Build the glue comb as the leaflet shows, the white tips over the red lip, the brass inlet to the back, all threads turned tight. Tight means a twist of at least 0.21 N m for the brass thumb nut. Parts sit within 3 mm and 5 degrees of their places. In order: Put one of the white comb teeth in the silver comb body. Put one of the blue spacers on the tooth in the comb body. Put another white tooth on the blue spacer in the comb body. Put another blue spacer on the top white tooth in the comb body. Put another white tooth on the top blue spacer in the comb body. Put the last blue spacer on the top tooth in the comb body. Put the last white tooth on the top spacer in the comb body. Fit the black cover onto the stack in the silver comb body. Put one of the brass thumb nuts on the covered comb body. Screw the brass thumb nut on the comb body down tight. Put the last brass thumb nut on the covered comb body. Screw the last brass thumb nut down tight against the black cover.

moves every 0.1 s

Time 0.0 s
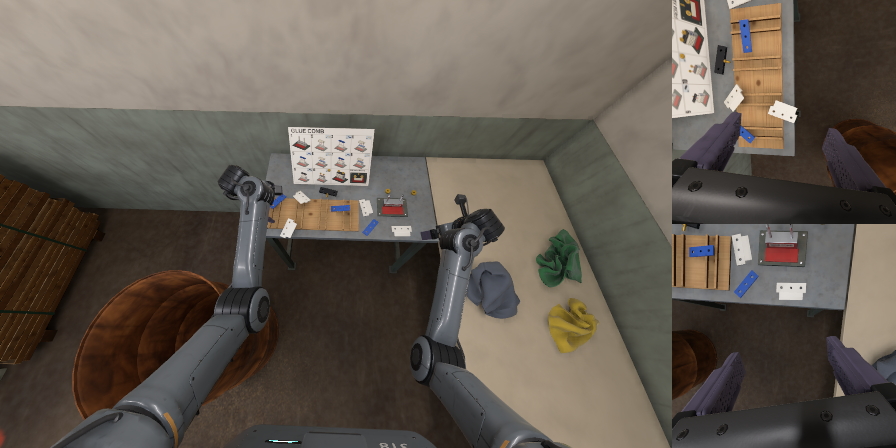C565 R588678322489595529598504522094e556642229 L445675346525596514477520405094e448629256

hold
hold
Re496501497
hold
Re494501497
hold
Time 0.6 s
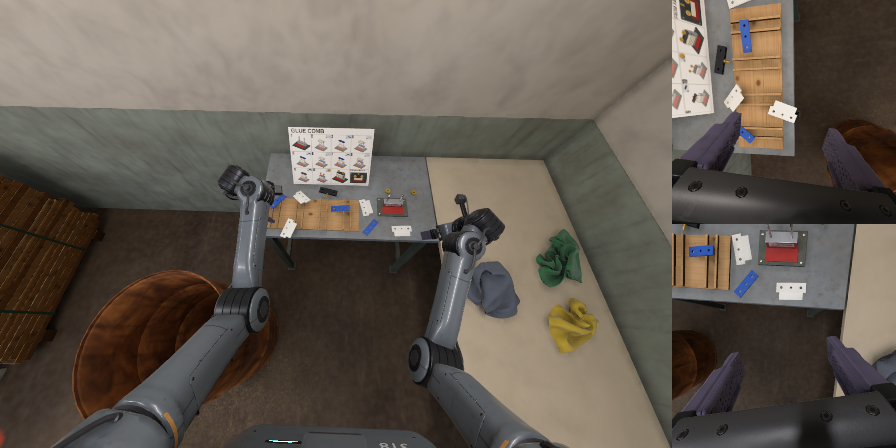C566 R587680327489595529597504522094e553645232 L444677350525596514477520405094e447631261

Re494500498
hold
hold
R499495496504501498500e490502491 L500500500506522503500
R499489491508502496500 L500500500512544507500
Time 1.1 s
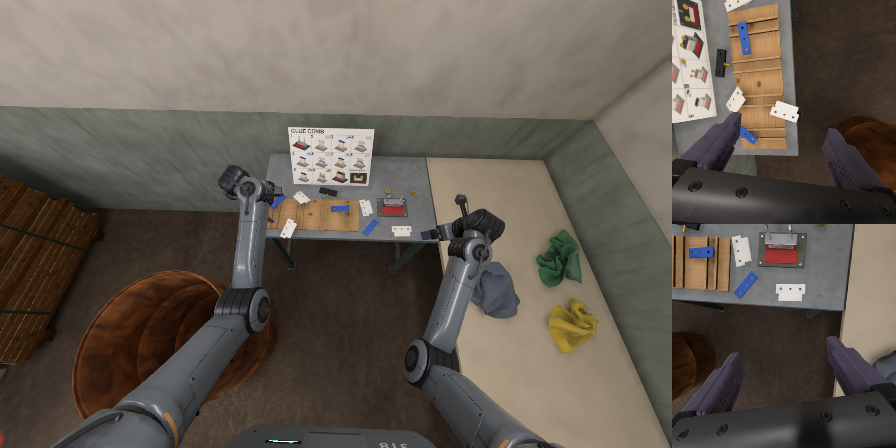C565 R588676322491594532598502521094e551643225 L445675346526596514464523410094e448630256

R498488486511503494500 L500501499513551508500
R498484487514504493500 L500500500513551508500
R498482486514504493500 L500499500514550507500
R498482485514503493500 L500500500514551507500
R499482485514503493500 L500501500514551508500
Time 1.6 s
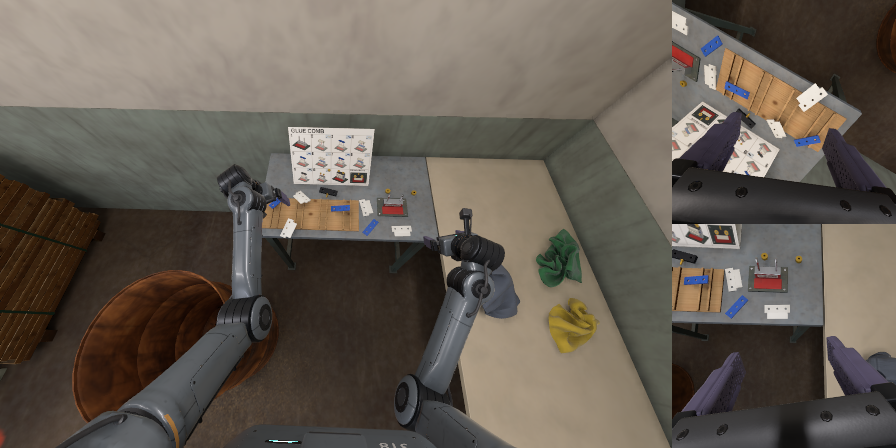C565 R587668314504586551598487514094e545646206 L445675346526596514407528478094e449632251

R498483486514504493500e507501454 L500500500514551508500
R498484487512503494500 L501500500513551507500
R498487489510502495500 L501500500513551507500
R498493495 L499499501514550508500
R500498498502501499500 L500500500514550508500
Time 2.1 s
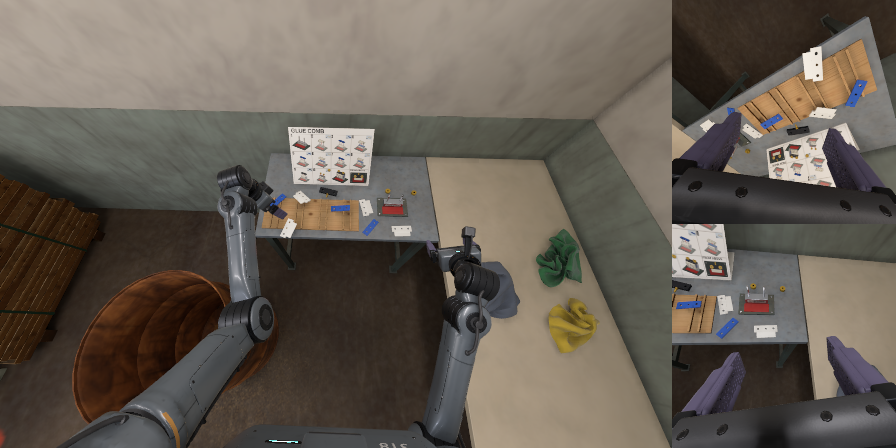C565 R586660307516571569596474504094e548645187 L445675346525596514438505578094e450633250

L501500500514551507500
L500500500513551507500
L499500500513551508500
L499499501514551508500
L500500500514551507500
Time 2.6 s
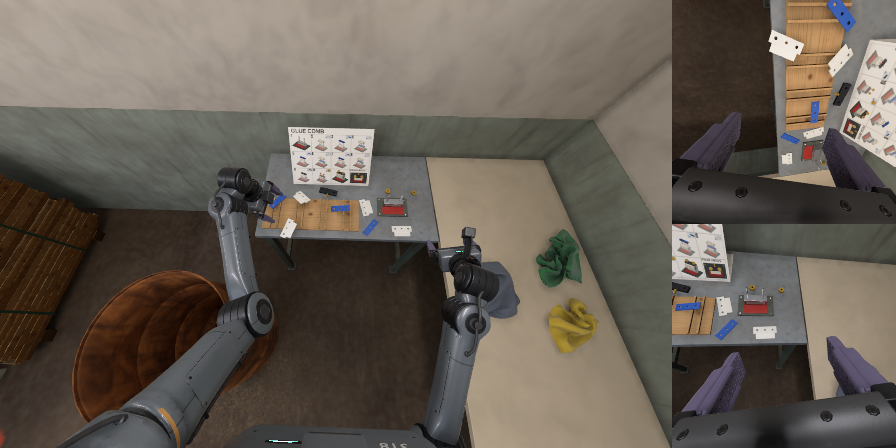C565 R586660307517570569596474503094e549645187 L445675346525596514531478592094e449632252

L498501498513546507500
L488502489508525508500
L476505479503501508500
L468507471502489509500
L463508467502486510500
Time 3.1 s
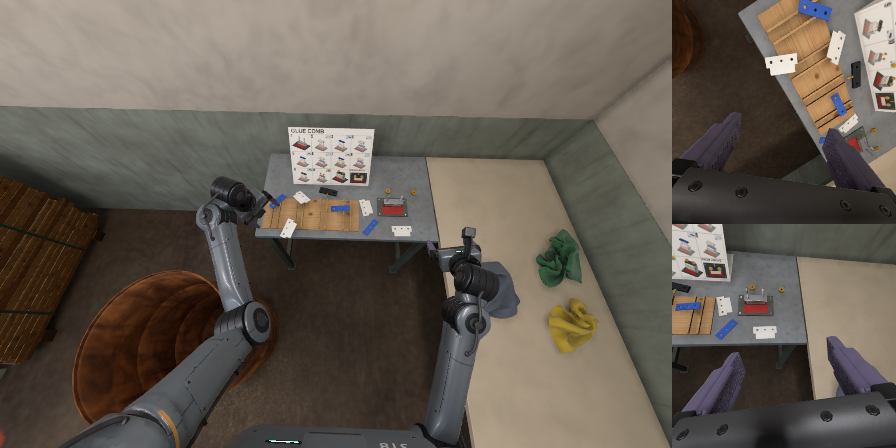C565 R586660307517570569596474504094e548645187 L436676338515597519564476573094e447637245

L460508464502485510500
L459508464502485510500
L459508464502485511500
L460507464502485511500
L460507464502486511500
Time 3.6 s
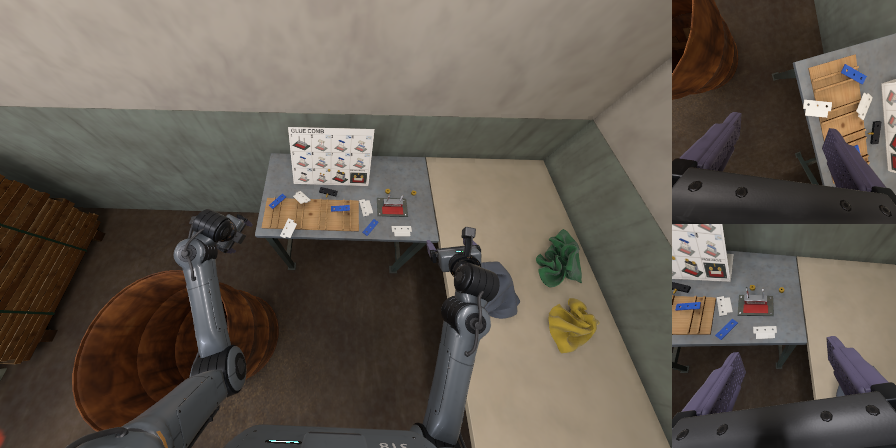C565 R586660307517570569596474504094e548645187 L415680320491597523547483587094e432646221

L460507464503486511500
L459507463503485511500
L459507463502485510500
L460507464502486510500
L460507463502486511500
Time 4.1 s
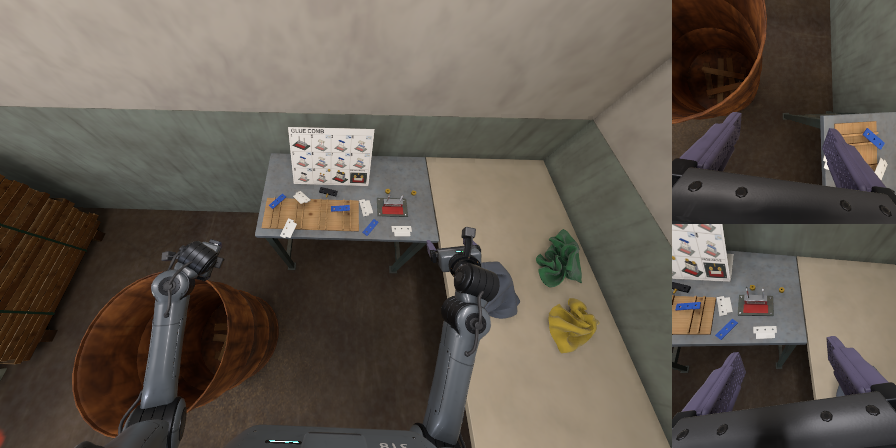C565 R586660307517571569596474504094e548645187 L391684297463590522522486597094e405641198

L460506462502486511500
L460506462502486510500
L460506462502485510500
L461505463502485511500
L466505467502487510500
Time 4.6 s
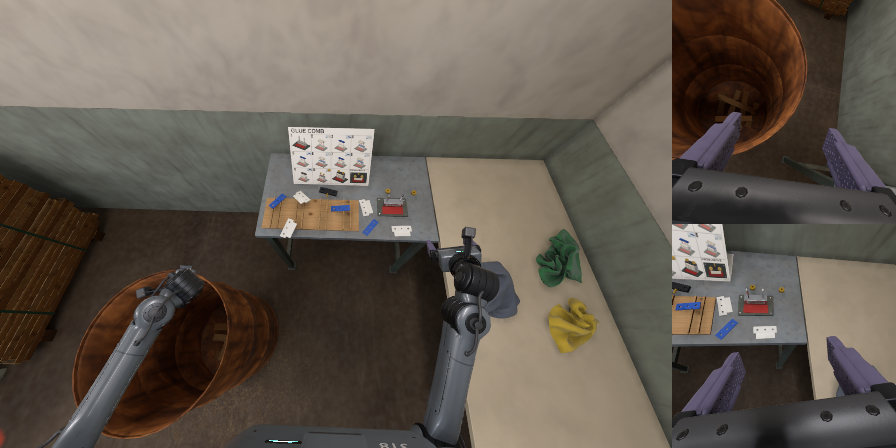C566 R585662312517571569596474504094e547648192 L367690281440579511497484599094e378624191

L472504473502490508500
R500500500 L485502485
L495500495500498501500
hold
hold
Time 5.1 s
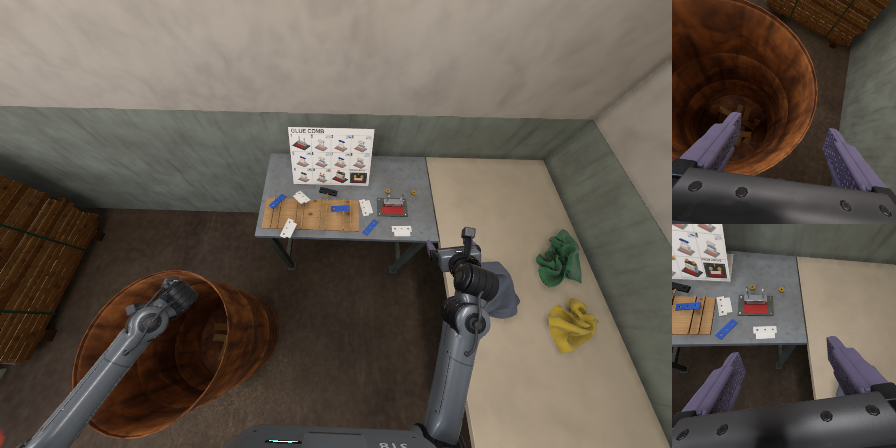C565 R586660307517570569596474504094e549645187 L361689269434575507489481598094e373615185

L500500501 B500500499
B504498492
B510495480
B517491465
B523487452
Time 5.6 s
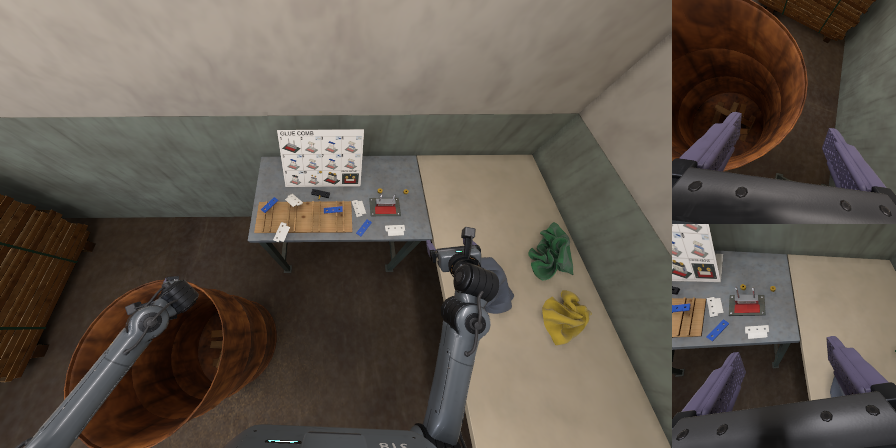C565 R588664309517570569596474503094e550649188 L363692272434575507490482598094e375619188

B528484442
B531481435
B533480430
B533480429
B533481431
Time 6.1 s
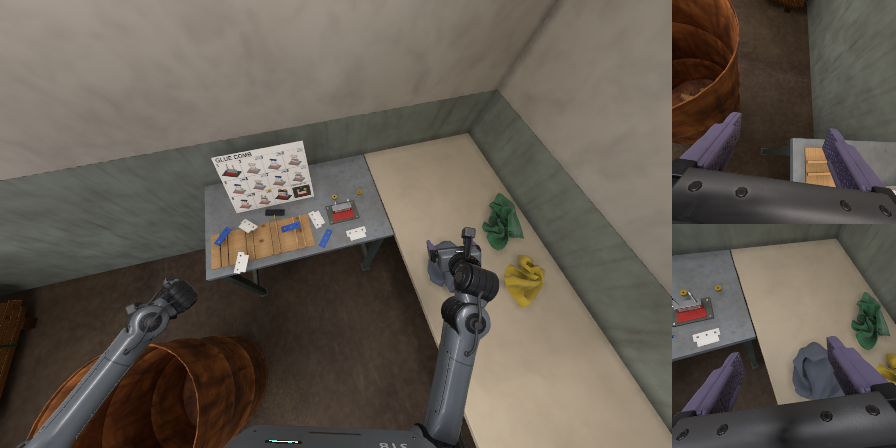C566 R593667308518570569596474501094e552653189 L367696276434574508492482598094e377622191

B530482436
B526484444
B522487454
B516491467
B509496481
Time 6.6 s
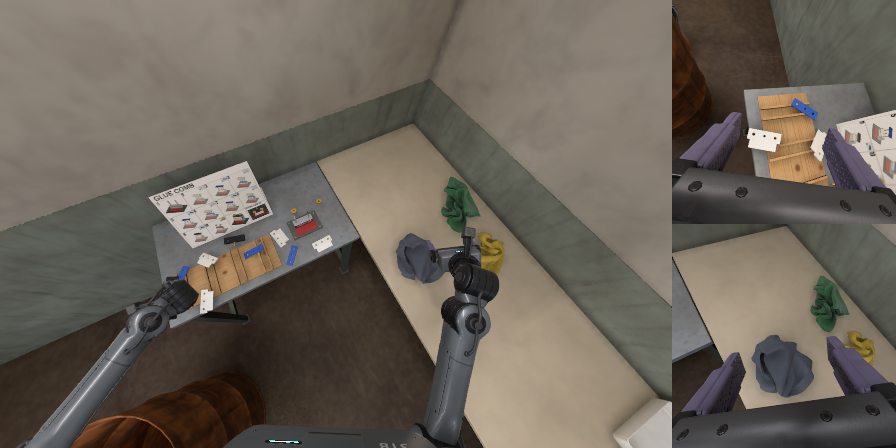C566 R586665310517570569596474503094e549651189 L362694272434575507489482598094e374621187

hold
hold
hold
hold
hold
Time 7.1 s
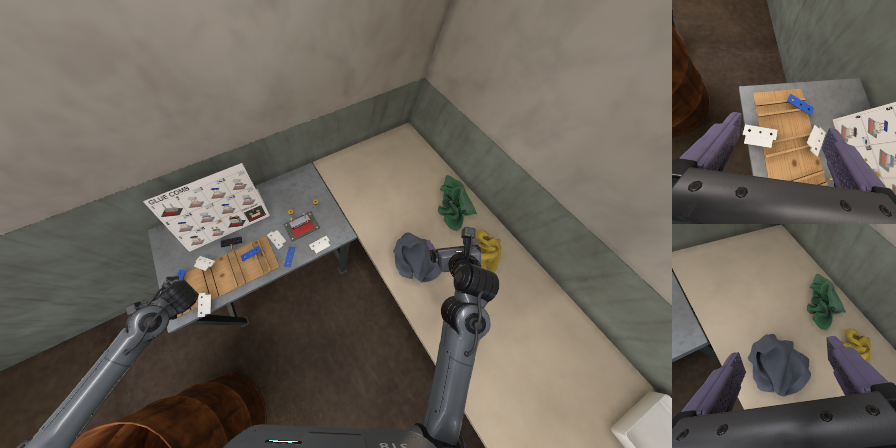C566 R588665311516570569596474504094e552651191 L364694272434575506489482598094e376620188

hold
R500501500 L500501500
R500504500e500504500 L500504500e500504500
R500509500e500509500 L500509500e500510500
R500514500e500515500 L500514500e500515499
R500518500e500519500 L500518500e500519499
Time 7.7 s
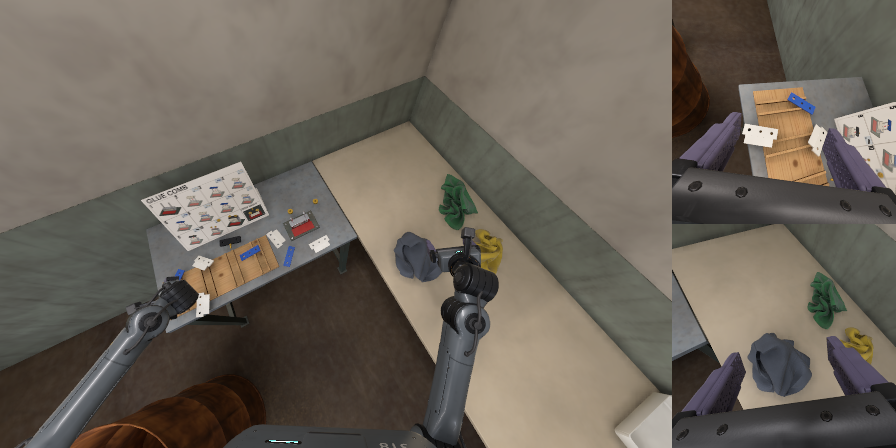C565 R583663305516570569596474504094e546648184 L358692266434575507489481598094e371618182

R500522500e499521500 L500522499e500521501
R500526500e498520499 L500526500e498520503
R500525500e498520499 L500525501e498519503
R500522500e499520500 L501522500e500520501
R500518500e500520500 L500518500e501520499
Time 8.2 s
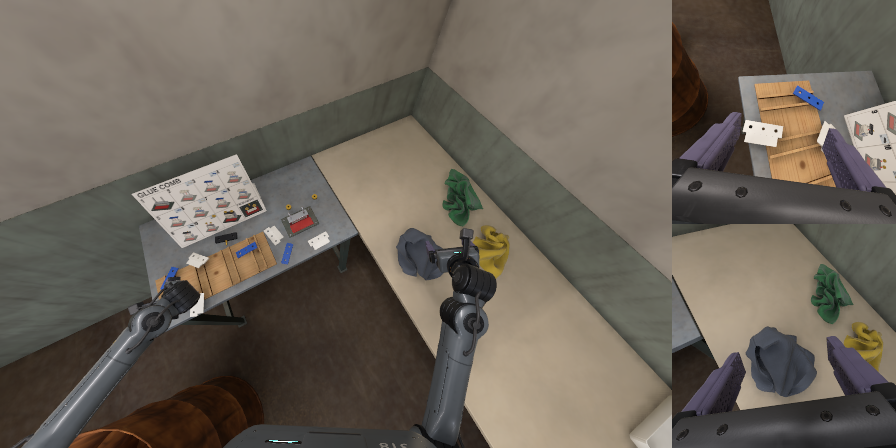C566 R586668309517570569596474503094e548651188 L361697272434575507490481598094e373621189

R500518500e500520500 L500519500e501520499
R500520500e500520500 L500521499e500520500
R500520500e500520500 L500520499e500520500
R500520500e500520500 L500519500e500520500
R500519500e501520500 L500519500e501521499
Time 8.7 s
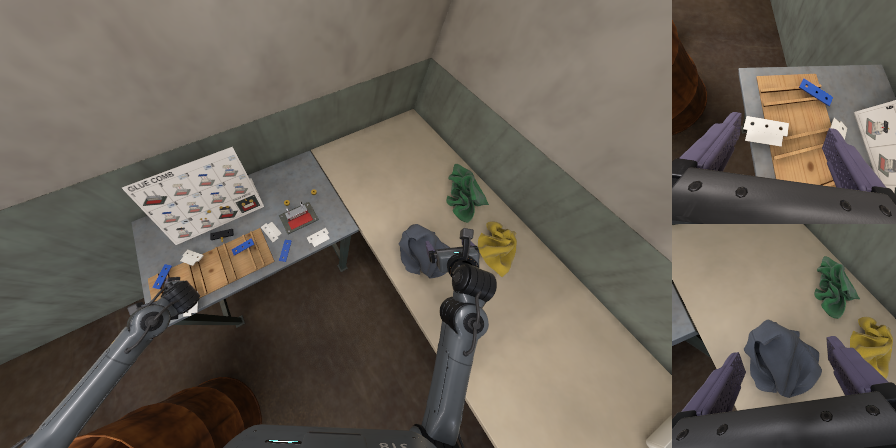C566 R584665312517570569596474503094e546648191 L359694275434575507490482598094e371618192

R500519500e500520500 L500520500e501521499
R500520500e500520500 L500520500e500520500
R500520500e500520500 L500520500e500520500
R500520500e500520500 L500519501e500520500
R500520500e500520500 L500520500e500520500
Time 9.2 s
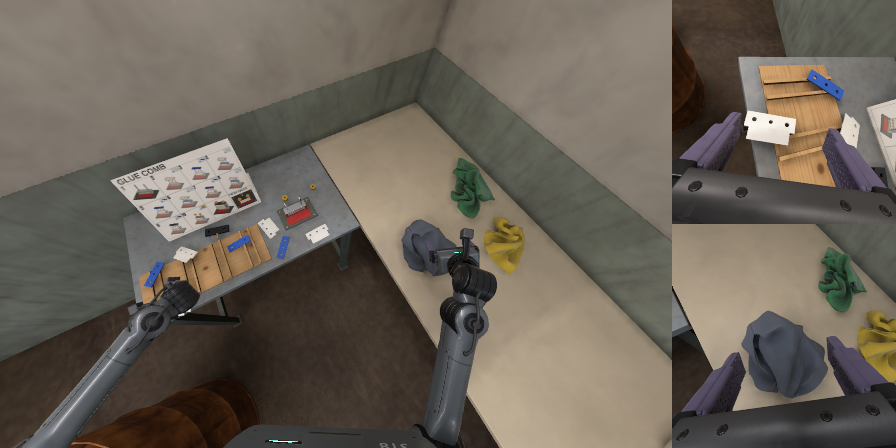C566 R588667310516570569596474505094e552651189 L364696269434575506488482598094e377621186

R500520500e500520500 L500521500e500520500
R500519500e500520500 L500520500e500520500
R500519500e500520500 L500519500e500520500
R500519500e500520500 L500519500e500520499
R500517500e501520501 L500516500e501521498
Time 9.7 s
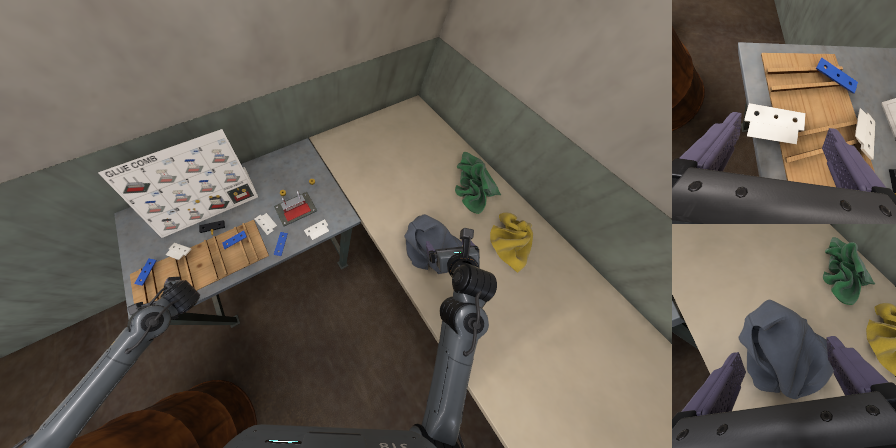C566 R587667310517570569596474504094e549650189 L362695272434575507489481598094e374620188

R500512500e503519501 L500512499e502519496
R500506500e502511501 L500506500e501511498
hold
hold
hold
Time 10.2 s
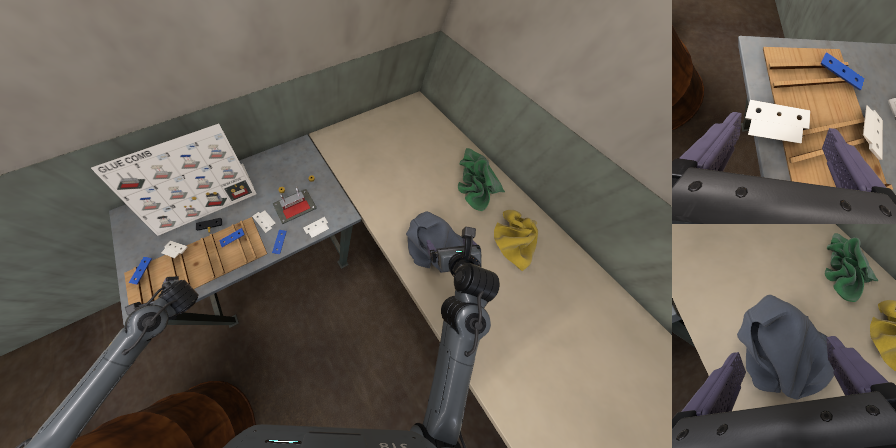C565 R583666309516570569596474504094e546651188 L358694270434575507489481598094e371621186

hold
hold
L493511500
L487521501
L486522501
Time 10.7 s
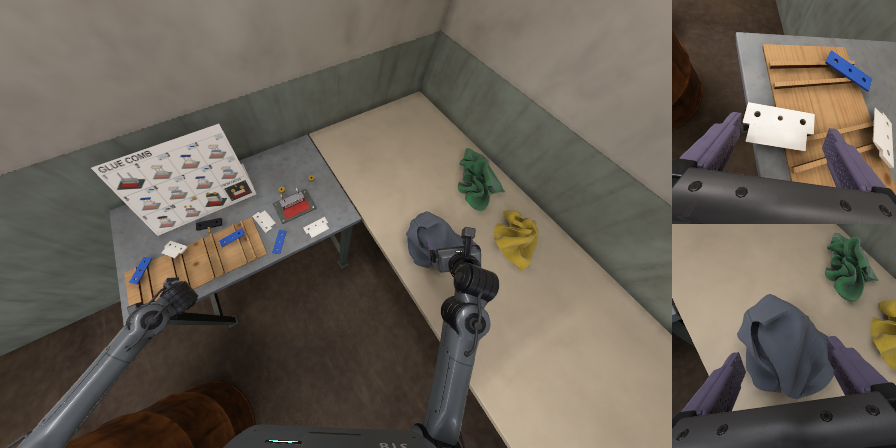C565 R583666309516570569596474504094e546651188 L354700270434574506489482598094e369620188

L489520500
L495517499
L499513500
L500507501
L500502500
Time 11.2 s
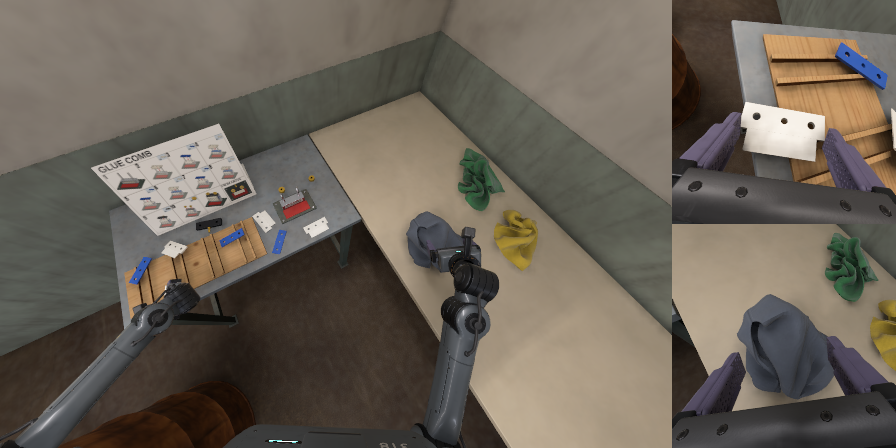C565 R583666309516570569596474504094e546651188 L352707270434575507489481598094e368619192

hold
L500500500500501500460
L500500500500501500460
L500500500500500500460
L500500500500499500460
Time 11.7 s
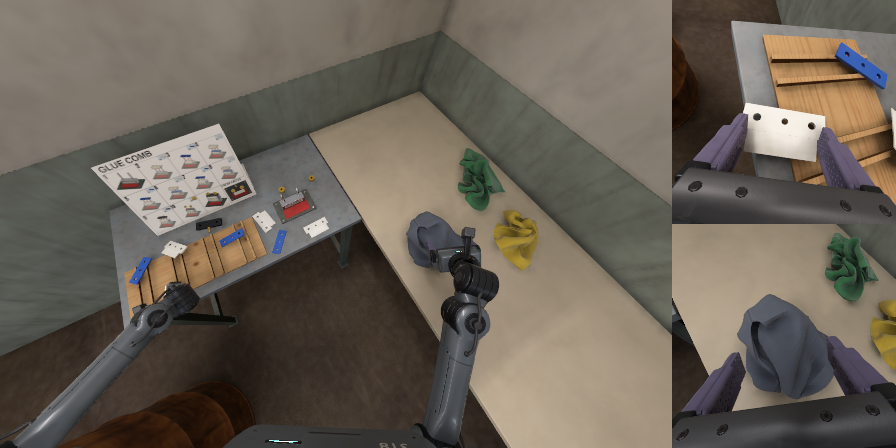C565 R583666309516570569596474504094e546651188 L352707270434574507489482598079e367619192

L501500500500500500490
L500500500500500500490
L500501500500500500490
hold
hold
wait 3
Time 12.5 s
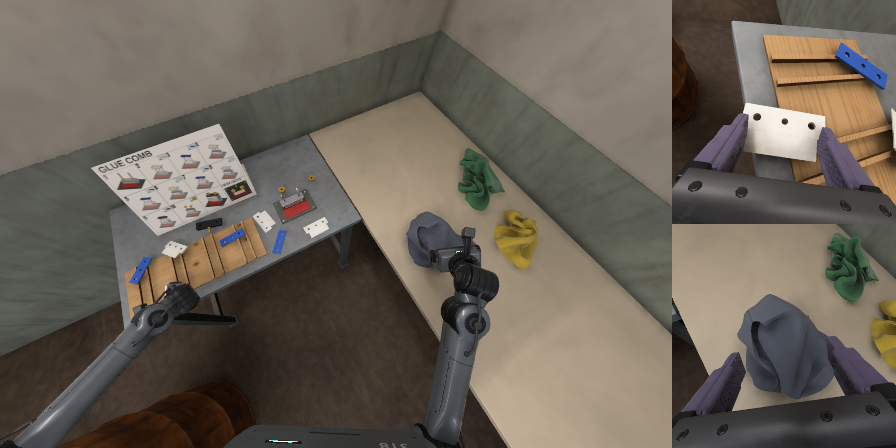C565 R583666309516570569596474504094e546651188 L352707270433574507489481598079e368619192

L504485504500503501500
L511472510499507501500
L523476520499511502500
L537487530499513504500
L542490536500513504500
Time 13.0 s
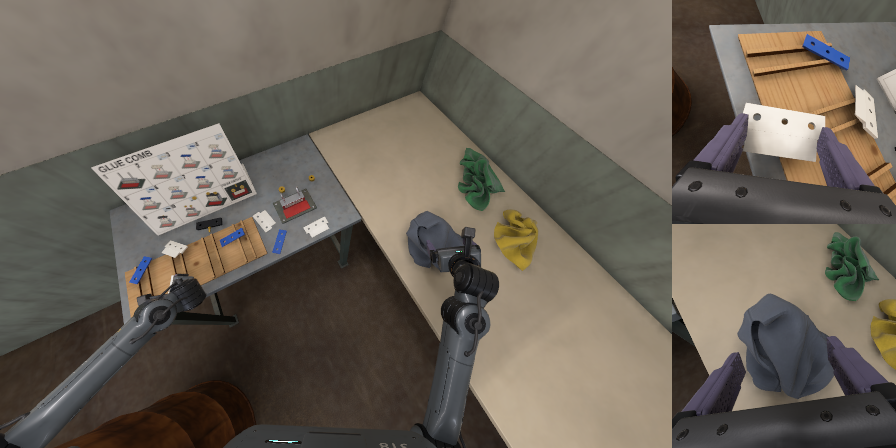C565 R583666309516571569596474504094e546651188 L362698278433572516505483598079e365616198

L542491537500513503500
L543492535499513503500
L543493534499513504500
L544493535500513504500
L543492536500514503500
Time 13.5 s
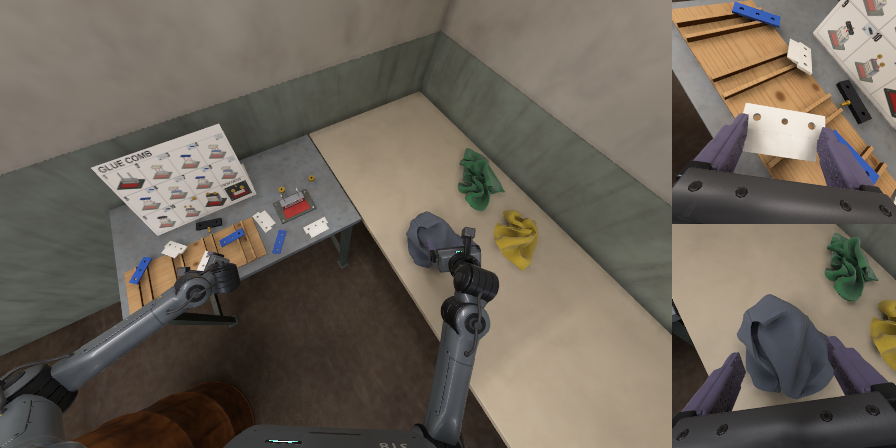C565 R583666309517570569596474504094e546651188 L386693298433567533530485594079e367618221

L543492535499514503500
L544492535499513503500
L545492535500513503500
L544492535500513503500
L543492535499513504500
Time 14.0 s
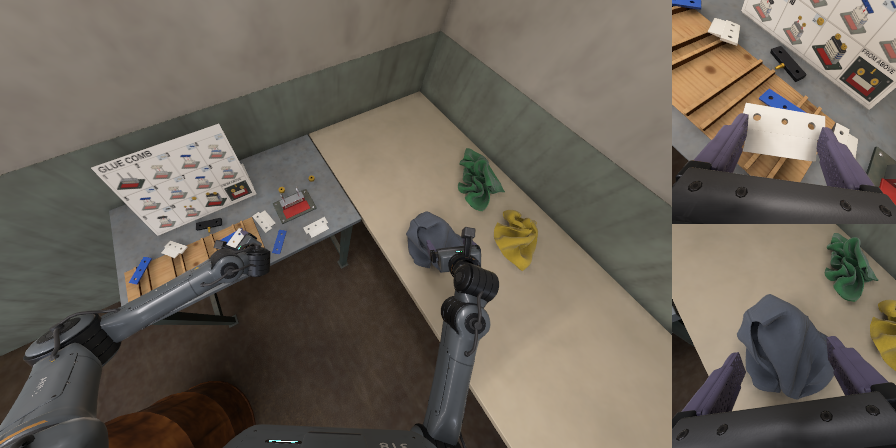C565 R583666309517570569596474504094e546651188 L408689316439564547552488585079e377621242

L544492535499514504500
L545492535500514503500
L544492534500513503500
L544492534499513503500
L545492534499513503500
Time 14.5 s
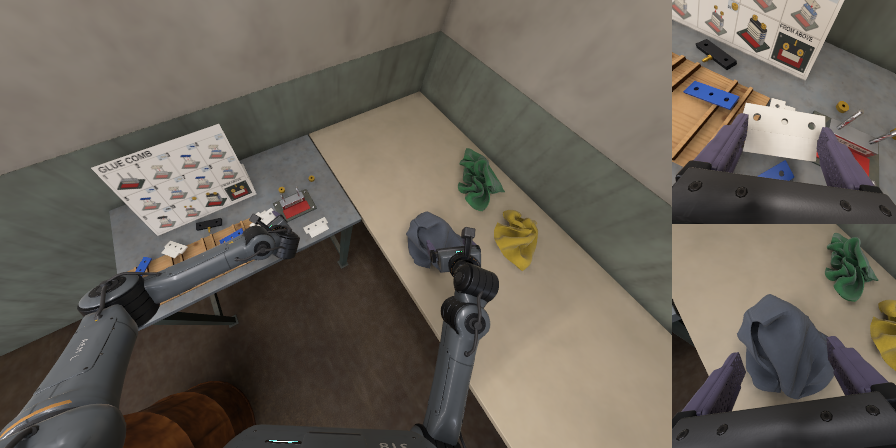C565 R583666309516570569596474504094e546651188 L435684337449560562574494567079e392619260

L545492534500514503500
L544492534500514503500
L538492530500512503500
L531494524499509503500
L518497513499505501500
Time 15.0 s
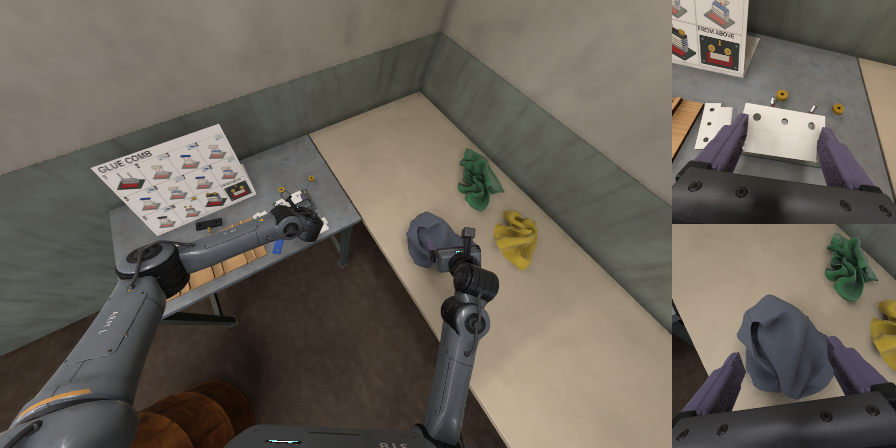C565 R583666309517570569596474504094e546651188 L457680354461558572588500548079e409612274

L506499503500502500500
hold
hold
L495501510
L490502520
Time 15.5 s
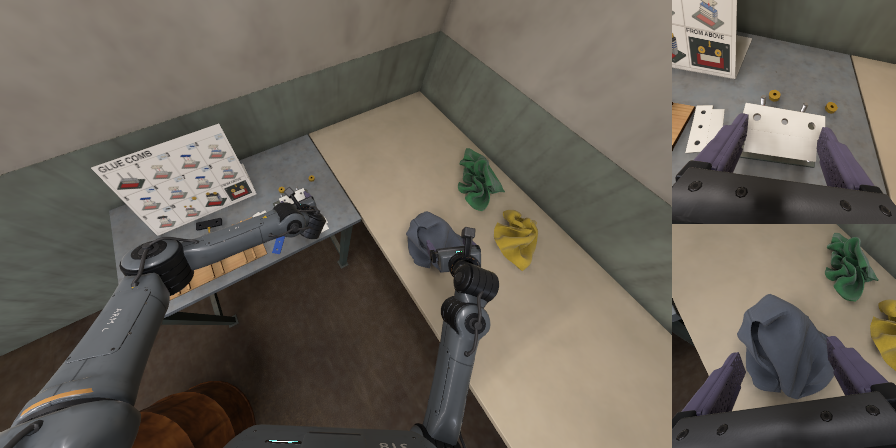C565 R583666309516570569596474504094e546651188 L458680357462558572588500547079e410611276

L487503523
L488505521499500500500
L492506514
L497505507
L499504502
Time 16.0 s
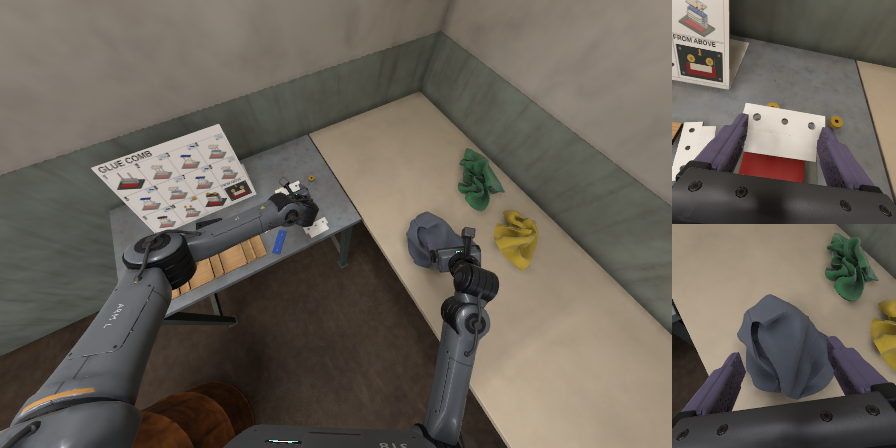C565 R583666309516570569596474504094e546651188 L453683366462558572588500547079e412608278

L500504500
L500504500
L500503500
L499502501
L499502502
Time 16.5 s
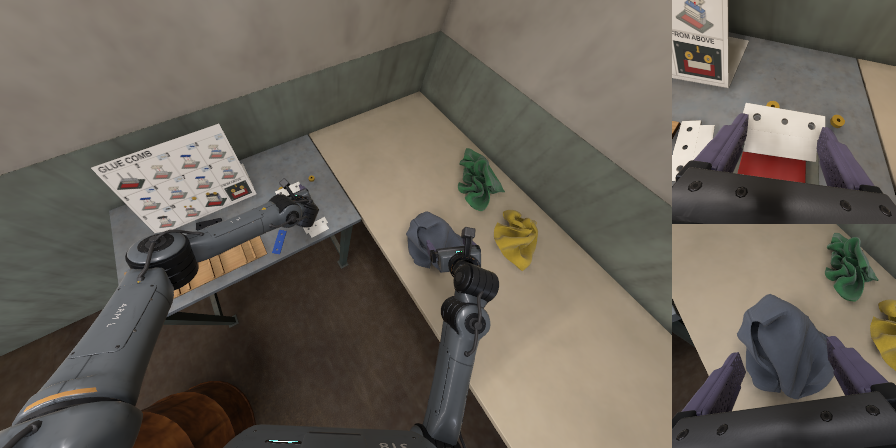C565 R583666309516570569596474504094e546651188 L452685366462558572588500547079e413609278

L500503502498500501500
L500505500496500502500
L501506500496500503500
L501508499497500502500
L501509499
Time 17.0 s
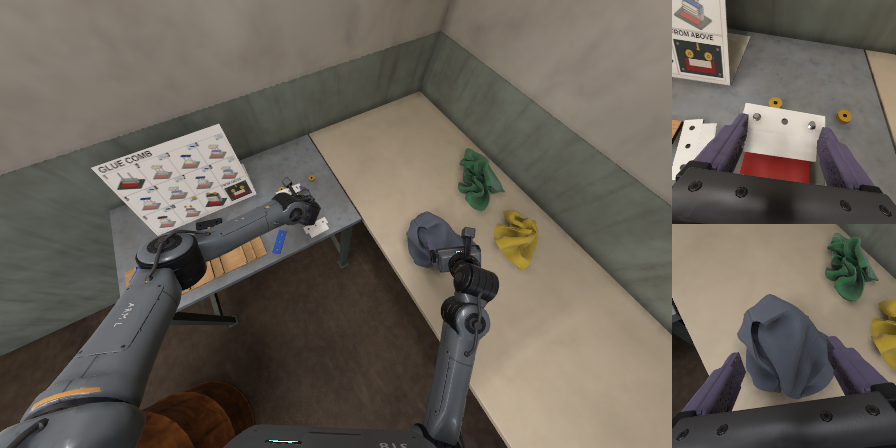C565 R583666309516570569596474504094e546651188 L453688367460561568588506547079e417610278

L501510500499500500500
L500514500497500497500
L499518500496500493500
L499520501496500493500
L499519501497500495500
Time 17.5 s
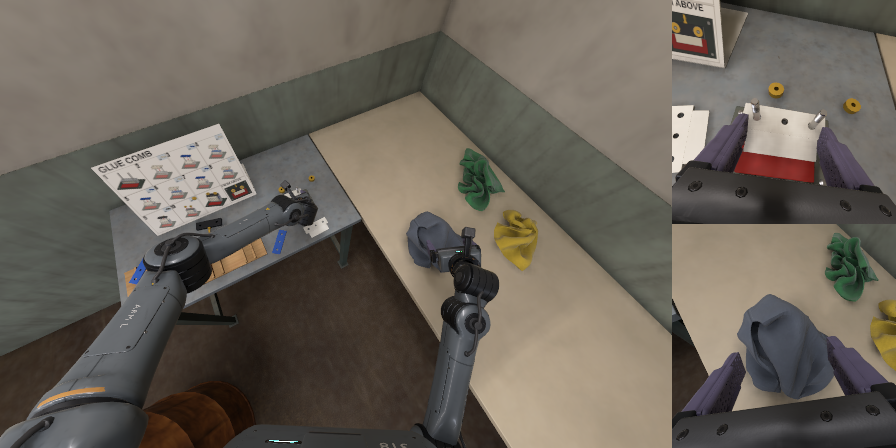C565 R583666309516570569596474504094e546651188 L452696367464567565588502547079e419613277

L500513500
L500507500500500499500
L500503500
hold
hold
L500500500500500500514
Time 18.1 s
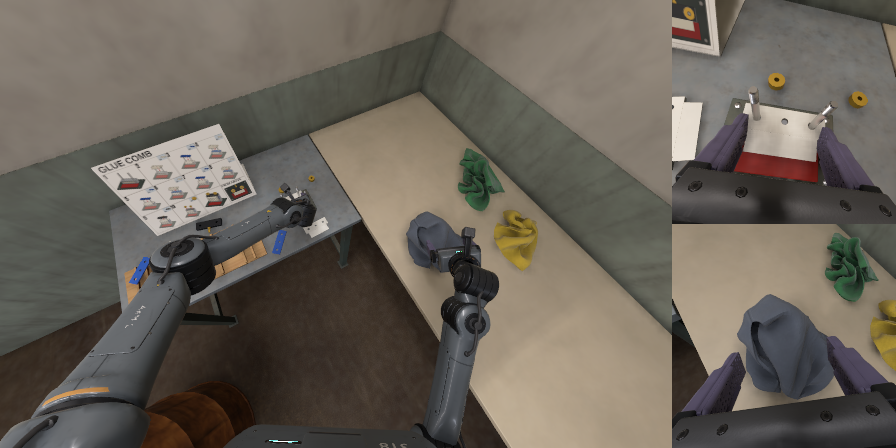C565 R583666309516570569596474504094e546651188 L452700367466569564588500547079e420614277

hold
hold
hold
hold
hold
L501492497
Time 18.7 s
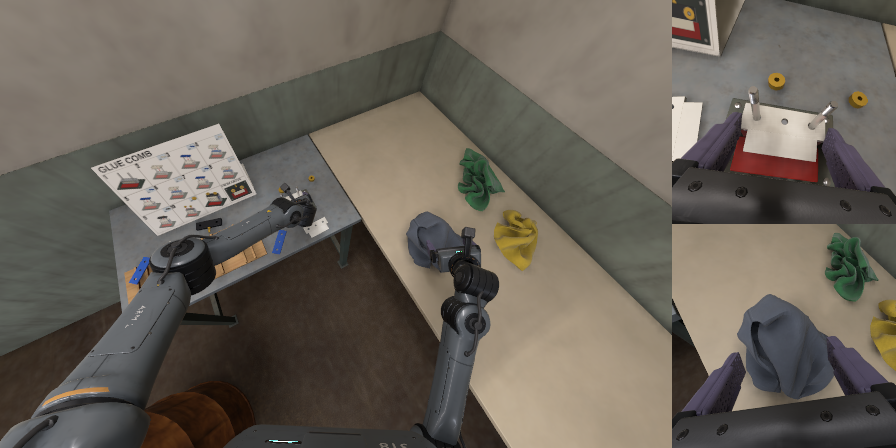C565 R583666309516570569596474504094e546651188 L452700367466569564588500547093e420614277

L504476493
L499464489499500500500e472496495
L490460483499502500500
L476470478500504500495
L462487477500505500500
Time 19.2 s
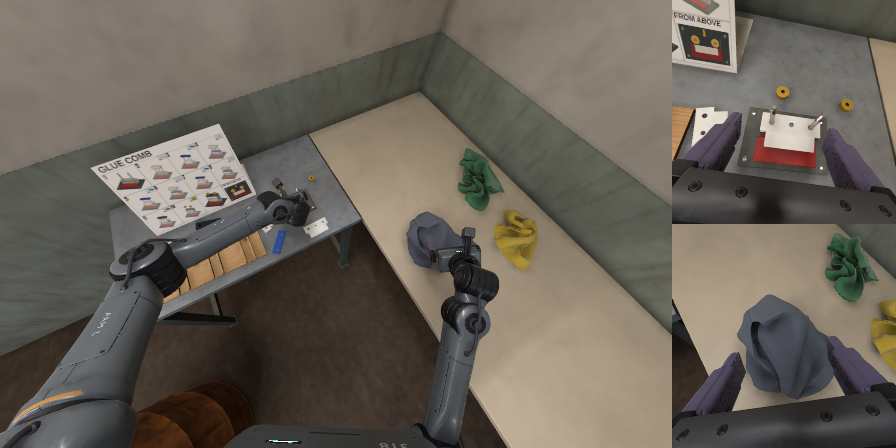C565 R583666309516570569596474504094e546651188 L448684359468569565590500544093e403611273

L453500476499506500491
L451504476499507500500
L452504476499507500496
L452504476499507500500
L452505476499507500496
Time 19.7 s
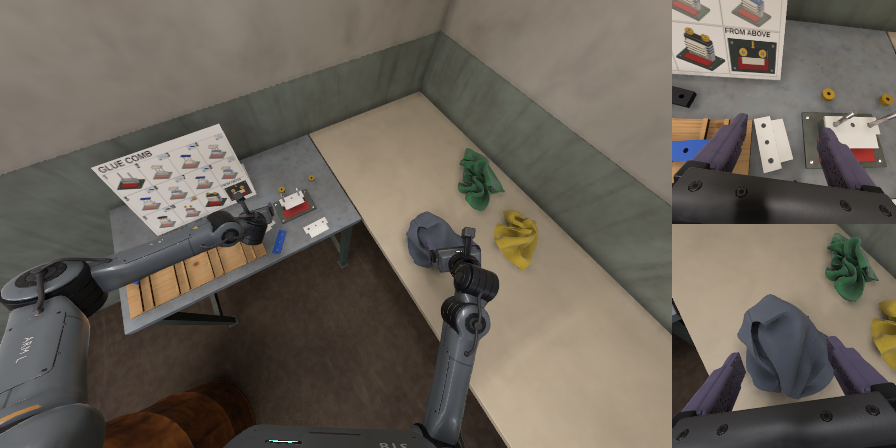C565 R583666309516570569596474504094e546651188 L422685346477570568595501532080e376600260

L452504476499506500500
L452504476499506499497
L453504477499507499500
L453504477499507500496
L453504476499507500500
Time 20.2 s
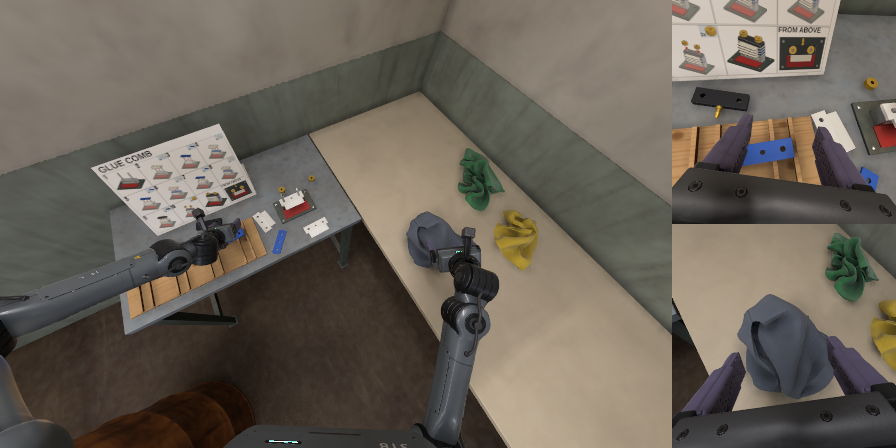C565 R583666309516570569596474504094e546651188 L396687333486572568598501520069e360589241

L453504476499507500497
L452505476499507500500
L452504476500507500496
L452504476500506500500
L452504476499506500497
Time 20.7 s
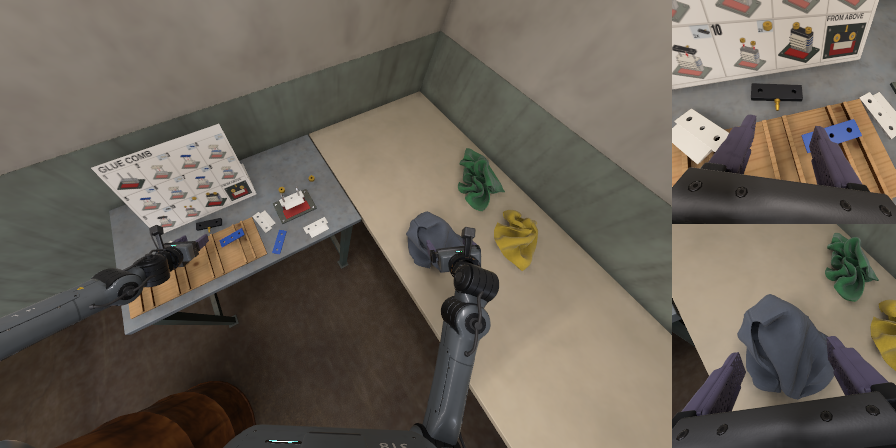C565 R583666309516570569596474504094e546651188 L369689319495572569600501507062e352581224

L453504476499507500500
L452504476499507500496
L452504476499507499500
L453504476499507499496
L453504476499507500500
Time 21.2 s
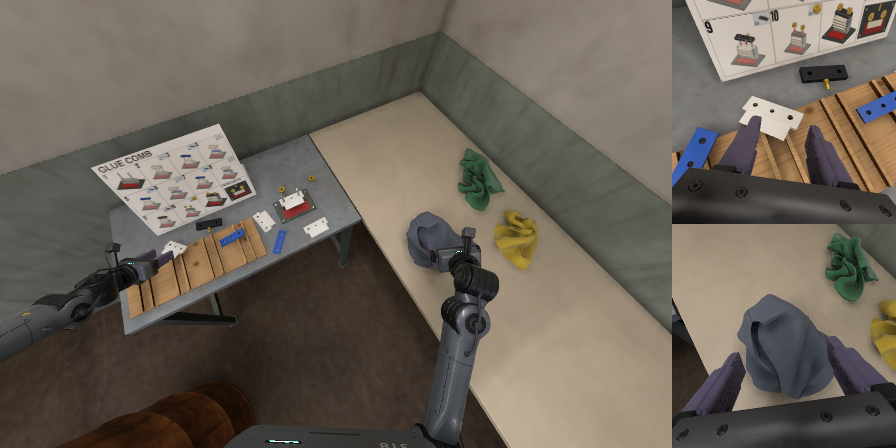C565 R583666309516570569596474504094e546651188 L343691306505574567600500493051e350578216

L453504476499506500497
L452504476499506500500
L456504478500506500497
L462503481500505500500
L474503486500504500500
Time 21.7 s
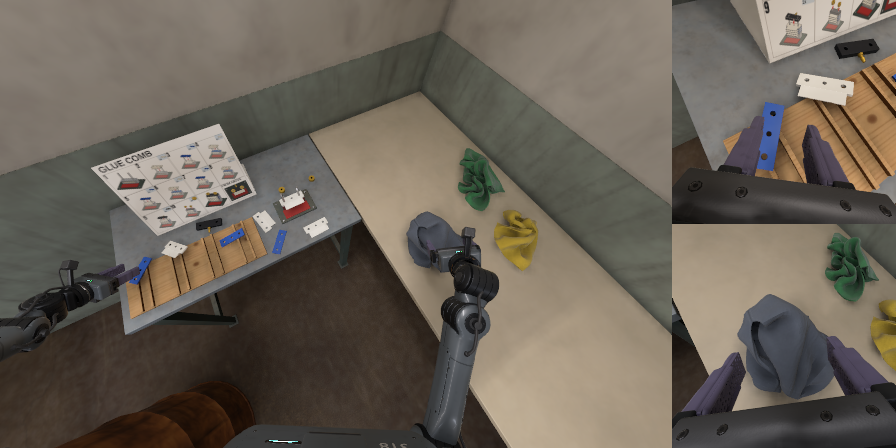C565 R583666309516570569596474504094e546651188 L318693293513574566598500481045e351583218

L489501494
hold
hold
hold
L500510507e505511510
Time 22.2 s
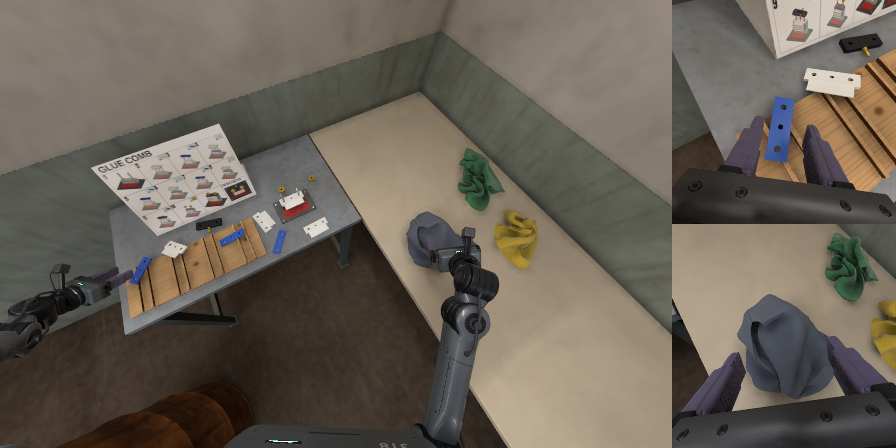C565 R583666309516570569596474504094e546651188 L315693291514574566598500480045e352585219

L502520514e510524519
L505523516500500500500
L503522512
L500518506
L500512502
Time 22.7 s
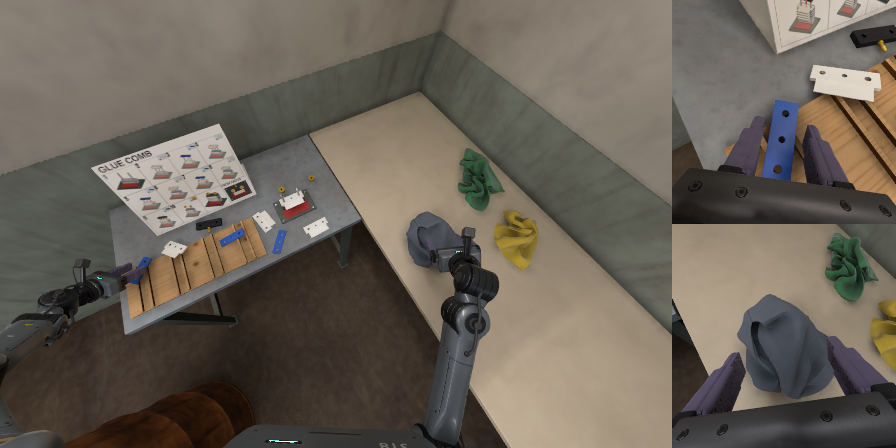C565 R583666309516570569596474504094e546651188 L316704298514575565598500480045e358599227

L500506500
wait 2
L500500500500500500460
L500500500500500500460
L500500500500500500460
hold
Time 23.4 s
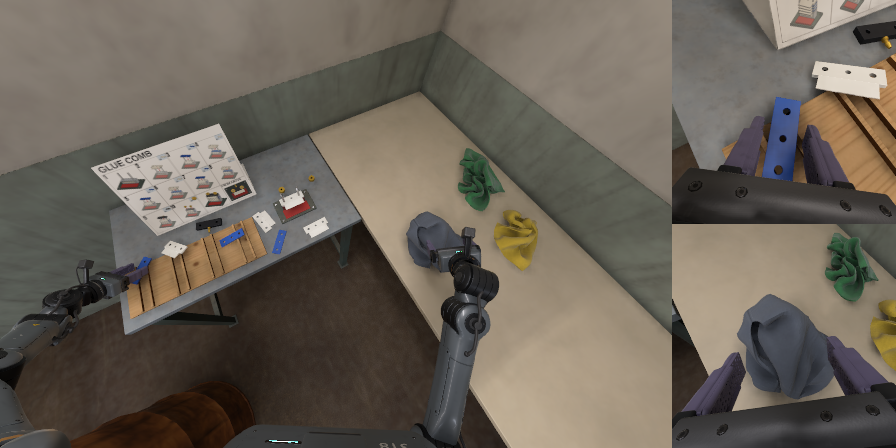C565 R583666309516570569596474504094e546651188 L316706298514574565598500480045e359602227

hold
L500500500500500500467
hold
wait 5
L504485503500502501500
L511471507500505501500
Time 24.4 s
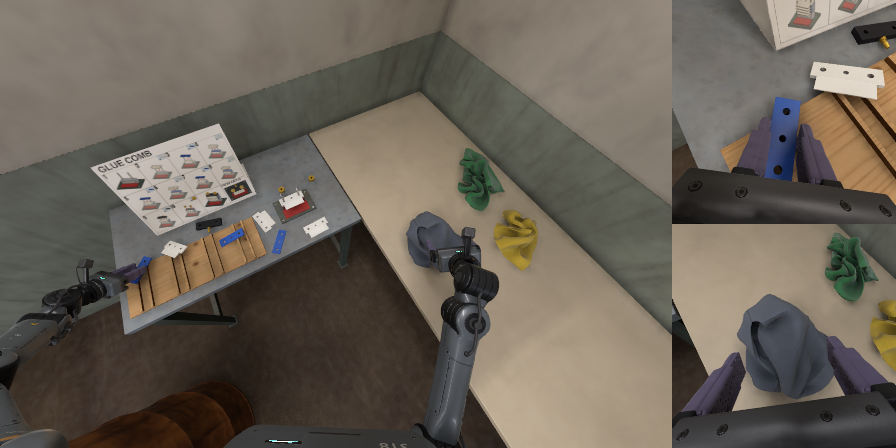C565 R583666309516570569596474504094e546651188 L317704298514574565598500479031e357598227

L524472514500507501500
L541483520501509501500
L550488524501509501500
L549488525500509501500
L547487526500510501500
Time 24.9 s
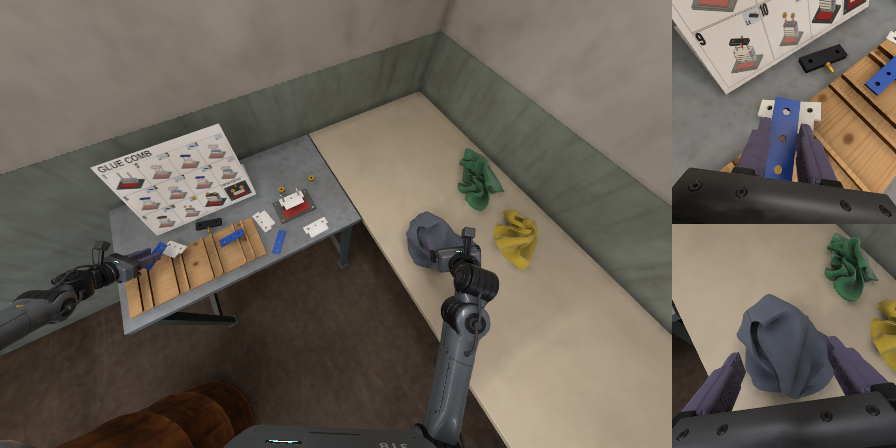C565 R583666309516570569596474504094e546651188 L335694308521574564594503466031e352582225

L546488526501509501500
L548488525501509501500
L548488525501509500500
L547488526501509500500
L547489525501510501500
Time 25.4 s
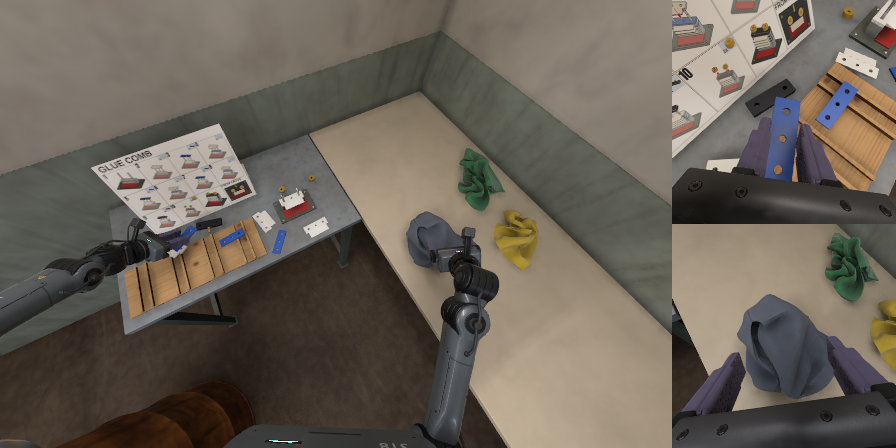C565 R583666309516570569596474504094e546651188 L364686323532574560585505448031e353580229

L548488525501510501500e506497520
L547488525500509501500
L546488525500509501500
L546488525501509501500
L548488525501509501500
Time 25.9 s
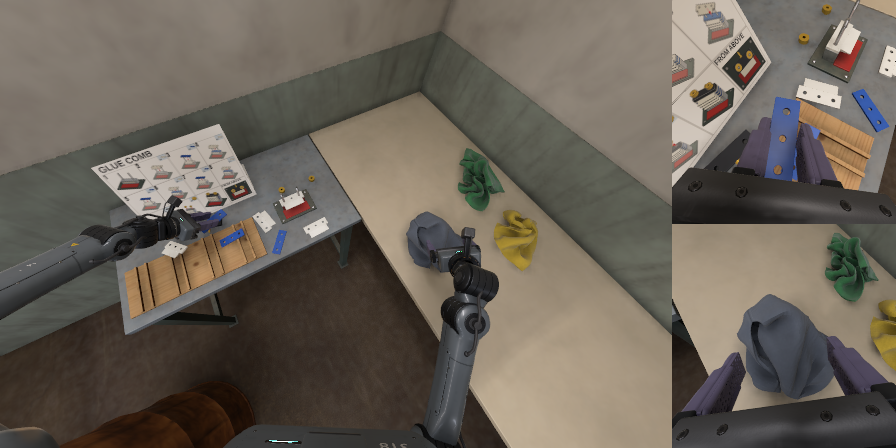C565 R583666309516570569596474504094e546651188 L390680337540574554575508434031e358579241

L548490525501509502500
L547492525501509502500
L547495525501509501500e521501534
L548500525501509500500
L548504525501509501500
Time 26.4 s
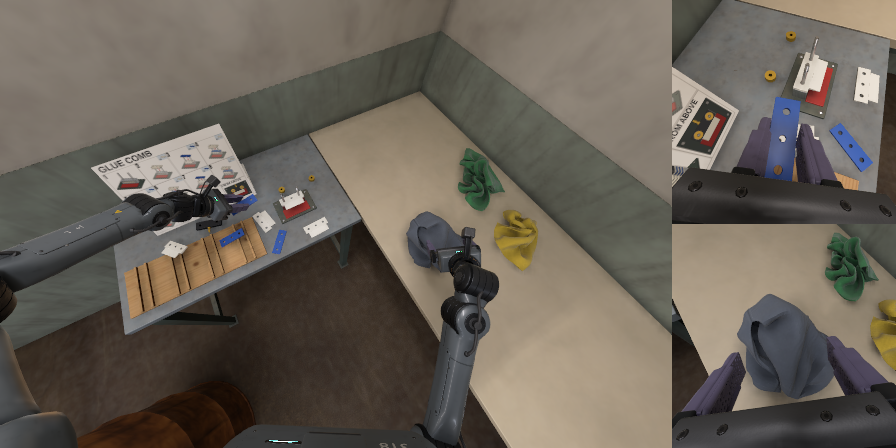C565 R583666309516570569596474504094e546651188 L417677351548574548561511422031e368580258

L548508525502509501500
L546508525502509501500
L541508521501508501500
L533507517501506500500
L518504510501503500500
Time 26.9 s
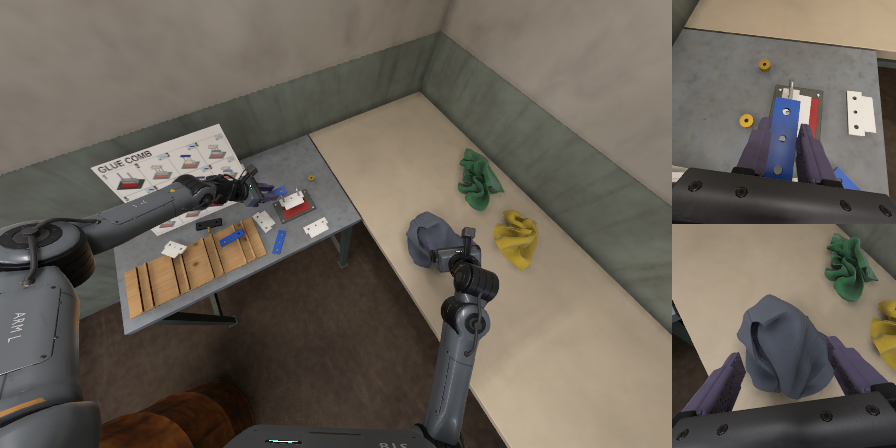C565 R583666309517570569596474504094e546651188 L441681364554573542548514413031e386586274

L505501502
hold
hold
hold
hold
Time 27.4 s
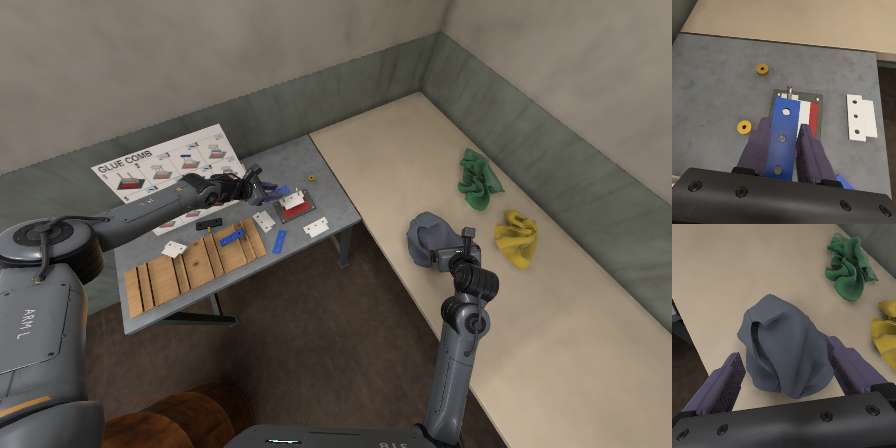C565 R583666309516570569596474504094e546651188 L442681364554573542548514413031e387586274

L510500505499501500500
L519501510
L524502513
L522503511499500501500
L514503507
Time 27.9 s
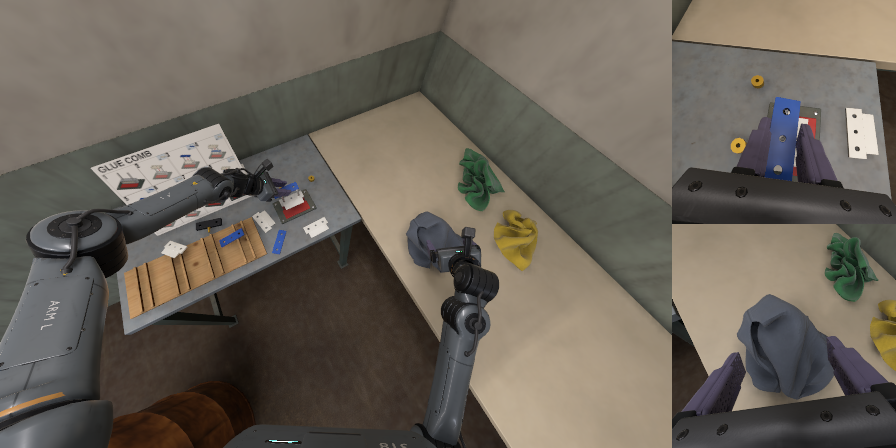C565 R583666309516570569596474504094e546651188 L450682368555574540547513413031e395588279

L506503504500500500500
L501504501
L501504500
L500504500
L500503500
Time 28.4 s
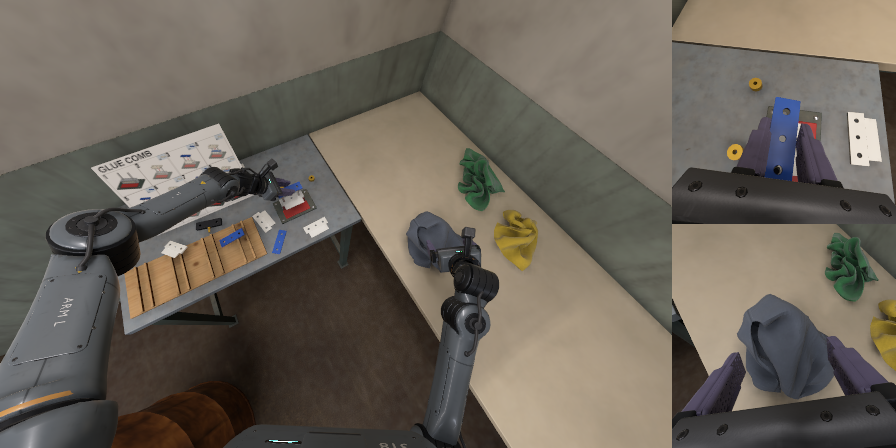C565 R583666309516570569596474504094e546651188 L453684370554574540547513412031e398590280

L499502501
L499502502
L500504502498500502500
L501506501496500503500
L502506500497500503500
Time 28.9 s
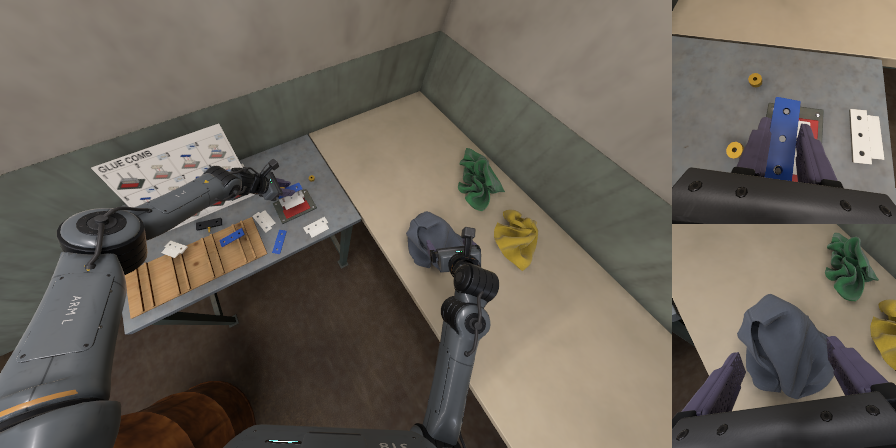C565 R583666309516570569596474504094e546651188 L452686371552577537546511412031e401591281

L502507500498500503500
L502509499
L502511500499500499500
L501514501497500495500
L500516501495500492500
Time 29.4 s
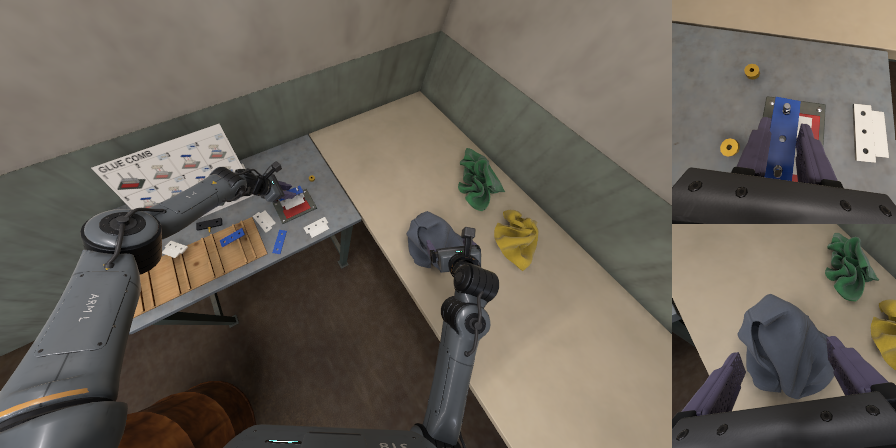C565 R582666309516570569596474504094e546651188 L453692370553578534546507412031e407595282

L500517501496499492500
L500516500497499494500
L501512500
L500507500
hold
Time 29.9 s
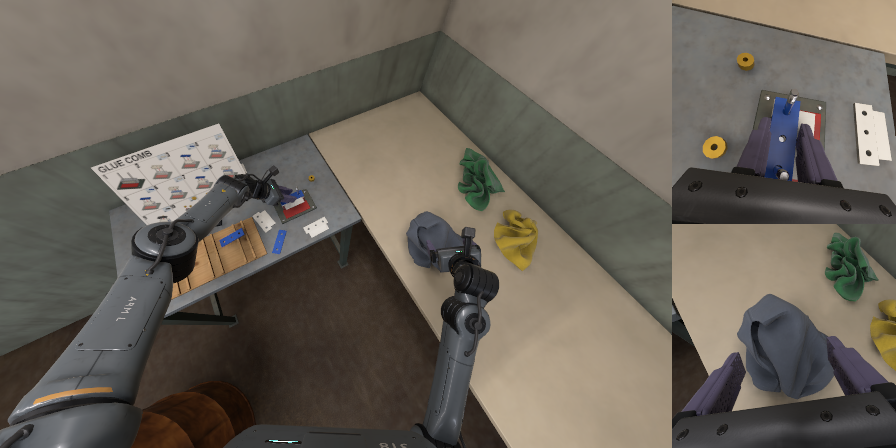C565 R583666309516570569596474504094e546651188 L452699370559575531547499412031e416604281

hold
hold
L500500501500500500514
hold
hold
hold
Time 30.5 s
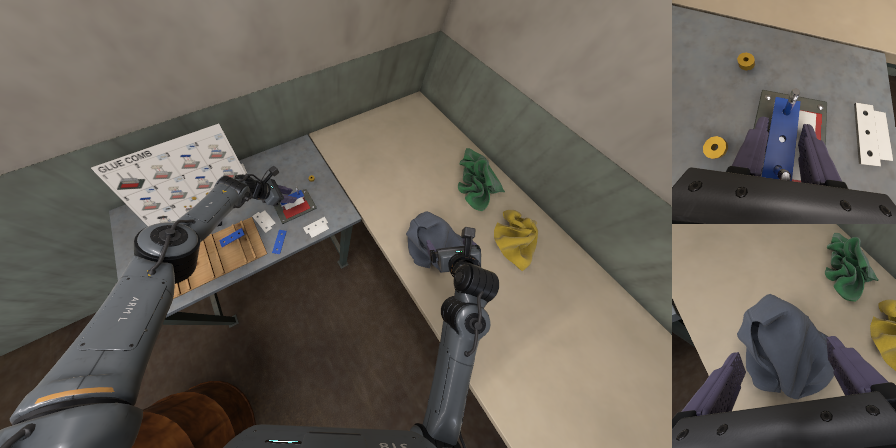C565 R583666309516570569596474504094e546651188 L452699371559575531547499412036e416605281

hold
hold
L498492499500499500500
L493476497499498500500
L482465493498496499500
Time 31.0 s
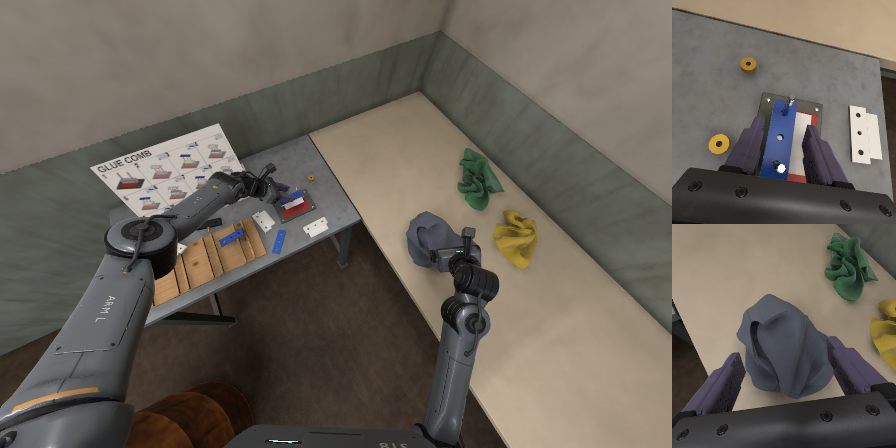C565 R583666309516570569596474504094e546651188 L450692370559575532549498413045e409599281

L473464487498494499503
L465475480498492498507
L458490476498492498500
L453501474498492498509
L452505475498492497500
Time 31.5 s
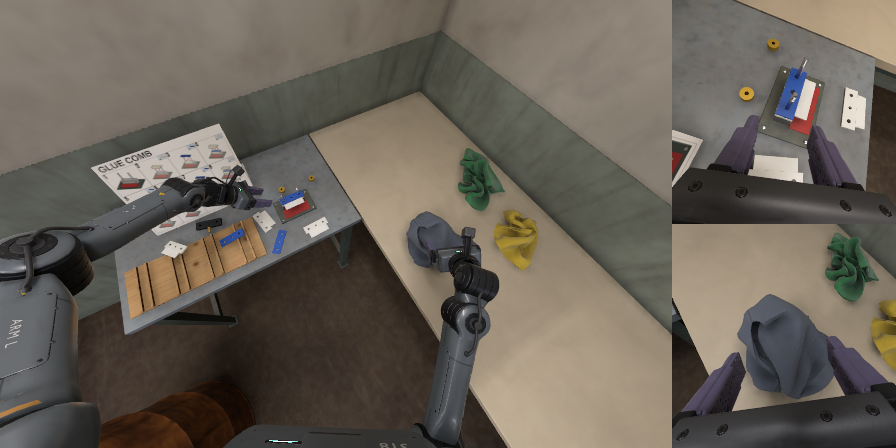C565 R583666309516570569596474504094e546651188 L431684359556574537561494421056e382588270

L452506475497492497505
L452505475497492498500
L452504475498492498505
L451505475498491497500
L451505475498491497505
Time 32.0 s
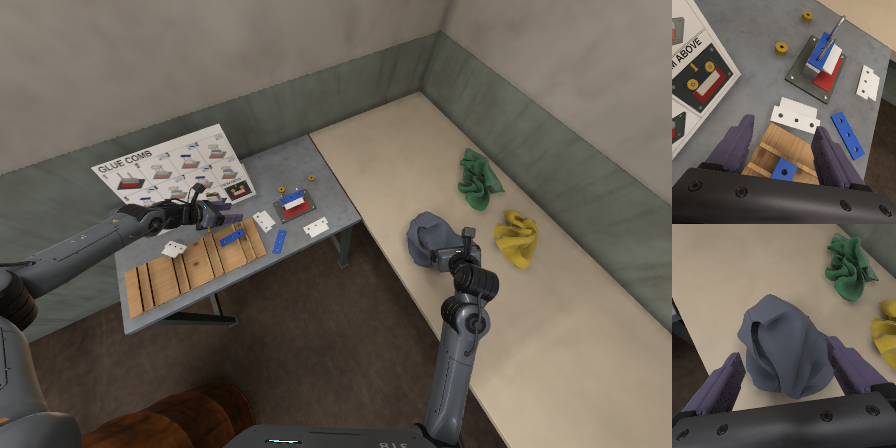C565 R583666309516570569596474504094e546651188 L401687344552573544574487434071e367587254

L452505474498492498500e483495476
L452505475498492498505
L452505475498492498500
L452505475498491498505
L452505475498491498500
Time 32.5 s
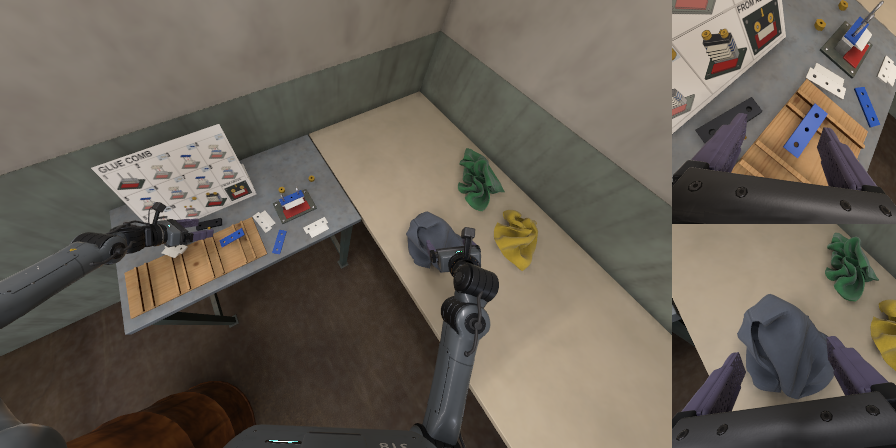C565 R583666309516570569596474504094e546651188 L377689331548573548582482446081e359586241

L451505475498492498504
L451505475498492498500
L451505475498491498505
L452505475498491498500
L455504476498492498504
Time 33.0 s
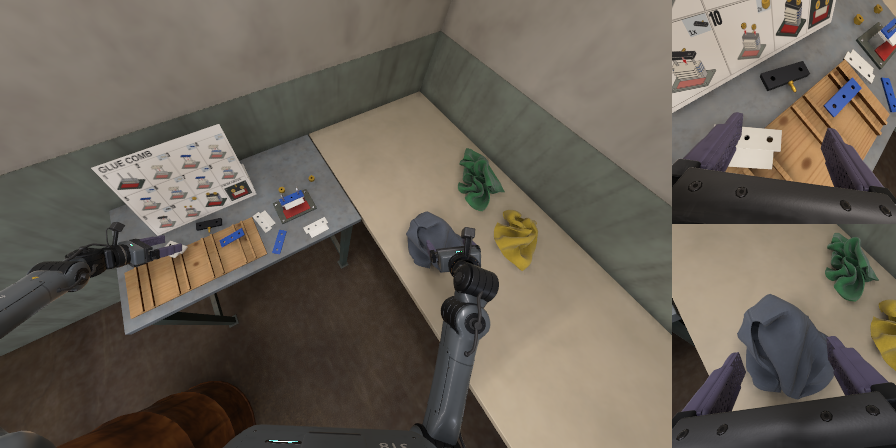C565 R583666309516570569596474504094e546651188 L347692316542573553589476462094e355587232

L461504480499493498500
L473503486499495499500
L488501494
hold
L501501500
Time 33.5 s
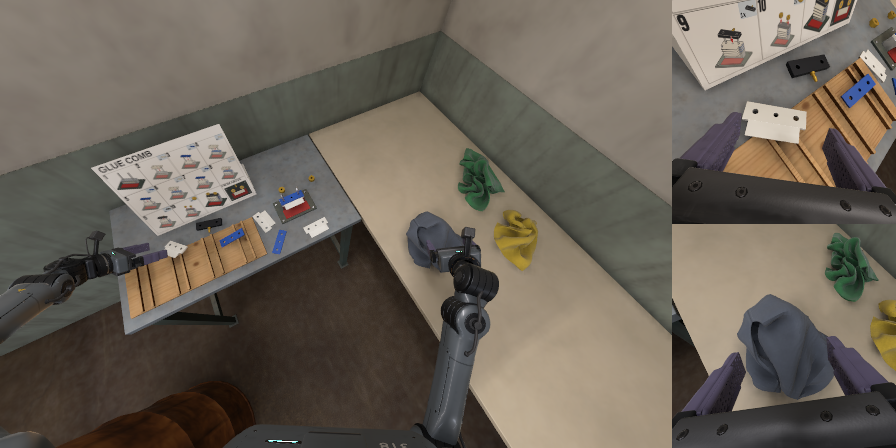C565 R583666309516570569596474504094e546651188 L337693311540573555591475468094e355589230

hold
L502506503
L504515509
L507522512501500500500
L506523512
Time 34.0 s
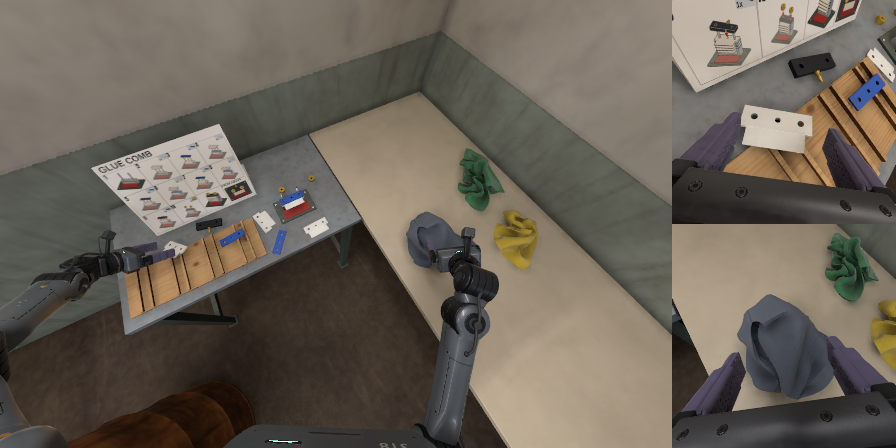C565 R583666309516570569596474504094e546651188 L340700314540573555591475467094e359596234

L503520507
L501515503
L500510501
hold
hold
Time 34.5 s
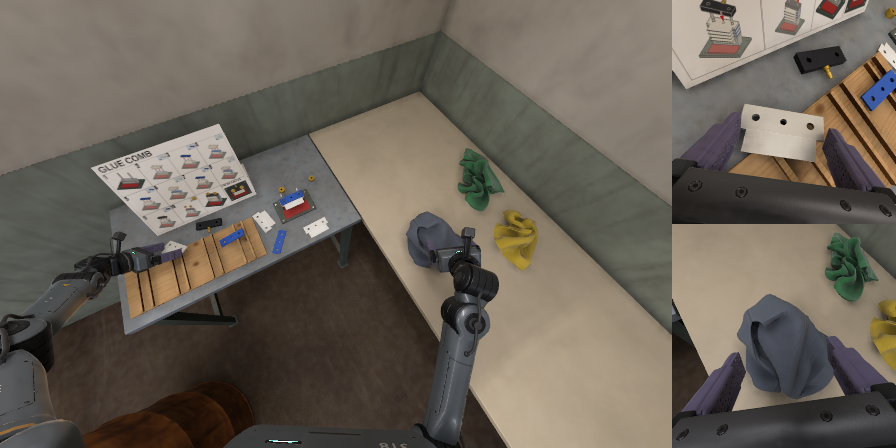C565 R583666309516570569596474504094e546651188 L340706316540573555591475467094e364605237

L499499500500500500460
L499500500500500500460
L500500500500500500460
hold
L500500500500500500460
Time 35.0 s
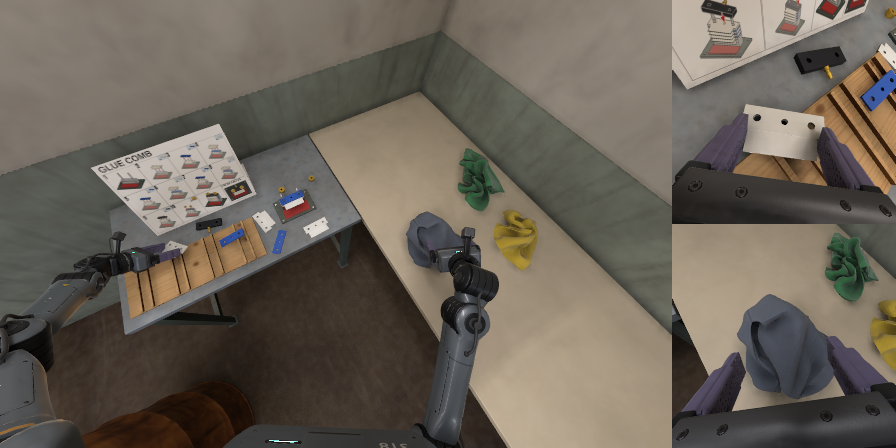C565 R583666309516570569596474504094e546651188 L340706316540573555591475467079e364605237

L500500500500500500490
L500500500500500500490
L500500500500500500490
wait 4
L504485502501497500500
L511472505502495501500
L524476509503493502500
L542487514504491503500
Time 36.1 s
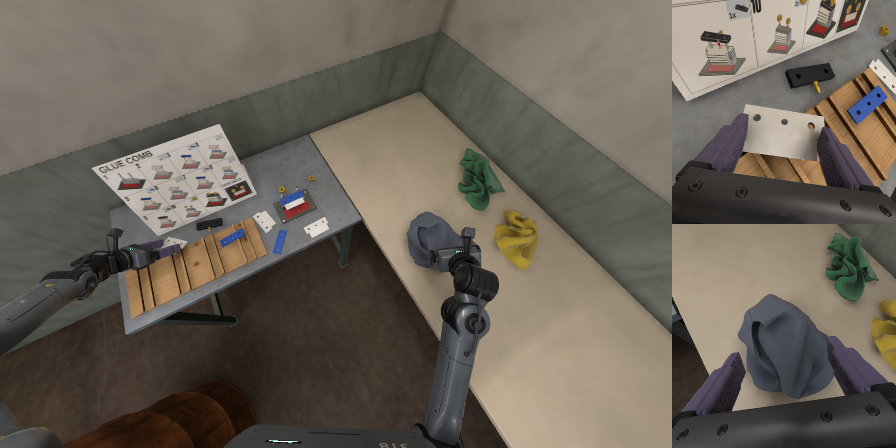C565 R582666309516570569596474504094e546651188 L345698318534572560594477473079e357592232

L552492517504490503500
L551493517504491503500
L548492517504491503500e500495504
L549493517503490503500e502499507
L549493517503490503500e504506510
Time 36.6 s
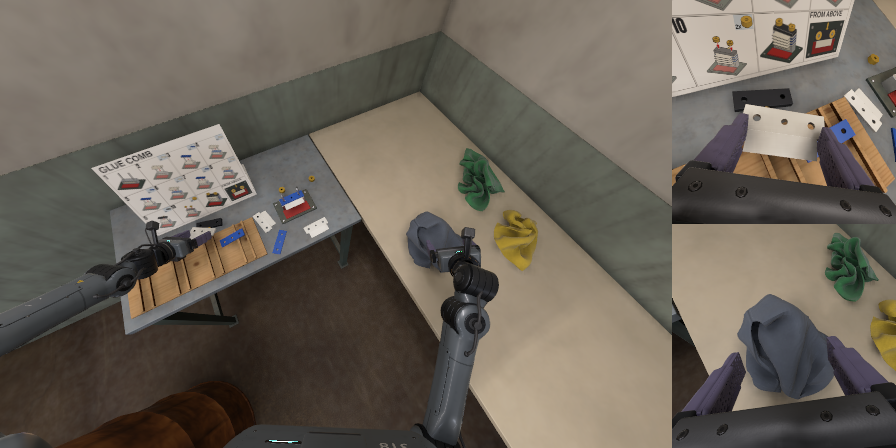C565 R583666309516570569596474504094e546651188 L373694328518569570598485490079e355587230

L549494516504491503500e506508512
L548492516504490503500
L548493516504490503500
L549493517504490503500
L548493516504490503500
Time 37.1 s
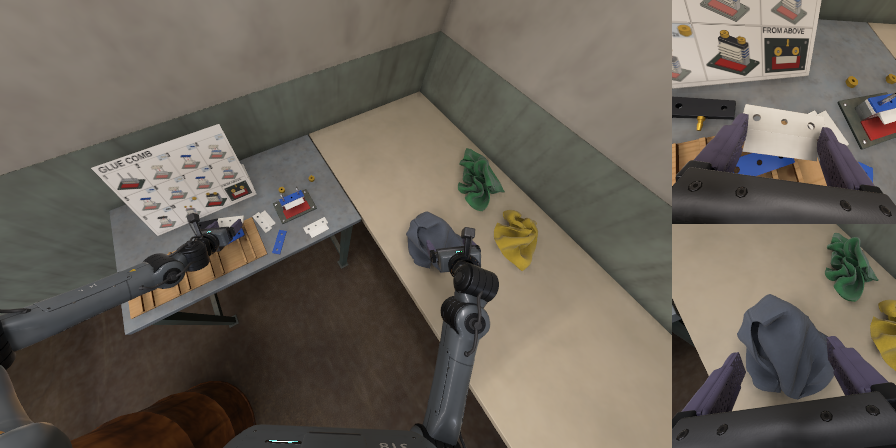C565 R583666309516570569596474504094e546651188 L400690337500564576599491508079e361594240

L548492516503490504500
L548492516503490504500e527520531
L549492516504490503500e531520532
L548493516504491503500
L548493515504491504500
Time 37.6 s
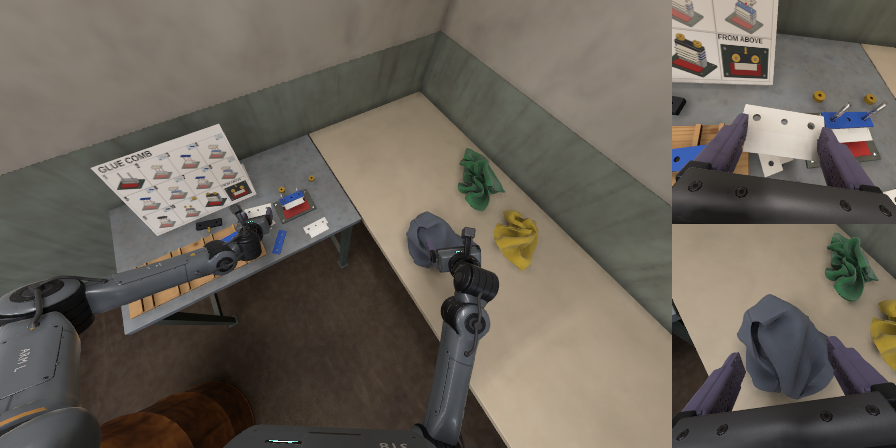C565 R583666309516570569596474504094e546651188 L427685345482559579597496526079e376605256

L548492516504490504500
L549492516504490503500
L548492515503490503500
L542493513503491503500
L534494510503493502500
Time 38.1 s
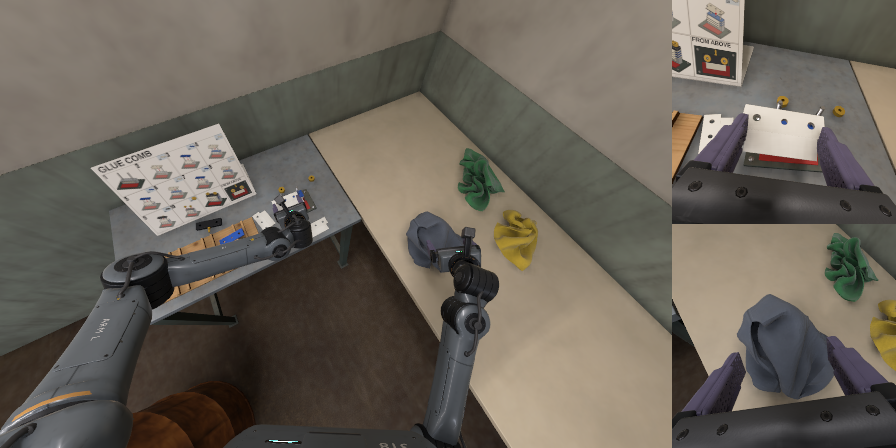C565 R583666309517570569596474504094e546651188 L451682353465553578591499542079e402615270

L519496505
L505499501500499501500
hold
hold
L496501510
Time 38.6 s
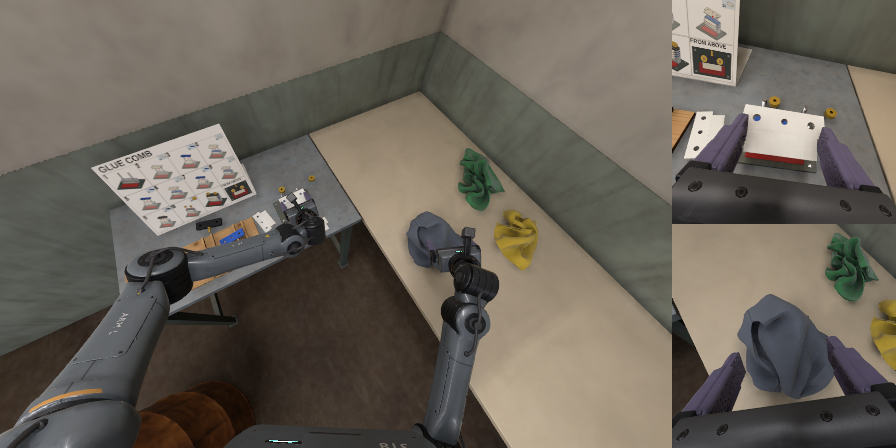C565 R583666309516570569596474504094e546651188 L458680355460550577589500546079e409616272

L490502520
L488503523500501500500
L490505521
L494505514
L497505507
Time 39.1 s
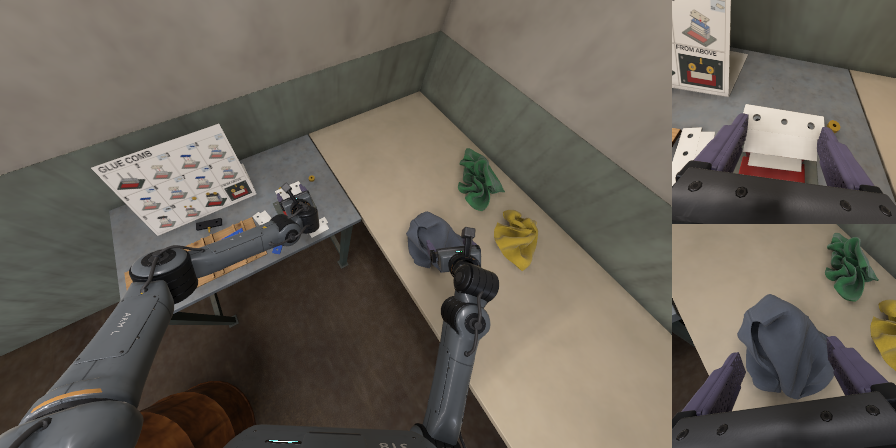C565 R583666309516570569596474504094e546651188 L453682365461550577589500546079e411616272

L499505502
L499504500
L500503500
L500503501
L499503501
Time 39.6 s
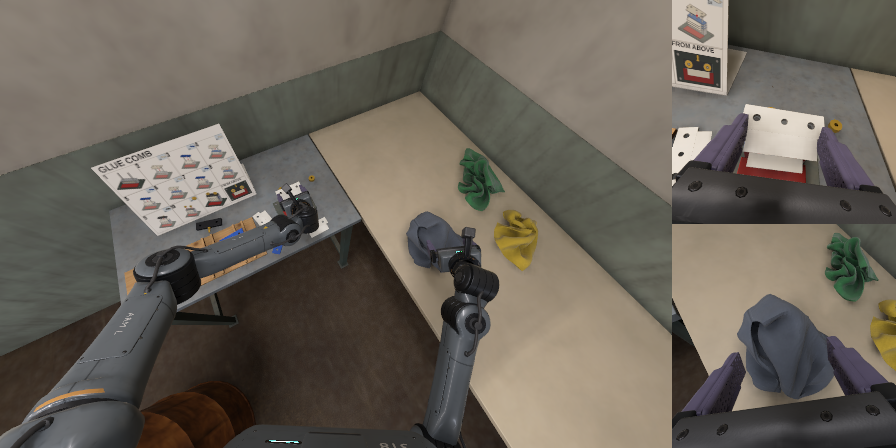C565 R583666309516570569596474504094e546651188 L453685366461550577589500546079e412617272

L499502502
L500503501498500501500
L501505501496500502500
L501506500496500502500
L501507500497500502500
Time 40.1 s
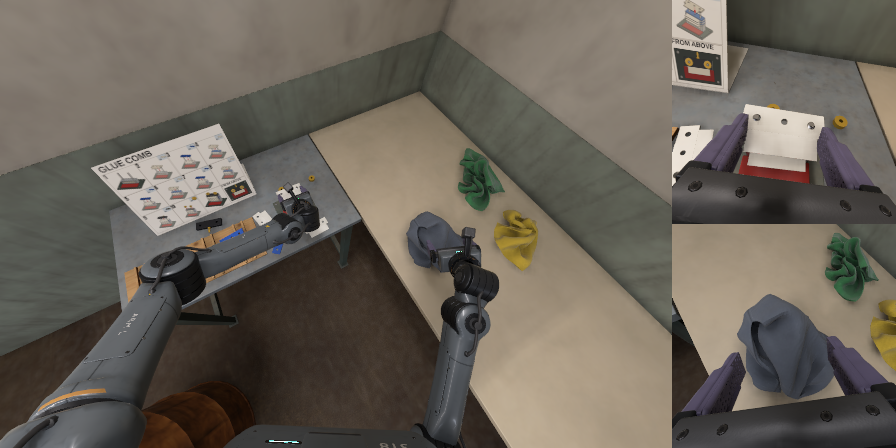C565 R583666309516570569596474504094e546651188 L453687366459553574589504546079e414618272

L501508500
L501510500
L500512500498500496500
L500513501495500492500
L499513501495500493500
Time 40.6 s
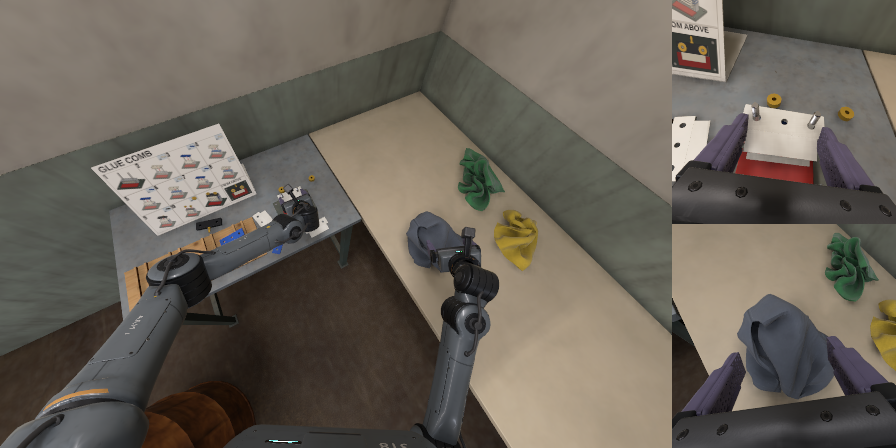C565 R583666309516570569596474504094e546651188 L452692367461557572589504546079e416621270

L500513500497500495500
L500510500
L500506500
hold
L500501500
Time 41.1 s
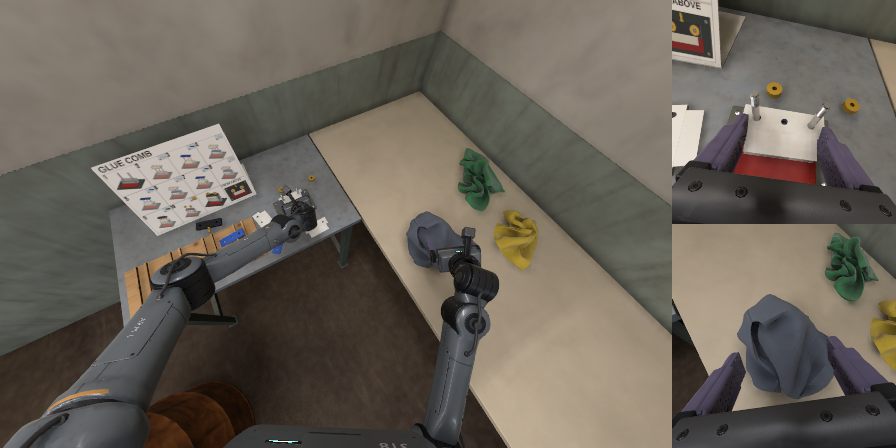C565 R583666309516570569596474504094e546651188 L452697367464562570589500546079e417623269

hold
hold
L500501500500500500514
hold
hold
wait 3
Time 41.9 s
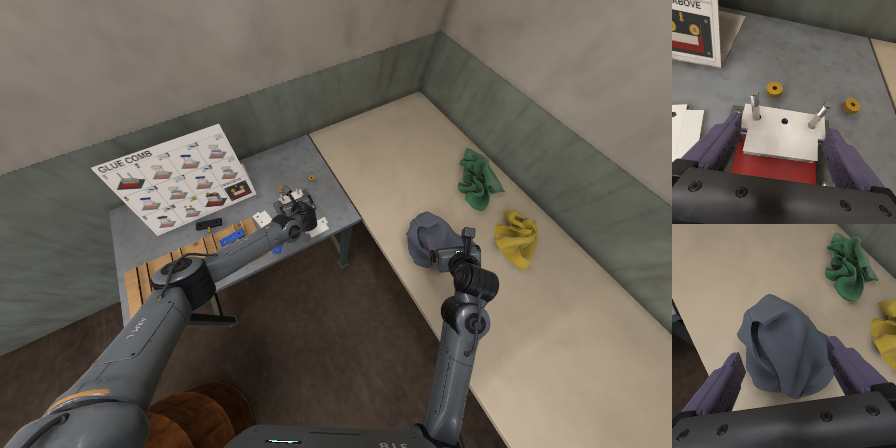C565 R583666309516570569596474504094e546651188 L452698367464562570589500546093e417623269

L501492498499502499500
L504478494499505499500
L502470488498508499495
L500472478496512498500
L495484468495515498484
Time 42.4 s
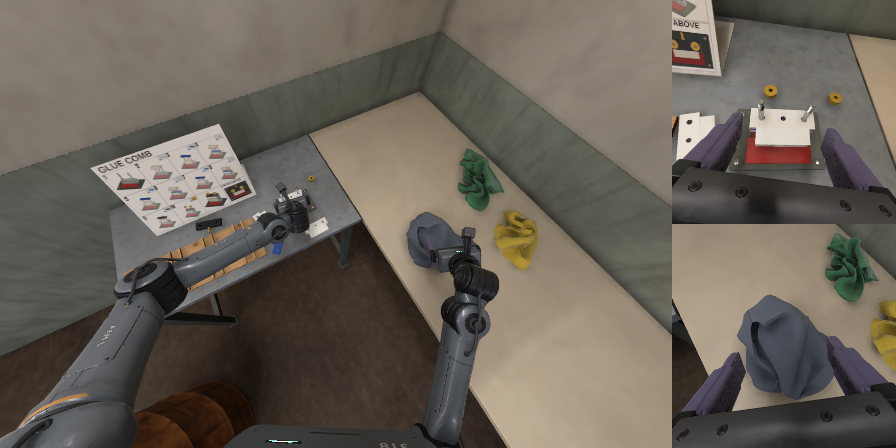C565 R583666309516570569596474504094e546651188 L453686359477566572595499532083e403620266

L488501461496516498500
L484514457495517498488
L483518455494517498500e458490471
L483518455495517498489
L483518455495517498500
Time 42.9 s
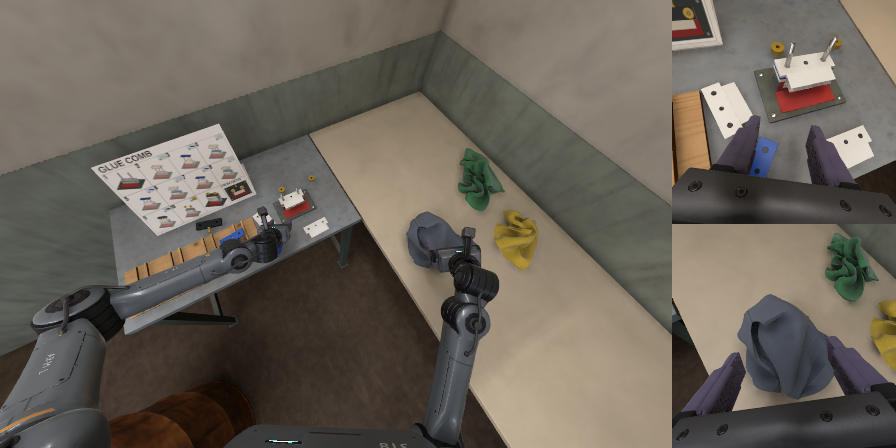C565 R583666309516570569596474504094e546651189 L446692338499572570600498503054e379615251

L484516458495516499492
L486514464496513499500
L491509476497509499500
L496504489
hold
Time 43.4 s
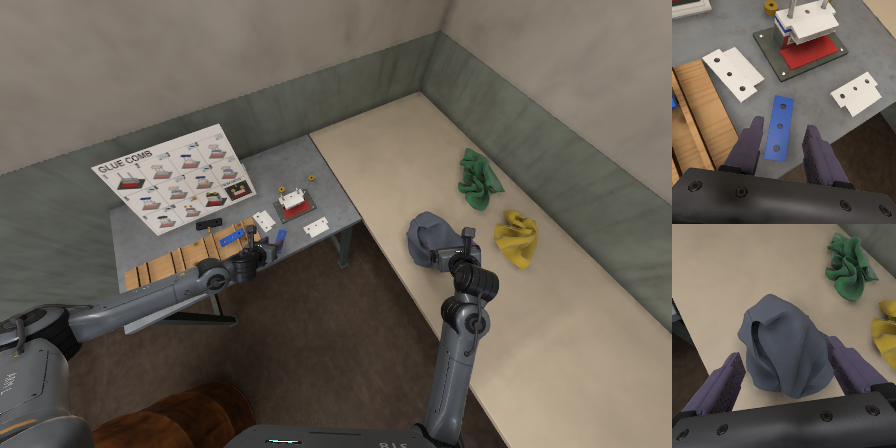C565 R583666309516570569596474504094e546651188 L440698321514576564598496483046e369608242

hold
L500500501500500500500
L501505504
L502515510502500502500
L503522513502500503500
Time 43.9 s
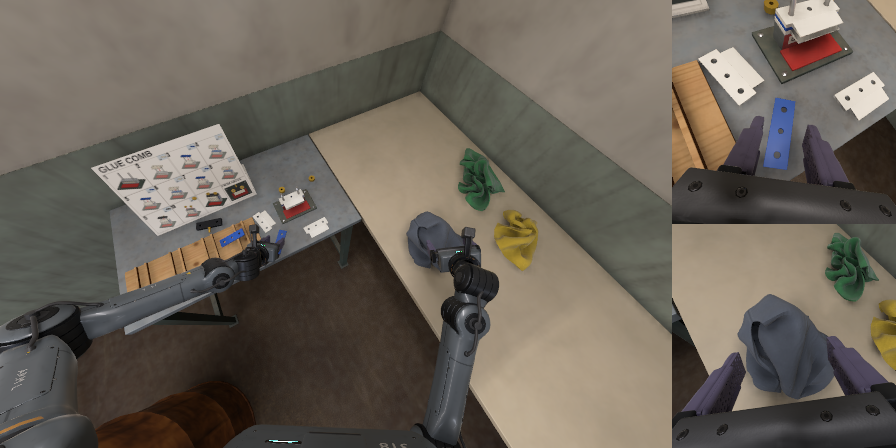C565 R583666309516570569596474504094e546651188 L440702324513575565598498483046e371611243

L503523513502500502500
L501519510502500501500
L500514504
L500509500
hold
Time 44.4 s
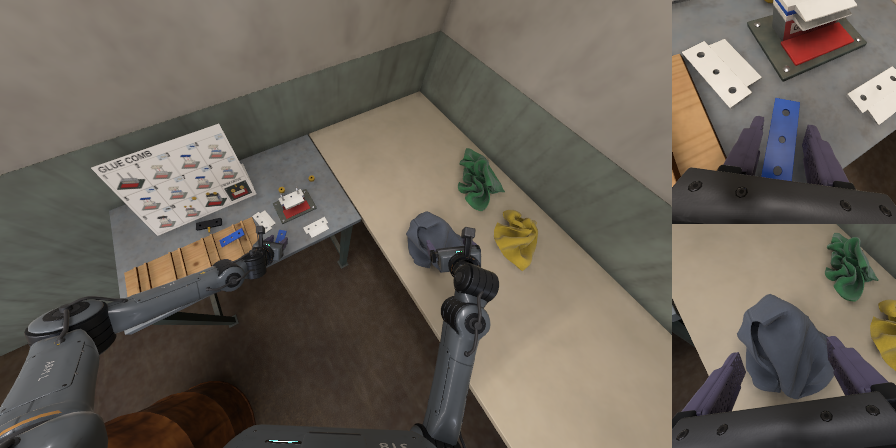C565 R583666309516570569596474504094e546651188 L441710328512574566599499483046e376616246

L500501500
L500500500500500500460
L500500500500500500460
L500500500500500500460
hold
L500500500500500500465
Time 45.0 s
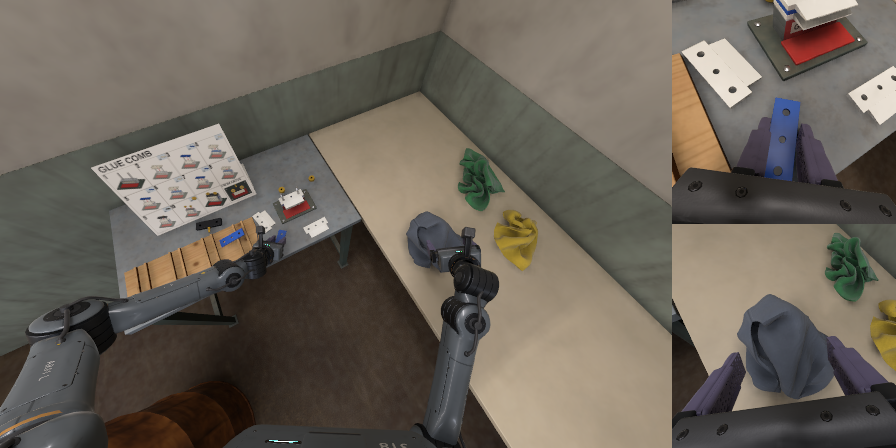C565 R583666309516570569596474504094e546651188 L441710328512574566599499483031e377616246

hold
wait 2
L501484502500506501500
L502468505500511502500
L500465516501514502500
L501469524502517502500
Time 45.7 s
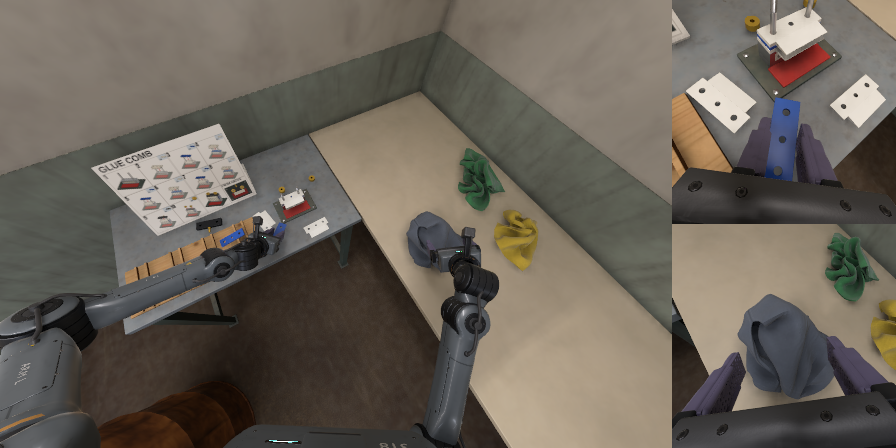C565 R582666309516570569596474504094e546651188 L441700331519574565595502469031e372610247

L502471527502519502500
L502471528501519502500
L501471528501518502500
L501472528502518502500
L501473526502518502500
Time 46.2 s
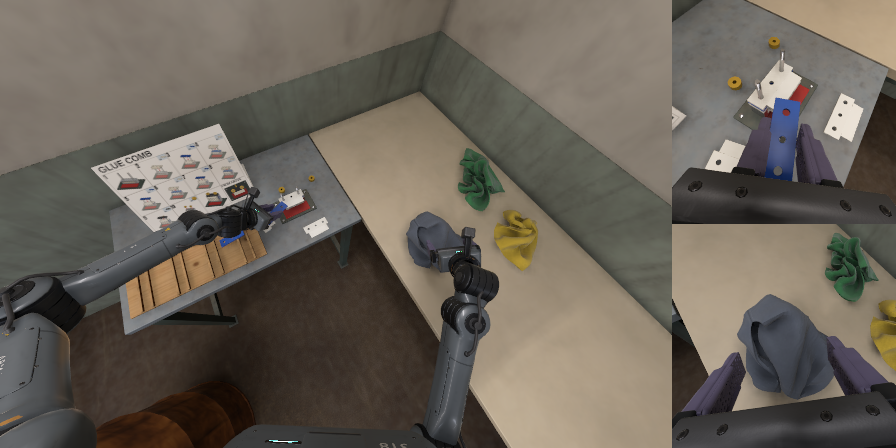C565 R583666309516570569596474504094e546651188 L442684346538573557578507438031e372601254

L502474526502518502500
L501484528502518502500
L501496529502518502500
L501507526502516501500
L501512522502513501500
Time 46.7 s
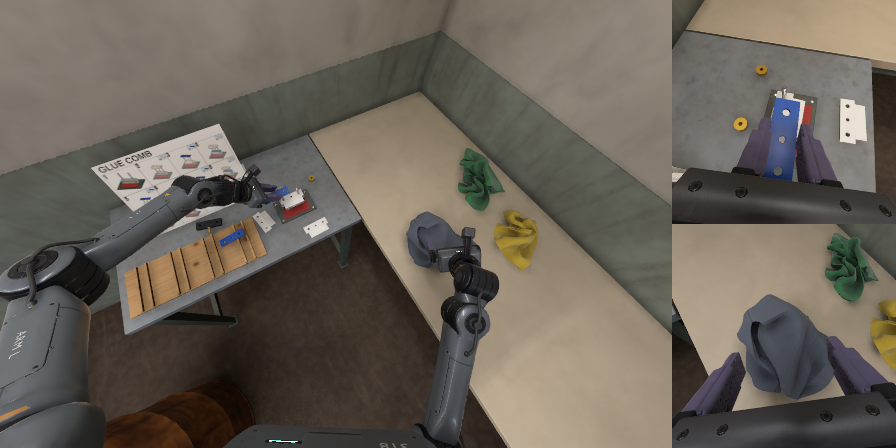C565 R583666309516570569596474504094e546651188 L443679362554572543551513415031e381597266

L500509513501507501500
R500500500
L499500500500500500500
hold
hold
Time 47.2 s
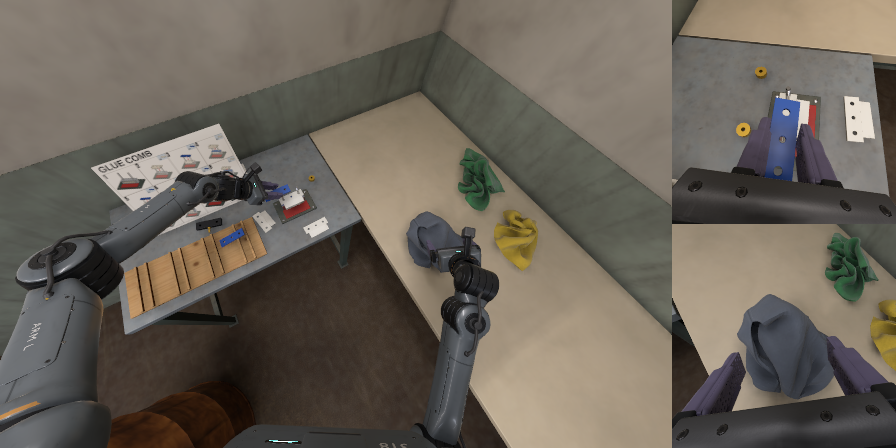C565 R583666309516570569596474504094e546651188 L443680364556572541547513413031e386597270

L509501505
L518502509499500501500
L523503512
L521504511
L513505507
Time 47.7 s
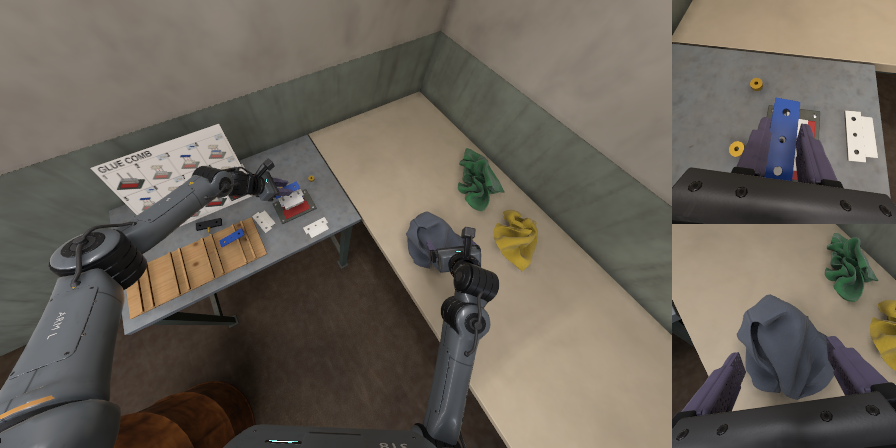C565 R583666309516570569596474504094e546651188 L452682369555573540547513412031e394598275

L506504504500500501500
L502504501
L500504500
L499504500
L499503500
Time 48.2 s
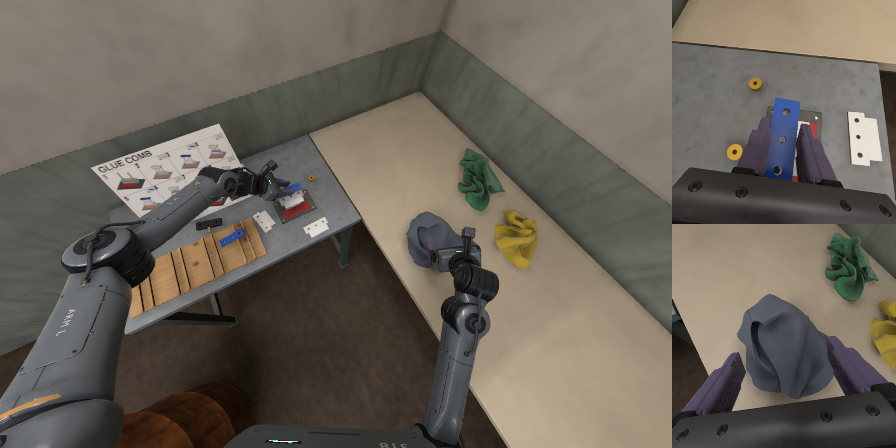C565 R583666309516570569596474504094e546651188 L453684370555574540546513412031e397599276

L499503501
L499503502
L500504501498500501500
L501505500496500503500
L502506500496500504500
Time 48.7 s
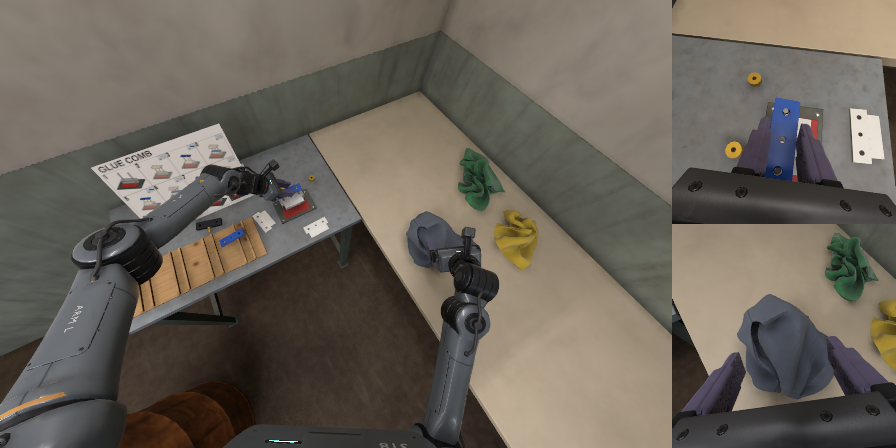C565 R583666309516570569596474504094e546651188 L452686370553576538546511412031e400599277

L502507500497500503500
L501509499
L501511499499500499500
L500516500496500494500
L499520500493500489500
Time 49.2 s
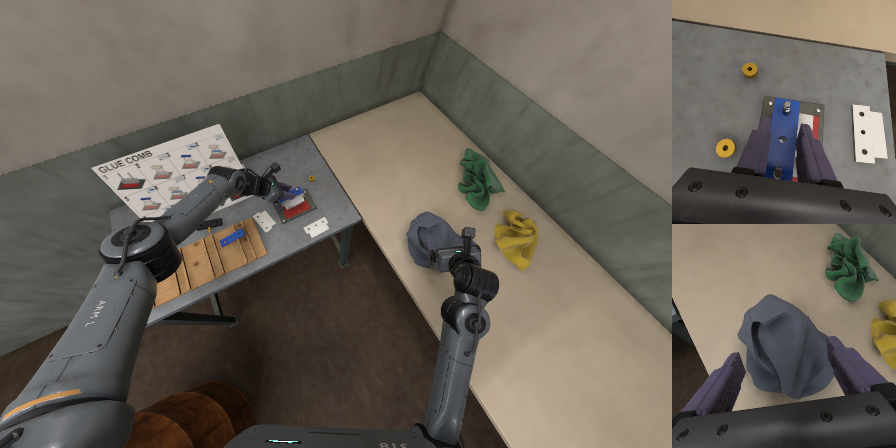C565 R583666309516570569596474504094e546651188 L453692370554577534546506412031e408602280

L499514500495499492500e532511505
L500507500e512504501
L499503500e503501500
Le500500500
hold
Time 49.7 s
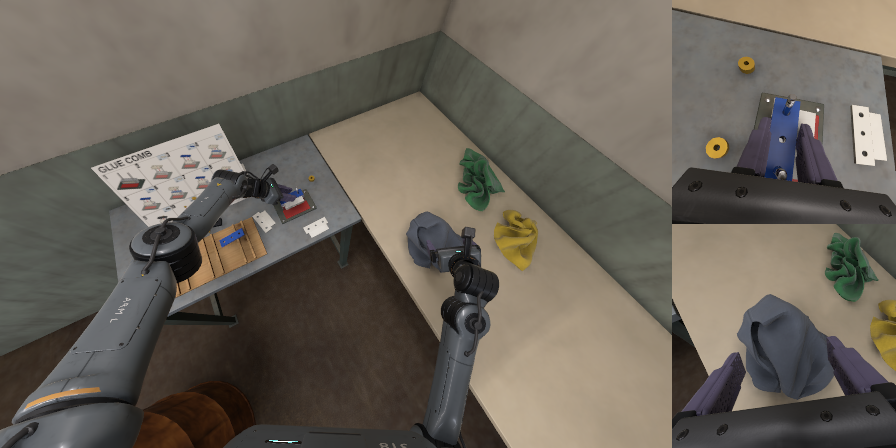C565 R583666309516570569596474504094e546651188 L452696370559575531547499412031e417605281

L500500500
hold
hold
L500501500500500499500
L499501500
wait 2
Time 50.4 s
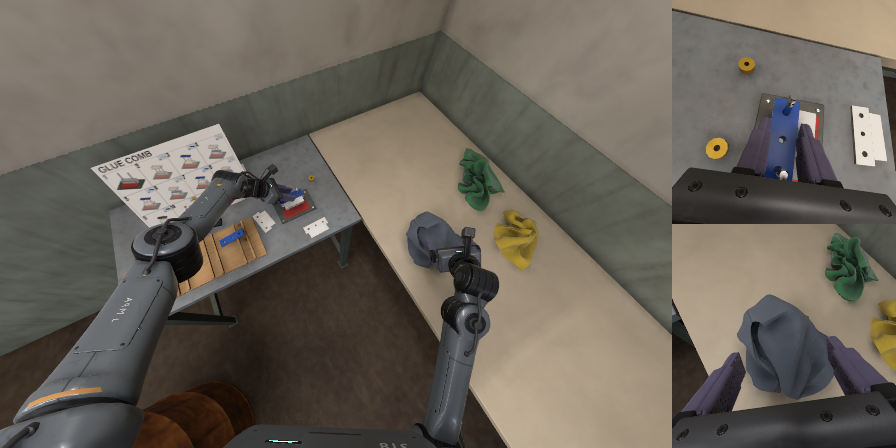C565 R583666309516570569596474504094e546651188 L452696371560574531547499412031e417605281

L500501499500500500514
hold
hold
hold
hold
hold
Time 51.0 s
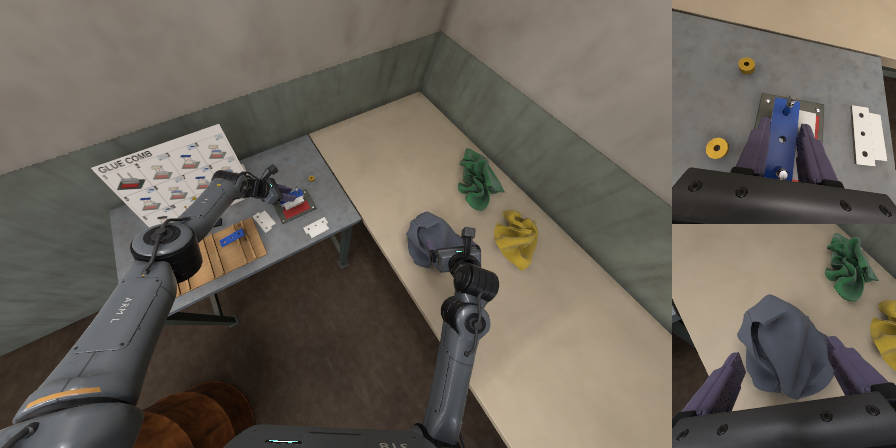C565 R583666309516570569596474504094e546651188 L452697370559574531547499412039e417605281

hold
hold
L499498500500497500500
L497491500500492500500
L493482499500487500500
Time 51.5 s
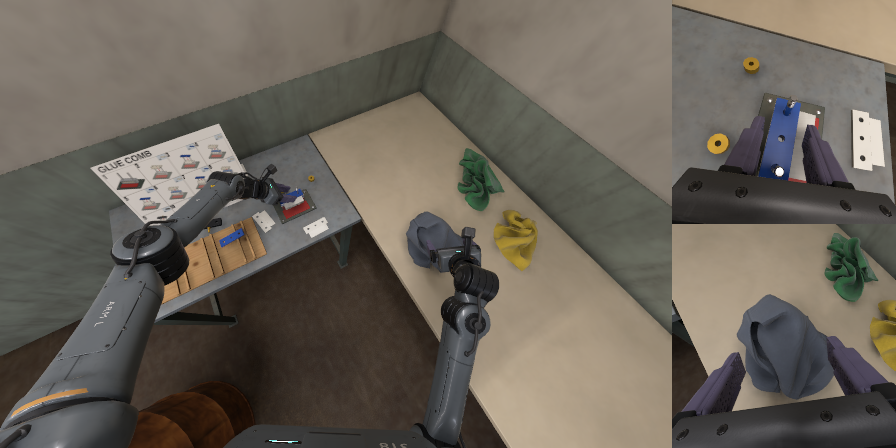C565 R583666309516570569596474504094e546651188 L451694370557574536555499416045e410604279

L491477499501484499500
L492477499501482499500
L493479498500482499500
L492485496501482499503
L491495494501481499500
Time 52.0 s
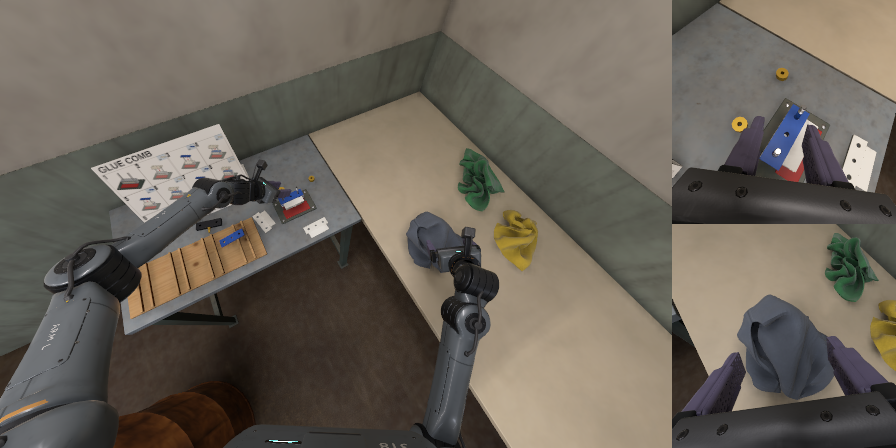C565 R583666309516570569596474504094e546651188 L447684369544573553578499437045e389603269

L492503490501481499504
L492506490501481499500
L491507490501482500504
L491507490501482500500
L491507489501481500500
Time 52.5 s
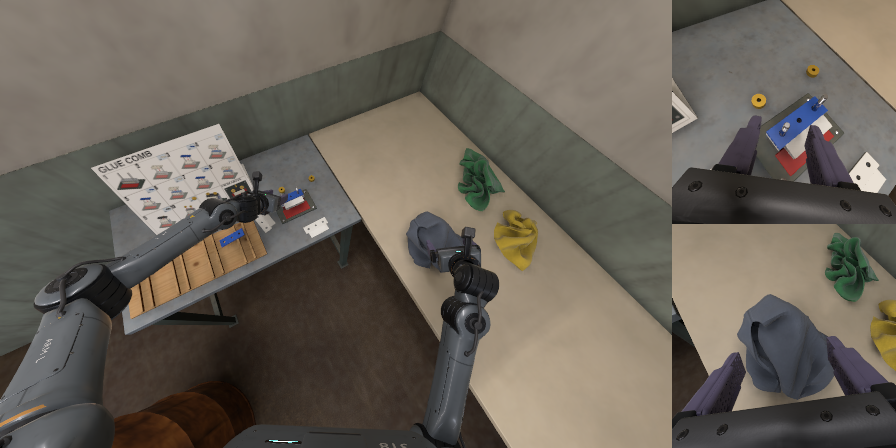C565 R583666309516570569596474504094e546651188 L441687363520572567596499472051e383608261

L491508489501481500500
L491507489502482500503
L490506489502482500500
L490507488501481500500
L491507488501481499500
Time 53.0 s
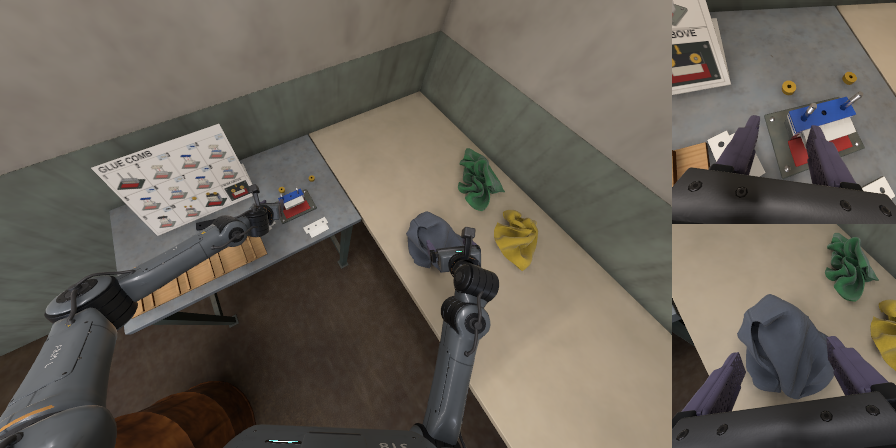C565 R583666309516570569596474504094e546651188 L436691357495570571600499508054e384614257

L491507488501481499504
L490507488501482500500
L490507488501482500500
L491507488501481500500
L491507487501481500504
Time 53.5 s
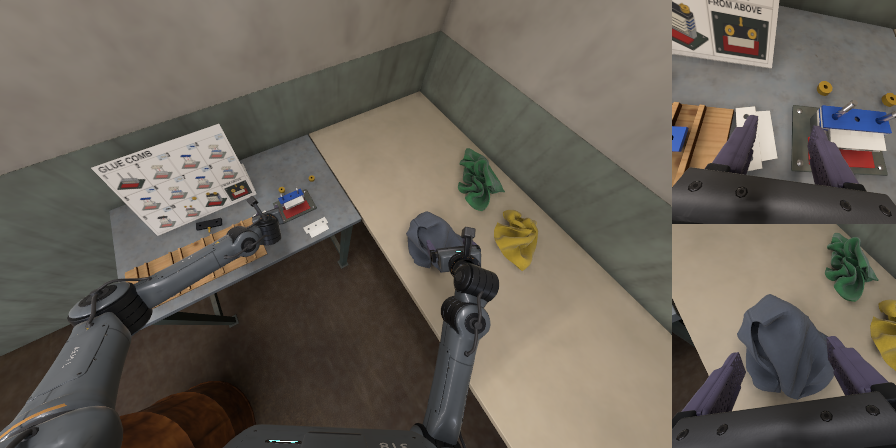C565 R583666309516570569596474504094e546651188 L431694350471569566590497543062e387620255

L491507486501481500500
L491507487501482500500
L492505489501485500500
L494503492500489500500
L497502496
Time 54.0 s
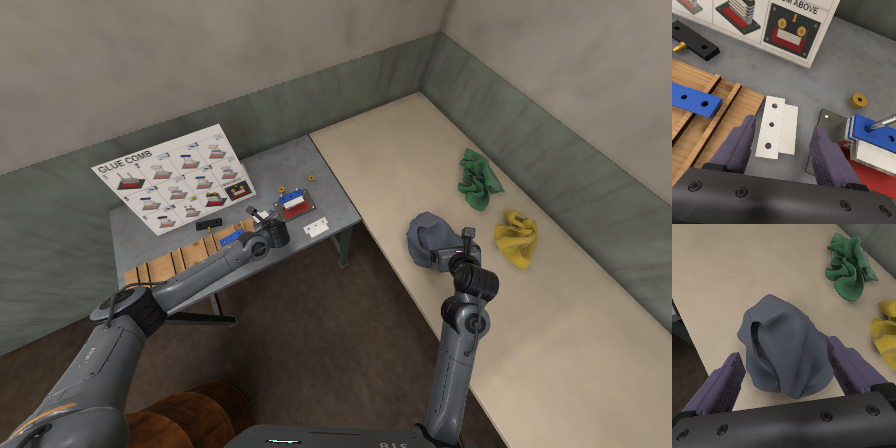C565 R583666309516570569596474504094e546651188 L427697344454568557575496566062e392625254

hold
hold
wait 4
L501499501
hold
hold
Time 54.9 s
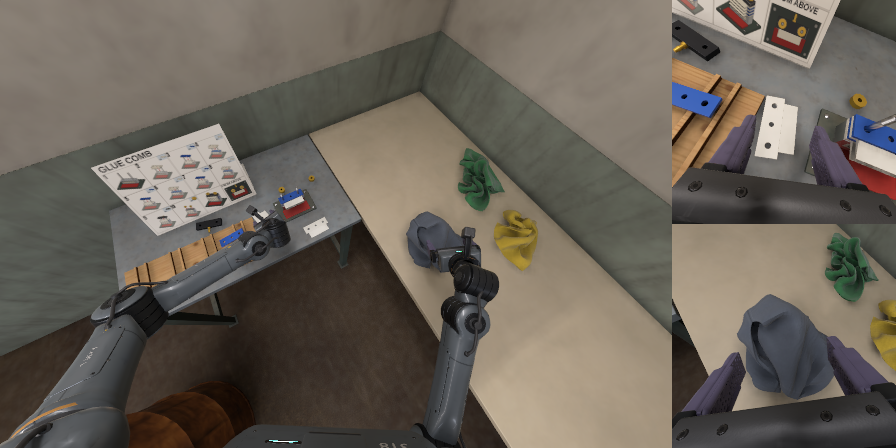C565 R583666309516570569596474504094e546651188 L427697344454568557576496565062e393625254

hold
L495511504500499501500
L491521509499499502500
L491523510
L493522508499500501500
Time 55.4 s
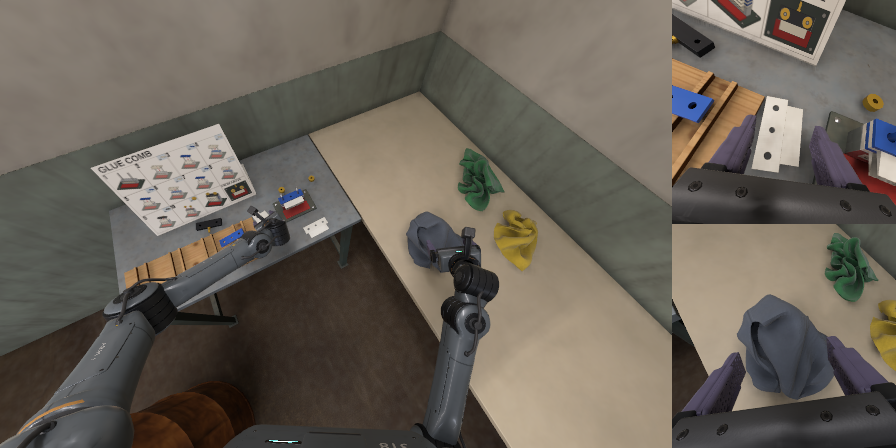C565 R583666309516570569596474504094e546651188 L423705348452568556575499566062e397626256

L495518505499500501500
L499513502
L500506500
hold
L499500500
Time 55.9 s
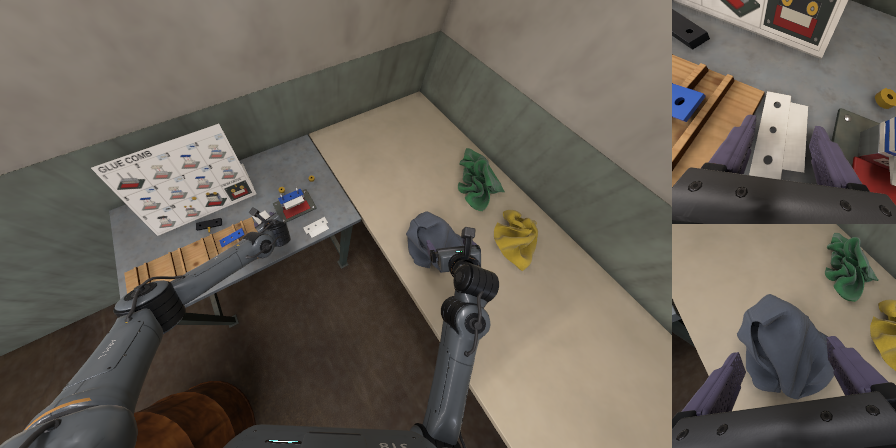C565 R583666309516570569596474504094e546651188 L423710349452568555575500566062e400627257

L499500500500500500460
L500500500500500500460
L500500500500500500460
hold
hold
L500500500500500500490
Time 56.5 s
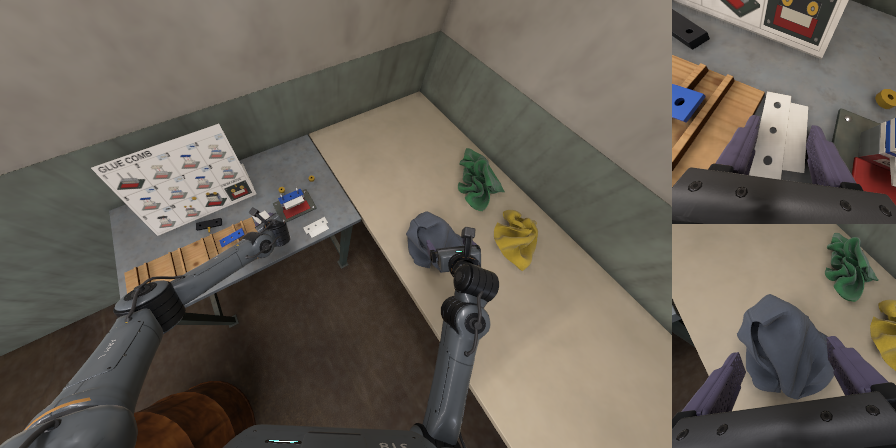C565 R583666309516570569596474504094e546651188 L422710349452568555575500566055e400627257

L500500500500500500490
L500500500500500500490
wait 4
L501490501500505501500
L502479501499512501500
L501472502499516501500
L502470502499518501500
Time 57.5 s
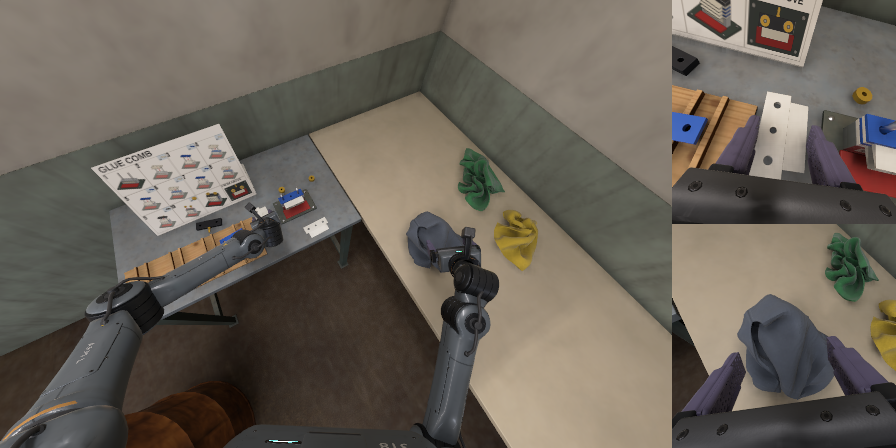C565 R582666309516570569596474504094e546651189 L423701349462568563586501551055e392622256

L505472503499518501500
L507475505500518501500
L507479507500519501500
L507481507500519502500
L508482507500519502500
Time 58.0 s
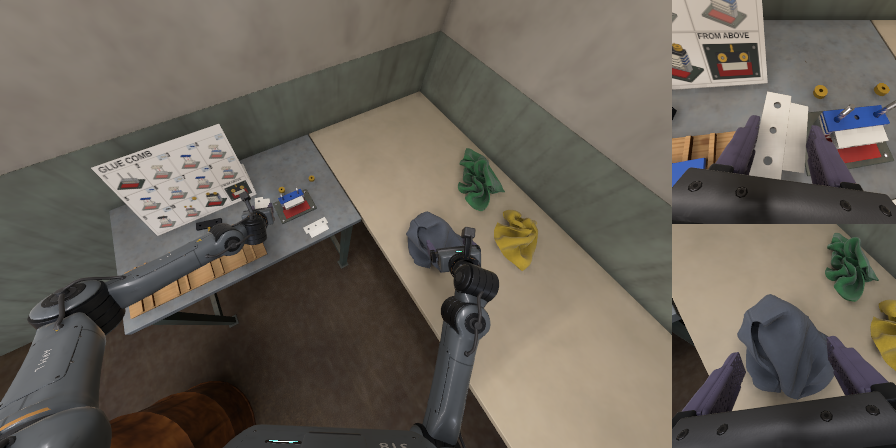C565 R583666309516570569596474504094e546651189 L427688352484567572598505517055e380612254

L509482507500518501500
L509482507500518501500
L508482506500519501500
L508482506500519501500
L508482506500519502500
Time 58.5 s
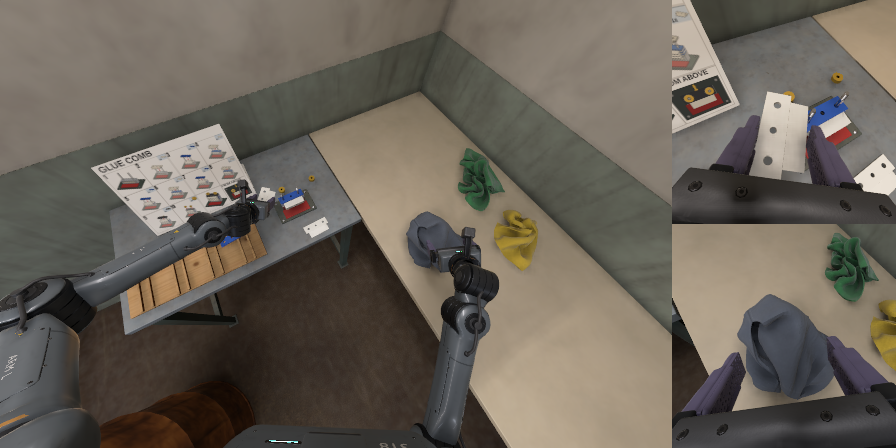C565 R583666309516570569596474504094e546651189 L432678356509567573598507482055e374604254

L509482506500518502500
L508483506500518501500
L508485505500519501500
L508486505500519501500
L508492504501518501500
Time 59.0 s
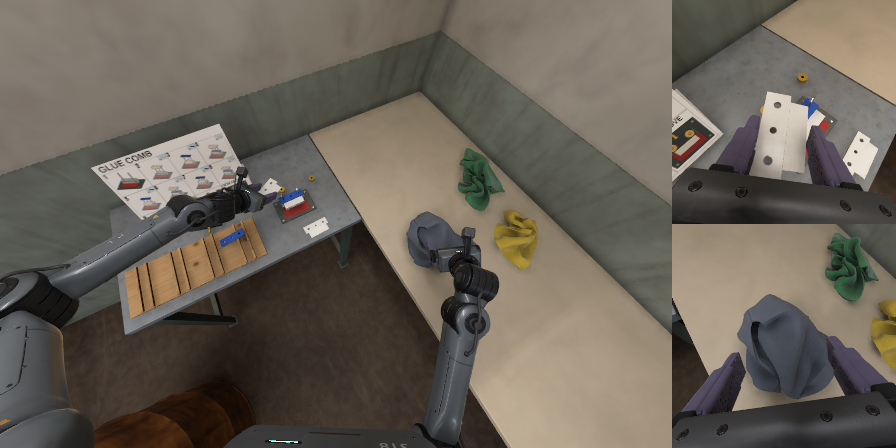C565 R583666309516570569596474504094e546651188 L436670359532568566585510448055e371597255

L507500504501518501500
L507508503501519501500
L507513503501519501500
L506516503501518501500
L506518502501518501500
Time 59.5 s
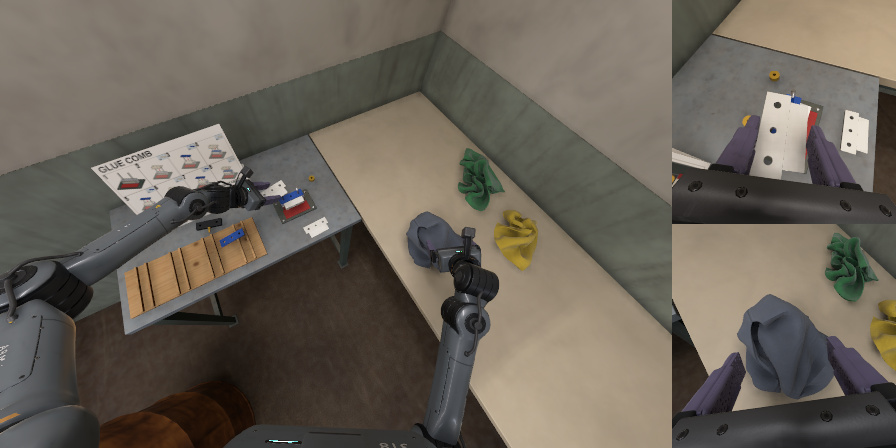C565 R583666309516570569596474504094e546651188 L440676360552567552561513422055e375597260

L505517501501516501500
L504514501501513501500
L502507501500508501500
hold
hold
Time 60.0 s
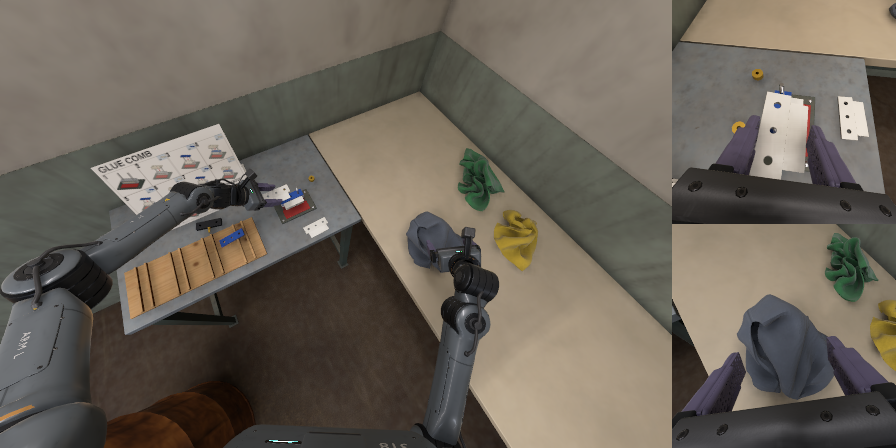C565 R583666309516570569596474504094e546651188 L442680361560568543547514413055e381598265

hold
hold
hold
L510501505
L519502510501500499500
L524502513
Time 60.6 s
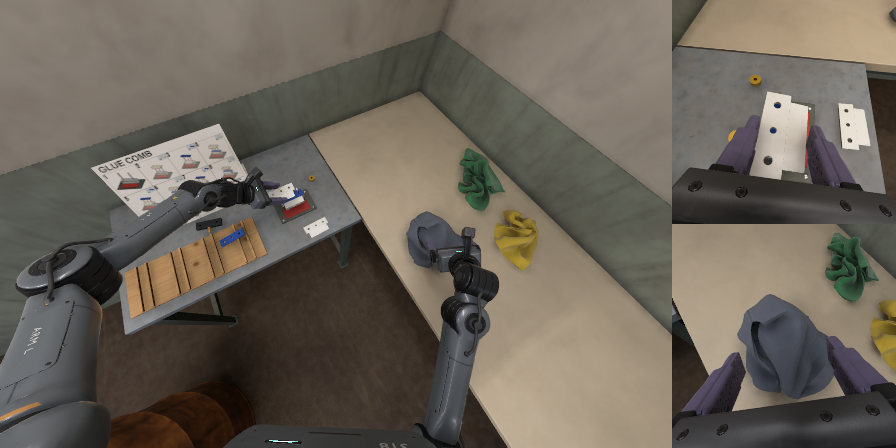C565 R583666309516570569596474504094e546651188 L447681363560567544547514413055e384600267

L521504512
L514504508
L506504503
L501504501
L500505500
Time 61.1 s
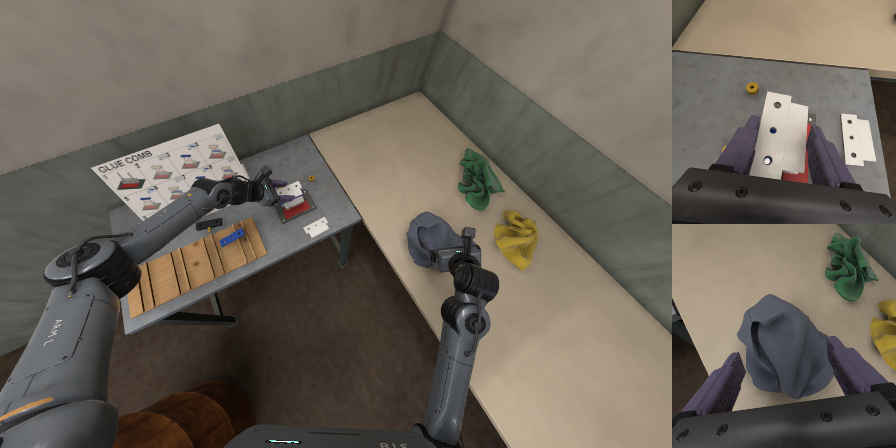C565 R583666309516570569596474504094e546651188 L452683366560567544548514413055e390602271

L501504500
L500503500
L499502501
L499502502
L500503502498500501500
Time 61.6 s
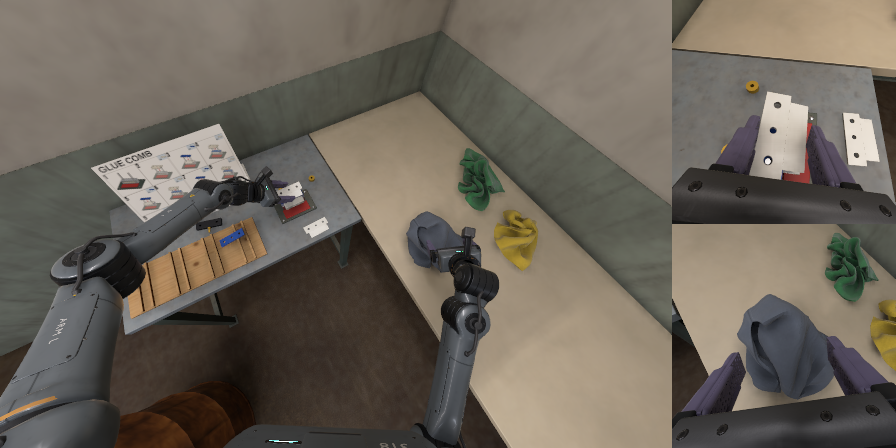C565 R583666309516570569596474504094e546651188 L452685367560567544547514413055e391602271

L500505500496500502500
L501506500496500503500
L502507500497500502500
L502508500498500501500
L501510500499500499500
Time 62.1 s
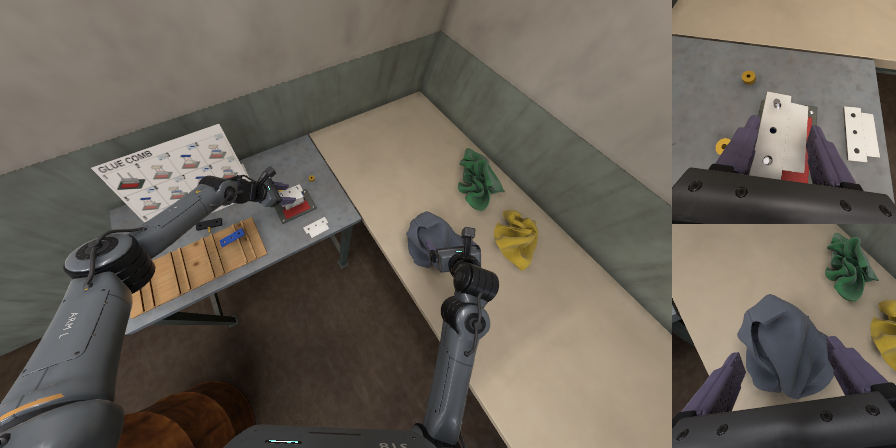C565 R583666309516570569596474504094e546651188 L452689367557572540547511412055e396602274

L500513501496500494500
L499514501494500490500
L500511500496499493500
L500507500
hold
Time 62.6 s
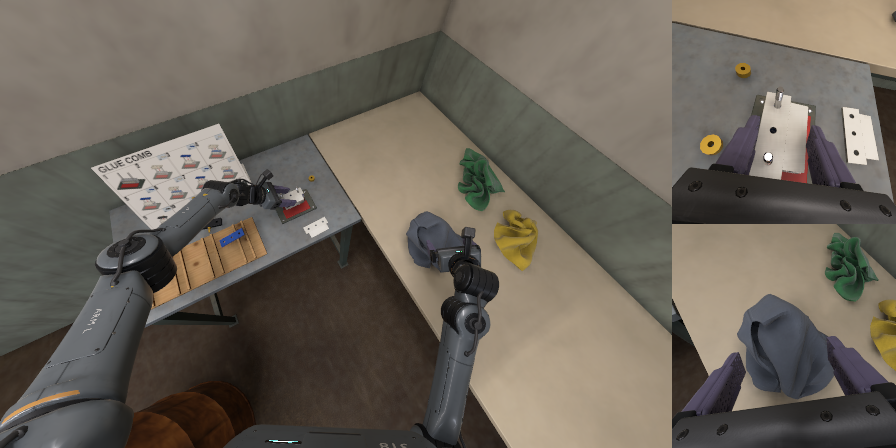C565 R583666309516570569596474504094e546651188 L452695367564568536548500412055e403607276

hold
hold
L500500500500500500514
hold
hold
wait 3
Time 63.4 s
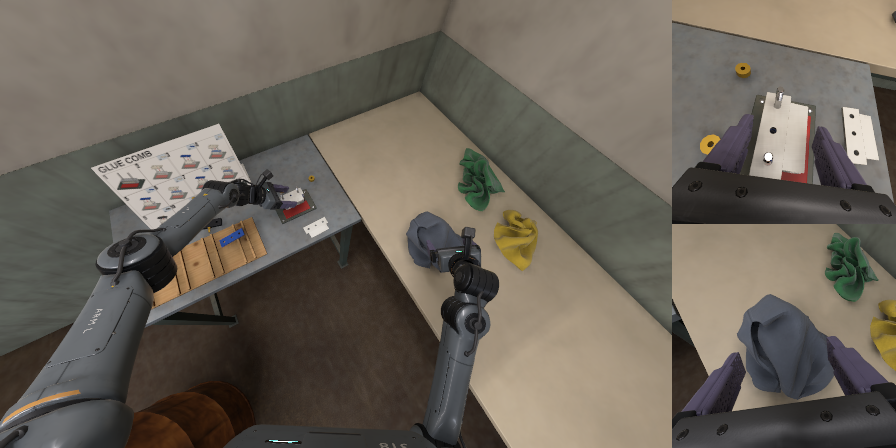C565 R583666309516570569596474504094e546651188 L452695367564568536548500412069e404607276

L498493499
L494479497
L485472492
L474476485500500500497
L465487477
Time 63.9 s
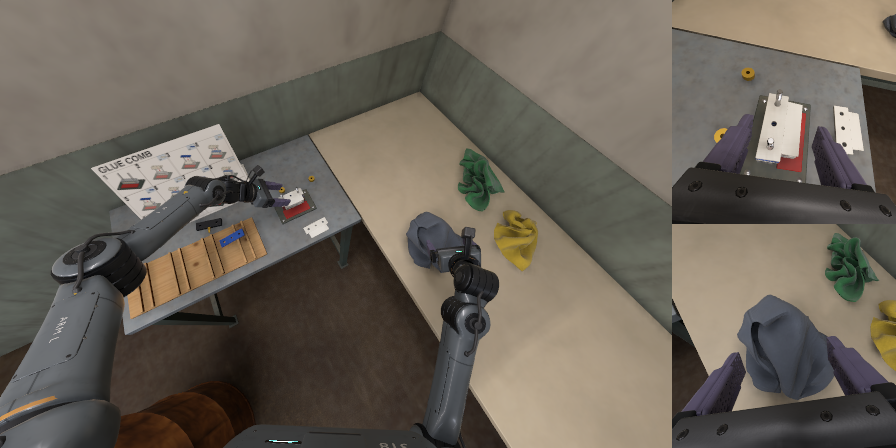C565 R583666309516570569596474504094e546651188 L447686364564568536548501413069e390601271

L461499474499500500494
L460507473499501501491
L460509473
L460508473499500500496
L459509472
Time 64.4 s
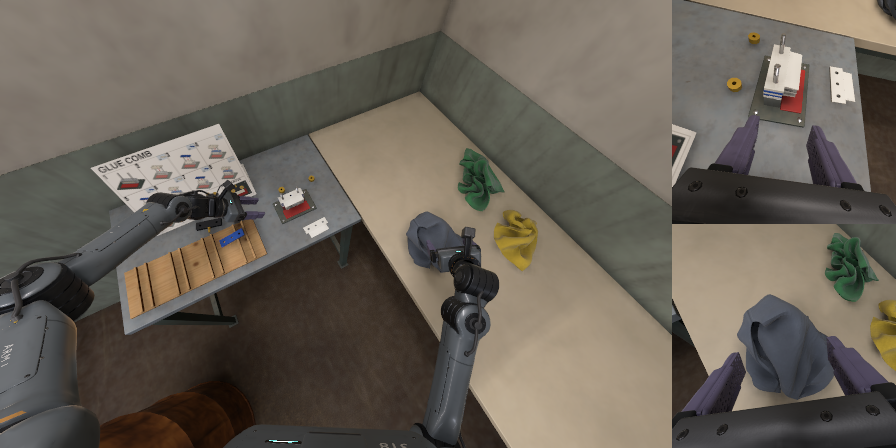C565 R583666309516570569596474504094e546651189 L425687350563569535548500412056e374598258

L459508473500500501496
L460508473
L459508473499500500497
L459509472
L463508475500500501497
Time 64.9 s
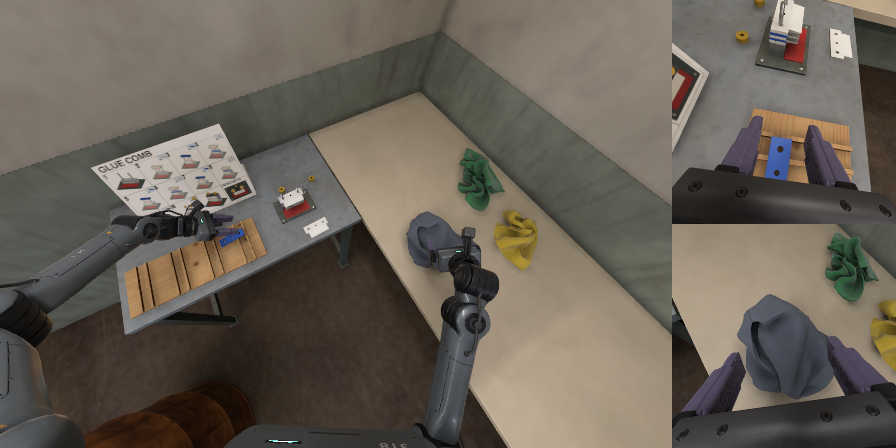C565 R583666309516570569596474504094e546651189 L400691333563570534548500413049e365595246

L468507479
L478505486
L490502494499500500500
hold
hold
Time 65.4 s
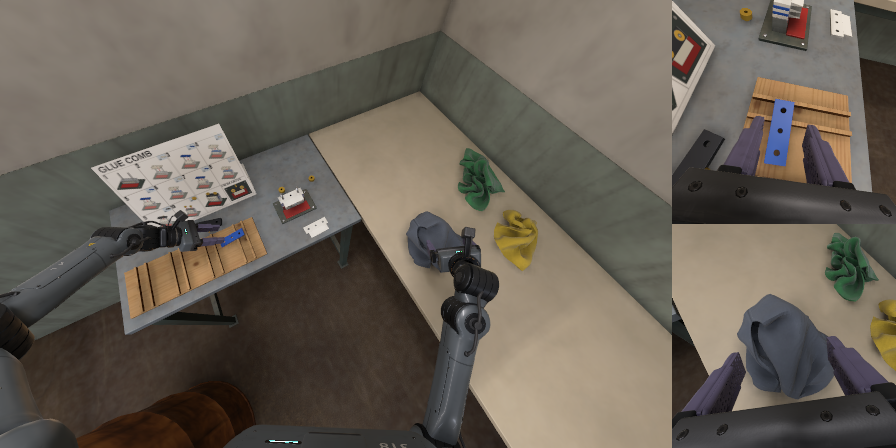C565 R583666309516570569596474504094e546651189 L391694327562570534549500413046e362594242

hold
L506511502
L511521505501500500500
L513524506
L510522506
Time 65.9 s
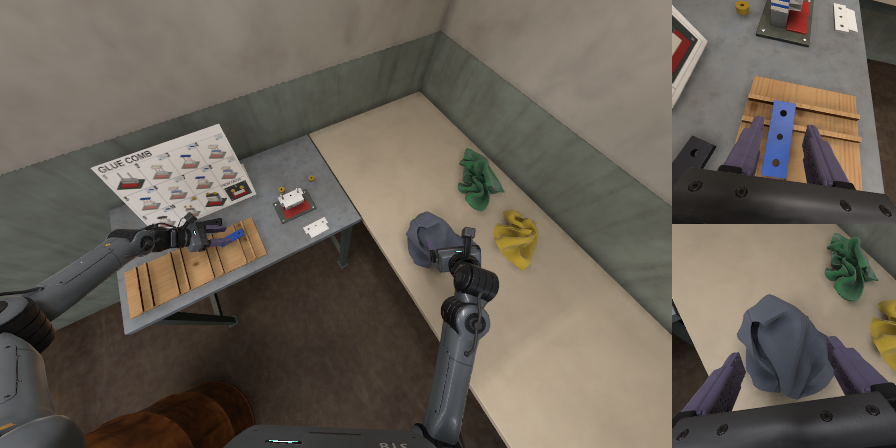C565 R583666309516570569596474504094e546651188 L394701328562570535548500412046e366600246

L505518504
L501513501
L499507499
hold
hold
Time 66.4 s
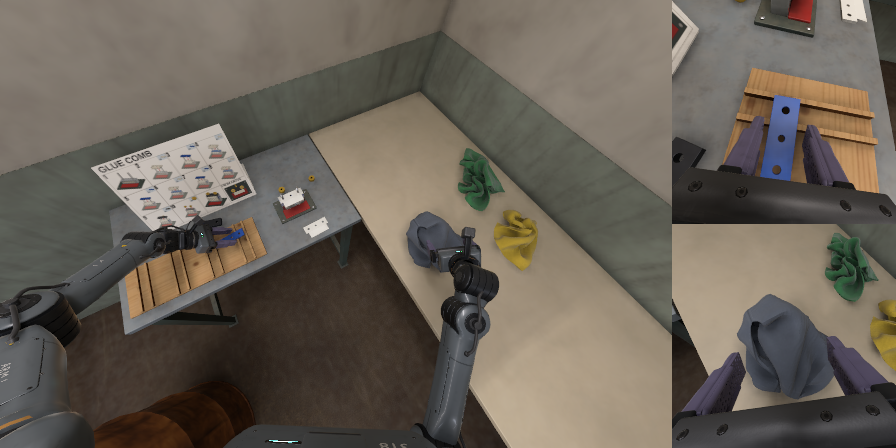C565 R583666309516570569596474504094e546651188 L396707329562570535548500413046e370604248

L500499501500500500460
L500500500500500500460
L500500500500500500460
L500500500500500500460
hold
hold
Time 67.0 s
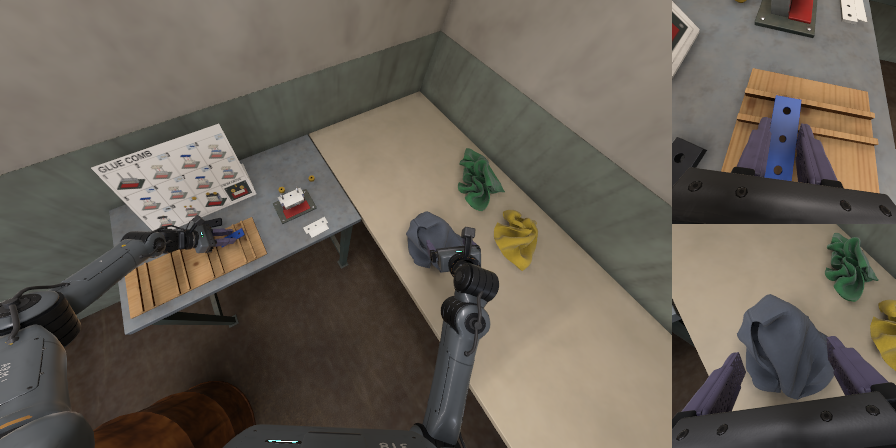C565 R583666309516570569596474504094e546651188 L396707329562570535548500413031e370604248

hold
hold
L499485500500498502500
L496471500501495504500
L486466499501490506500
L479468498500487507500
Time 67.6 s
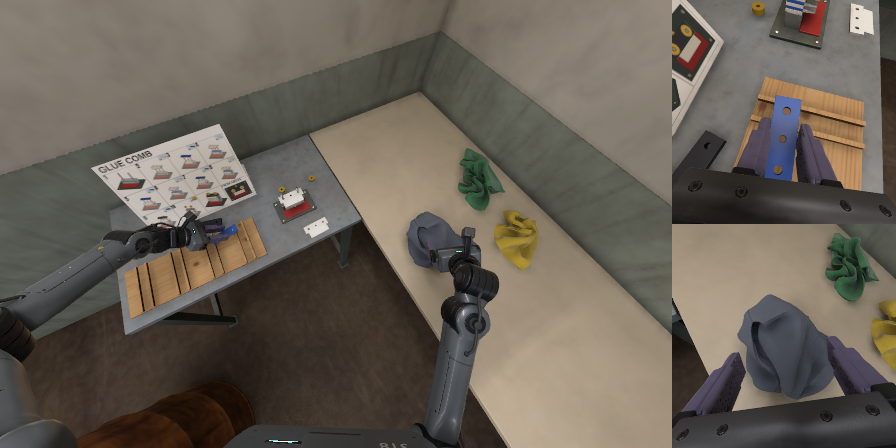C565 R583666309516570569596474504094e546651188 L392695329552574542558505419031e362596241

L477470497500486508500
L477472497500486508500
L479475497500488507500
L483480498500490506500
L490489499
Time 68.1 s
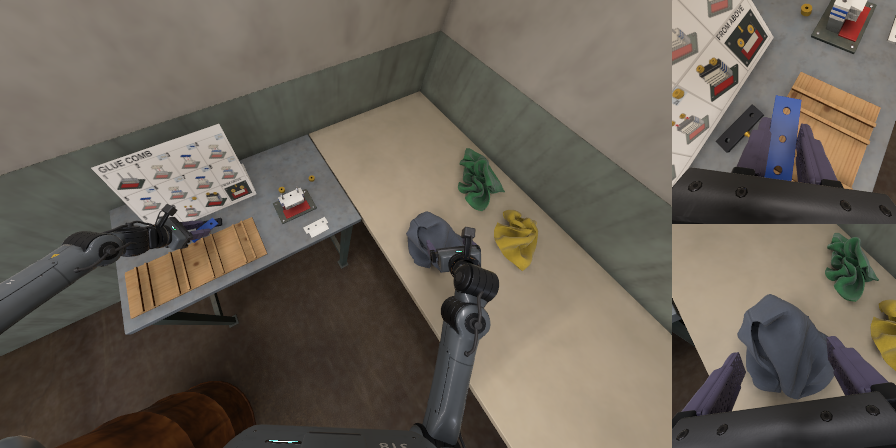C565 R583666309516570569596474504094e546651189 L381681328532580551573514433031e354584229

L497497500500499501500
hold
hold
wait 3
L500501499
hold
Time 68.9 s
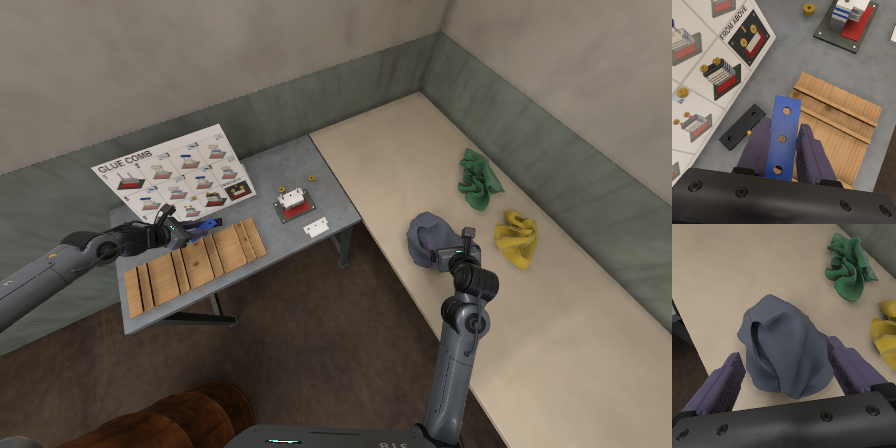C565 R583666309516570569596474504094e546651188 L380682327531580551573514433031e354583229

hold
hold
B500499496
B502498484
B504495467
B506492452
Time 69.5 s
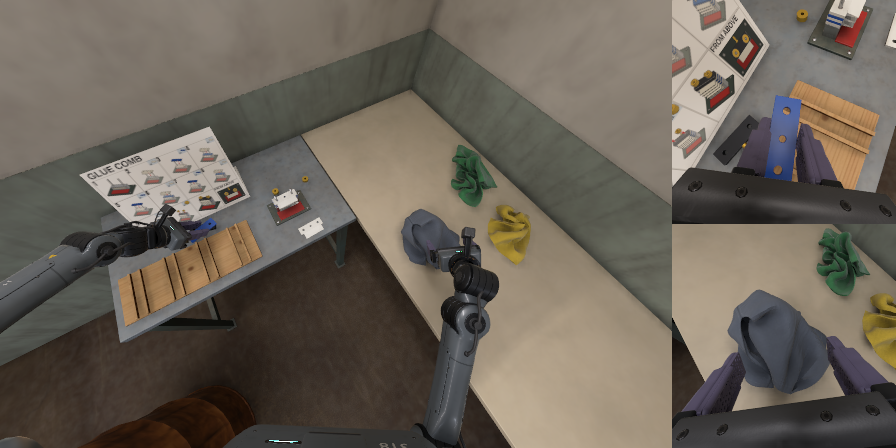C565 R590665307518571569596474502094e550650187 L388681330533580550572514432031e359582233

B508490441
B509489436
B508490436
B507491442
B506492452
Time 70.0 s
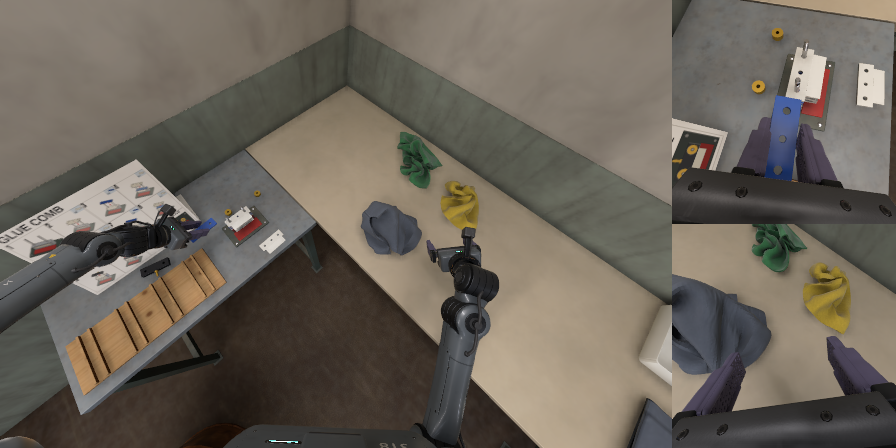C566 R592662307517570569596474503094e553647187 L390678328532580551572514432031e362580230

B505494465
B502497482
hold
hold
hold
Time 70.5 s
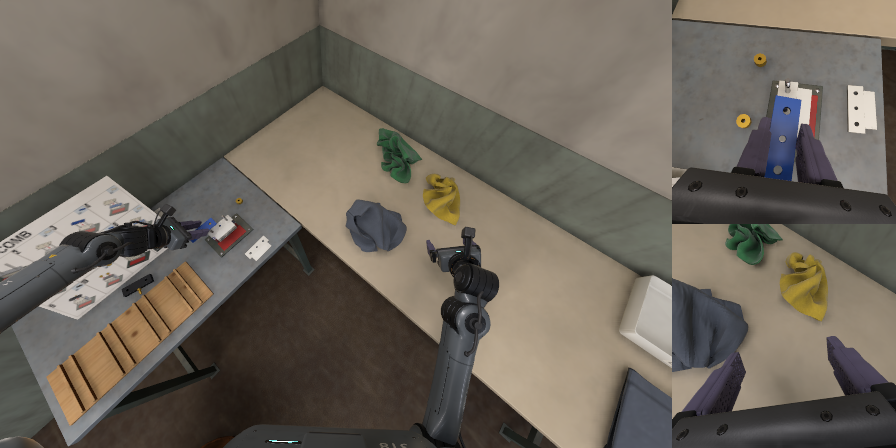C566 R587668311517570569596474503094e550653190 L385683330532580551573514433031e358585232

hold
hold
hold
L507500509
L514501517
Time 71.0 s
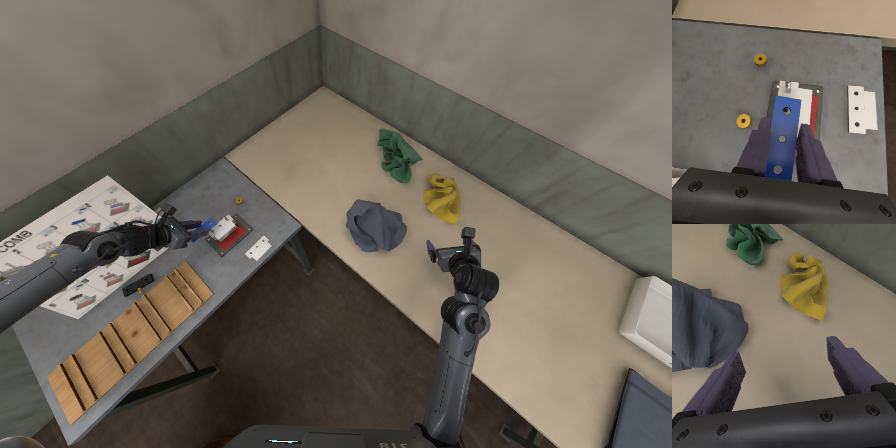C566 R587668311517570569596474503094e550653190 L386683330532580551573514433031e359586233

L517502521
L515503519501499500500
L510503513
L505503506
L501503502
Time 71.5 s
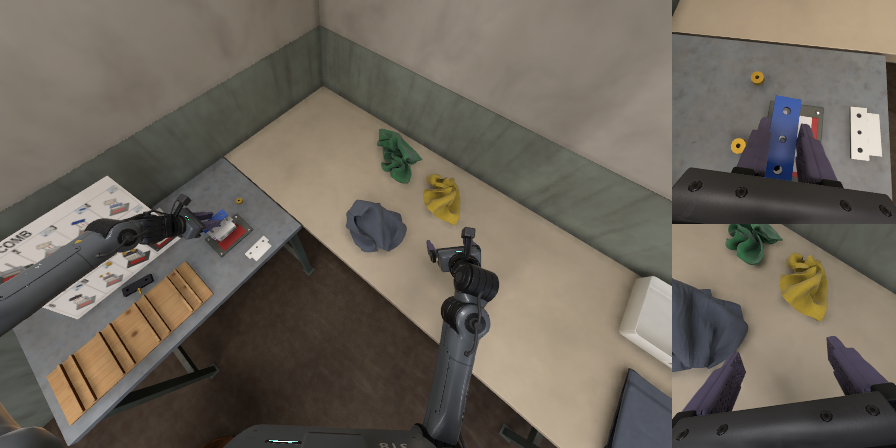C566 R588668311517570569596474503094e550653190 L393685340531579552573514434031e362590239

L500504500
L500504499
L500503500
L499502501
L498502502
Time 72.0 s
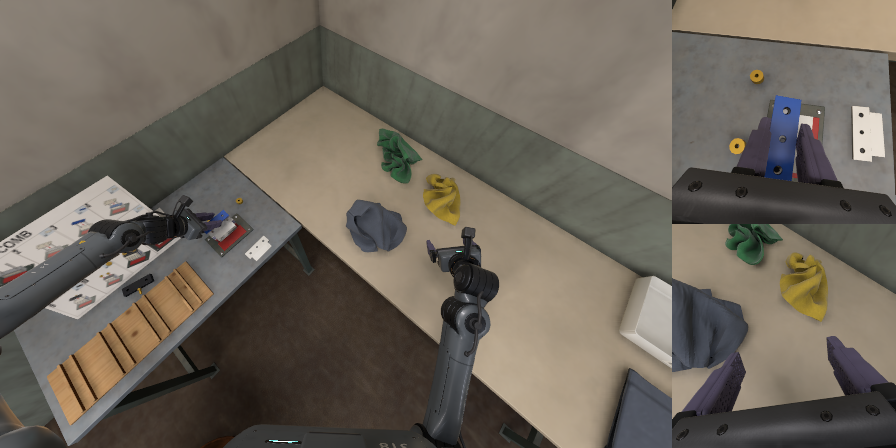C566 R588668311517570569596474503094e550653190 L393687340531579552573514434031e362591240

L499504501498500501500
L501505500496500501500
L502506500495500502500
L501508500496500502500
L501510500
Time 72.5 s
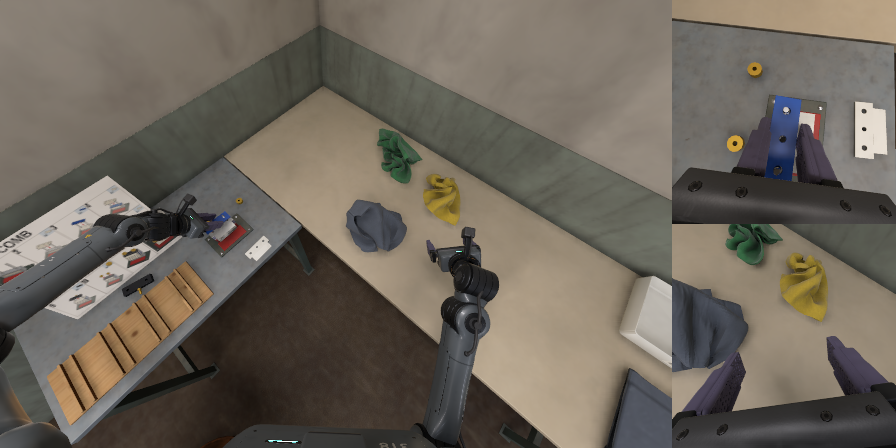C566 R587668311517570569596474503094e550653190 L393690340529583547573512433031e364592243

L501510500499500499500
L500510500498500493500
L499510500497500487500
L499508500498499491500
L499505500500499497500
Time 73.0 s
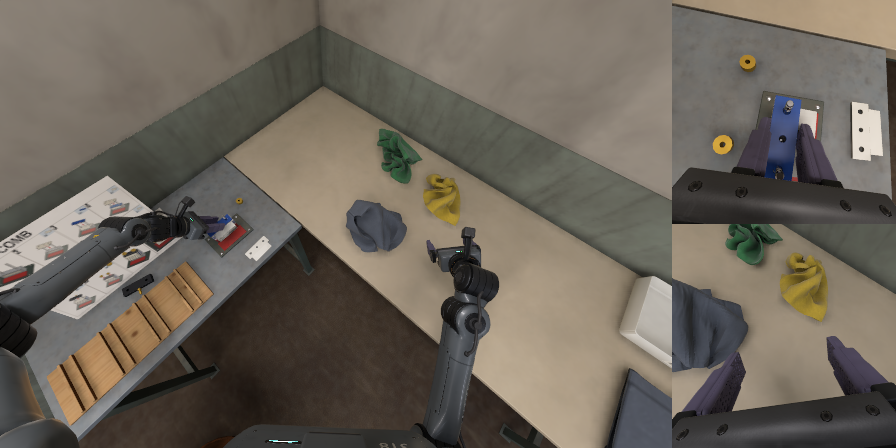C566 R588668311517570569596474503094e550653190 L393695340540581544574500433031e367596246

hold
L499501500
hold
hold
L500501500500500500514
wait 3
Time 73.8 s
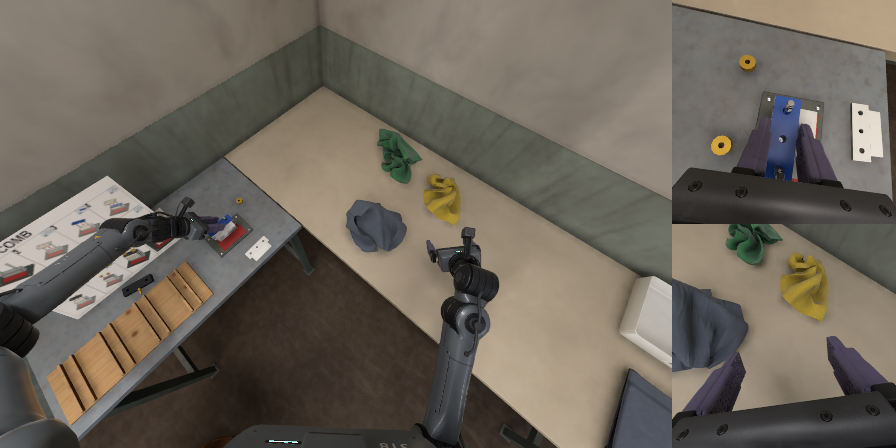C566 R587668311517570569596474503094e550653190 L393695340540580545574500433035e367597246

hold
hold
L498492498
L496478494
L503476488501500500507
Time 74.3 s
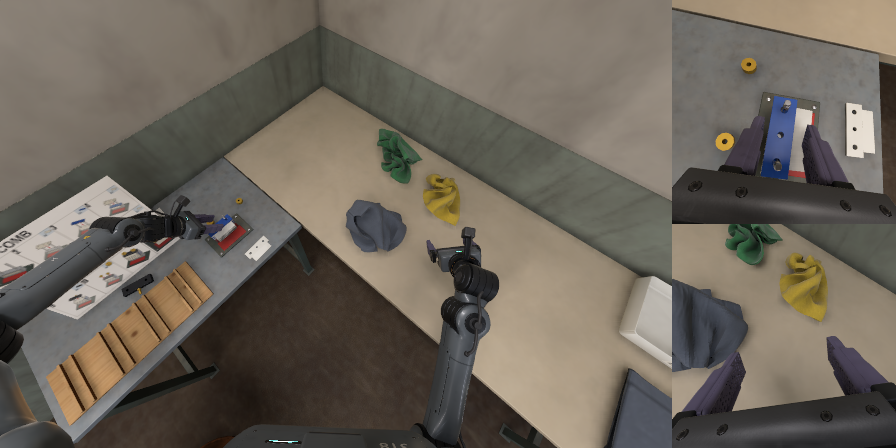C566 R587668311517570569596474503094e550653190 L392690338540580545574501433051e365594244

L520488480501500499500
L535504474502499498506
L541514474502499498500
L541518475502499497507
L541518476503499497500
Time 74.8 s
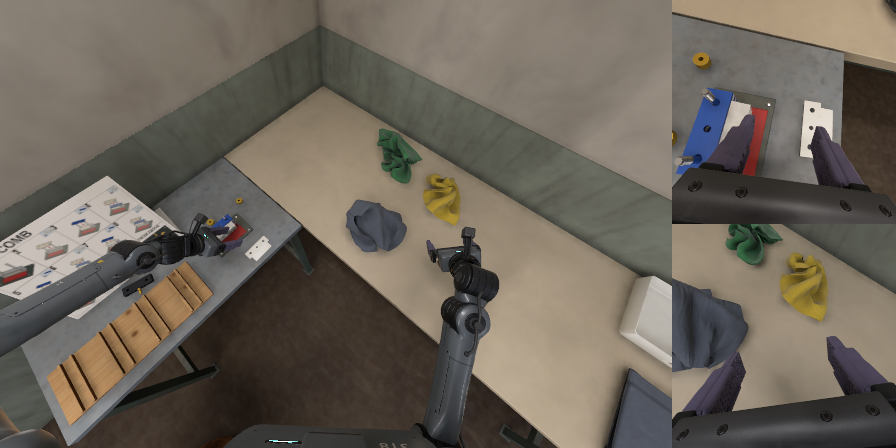C566 R588668311517570569596474503094e550653190 L409693326542577548575500434065e361593235

L538517477503499498505
L533515480502499498500
L523510487
L510504494
hold
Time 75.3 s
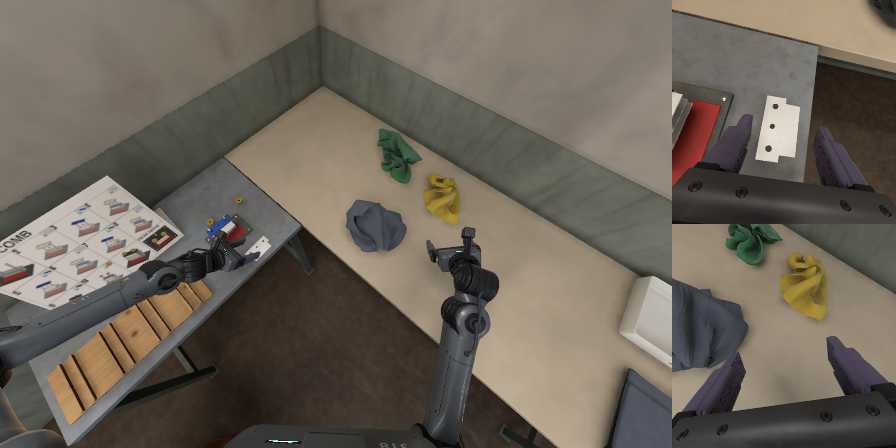C566 R588668311517570569596474503094e550653190 L424700317543575551576500435070e362598234

hold
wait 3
L500500501
hold
hold
hold
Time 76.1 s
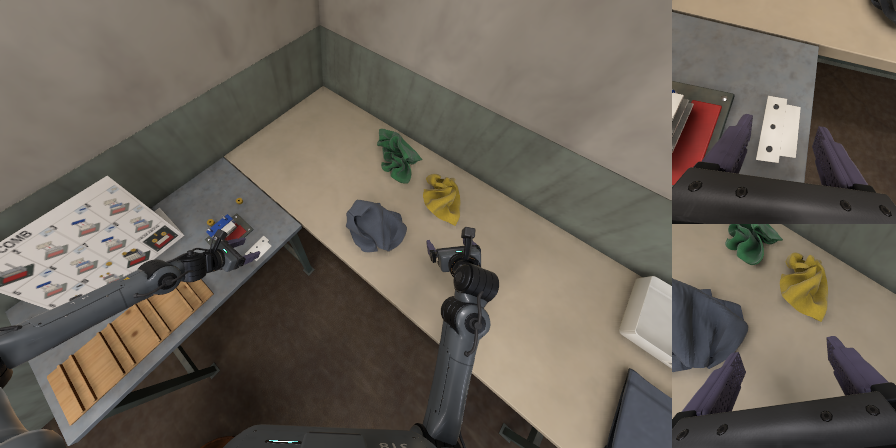C566 R588668311517570569596474503094e550653190 L424699317543575551576500435070e362598234

L504510505501499500500
L508520510
L510523510e512516514
L507521509
L503516506
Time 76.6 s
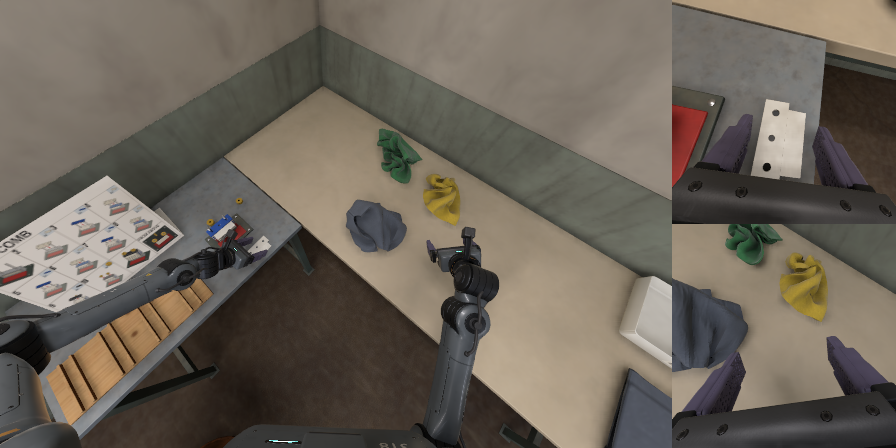C566 R588667311517570569596474503094e550653190 L427709322543574552577501436070e367605239

L501513501
L500507499
hold
hold
L499500500500500500460
L500500500500500500460
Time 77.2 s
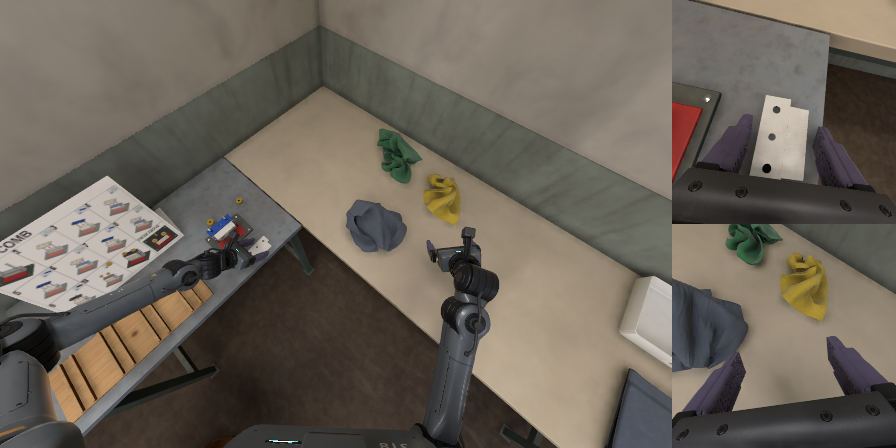C566 R588668311517570569596474503094e550653190 L427712322543574552577501436070e369607240

L500500500500500500460
hold
hold
L500500500500500500460
L500500500500500500490
L500500500500500500490
L500500500500500500490
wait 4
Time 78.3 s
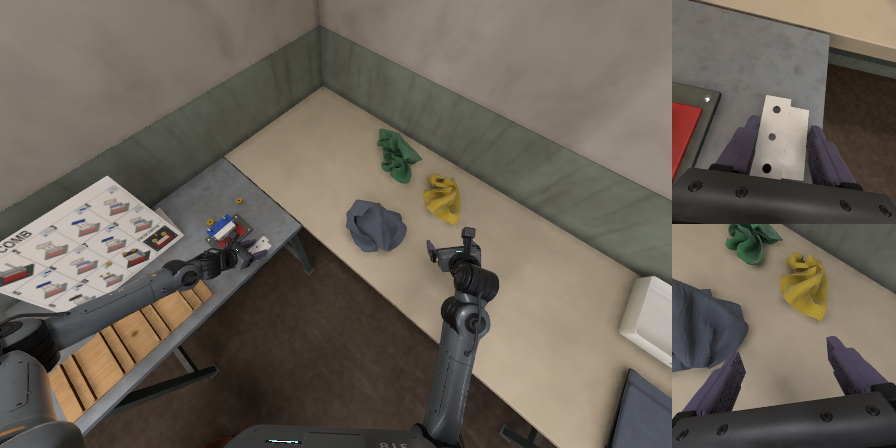C566 R588668311517570569596474503094e550653190 L427712322543574552577501436055e369607240

L498485501
L494470501
L481465503501500502500
L471466505502501502500
L466466506503501502500
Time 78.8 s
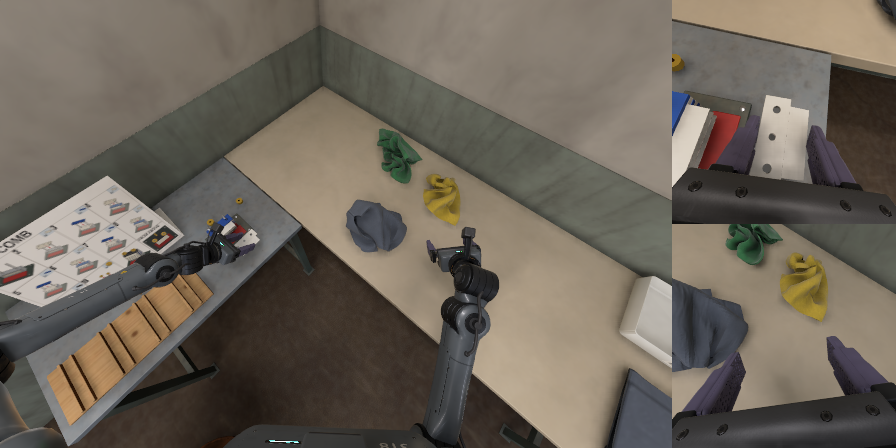C566 R588668311517570569596474503094e550653190 L418696324541574553576504436055e363597236

L465467506503501503500
L465467506502501503500
L464469506502501503500
L461475506503502503500
L460485506502502503500
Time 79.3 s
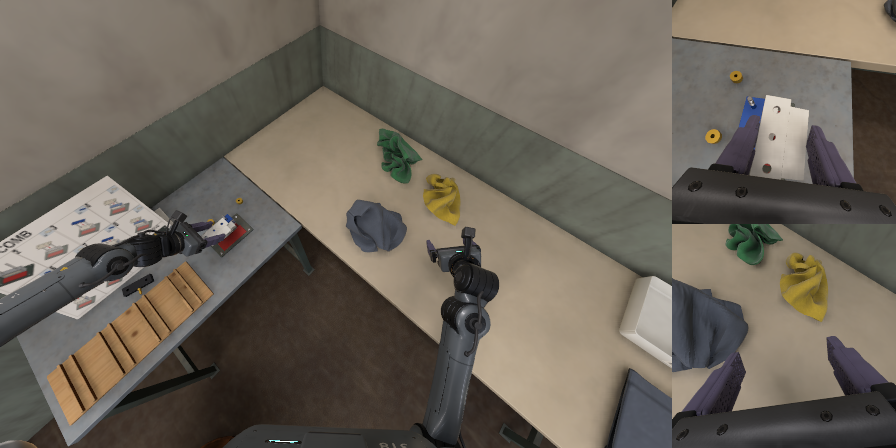C566 R587668311517570569596474503094e550653190 L400681326538574556575511434055e357585228

L464499506502501502500
L471510505502500502500
L484511502
hold
hold
L500500500
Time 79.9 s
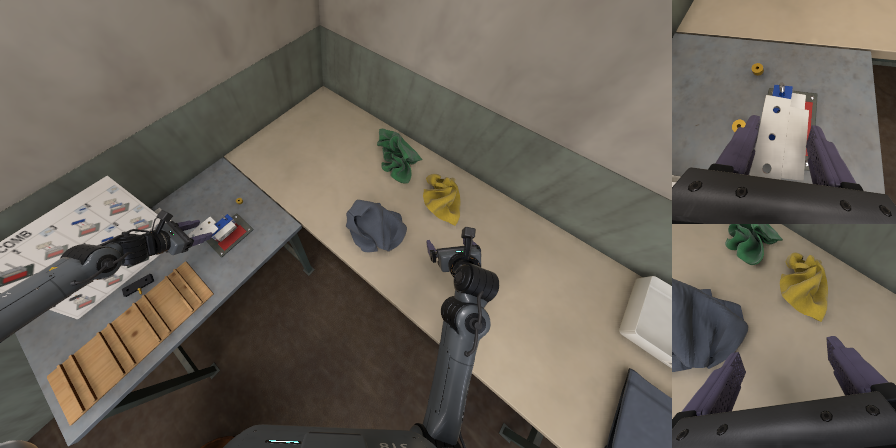C566 R587667311517570569596474503094e550653190 L387683329537573557574515434055e357585228

L501500502
L507500508
L514501515
L518503519500501501500
L517504519
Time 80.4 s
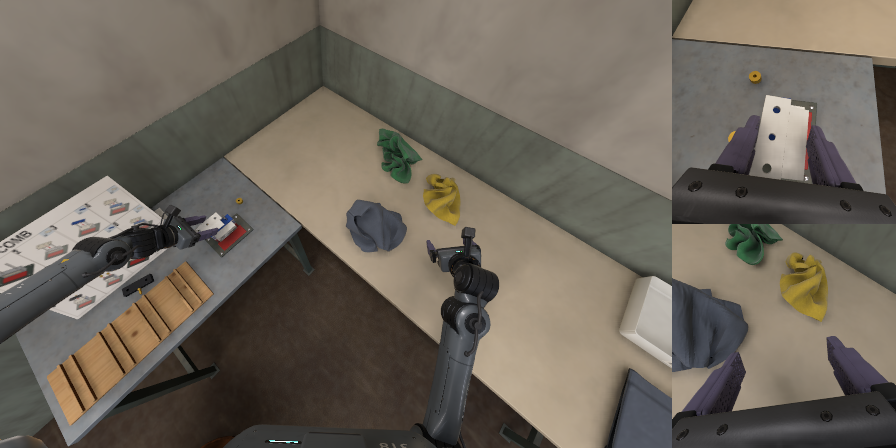C566 R588668311517570569596474503094e550653190 L391683333537573557574515434055e359588233

L510504512
L504503505
L501504501
L500504500
L500504500
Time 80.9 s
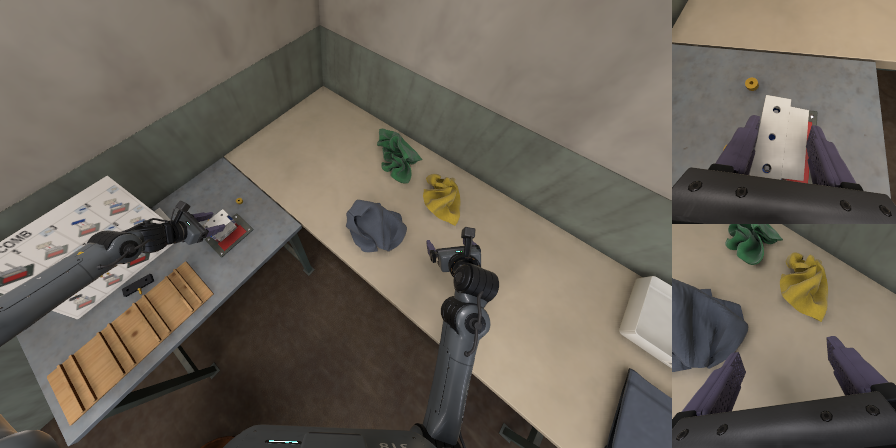C566 R588668311517570569596474503094e550653190 L395685338536574557573515433055e361591236

L500503500
L499502501
L498502502
L499504501498500500500
L500505500496500501500
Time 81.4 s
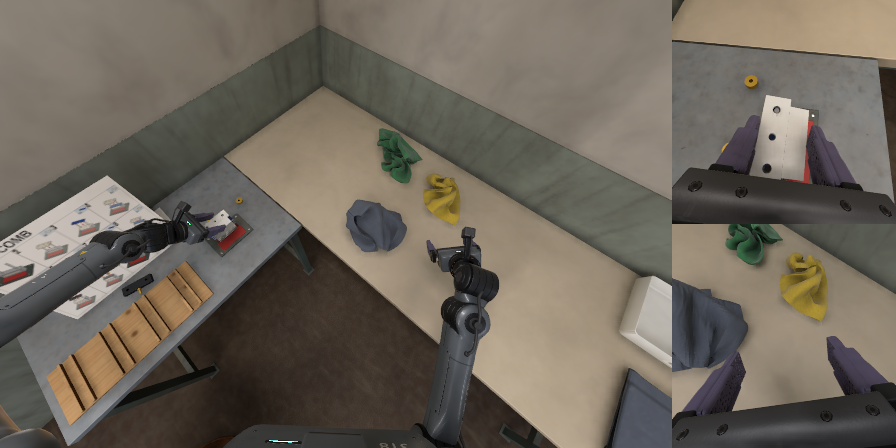C566 R588668311517570569596474503094e550653190 L395687338537574556573514433055e362592237

L501506501496500501500
L501507500496500501500
L501509500
L501510500499500499500
L500507500499500494500
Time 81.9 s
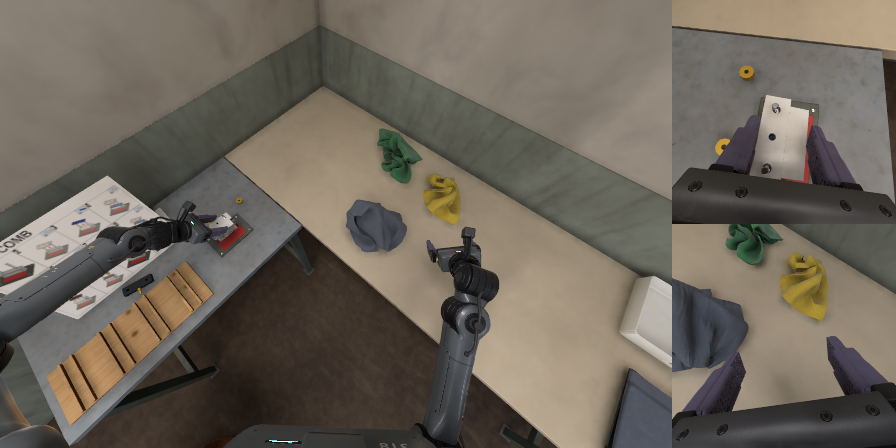C566 R587668311517570569596474503094e550653190 L395691338536578552573511432055e363594240

L499504500498500489500
L499504500498500492500
L499504500499499497500
hold
L500501500
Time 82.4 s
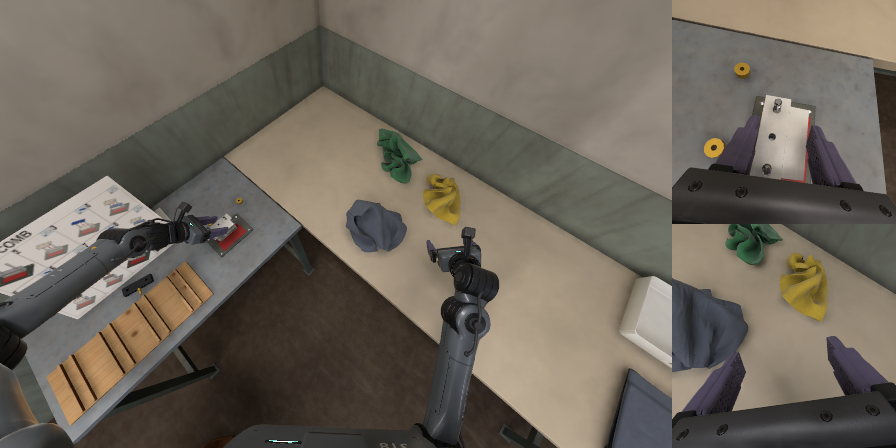C566 R588668311517570569596474503094e550653190 L395694338544574550574501433055e365597241

hold
hold
L500501500500500500514
hold
hold
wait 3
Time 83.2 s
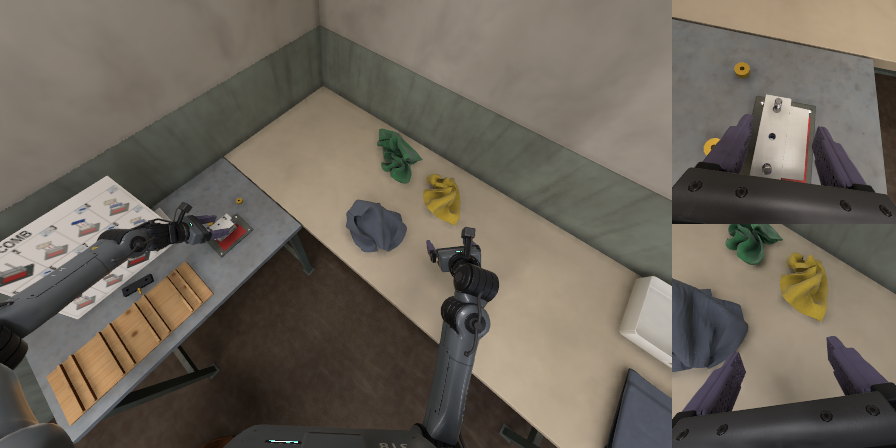C566 R588668311517570569596474503094e550653190 L395694338544574550574501433069e365597241

L499495500500497500500
L496486498500492500500
L493481496500487500500
L491478496500484500500
L489483495500482500497
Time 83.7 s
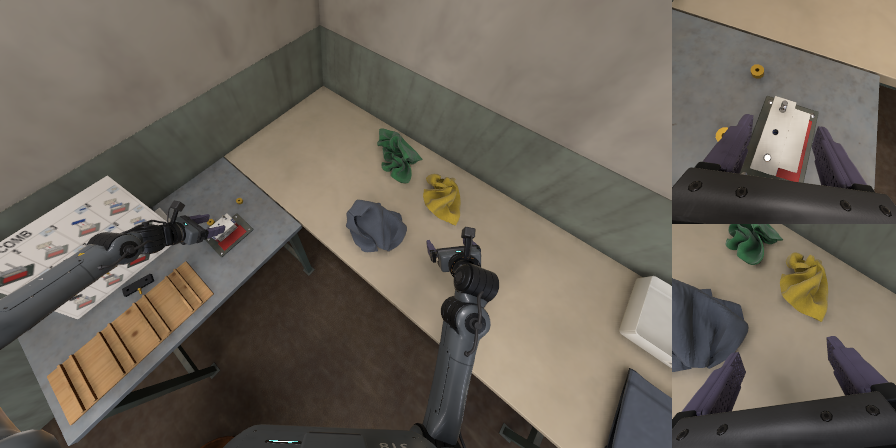C566 R587668311517570569596474503094e550653190 L393688337536575556583501444069e361592235

L486492494500481500500
L485500492500482500500
L484503492500482500500
L483504492500482500500
L483504492500482500494
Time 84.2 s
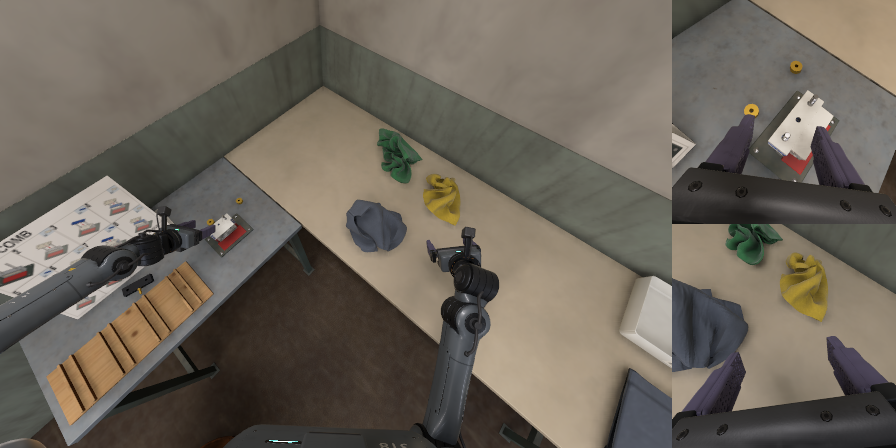C566 R587668311517570569596474503094e550653190 L384685333515575565597501477066e358588229

L483504491500481500492
L483504491501482500500
L482504490500482500497
L483504491500482500500
L483504491500482500497
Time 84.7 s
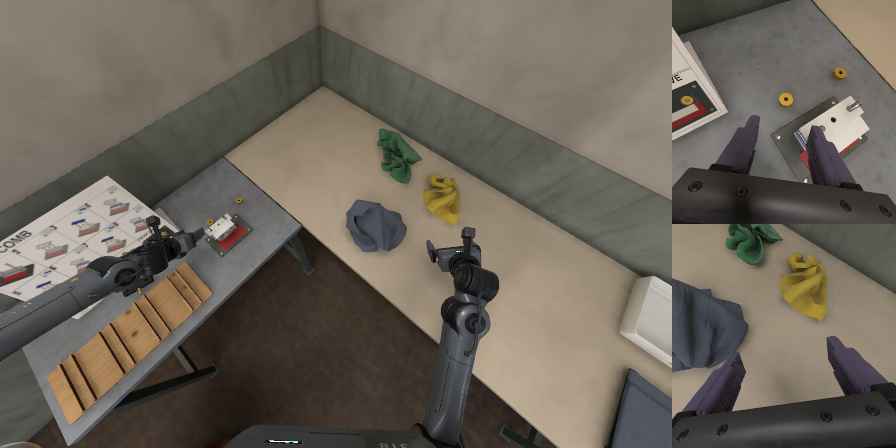C566 R587668311517570569596474503094e550653190 L374688328489574566599501515055e357588226

L484504490500482500500
L484503490500481500497e501501503
L484504490500481500500e501501504
L483504490500482500497
L483504489500482500500
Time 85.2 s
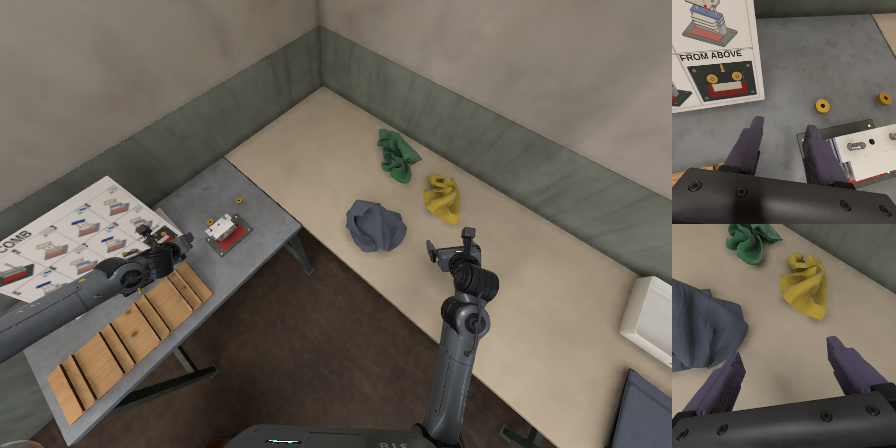C566 R588668311517570569596474503094e550653190 L364690322467574558587500549046e358589227

L483504489500482500500
L484503489500482500500
L484504489499481501500
L483504489499481501500
L484504488500482500500
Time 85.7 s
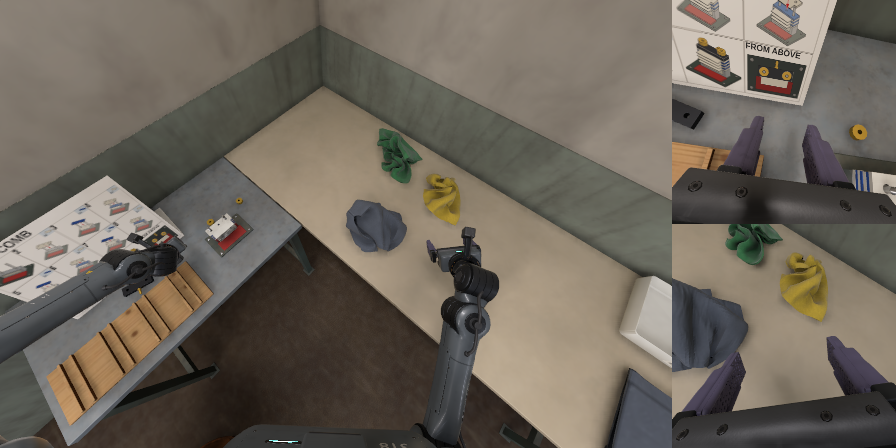C566 R588667311517570569596474503094e550653190 L355692316449574543565501576046e359592230

L484504488500482500500
L485504488500482500500
L485503488500481500500
L485503488500481500500
L485504488500482500500
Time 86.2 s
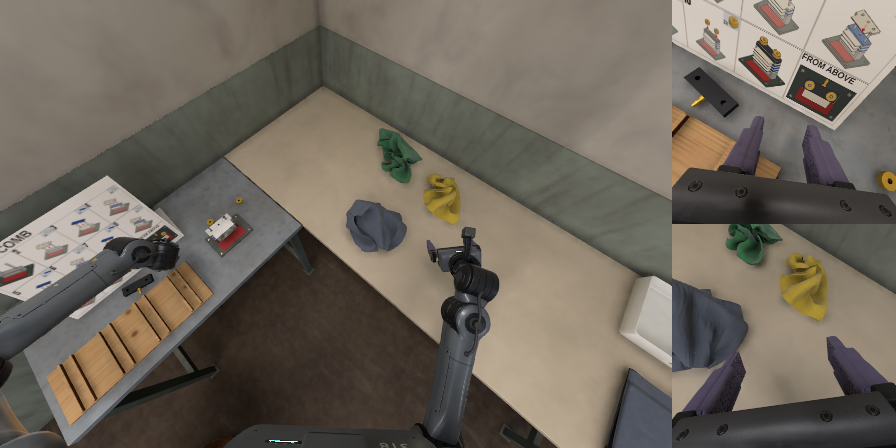C566 R588667311517570569596474503094e550653190 L347694309437574523534500594046e362598234

L485505487499482500500
L485504487499481500500
L486503488500481500500
L486503488500482500500
L486504488500482500500
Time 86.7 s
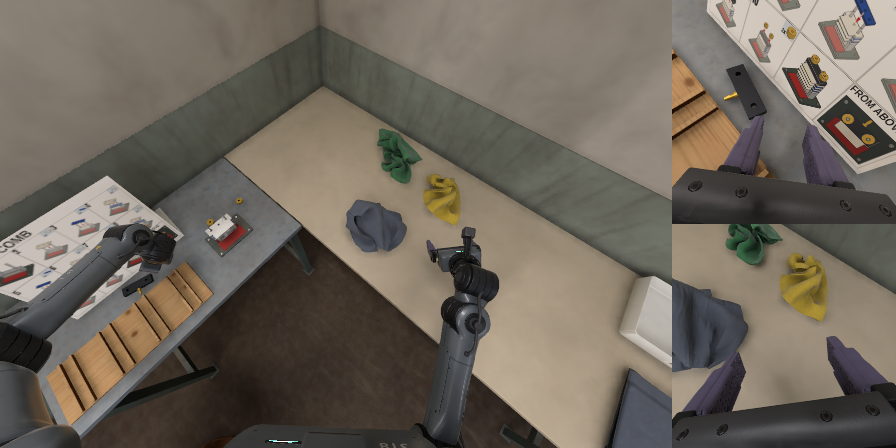C566 R588667311517570569596474503094e550653190 L338696302433575500500500600046e367605239

L487504488500481500500
L487504488500481501500
L487503488500482501500
L487503488500482500500
L487503488500482500500
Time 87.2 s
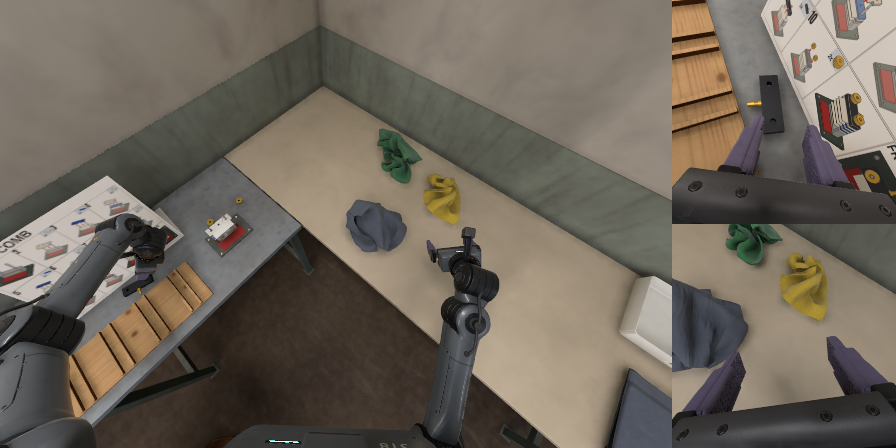C566 R588667311517570569596474503094e550653190 L331698295437574476465500594046e374610246

L488503490500483500500
L490503491500486500500
L494502493500490500500
L497501497
hold
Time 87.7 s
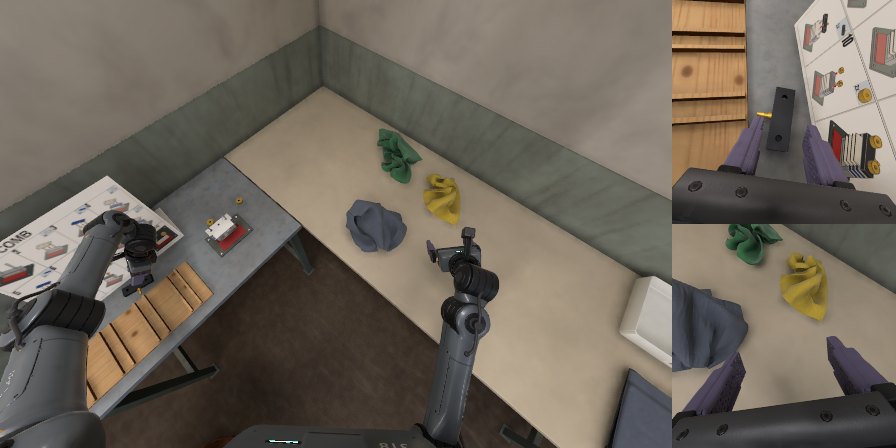C566 R588667311517570569596474503094e550653190 L327699291445575463445500583046e379611253

hold
L492510494
L485520489500499501500
L488522489
L494519494
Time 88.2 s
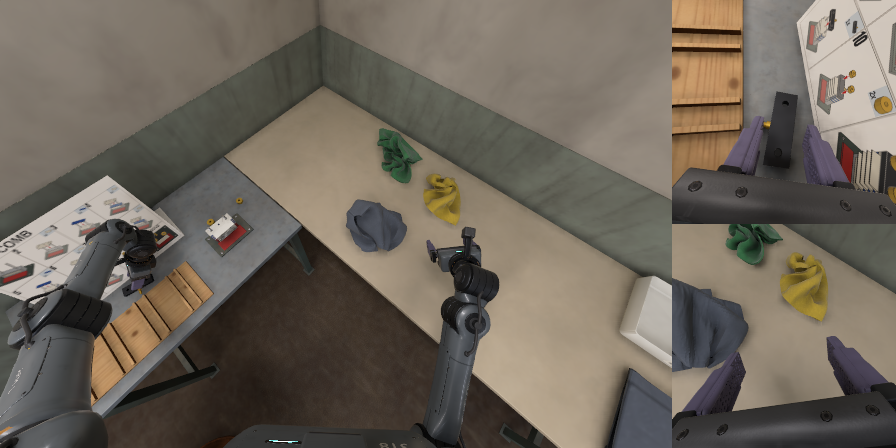C566 R588667311517570569596474503094e550653190 L322706288444574462444500583046e381613253

L497516498
L499513500
L500507501
hold
hold
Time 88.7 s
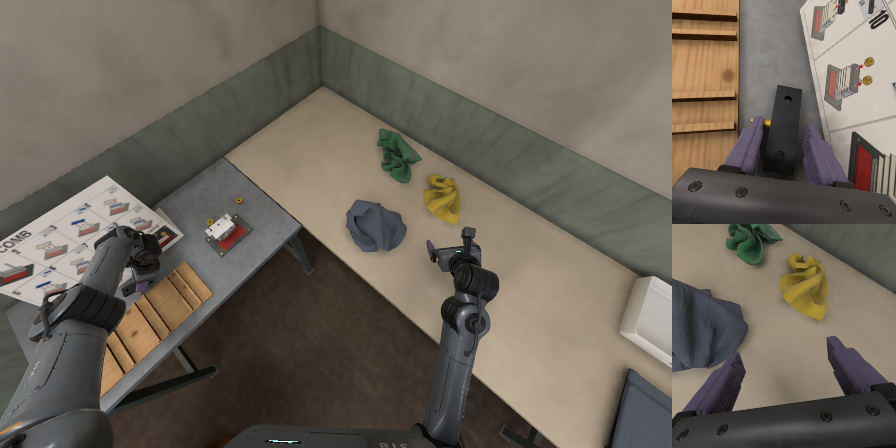C566 R587667311517570569596474503094e550653190 L321712287444574463444500583046e384615255

L499500500500500500460
L500500500500500500460
L501500500500500500460
hold
L499500499500500500462
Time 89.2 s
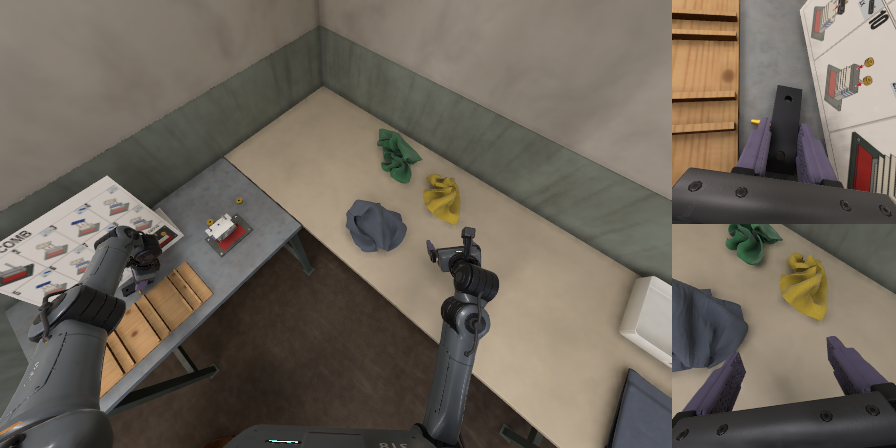C566 R588667311517570569596474503094e550653190 L321712287444574463444500583031e384615255

hold
L500500500
hold
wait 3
L499491502500506500500
L499483503499512499500
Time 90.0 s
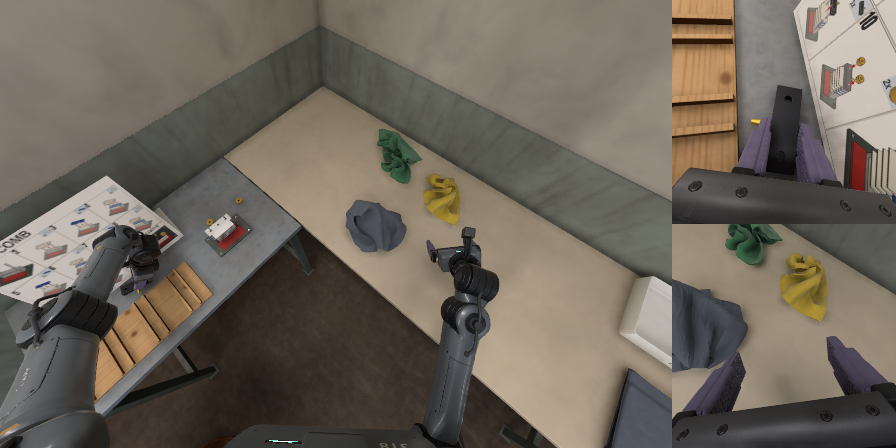C566 R588667311517570569596474503094e550653190 L321709288442574466450500586031e381615253

L500480502499515500500
L504481505499517500500
L508485508499518500500
L510489510499518500500
L511491511499518501500
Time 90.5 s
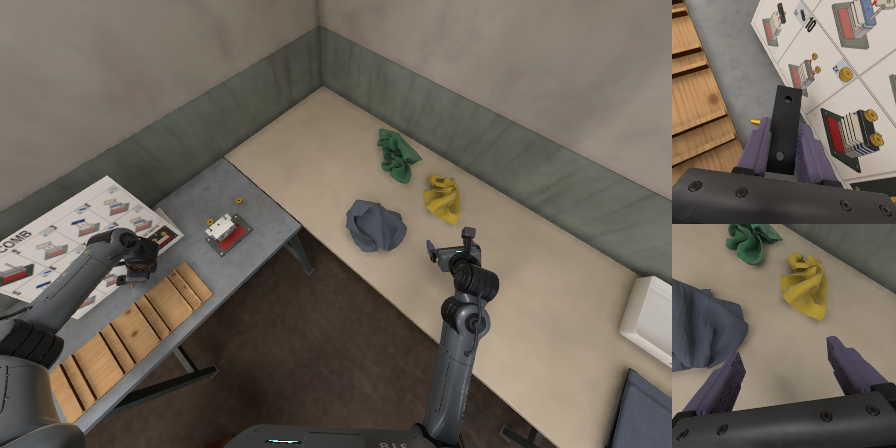C566 R588667311517570569596474503094e550653190 L325701292434573486481501598031e369607240

L511492511500519501500
L512491510500519500500
L512491510499518500500
L512491511499518501500
L512491511500518501500
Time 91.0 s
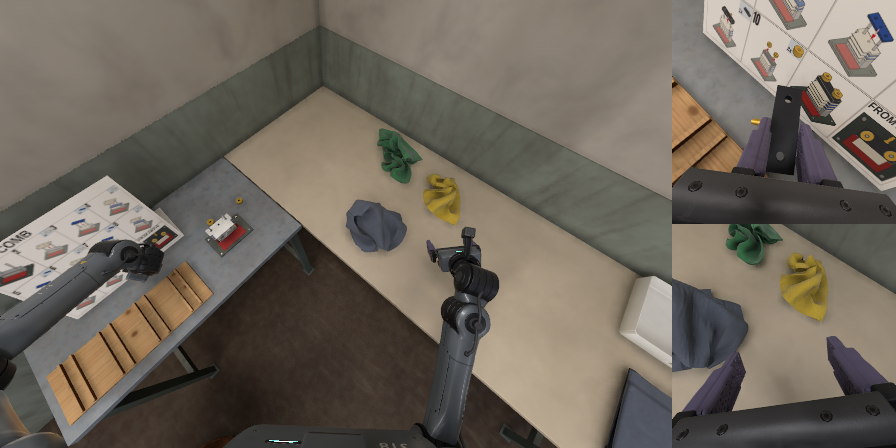C566 R588667311517570569596474503094e550653190 L332696298432572509516503599031e362599232

L512491511500518501500
L512491511499518501500
L513491511499518500500
L513491511500519500500
L513491511500519501500
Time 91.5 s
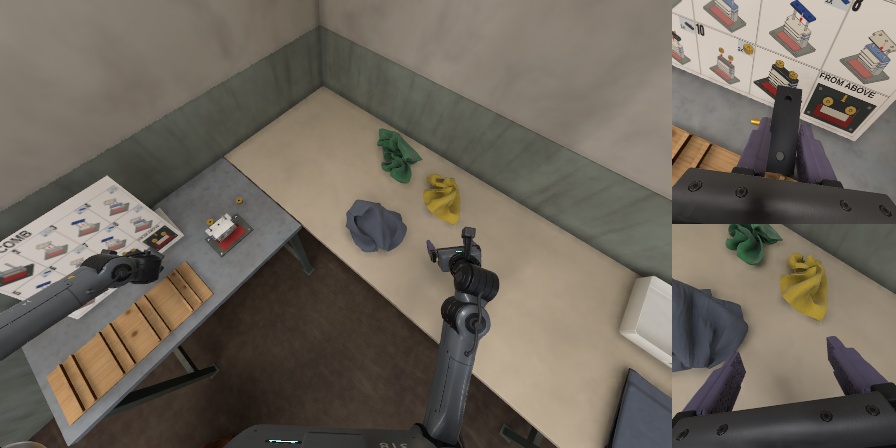C566 R587667311517570569596474503094e550653190 L339691304438572532549504587031e358590226

L514491510500518501500
L514491511500518500500
L513491510499519500500
L514490510499519501500
L515491510500518501500
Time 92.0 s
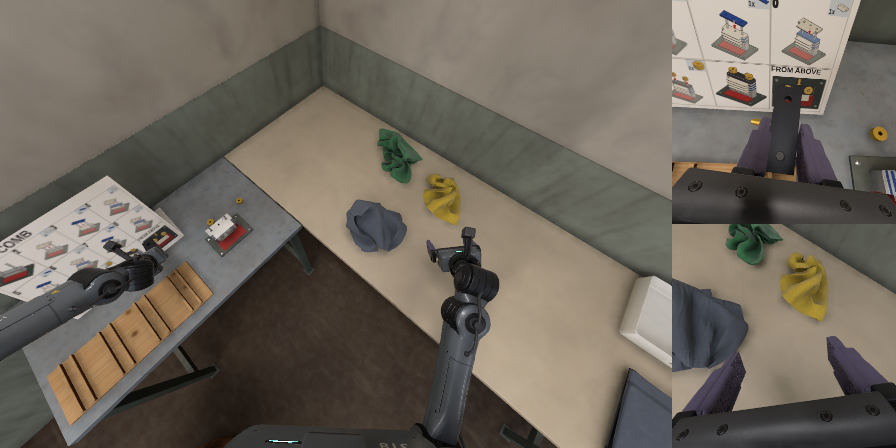C566 R587667311517570569596474503094e550653190 L347686309452572550576506564031e356583222

L514491510500518501500
L514491509499518500500
L514491509499518500500
L515491510500519501500
L515491509500519501500
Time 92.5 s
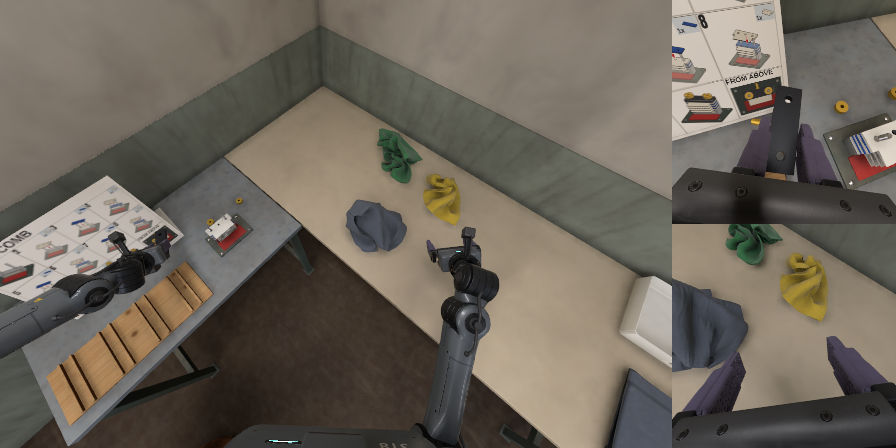C566 R588667311517570569596474503094e550653190 L355681315472572563594508533031e354578218

L515491508500518500500
L515491509499518500500
L515491509499518501500
L515492509500518501500
L516495508500518500500
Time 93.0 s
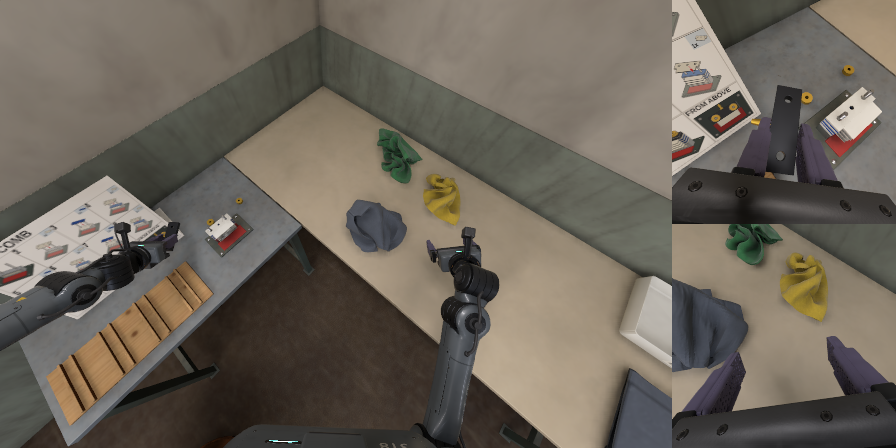C566 R588667311517570569596474503094e550653190 L363677319492573568600509502031e354575217

L516497508500518500500
L516500508500519501500
L516502508500519501500
L516504508501518500500
L516505508501518500500
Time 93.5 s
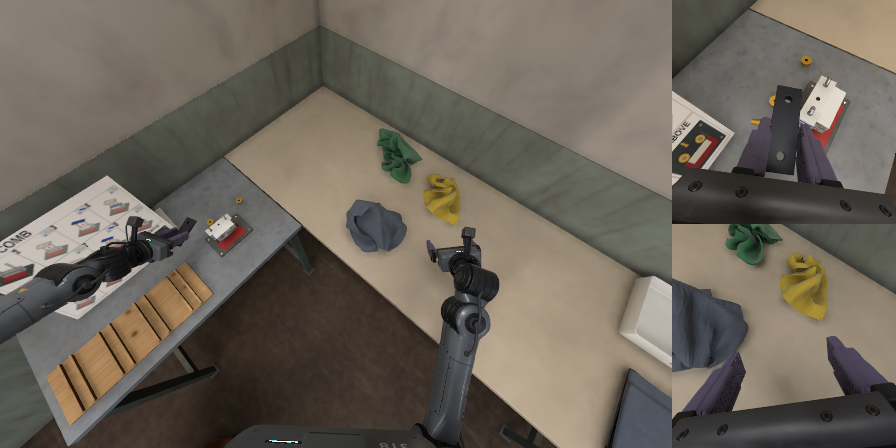C566 R588667311517570569596474503094e550653190 L372678323516572567594510467031e355578219

L517506507500518501500
L516506507500518501500
L515506507501518500500
L514504506501516500500
L512503505500512501500e503506511
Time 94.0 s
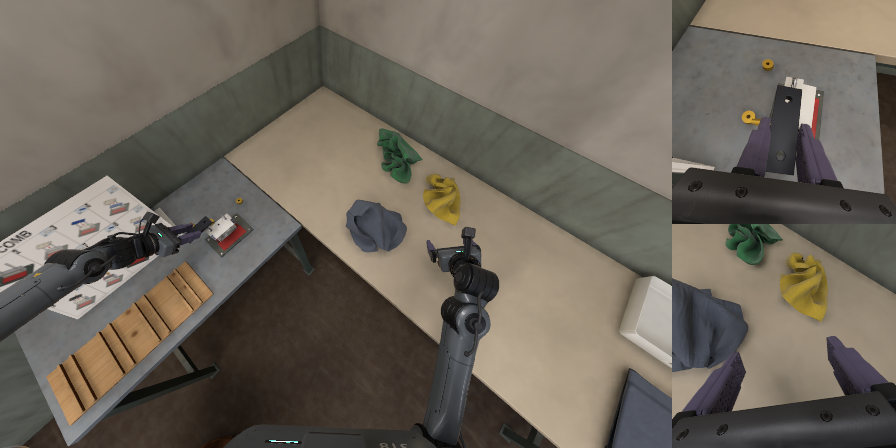C566 R588667311517570569596474503094e550653190 L381681327537572559577511438031e356584225

L506502503500507500500
hold
hold
hold
L507501508499500501500
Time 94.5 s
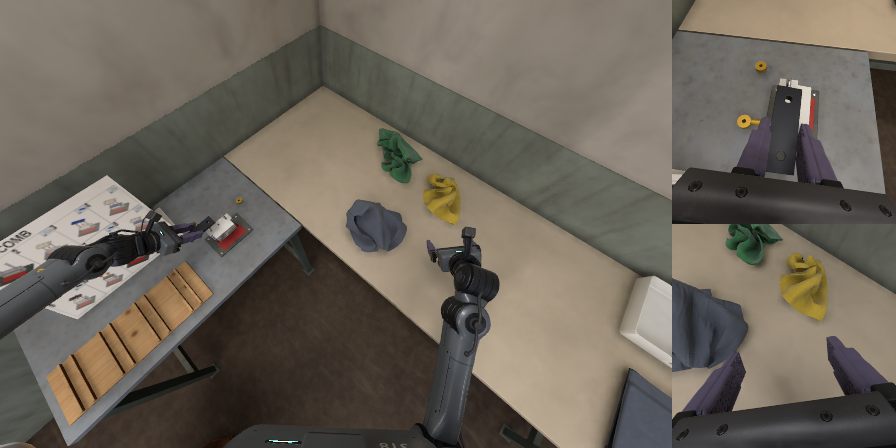C566 R588667311517570569596474503094e550653190 L382681328540572556573511433031e357585227

L515502517
L518503521499499501500
L516504518499499502500
L511504512
L505504506
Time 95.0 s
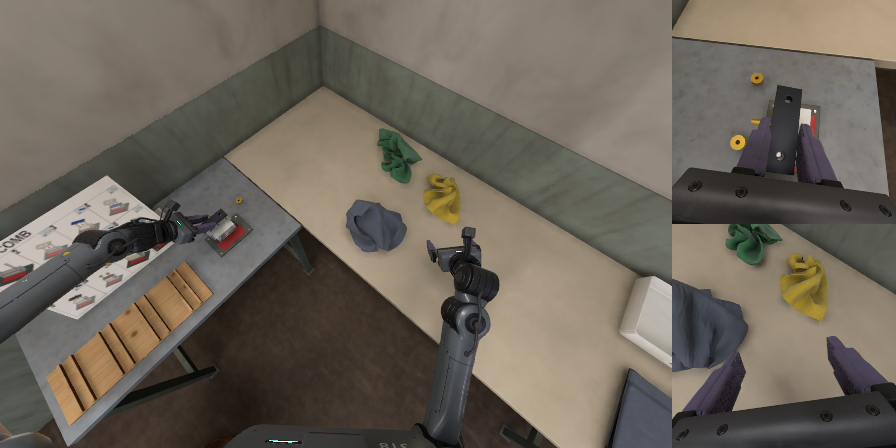C566 R588667311517570569596474503094e550653190 L390683336538574555573512433031e360591234

L501504502
L500504500
L500504500
L499503500
L498502501
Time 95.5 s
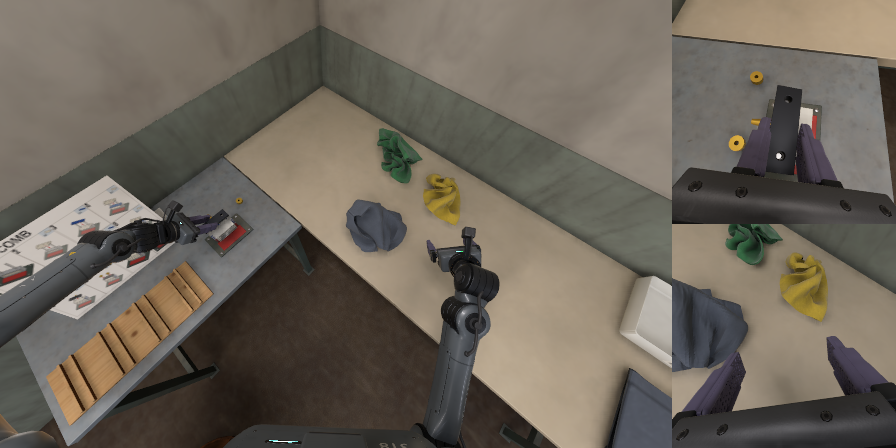C566 R588667311517570569596474503094e550653190 L390686337538574555574512433031e361592235

L498502502
L499503501497500499500
L500505501495500498500
L501506501496500498500
L502506500497499498500
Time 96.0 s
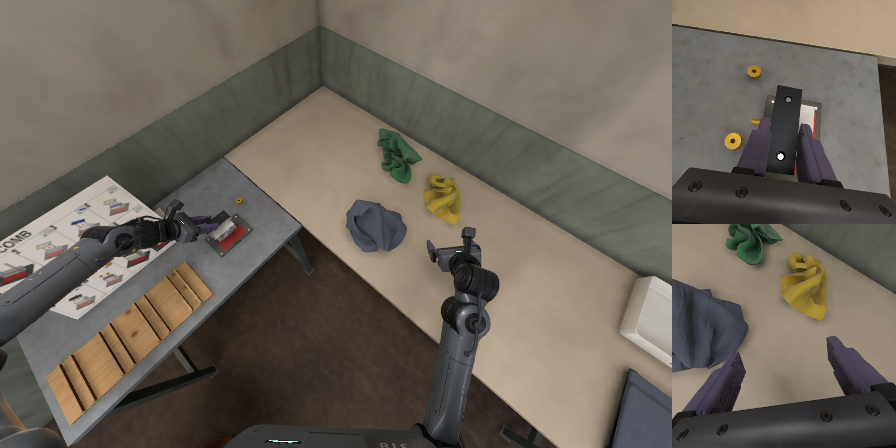C566 R588667311517570569596474503094e550653190 L390688337540576551574506433031e362594237

L501508499
L501508500499500499500
L500508500499500497500
L499506500499500494500
hold
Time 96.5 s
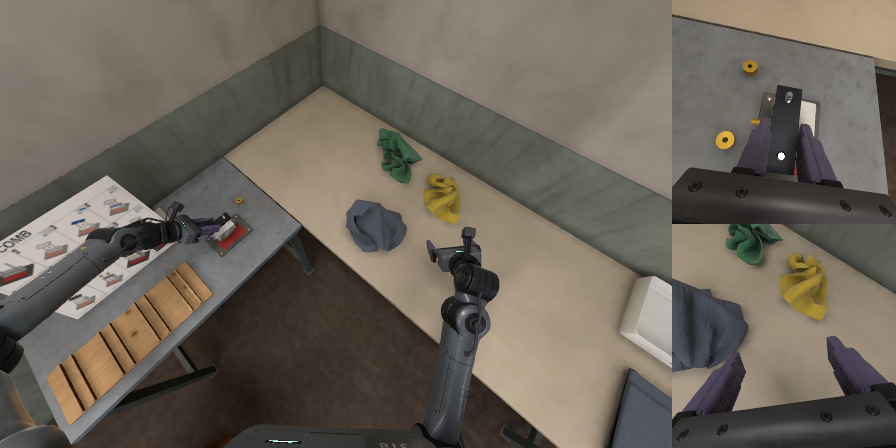C566 R588667311517570569596474503094e550653190 L390692337545574550574500433031e364597239

hold
hold
L499501500499500500514
hold
hold
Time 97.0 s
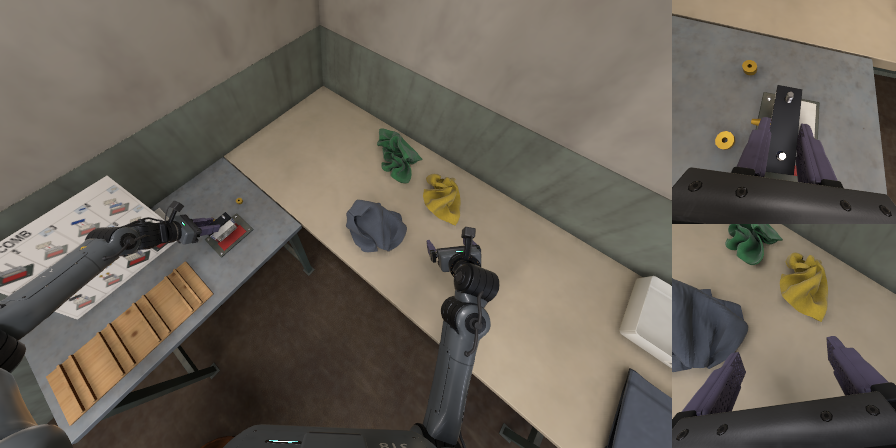C566 R588667311517570569596474503094e550653190 L390692337546574549574499433031e364597240

hold
hold
hold
L499494499500497500500
L496484497500492500500
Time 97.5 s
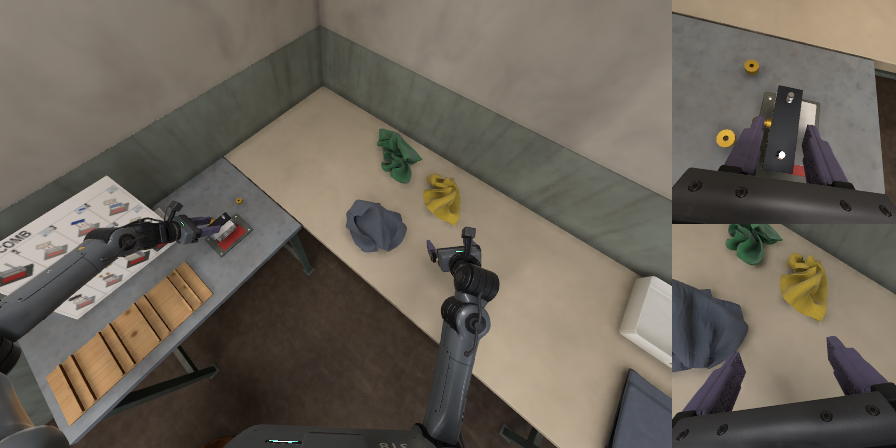C566 R588667311517570569596474503094e550653190 L390690337543575550577499436045e364596239

L495480499500487501500
L497482504501484500500
L502489511501483500500
L506496516500482500500
L508500520500482500500
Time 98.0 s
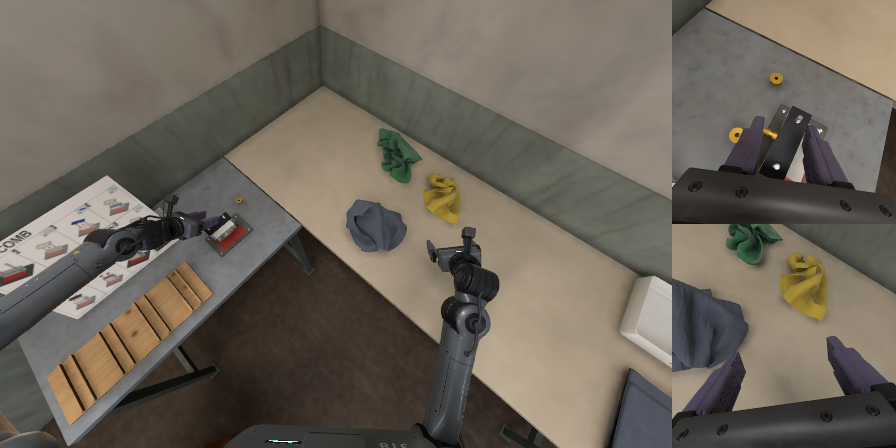C566 R588667311517570569596474503094e550653190 L390684342525574562593500463045e361593234

L507502520500483500500
L507502519501483500497
L507501519501482500497
L507501519500482501500
L507501519500482501500
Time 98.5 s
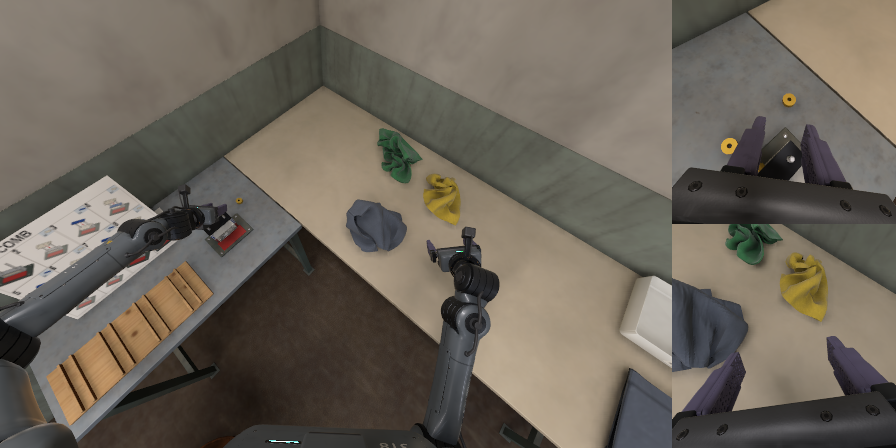C566 R588667311517570569596474503094e550653190 L394685353503574567600500496042e366600241

L507502519500482500500
L507502519500482500500
L507502518500482501500
L507504517500482501500
L506507515500483500500
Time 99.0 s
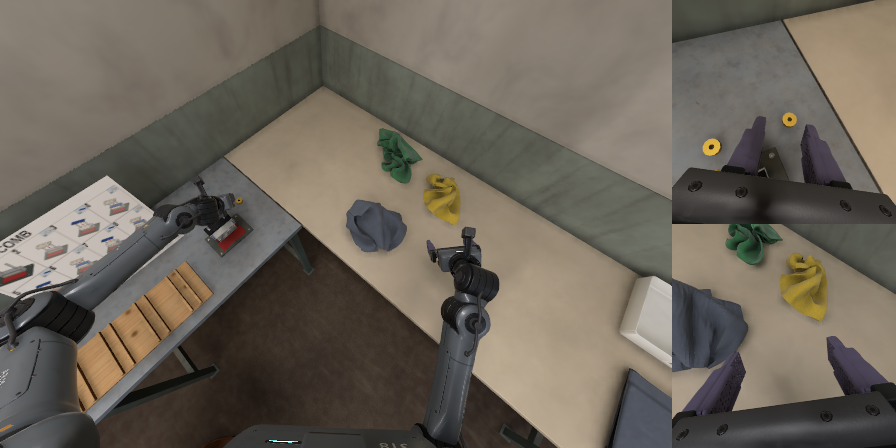C566 R588667311517570569596474503094e550653190 L398687363480574564595500530042e376609251

L505509513501483500500
L504512512501482501500
L504515510500482501500
L504516509500482500500
L503517509500482500500
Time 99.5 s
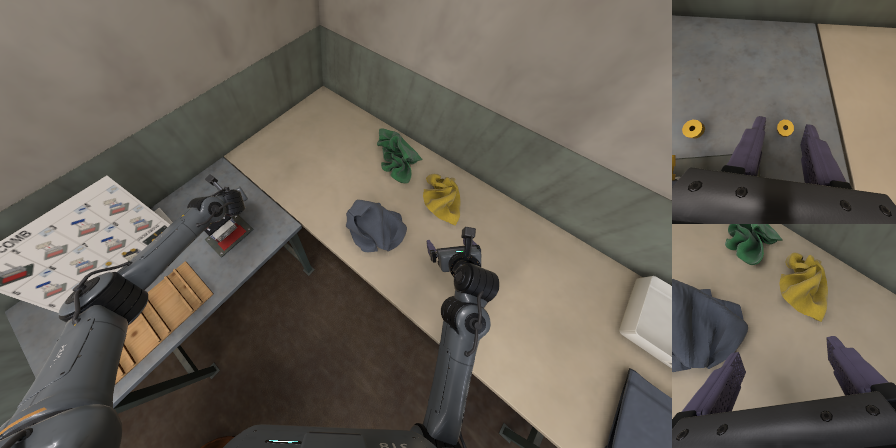C566 R588667311517570569596474503094e550653190 L400694369459574554580500560042e391617262

L503516508500484501500
L503513507500486501500
L502509504500490500500
L500504502
hold
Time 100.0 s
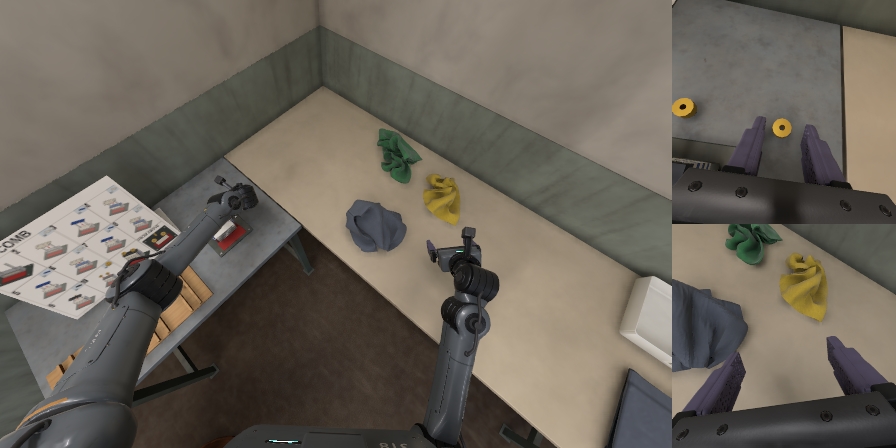C566 R588667311517570569596474503094e550653190 L400700371450574545567501574042e406620269

hold
hold
L496508506501500500500
L490515511
L491516510
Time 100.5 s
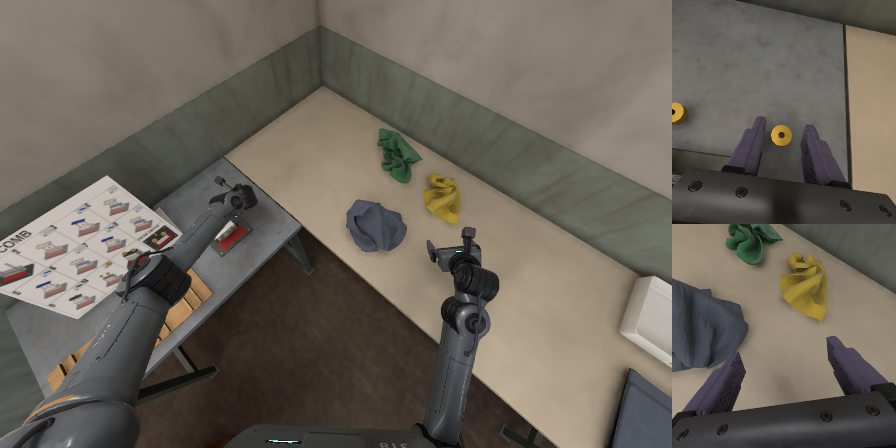C566 R588667311517570569596474503094e550653190 L398704374450573546567500574042e410620271

L494514507
L496513503
L499511501
L500509501
L500509500
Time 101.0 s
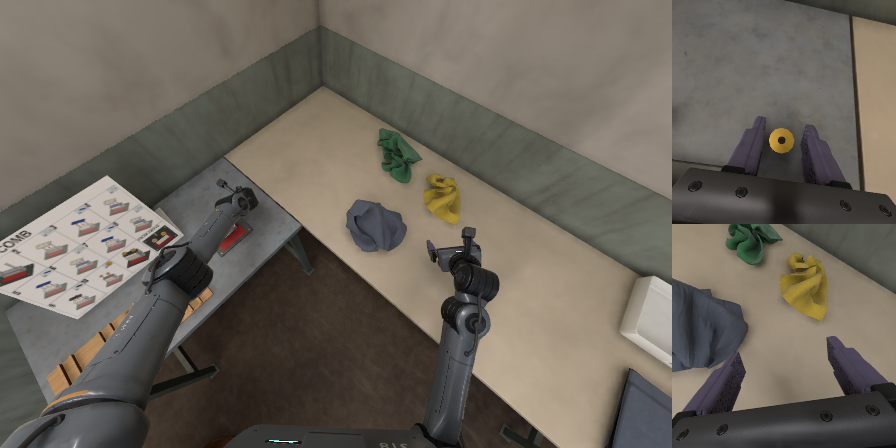C566 R588667311517570569596474503094e550653190 L397710376450573546568500574042e421620275

hold
hold
L499500500
L500501500500500500460
L501500500500500500460
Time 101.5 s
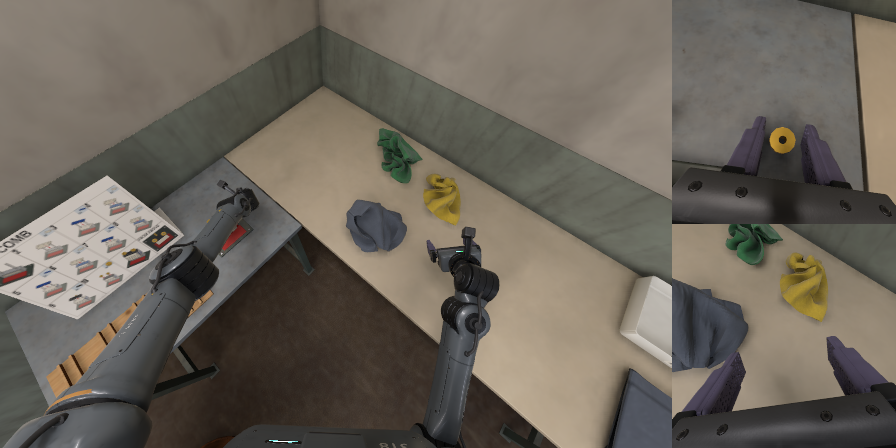C566 R588667311517570569596474503094e550653190 L397711376450573546567500574042e424620276

L501500500500500500460
hold
L500500500500500500460
hold
hold
hold
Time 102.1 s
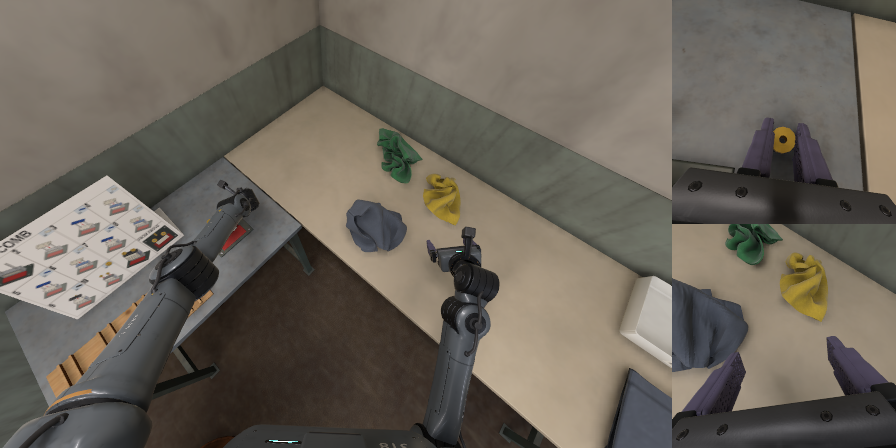C566 R588667311517570569596474503094e550653190 L397711376450573546567500574025e424620276

L500488501501503500500e474497496
L501477501500506500500e454494489
L498472498499508500500e451492486
L499468494500511500500
L500465489500514500500
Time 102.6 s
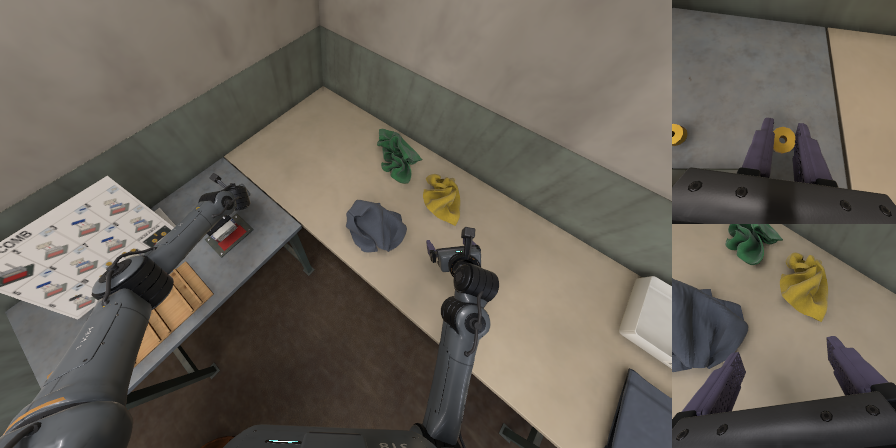C566 R588668311517570569596474503094e550653190 L397700375455573552576500565025e402617270

L499468481500517500500
L499472474500518500500
L499476469500518499500
L500476469500518499500
L500477469500518500500
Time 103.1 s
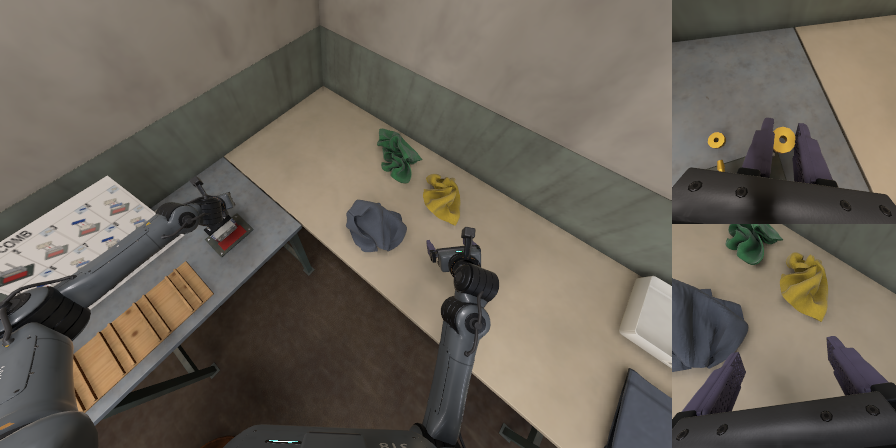C566 R587668311517570569596474503094e550653190 L397683359477573565594500534025e376606253

L500478470500518500500
L500486469500519500500
L499496469500519500500
L499506471500516500500
L500512476500513500500
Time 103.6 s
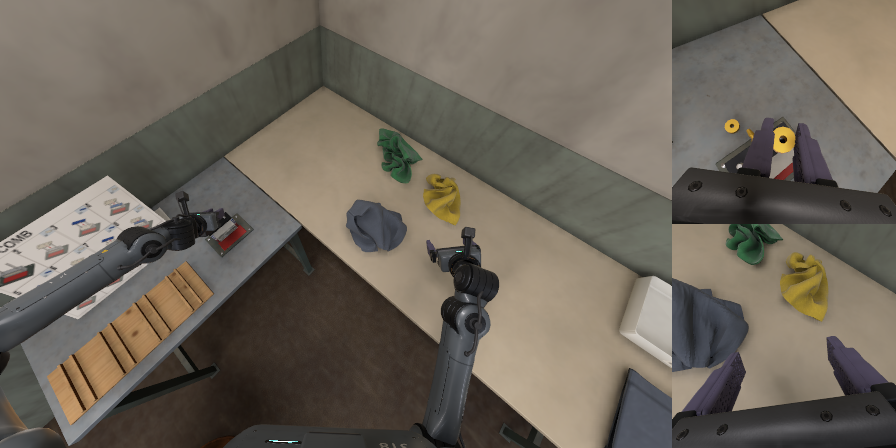C566 R587668311517571569596474503094e550653190 L397679344497573568600501504025e362594237

L501509486500508500500
L500503496500503500500
hold
hold
L499501507499500497500
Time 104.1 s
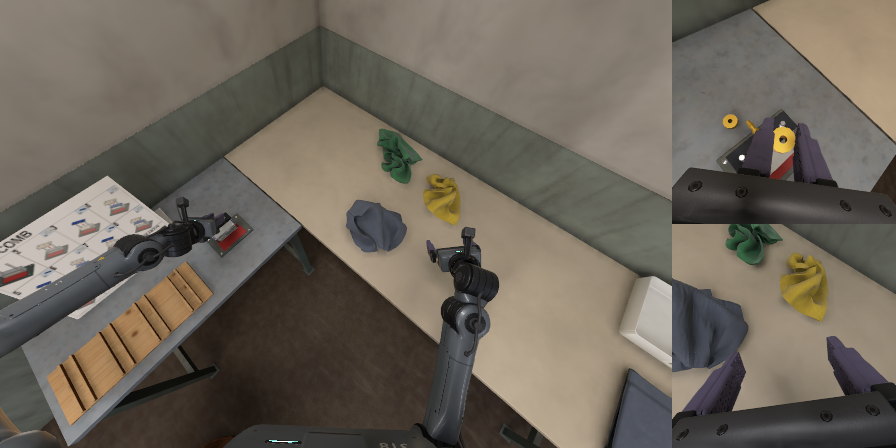C566 R588668311517570569596474503094e550653190 L397682340502573568600501496025e361593235

L498502514499500494500
L499503517500500493500
L499505514500500494500
L499506507499500493500
L498505502500500493500
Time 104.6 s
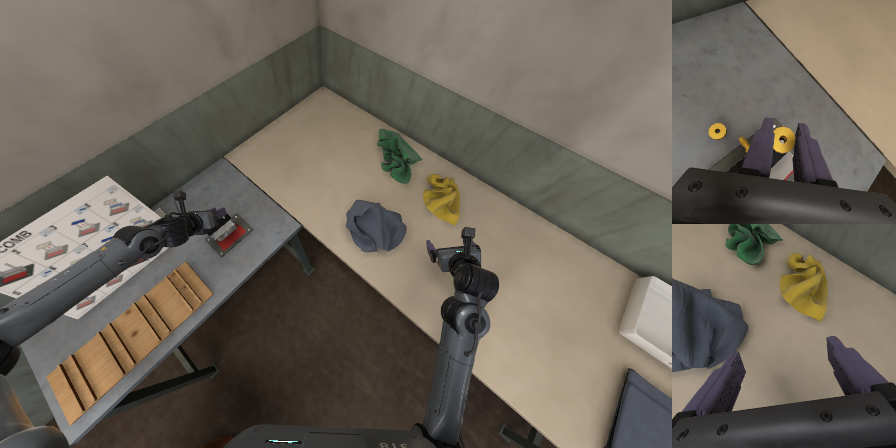C566 R588668311517570569596474503094e550653190 L396684347511573567599488497025e363596238

L499505500500500495500
L500504500
L501502501
L502502500
L503502499
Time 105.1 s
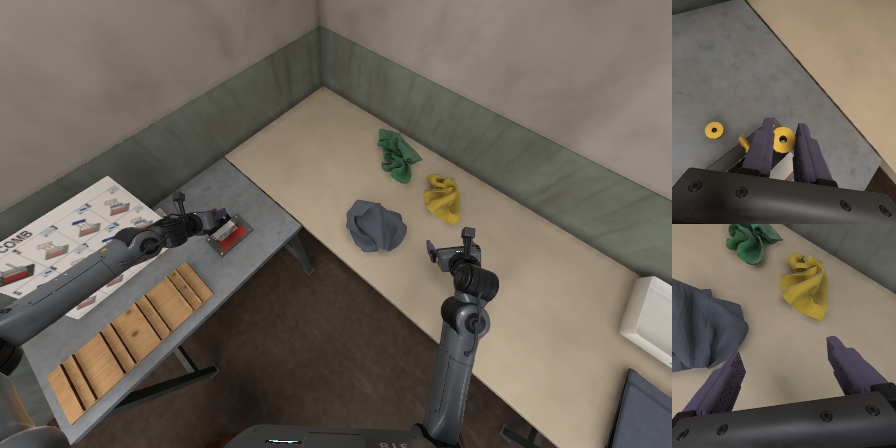C566 R587668311517570569596474503094e550653190 L396685347514572568599484497025e364597238

L504503499500500501500
L503503500500500505500
L501501501500500509500
L500502500500500509500
L500503500501500507500
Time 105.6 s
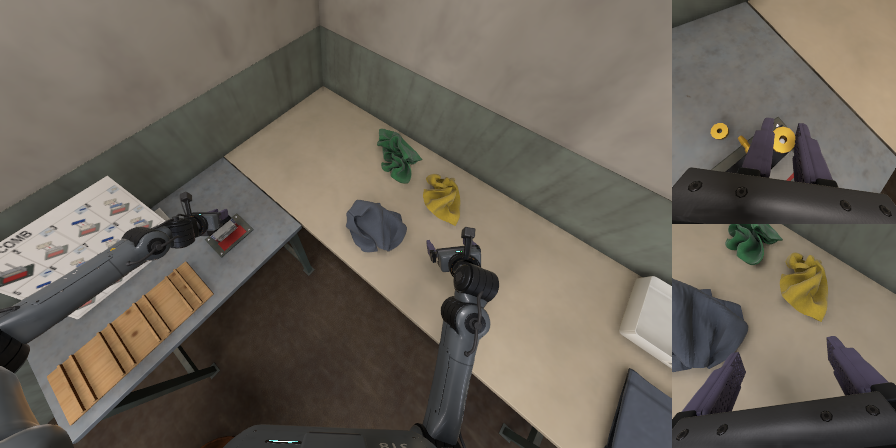C566 R588668311517570569596474503094e550653190 L397687347505573568600496497025e365598239

L500503500501501505500
L500503501500500503500
hold
hold
hold
L500503500493500501511
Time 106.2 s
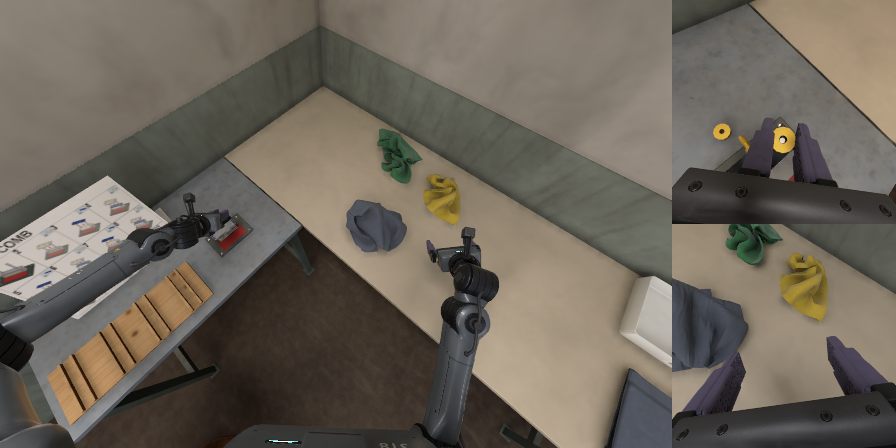C566 R587668311517570569596474503094e550653190 L397687347503573568600499496025e365599240

L500504500486500501500
L500504499483500501500
L500504499483500501500
L499502499484500500500
L499501498484500500500
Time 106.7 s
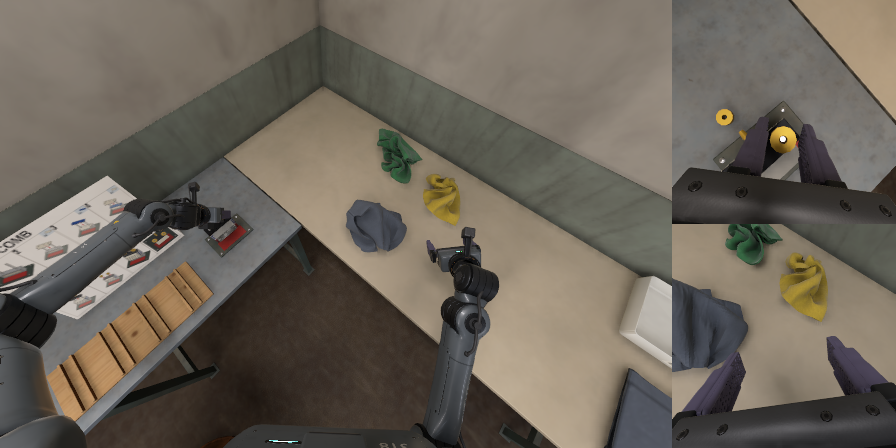C566 R588668311517570569596474503094e550653190 L397689347502590544600499496036e370599250

L500501498483500501500
L500501498483500501500
L500501498483500501500
L500500497483500501500
L501500498484500501500
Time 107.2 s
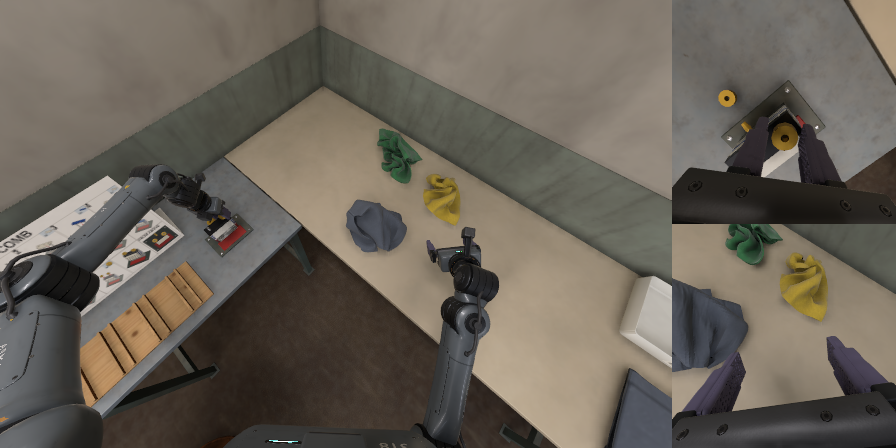C566 R588668311517570569596474503094e550653190 L397690345501599514600499496036e384598267

L500500498485497500500
L500499499490480500500
L500499500496463500485
L499501499499456500500
L499501499500458501500
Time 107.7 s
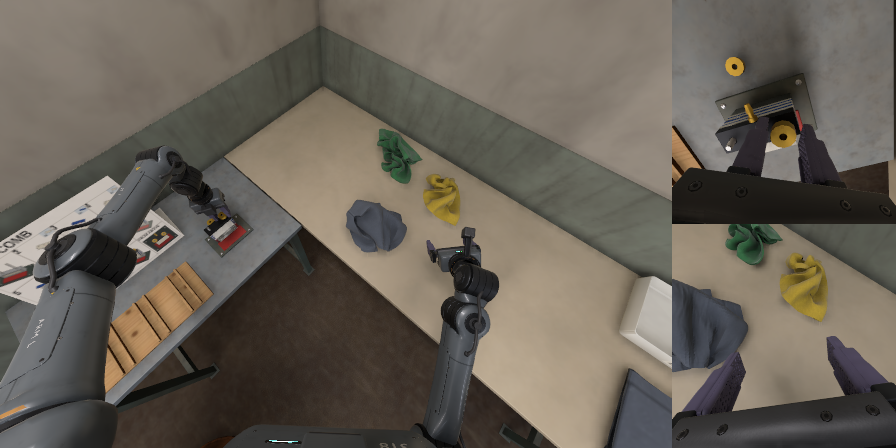C566 R587668311517570569596474503094e550653190 L397689345501600499591499542036e396598276

L499500500500474501500
L500500500500491500500
hold
hold
L500500500500501500493
hold
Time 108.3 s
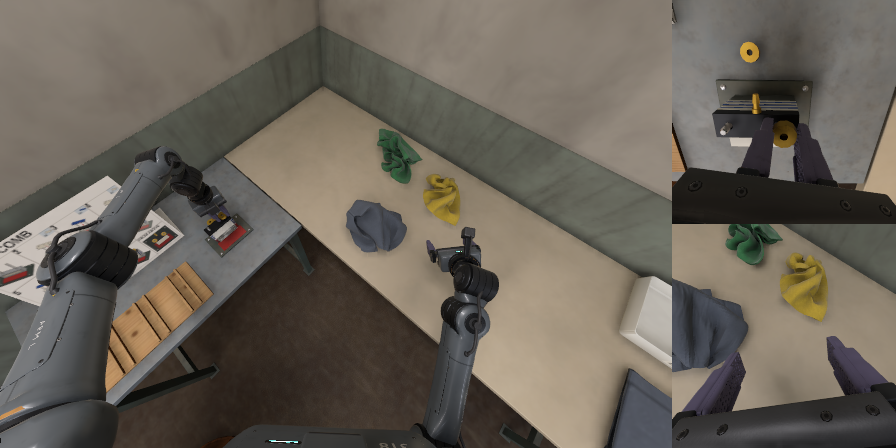C566 R588668311517570569596474503094e550653190 L397689345500600499579500562026e396599276

L500500500500500500500
L500500500500500500504
hold
L500500500500503500500
L500500500500519500500
L500500500500537500500
L500500500501544500500
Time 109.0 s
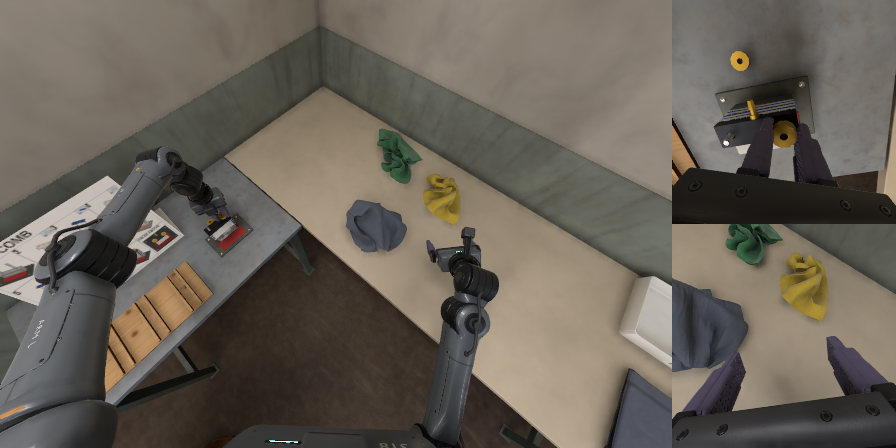C566 R588668311517570569596474503094e550653190 L397690345500600499593500536026e396598276

L500500500501545500500
L500500500500545500500
L500500500500546500500
L500500500500546500500
L499500500500545500500
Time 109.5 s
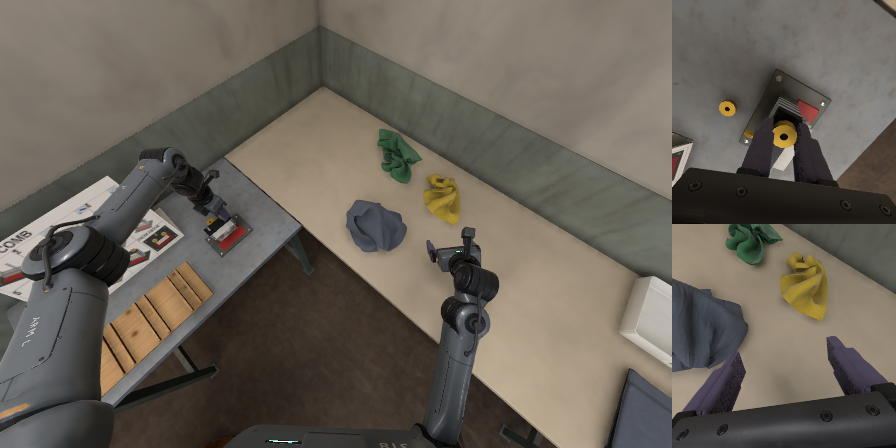C566 R588668311517570569596474503094e550653190 L397690345500600500592500460026e394595277

L499500500500545500500
L499500500500545500510
L500500501500546500500
L499500501500542500500e501488505
L499500500500526500500
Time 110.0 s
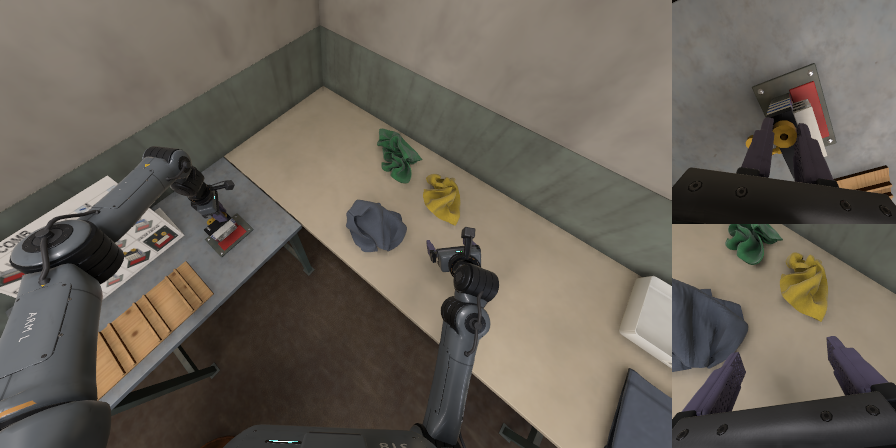C566 R587668311517570569596474503094e550653190 L397690345500600500522500402026e394591278

L500500500500506500500
L500500500500481500500e500498501
L500500500500462500500
L500500501500454500500
L500500500500452500500
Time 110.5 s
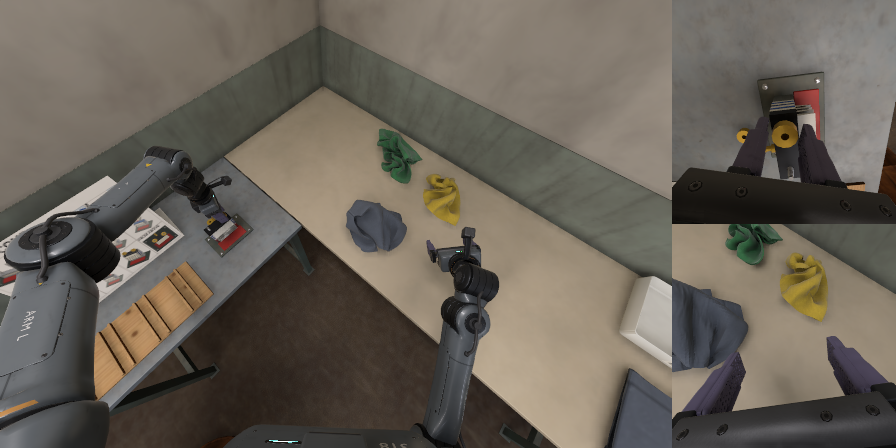C566 R588668311517570569596474503094e550653190 L397690345500600500558500419036e394591278

L500500499500453500500
L500500500500453500500
L500501500499453500500
L500500500499453500500
L500500500500453500500
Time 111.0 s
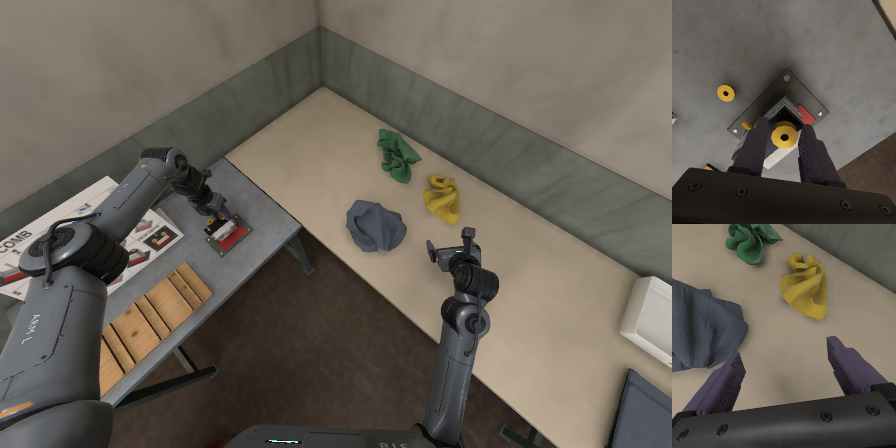C566 R588668311517570569596474503094e550653190 L397690345501600499600499496036e395594277

L500500500500453501500
L500500500499453501500
L501500501500454500485
L501500500500454500500
L499500499500456500500
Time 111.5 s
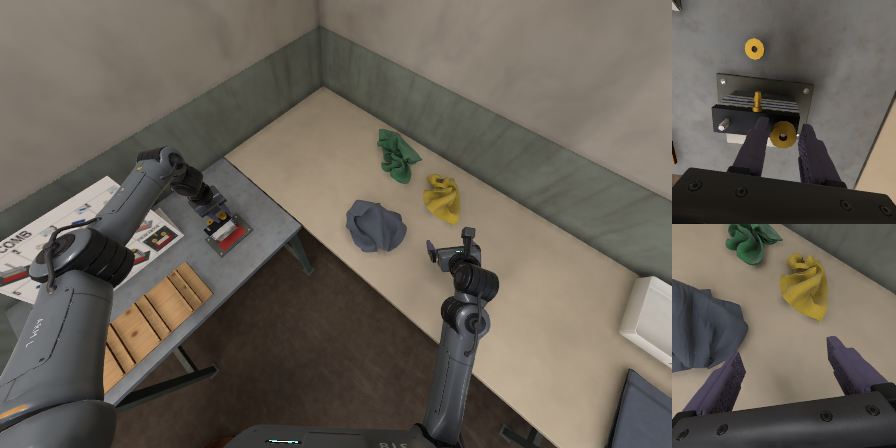C566 R587668311517570569596474503094e550653190 L397690345501600500566500575033e395597276

L500500500500473500500
L500500500500491500500
hold
L500500500500500500493
L500500500500500500504
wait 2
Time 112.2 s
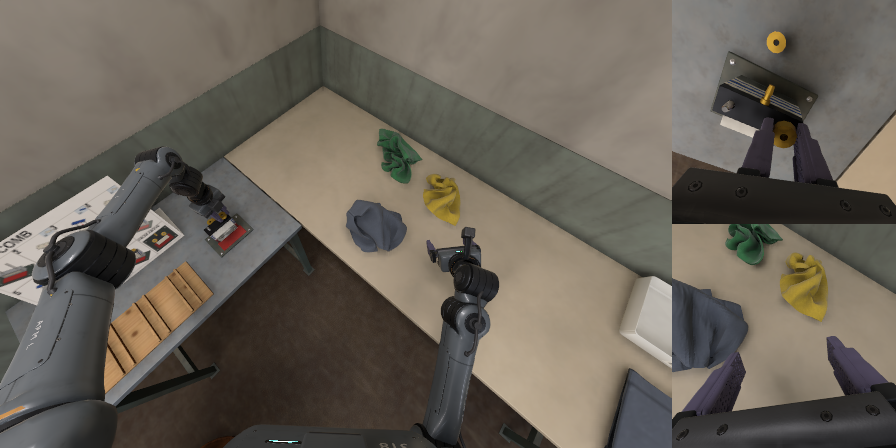C566 R588668311517570569596474503094e550653190 L397690345501600500545500589025e395598276

L500501500500521500500
L500501500500542500500
L500501500500548500500
L500501500500548500500
L500501500500549500500
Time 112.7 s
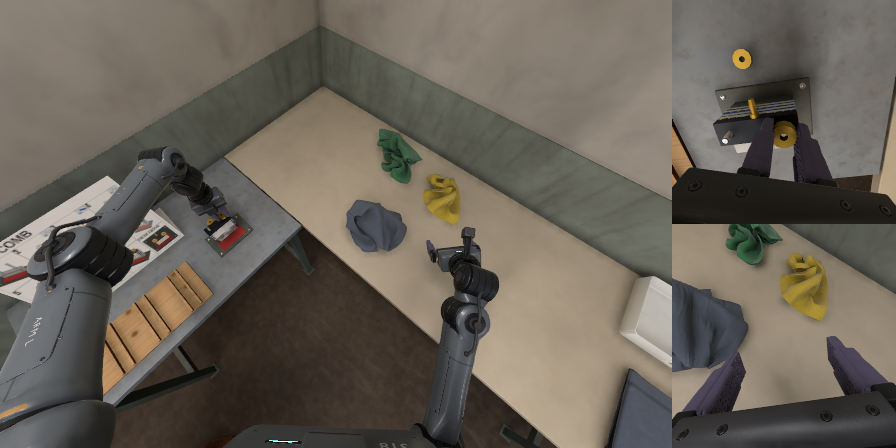C566 R587668311517570569596474503094e550653190 L397690345500600499587500549025e395596277

L500501500500549500500
L500501500500549500500
L500501500500549499500
L499501500500548499500
L499501500501548499500
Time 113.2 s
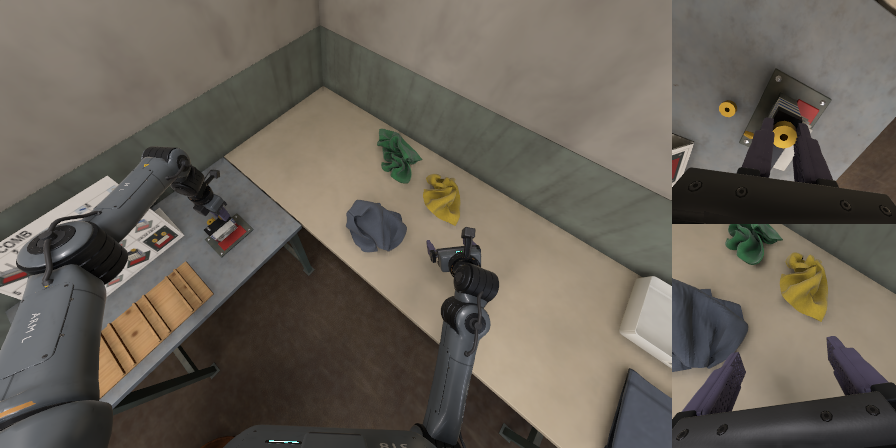C566 R588668311517570569596474503094e550653190 L397690345500600499587499450025e395593278

L499501500501549499500
L499501500500549500511
L499501500500549500500
L499501500501545500500e498488503
L499501500500528500500
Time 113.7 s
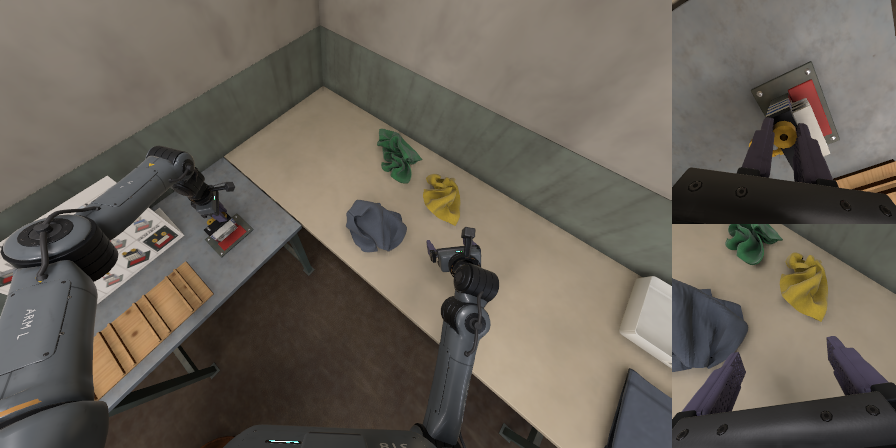C566 R588668311517570569596474503094e550653190 L397690345501600499521499402025e394588279

L499500500500506500500
L500500501500480500500
L500500500500460500500
L500500500500451500500
L500500500500450500500
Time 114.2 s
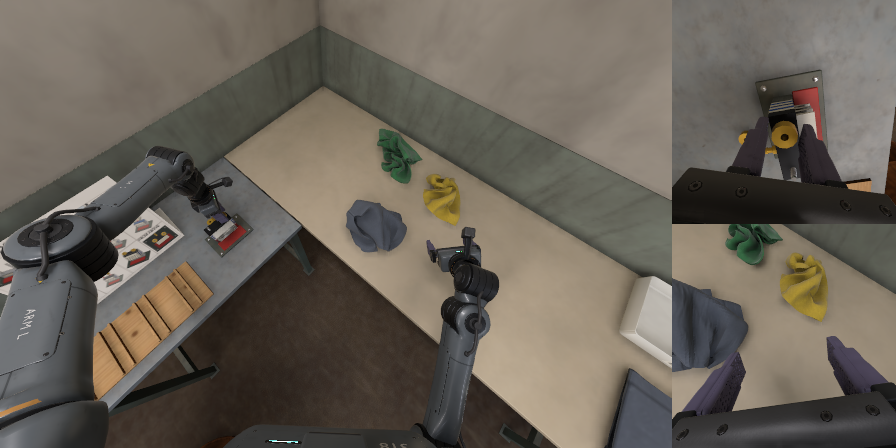C566 R588668311517570569596474503094e550653190 L397690345501600500553499415036e394589279

L500500500500451500500
L500500500500451500500
L500500500499450501500
L500500500499450501500
L501500500500451500500
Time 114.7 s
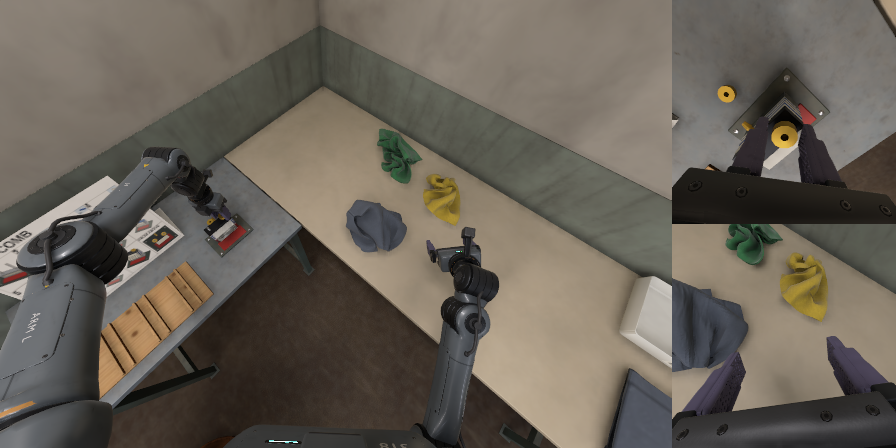C566 R587668311517570569596474503094e550653190 L397690345500600499599500485036e395593278

L500500499500450500500
L499500500500450500500
L500500501500451500500
L501500500500450500500
L500501500499450501484
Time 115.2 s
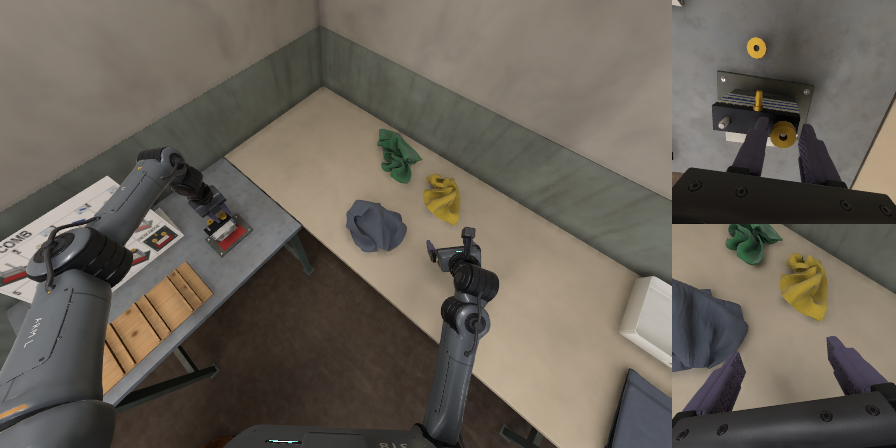C566 R588668311517570569596474503094e550653190 L397690345501600500562499578036e395597276

L500501500499450501500
L501500500500454500500
L499500499500472500500
L499500500500490500500
hold
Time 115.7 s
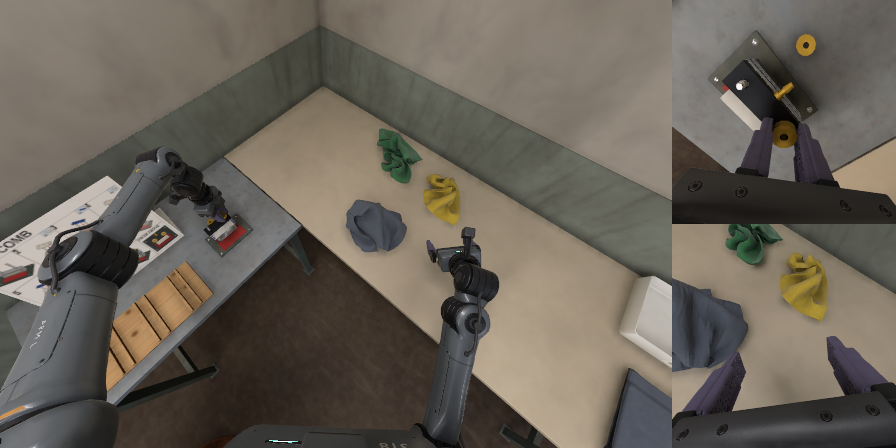C566 R588668311517570569596474503094e550653190 L397690345500600499504501600027e396599276

hold
L499500500500501500491
hold
hold
L499500501500521500500
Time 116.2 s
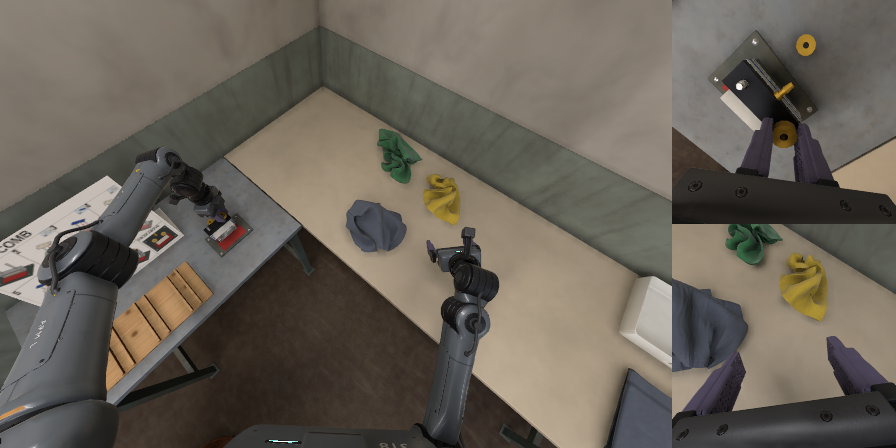C566 R588668311517570569596474503094e550653190 L397690345500600499504501600027e396599276

L499500501501542500500
L499500501501549500500
L499500501500550500500
L499500501501551500500
L499500501501551500500
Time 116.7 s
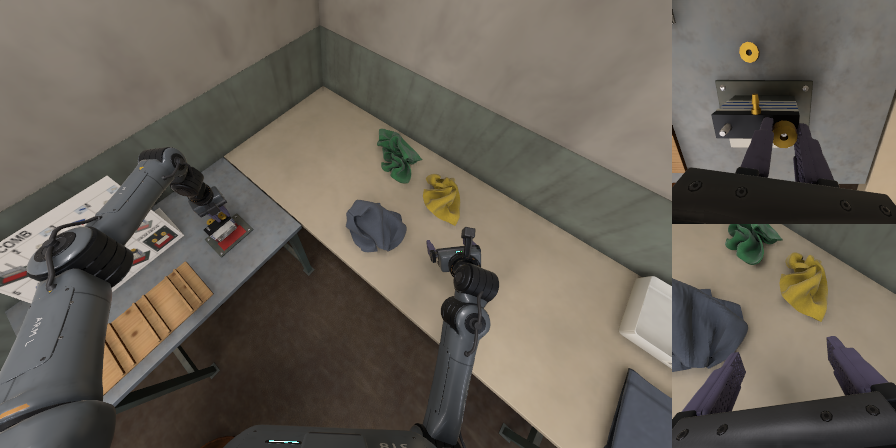C566 R588668311517570569596474503094e550653190 L397690345500600499579500561027e395596277

L499500501500551500500
L499500501500551499500
L500500501501551499500
L500500501501550500500
L500500501500550500500
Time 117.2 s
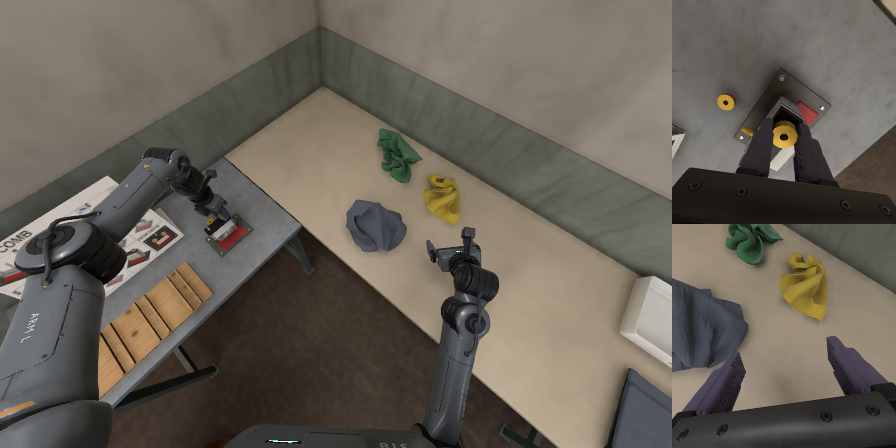C566 R588668311517570569596474503094e550653190 L397690345500600499592500462026e395593278

L500500501500551499500
L500500501501551499500
L499500501500550500510
L500500501500550500500
L500500501501547500500
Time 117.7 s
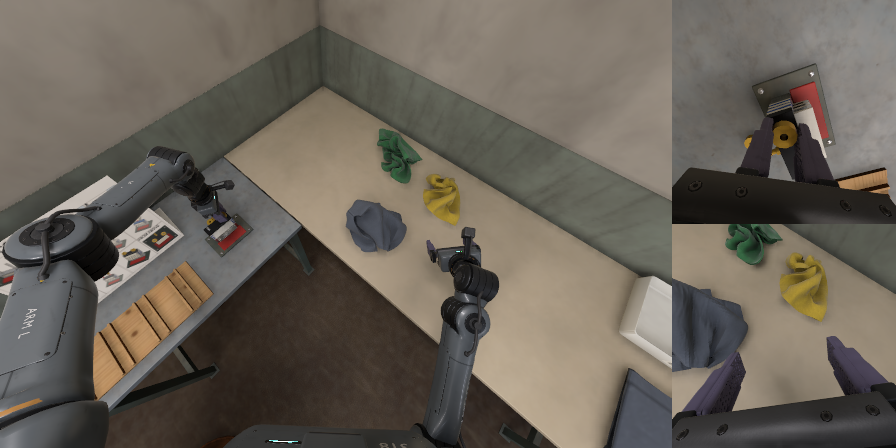C566 R588668311517570569596474503094e550653190 L397690345500600499522499403026e395589279

L500500501500529500500
L500499500500507500500
L501499500500481500500
L500500500500459500500
L500501500500451500500
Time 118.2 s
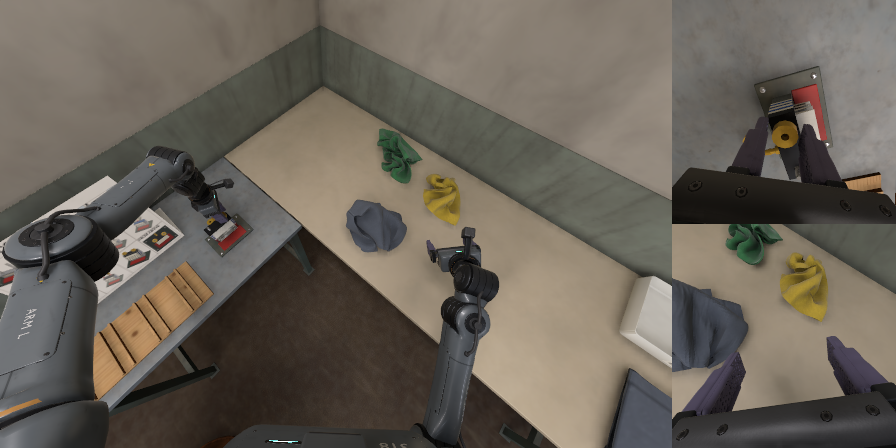C566 R587668311517570569596474503094e550653190 L397690345500600500537500407036e395589279

L500501499500450500500
L500500500500449500500
L500500500500449500500
L500500500500450500500
L499500500499450500500
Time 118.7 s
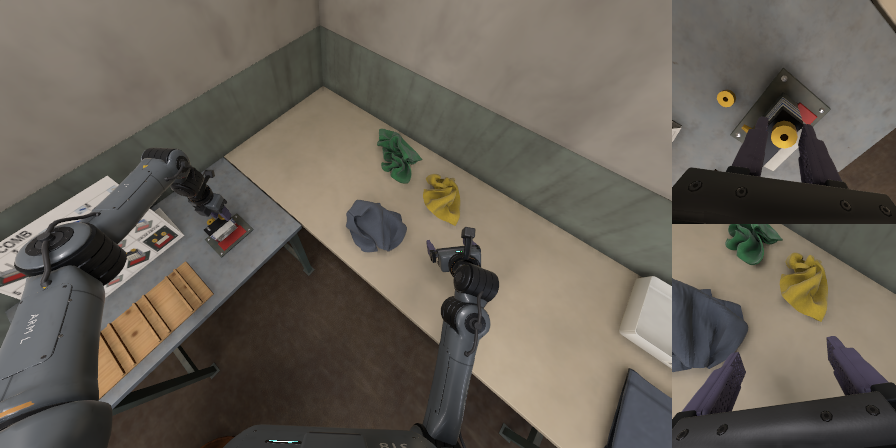C566 R588668311517570569596474503094e550653190 L397690345501600500599499487036e394593277

L500500500499449500500
L501500500500450500500
L501500500500450501500
L500500500500450501500
L501500500500450500500
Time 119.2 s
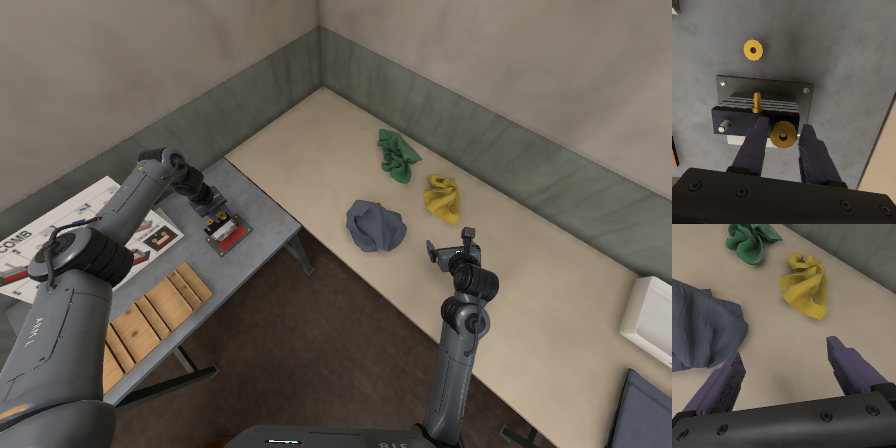C566 R588668311517570569596474503094e550653190 L397690345500600500567500574036e395597277

L500500500500449500500
L500500500500449500500
L500500500499450500484
L500500500499450500500
L500500500500453500500
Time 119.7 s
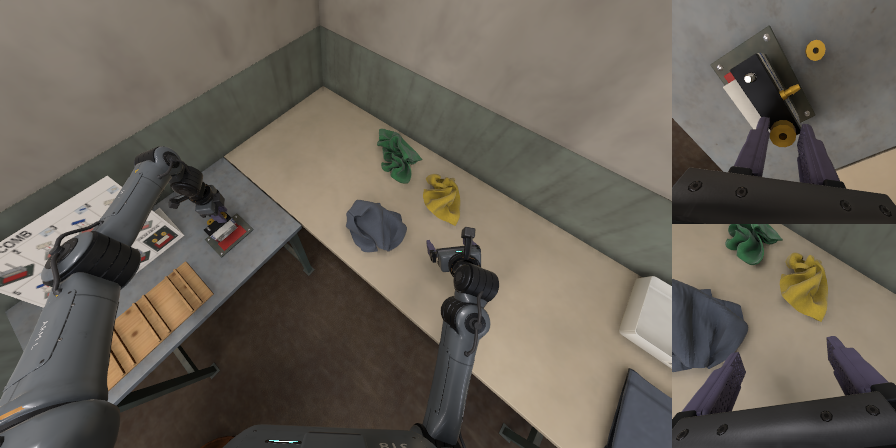C566 R588668311517570569596474503094e550653190 L397690345501600499477501597028e396600276

L500500499500471500500
L500500501500490500500
hold
L500500501500500500492
hold
hold
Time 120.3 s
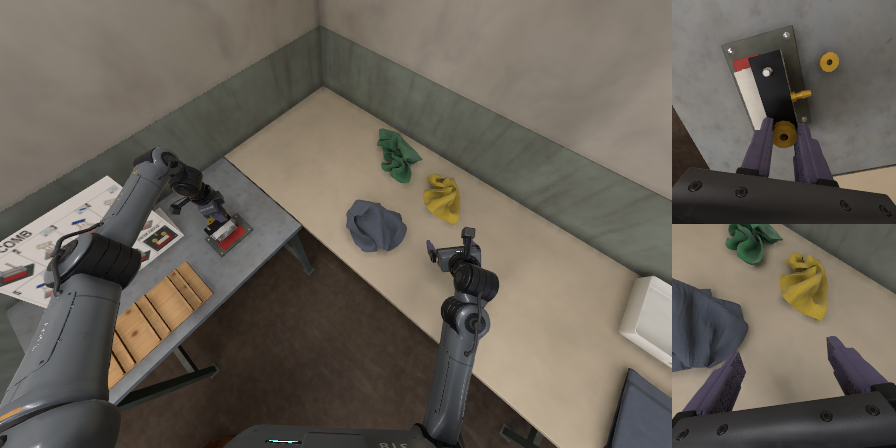C566 R588668311517570569596474503094e550653190 L397690345501600499460501592026e396600276

L500500501500522500500
L500500501501544500500
L500500501501551500500
L500500500500551500500
L500500500500550500500
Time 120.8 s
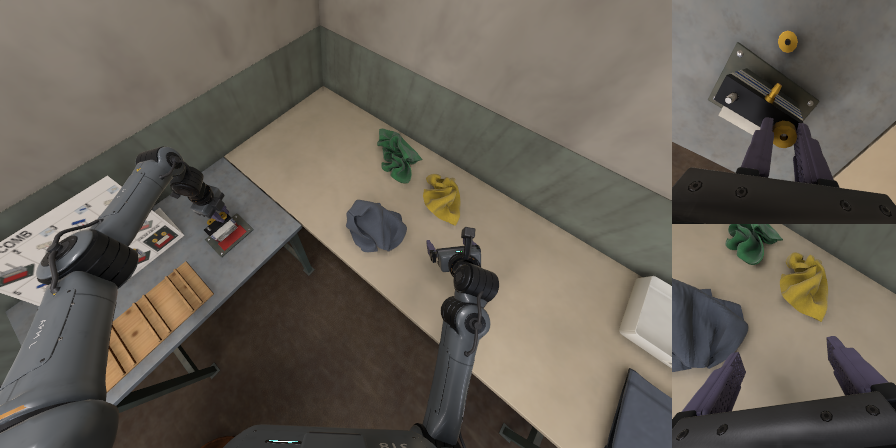C566 R587668311517570569596474503094e550653190 L397690345500600499539501592026e396598276

L500500500501551500500
L500500500501551499500
L500500500500550499500
L500500500500550500500
L500500500500551500500
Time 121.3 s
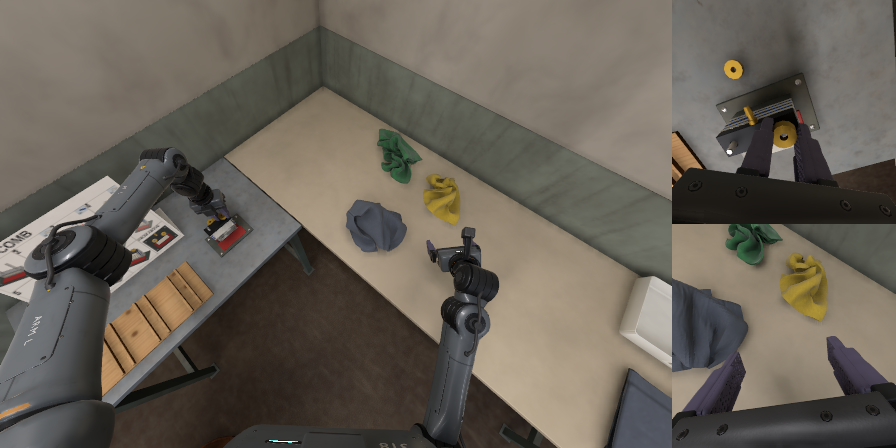C566 R588668311517570569596474503094e550653190 L397690345500600499598500519026e395595277

L500500500500551500500
L500500500500550499500
L500500500500550499500
L499500500501551500500e497489503
L499500500500551500500
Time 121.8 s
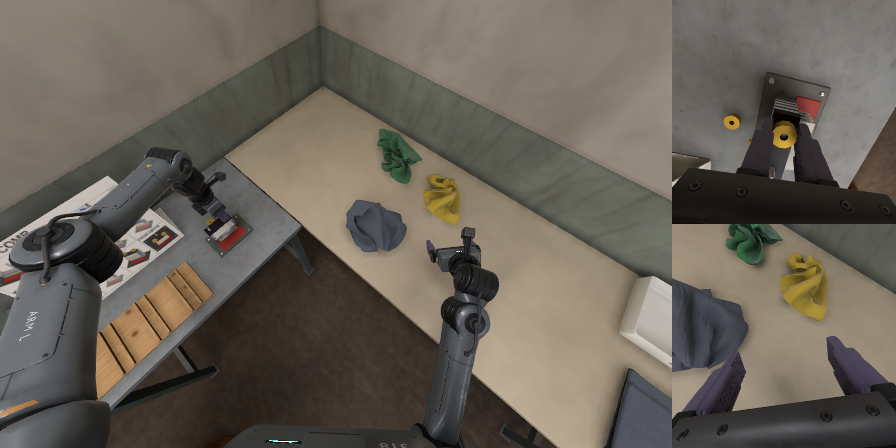C566 R588668311517570569596474503094e550653190 L397690345500600500571499430026e394591278

L499500500500550500510
L499500500500550500500
L499500500500547500500
L500500501500529500500
L500499501500506500500
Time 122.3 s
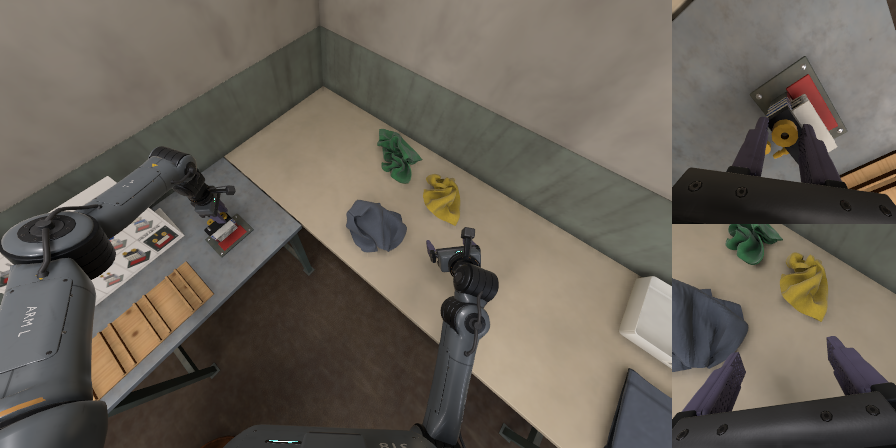C566 R587668311517570569596474503094e550653190 L397690345500600499506499400036e395587279

L501500500500479500500
L500500499500457500500
L500500499500448500500
L500500500500446500500
L500500500500446500500
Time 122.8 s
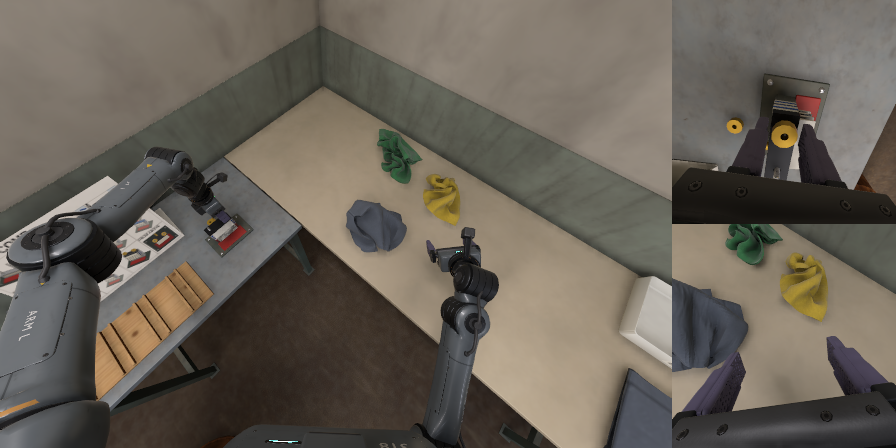C566 R588668311517570569596474503094e550653190 L397690345501600500572499430036e394591278

L500500500500447500500
L500500500500447500500
L500501500499446500500
L500500500499446500500
L500500500500447500500
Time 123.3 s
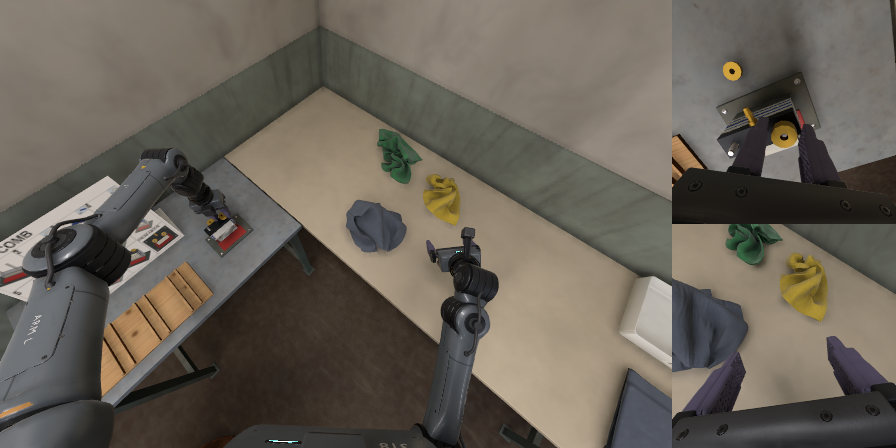C566 R588668311517570569596474503094e550653190 L397690345501600500593499536036e395595277

L500500500500447501500
L500500500499447501500
L501500501500447500500
L501500500500447500500
L499500499500446500500
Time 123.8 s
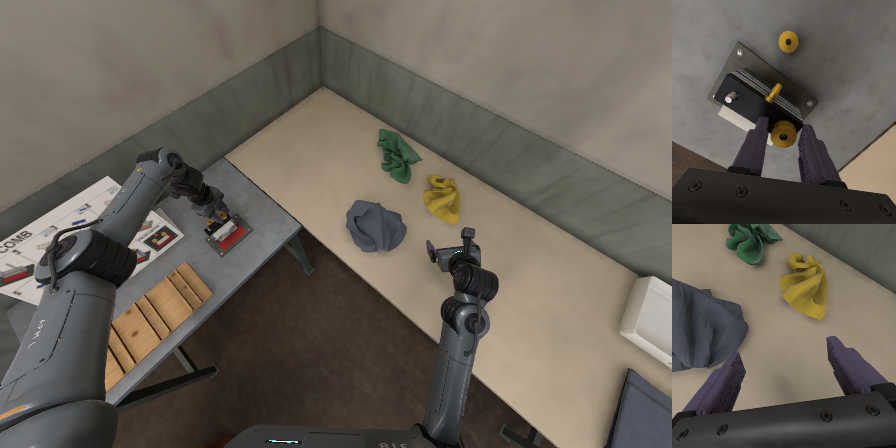C566 R588668311517570569596474503094e550653190 L397690345500600500529500596036e396598276

L500501500500446500500
L500500500499447500500
L500500500499447500484
L500500500500446500500
L500500500500450500500
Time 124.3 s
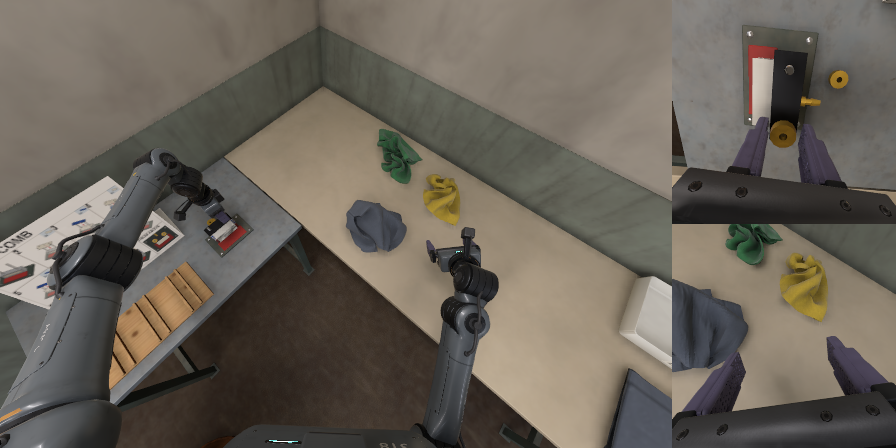C566 R588668311517570569596474503094e550653190 L397690345501600500433501574036e396602275

L500500500500470500500
L500500501500490500500
hold
hold
L500500501500500500490
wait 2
L500500501500523500500
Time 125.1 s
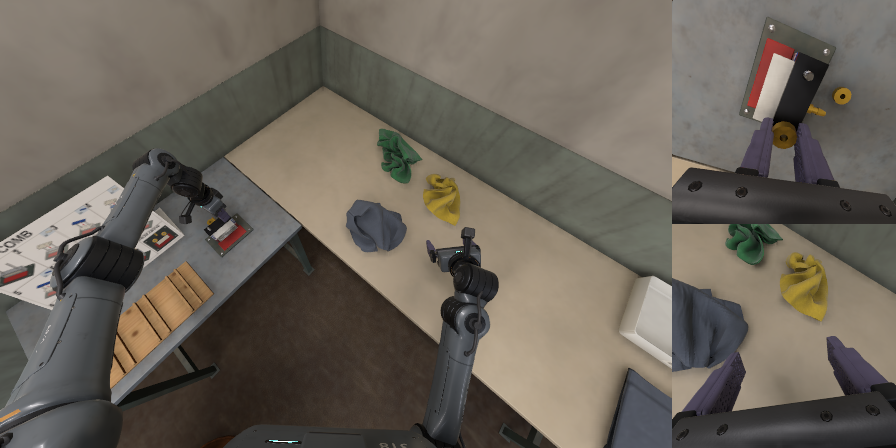C566 R588668311517570569596474503094e550653190 L397690344501600499415501553027e397602275

L500500501500546500500
L500500501501554500500
L501500501501554500500
L501500501500553500500
L501500501500554500500
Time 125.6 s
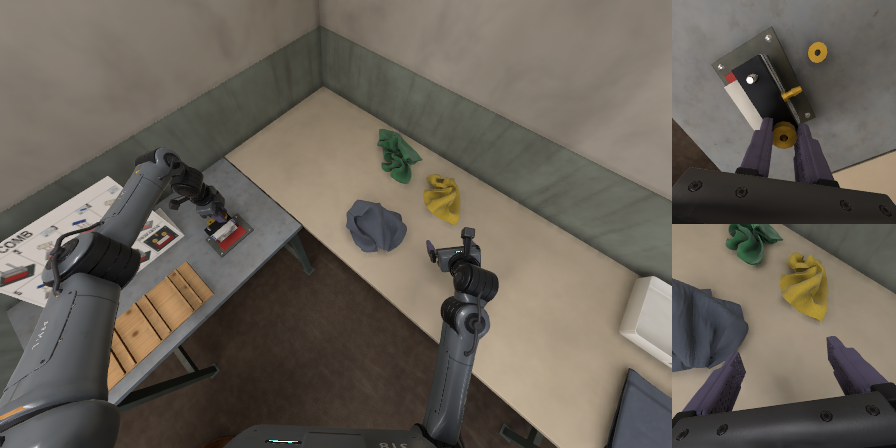C566 R587668311517570569596474503094e550653190 L397690345500600499494501600027e396600276

L501500501501554500500
L501500500501554499500
L501500500500554499500
L501500500500553499500
L500500500501553499500
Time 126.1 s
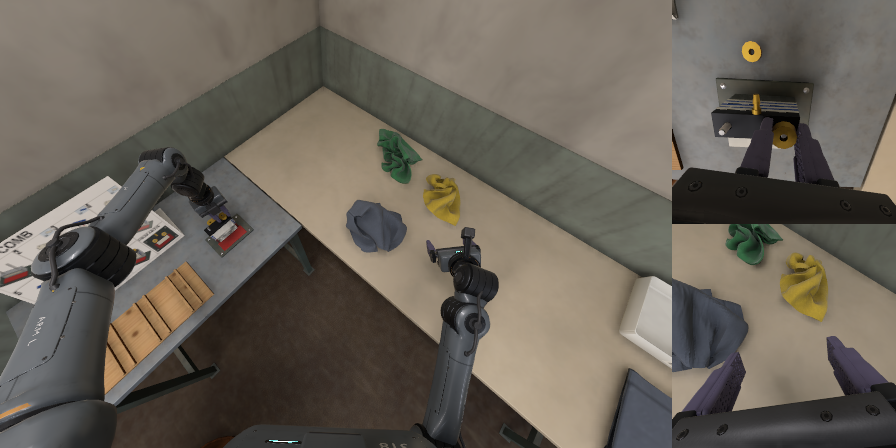C566 R587668311517570569596474503094e550653190 L397690345500600499576500565027e396596277

L500500500500553499500
L500500500500554499500
L500500500501554499500
L500500499501553499500
L499500499500553500500
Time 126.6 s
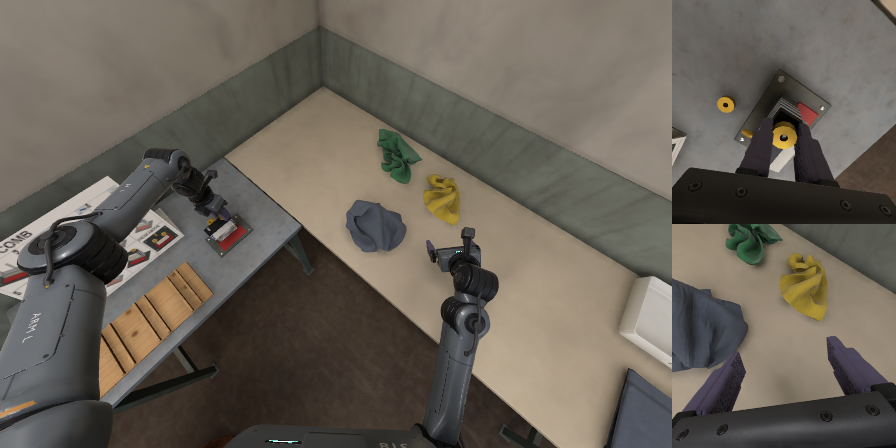C566 R588668311517570569596474503094e550653190 L397691345500600500595500468027e395593278

L499500500500553500500
L499500500500553500510
L499500500500554500509
L499500500500550500500
L498500500500531500500
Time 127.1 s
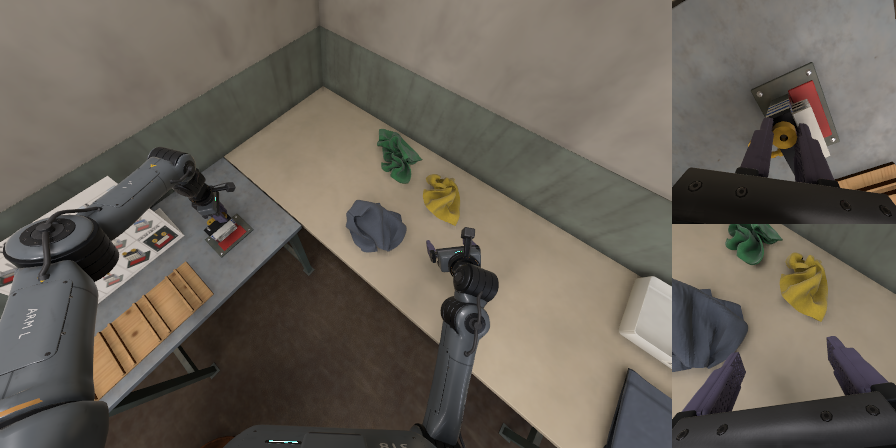C566 R588668311517570569596474503094e550653190 L397691345500600500514500401032e395589279

L499500500500507500500
L501500500500479500500
L501500500500458500500
L500500500500449500500
L499500500500448500500
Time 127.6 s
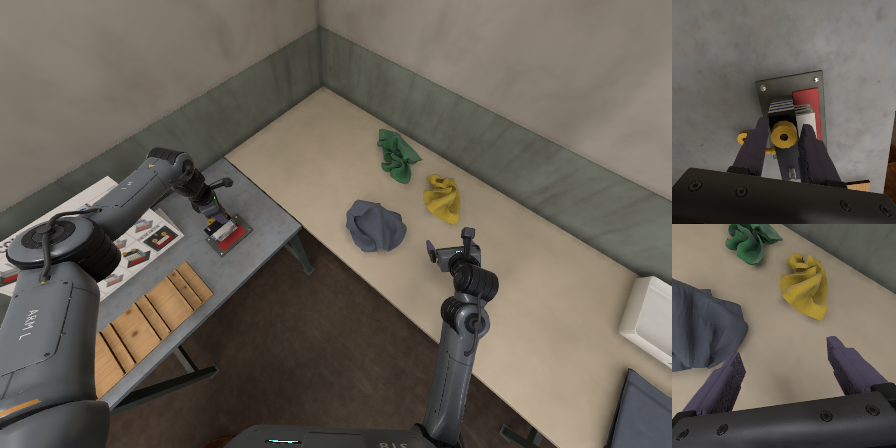C566 R588668311517570569596474503094e550653190 L397691345500600500555500417036e394591278

L500500500500448500500
L500500500500447500500
L500500500499448500500
L500500500499448500500
L501500500500448500500
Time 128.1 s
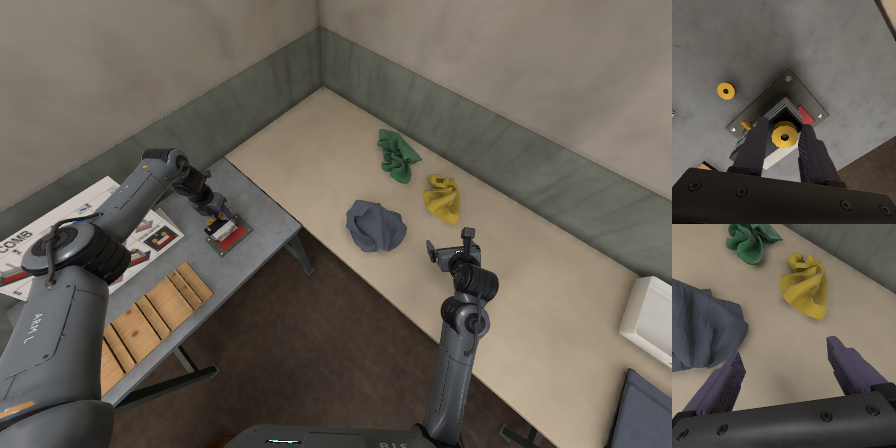C566 R588668311517570569596474503094e550653190 L397691345501600499600499502036e395595278

L500500500500448501500
L499500500500448501500
L501500501500448500500
L500500500500448500500
L500500500500448500500
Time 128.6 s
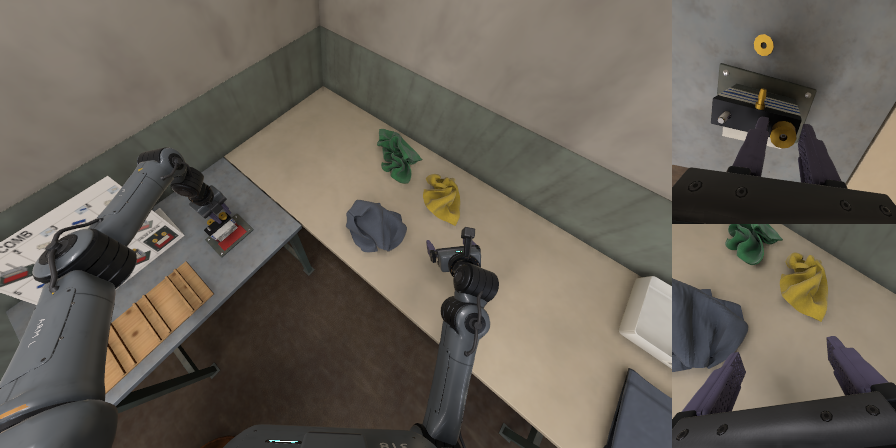C566 R588668311517570569596474503094e550653190 L397690345500600500553500585036e395598276

L500501499499448500500
L500500500499448500500
L500500500500448500500
L500500500500448500500
L500500500499448501500
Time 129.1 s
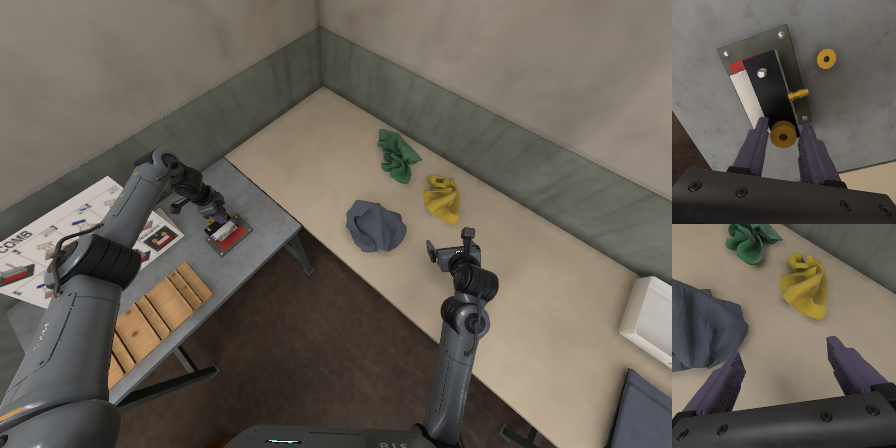C566 R588668311517570569596474503094e550653190 L397691345501600500466500594036e396601275

L501500500499448501500
L501500500500448500500
L499500500500448500485
L499500500500448500500
L500500500500452500500
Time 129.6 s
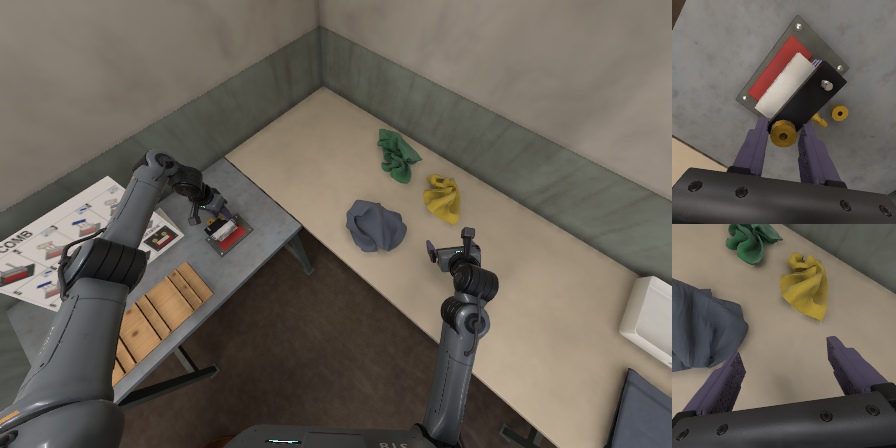C566 R588668311517570569596474503094e550653190 L397690345501600500401501512036e397604275

L500501499500470500500
L500500500
hold
hold
L500500500500500500491
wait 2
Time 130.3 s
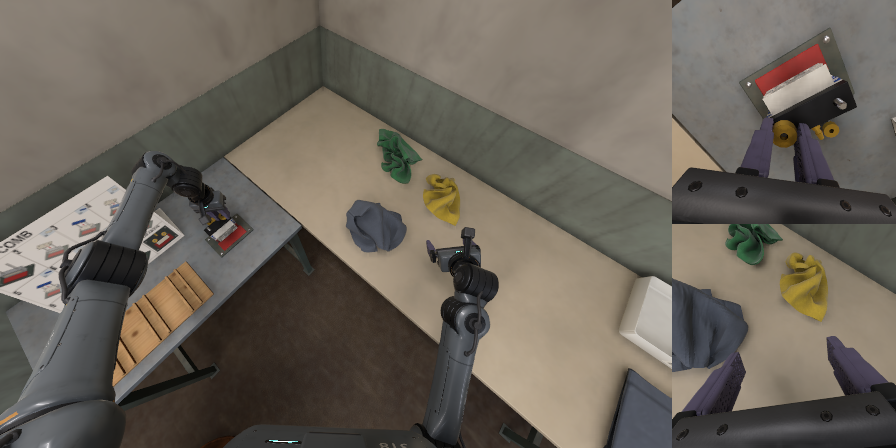C566 R588668311517570569596474503094e550653190 L397690345501600500401501486026e397605274

L500500500500522500500
L500500500500545500500
L500500500500552500500
L500500500500552500500
L500500500500552500500
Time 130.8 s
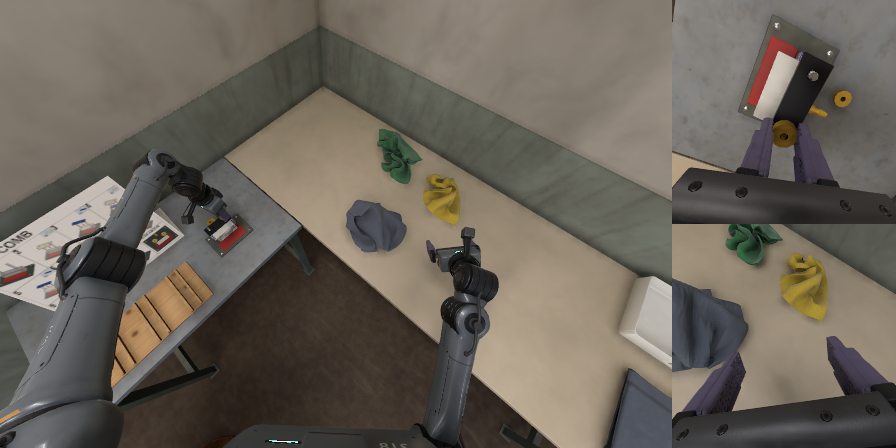C566 R587668311517570569596474503094e550653190 L397691345501600499417501556026e397603275

L499500500501552500500
L499500500501552500500
L499500500500552500500
L499500500500552500500
L499500500500552500500
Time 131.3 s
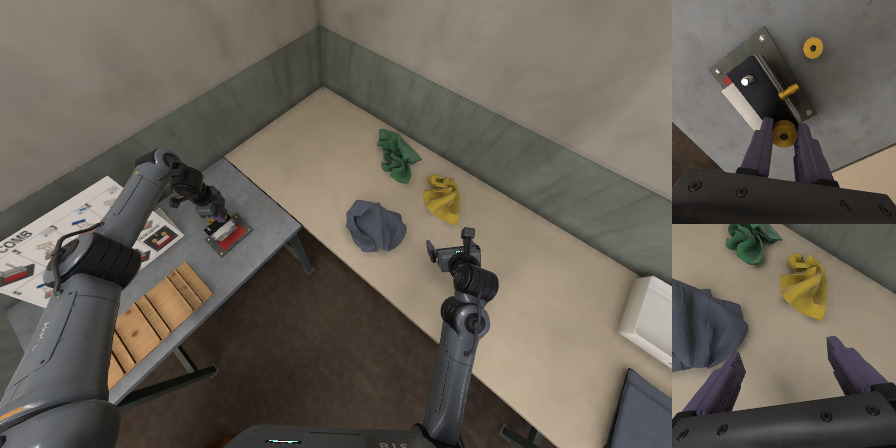C566 R588668311517570569596474503094e550653190 L397691345501600500502500600026e396600276

L499500500500552500500
L499500501501552500500e496491502
L499500501501552500500
L499500501501552500500
L499500501501552500500
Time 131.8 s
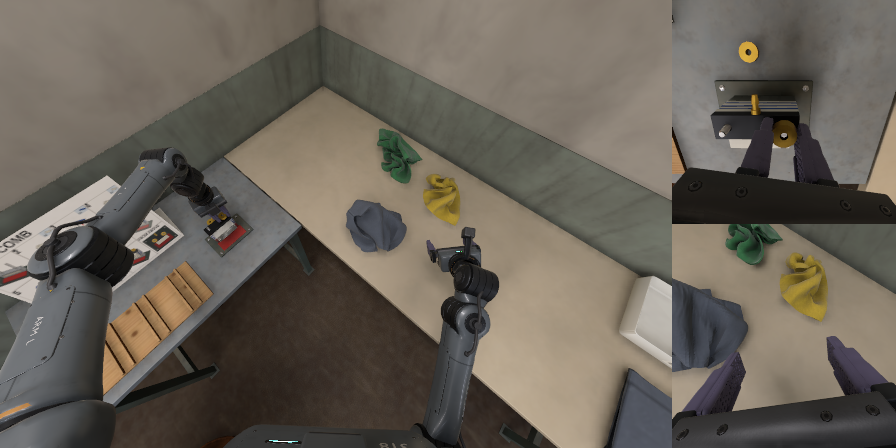C566 R588668311517570569596474503094e550653190 L397690345501600499585500552026e395596277

L499500501501552500500
L499500501501552500500
L500500501501552500500
L500500501500553500500
L500500501500553499500
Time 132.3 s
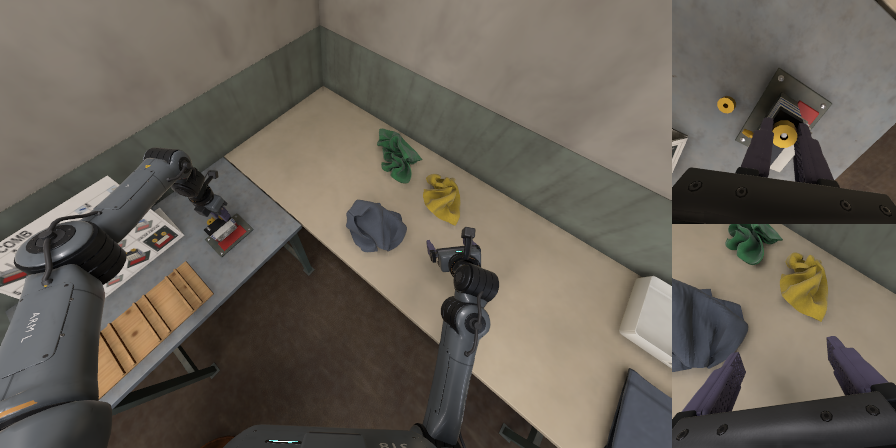C566 R588668311517570569596474503094e550653190 L397690345500600500594500466026e395592278

L500500501500552499500
L500500501501552499510
L500500501501552500500
L500500501500548500500
L500500501500530500500
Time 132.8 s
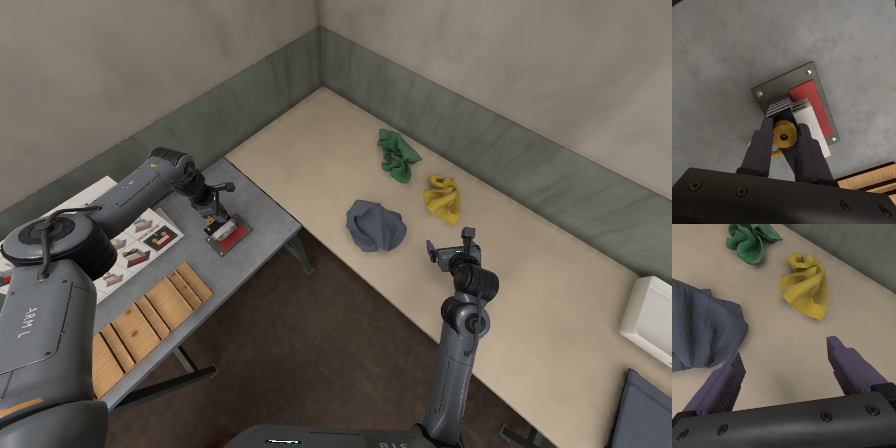C566 R588668311517570569596474503094e550653190 L397691345500600500523500403026e395588279

L500500501500507500500
L500500499500480500500
L501500499500458500500
L500500500500450500500
L499500500500449500500
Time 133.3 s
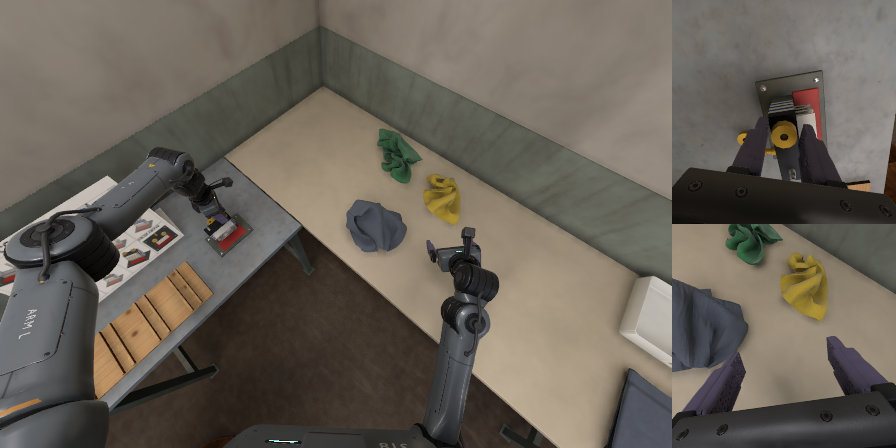C566 R588668311517570569596474503094e550653190 L397691345500600500555500416036e394590278

L499500500500448500500
L500501500499448500500
L501500500499449500500
L501500500500449500500
L499500500500448501500
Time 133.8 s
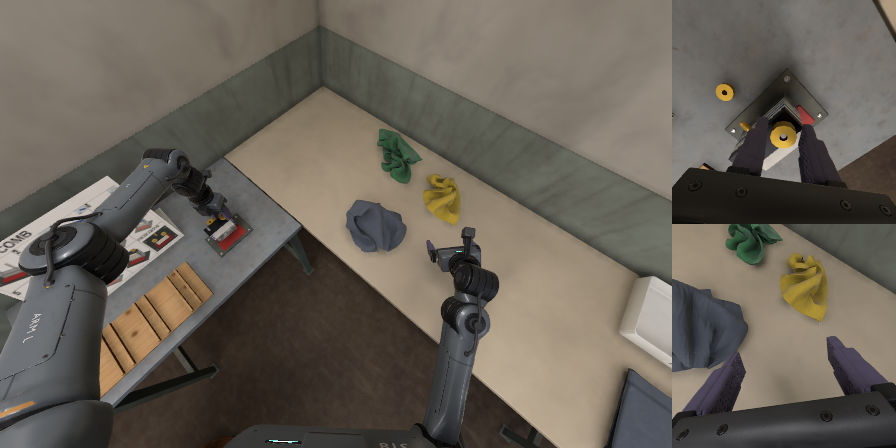C566 R588668311517570569596474503094e550653190 L397690345501600500600499499036e395594277

L499500500499448501500
L501500501500449500500
L501500500500449500500
L500500499500448500500
L500501500500449500500
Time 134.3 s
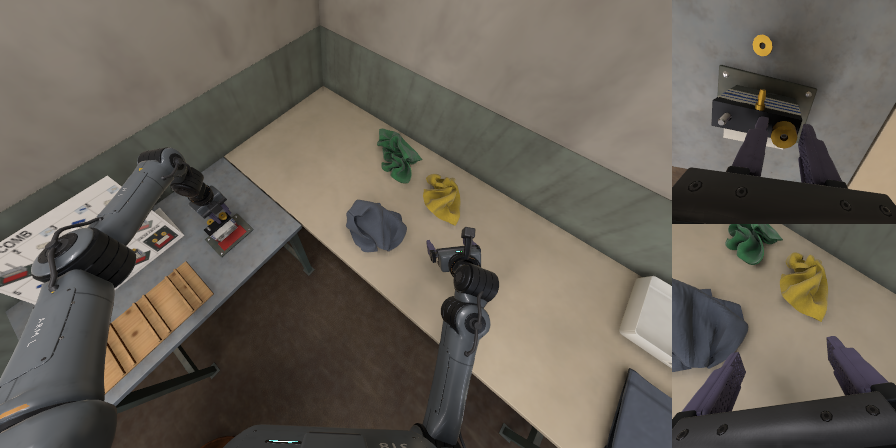C566 R587668311517570569596474503094e550653190 L397690345501600500555500584036e395598276

L500500500500449500500
L501500500499448500500
L500500500499448500500
L500500500500449501500
L500500500500449501500
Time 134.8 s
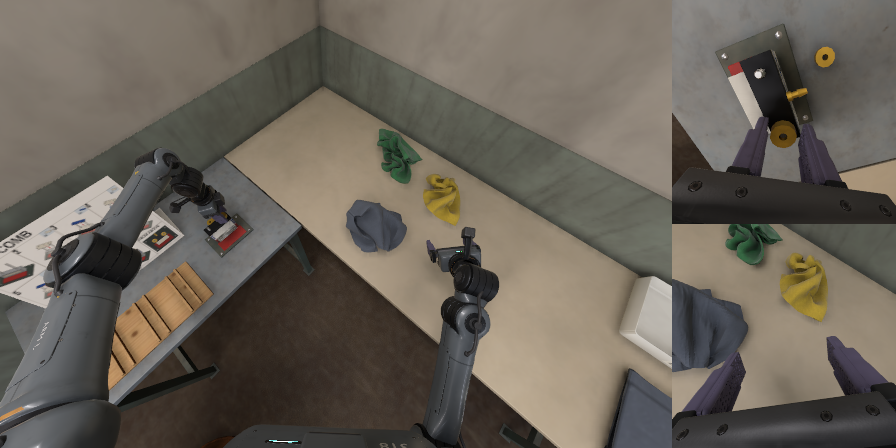C566 R588668311517570569596474503094e550653190 L397690345500600500461500592036e396601276

L500500500500449500500
L500500500500449500500
L500500500500448500500
L500501500499448500500
L500500500499449500500
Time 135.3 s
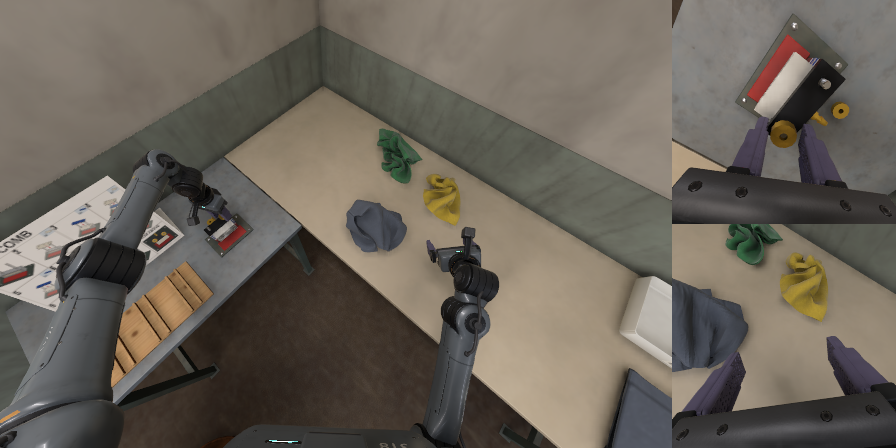C566 R587668311517570569596474503094e550653190 L397691345500600500404500527036e398604275

L500500500500449500500
L500500499500448500500
L500500499500448500500
L500500501500449500484
L500501501500449500500
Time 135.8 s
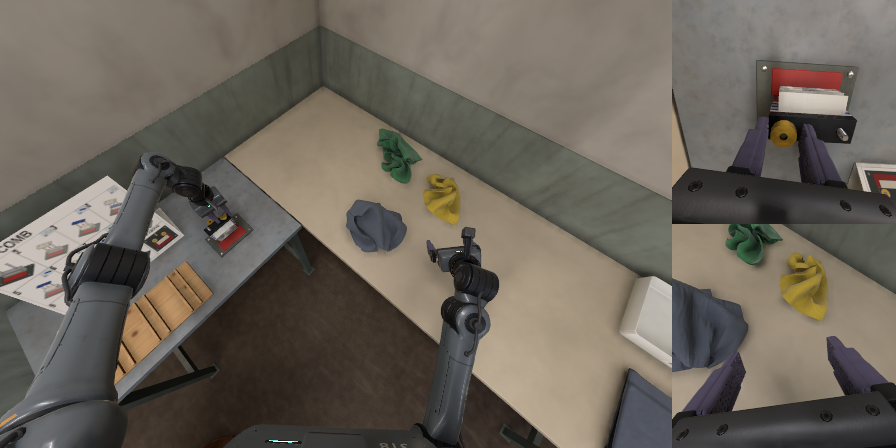C566 R588668311517570569596474503094e550653190 L397691345501600500431500428036e398606274

L500500500500452501500
L500500500500470500500
L500500500500490500500
hold
hold
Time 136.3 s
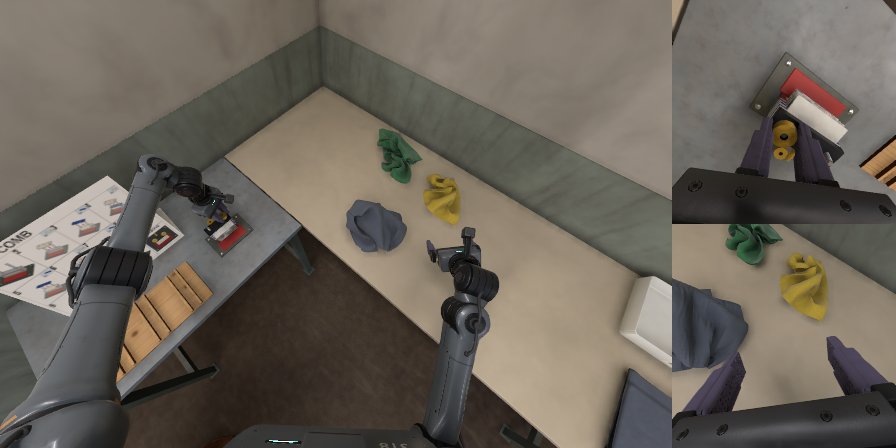C566 R588668311517570569596474503094e550653190 L397691345500600500471500404027e399608273

L500500500500500500490
hold
hold
L501500500500522500500
L501500500500544500500
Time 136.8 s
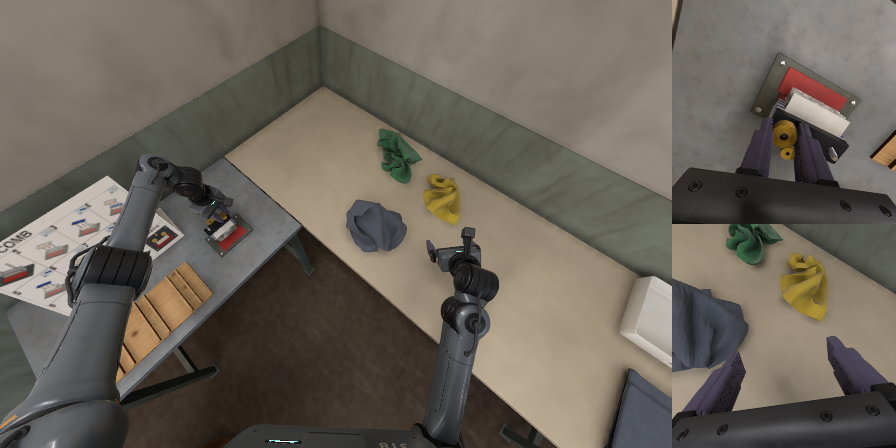C566 R587668311517570569596474503094e550653190 L397691345500600500450500414027e399608273

L500500500500551500500
L500500500500551500500
L500500500500552499500
L500500500500552499500
L500500500500551500500
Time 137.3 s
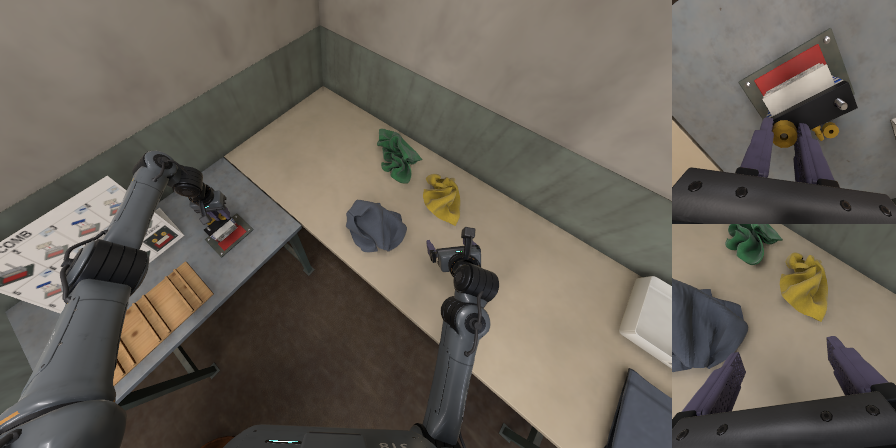C566 R588668311517570569596474503094e550653190 L397691345500600499400500494027e398605275

L500500500500551500500
L500500500500552499500
L500500500500552499500
L499500500500551499500
L499500500500551499500
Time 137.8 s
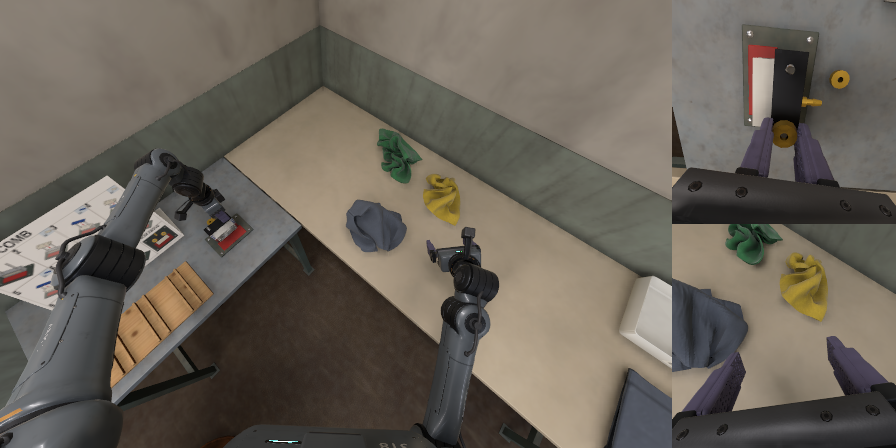C566 R588668311517570569596474503094e550653190 L397691345500600499433501574027e397602276

L499500500500552500500
L499500500500552500500
L499500500500551500500
L499500500500551499500
L499500501500552499500
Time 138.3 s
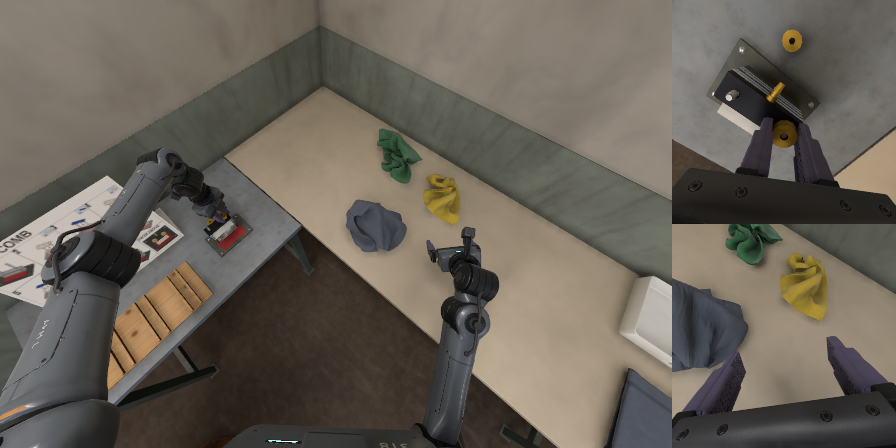C566 R588668311517570569596474503094e550653190 L397691345501600499534501594027e396599276

L499500501501552500500e497491502
L499500501501551500500
L499500501501551500500
L499500501501552500500
L499500501501552499500
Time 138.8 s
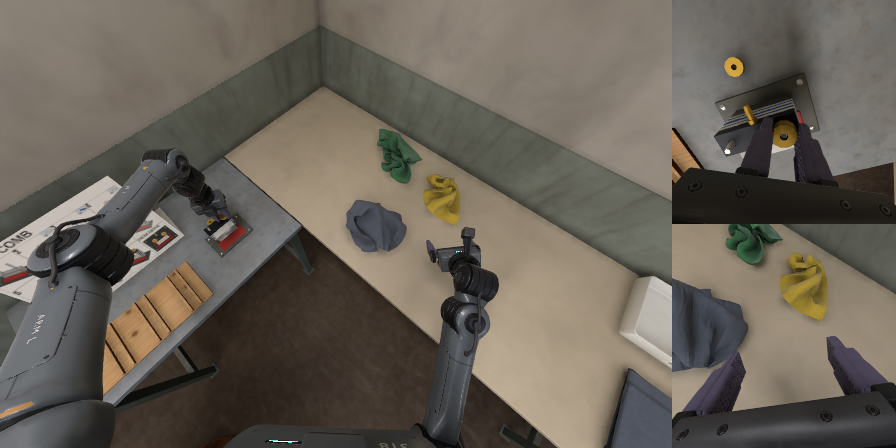C566 R588668311517570569596474503094e550653190 L397691344500600499597500523027e396595277

L499500501501551499500
L499500501501551499500
L500500501501552499500
L500500501501552499500
L500500501500552500500
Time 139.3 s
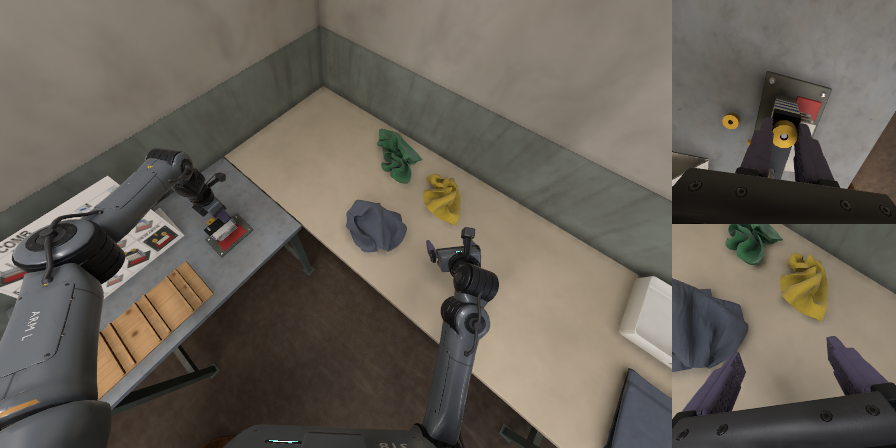C566 R587668311517570569596474503094e550653190 L397691345500600500572499431027e395592278

L500500501500551500500
L500500501500551499500
L500500501500548499500
L500500501500530500500
L500500501500510500500
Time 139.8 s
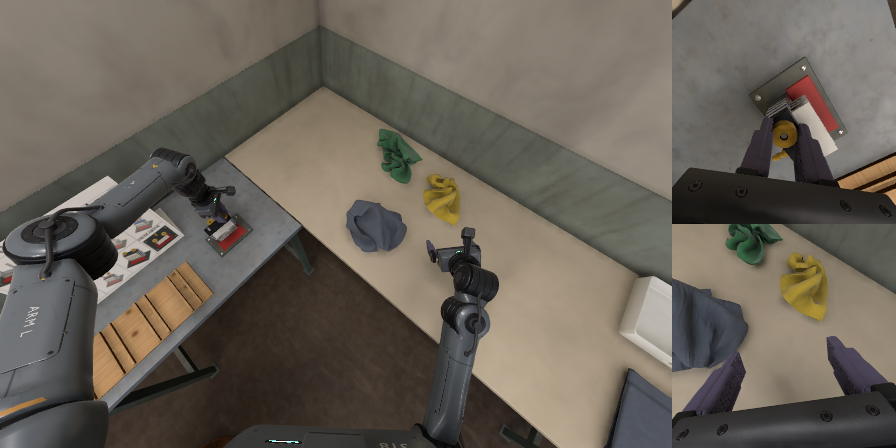C566 R588668311517570569596474503094e550653190 L397691345501600499507499400027e395588279

hold
hold
L500500501500500500510
L500500501500500500509
hold
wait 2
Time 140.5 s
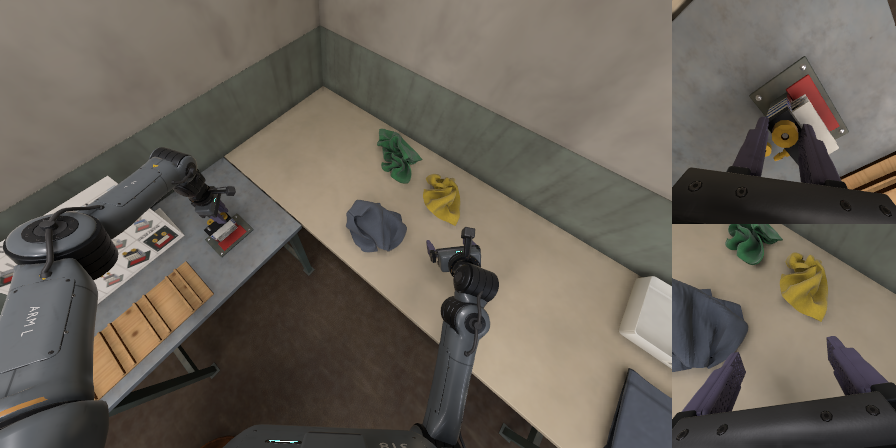C566 R587668311517570569596474503094e550653190 L397691345501600499505499400036e395588279

hold
L500500499500489500500
L500500500500470500500
L500500500500457500500
L500500500500453500500
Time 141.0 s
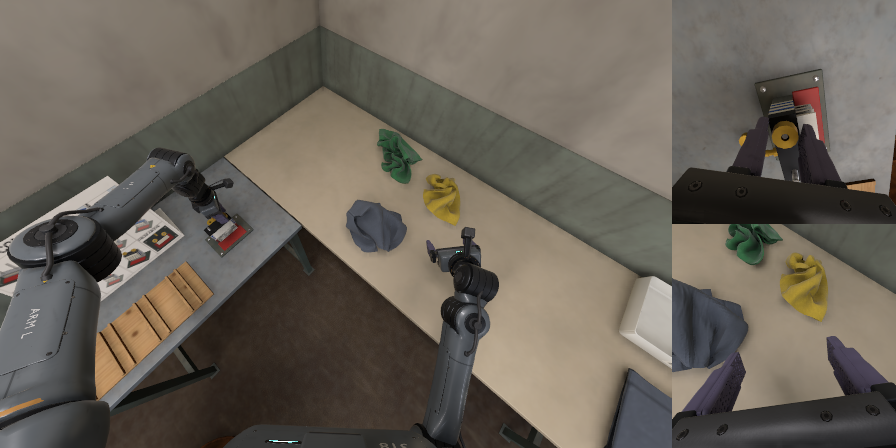C566 R588668311517570569596474503094e550653190 L397691345501600500551500414036e395590279

L500500500500453501500
L500500499499453501500
L501500500500453500500
L500500500500454500500
L499500500500454500500
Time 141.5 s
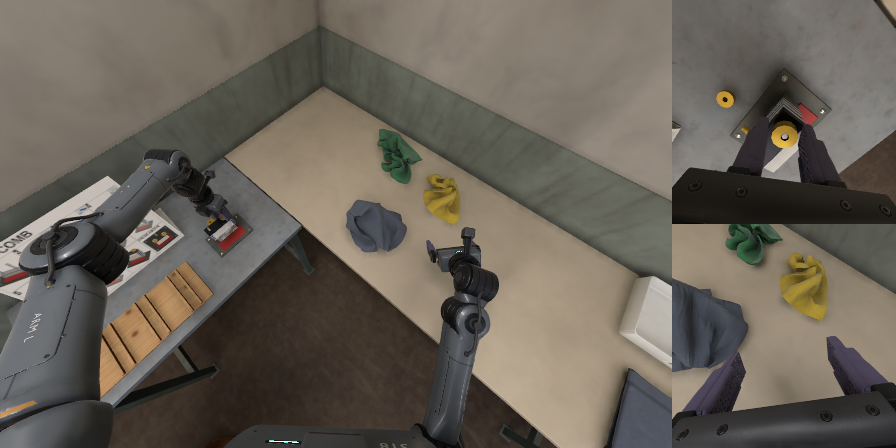C566 R587668311517570569596474503094e550653190 L397691345500600500599500486036e395594278

L500500500500453500500
L501500500500453500500
L500500500499453500500
L500500500500453500485
L500500500500454500500
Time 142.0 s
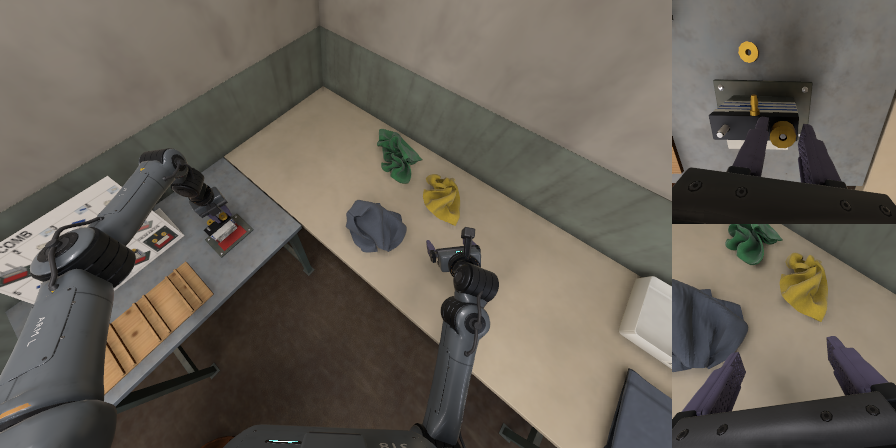C566 R588668311517570569596474503094e550653190 L397691345501600500578499563036e395597277

L499501499499464500500
L501500500500483500500
L500500500
hold
L500500500500500500491
hold
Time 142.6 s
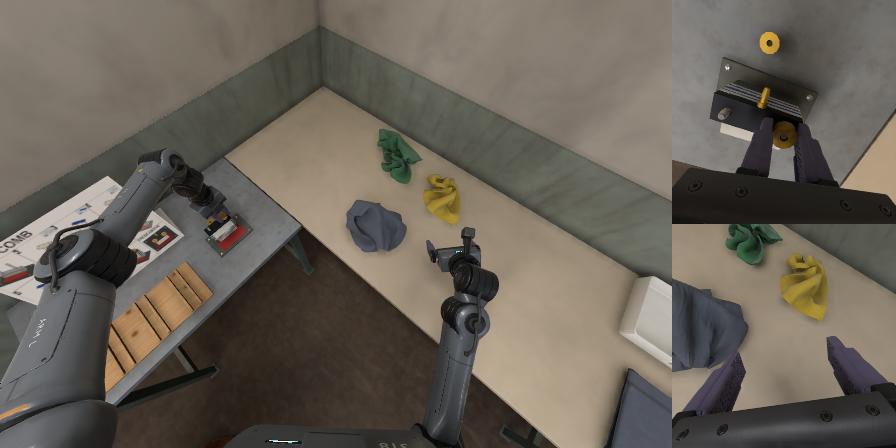C566 R588668311517570569596474503094e550653190 L397691345501600500554500584026e396598276

hold
L500500500500520500500
L500500500500540500500
L500500500500547500500
L500500500500547500500
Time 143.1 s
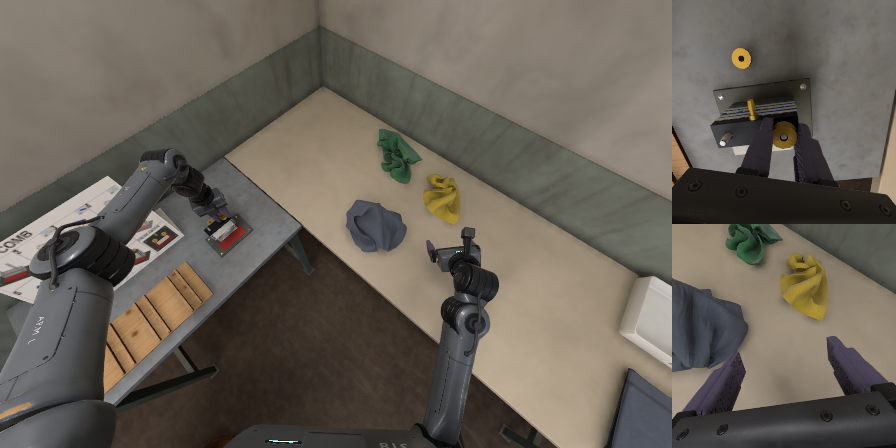C566 R588668311517570569596474503094e550653190 L397691345501600500591500542026e396596277

L500500500500547500500
L500500500500547500500
L500500500500547500500
L500500500500547500500
L499500500501547499500
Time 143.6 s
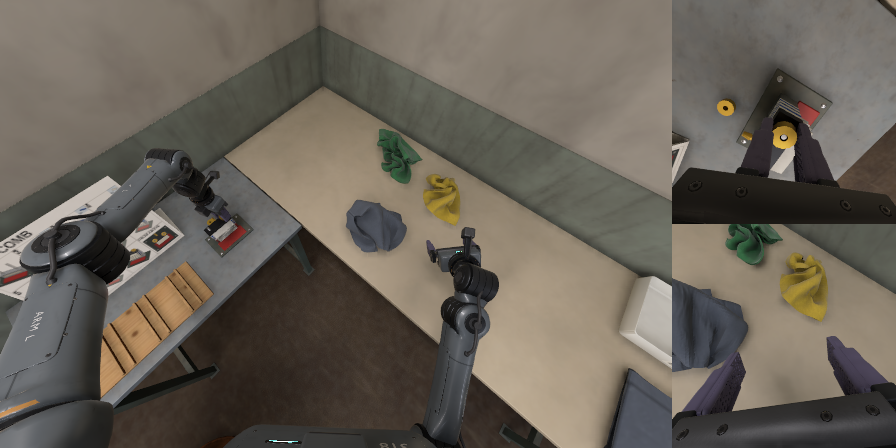C566 R588668311517570569596474503094e550653190 L397691345500600499589500455026e396593278

L499500500500547499500
L499500500500547500500
L499500500500547500500
L499500500500547500500
L499500500500544500500
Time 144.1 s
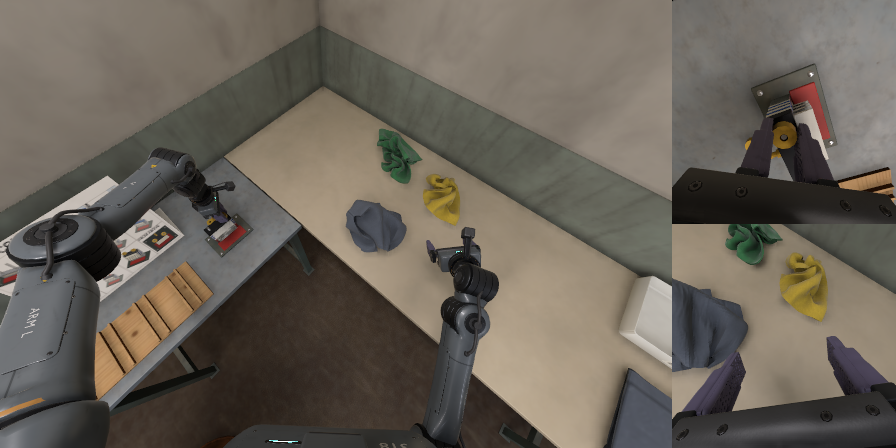C566 R588668311517570569596474503094e550653190 L397691345501600499528499404026e395589279

L499500500500527500500
L499500500500509500500
hold
hold
L499500501500500500510
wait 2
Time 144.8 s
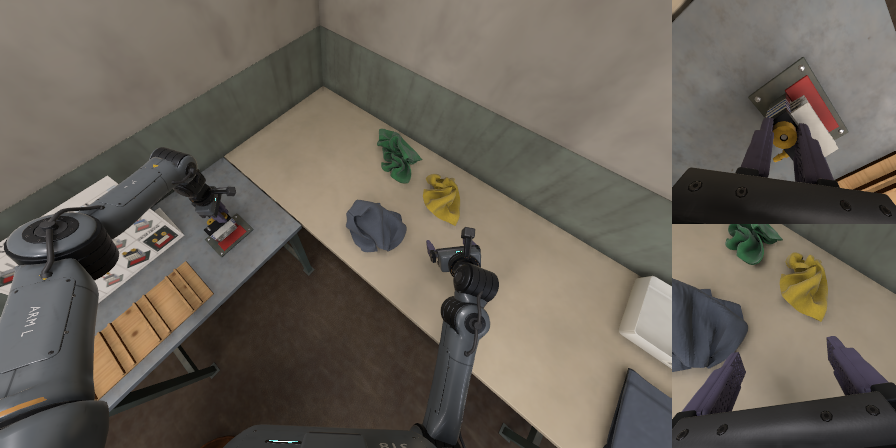C566 R588668311517570569596474503094e550653190 L397691345501600499504499400026e395588279

hold
hold
hold
L500500499500487500500
L500500500500466500500
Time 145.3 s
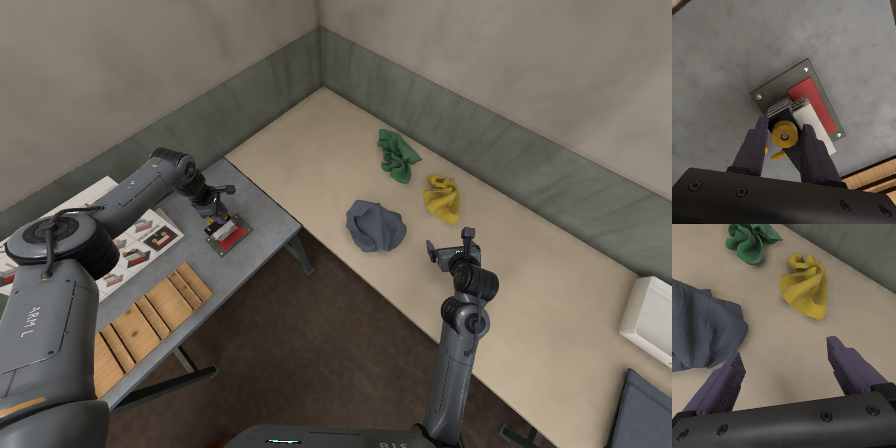C566 R588668311517570569596474503094e550653190 L397691345501600499519499402036e395589279

L500500500500452500500
L501501500500448500500
L500500500500447501484
L500500500500447501500
L500500500500459500500
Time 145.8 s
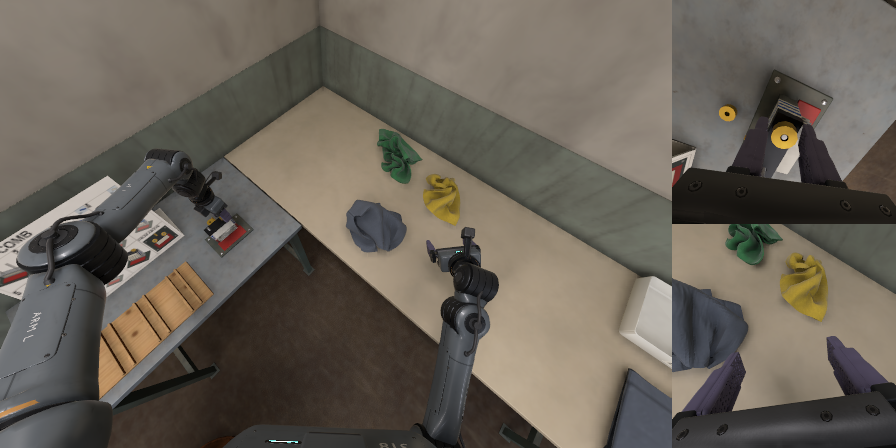C566 R588668311517570569596474503094e550653190 L397691345500600500589500454036e395593278

L500500500500480500500
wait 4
L499500500500500500492
hold
hold
L500500500500523500500
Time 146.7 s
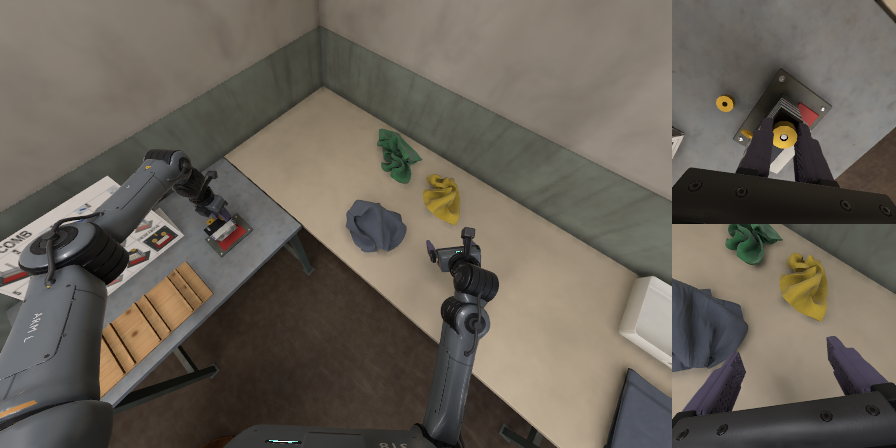C566 R588668311517570569596474503094e550653190 L397691345500600500595500470026e395594278

L500500500500546500500
L499500500500554500500
L499500500500551499500
L499500500500532499500
L500500501500512500500
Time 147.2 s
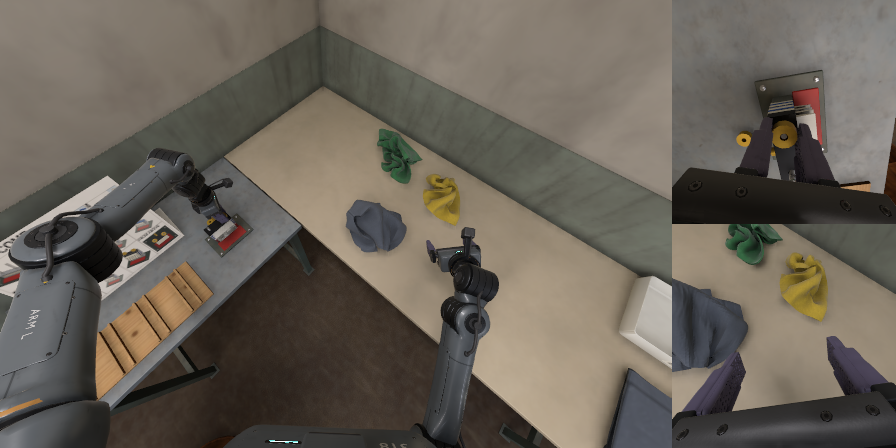C566 R588668311517570569596474503094e550653190 L397691345501600499544499410027e395590279

L500500501
hold
L500500501500501500510
L500500501500501500509
hold
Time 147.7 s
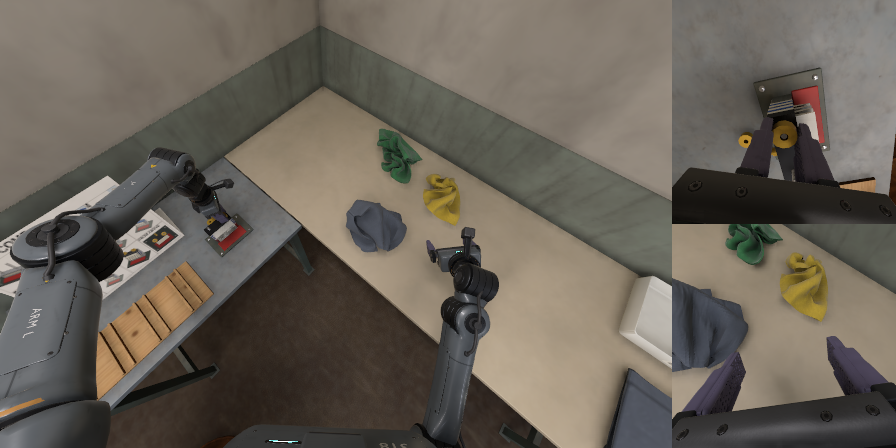C566 R588668311517570569596474503094e550653190 L397691345500600499542499409027e395590279

hold
hold
hold
L500500499500496500500
L500500499500477500500
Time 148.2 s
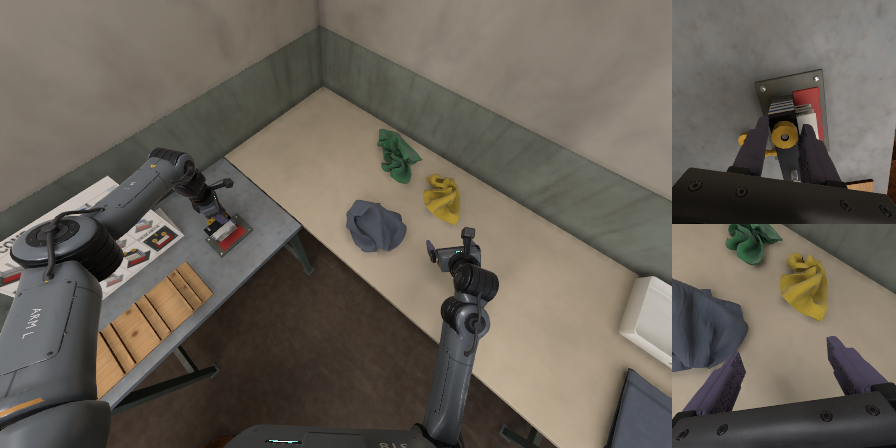C566 R588668311517570569596474503094e550653190 L397691345500600499548499412036e395590279

L500500500500457500500
L500500500500449500500
L500500500500447500485
L500501500500447500500
L500500500500451500500
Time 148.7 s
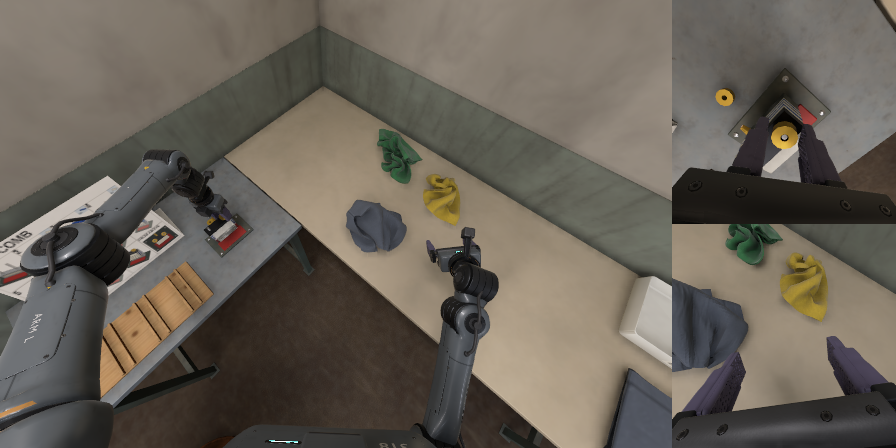C566 R587668311517570569596474503094e550653190 L397691345501600500600499490036e395594278

L500500500500469501500
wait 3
L500500500500500500493
L500500500500500500504
hold
hold
L500500500500523500500
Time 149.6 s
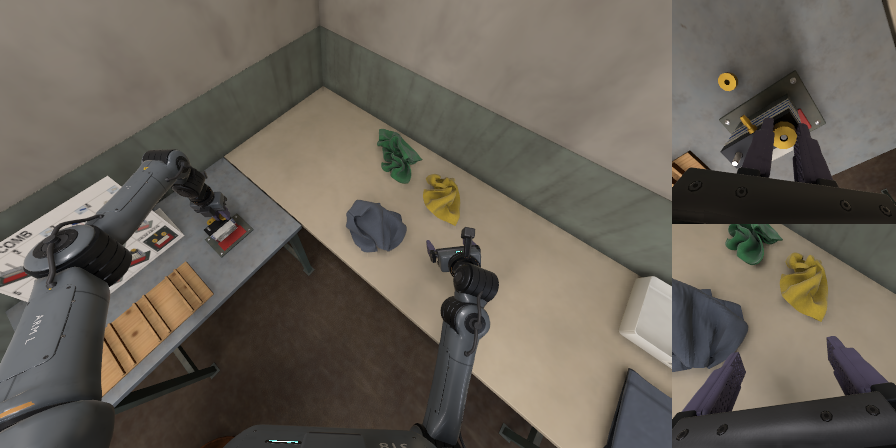C566 R588668311517570569596474503094e550653190 L397691345500600500600500509025e395595277

L500500500500546500500
L499500499500555500490
L499500500500552499490
L499500500500532499490
L500500500500511500500
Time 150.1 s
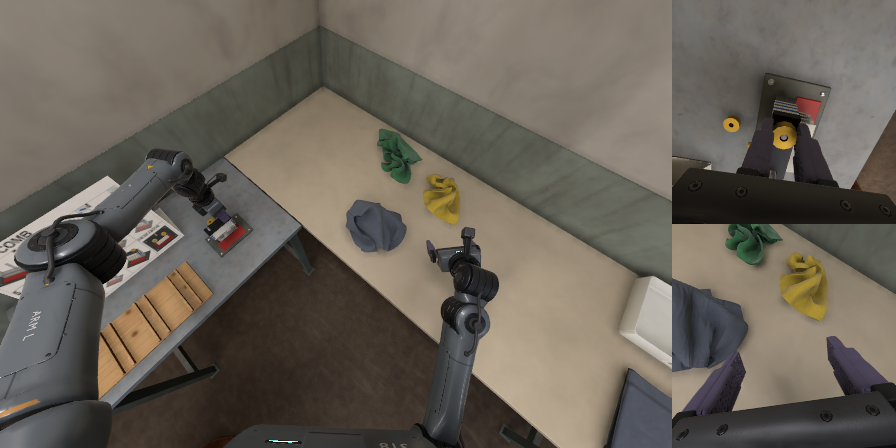C566 R588668311517570569596474503094e550653190 L397691345501600500575499434026e395592278

L499500500
hold
L499500500500501500504
hold
hold
L499500500500500500500
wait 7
L500500500500500500517
hold
hold
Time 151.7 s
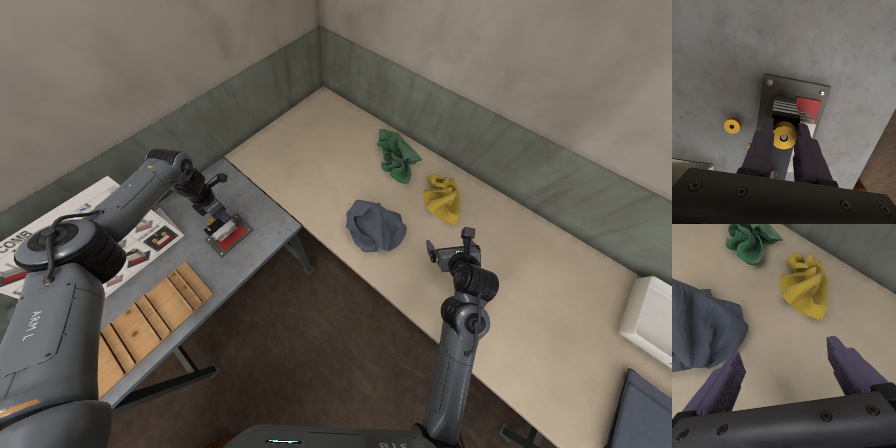C566 R588668311517570569596474503094e550653190 L397691345501600500574499433025e395592278

hold
hold
L500500500
L500496500
L500481500501501499500
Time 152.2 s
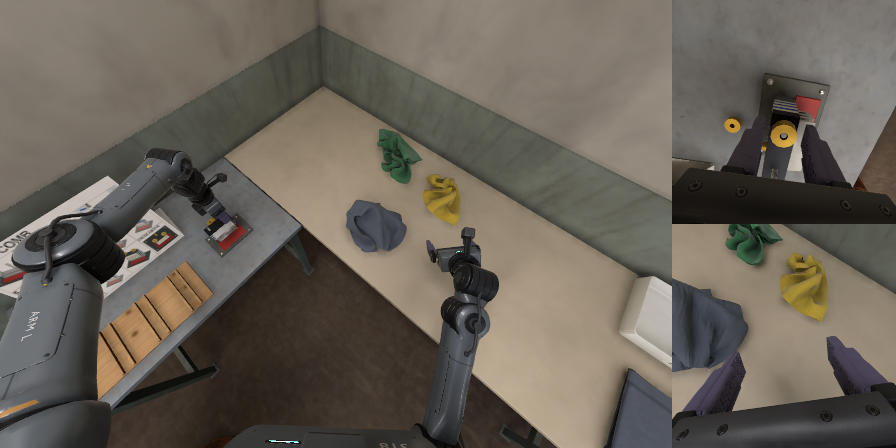C566 R588668311517570569596474503094e550653190 L397690345501600500574499433042e395592278

L499465501503500498500
L496454501504499497500
L491452501506498495500e469475480
L477462500509497491500e464479469
L463479498512496489500e463490463
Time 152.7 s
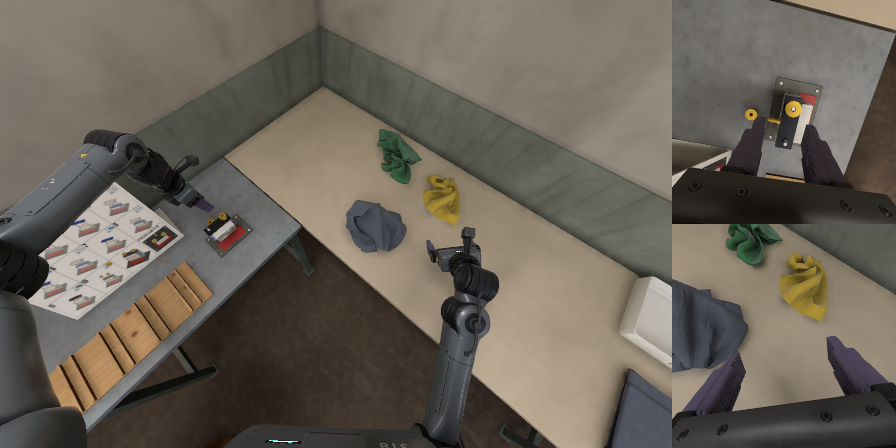C566 R587668311517570569596474503094e550653190 L389668345511598513576500435042e378580268

L459499497514496489500
L465516498515496488500
L475531500515496488500
L483542502515496489500
L488549503515496490500
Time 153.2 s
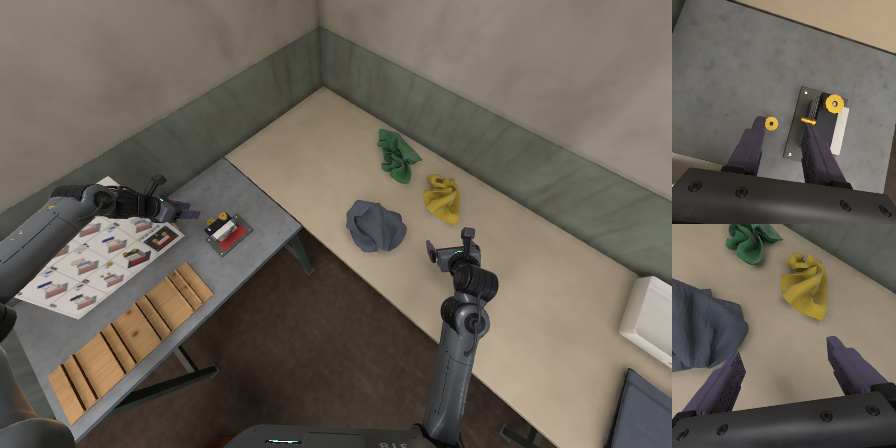C566 R587668311517570569596474503094e550653190 L375679345528588538581500441042e367587251

L490550503515496490500
L492545502514496491500
L494536501512496493500
L497521500507498496500
hold
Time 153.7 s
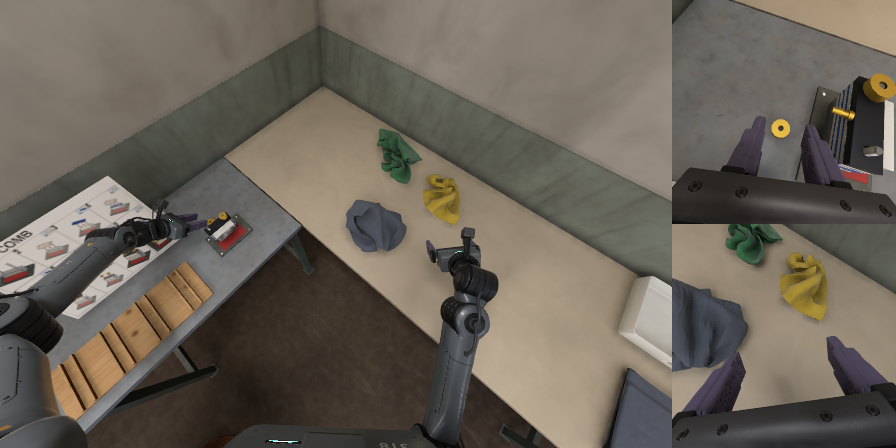C566 R588668311517571569596474503094e550653190 L371699346537573557584500446042e370602248

hold
hold
hold
hold
L501501500
hold
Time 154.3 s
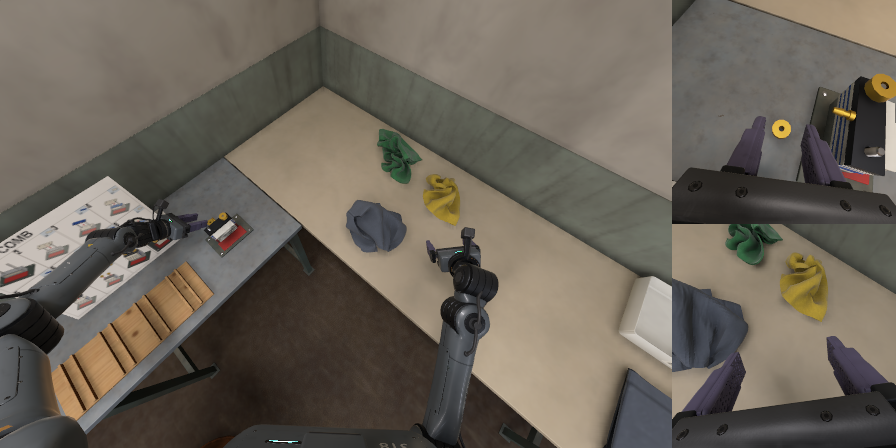C566 R588668311517570569596474503094e550653190 L371700346537573557584500446042e370602248

hold
hold
L504508507
L508516512
L510517513
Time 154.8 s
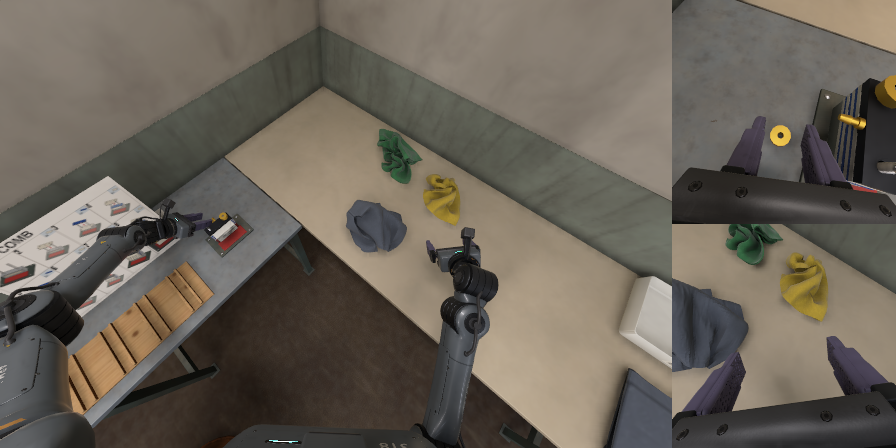C566 R587668311517570569596474503094e550653190 L373703348537573557584500446042e374606251

L505516509
L501513504
L500511501
L500511500
L500510500
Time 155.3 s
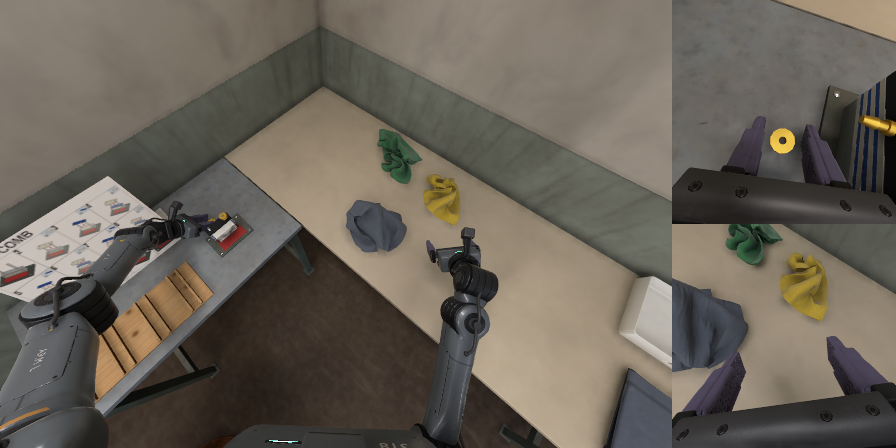C566 R588668311517570569596474503094e550653190 L375711351537573557584500446042e383612257

L501506500
L500502500
hold
L499500500500500500460
L500500500500500500460
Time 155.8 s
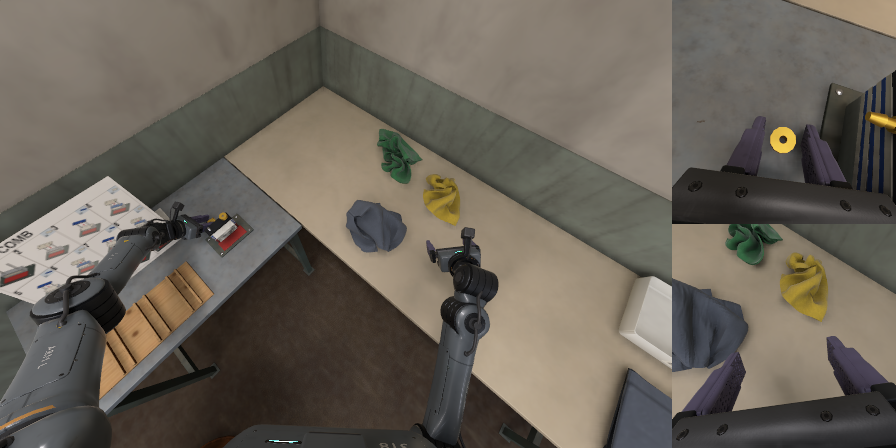C566 R588668311517570569596474503094e550653190 L374712351537573557584500446042e385613258

L500500500500500500460
hold
L500500500500500500467
hold
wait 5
L500499500
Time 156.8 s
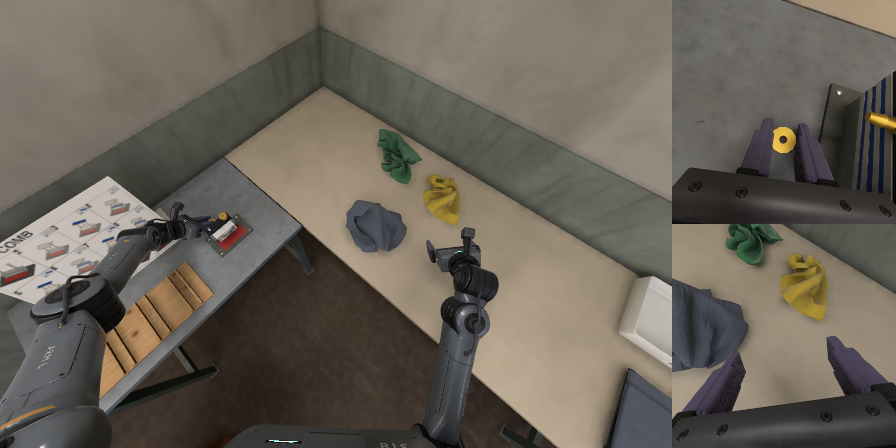C566 R588668311517570569596474503094e550653190 L374712351537573557584500446026e385613258

hold
hold
hold
L500487500500501500500
L500473500500502500500
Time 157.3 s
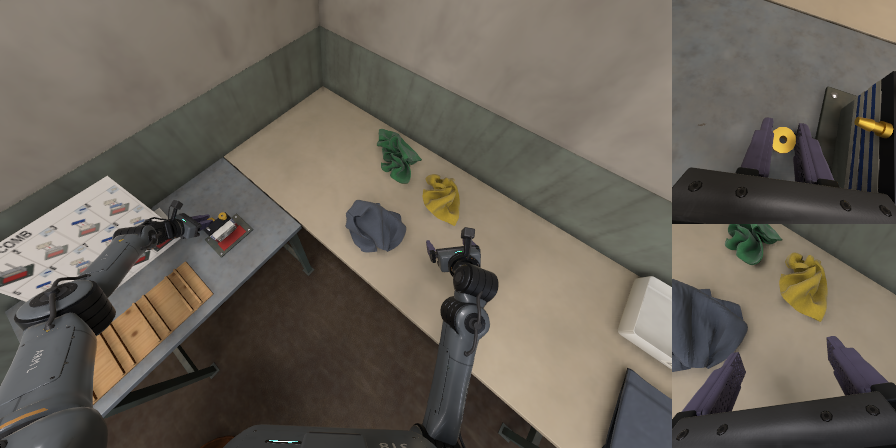C566 R588668311517570569596474503094e550653190 L375708351537573557584500445026e382611257

L498462499499504501500
L501457498499505501500
L505458490499508501500
L507463480499511501500
L511473469499513502500
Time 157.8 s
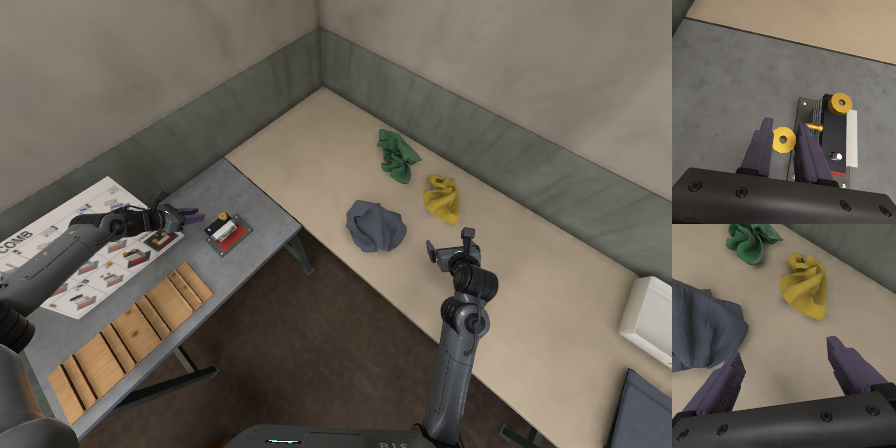C566 R587668311517570569596474503094e550653190 L377687345543575550575502434026e367594247

L514482463498514502500
L514489464498513502500
L511492470499511501500
L506496483
L502499495500502500500
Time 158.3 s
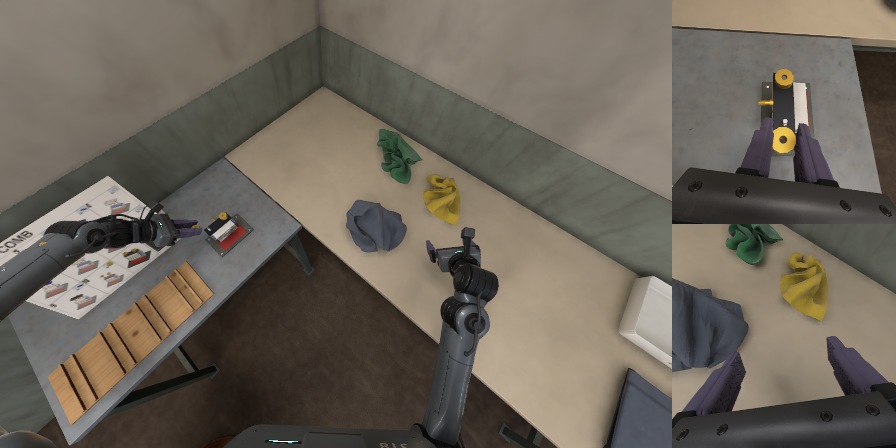C566 R587668311517570569596474503094e550653190 L382682330549577541562502421026e360586237

hold
hold
L505502505497500498500
L510504510495500497500
L513505512495500497500
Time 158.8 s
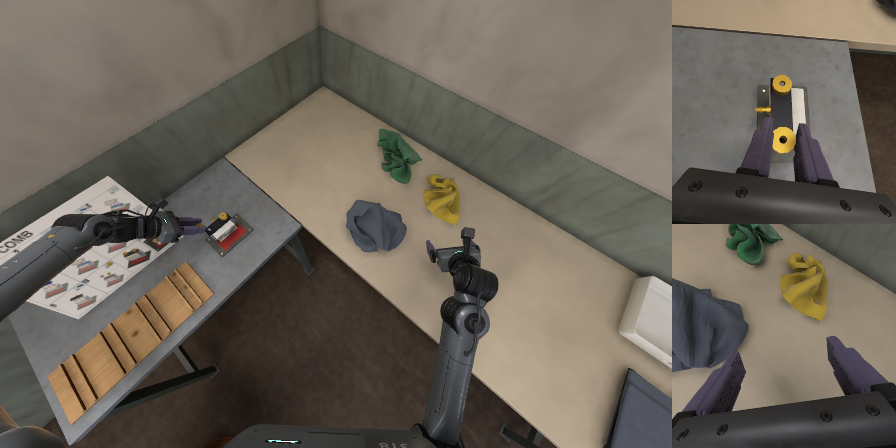C566 R587668311517570569596474503094e550653190 L384683332551578538561498421026e362587241

L510506510496500497500
L505507506495500496500
L501506503494500495500
L499504501496500497500
L499503500
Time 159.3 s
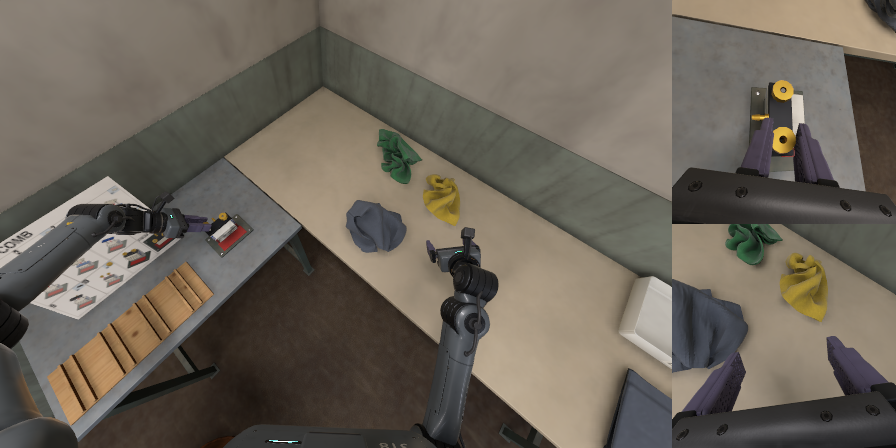C566 R588668311517570569596474503094e550653190 L387686335556577530561487422026e367591249

L500502498
L501502498
L502502497
L502503497
L502504497503500503500
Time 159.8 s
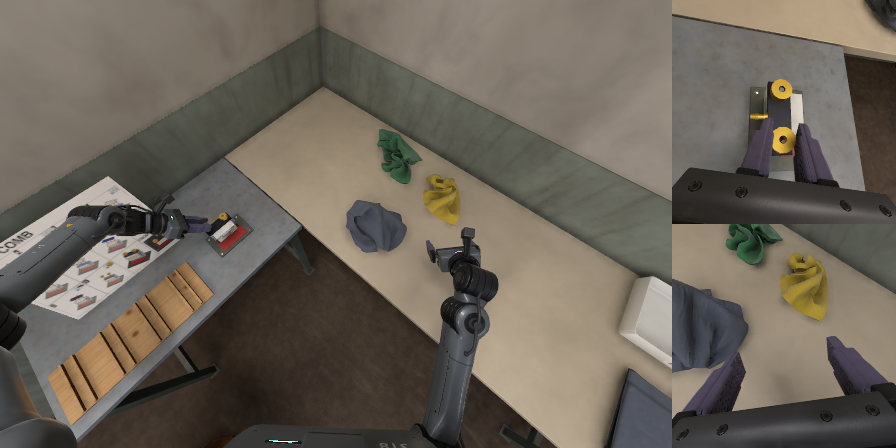C566 R587668311517570569596474503094e550653190 L387686334556577531561487422026e367591249

L501505498507500506500
L500504499507500506500
L499502500506500505500
L499502501504500503500
L499502500502500502500
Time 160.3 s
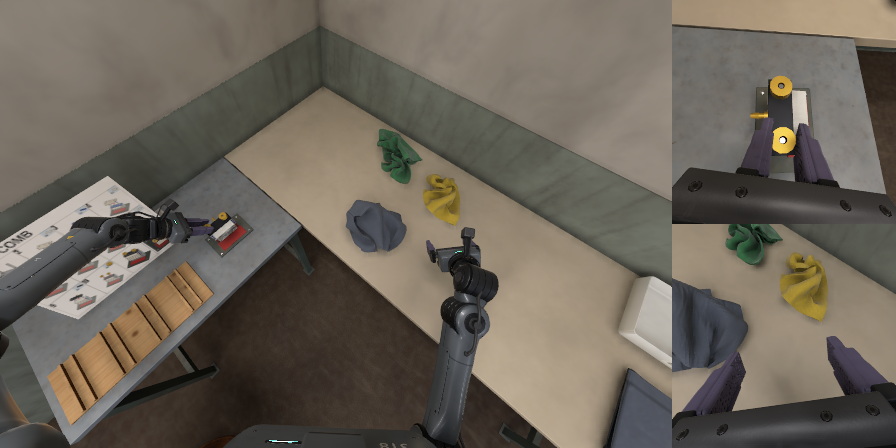C566 R588668311517570569596474503094e550653190 L388688334549578539561501421026e364591243

hold
L500501500501500501500
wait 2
L499503500496500506510
L499504500491500512500
L498504499489500515500
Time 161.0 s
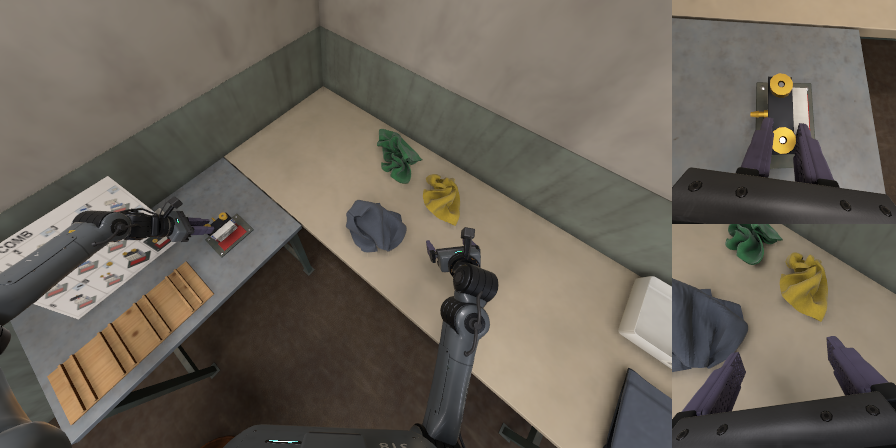C566 R588668311517570569596474503094e550653190 L388689334545582535561501421026e365590246

L498504499489499515500
L497504498489499515500
L498503499489500514500
L498501499489500514500
L499500499488500514500
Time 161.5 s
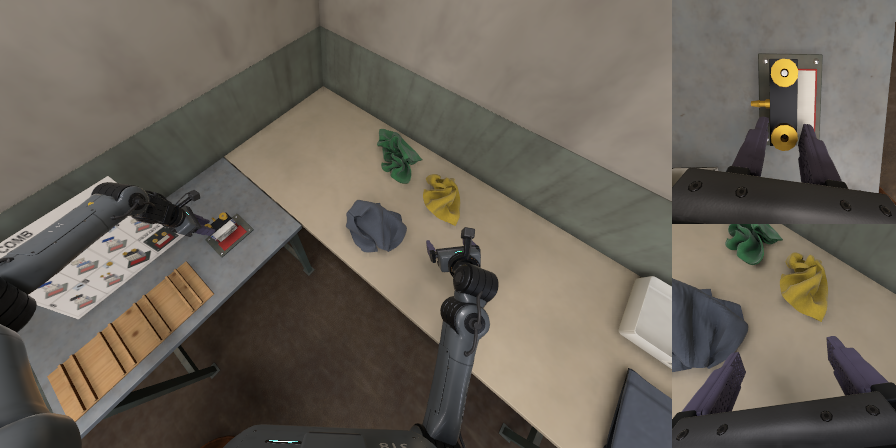C566 R588668311517570569596474503094e550653190 L386690333518597514561501421036e371588257

L498500498488499514500
L499500499489496513500
L499500499493479507500
L500499500497460502500
L499500499499452501500
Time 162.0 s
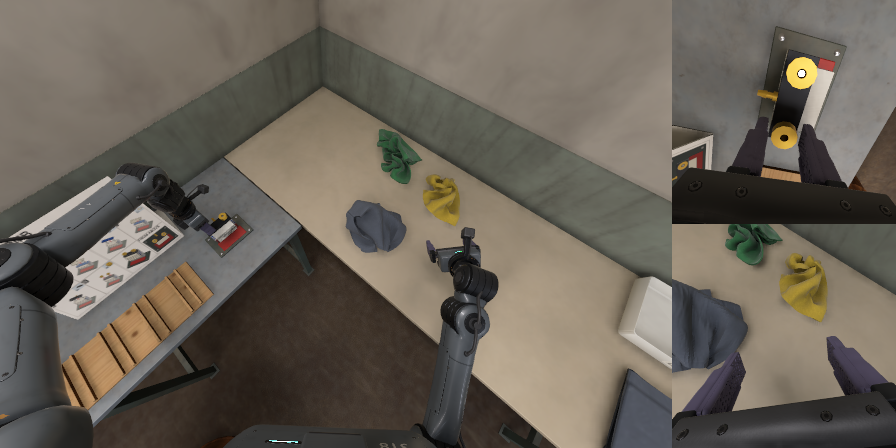C566 R588668311517570569596474503094e550653190 L386690332500600500583500445036e380589267

L501500500500451500500
L501500500500450500500
L499500500500450501500
L500501500500450500500
L500500500500450500500
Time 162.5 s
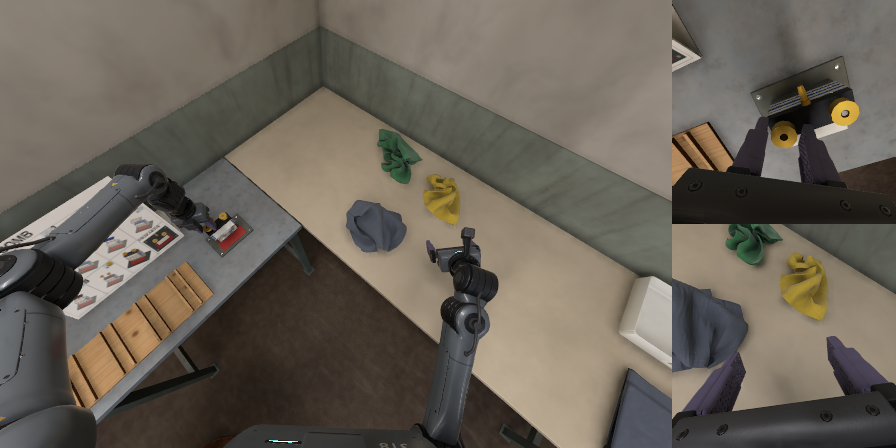C566 R588668311517570569596474503094e550653190 L386690332500600500593500536036e380593266

L500500500500450500500
L501500500500451500500
L500500500500451500500
L500500500500450500500
L500500500500450500500
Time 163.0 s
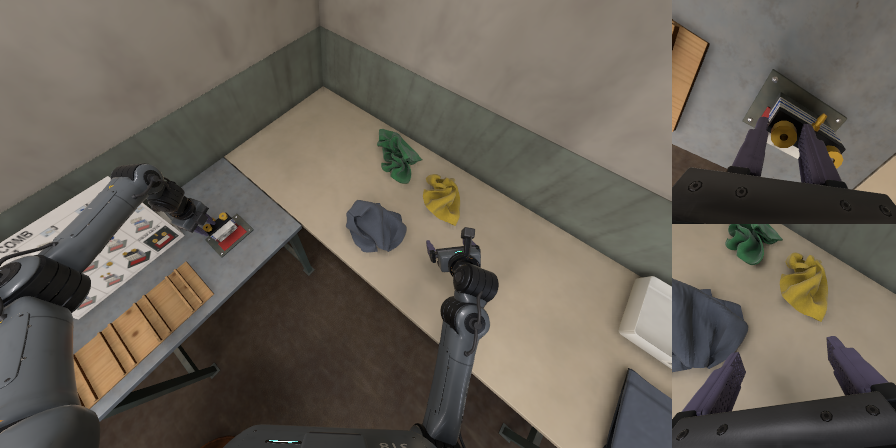C566 R587668311517570569596474503094e550653190 L386690332500600500525500597036e380597264

L500500500500450500484
L500500500499450500500
L500500500499454500500
L500500500500472501500
L500501500500491501500
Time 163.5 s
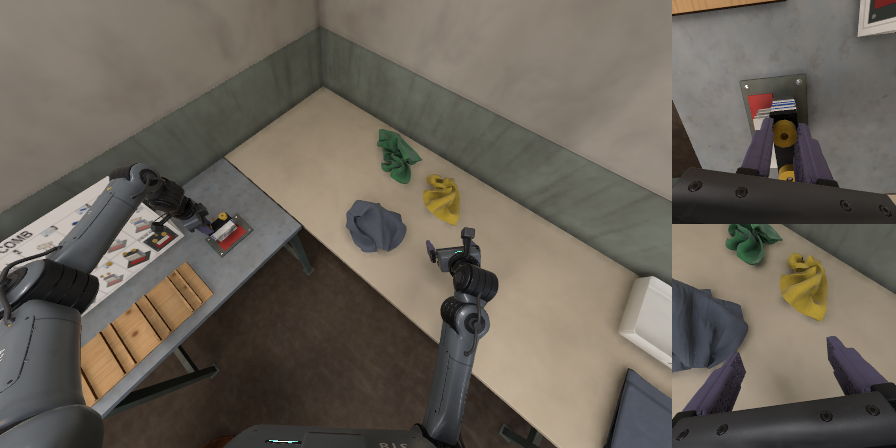C566 R588668311517570569596474503094e550653190 L386690333500600500449500586026e381600264

L499501500500498500500
L500501500500499500493
L500500500500499500504
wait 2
L499501500500522500500
L499501500500545500500
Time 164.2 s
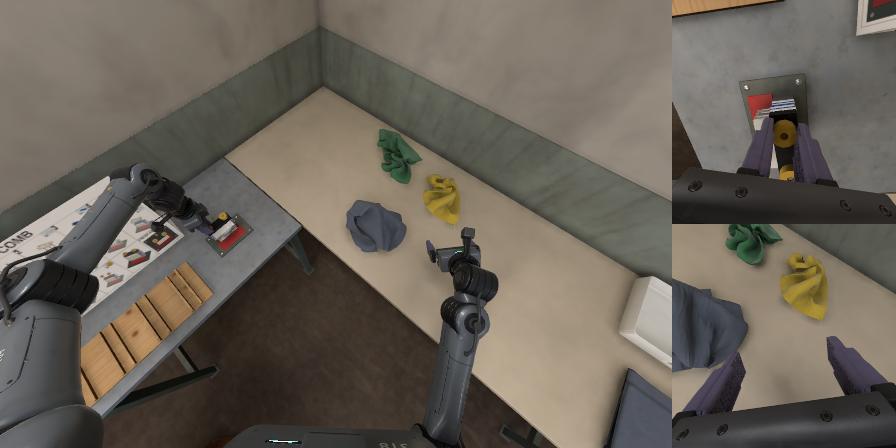C566 R588668311517570569596474503094e550653190 L386690333500600500450500587025e381600264

L499501500500552500500
L499501500500553500500
L499501500500554500500
L499501500500554500500
L499501501500554500500
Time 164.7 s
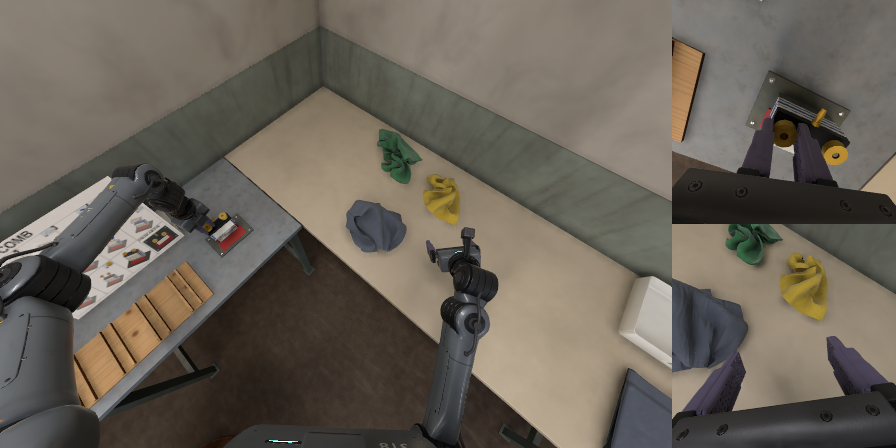C566 R588668311517570569596474503094e550653190 L386690332500600500554500584025e380596264

L499501501500554500500
L499501501500554500500
L500501501500553500500e499489503
L500501501500553500500
L500501501500554500500
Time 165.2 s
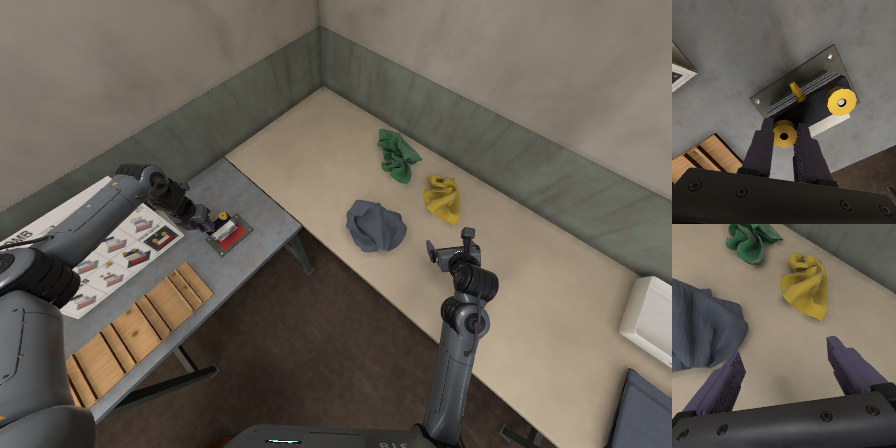C566 R587668311517570569596474503094e550653190 L386690332500600500600500509025e380591266

L500501501500554500500
L500501501500554500500
L500501501500554500500
L500501501500554499511
L501501501500554499500
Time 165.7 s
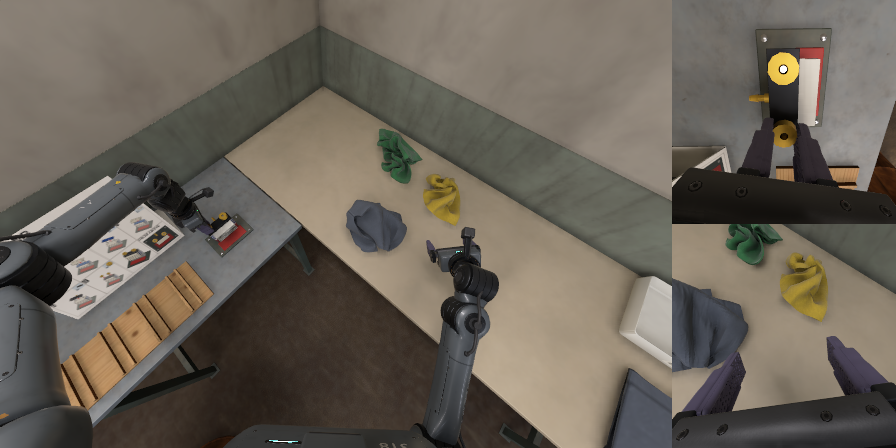C566 R587668311517570569596474503094e550653190 L386690332500600500551500414025e380588267

L501500501500550500500
L501500501500531500500
L501500500500507500500
L500500500500480500500
L500501500500459500500
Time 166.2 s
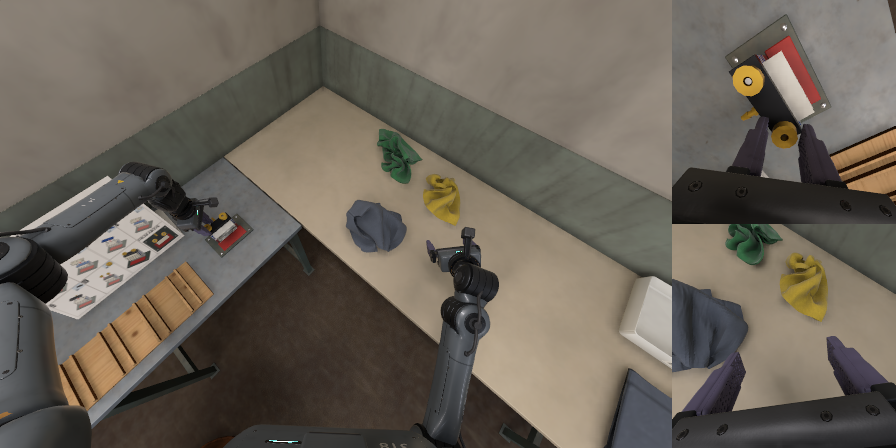C566 R588668311517570569596474503094e550653190 L386690333500600500519500402036e380586268

L500501499500450500500
L500500500500449500500
L499500500500449500500
L500500500500449500500
L500500500500448500500
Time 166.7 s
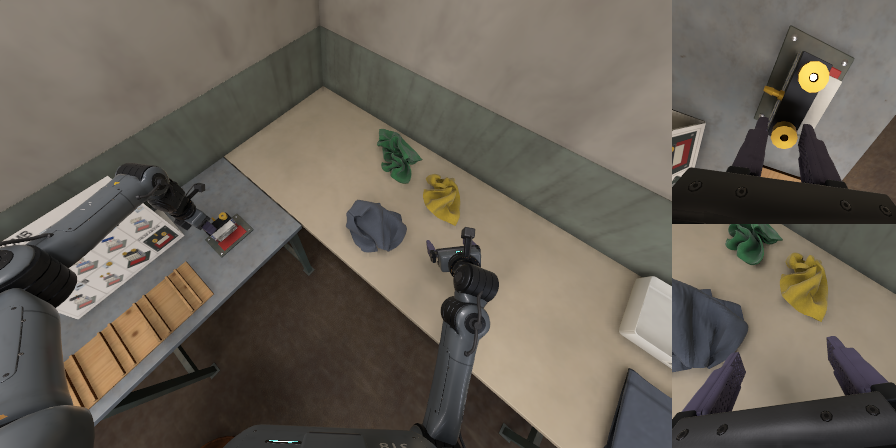C566 R588668311517570569596474503094e550653190 L386690332500600500592500460036e380591266

L500500500500448500500
L500500500500449501500
L500500500500449501500
L500500500500449500500
L500500500500449500500
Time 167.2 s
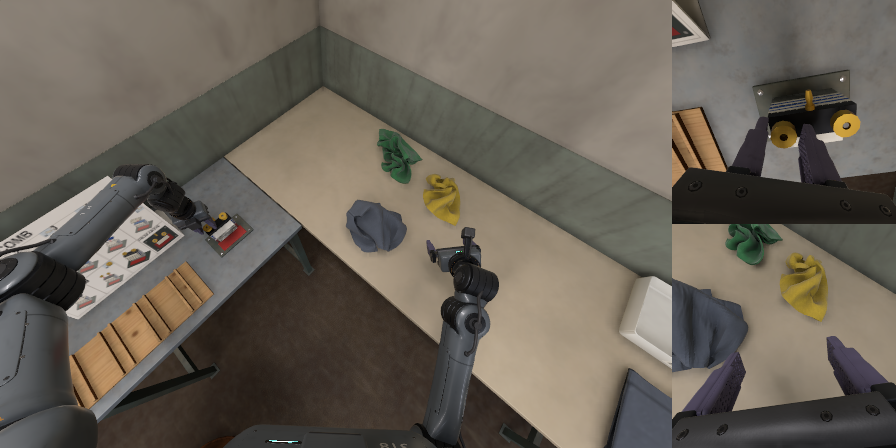C566 R588668311517570569596474503094e550653190 L386690332500600500584500555036e380595265

L500500500500449500500
L501501500500449500500
L500500500500449500500
L500500500500449500500
L500500500500449500500
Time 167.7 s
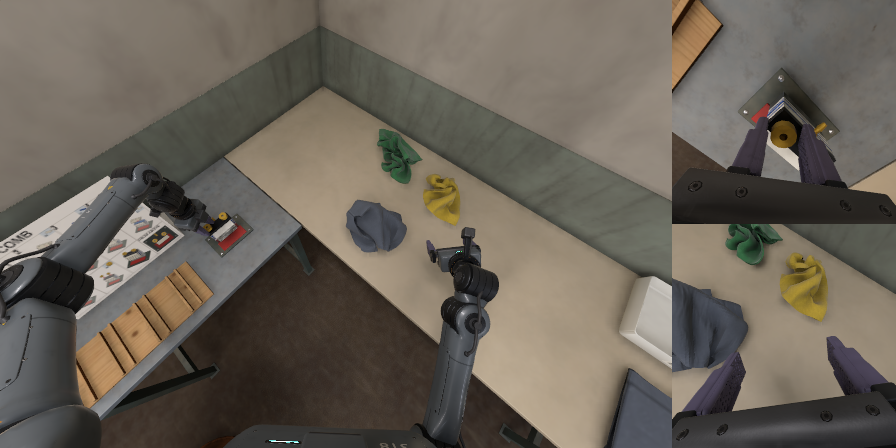C566 R588668311517570569596474503094e550653190 L386690333500600500511500599036e381598264

L500500500500449500484
L500500500500449500500
L500500500500452500500e501502500
L500500500500470500500
hold
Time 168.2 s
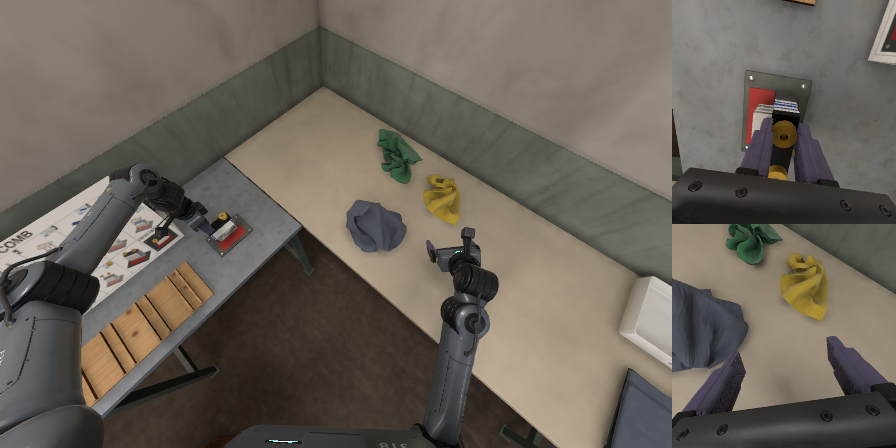C566 R588668311517570569596474503094e550653190 L386690332500600500428500569027e381601263

hold
L500500500500500500491
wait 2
L500500500500522500500
L500501500500544500500
L500501500500551500500
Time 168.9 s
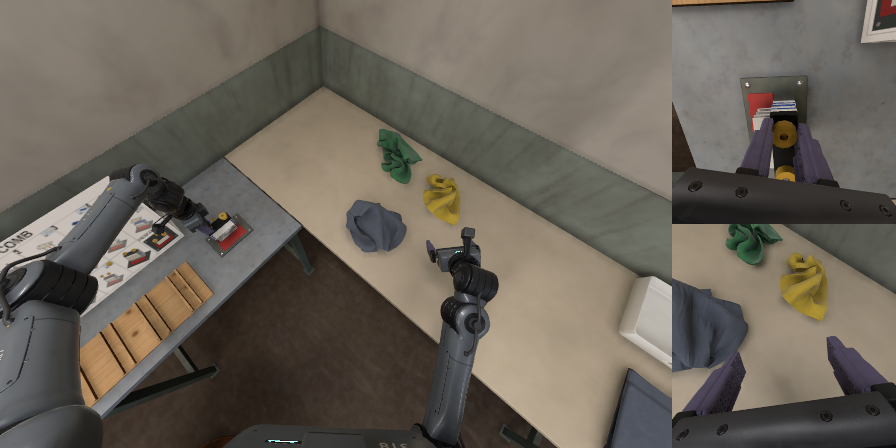C566 R587668311517570569596474503094e550653190 L386690332500600500451500587026e381600263

L500501500500551500500
L500501500500551500500
L500501500500551500500
L500501500500551500500
L500501500500551500500
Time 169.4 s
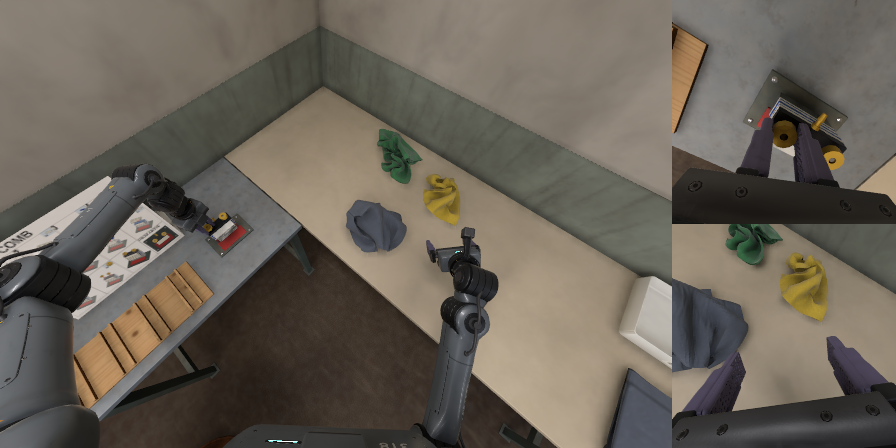C566 R587668311517570569596474503094e550653190 L386690332500600500545500589026e380596264

L500501500500552500500
L500501500500552500500
L500501500500551500500
L500501500500551500500
L500501500500551500500
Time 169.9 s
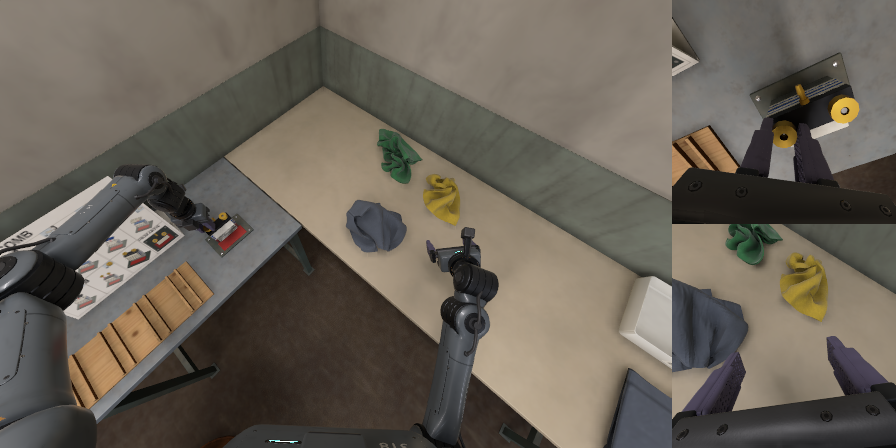C566 R587668311517570569596474503094e550653190 L386690332500600500599500512026e380593265

L500501500500551500500
L500501500500551500500
L500501500500551500500
L500501500500551500500
L500501500500552500510e501490505
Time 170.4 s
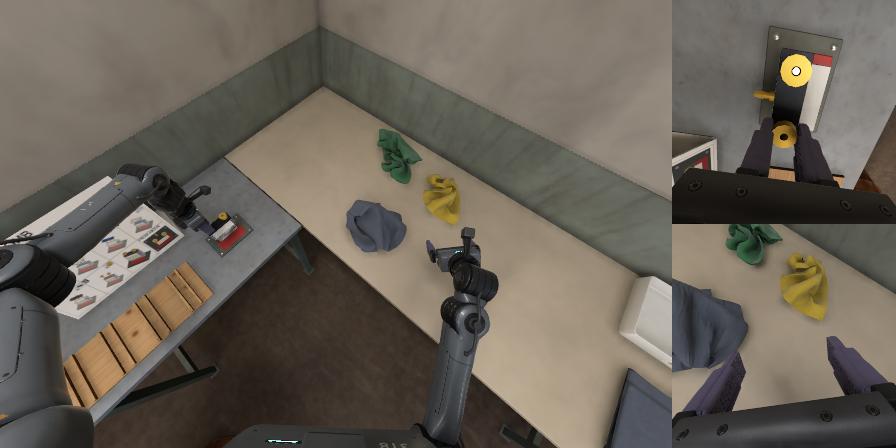C566 R587668311517570569596474503094e550653190 L386690332500600500573500431026e380589267

L500501500500552500500
L500501500500547500500
L500500500500529500500
L500499501500507500500
L500500500500480500500
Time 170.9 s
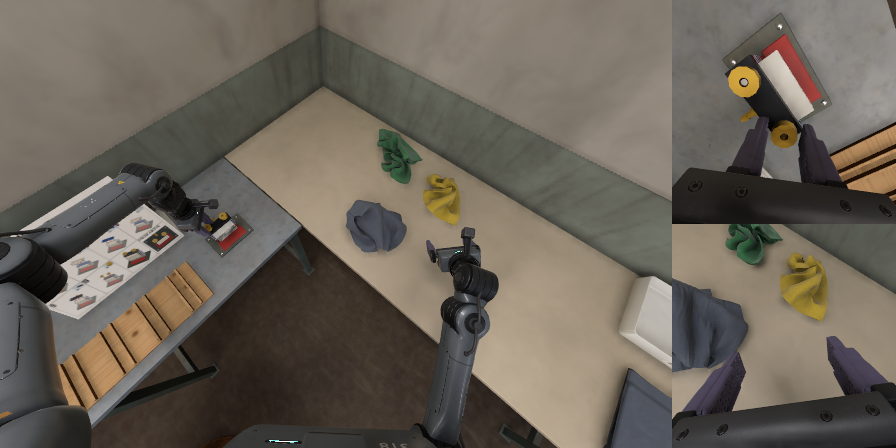C566 R587668311517570569596474503094e550653190 L385691332500600500507500400036e380586268

L501500500500459500500
L500500500500450500500
L500500500500449500500
L500500500500450500500
L500500500500450500500
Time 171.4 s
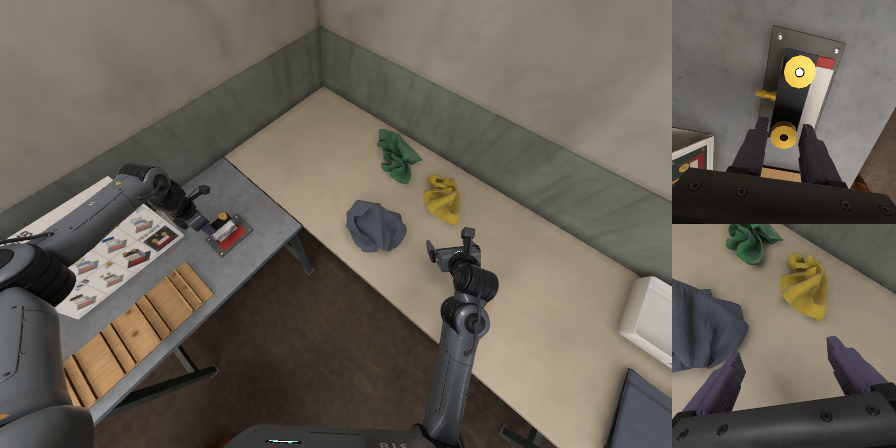C566 R588668311517570569596474503094e550653190 L386691332500600500582500442036e380590267

L500500500500449500500
L500500500500449500500
L500500500500449500500
L500500500500450500500
L500500500500450500500
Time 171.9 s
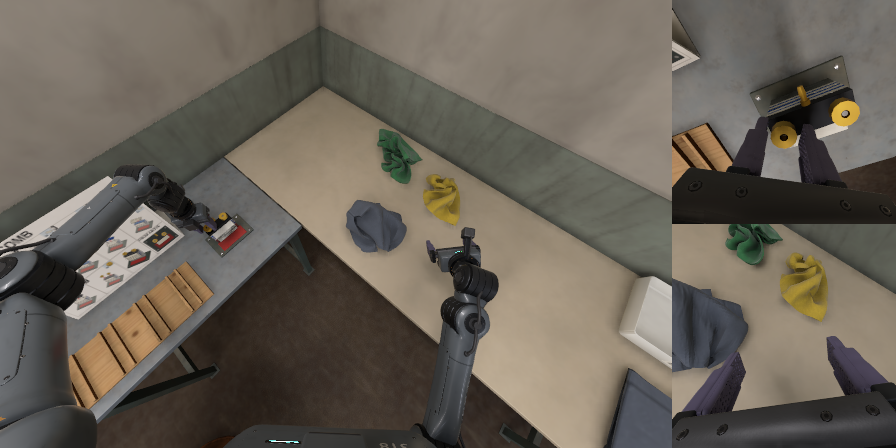C566 R588668311517570569596474503094e550653190 L386690333500600500594500535036e380594265

L500501500499449500500
L500500500499449500500
L501500500500450500500
L500500500500450501500
L500500500500449501500
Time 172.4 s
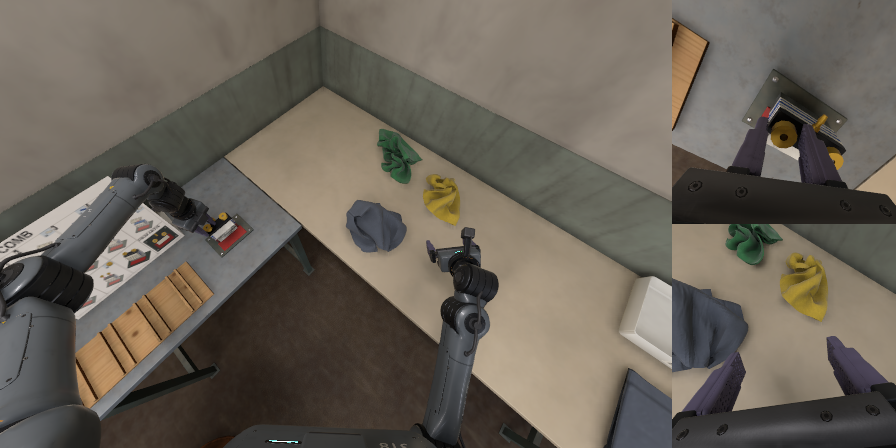C566 R587668311517570569596474503094e550653190 L386691332500600500533500594036e381598264

L500500500500449500500
L500500500500449500500
L500500500500449500500
L500500500500450500484
L500501500500450500500e501503500
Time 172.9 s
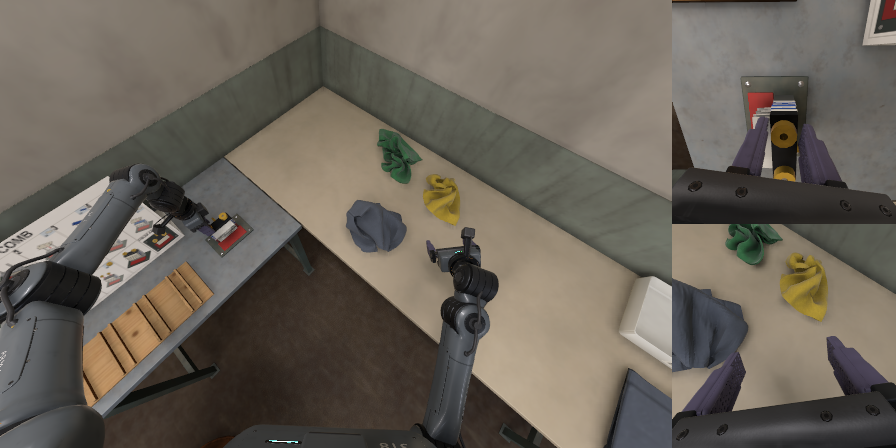C566 R588668311517570569596474503094e550653190 L386690332500600500433500574036e382601263

L500500500500453500500
L500499500500471500500
L500500500500490500500
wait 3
L500500500500500500490
hold
hold
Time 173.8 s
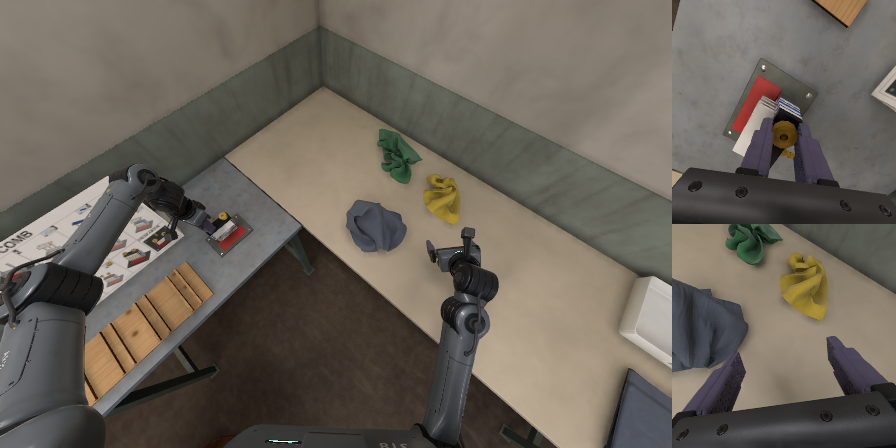C566 R588668311517570569596474503094e550653190 L386690332500600500407500537027e382602263

L500501500500522500500
L500501500500543500500
L500501500500550500500
L500501500500551500500
L500501500500551500500
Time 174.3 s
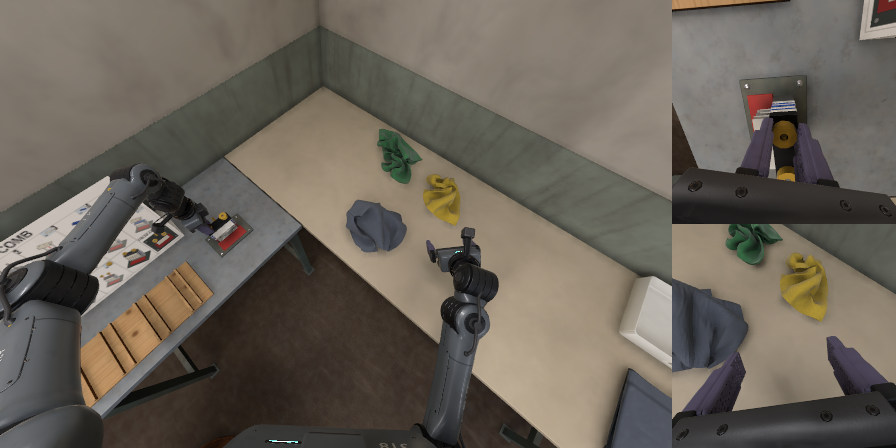C566 R587668311517570569596474503094e550653190 L386690332500600500446500584027e381600264

L500501500500551500500
L500501500500550500500
L500501500500550500500
L500501500500551500500
L500501500500551500500
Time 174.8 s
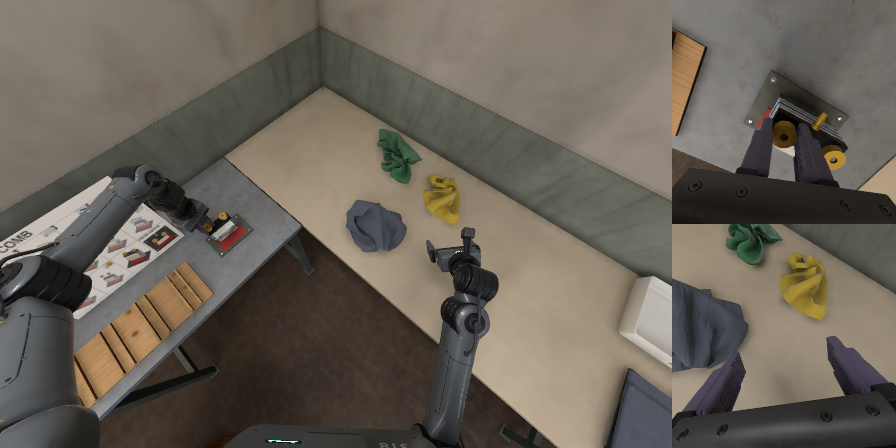C566 R587668311517570569596474503094e550653190 L386690332500600500547500588027e380597264

L500501500500551500500
L500501500500551500500
L500501500500551500500
L500501500500550500500
L500501500500551500500
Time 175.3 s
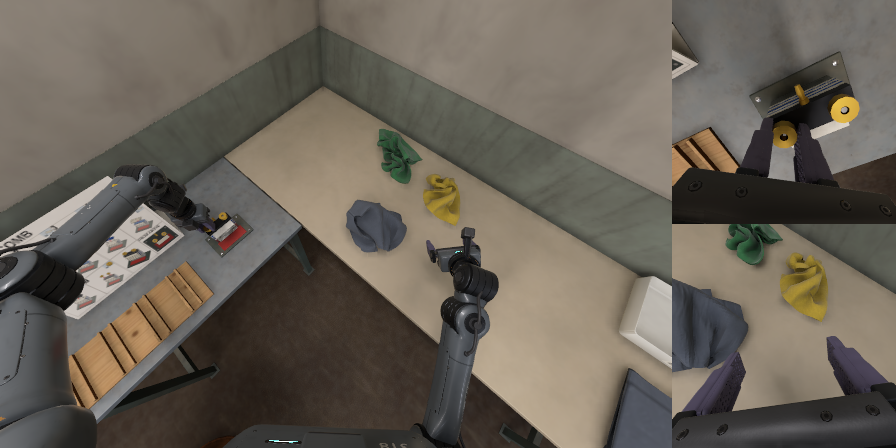C566 R587668311517570569596474503094e550653190 L386690332500600500599500511027e380593265

L500501500500551500500e500490504
L500501500500550500500
L500501500500550500500
L500501500500551500500
L500501500500551500510
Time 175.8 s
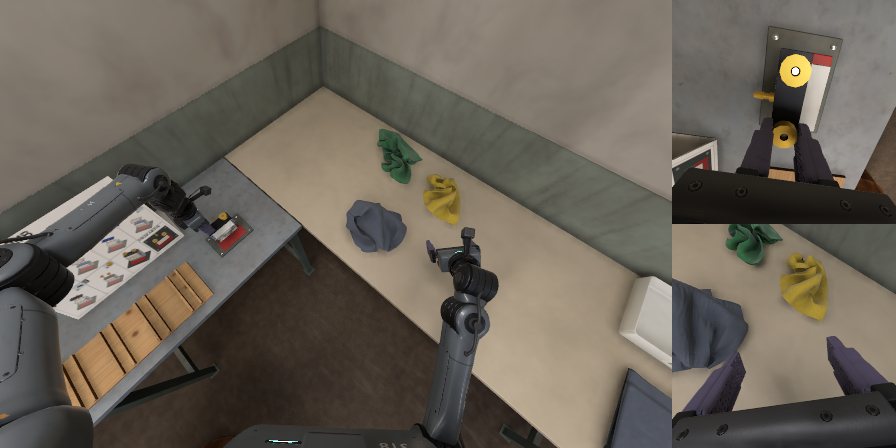C566 R587668311517570569596474503094e550653190 L386691332500600500565500424027e380589267

L500501500500551500509
L500501500500547500500
L500501500500529500500
L500499501500506500500
L500499501500480500500
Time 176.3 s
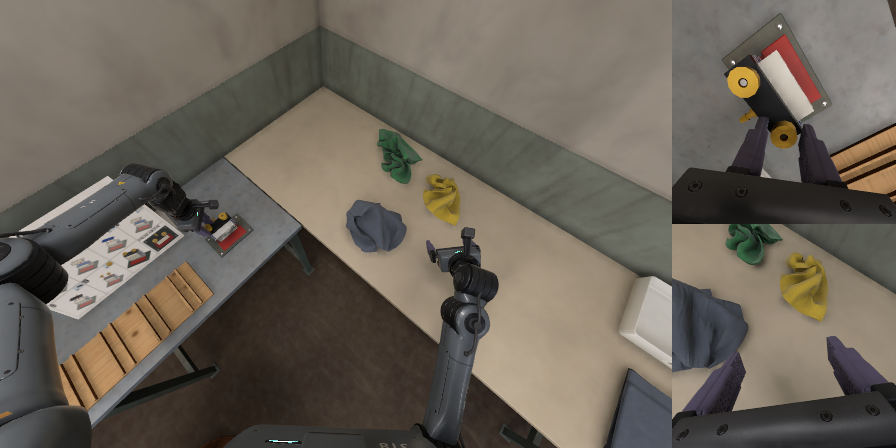C566 R588668311517570569596474503094e550653190 L386691332500600500508500400037e380586268

L500500500500460500500
L500501499500451500500
L500500500500450500500
L500500501500450500500
L500500500500450500500
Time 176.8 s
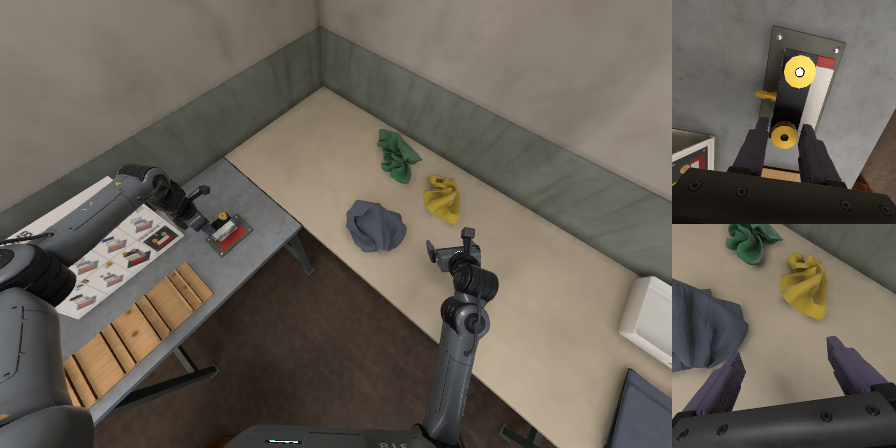C566 R587668311517570569596474503094e550653190 L386691333500600500581500442036e380590267

L500500499500450500500
L500500500500449500500
L500500500500449500500
L500500500499450500500
L500500500500450500500
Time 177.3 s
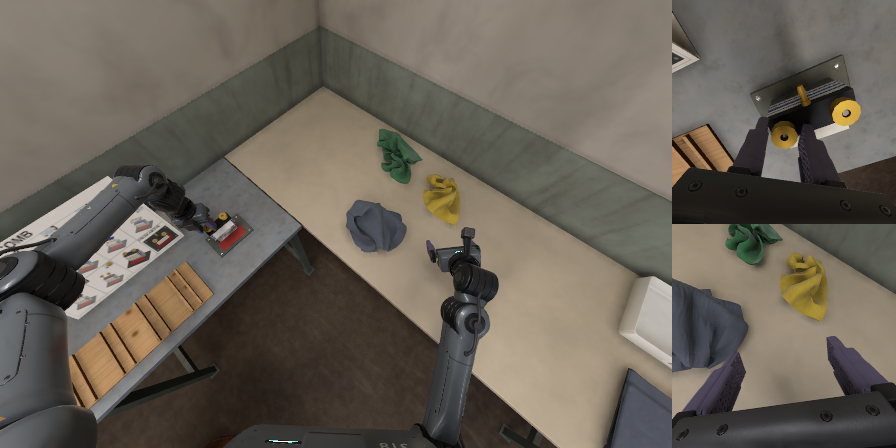C566 R588668311517570569596474503094e550653190 L386691332500600500594500534036e380594265

L501501500500450500500
L500500500500450500500
L500500500500450500500
L500500500499450500500
L500500500499450500500
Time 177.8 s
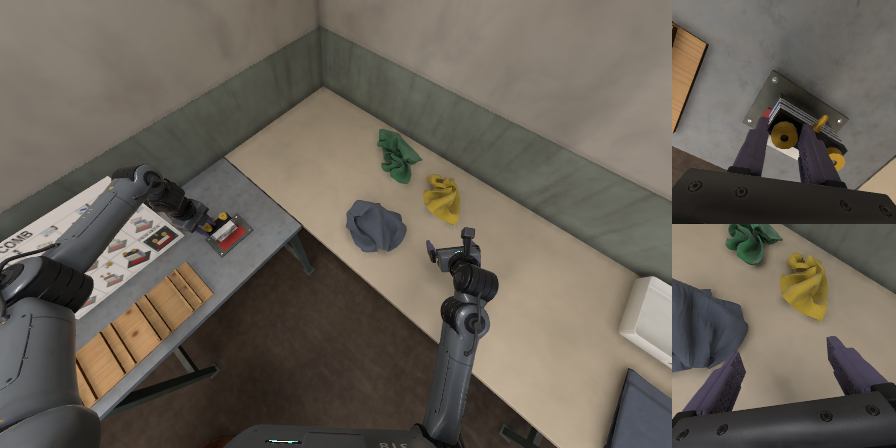C566 R587668311517570569596474503094e550653190 L386691332500600500526500597036e381598264

L501500500500450501500
L500500500500450501500
L500500500500450500500e500503499
L500500500500450500500
L500500500500450500500
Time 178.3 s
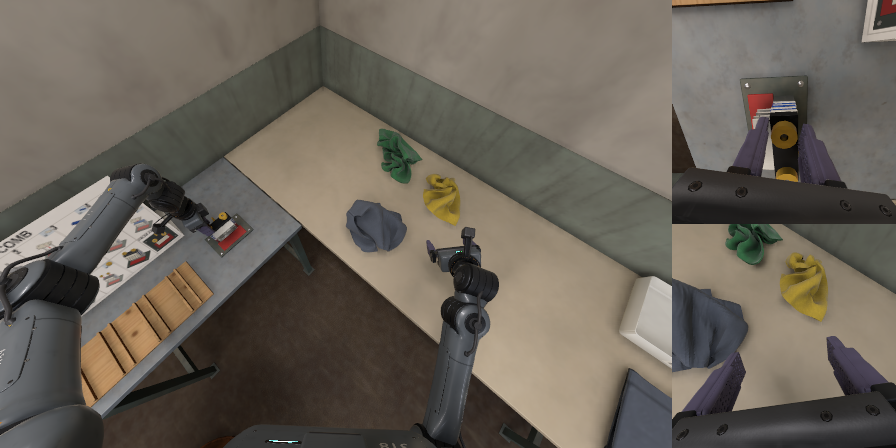C566 R587668311517570569596474503094e550653190 L386690333500600500436500577036e381600264

L500500500500450500485
L500501500500450500500e501502500
L500500500500453500500
L500499500500471500500
L500500500500490500500
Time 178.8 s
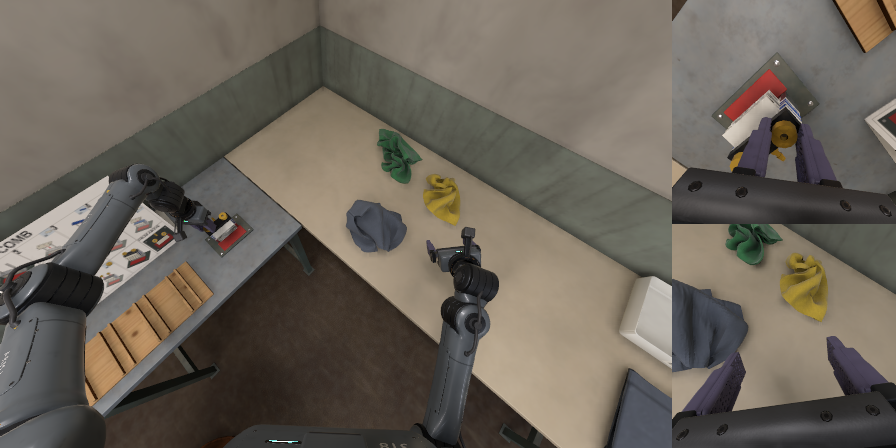C566 R587668311517570569596474503094e550653190 L386690332500600500400500505027e382602263

hold
hold
L500501500500500500492
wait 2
L500501500500522500500
L500501500500544500500
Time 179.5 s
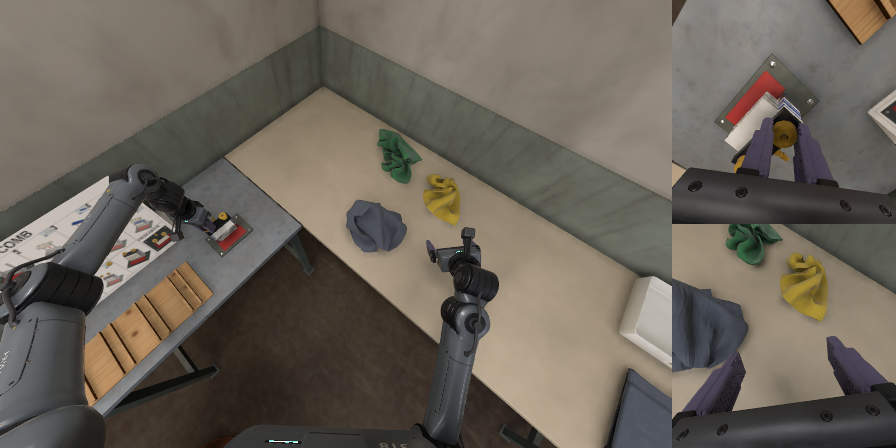C566 R587668311517570569596474503094e550653190 L386690333500600500403500526026e382602263

L500501500500551500500
L500501500500552500500e498491503
L500501500500552500500
L500501500500551500500
L500501500500551500500
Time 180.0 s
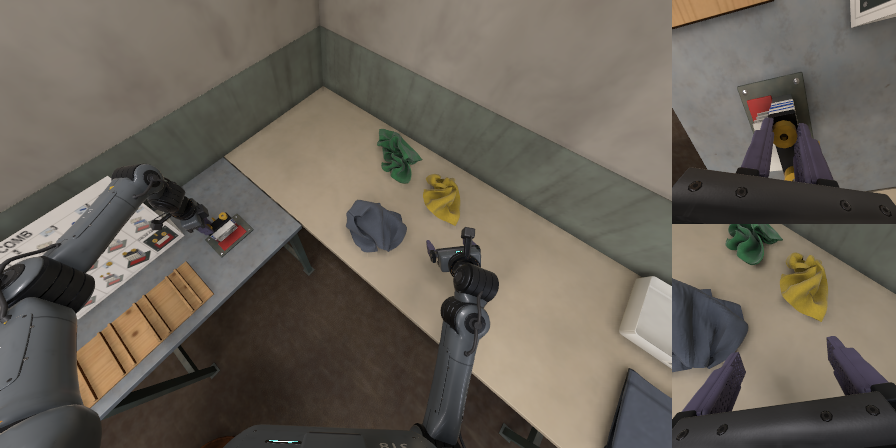C566 R587668311517570569596474503094e550653190 L386691332500600500459500591026e381598264

L500501500500551500500
L500501500500551500500
L500501500500551500500
L500501500500551500500
L500501500500551500500
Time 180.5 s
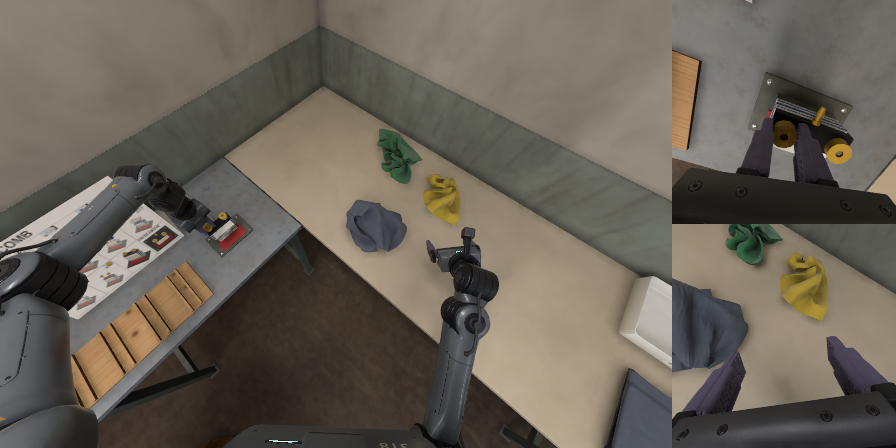C566 R587668311517570569596474503094e550653190 L386691332500600500553500585026e380595265

L500501501500551500500
L500501501500552500500
L500501500500552500500
L500501500500551500504
L500501500500551500500e500490503
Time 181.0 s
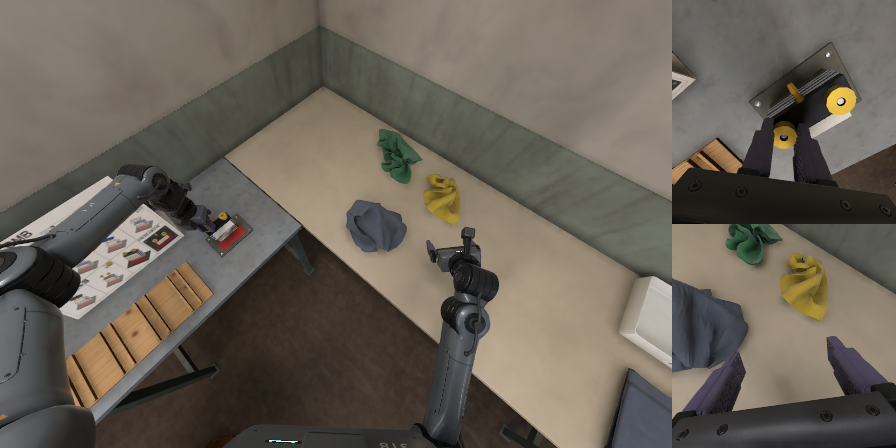C566 R587668311517570569596474503094e550653190 L386691332500600500600500503025e380591266

L500501500500551500500
L500501500500551500500
L500501500500551499500
L500501500500551499500
L500501500500551500511
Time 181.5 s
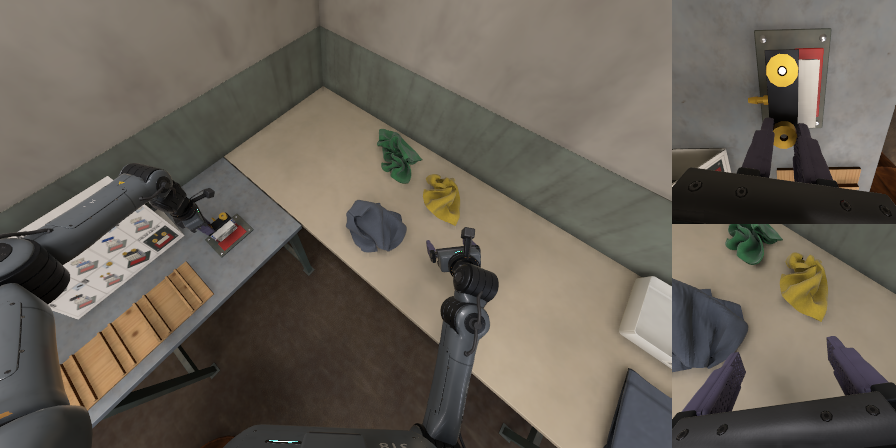C566 R588668311517570569596474503094e550653190 L386691332500600500559500419025e380587268

L500501500500552500500
L501499501500548499500
L500499500500529500500
L500500500500506500500
L500500500500480500500
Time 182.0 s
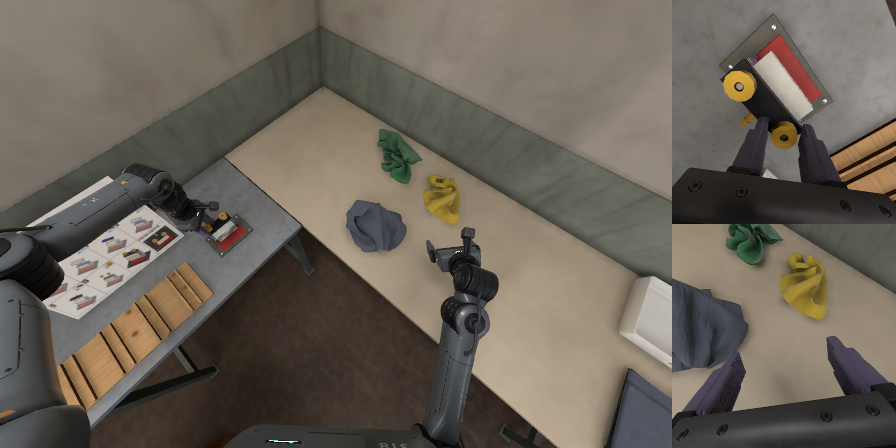C566 R588668311517570569596474503094e550653190 L386691332500600500499500400036e380584269

L500500500500459500500
L500500500500451500500
L500500500500449500500
L500500500500449500500
L500500500500449500500
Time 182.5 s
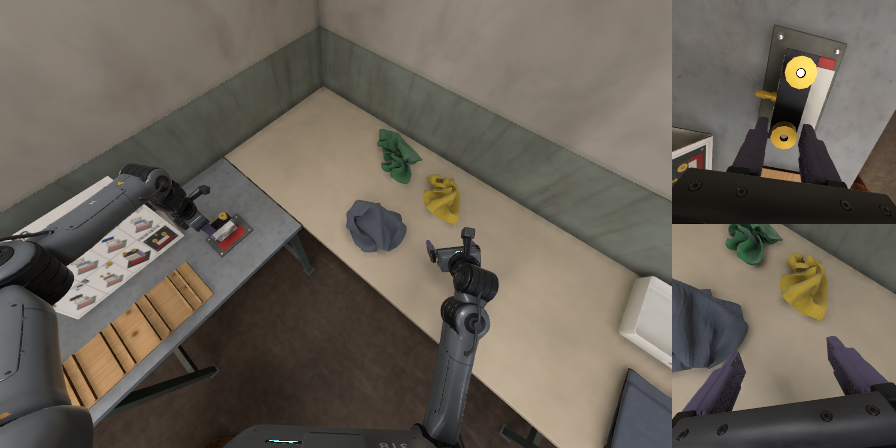C566 R588668311517570569596474503094e550653190 L386691333500600500583500444036e380588267

L500500500500449500500
L500501499500450500500
L500500500500450500500
L500500500500449500500
L500500500500449500500
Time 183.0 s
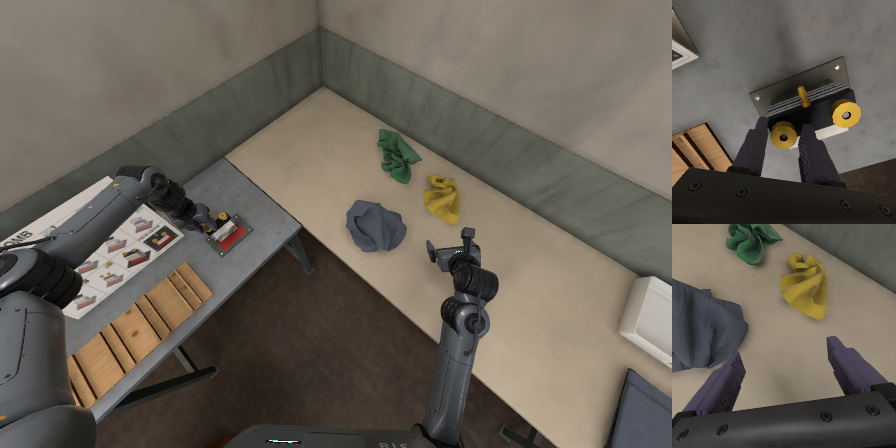C566 R588668311517570569596474503094e550653190 L386691332500600500593500537036e380593266

L500500500500449500500
L500500500500449500500
L500501500499450500500e502503500
L500500500499450500500
L500500501500449501500
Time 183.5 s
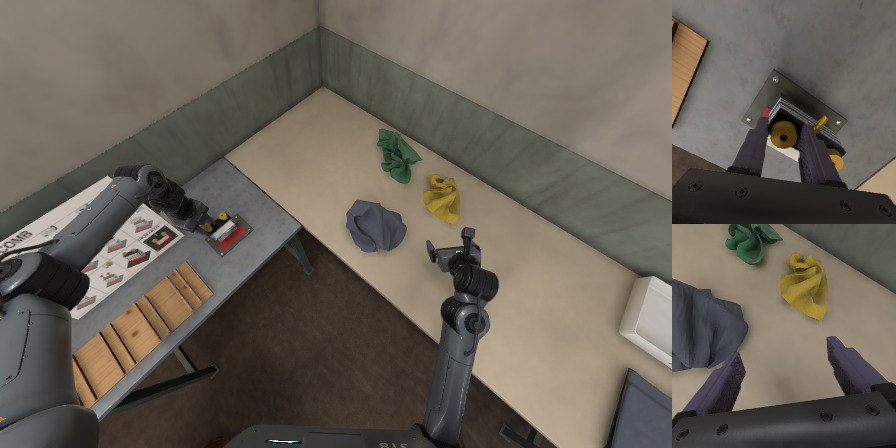C566 R588668311517570569596474503094e550653190 L386691332500600500532500595036e380595265

L500500500500449501500
L500500500500449500500
L500500500500449500500
L500500500500450500500
L500500500500449500500
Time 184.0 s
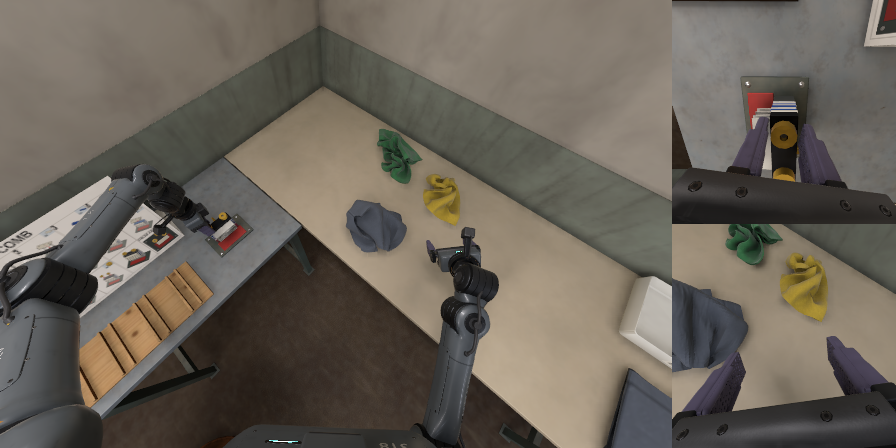C566 R588668311517570569596474503094e550653190 L386691333500600500432500573036e381599264

L500500500500449500500
L500500500500450500500
L500500500500450500484
L501500500500449500500
L501501500500453500500e501502500
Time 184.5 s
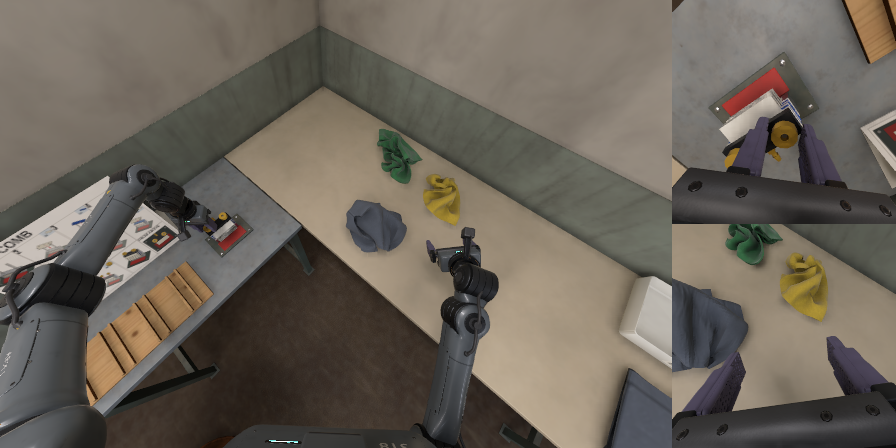C566 R588668311517570569596474503094e550653190 L386691333500600500401500486030e382603263

L500501500500471500500
L500500500500490500500
hold
hold
L500500500500500500490
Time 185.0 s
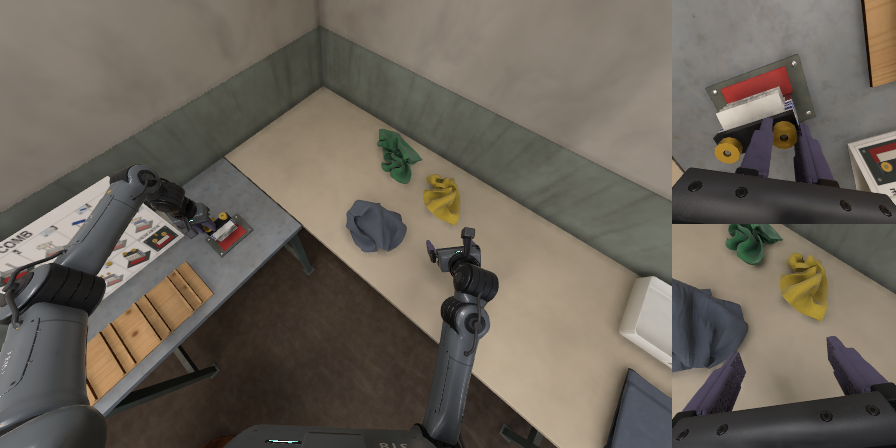C566 R588668311517570569596474503094e550653190 L386691332500600500405500469027e382603263

hold
hold
L500500500500522500500
L500500500500543500500
L500500500500550500500
L500500500500551500500
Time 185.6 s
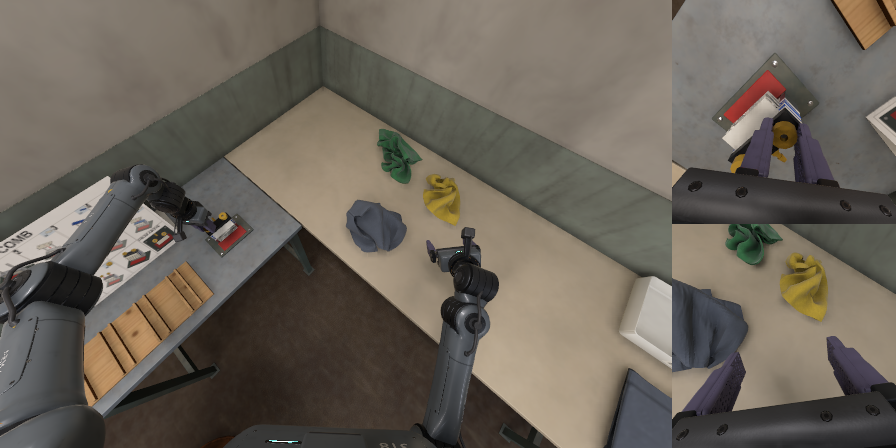C566 R588668311517570569596474503094e550653190 L386691332500600500402500520027e381601263

L500500500500551500500
L500500500500551500500
L500500500500551500500
L500500500500550500500
L500500500500550500500e498491503
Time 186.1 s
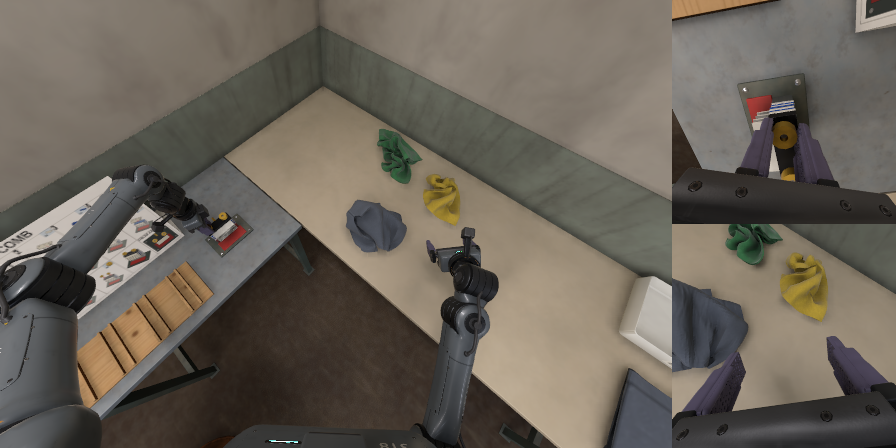C566 R588668311517570569596474503094e550653190 L386691332500600500453500588027e381598264

L500500500500551500500
L500500500500551500500
L500500500500551500500
L500500500500551500500
L500500500500551500500
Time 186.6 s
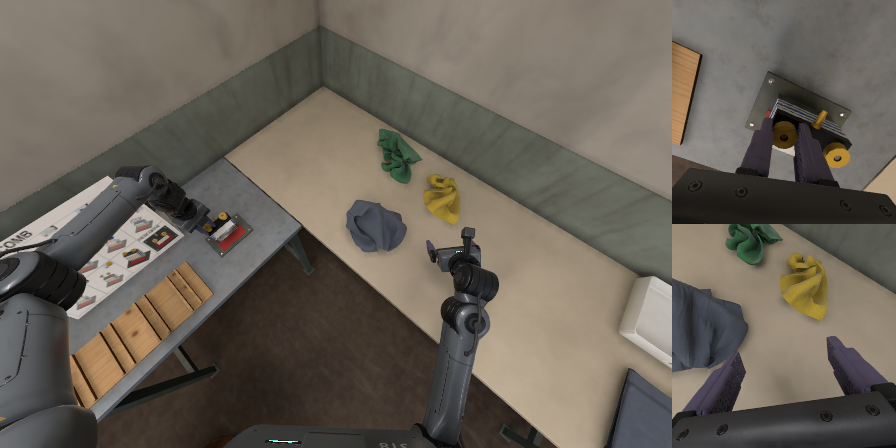C566 R588668311517570569596474503094e550653190 L386691332500600500546500589027e380594265

L500500500500551500500
L500500500500551500500
L500500500500550500500
L500500500500550500500
L500500501500551500500
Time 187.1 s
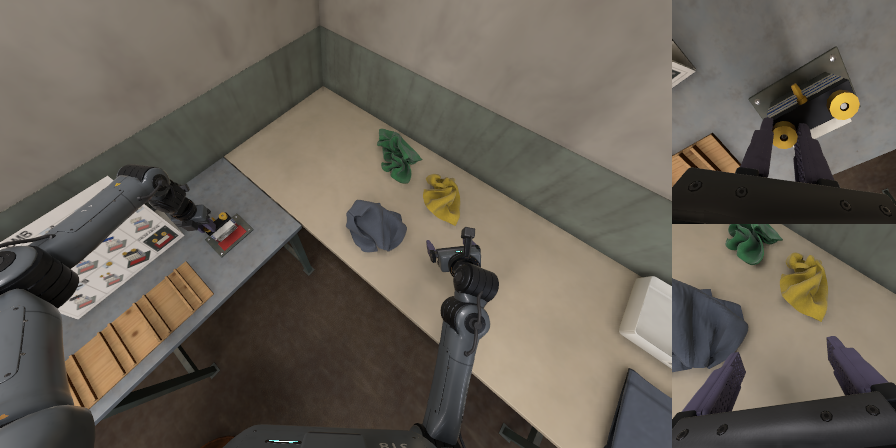C566 R588668311517570569596474503094e550653190 L386691332500600500600500502027e380591267

L500500501500551500500
L500500501500551500500e501489504
L500500500500551500500
L500500500500551500500
L500500500500551500510
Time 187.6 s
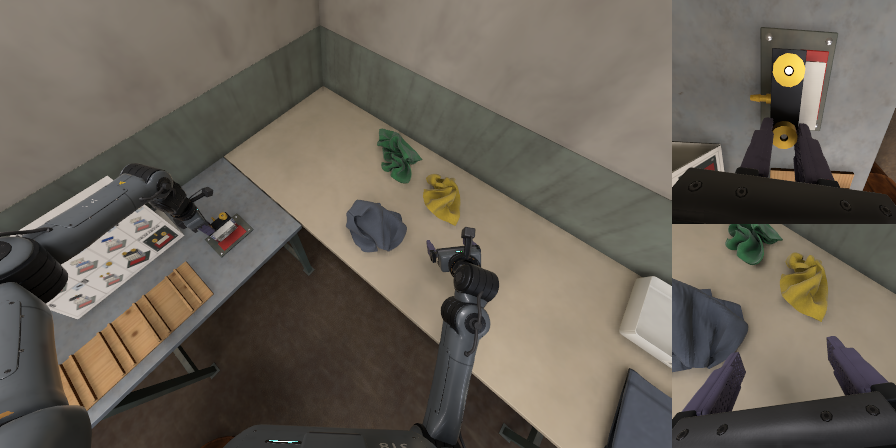C566 R588668311517570569596474503094e550653190 L386691332500600500558500418027e380586268

L500500501500551500509
L500500500500547500500
L500500500500529500500
L500500500500506500500
L500500500500478500500
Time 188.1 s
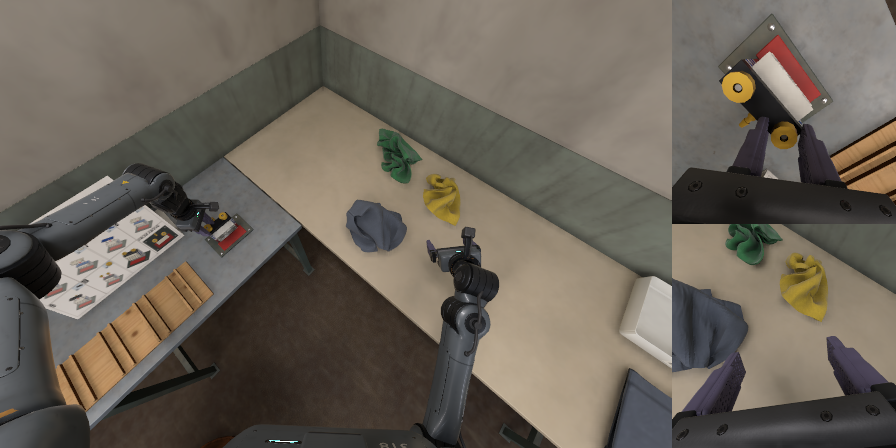C566 R588668311517570569596474503094e550653190 L386691332500600500499500400036e381583269

L500500500500456500500
L500500500500447500500
L500500500500446500500
L500500500500446500500
L500500500500445500500
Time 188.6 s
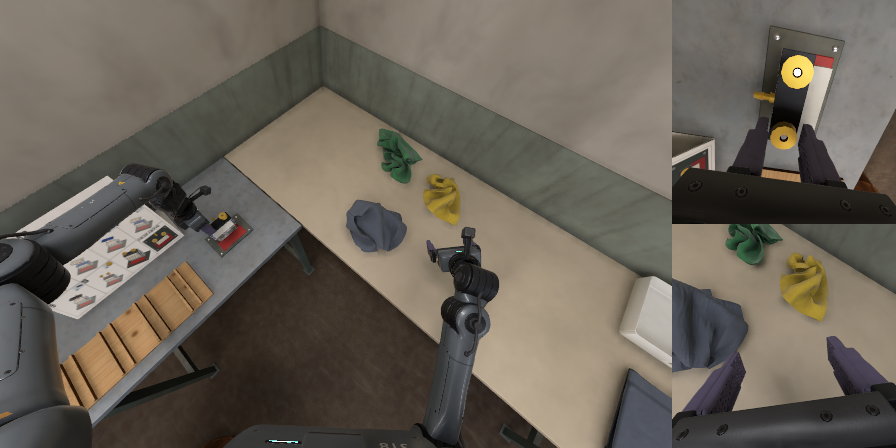C566 R588668311517570569596474503094e550653190 L386691332500600500574500432036e380587268

L499500500500445500500
L500500500500446500500
L500500499499446500500
L500500500500446500500
L500500501500446501500
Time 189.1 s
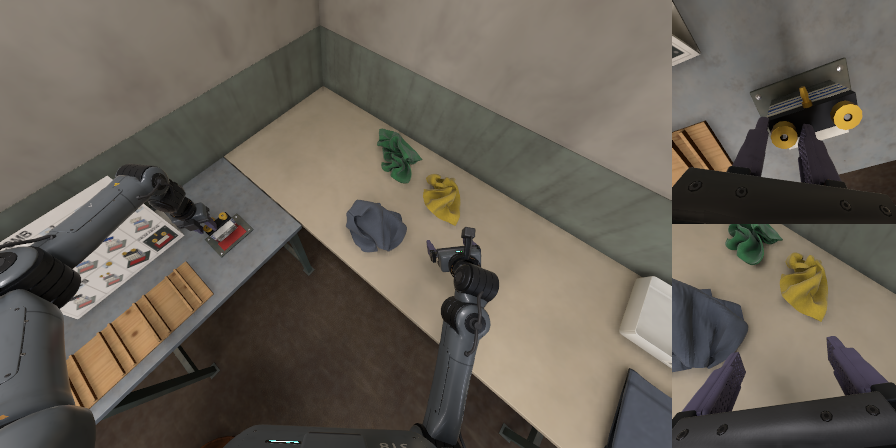C566 R588668311517570569596474503094e550653190 L386691332500600500595500530036e380592266

L500500500500446500500
L501500500500446500500e501504499
L500500500500446500500
L501500500500446500500
L500500499500445500500
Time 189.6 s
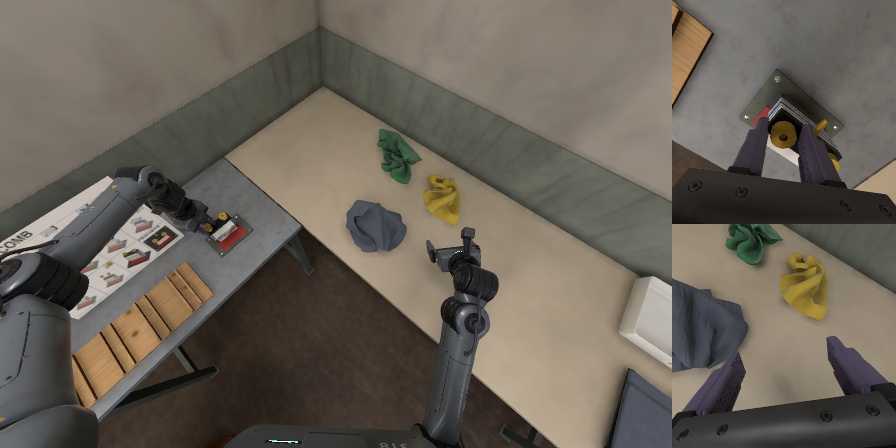C566 R588668311517570569596474503094e550653190 L386691333500600500523500597036e380596265

L500500500500445500500
L500500500499446500500
L500500500499446500500
L500500500500446500500
L500500500500446500500
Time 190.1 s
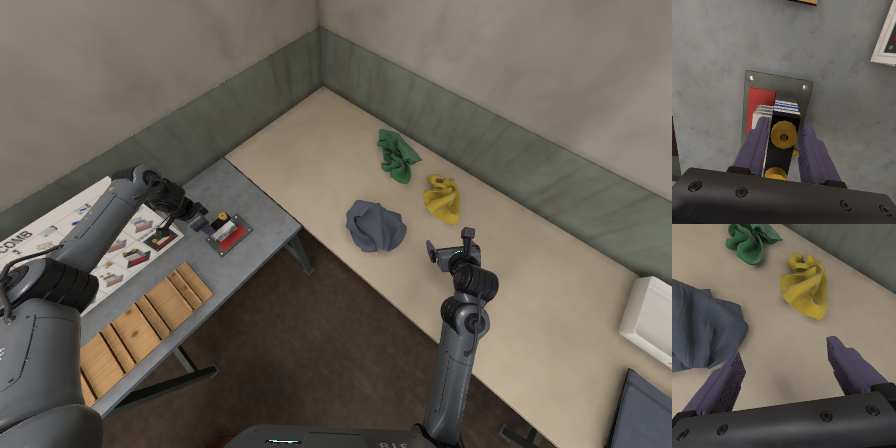C566 R588668311517570569596474503094e550653190 L386691332500600500421500561036e381600264

L500500500500446500500
L500500500500446501500
L500500500500446500485
L500500500500446500500e501502500
L500500500500449500500e499498501
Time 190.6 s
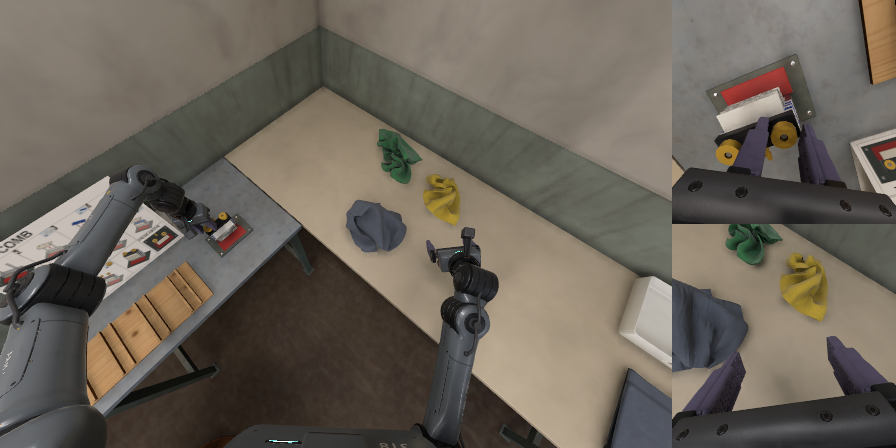C566 R588668311517570569596474503094e550653190 L386691332500600500407500463032e382603263

L500499501500469500500
L500499500500490500500
L500500500500498500500
L500500500500500500493
L500500500500500500504
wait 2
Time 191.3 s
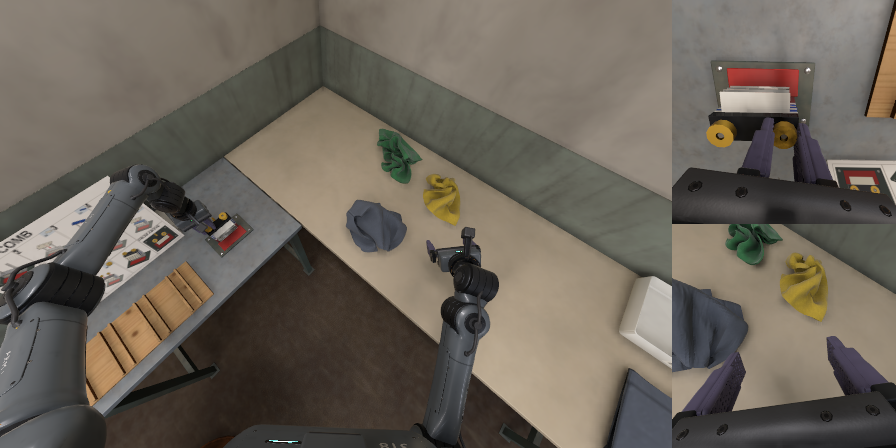C566 R588668311517570569596474503094e550653190 L386691332500600500422500438025e382603263

L500500500500523500500
L500500501500547500500
L500500501500554500500
L500500501500551500500
L500500500500539500500
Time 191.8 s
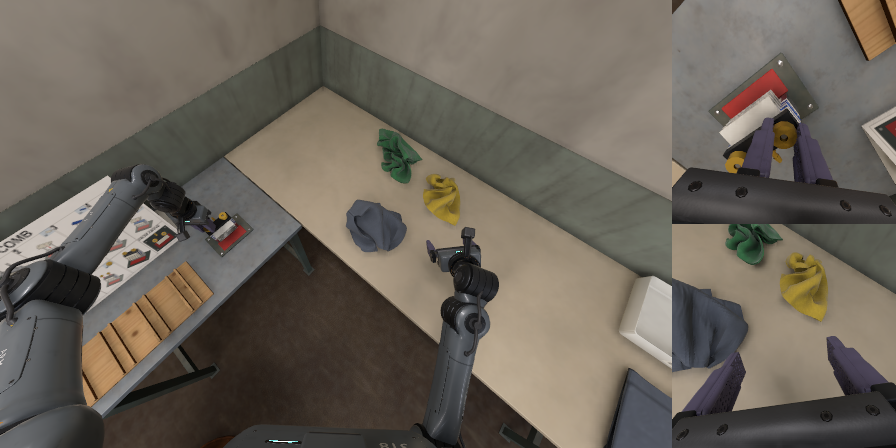C566 R588668311517570569596474503094e550653190 L386691332500600500400500499025e381600264

L500500500500526500500
L500500501500519500500
L500500501500518500500
L500500501500518500500
L500500500500520500500
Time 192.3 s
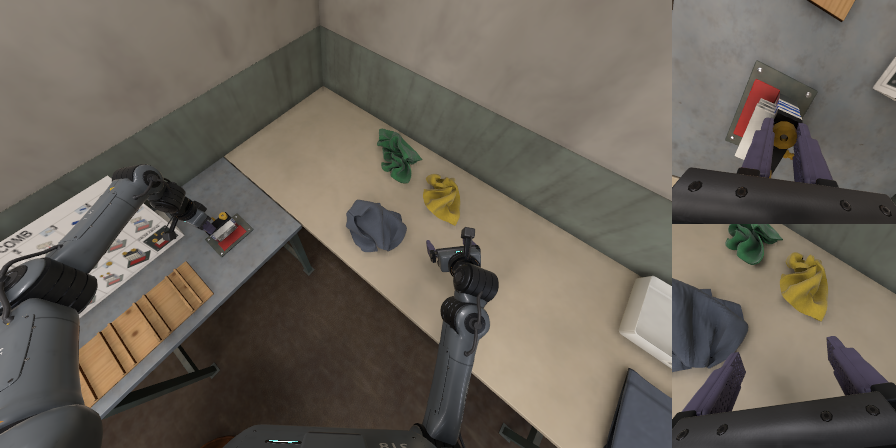C566 R587668311517570569596474503094e550653190 L386691332500600500412500548025e381599264

L500500500500533500500
L500500500500544500500e498491503
L500500501500537500500
L500500500500525500500
L500500500500519500500
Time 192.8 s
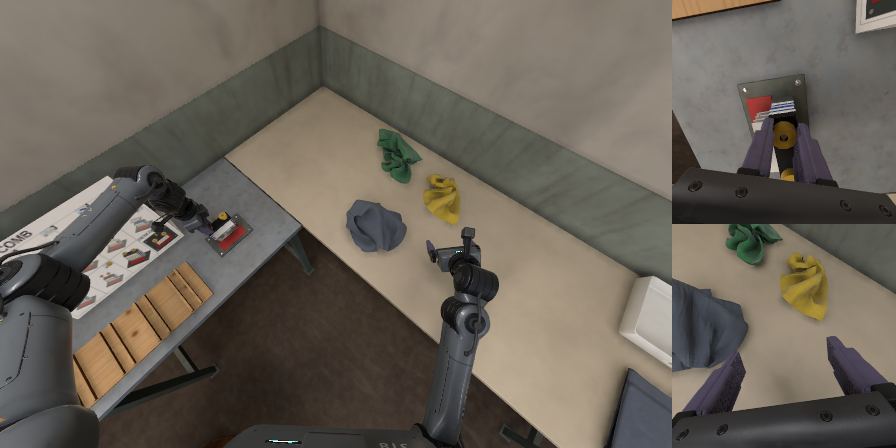C566 R588668311517570569596474503094e550653190 L386691332500600500456500590025e380596265

L500500500500518500500
L500500500500518500500
L500500500500520500500
L500500500500533500500
L500500500500547500500
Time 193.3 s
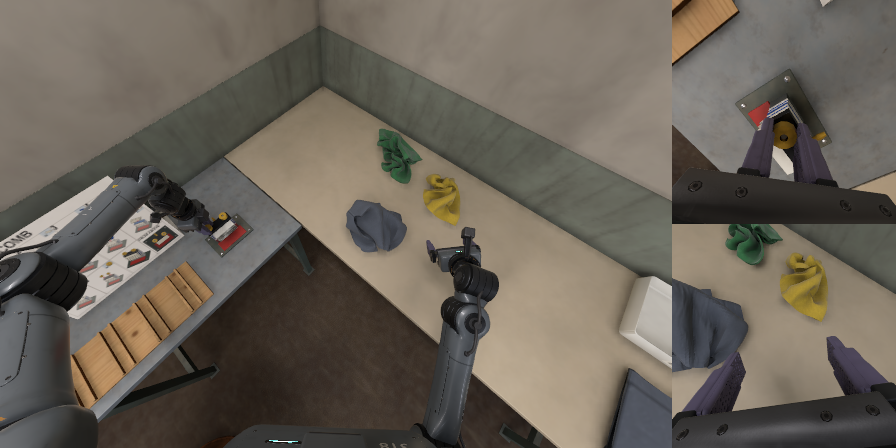C566 R588668311517570569596474503094e550653190 L386691332500600500490500600025e380594265

L500500500500553500500
L500500500499554500500
L500500500499554500500
L500500500500552500500
L500500500500539500500
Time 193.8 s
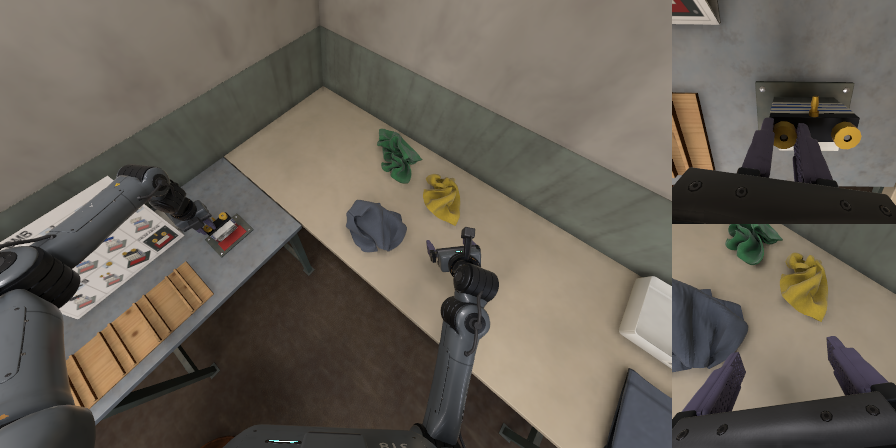C566 R588668311517570569596474503094e550653190 L386691332500600500584500554025e380591266

L500500500500525500500
L500500500500519500500
L500500500500518500500
L500500500500518500500
L500500500500521500500
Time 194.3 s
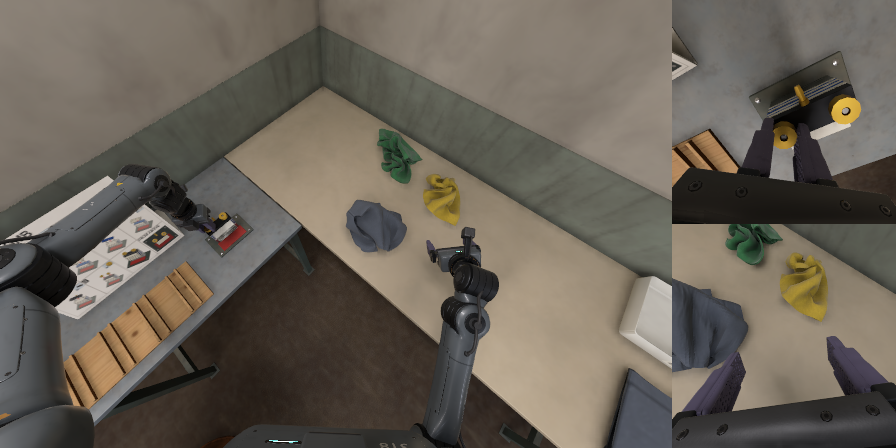C566 R588668311517570569596474503094e550653190 L386691332500600500599500515025e380590267

L500500500500533500500e501492505
L500500500500547500500
L500500500500553500500
L500500500500554500500
L500500500500554500500
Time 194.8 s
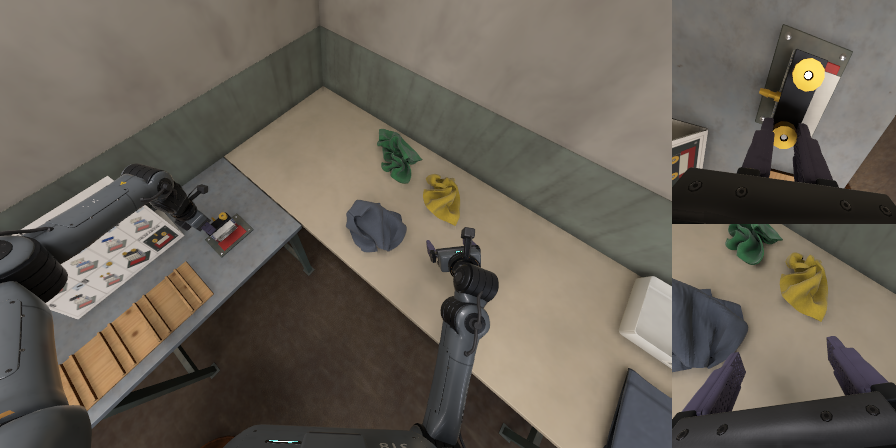C566 R588668311517570569596474503094e550653190 L386691332500600500583500444025e380585269

L500500500500552500500
L500500500500539500500
L500500500500525500500
L500500500500519500500
L499500500500518500500
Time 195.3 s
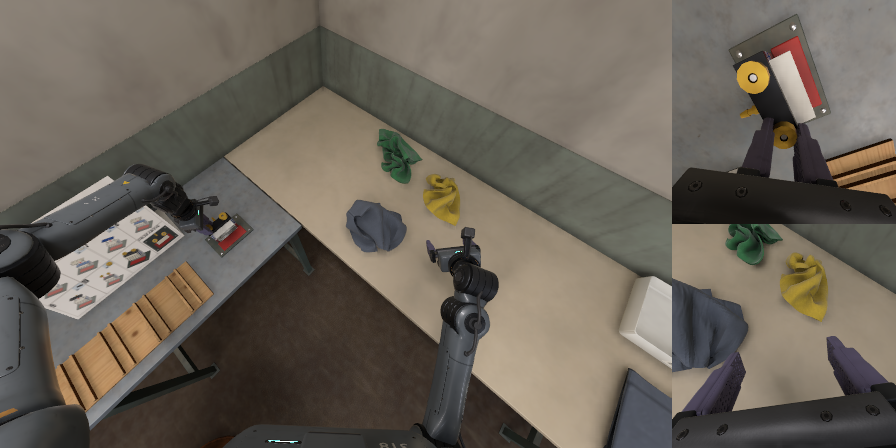C566 R588668311517570569596474503094e550653190 L386691332500600500519500402025e381582270

L499500500500518500500
L500500500500516500500
L500500500500510500500
hold
hold
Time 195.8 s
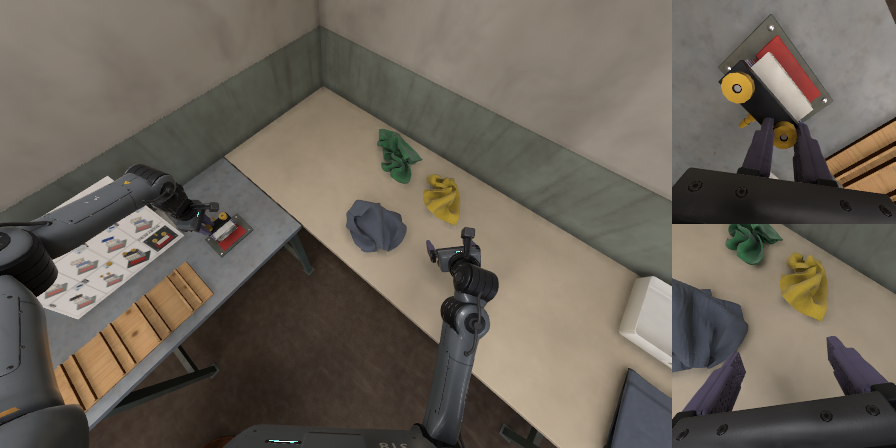C566 R588668311517570569596474503094e550653190 L386691332500600500496500400025e381581270

L499500500500500500511
hold
hold
hold
L501500500500496500500
L501500500500477500500
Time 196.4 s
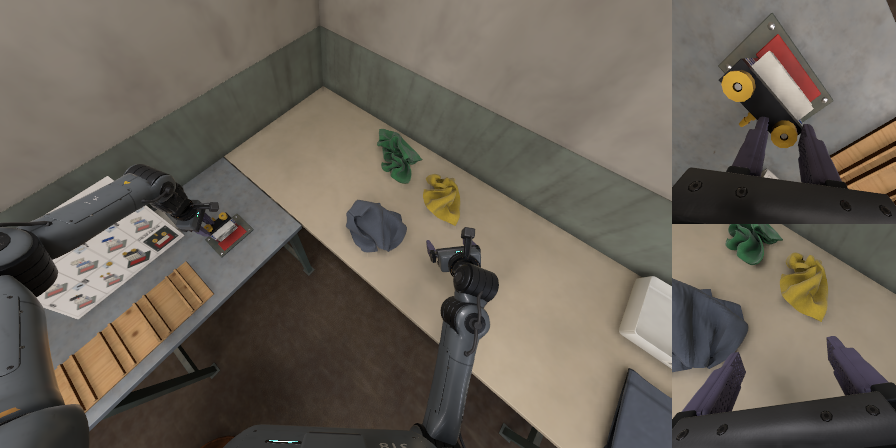C566 R587668311517570569596474503094e550653190 L386691332500600500497500400036e381581270

L500500500500457500500
L500500500500449500500
L500499500500447500500
L500499500500447500500
L500500500500447500500
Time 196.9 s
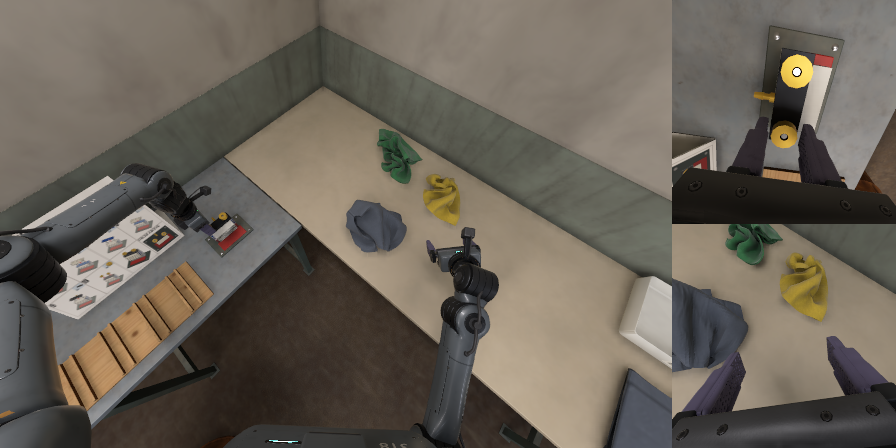C566 R588668311517570569596474503094e550653190 L386691332500600500573500431036e380586268

L500500500500447500500
L500500500500447500500
L500500500500447500500
L500500500500447500484e500505499
L500500500500447500500
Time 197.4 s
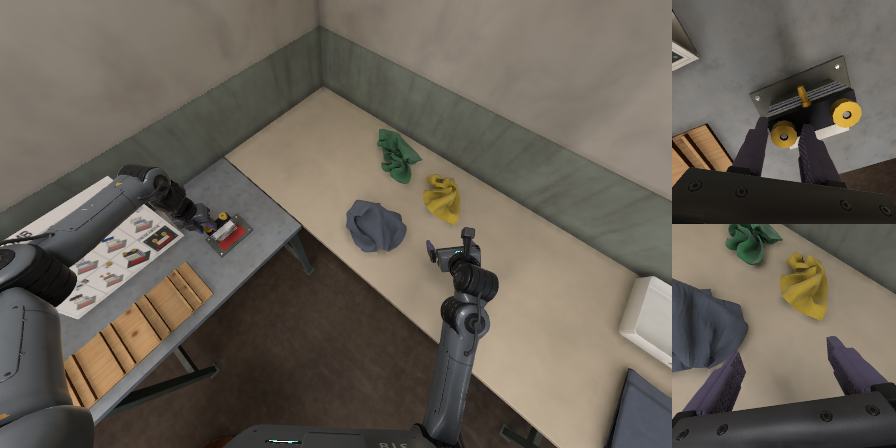C566 R588668311517570569596474503094e550653190 L386691332500600500593500536036e380590267

L500500500500451500500
L500500500500470500500
L500500500500490500500
hold
L500500500500500500493
L500500500500500500504
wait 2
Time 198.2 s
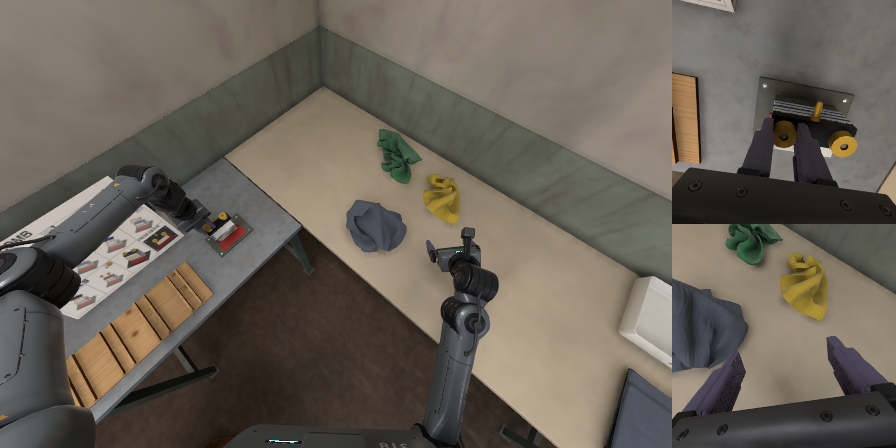C566 R588668311517570569596474503094e550653190 L386691332500600500567500574025e380592266

L500500500500523500500
L500500500500545500500
L500500500500552500500
L500500500500553500500
L500500500500554500500
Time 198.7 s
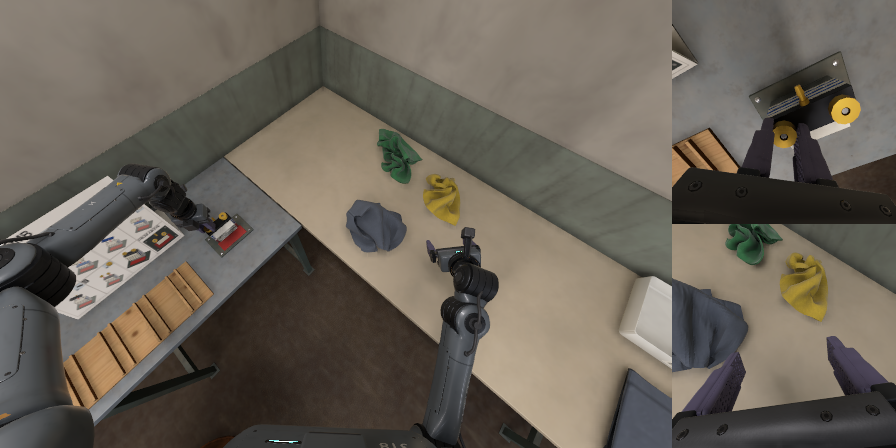C566 R588668311517570569596474503094e550653190 L386691332500600500600500510025e380589267

L500500500500551500500
L500500500500498500500
L500500500500477500490
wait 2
L500500500500499500504
L500500500500500500500
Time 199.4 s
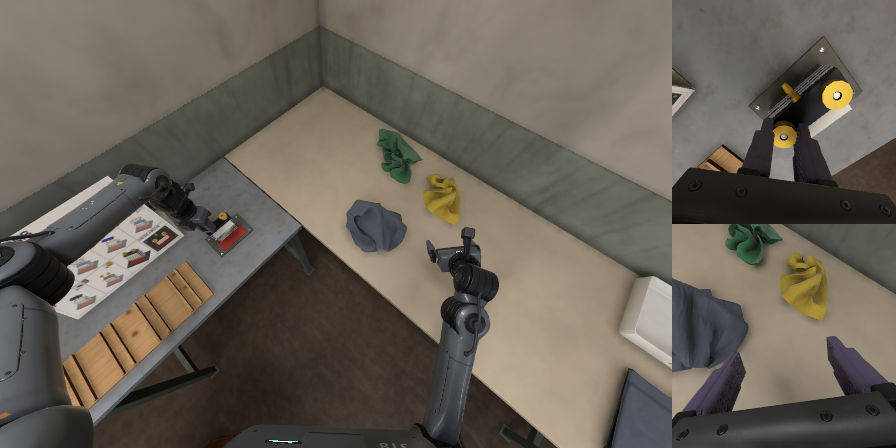C566 R588668311517570569596474503094e550653190 L386691332500600500600500492025e380589267

L500500500500516500500
L500500500500539500500
L500500500500553500500
L500500500500555500490
L499500500500539500490
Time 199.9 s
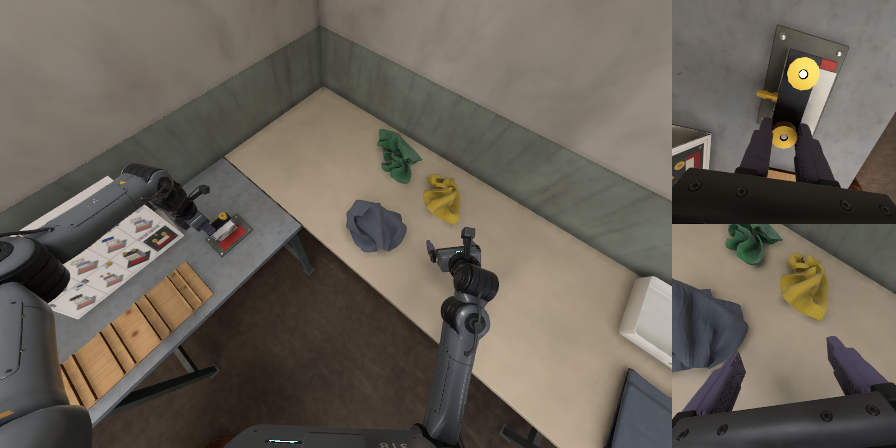C566 R588668311517570569596474503094e550653190 L386691333500600500572500431027e380586268

L499500500500516500490
L499500500500504500500
hold
hold
L500500500500500500504
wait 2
L500500500500499500517
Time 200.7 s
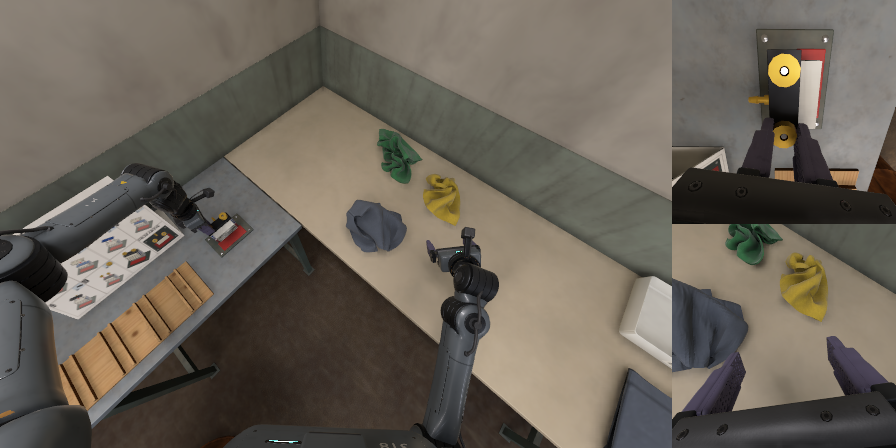C566 R588668311517570569596474503094e550653190 L386691332500600500561500421025e380585269

hold
L500499500500500500500
hold
L500496500501500500500
L500483500505500502500
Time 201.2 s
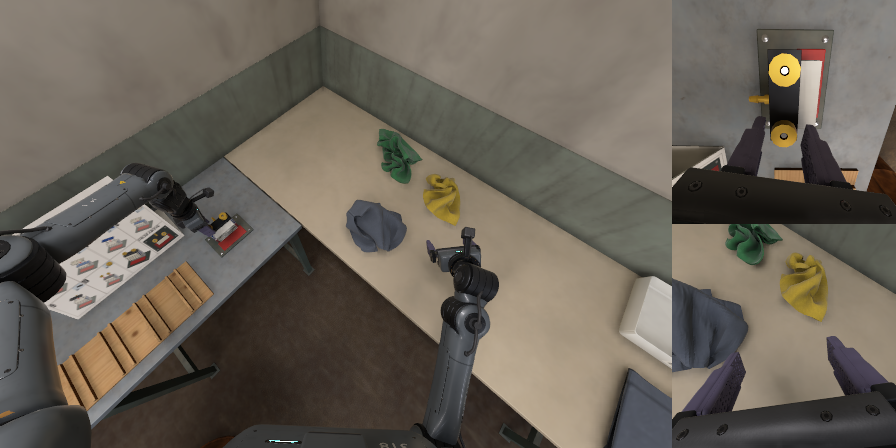C566 R588668311517570569596474503094e550653190 L386690332500600500561500421042e380585268

L500472498508500504500
L502473493512500505500
L505479488515500506503
L506481486516500507500
L506480487516500507505
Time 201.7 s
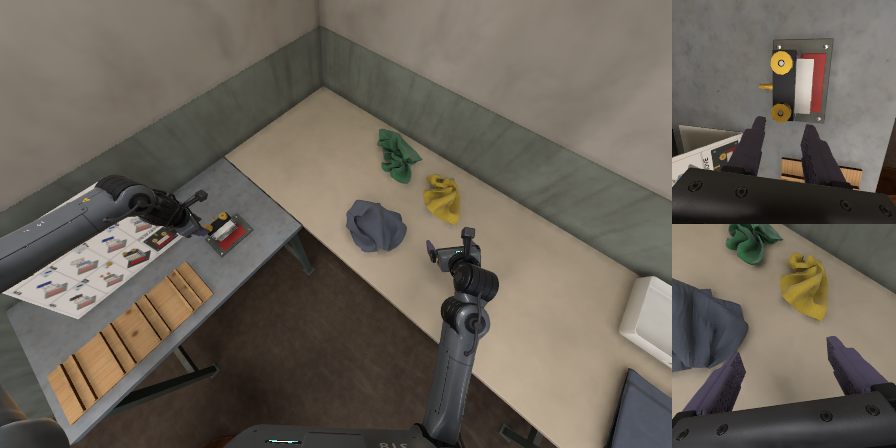C566 R588668311517571569596474503094e550653190 L387677328489596524560526424042e366578251

L506479488516500506500
L506480487515500506507
L507480486515500507500
L507480487515500507500
L505483489514500506500
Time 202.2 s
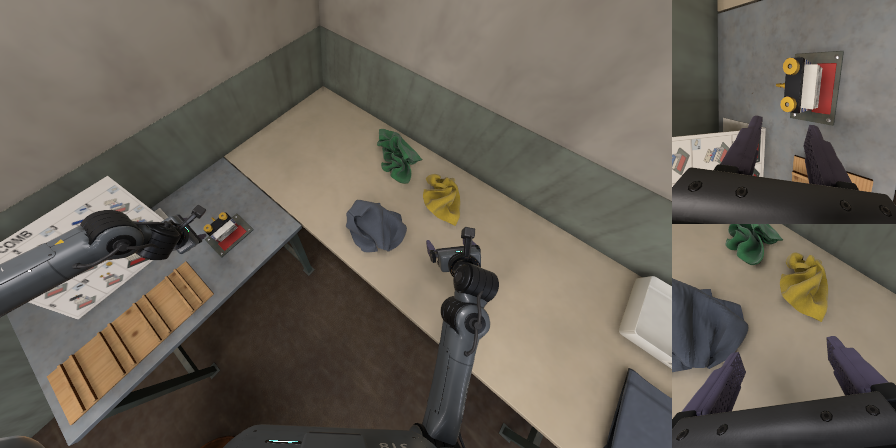C566 R587668311517570569596474503094e550653190 L390666321479585549555552435049e358576235

L503487492510501504500
L502493496505501502500
hold
hold
hold
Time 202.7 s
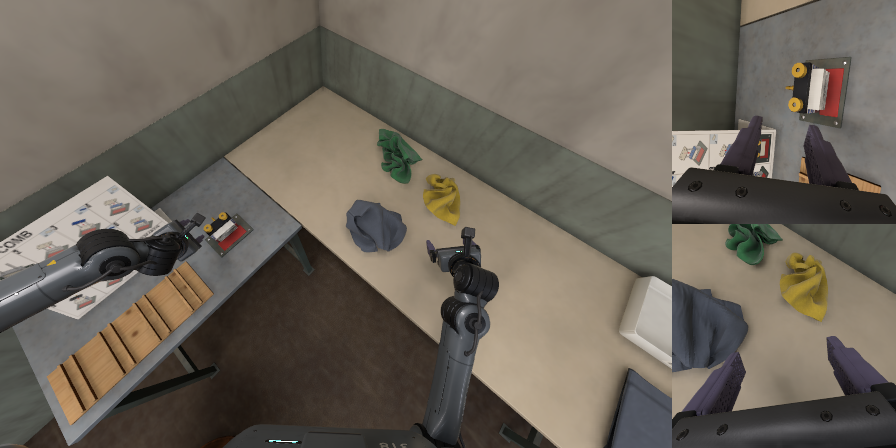C566 R588668311517570569596474503094e550653190 L392662319475577559552562442049e356576230

hold
hold
hold
hold
hold
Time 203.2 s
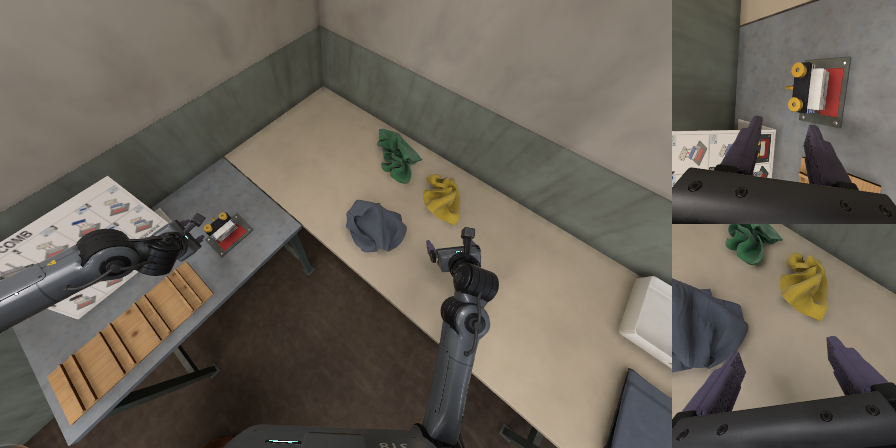C566 R588668311517570569596474503094e550653190 L392662319475577559552562441049e356576230

hold
hold
hold
hold
hold
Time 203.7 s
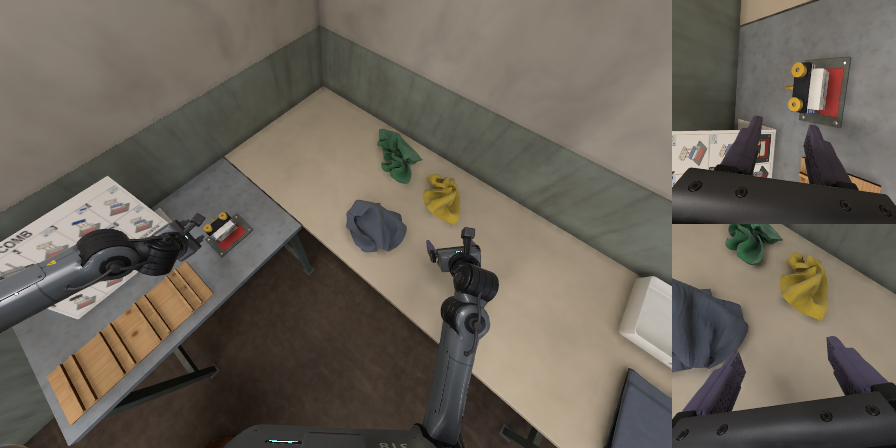C566 R588668311517570569596474503094e550653190 L392662319475577559552562441049e356576230

done
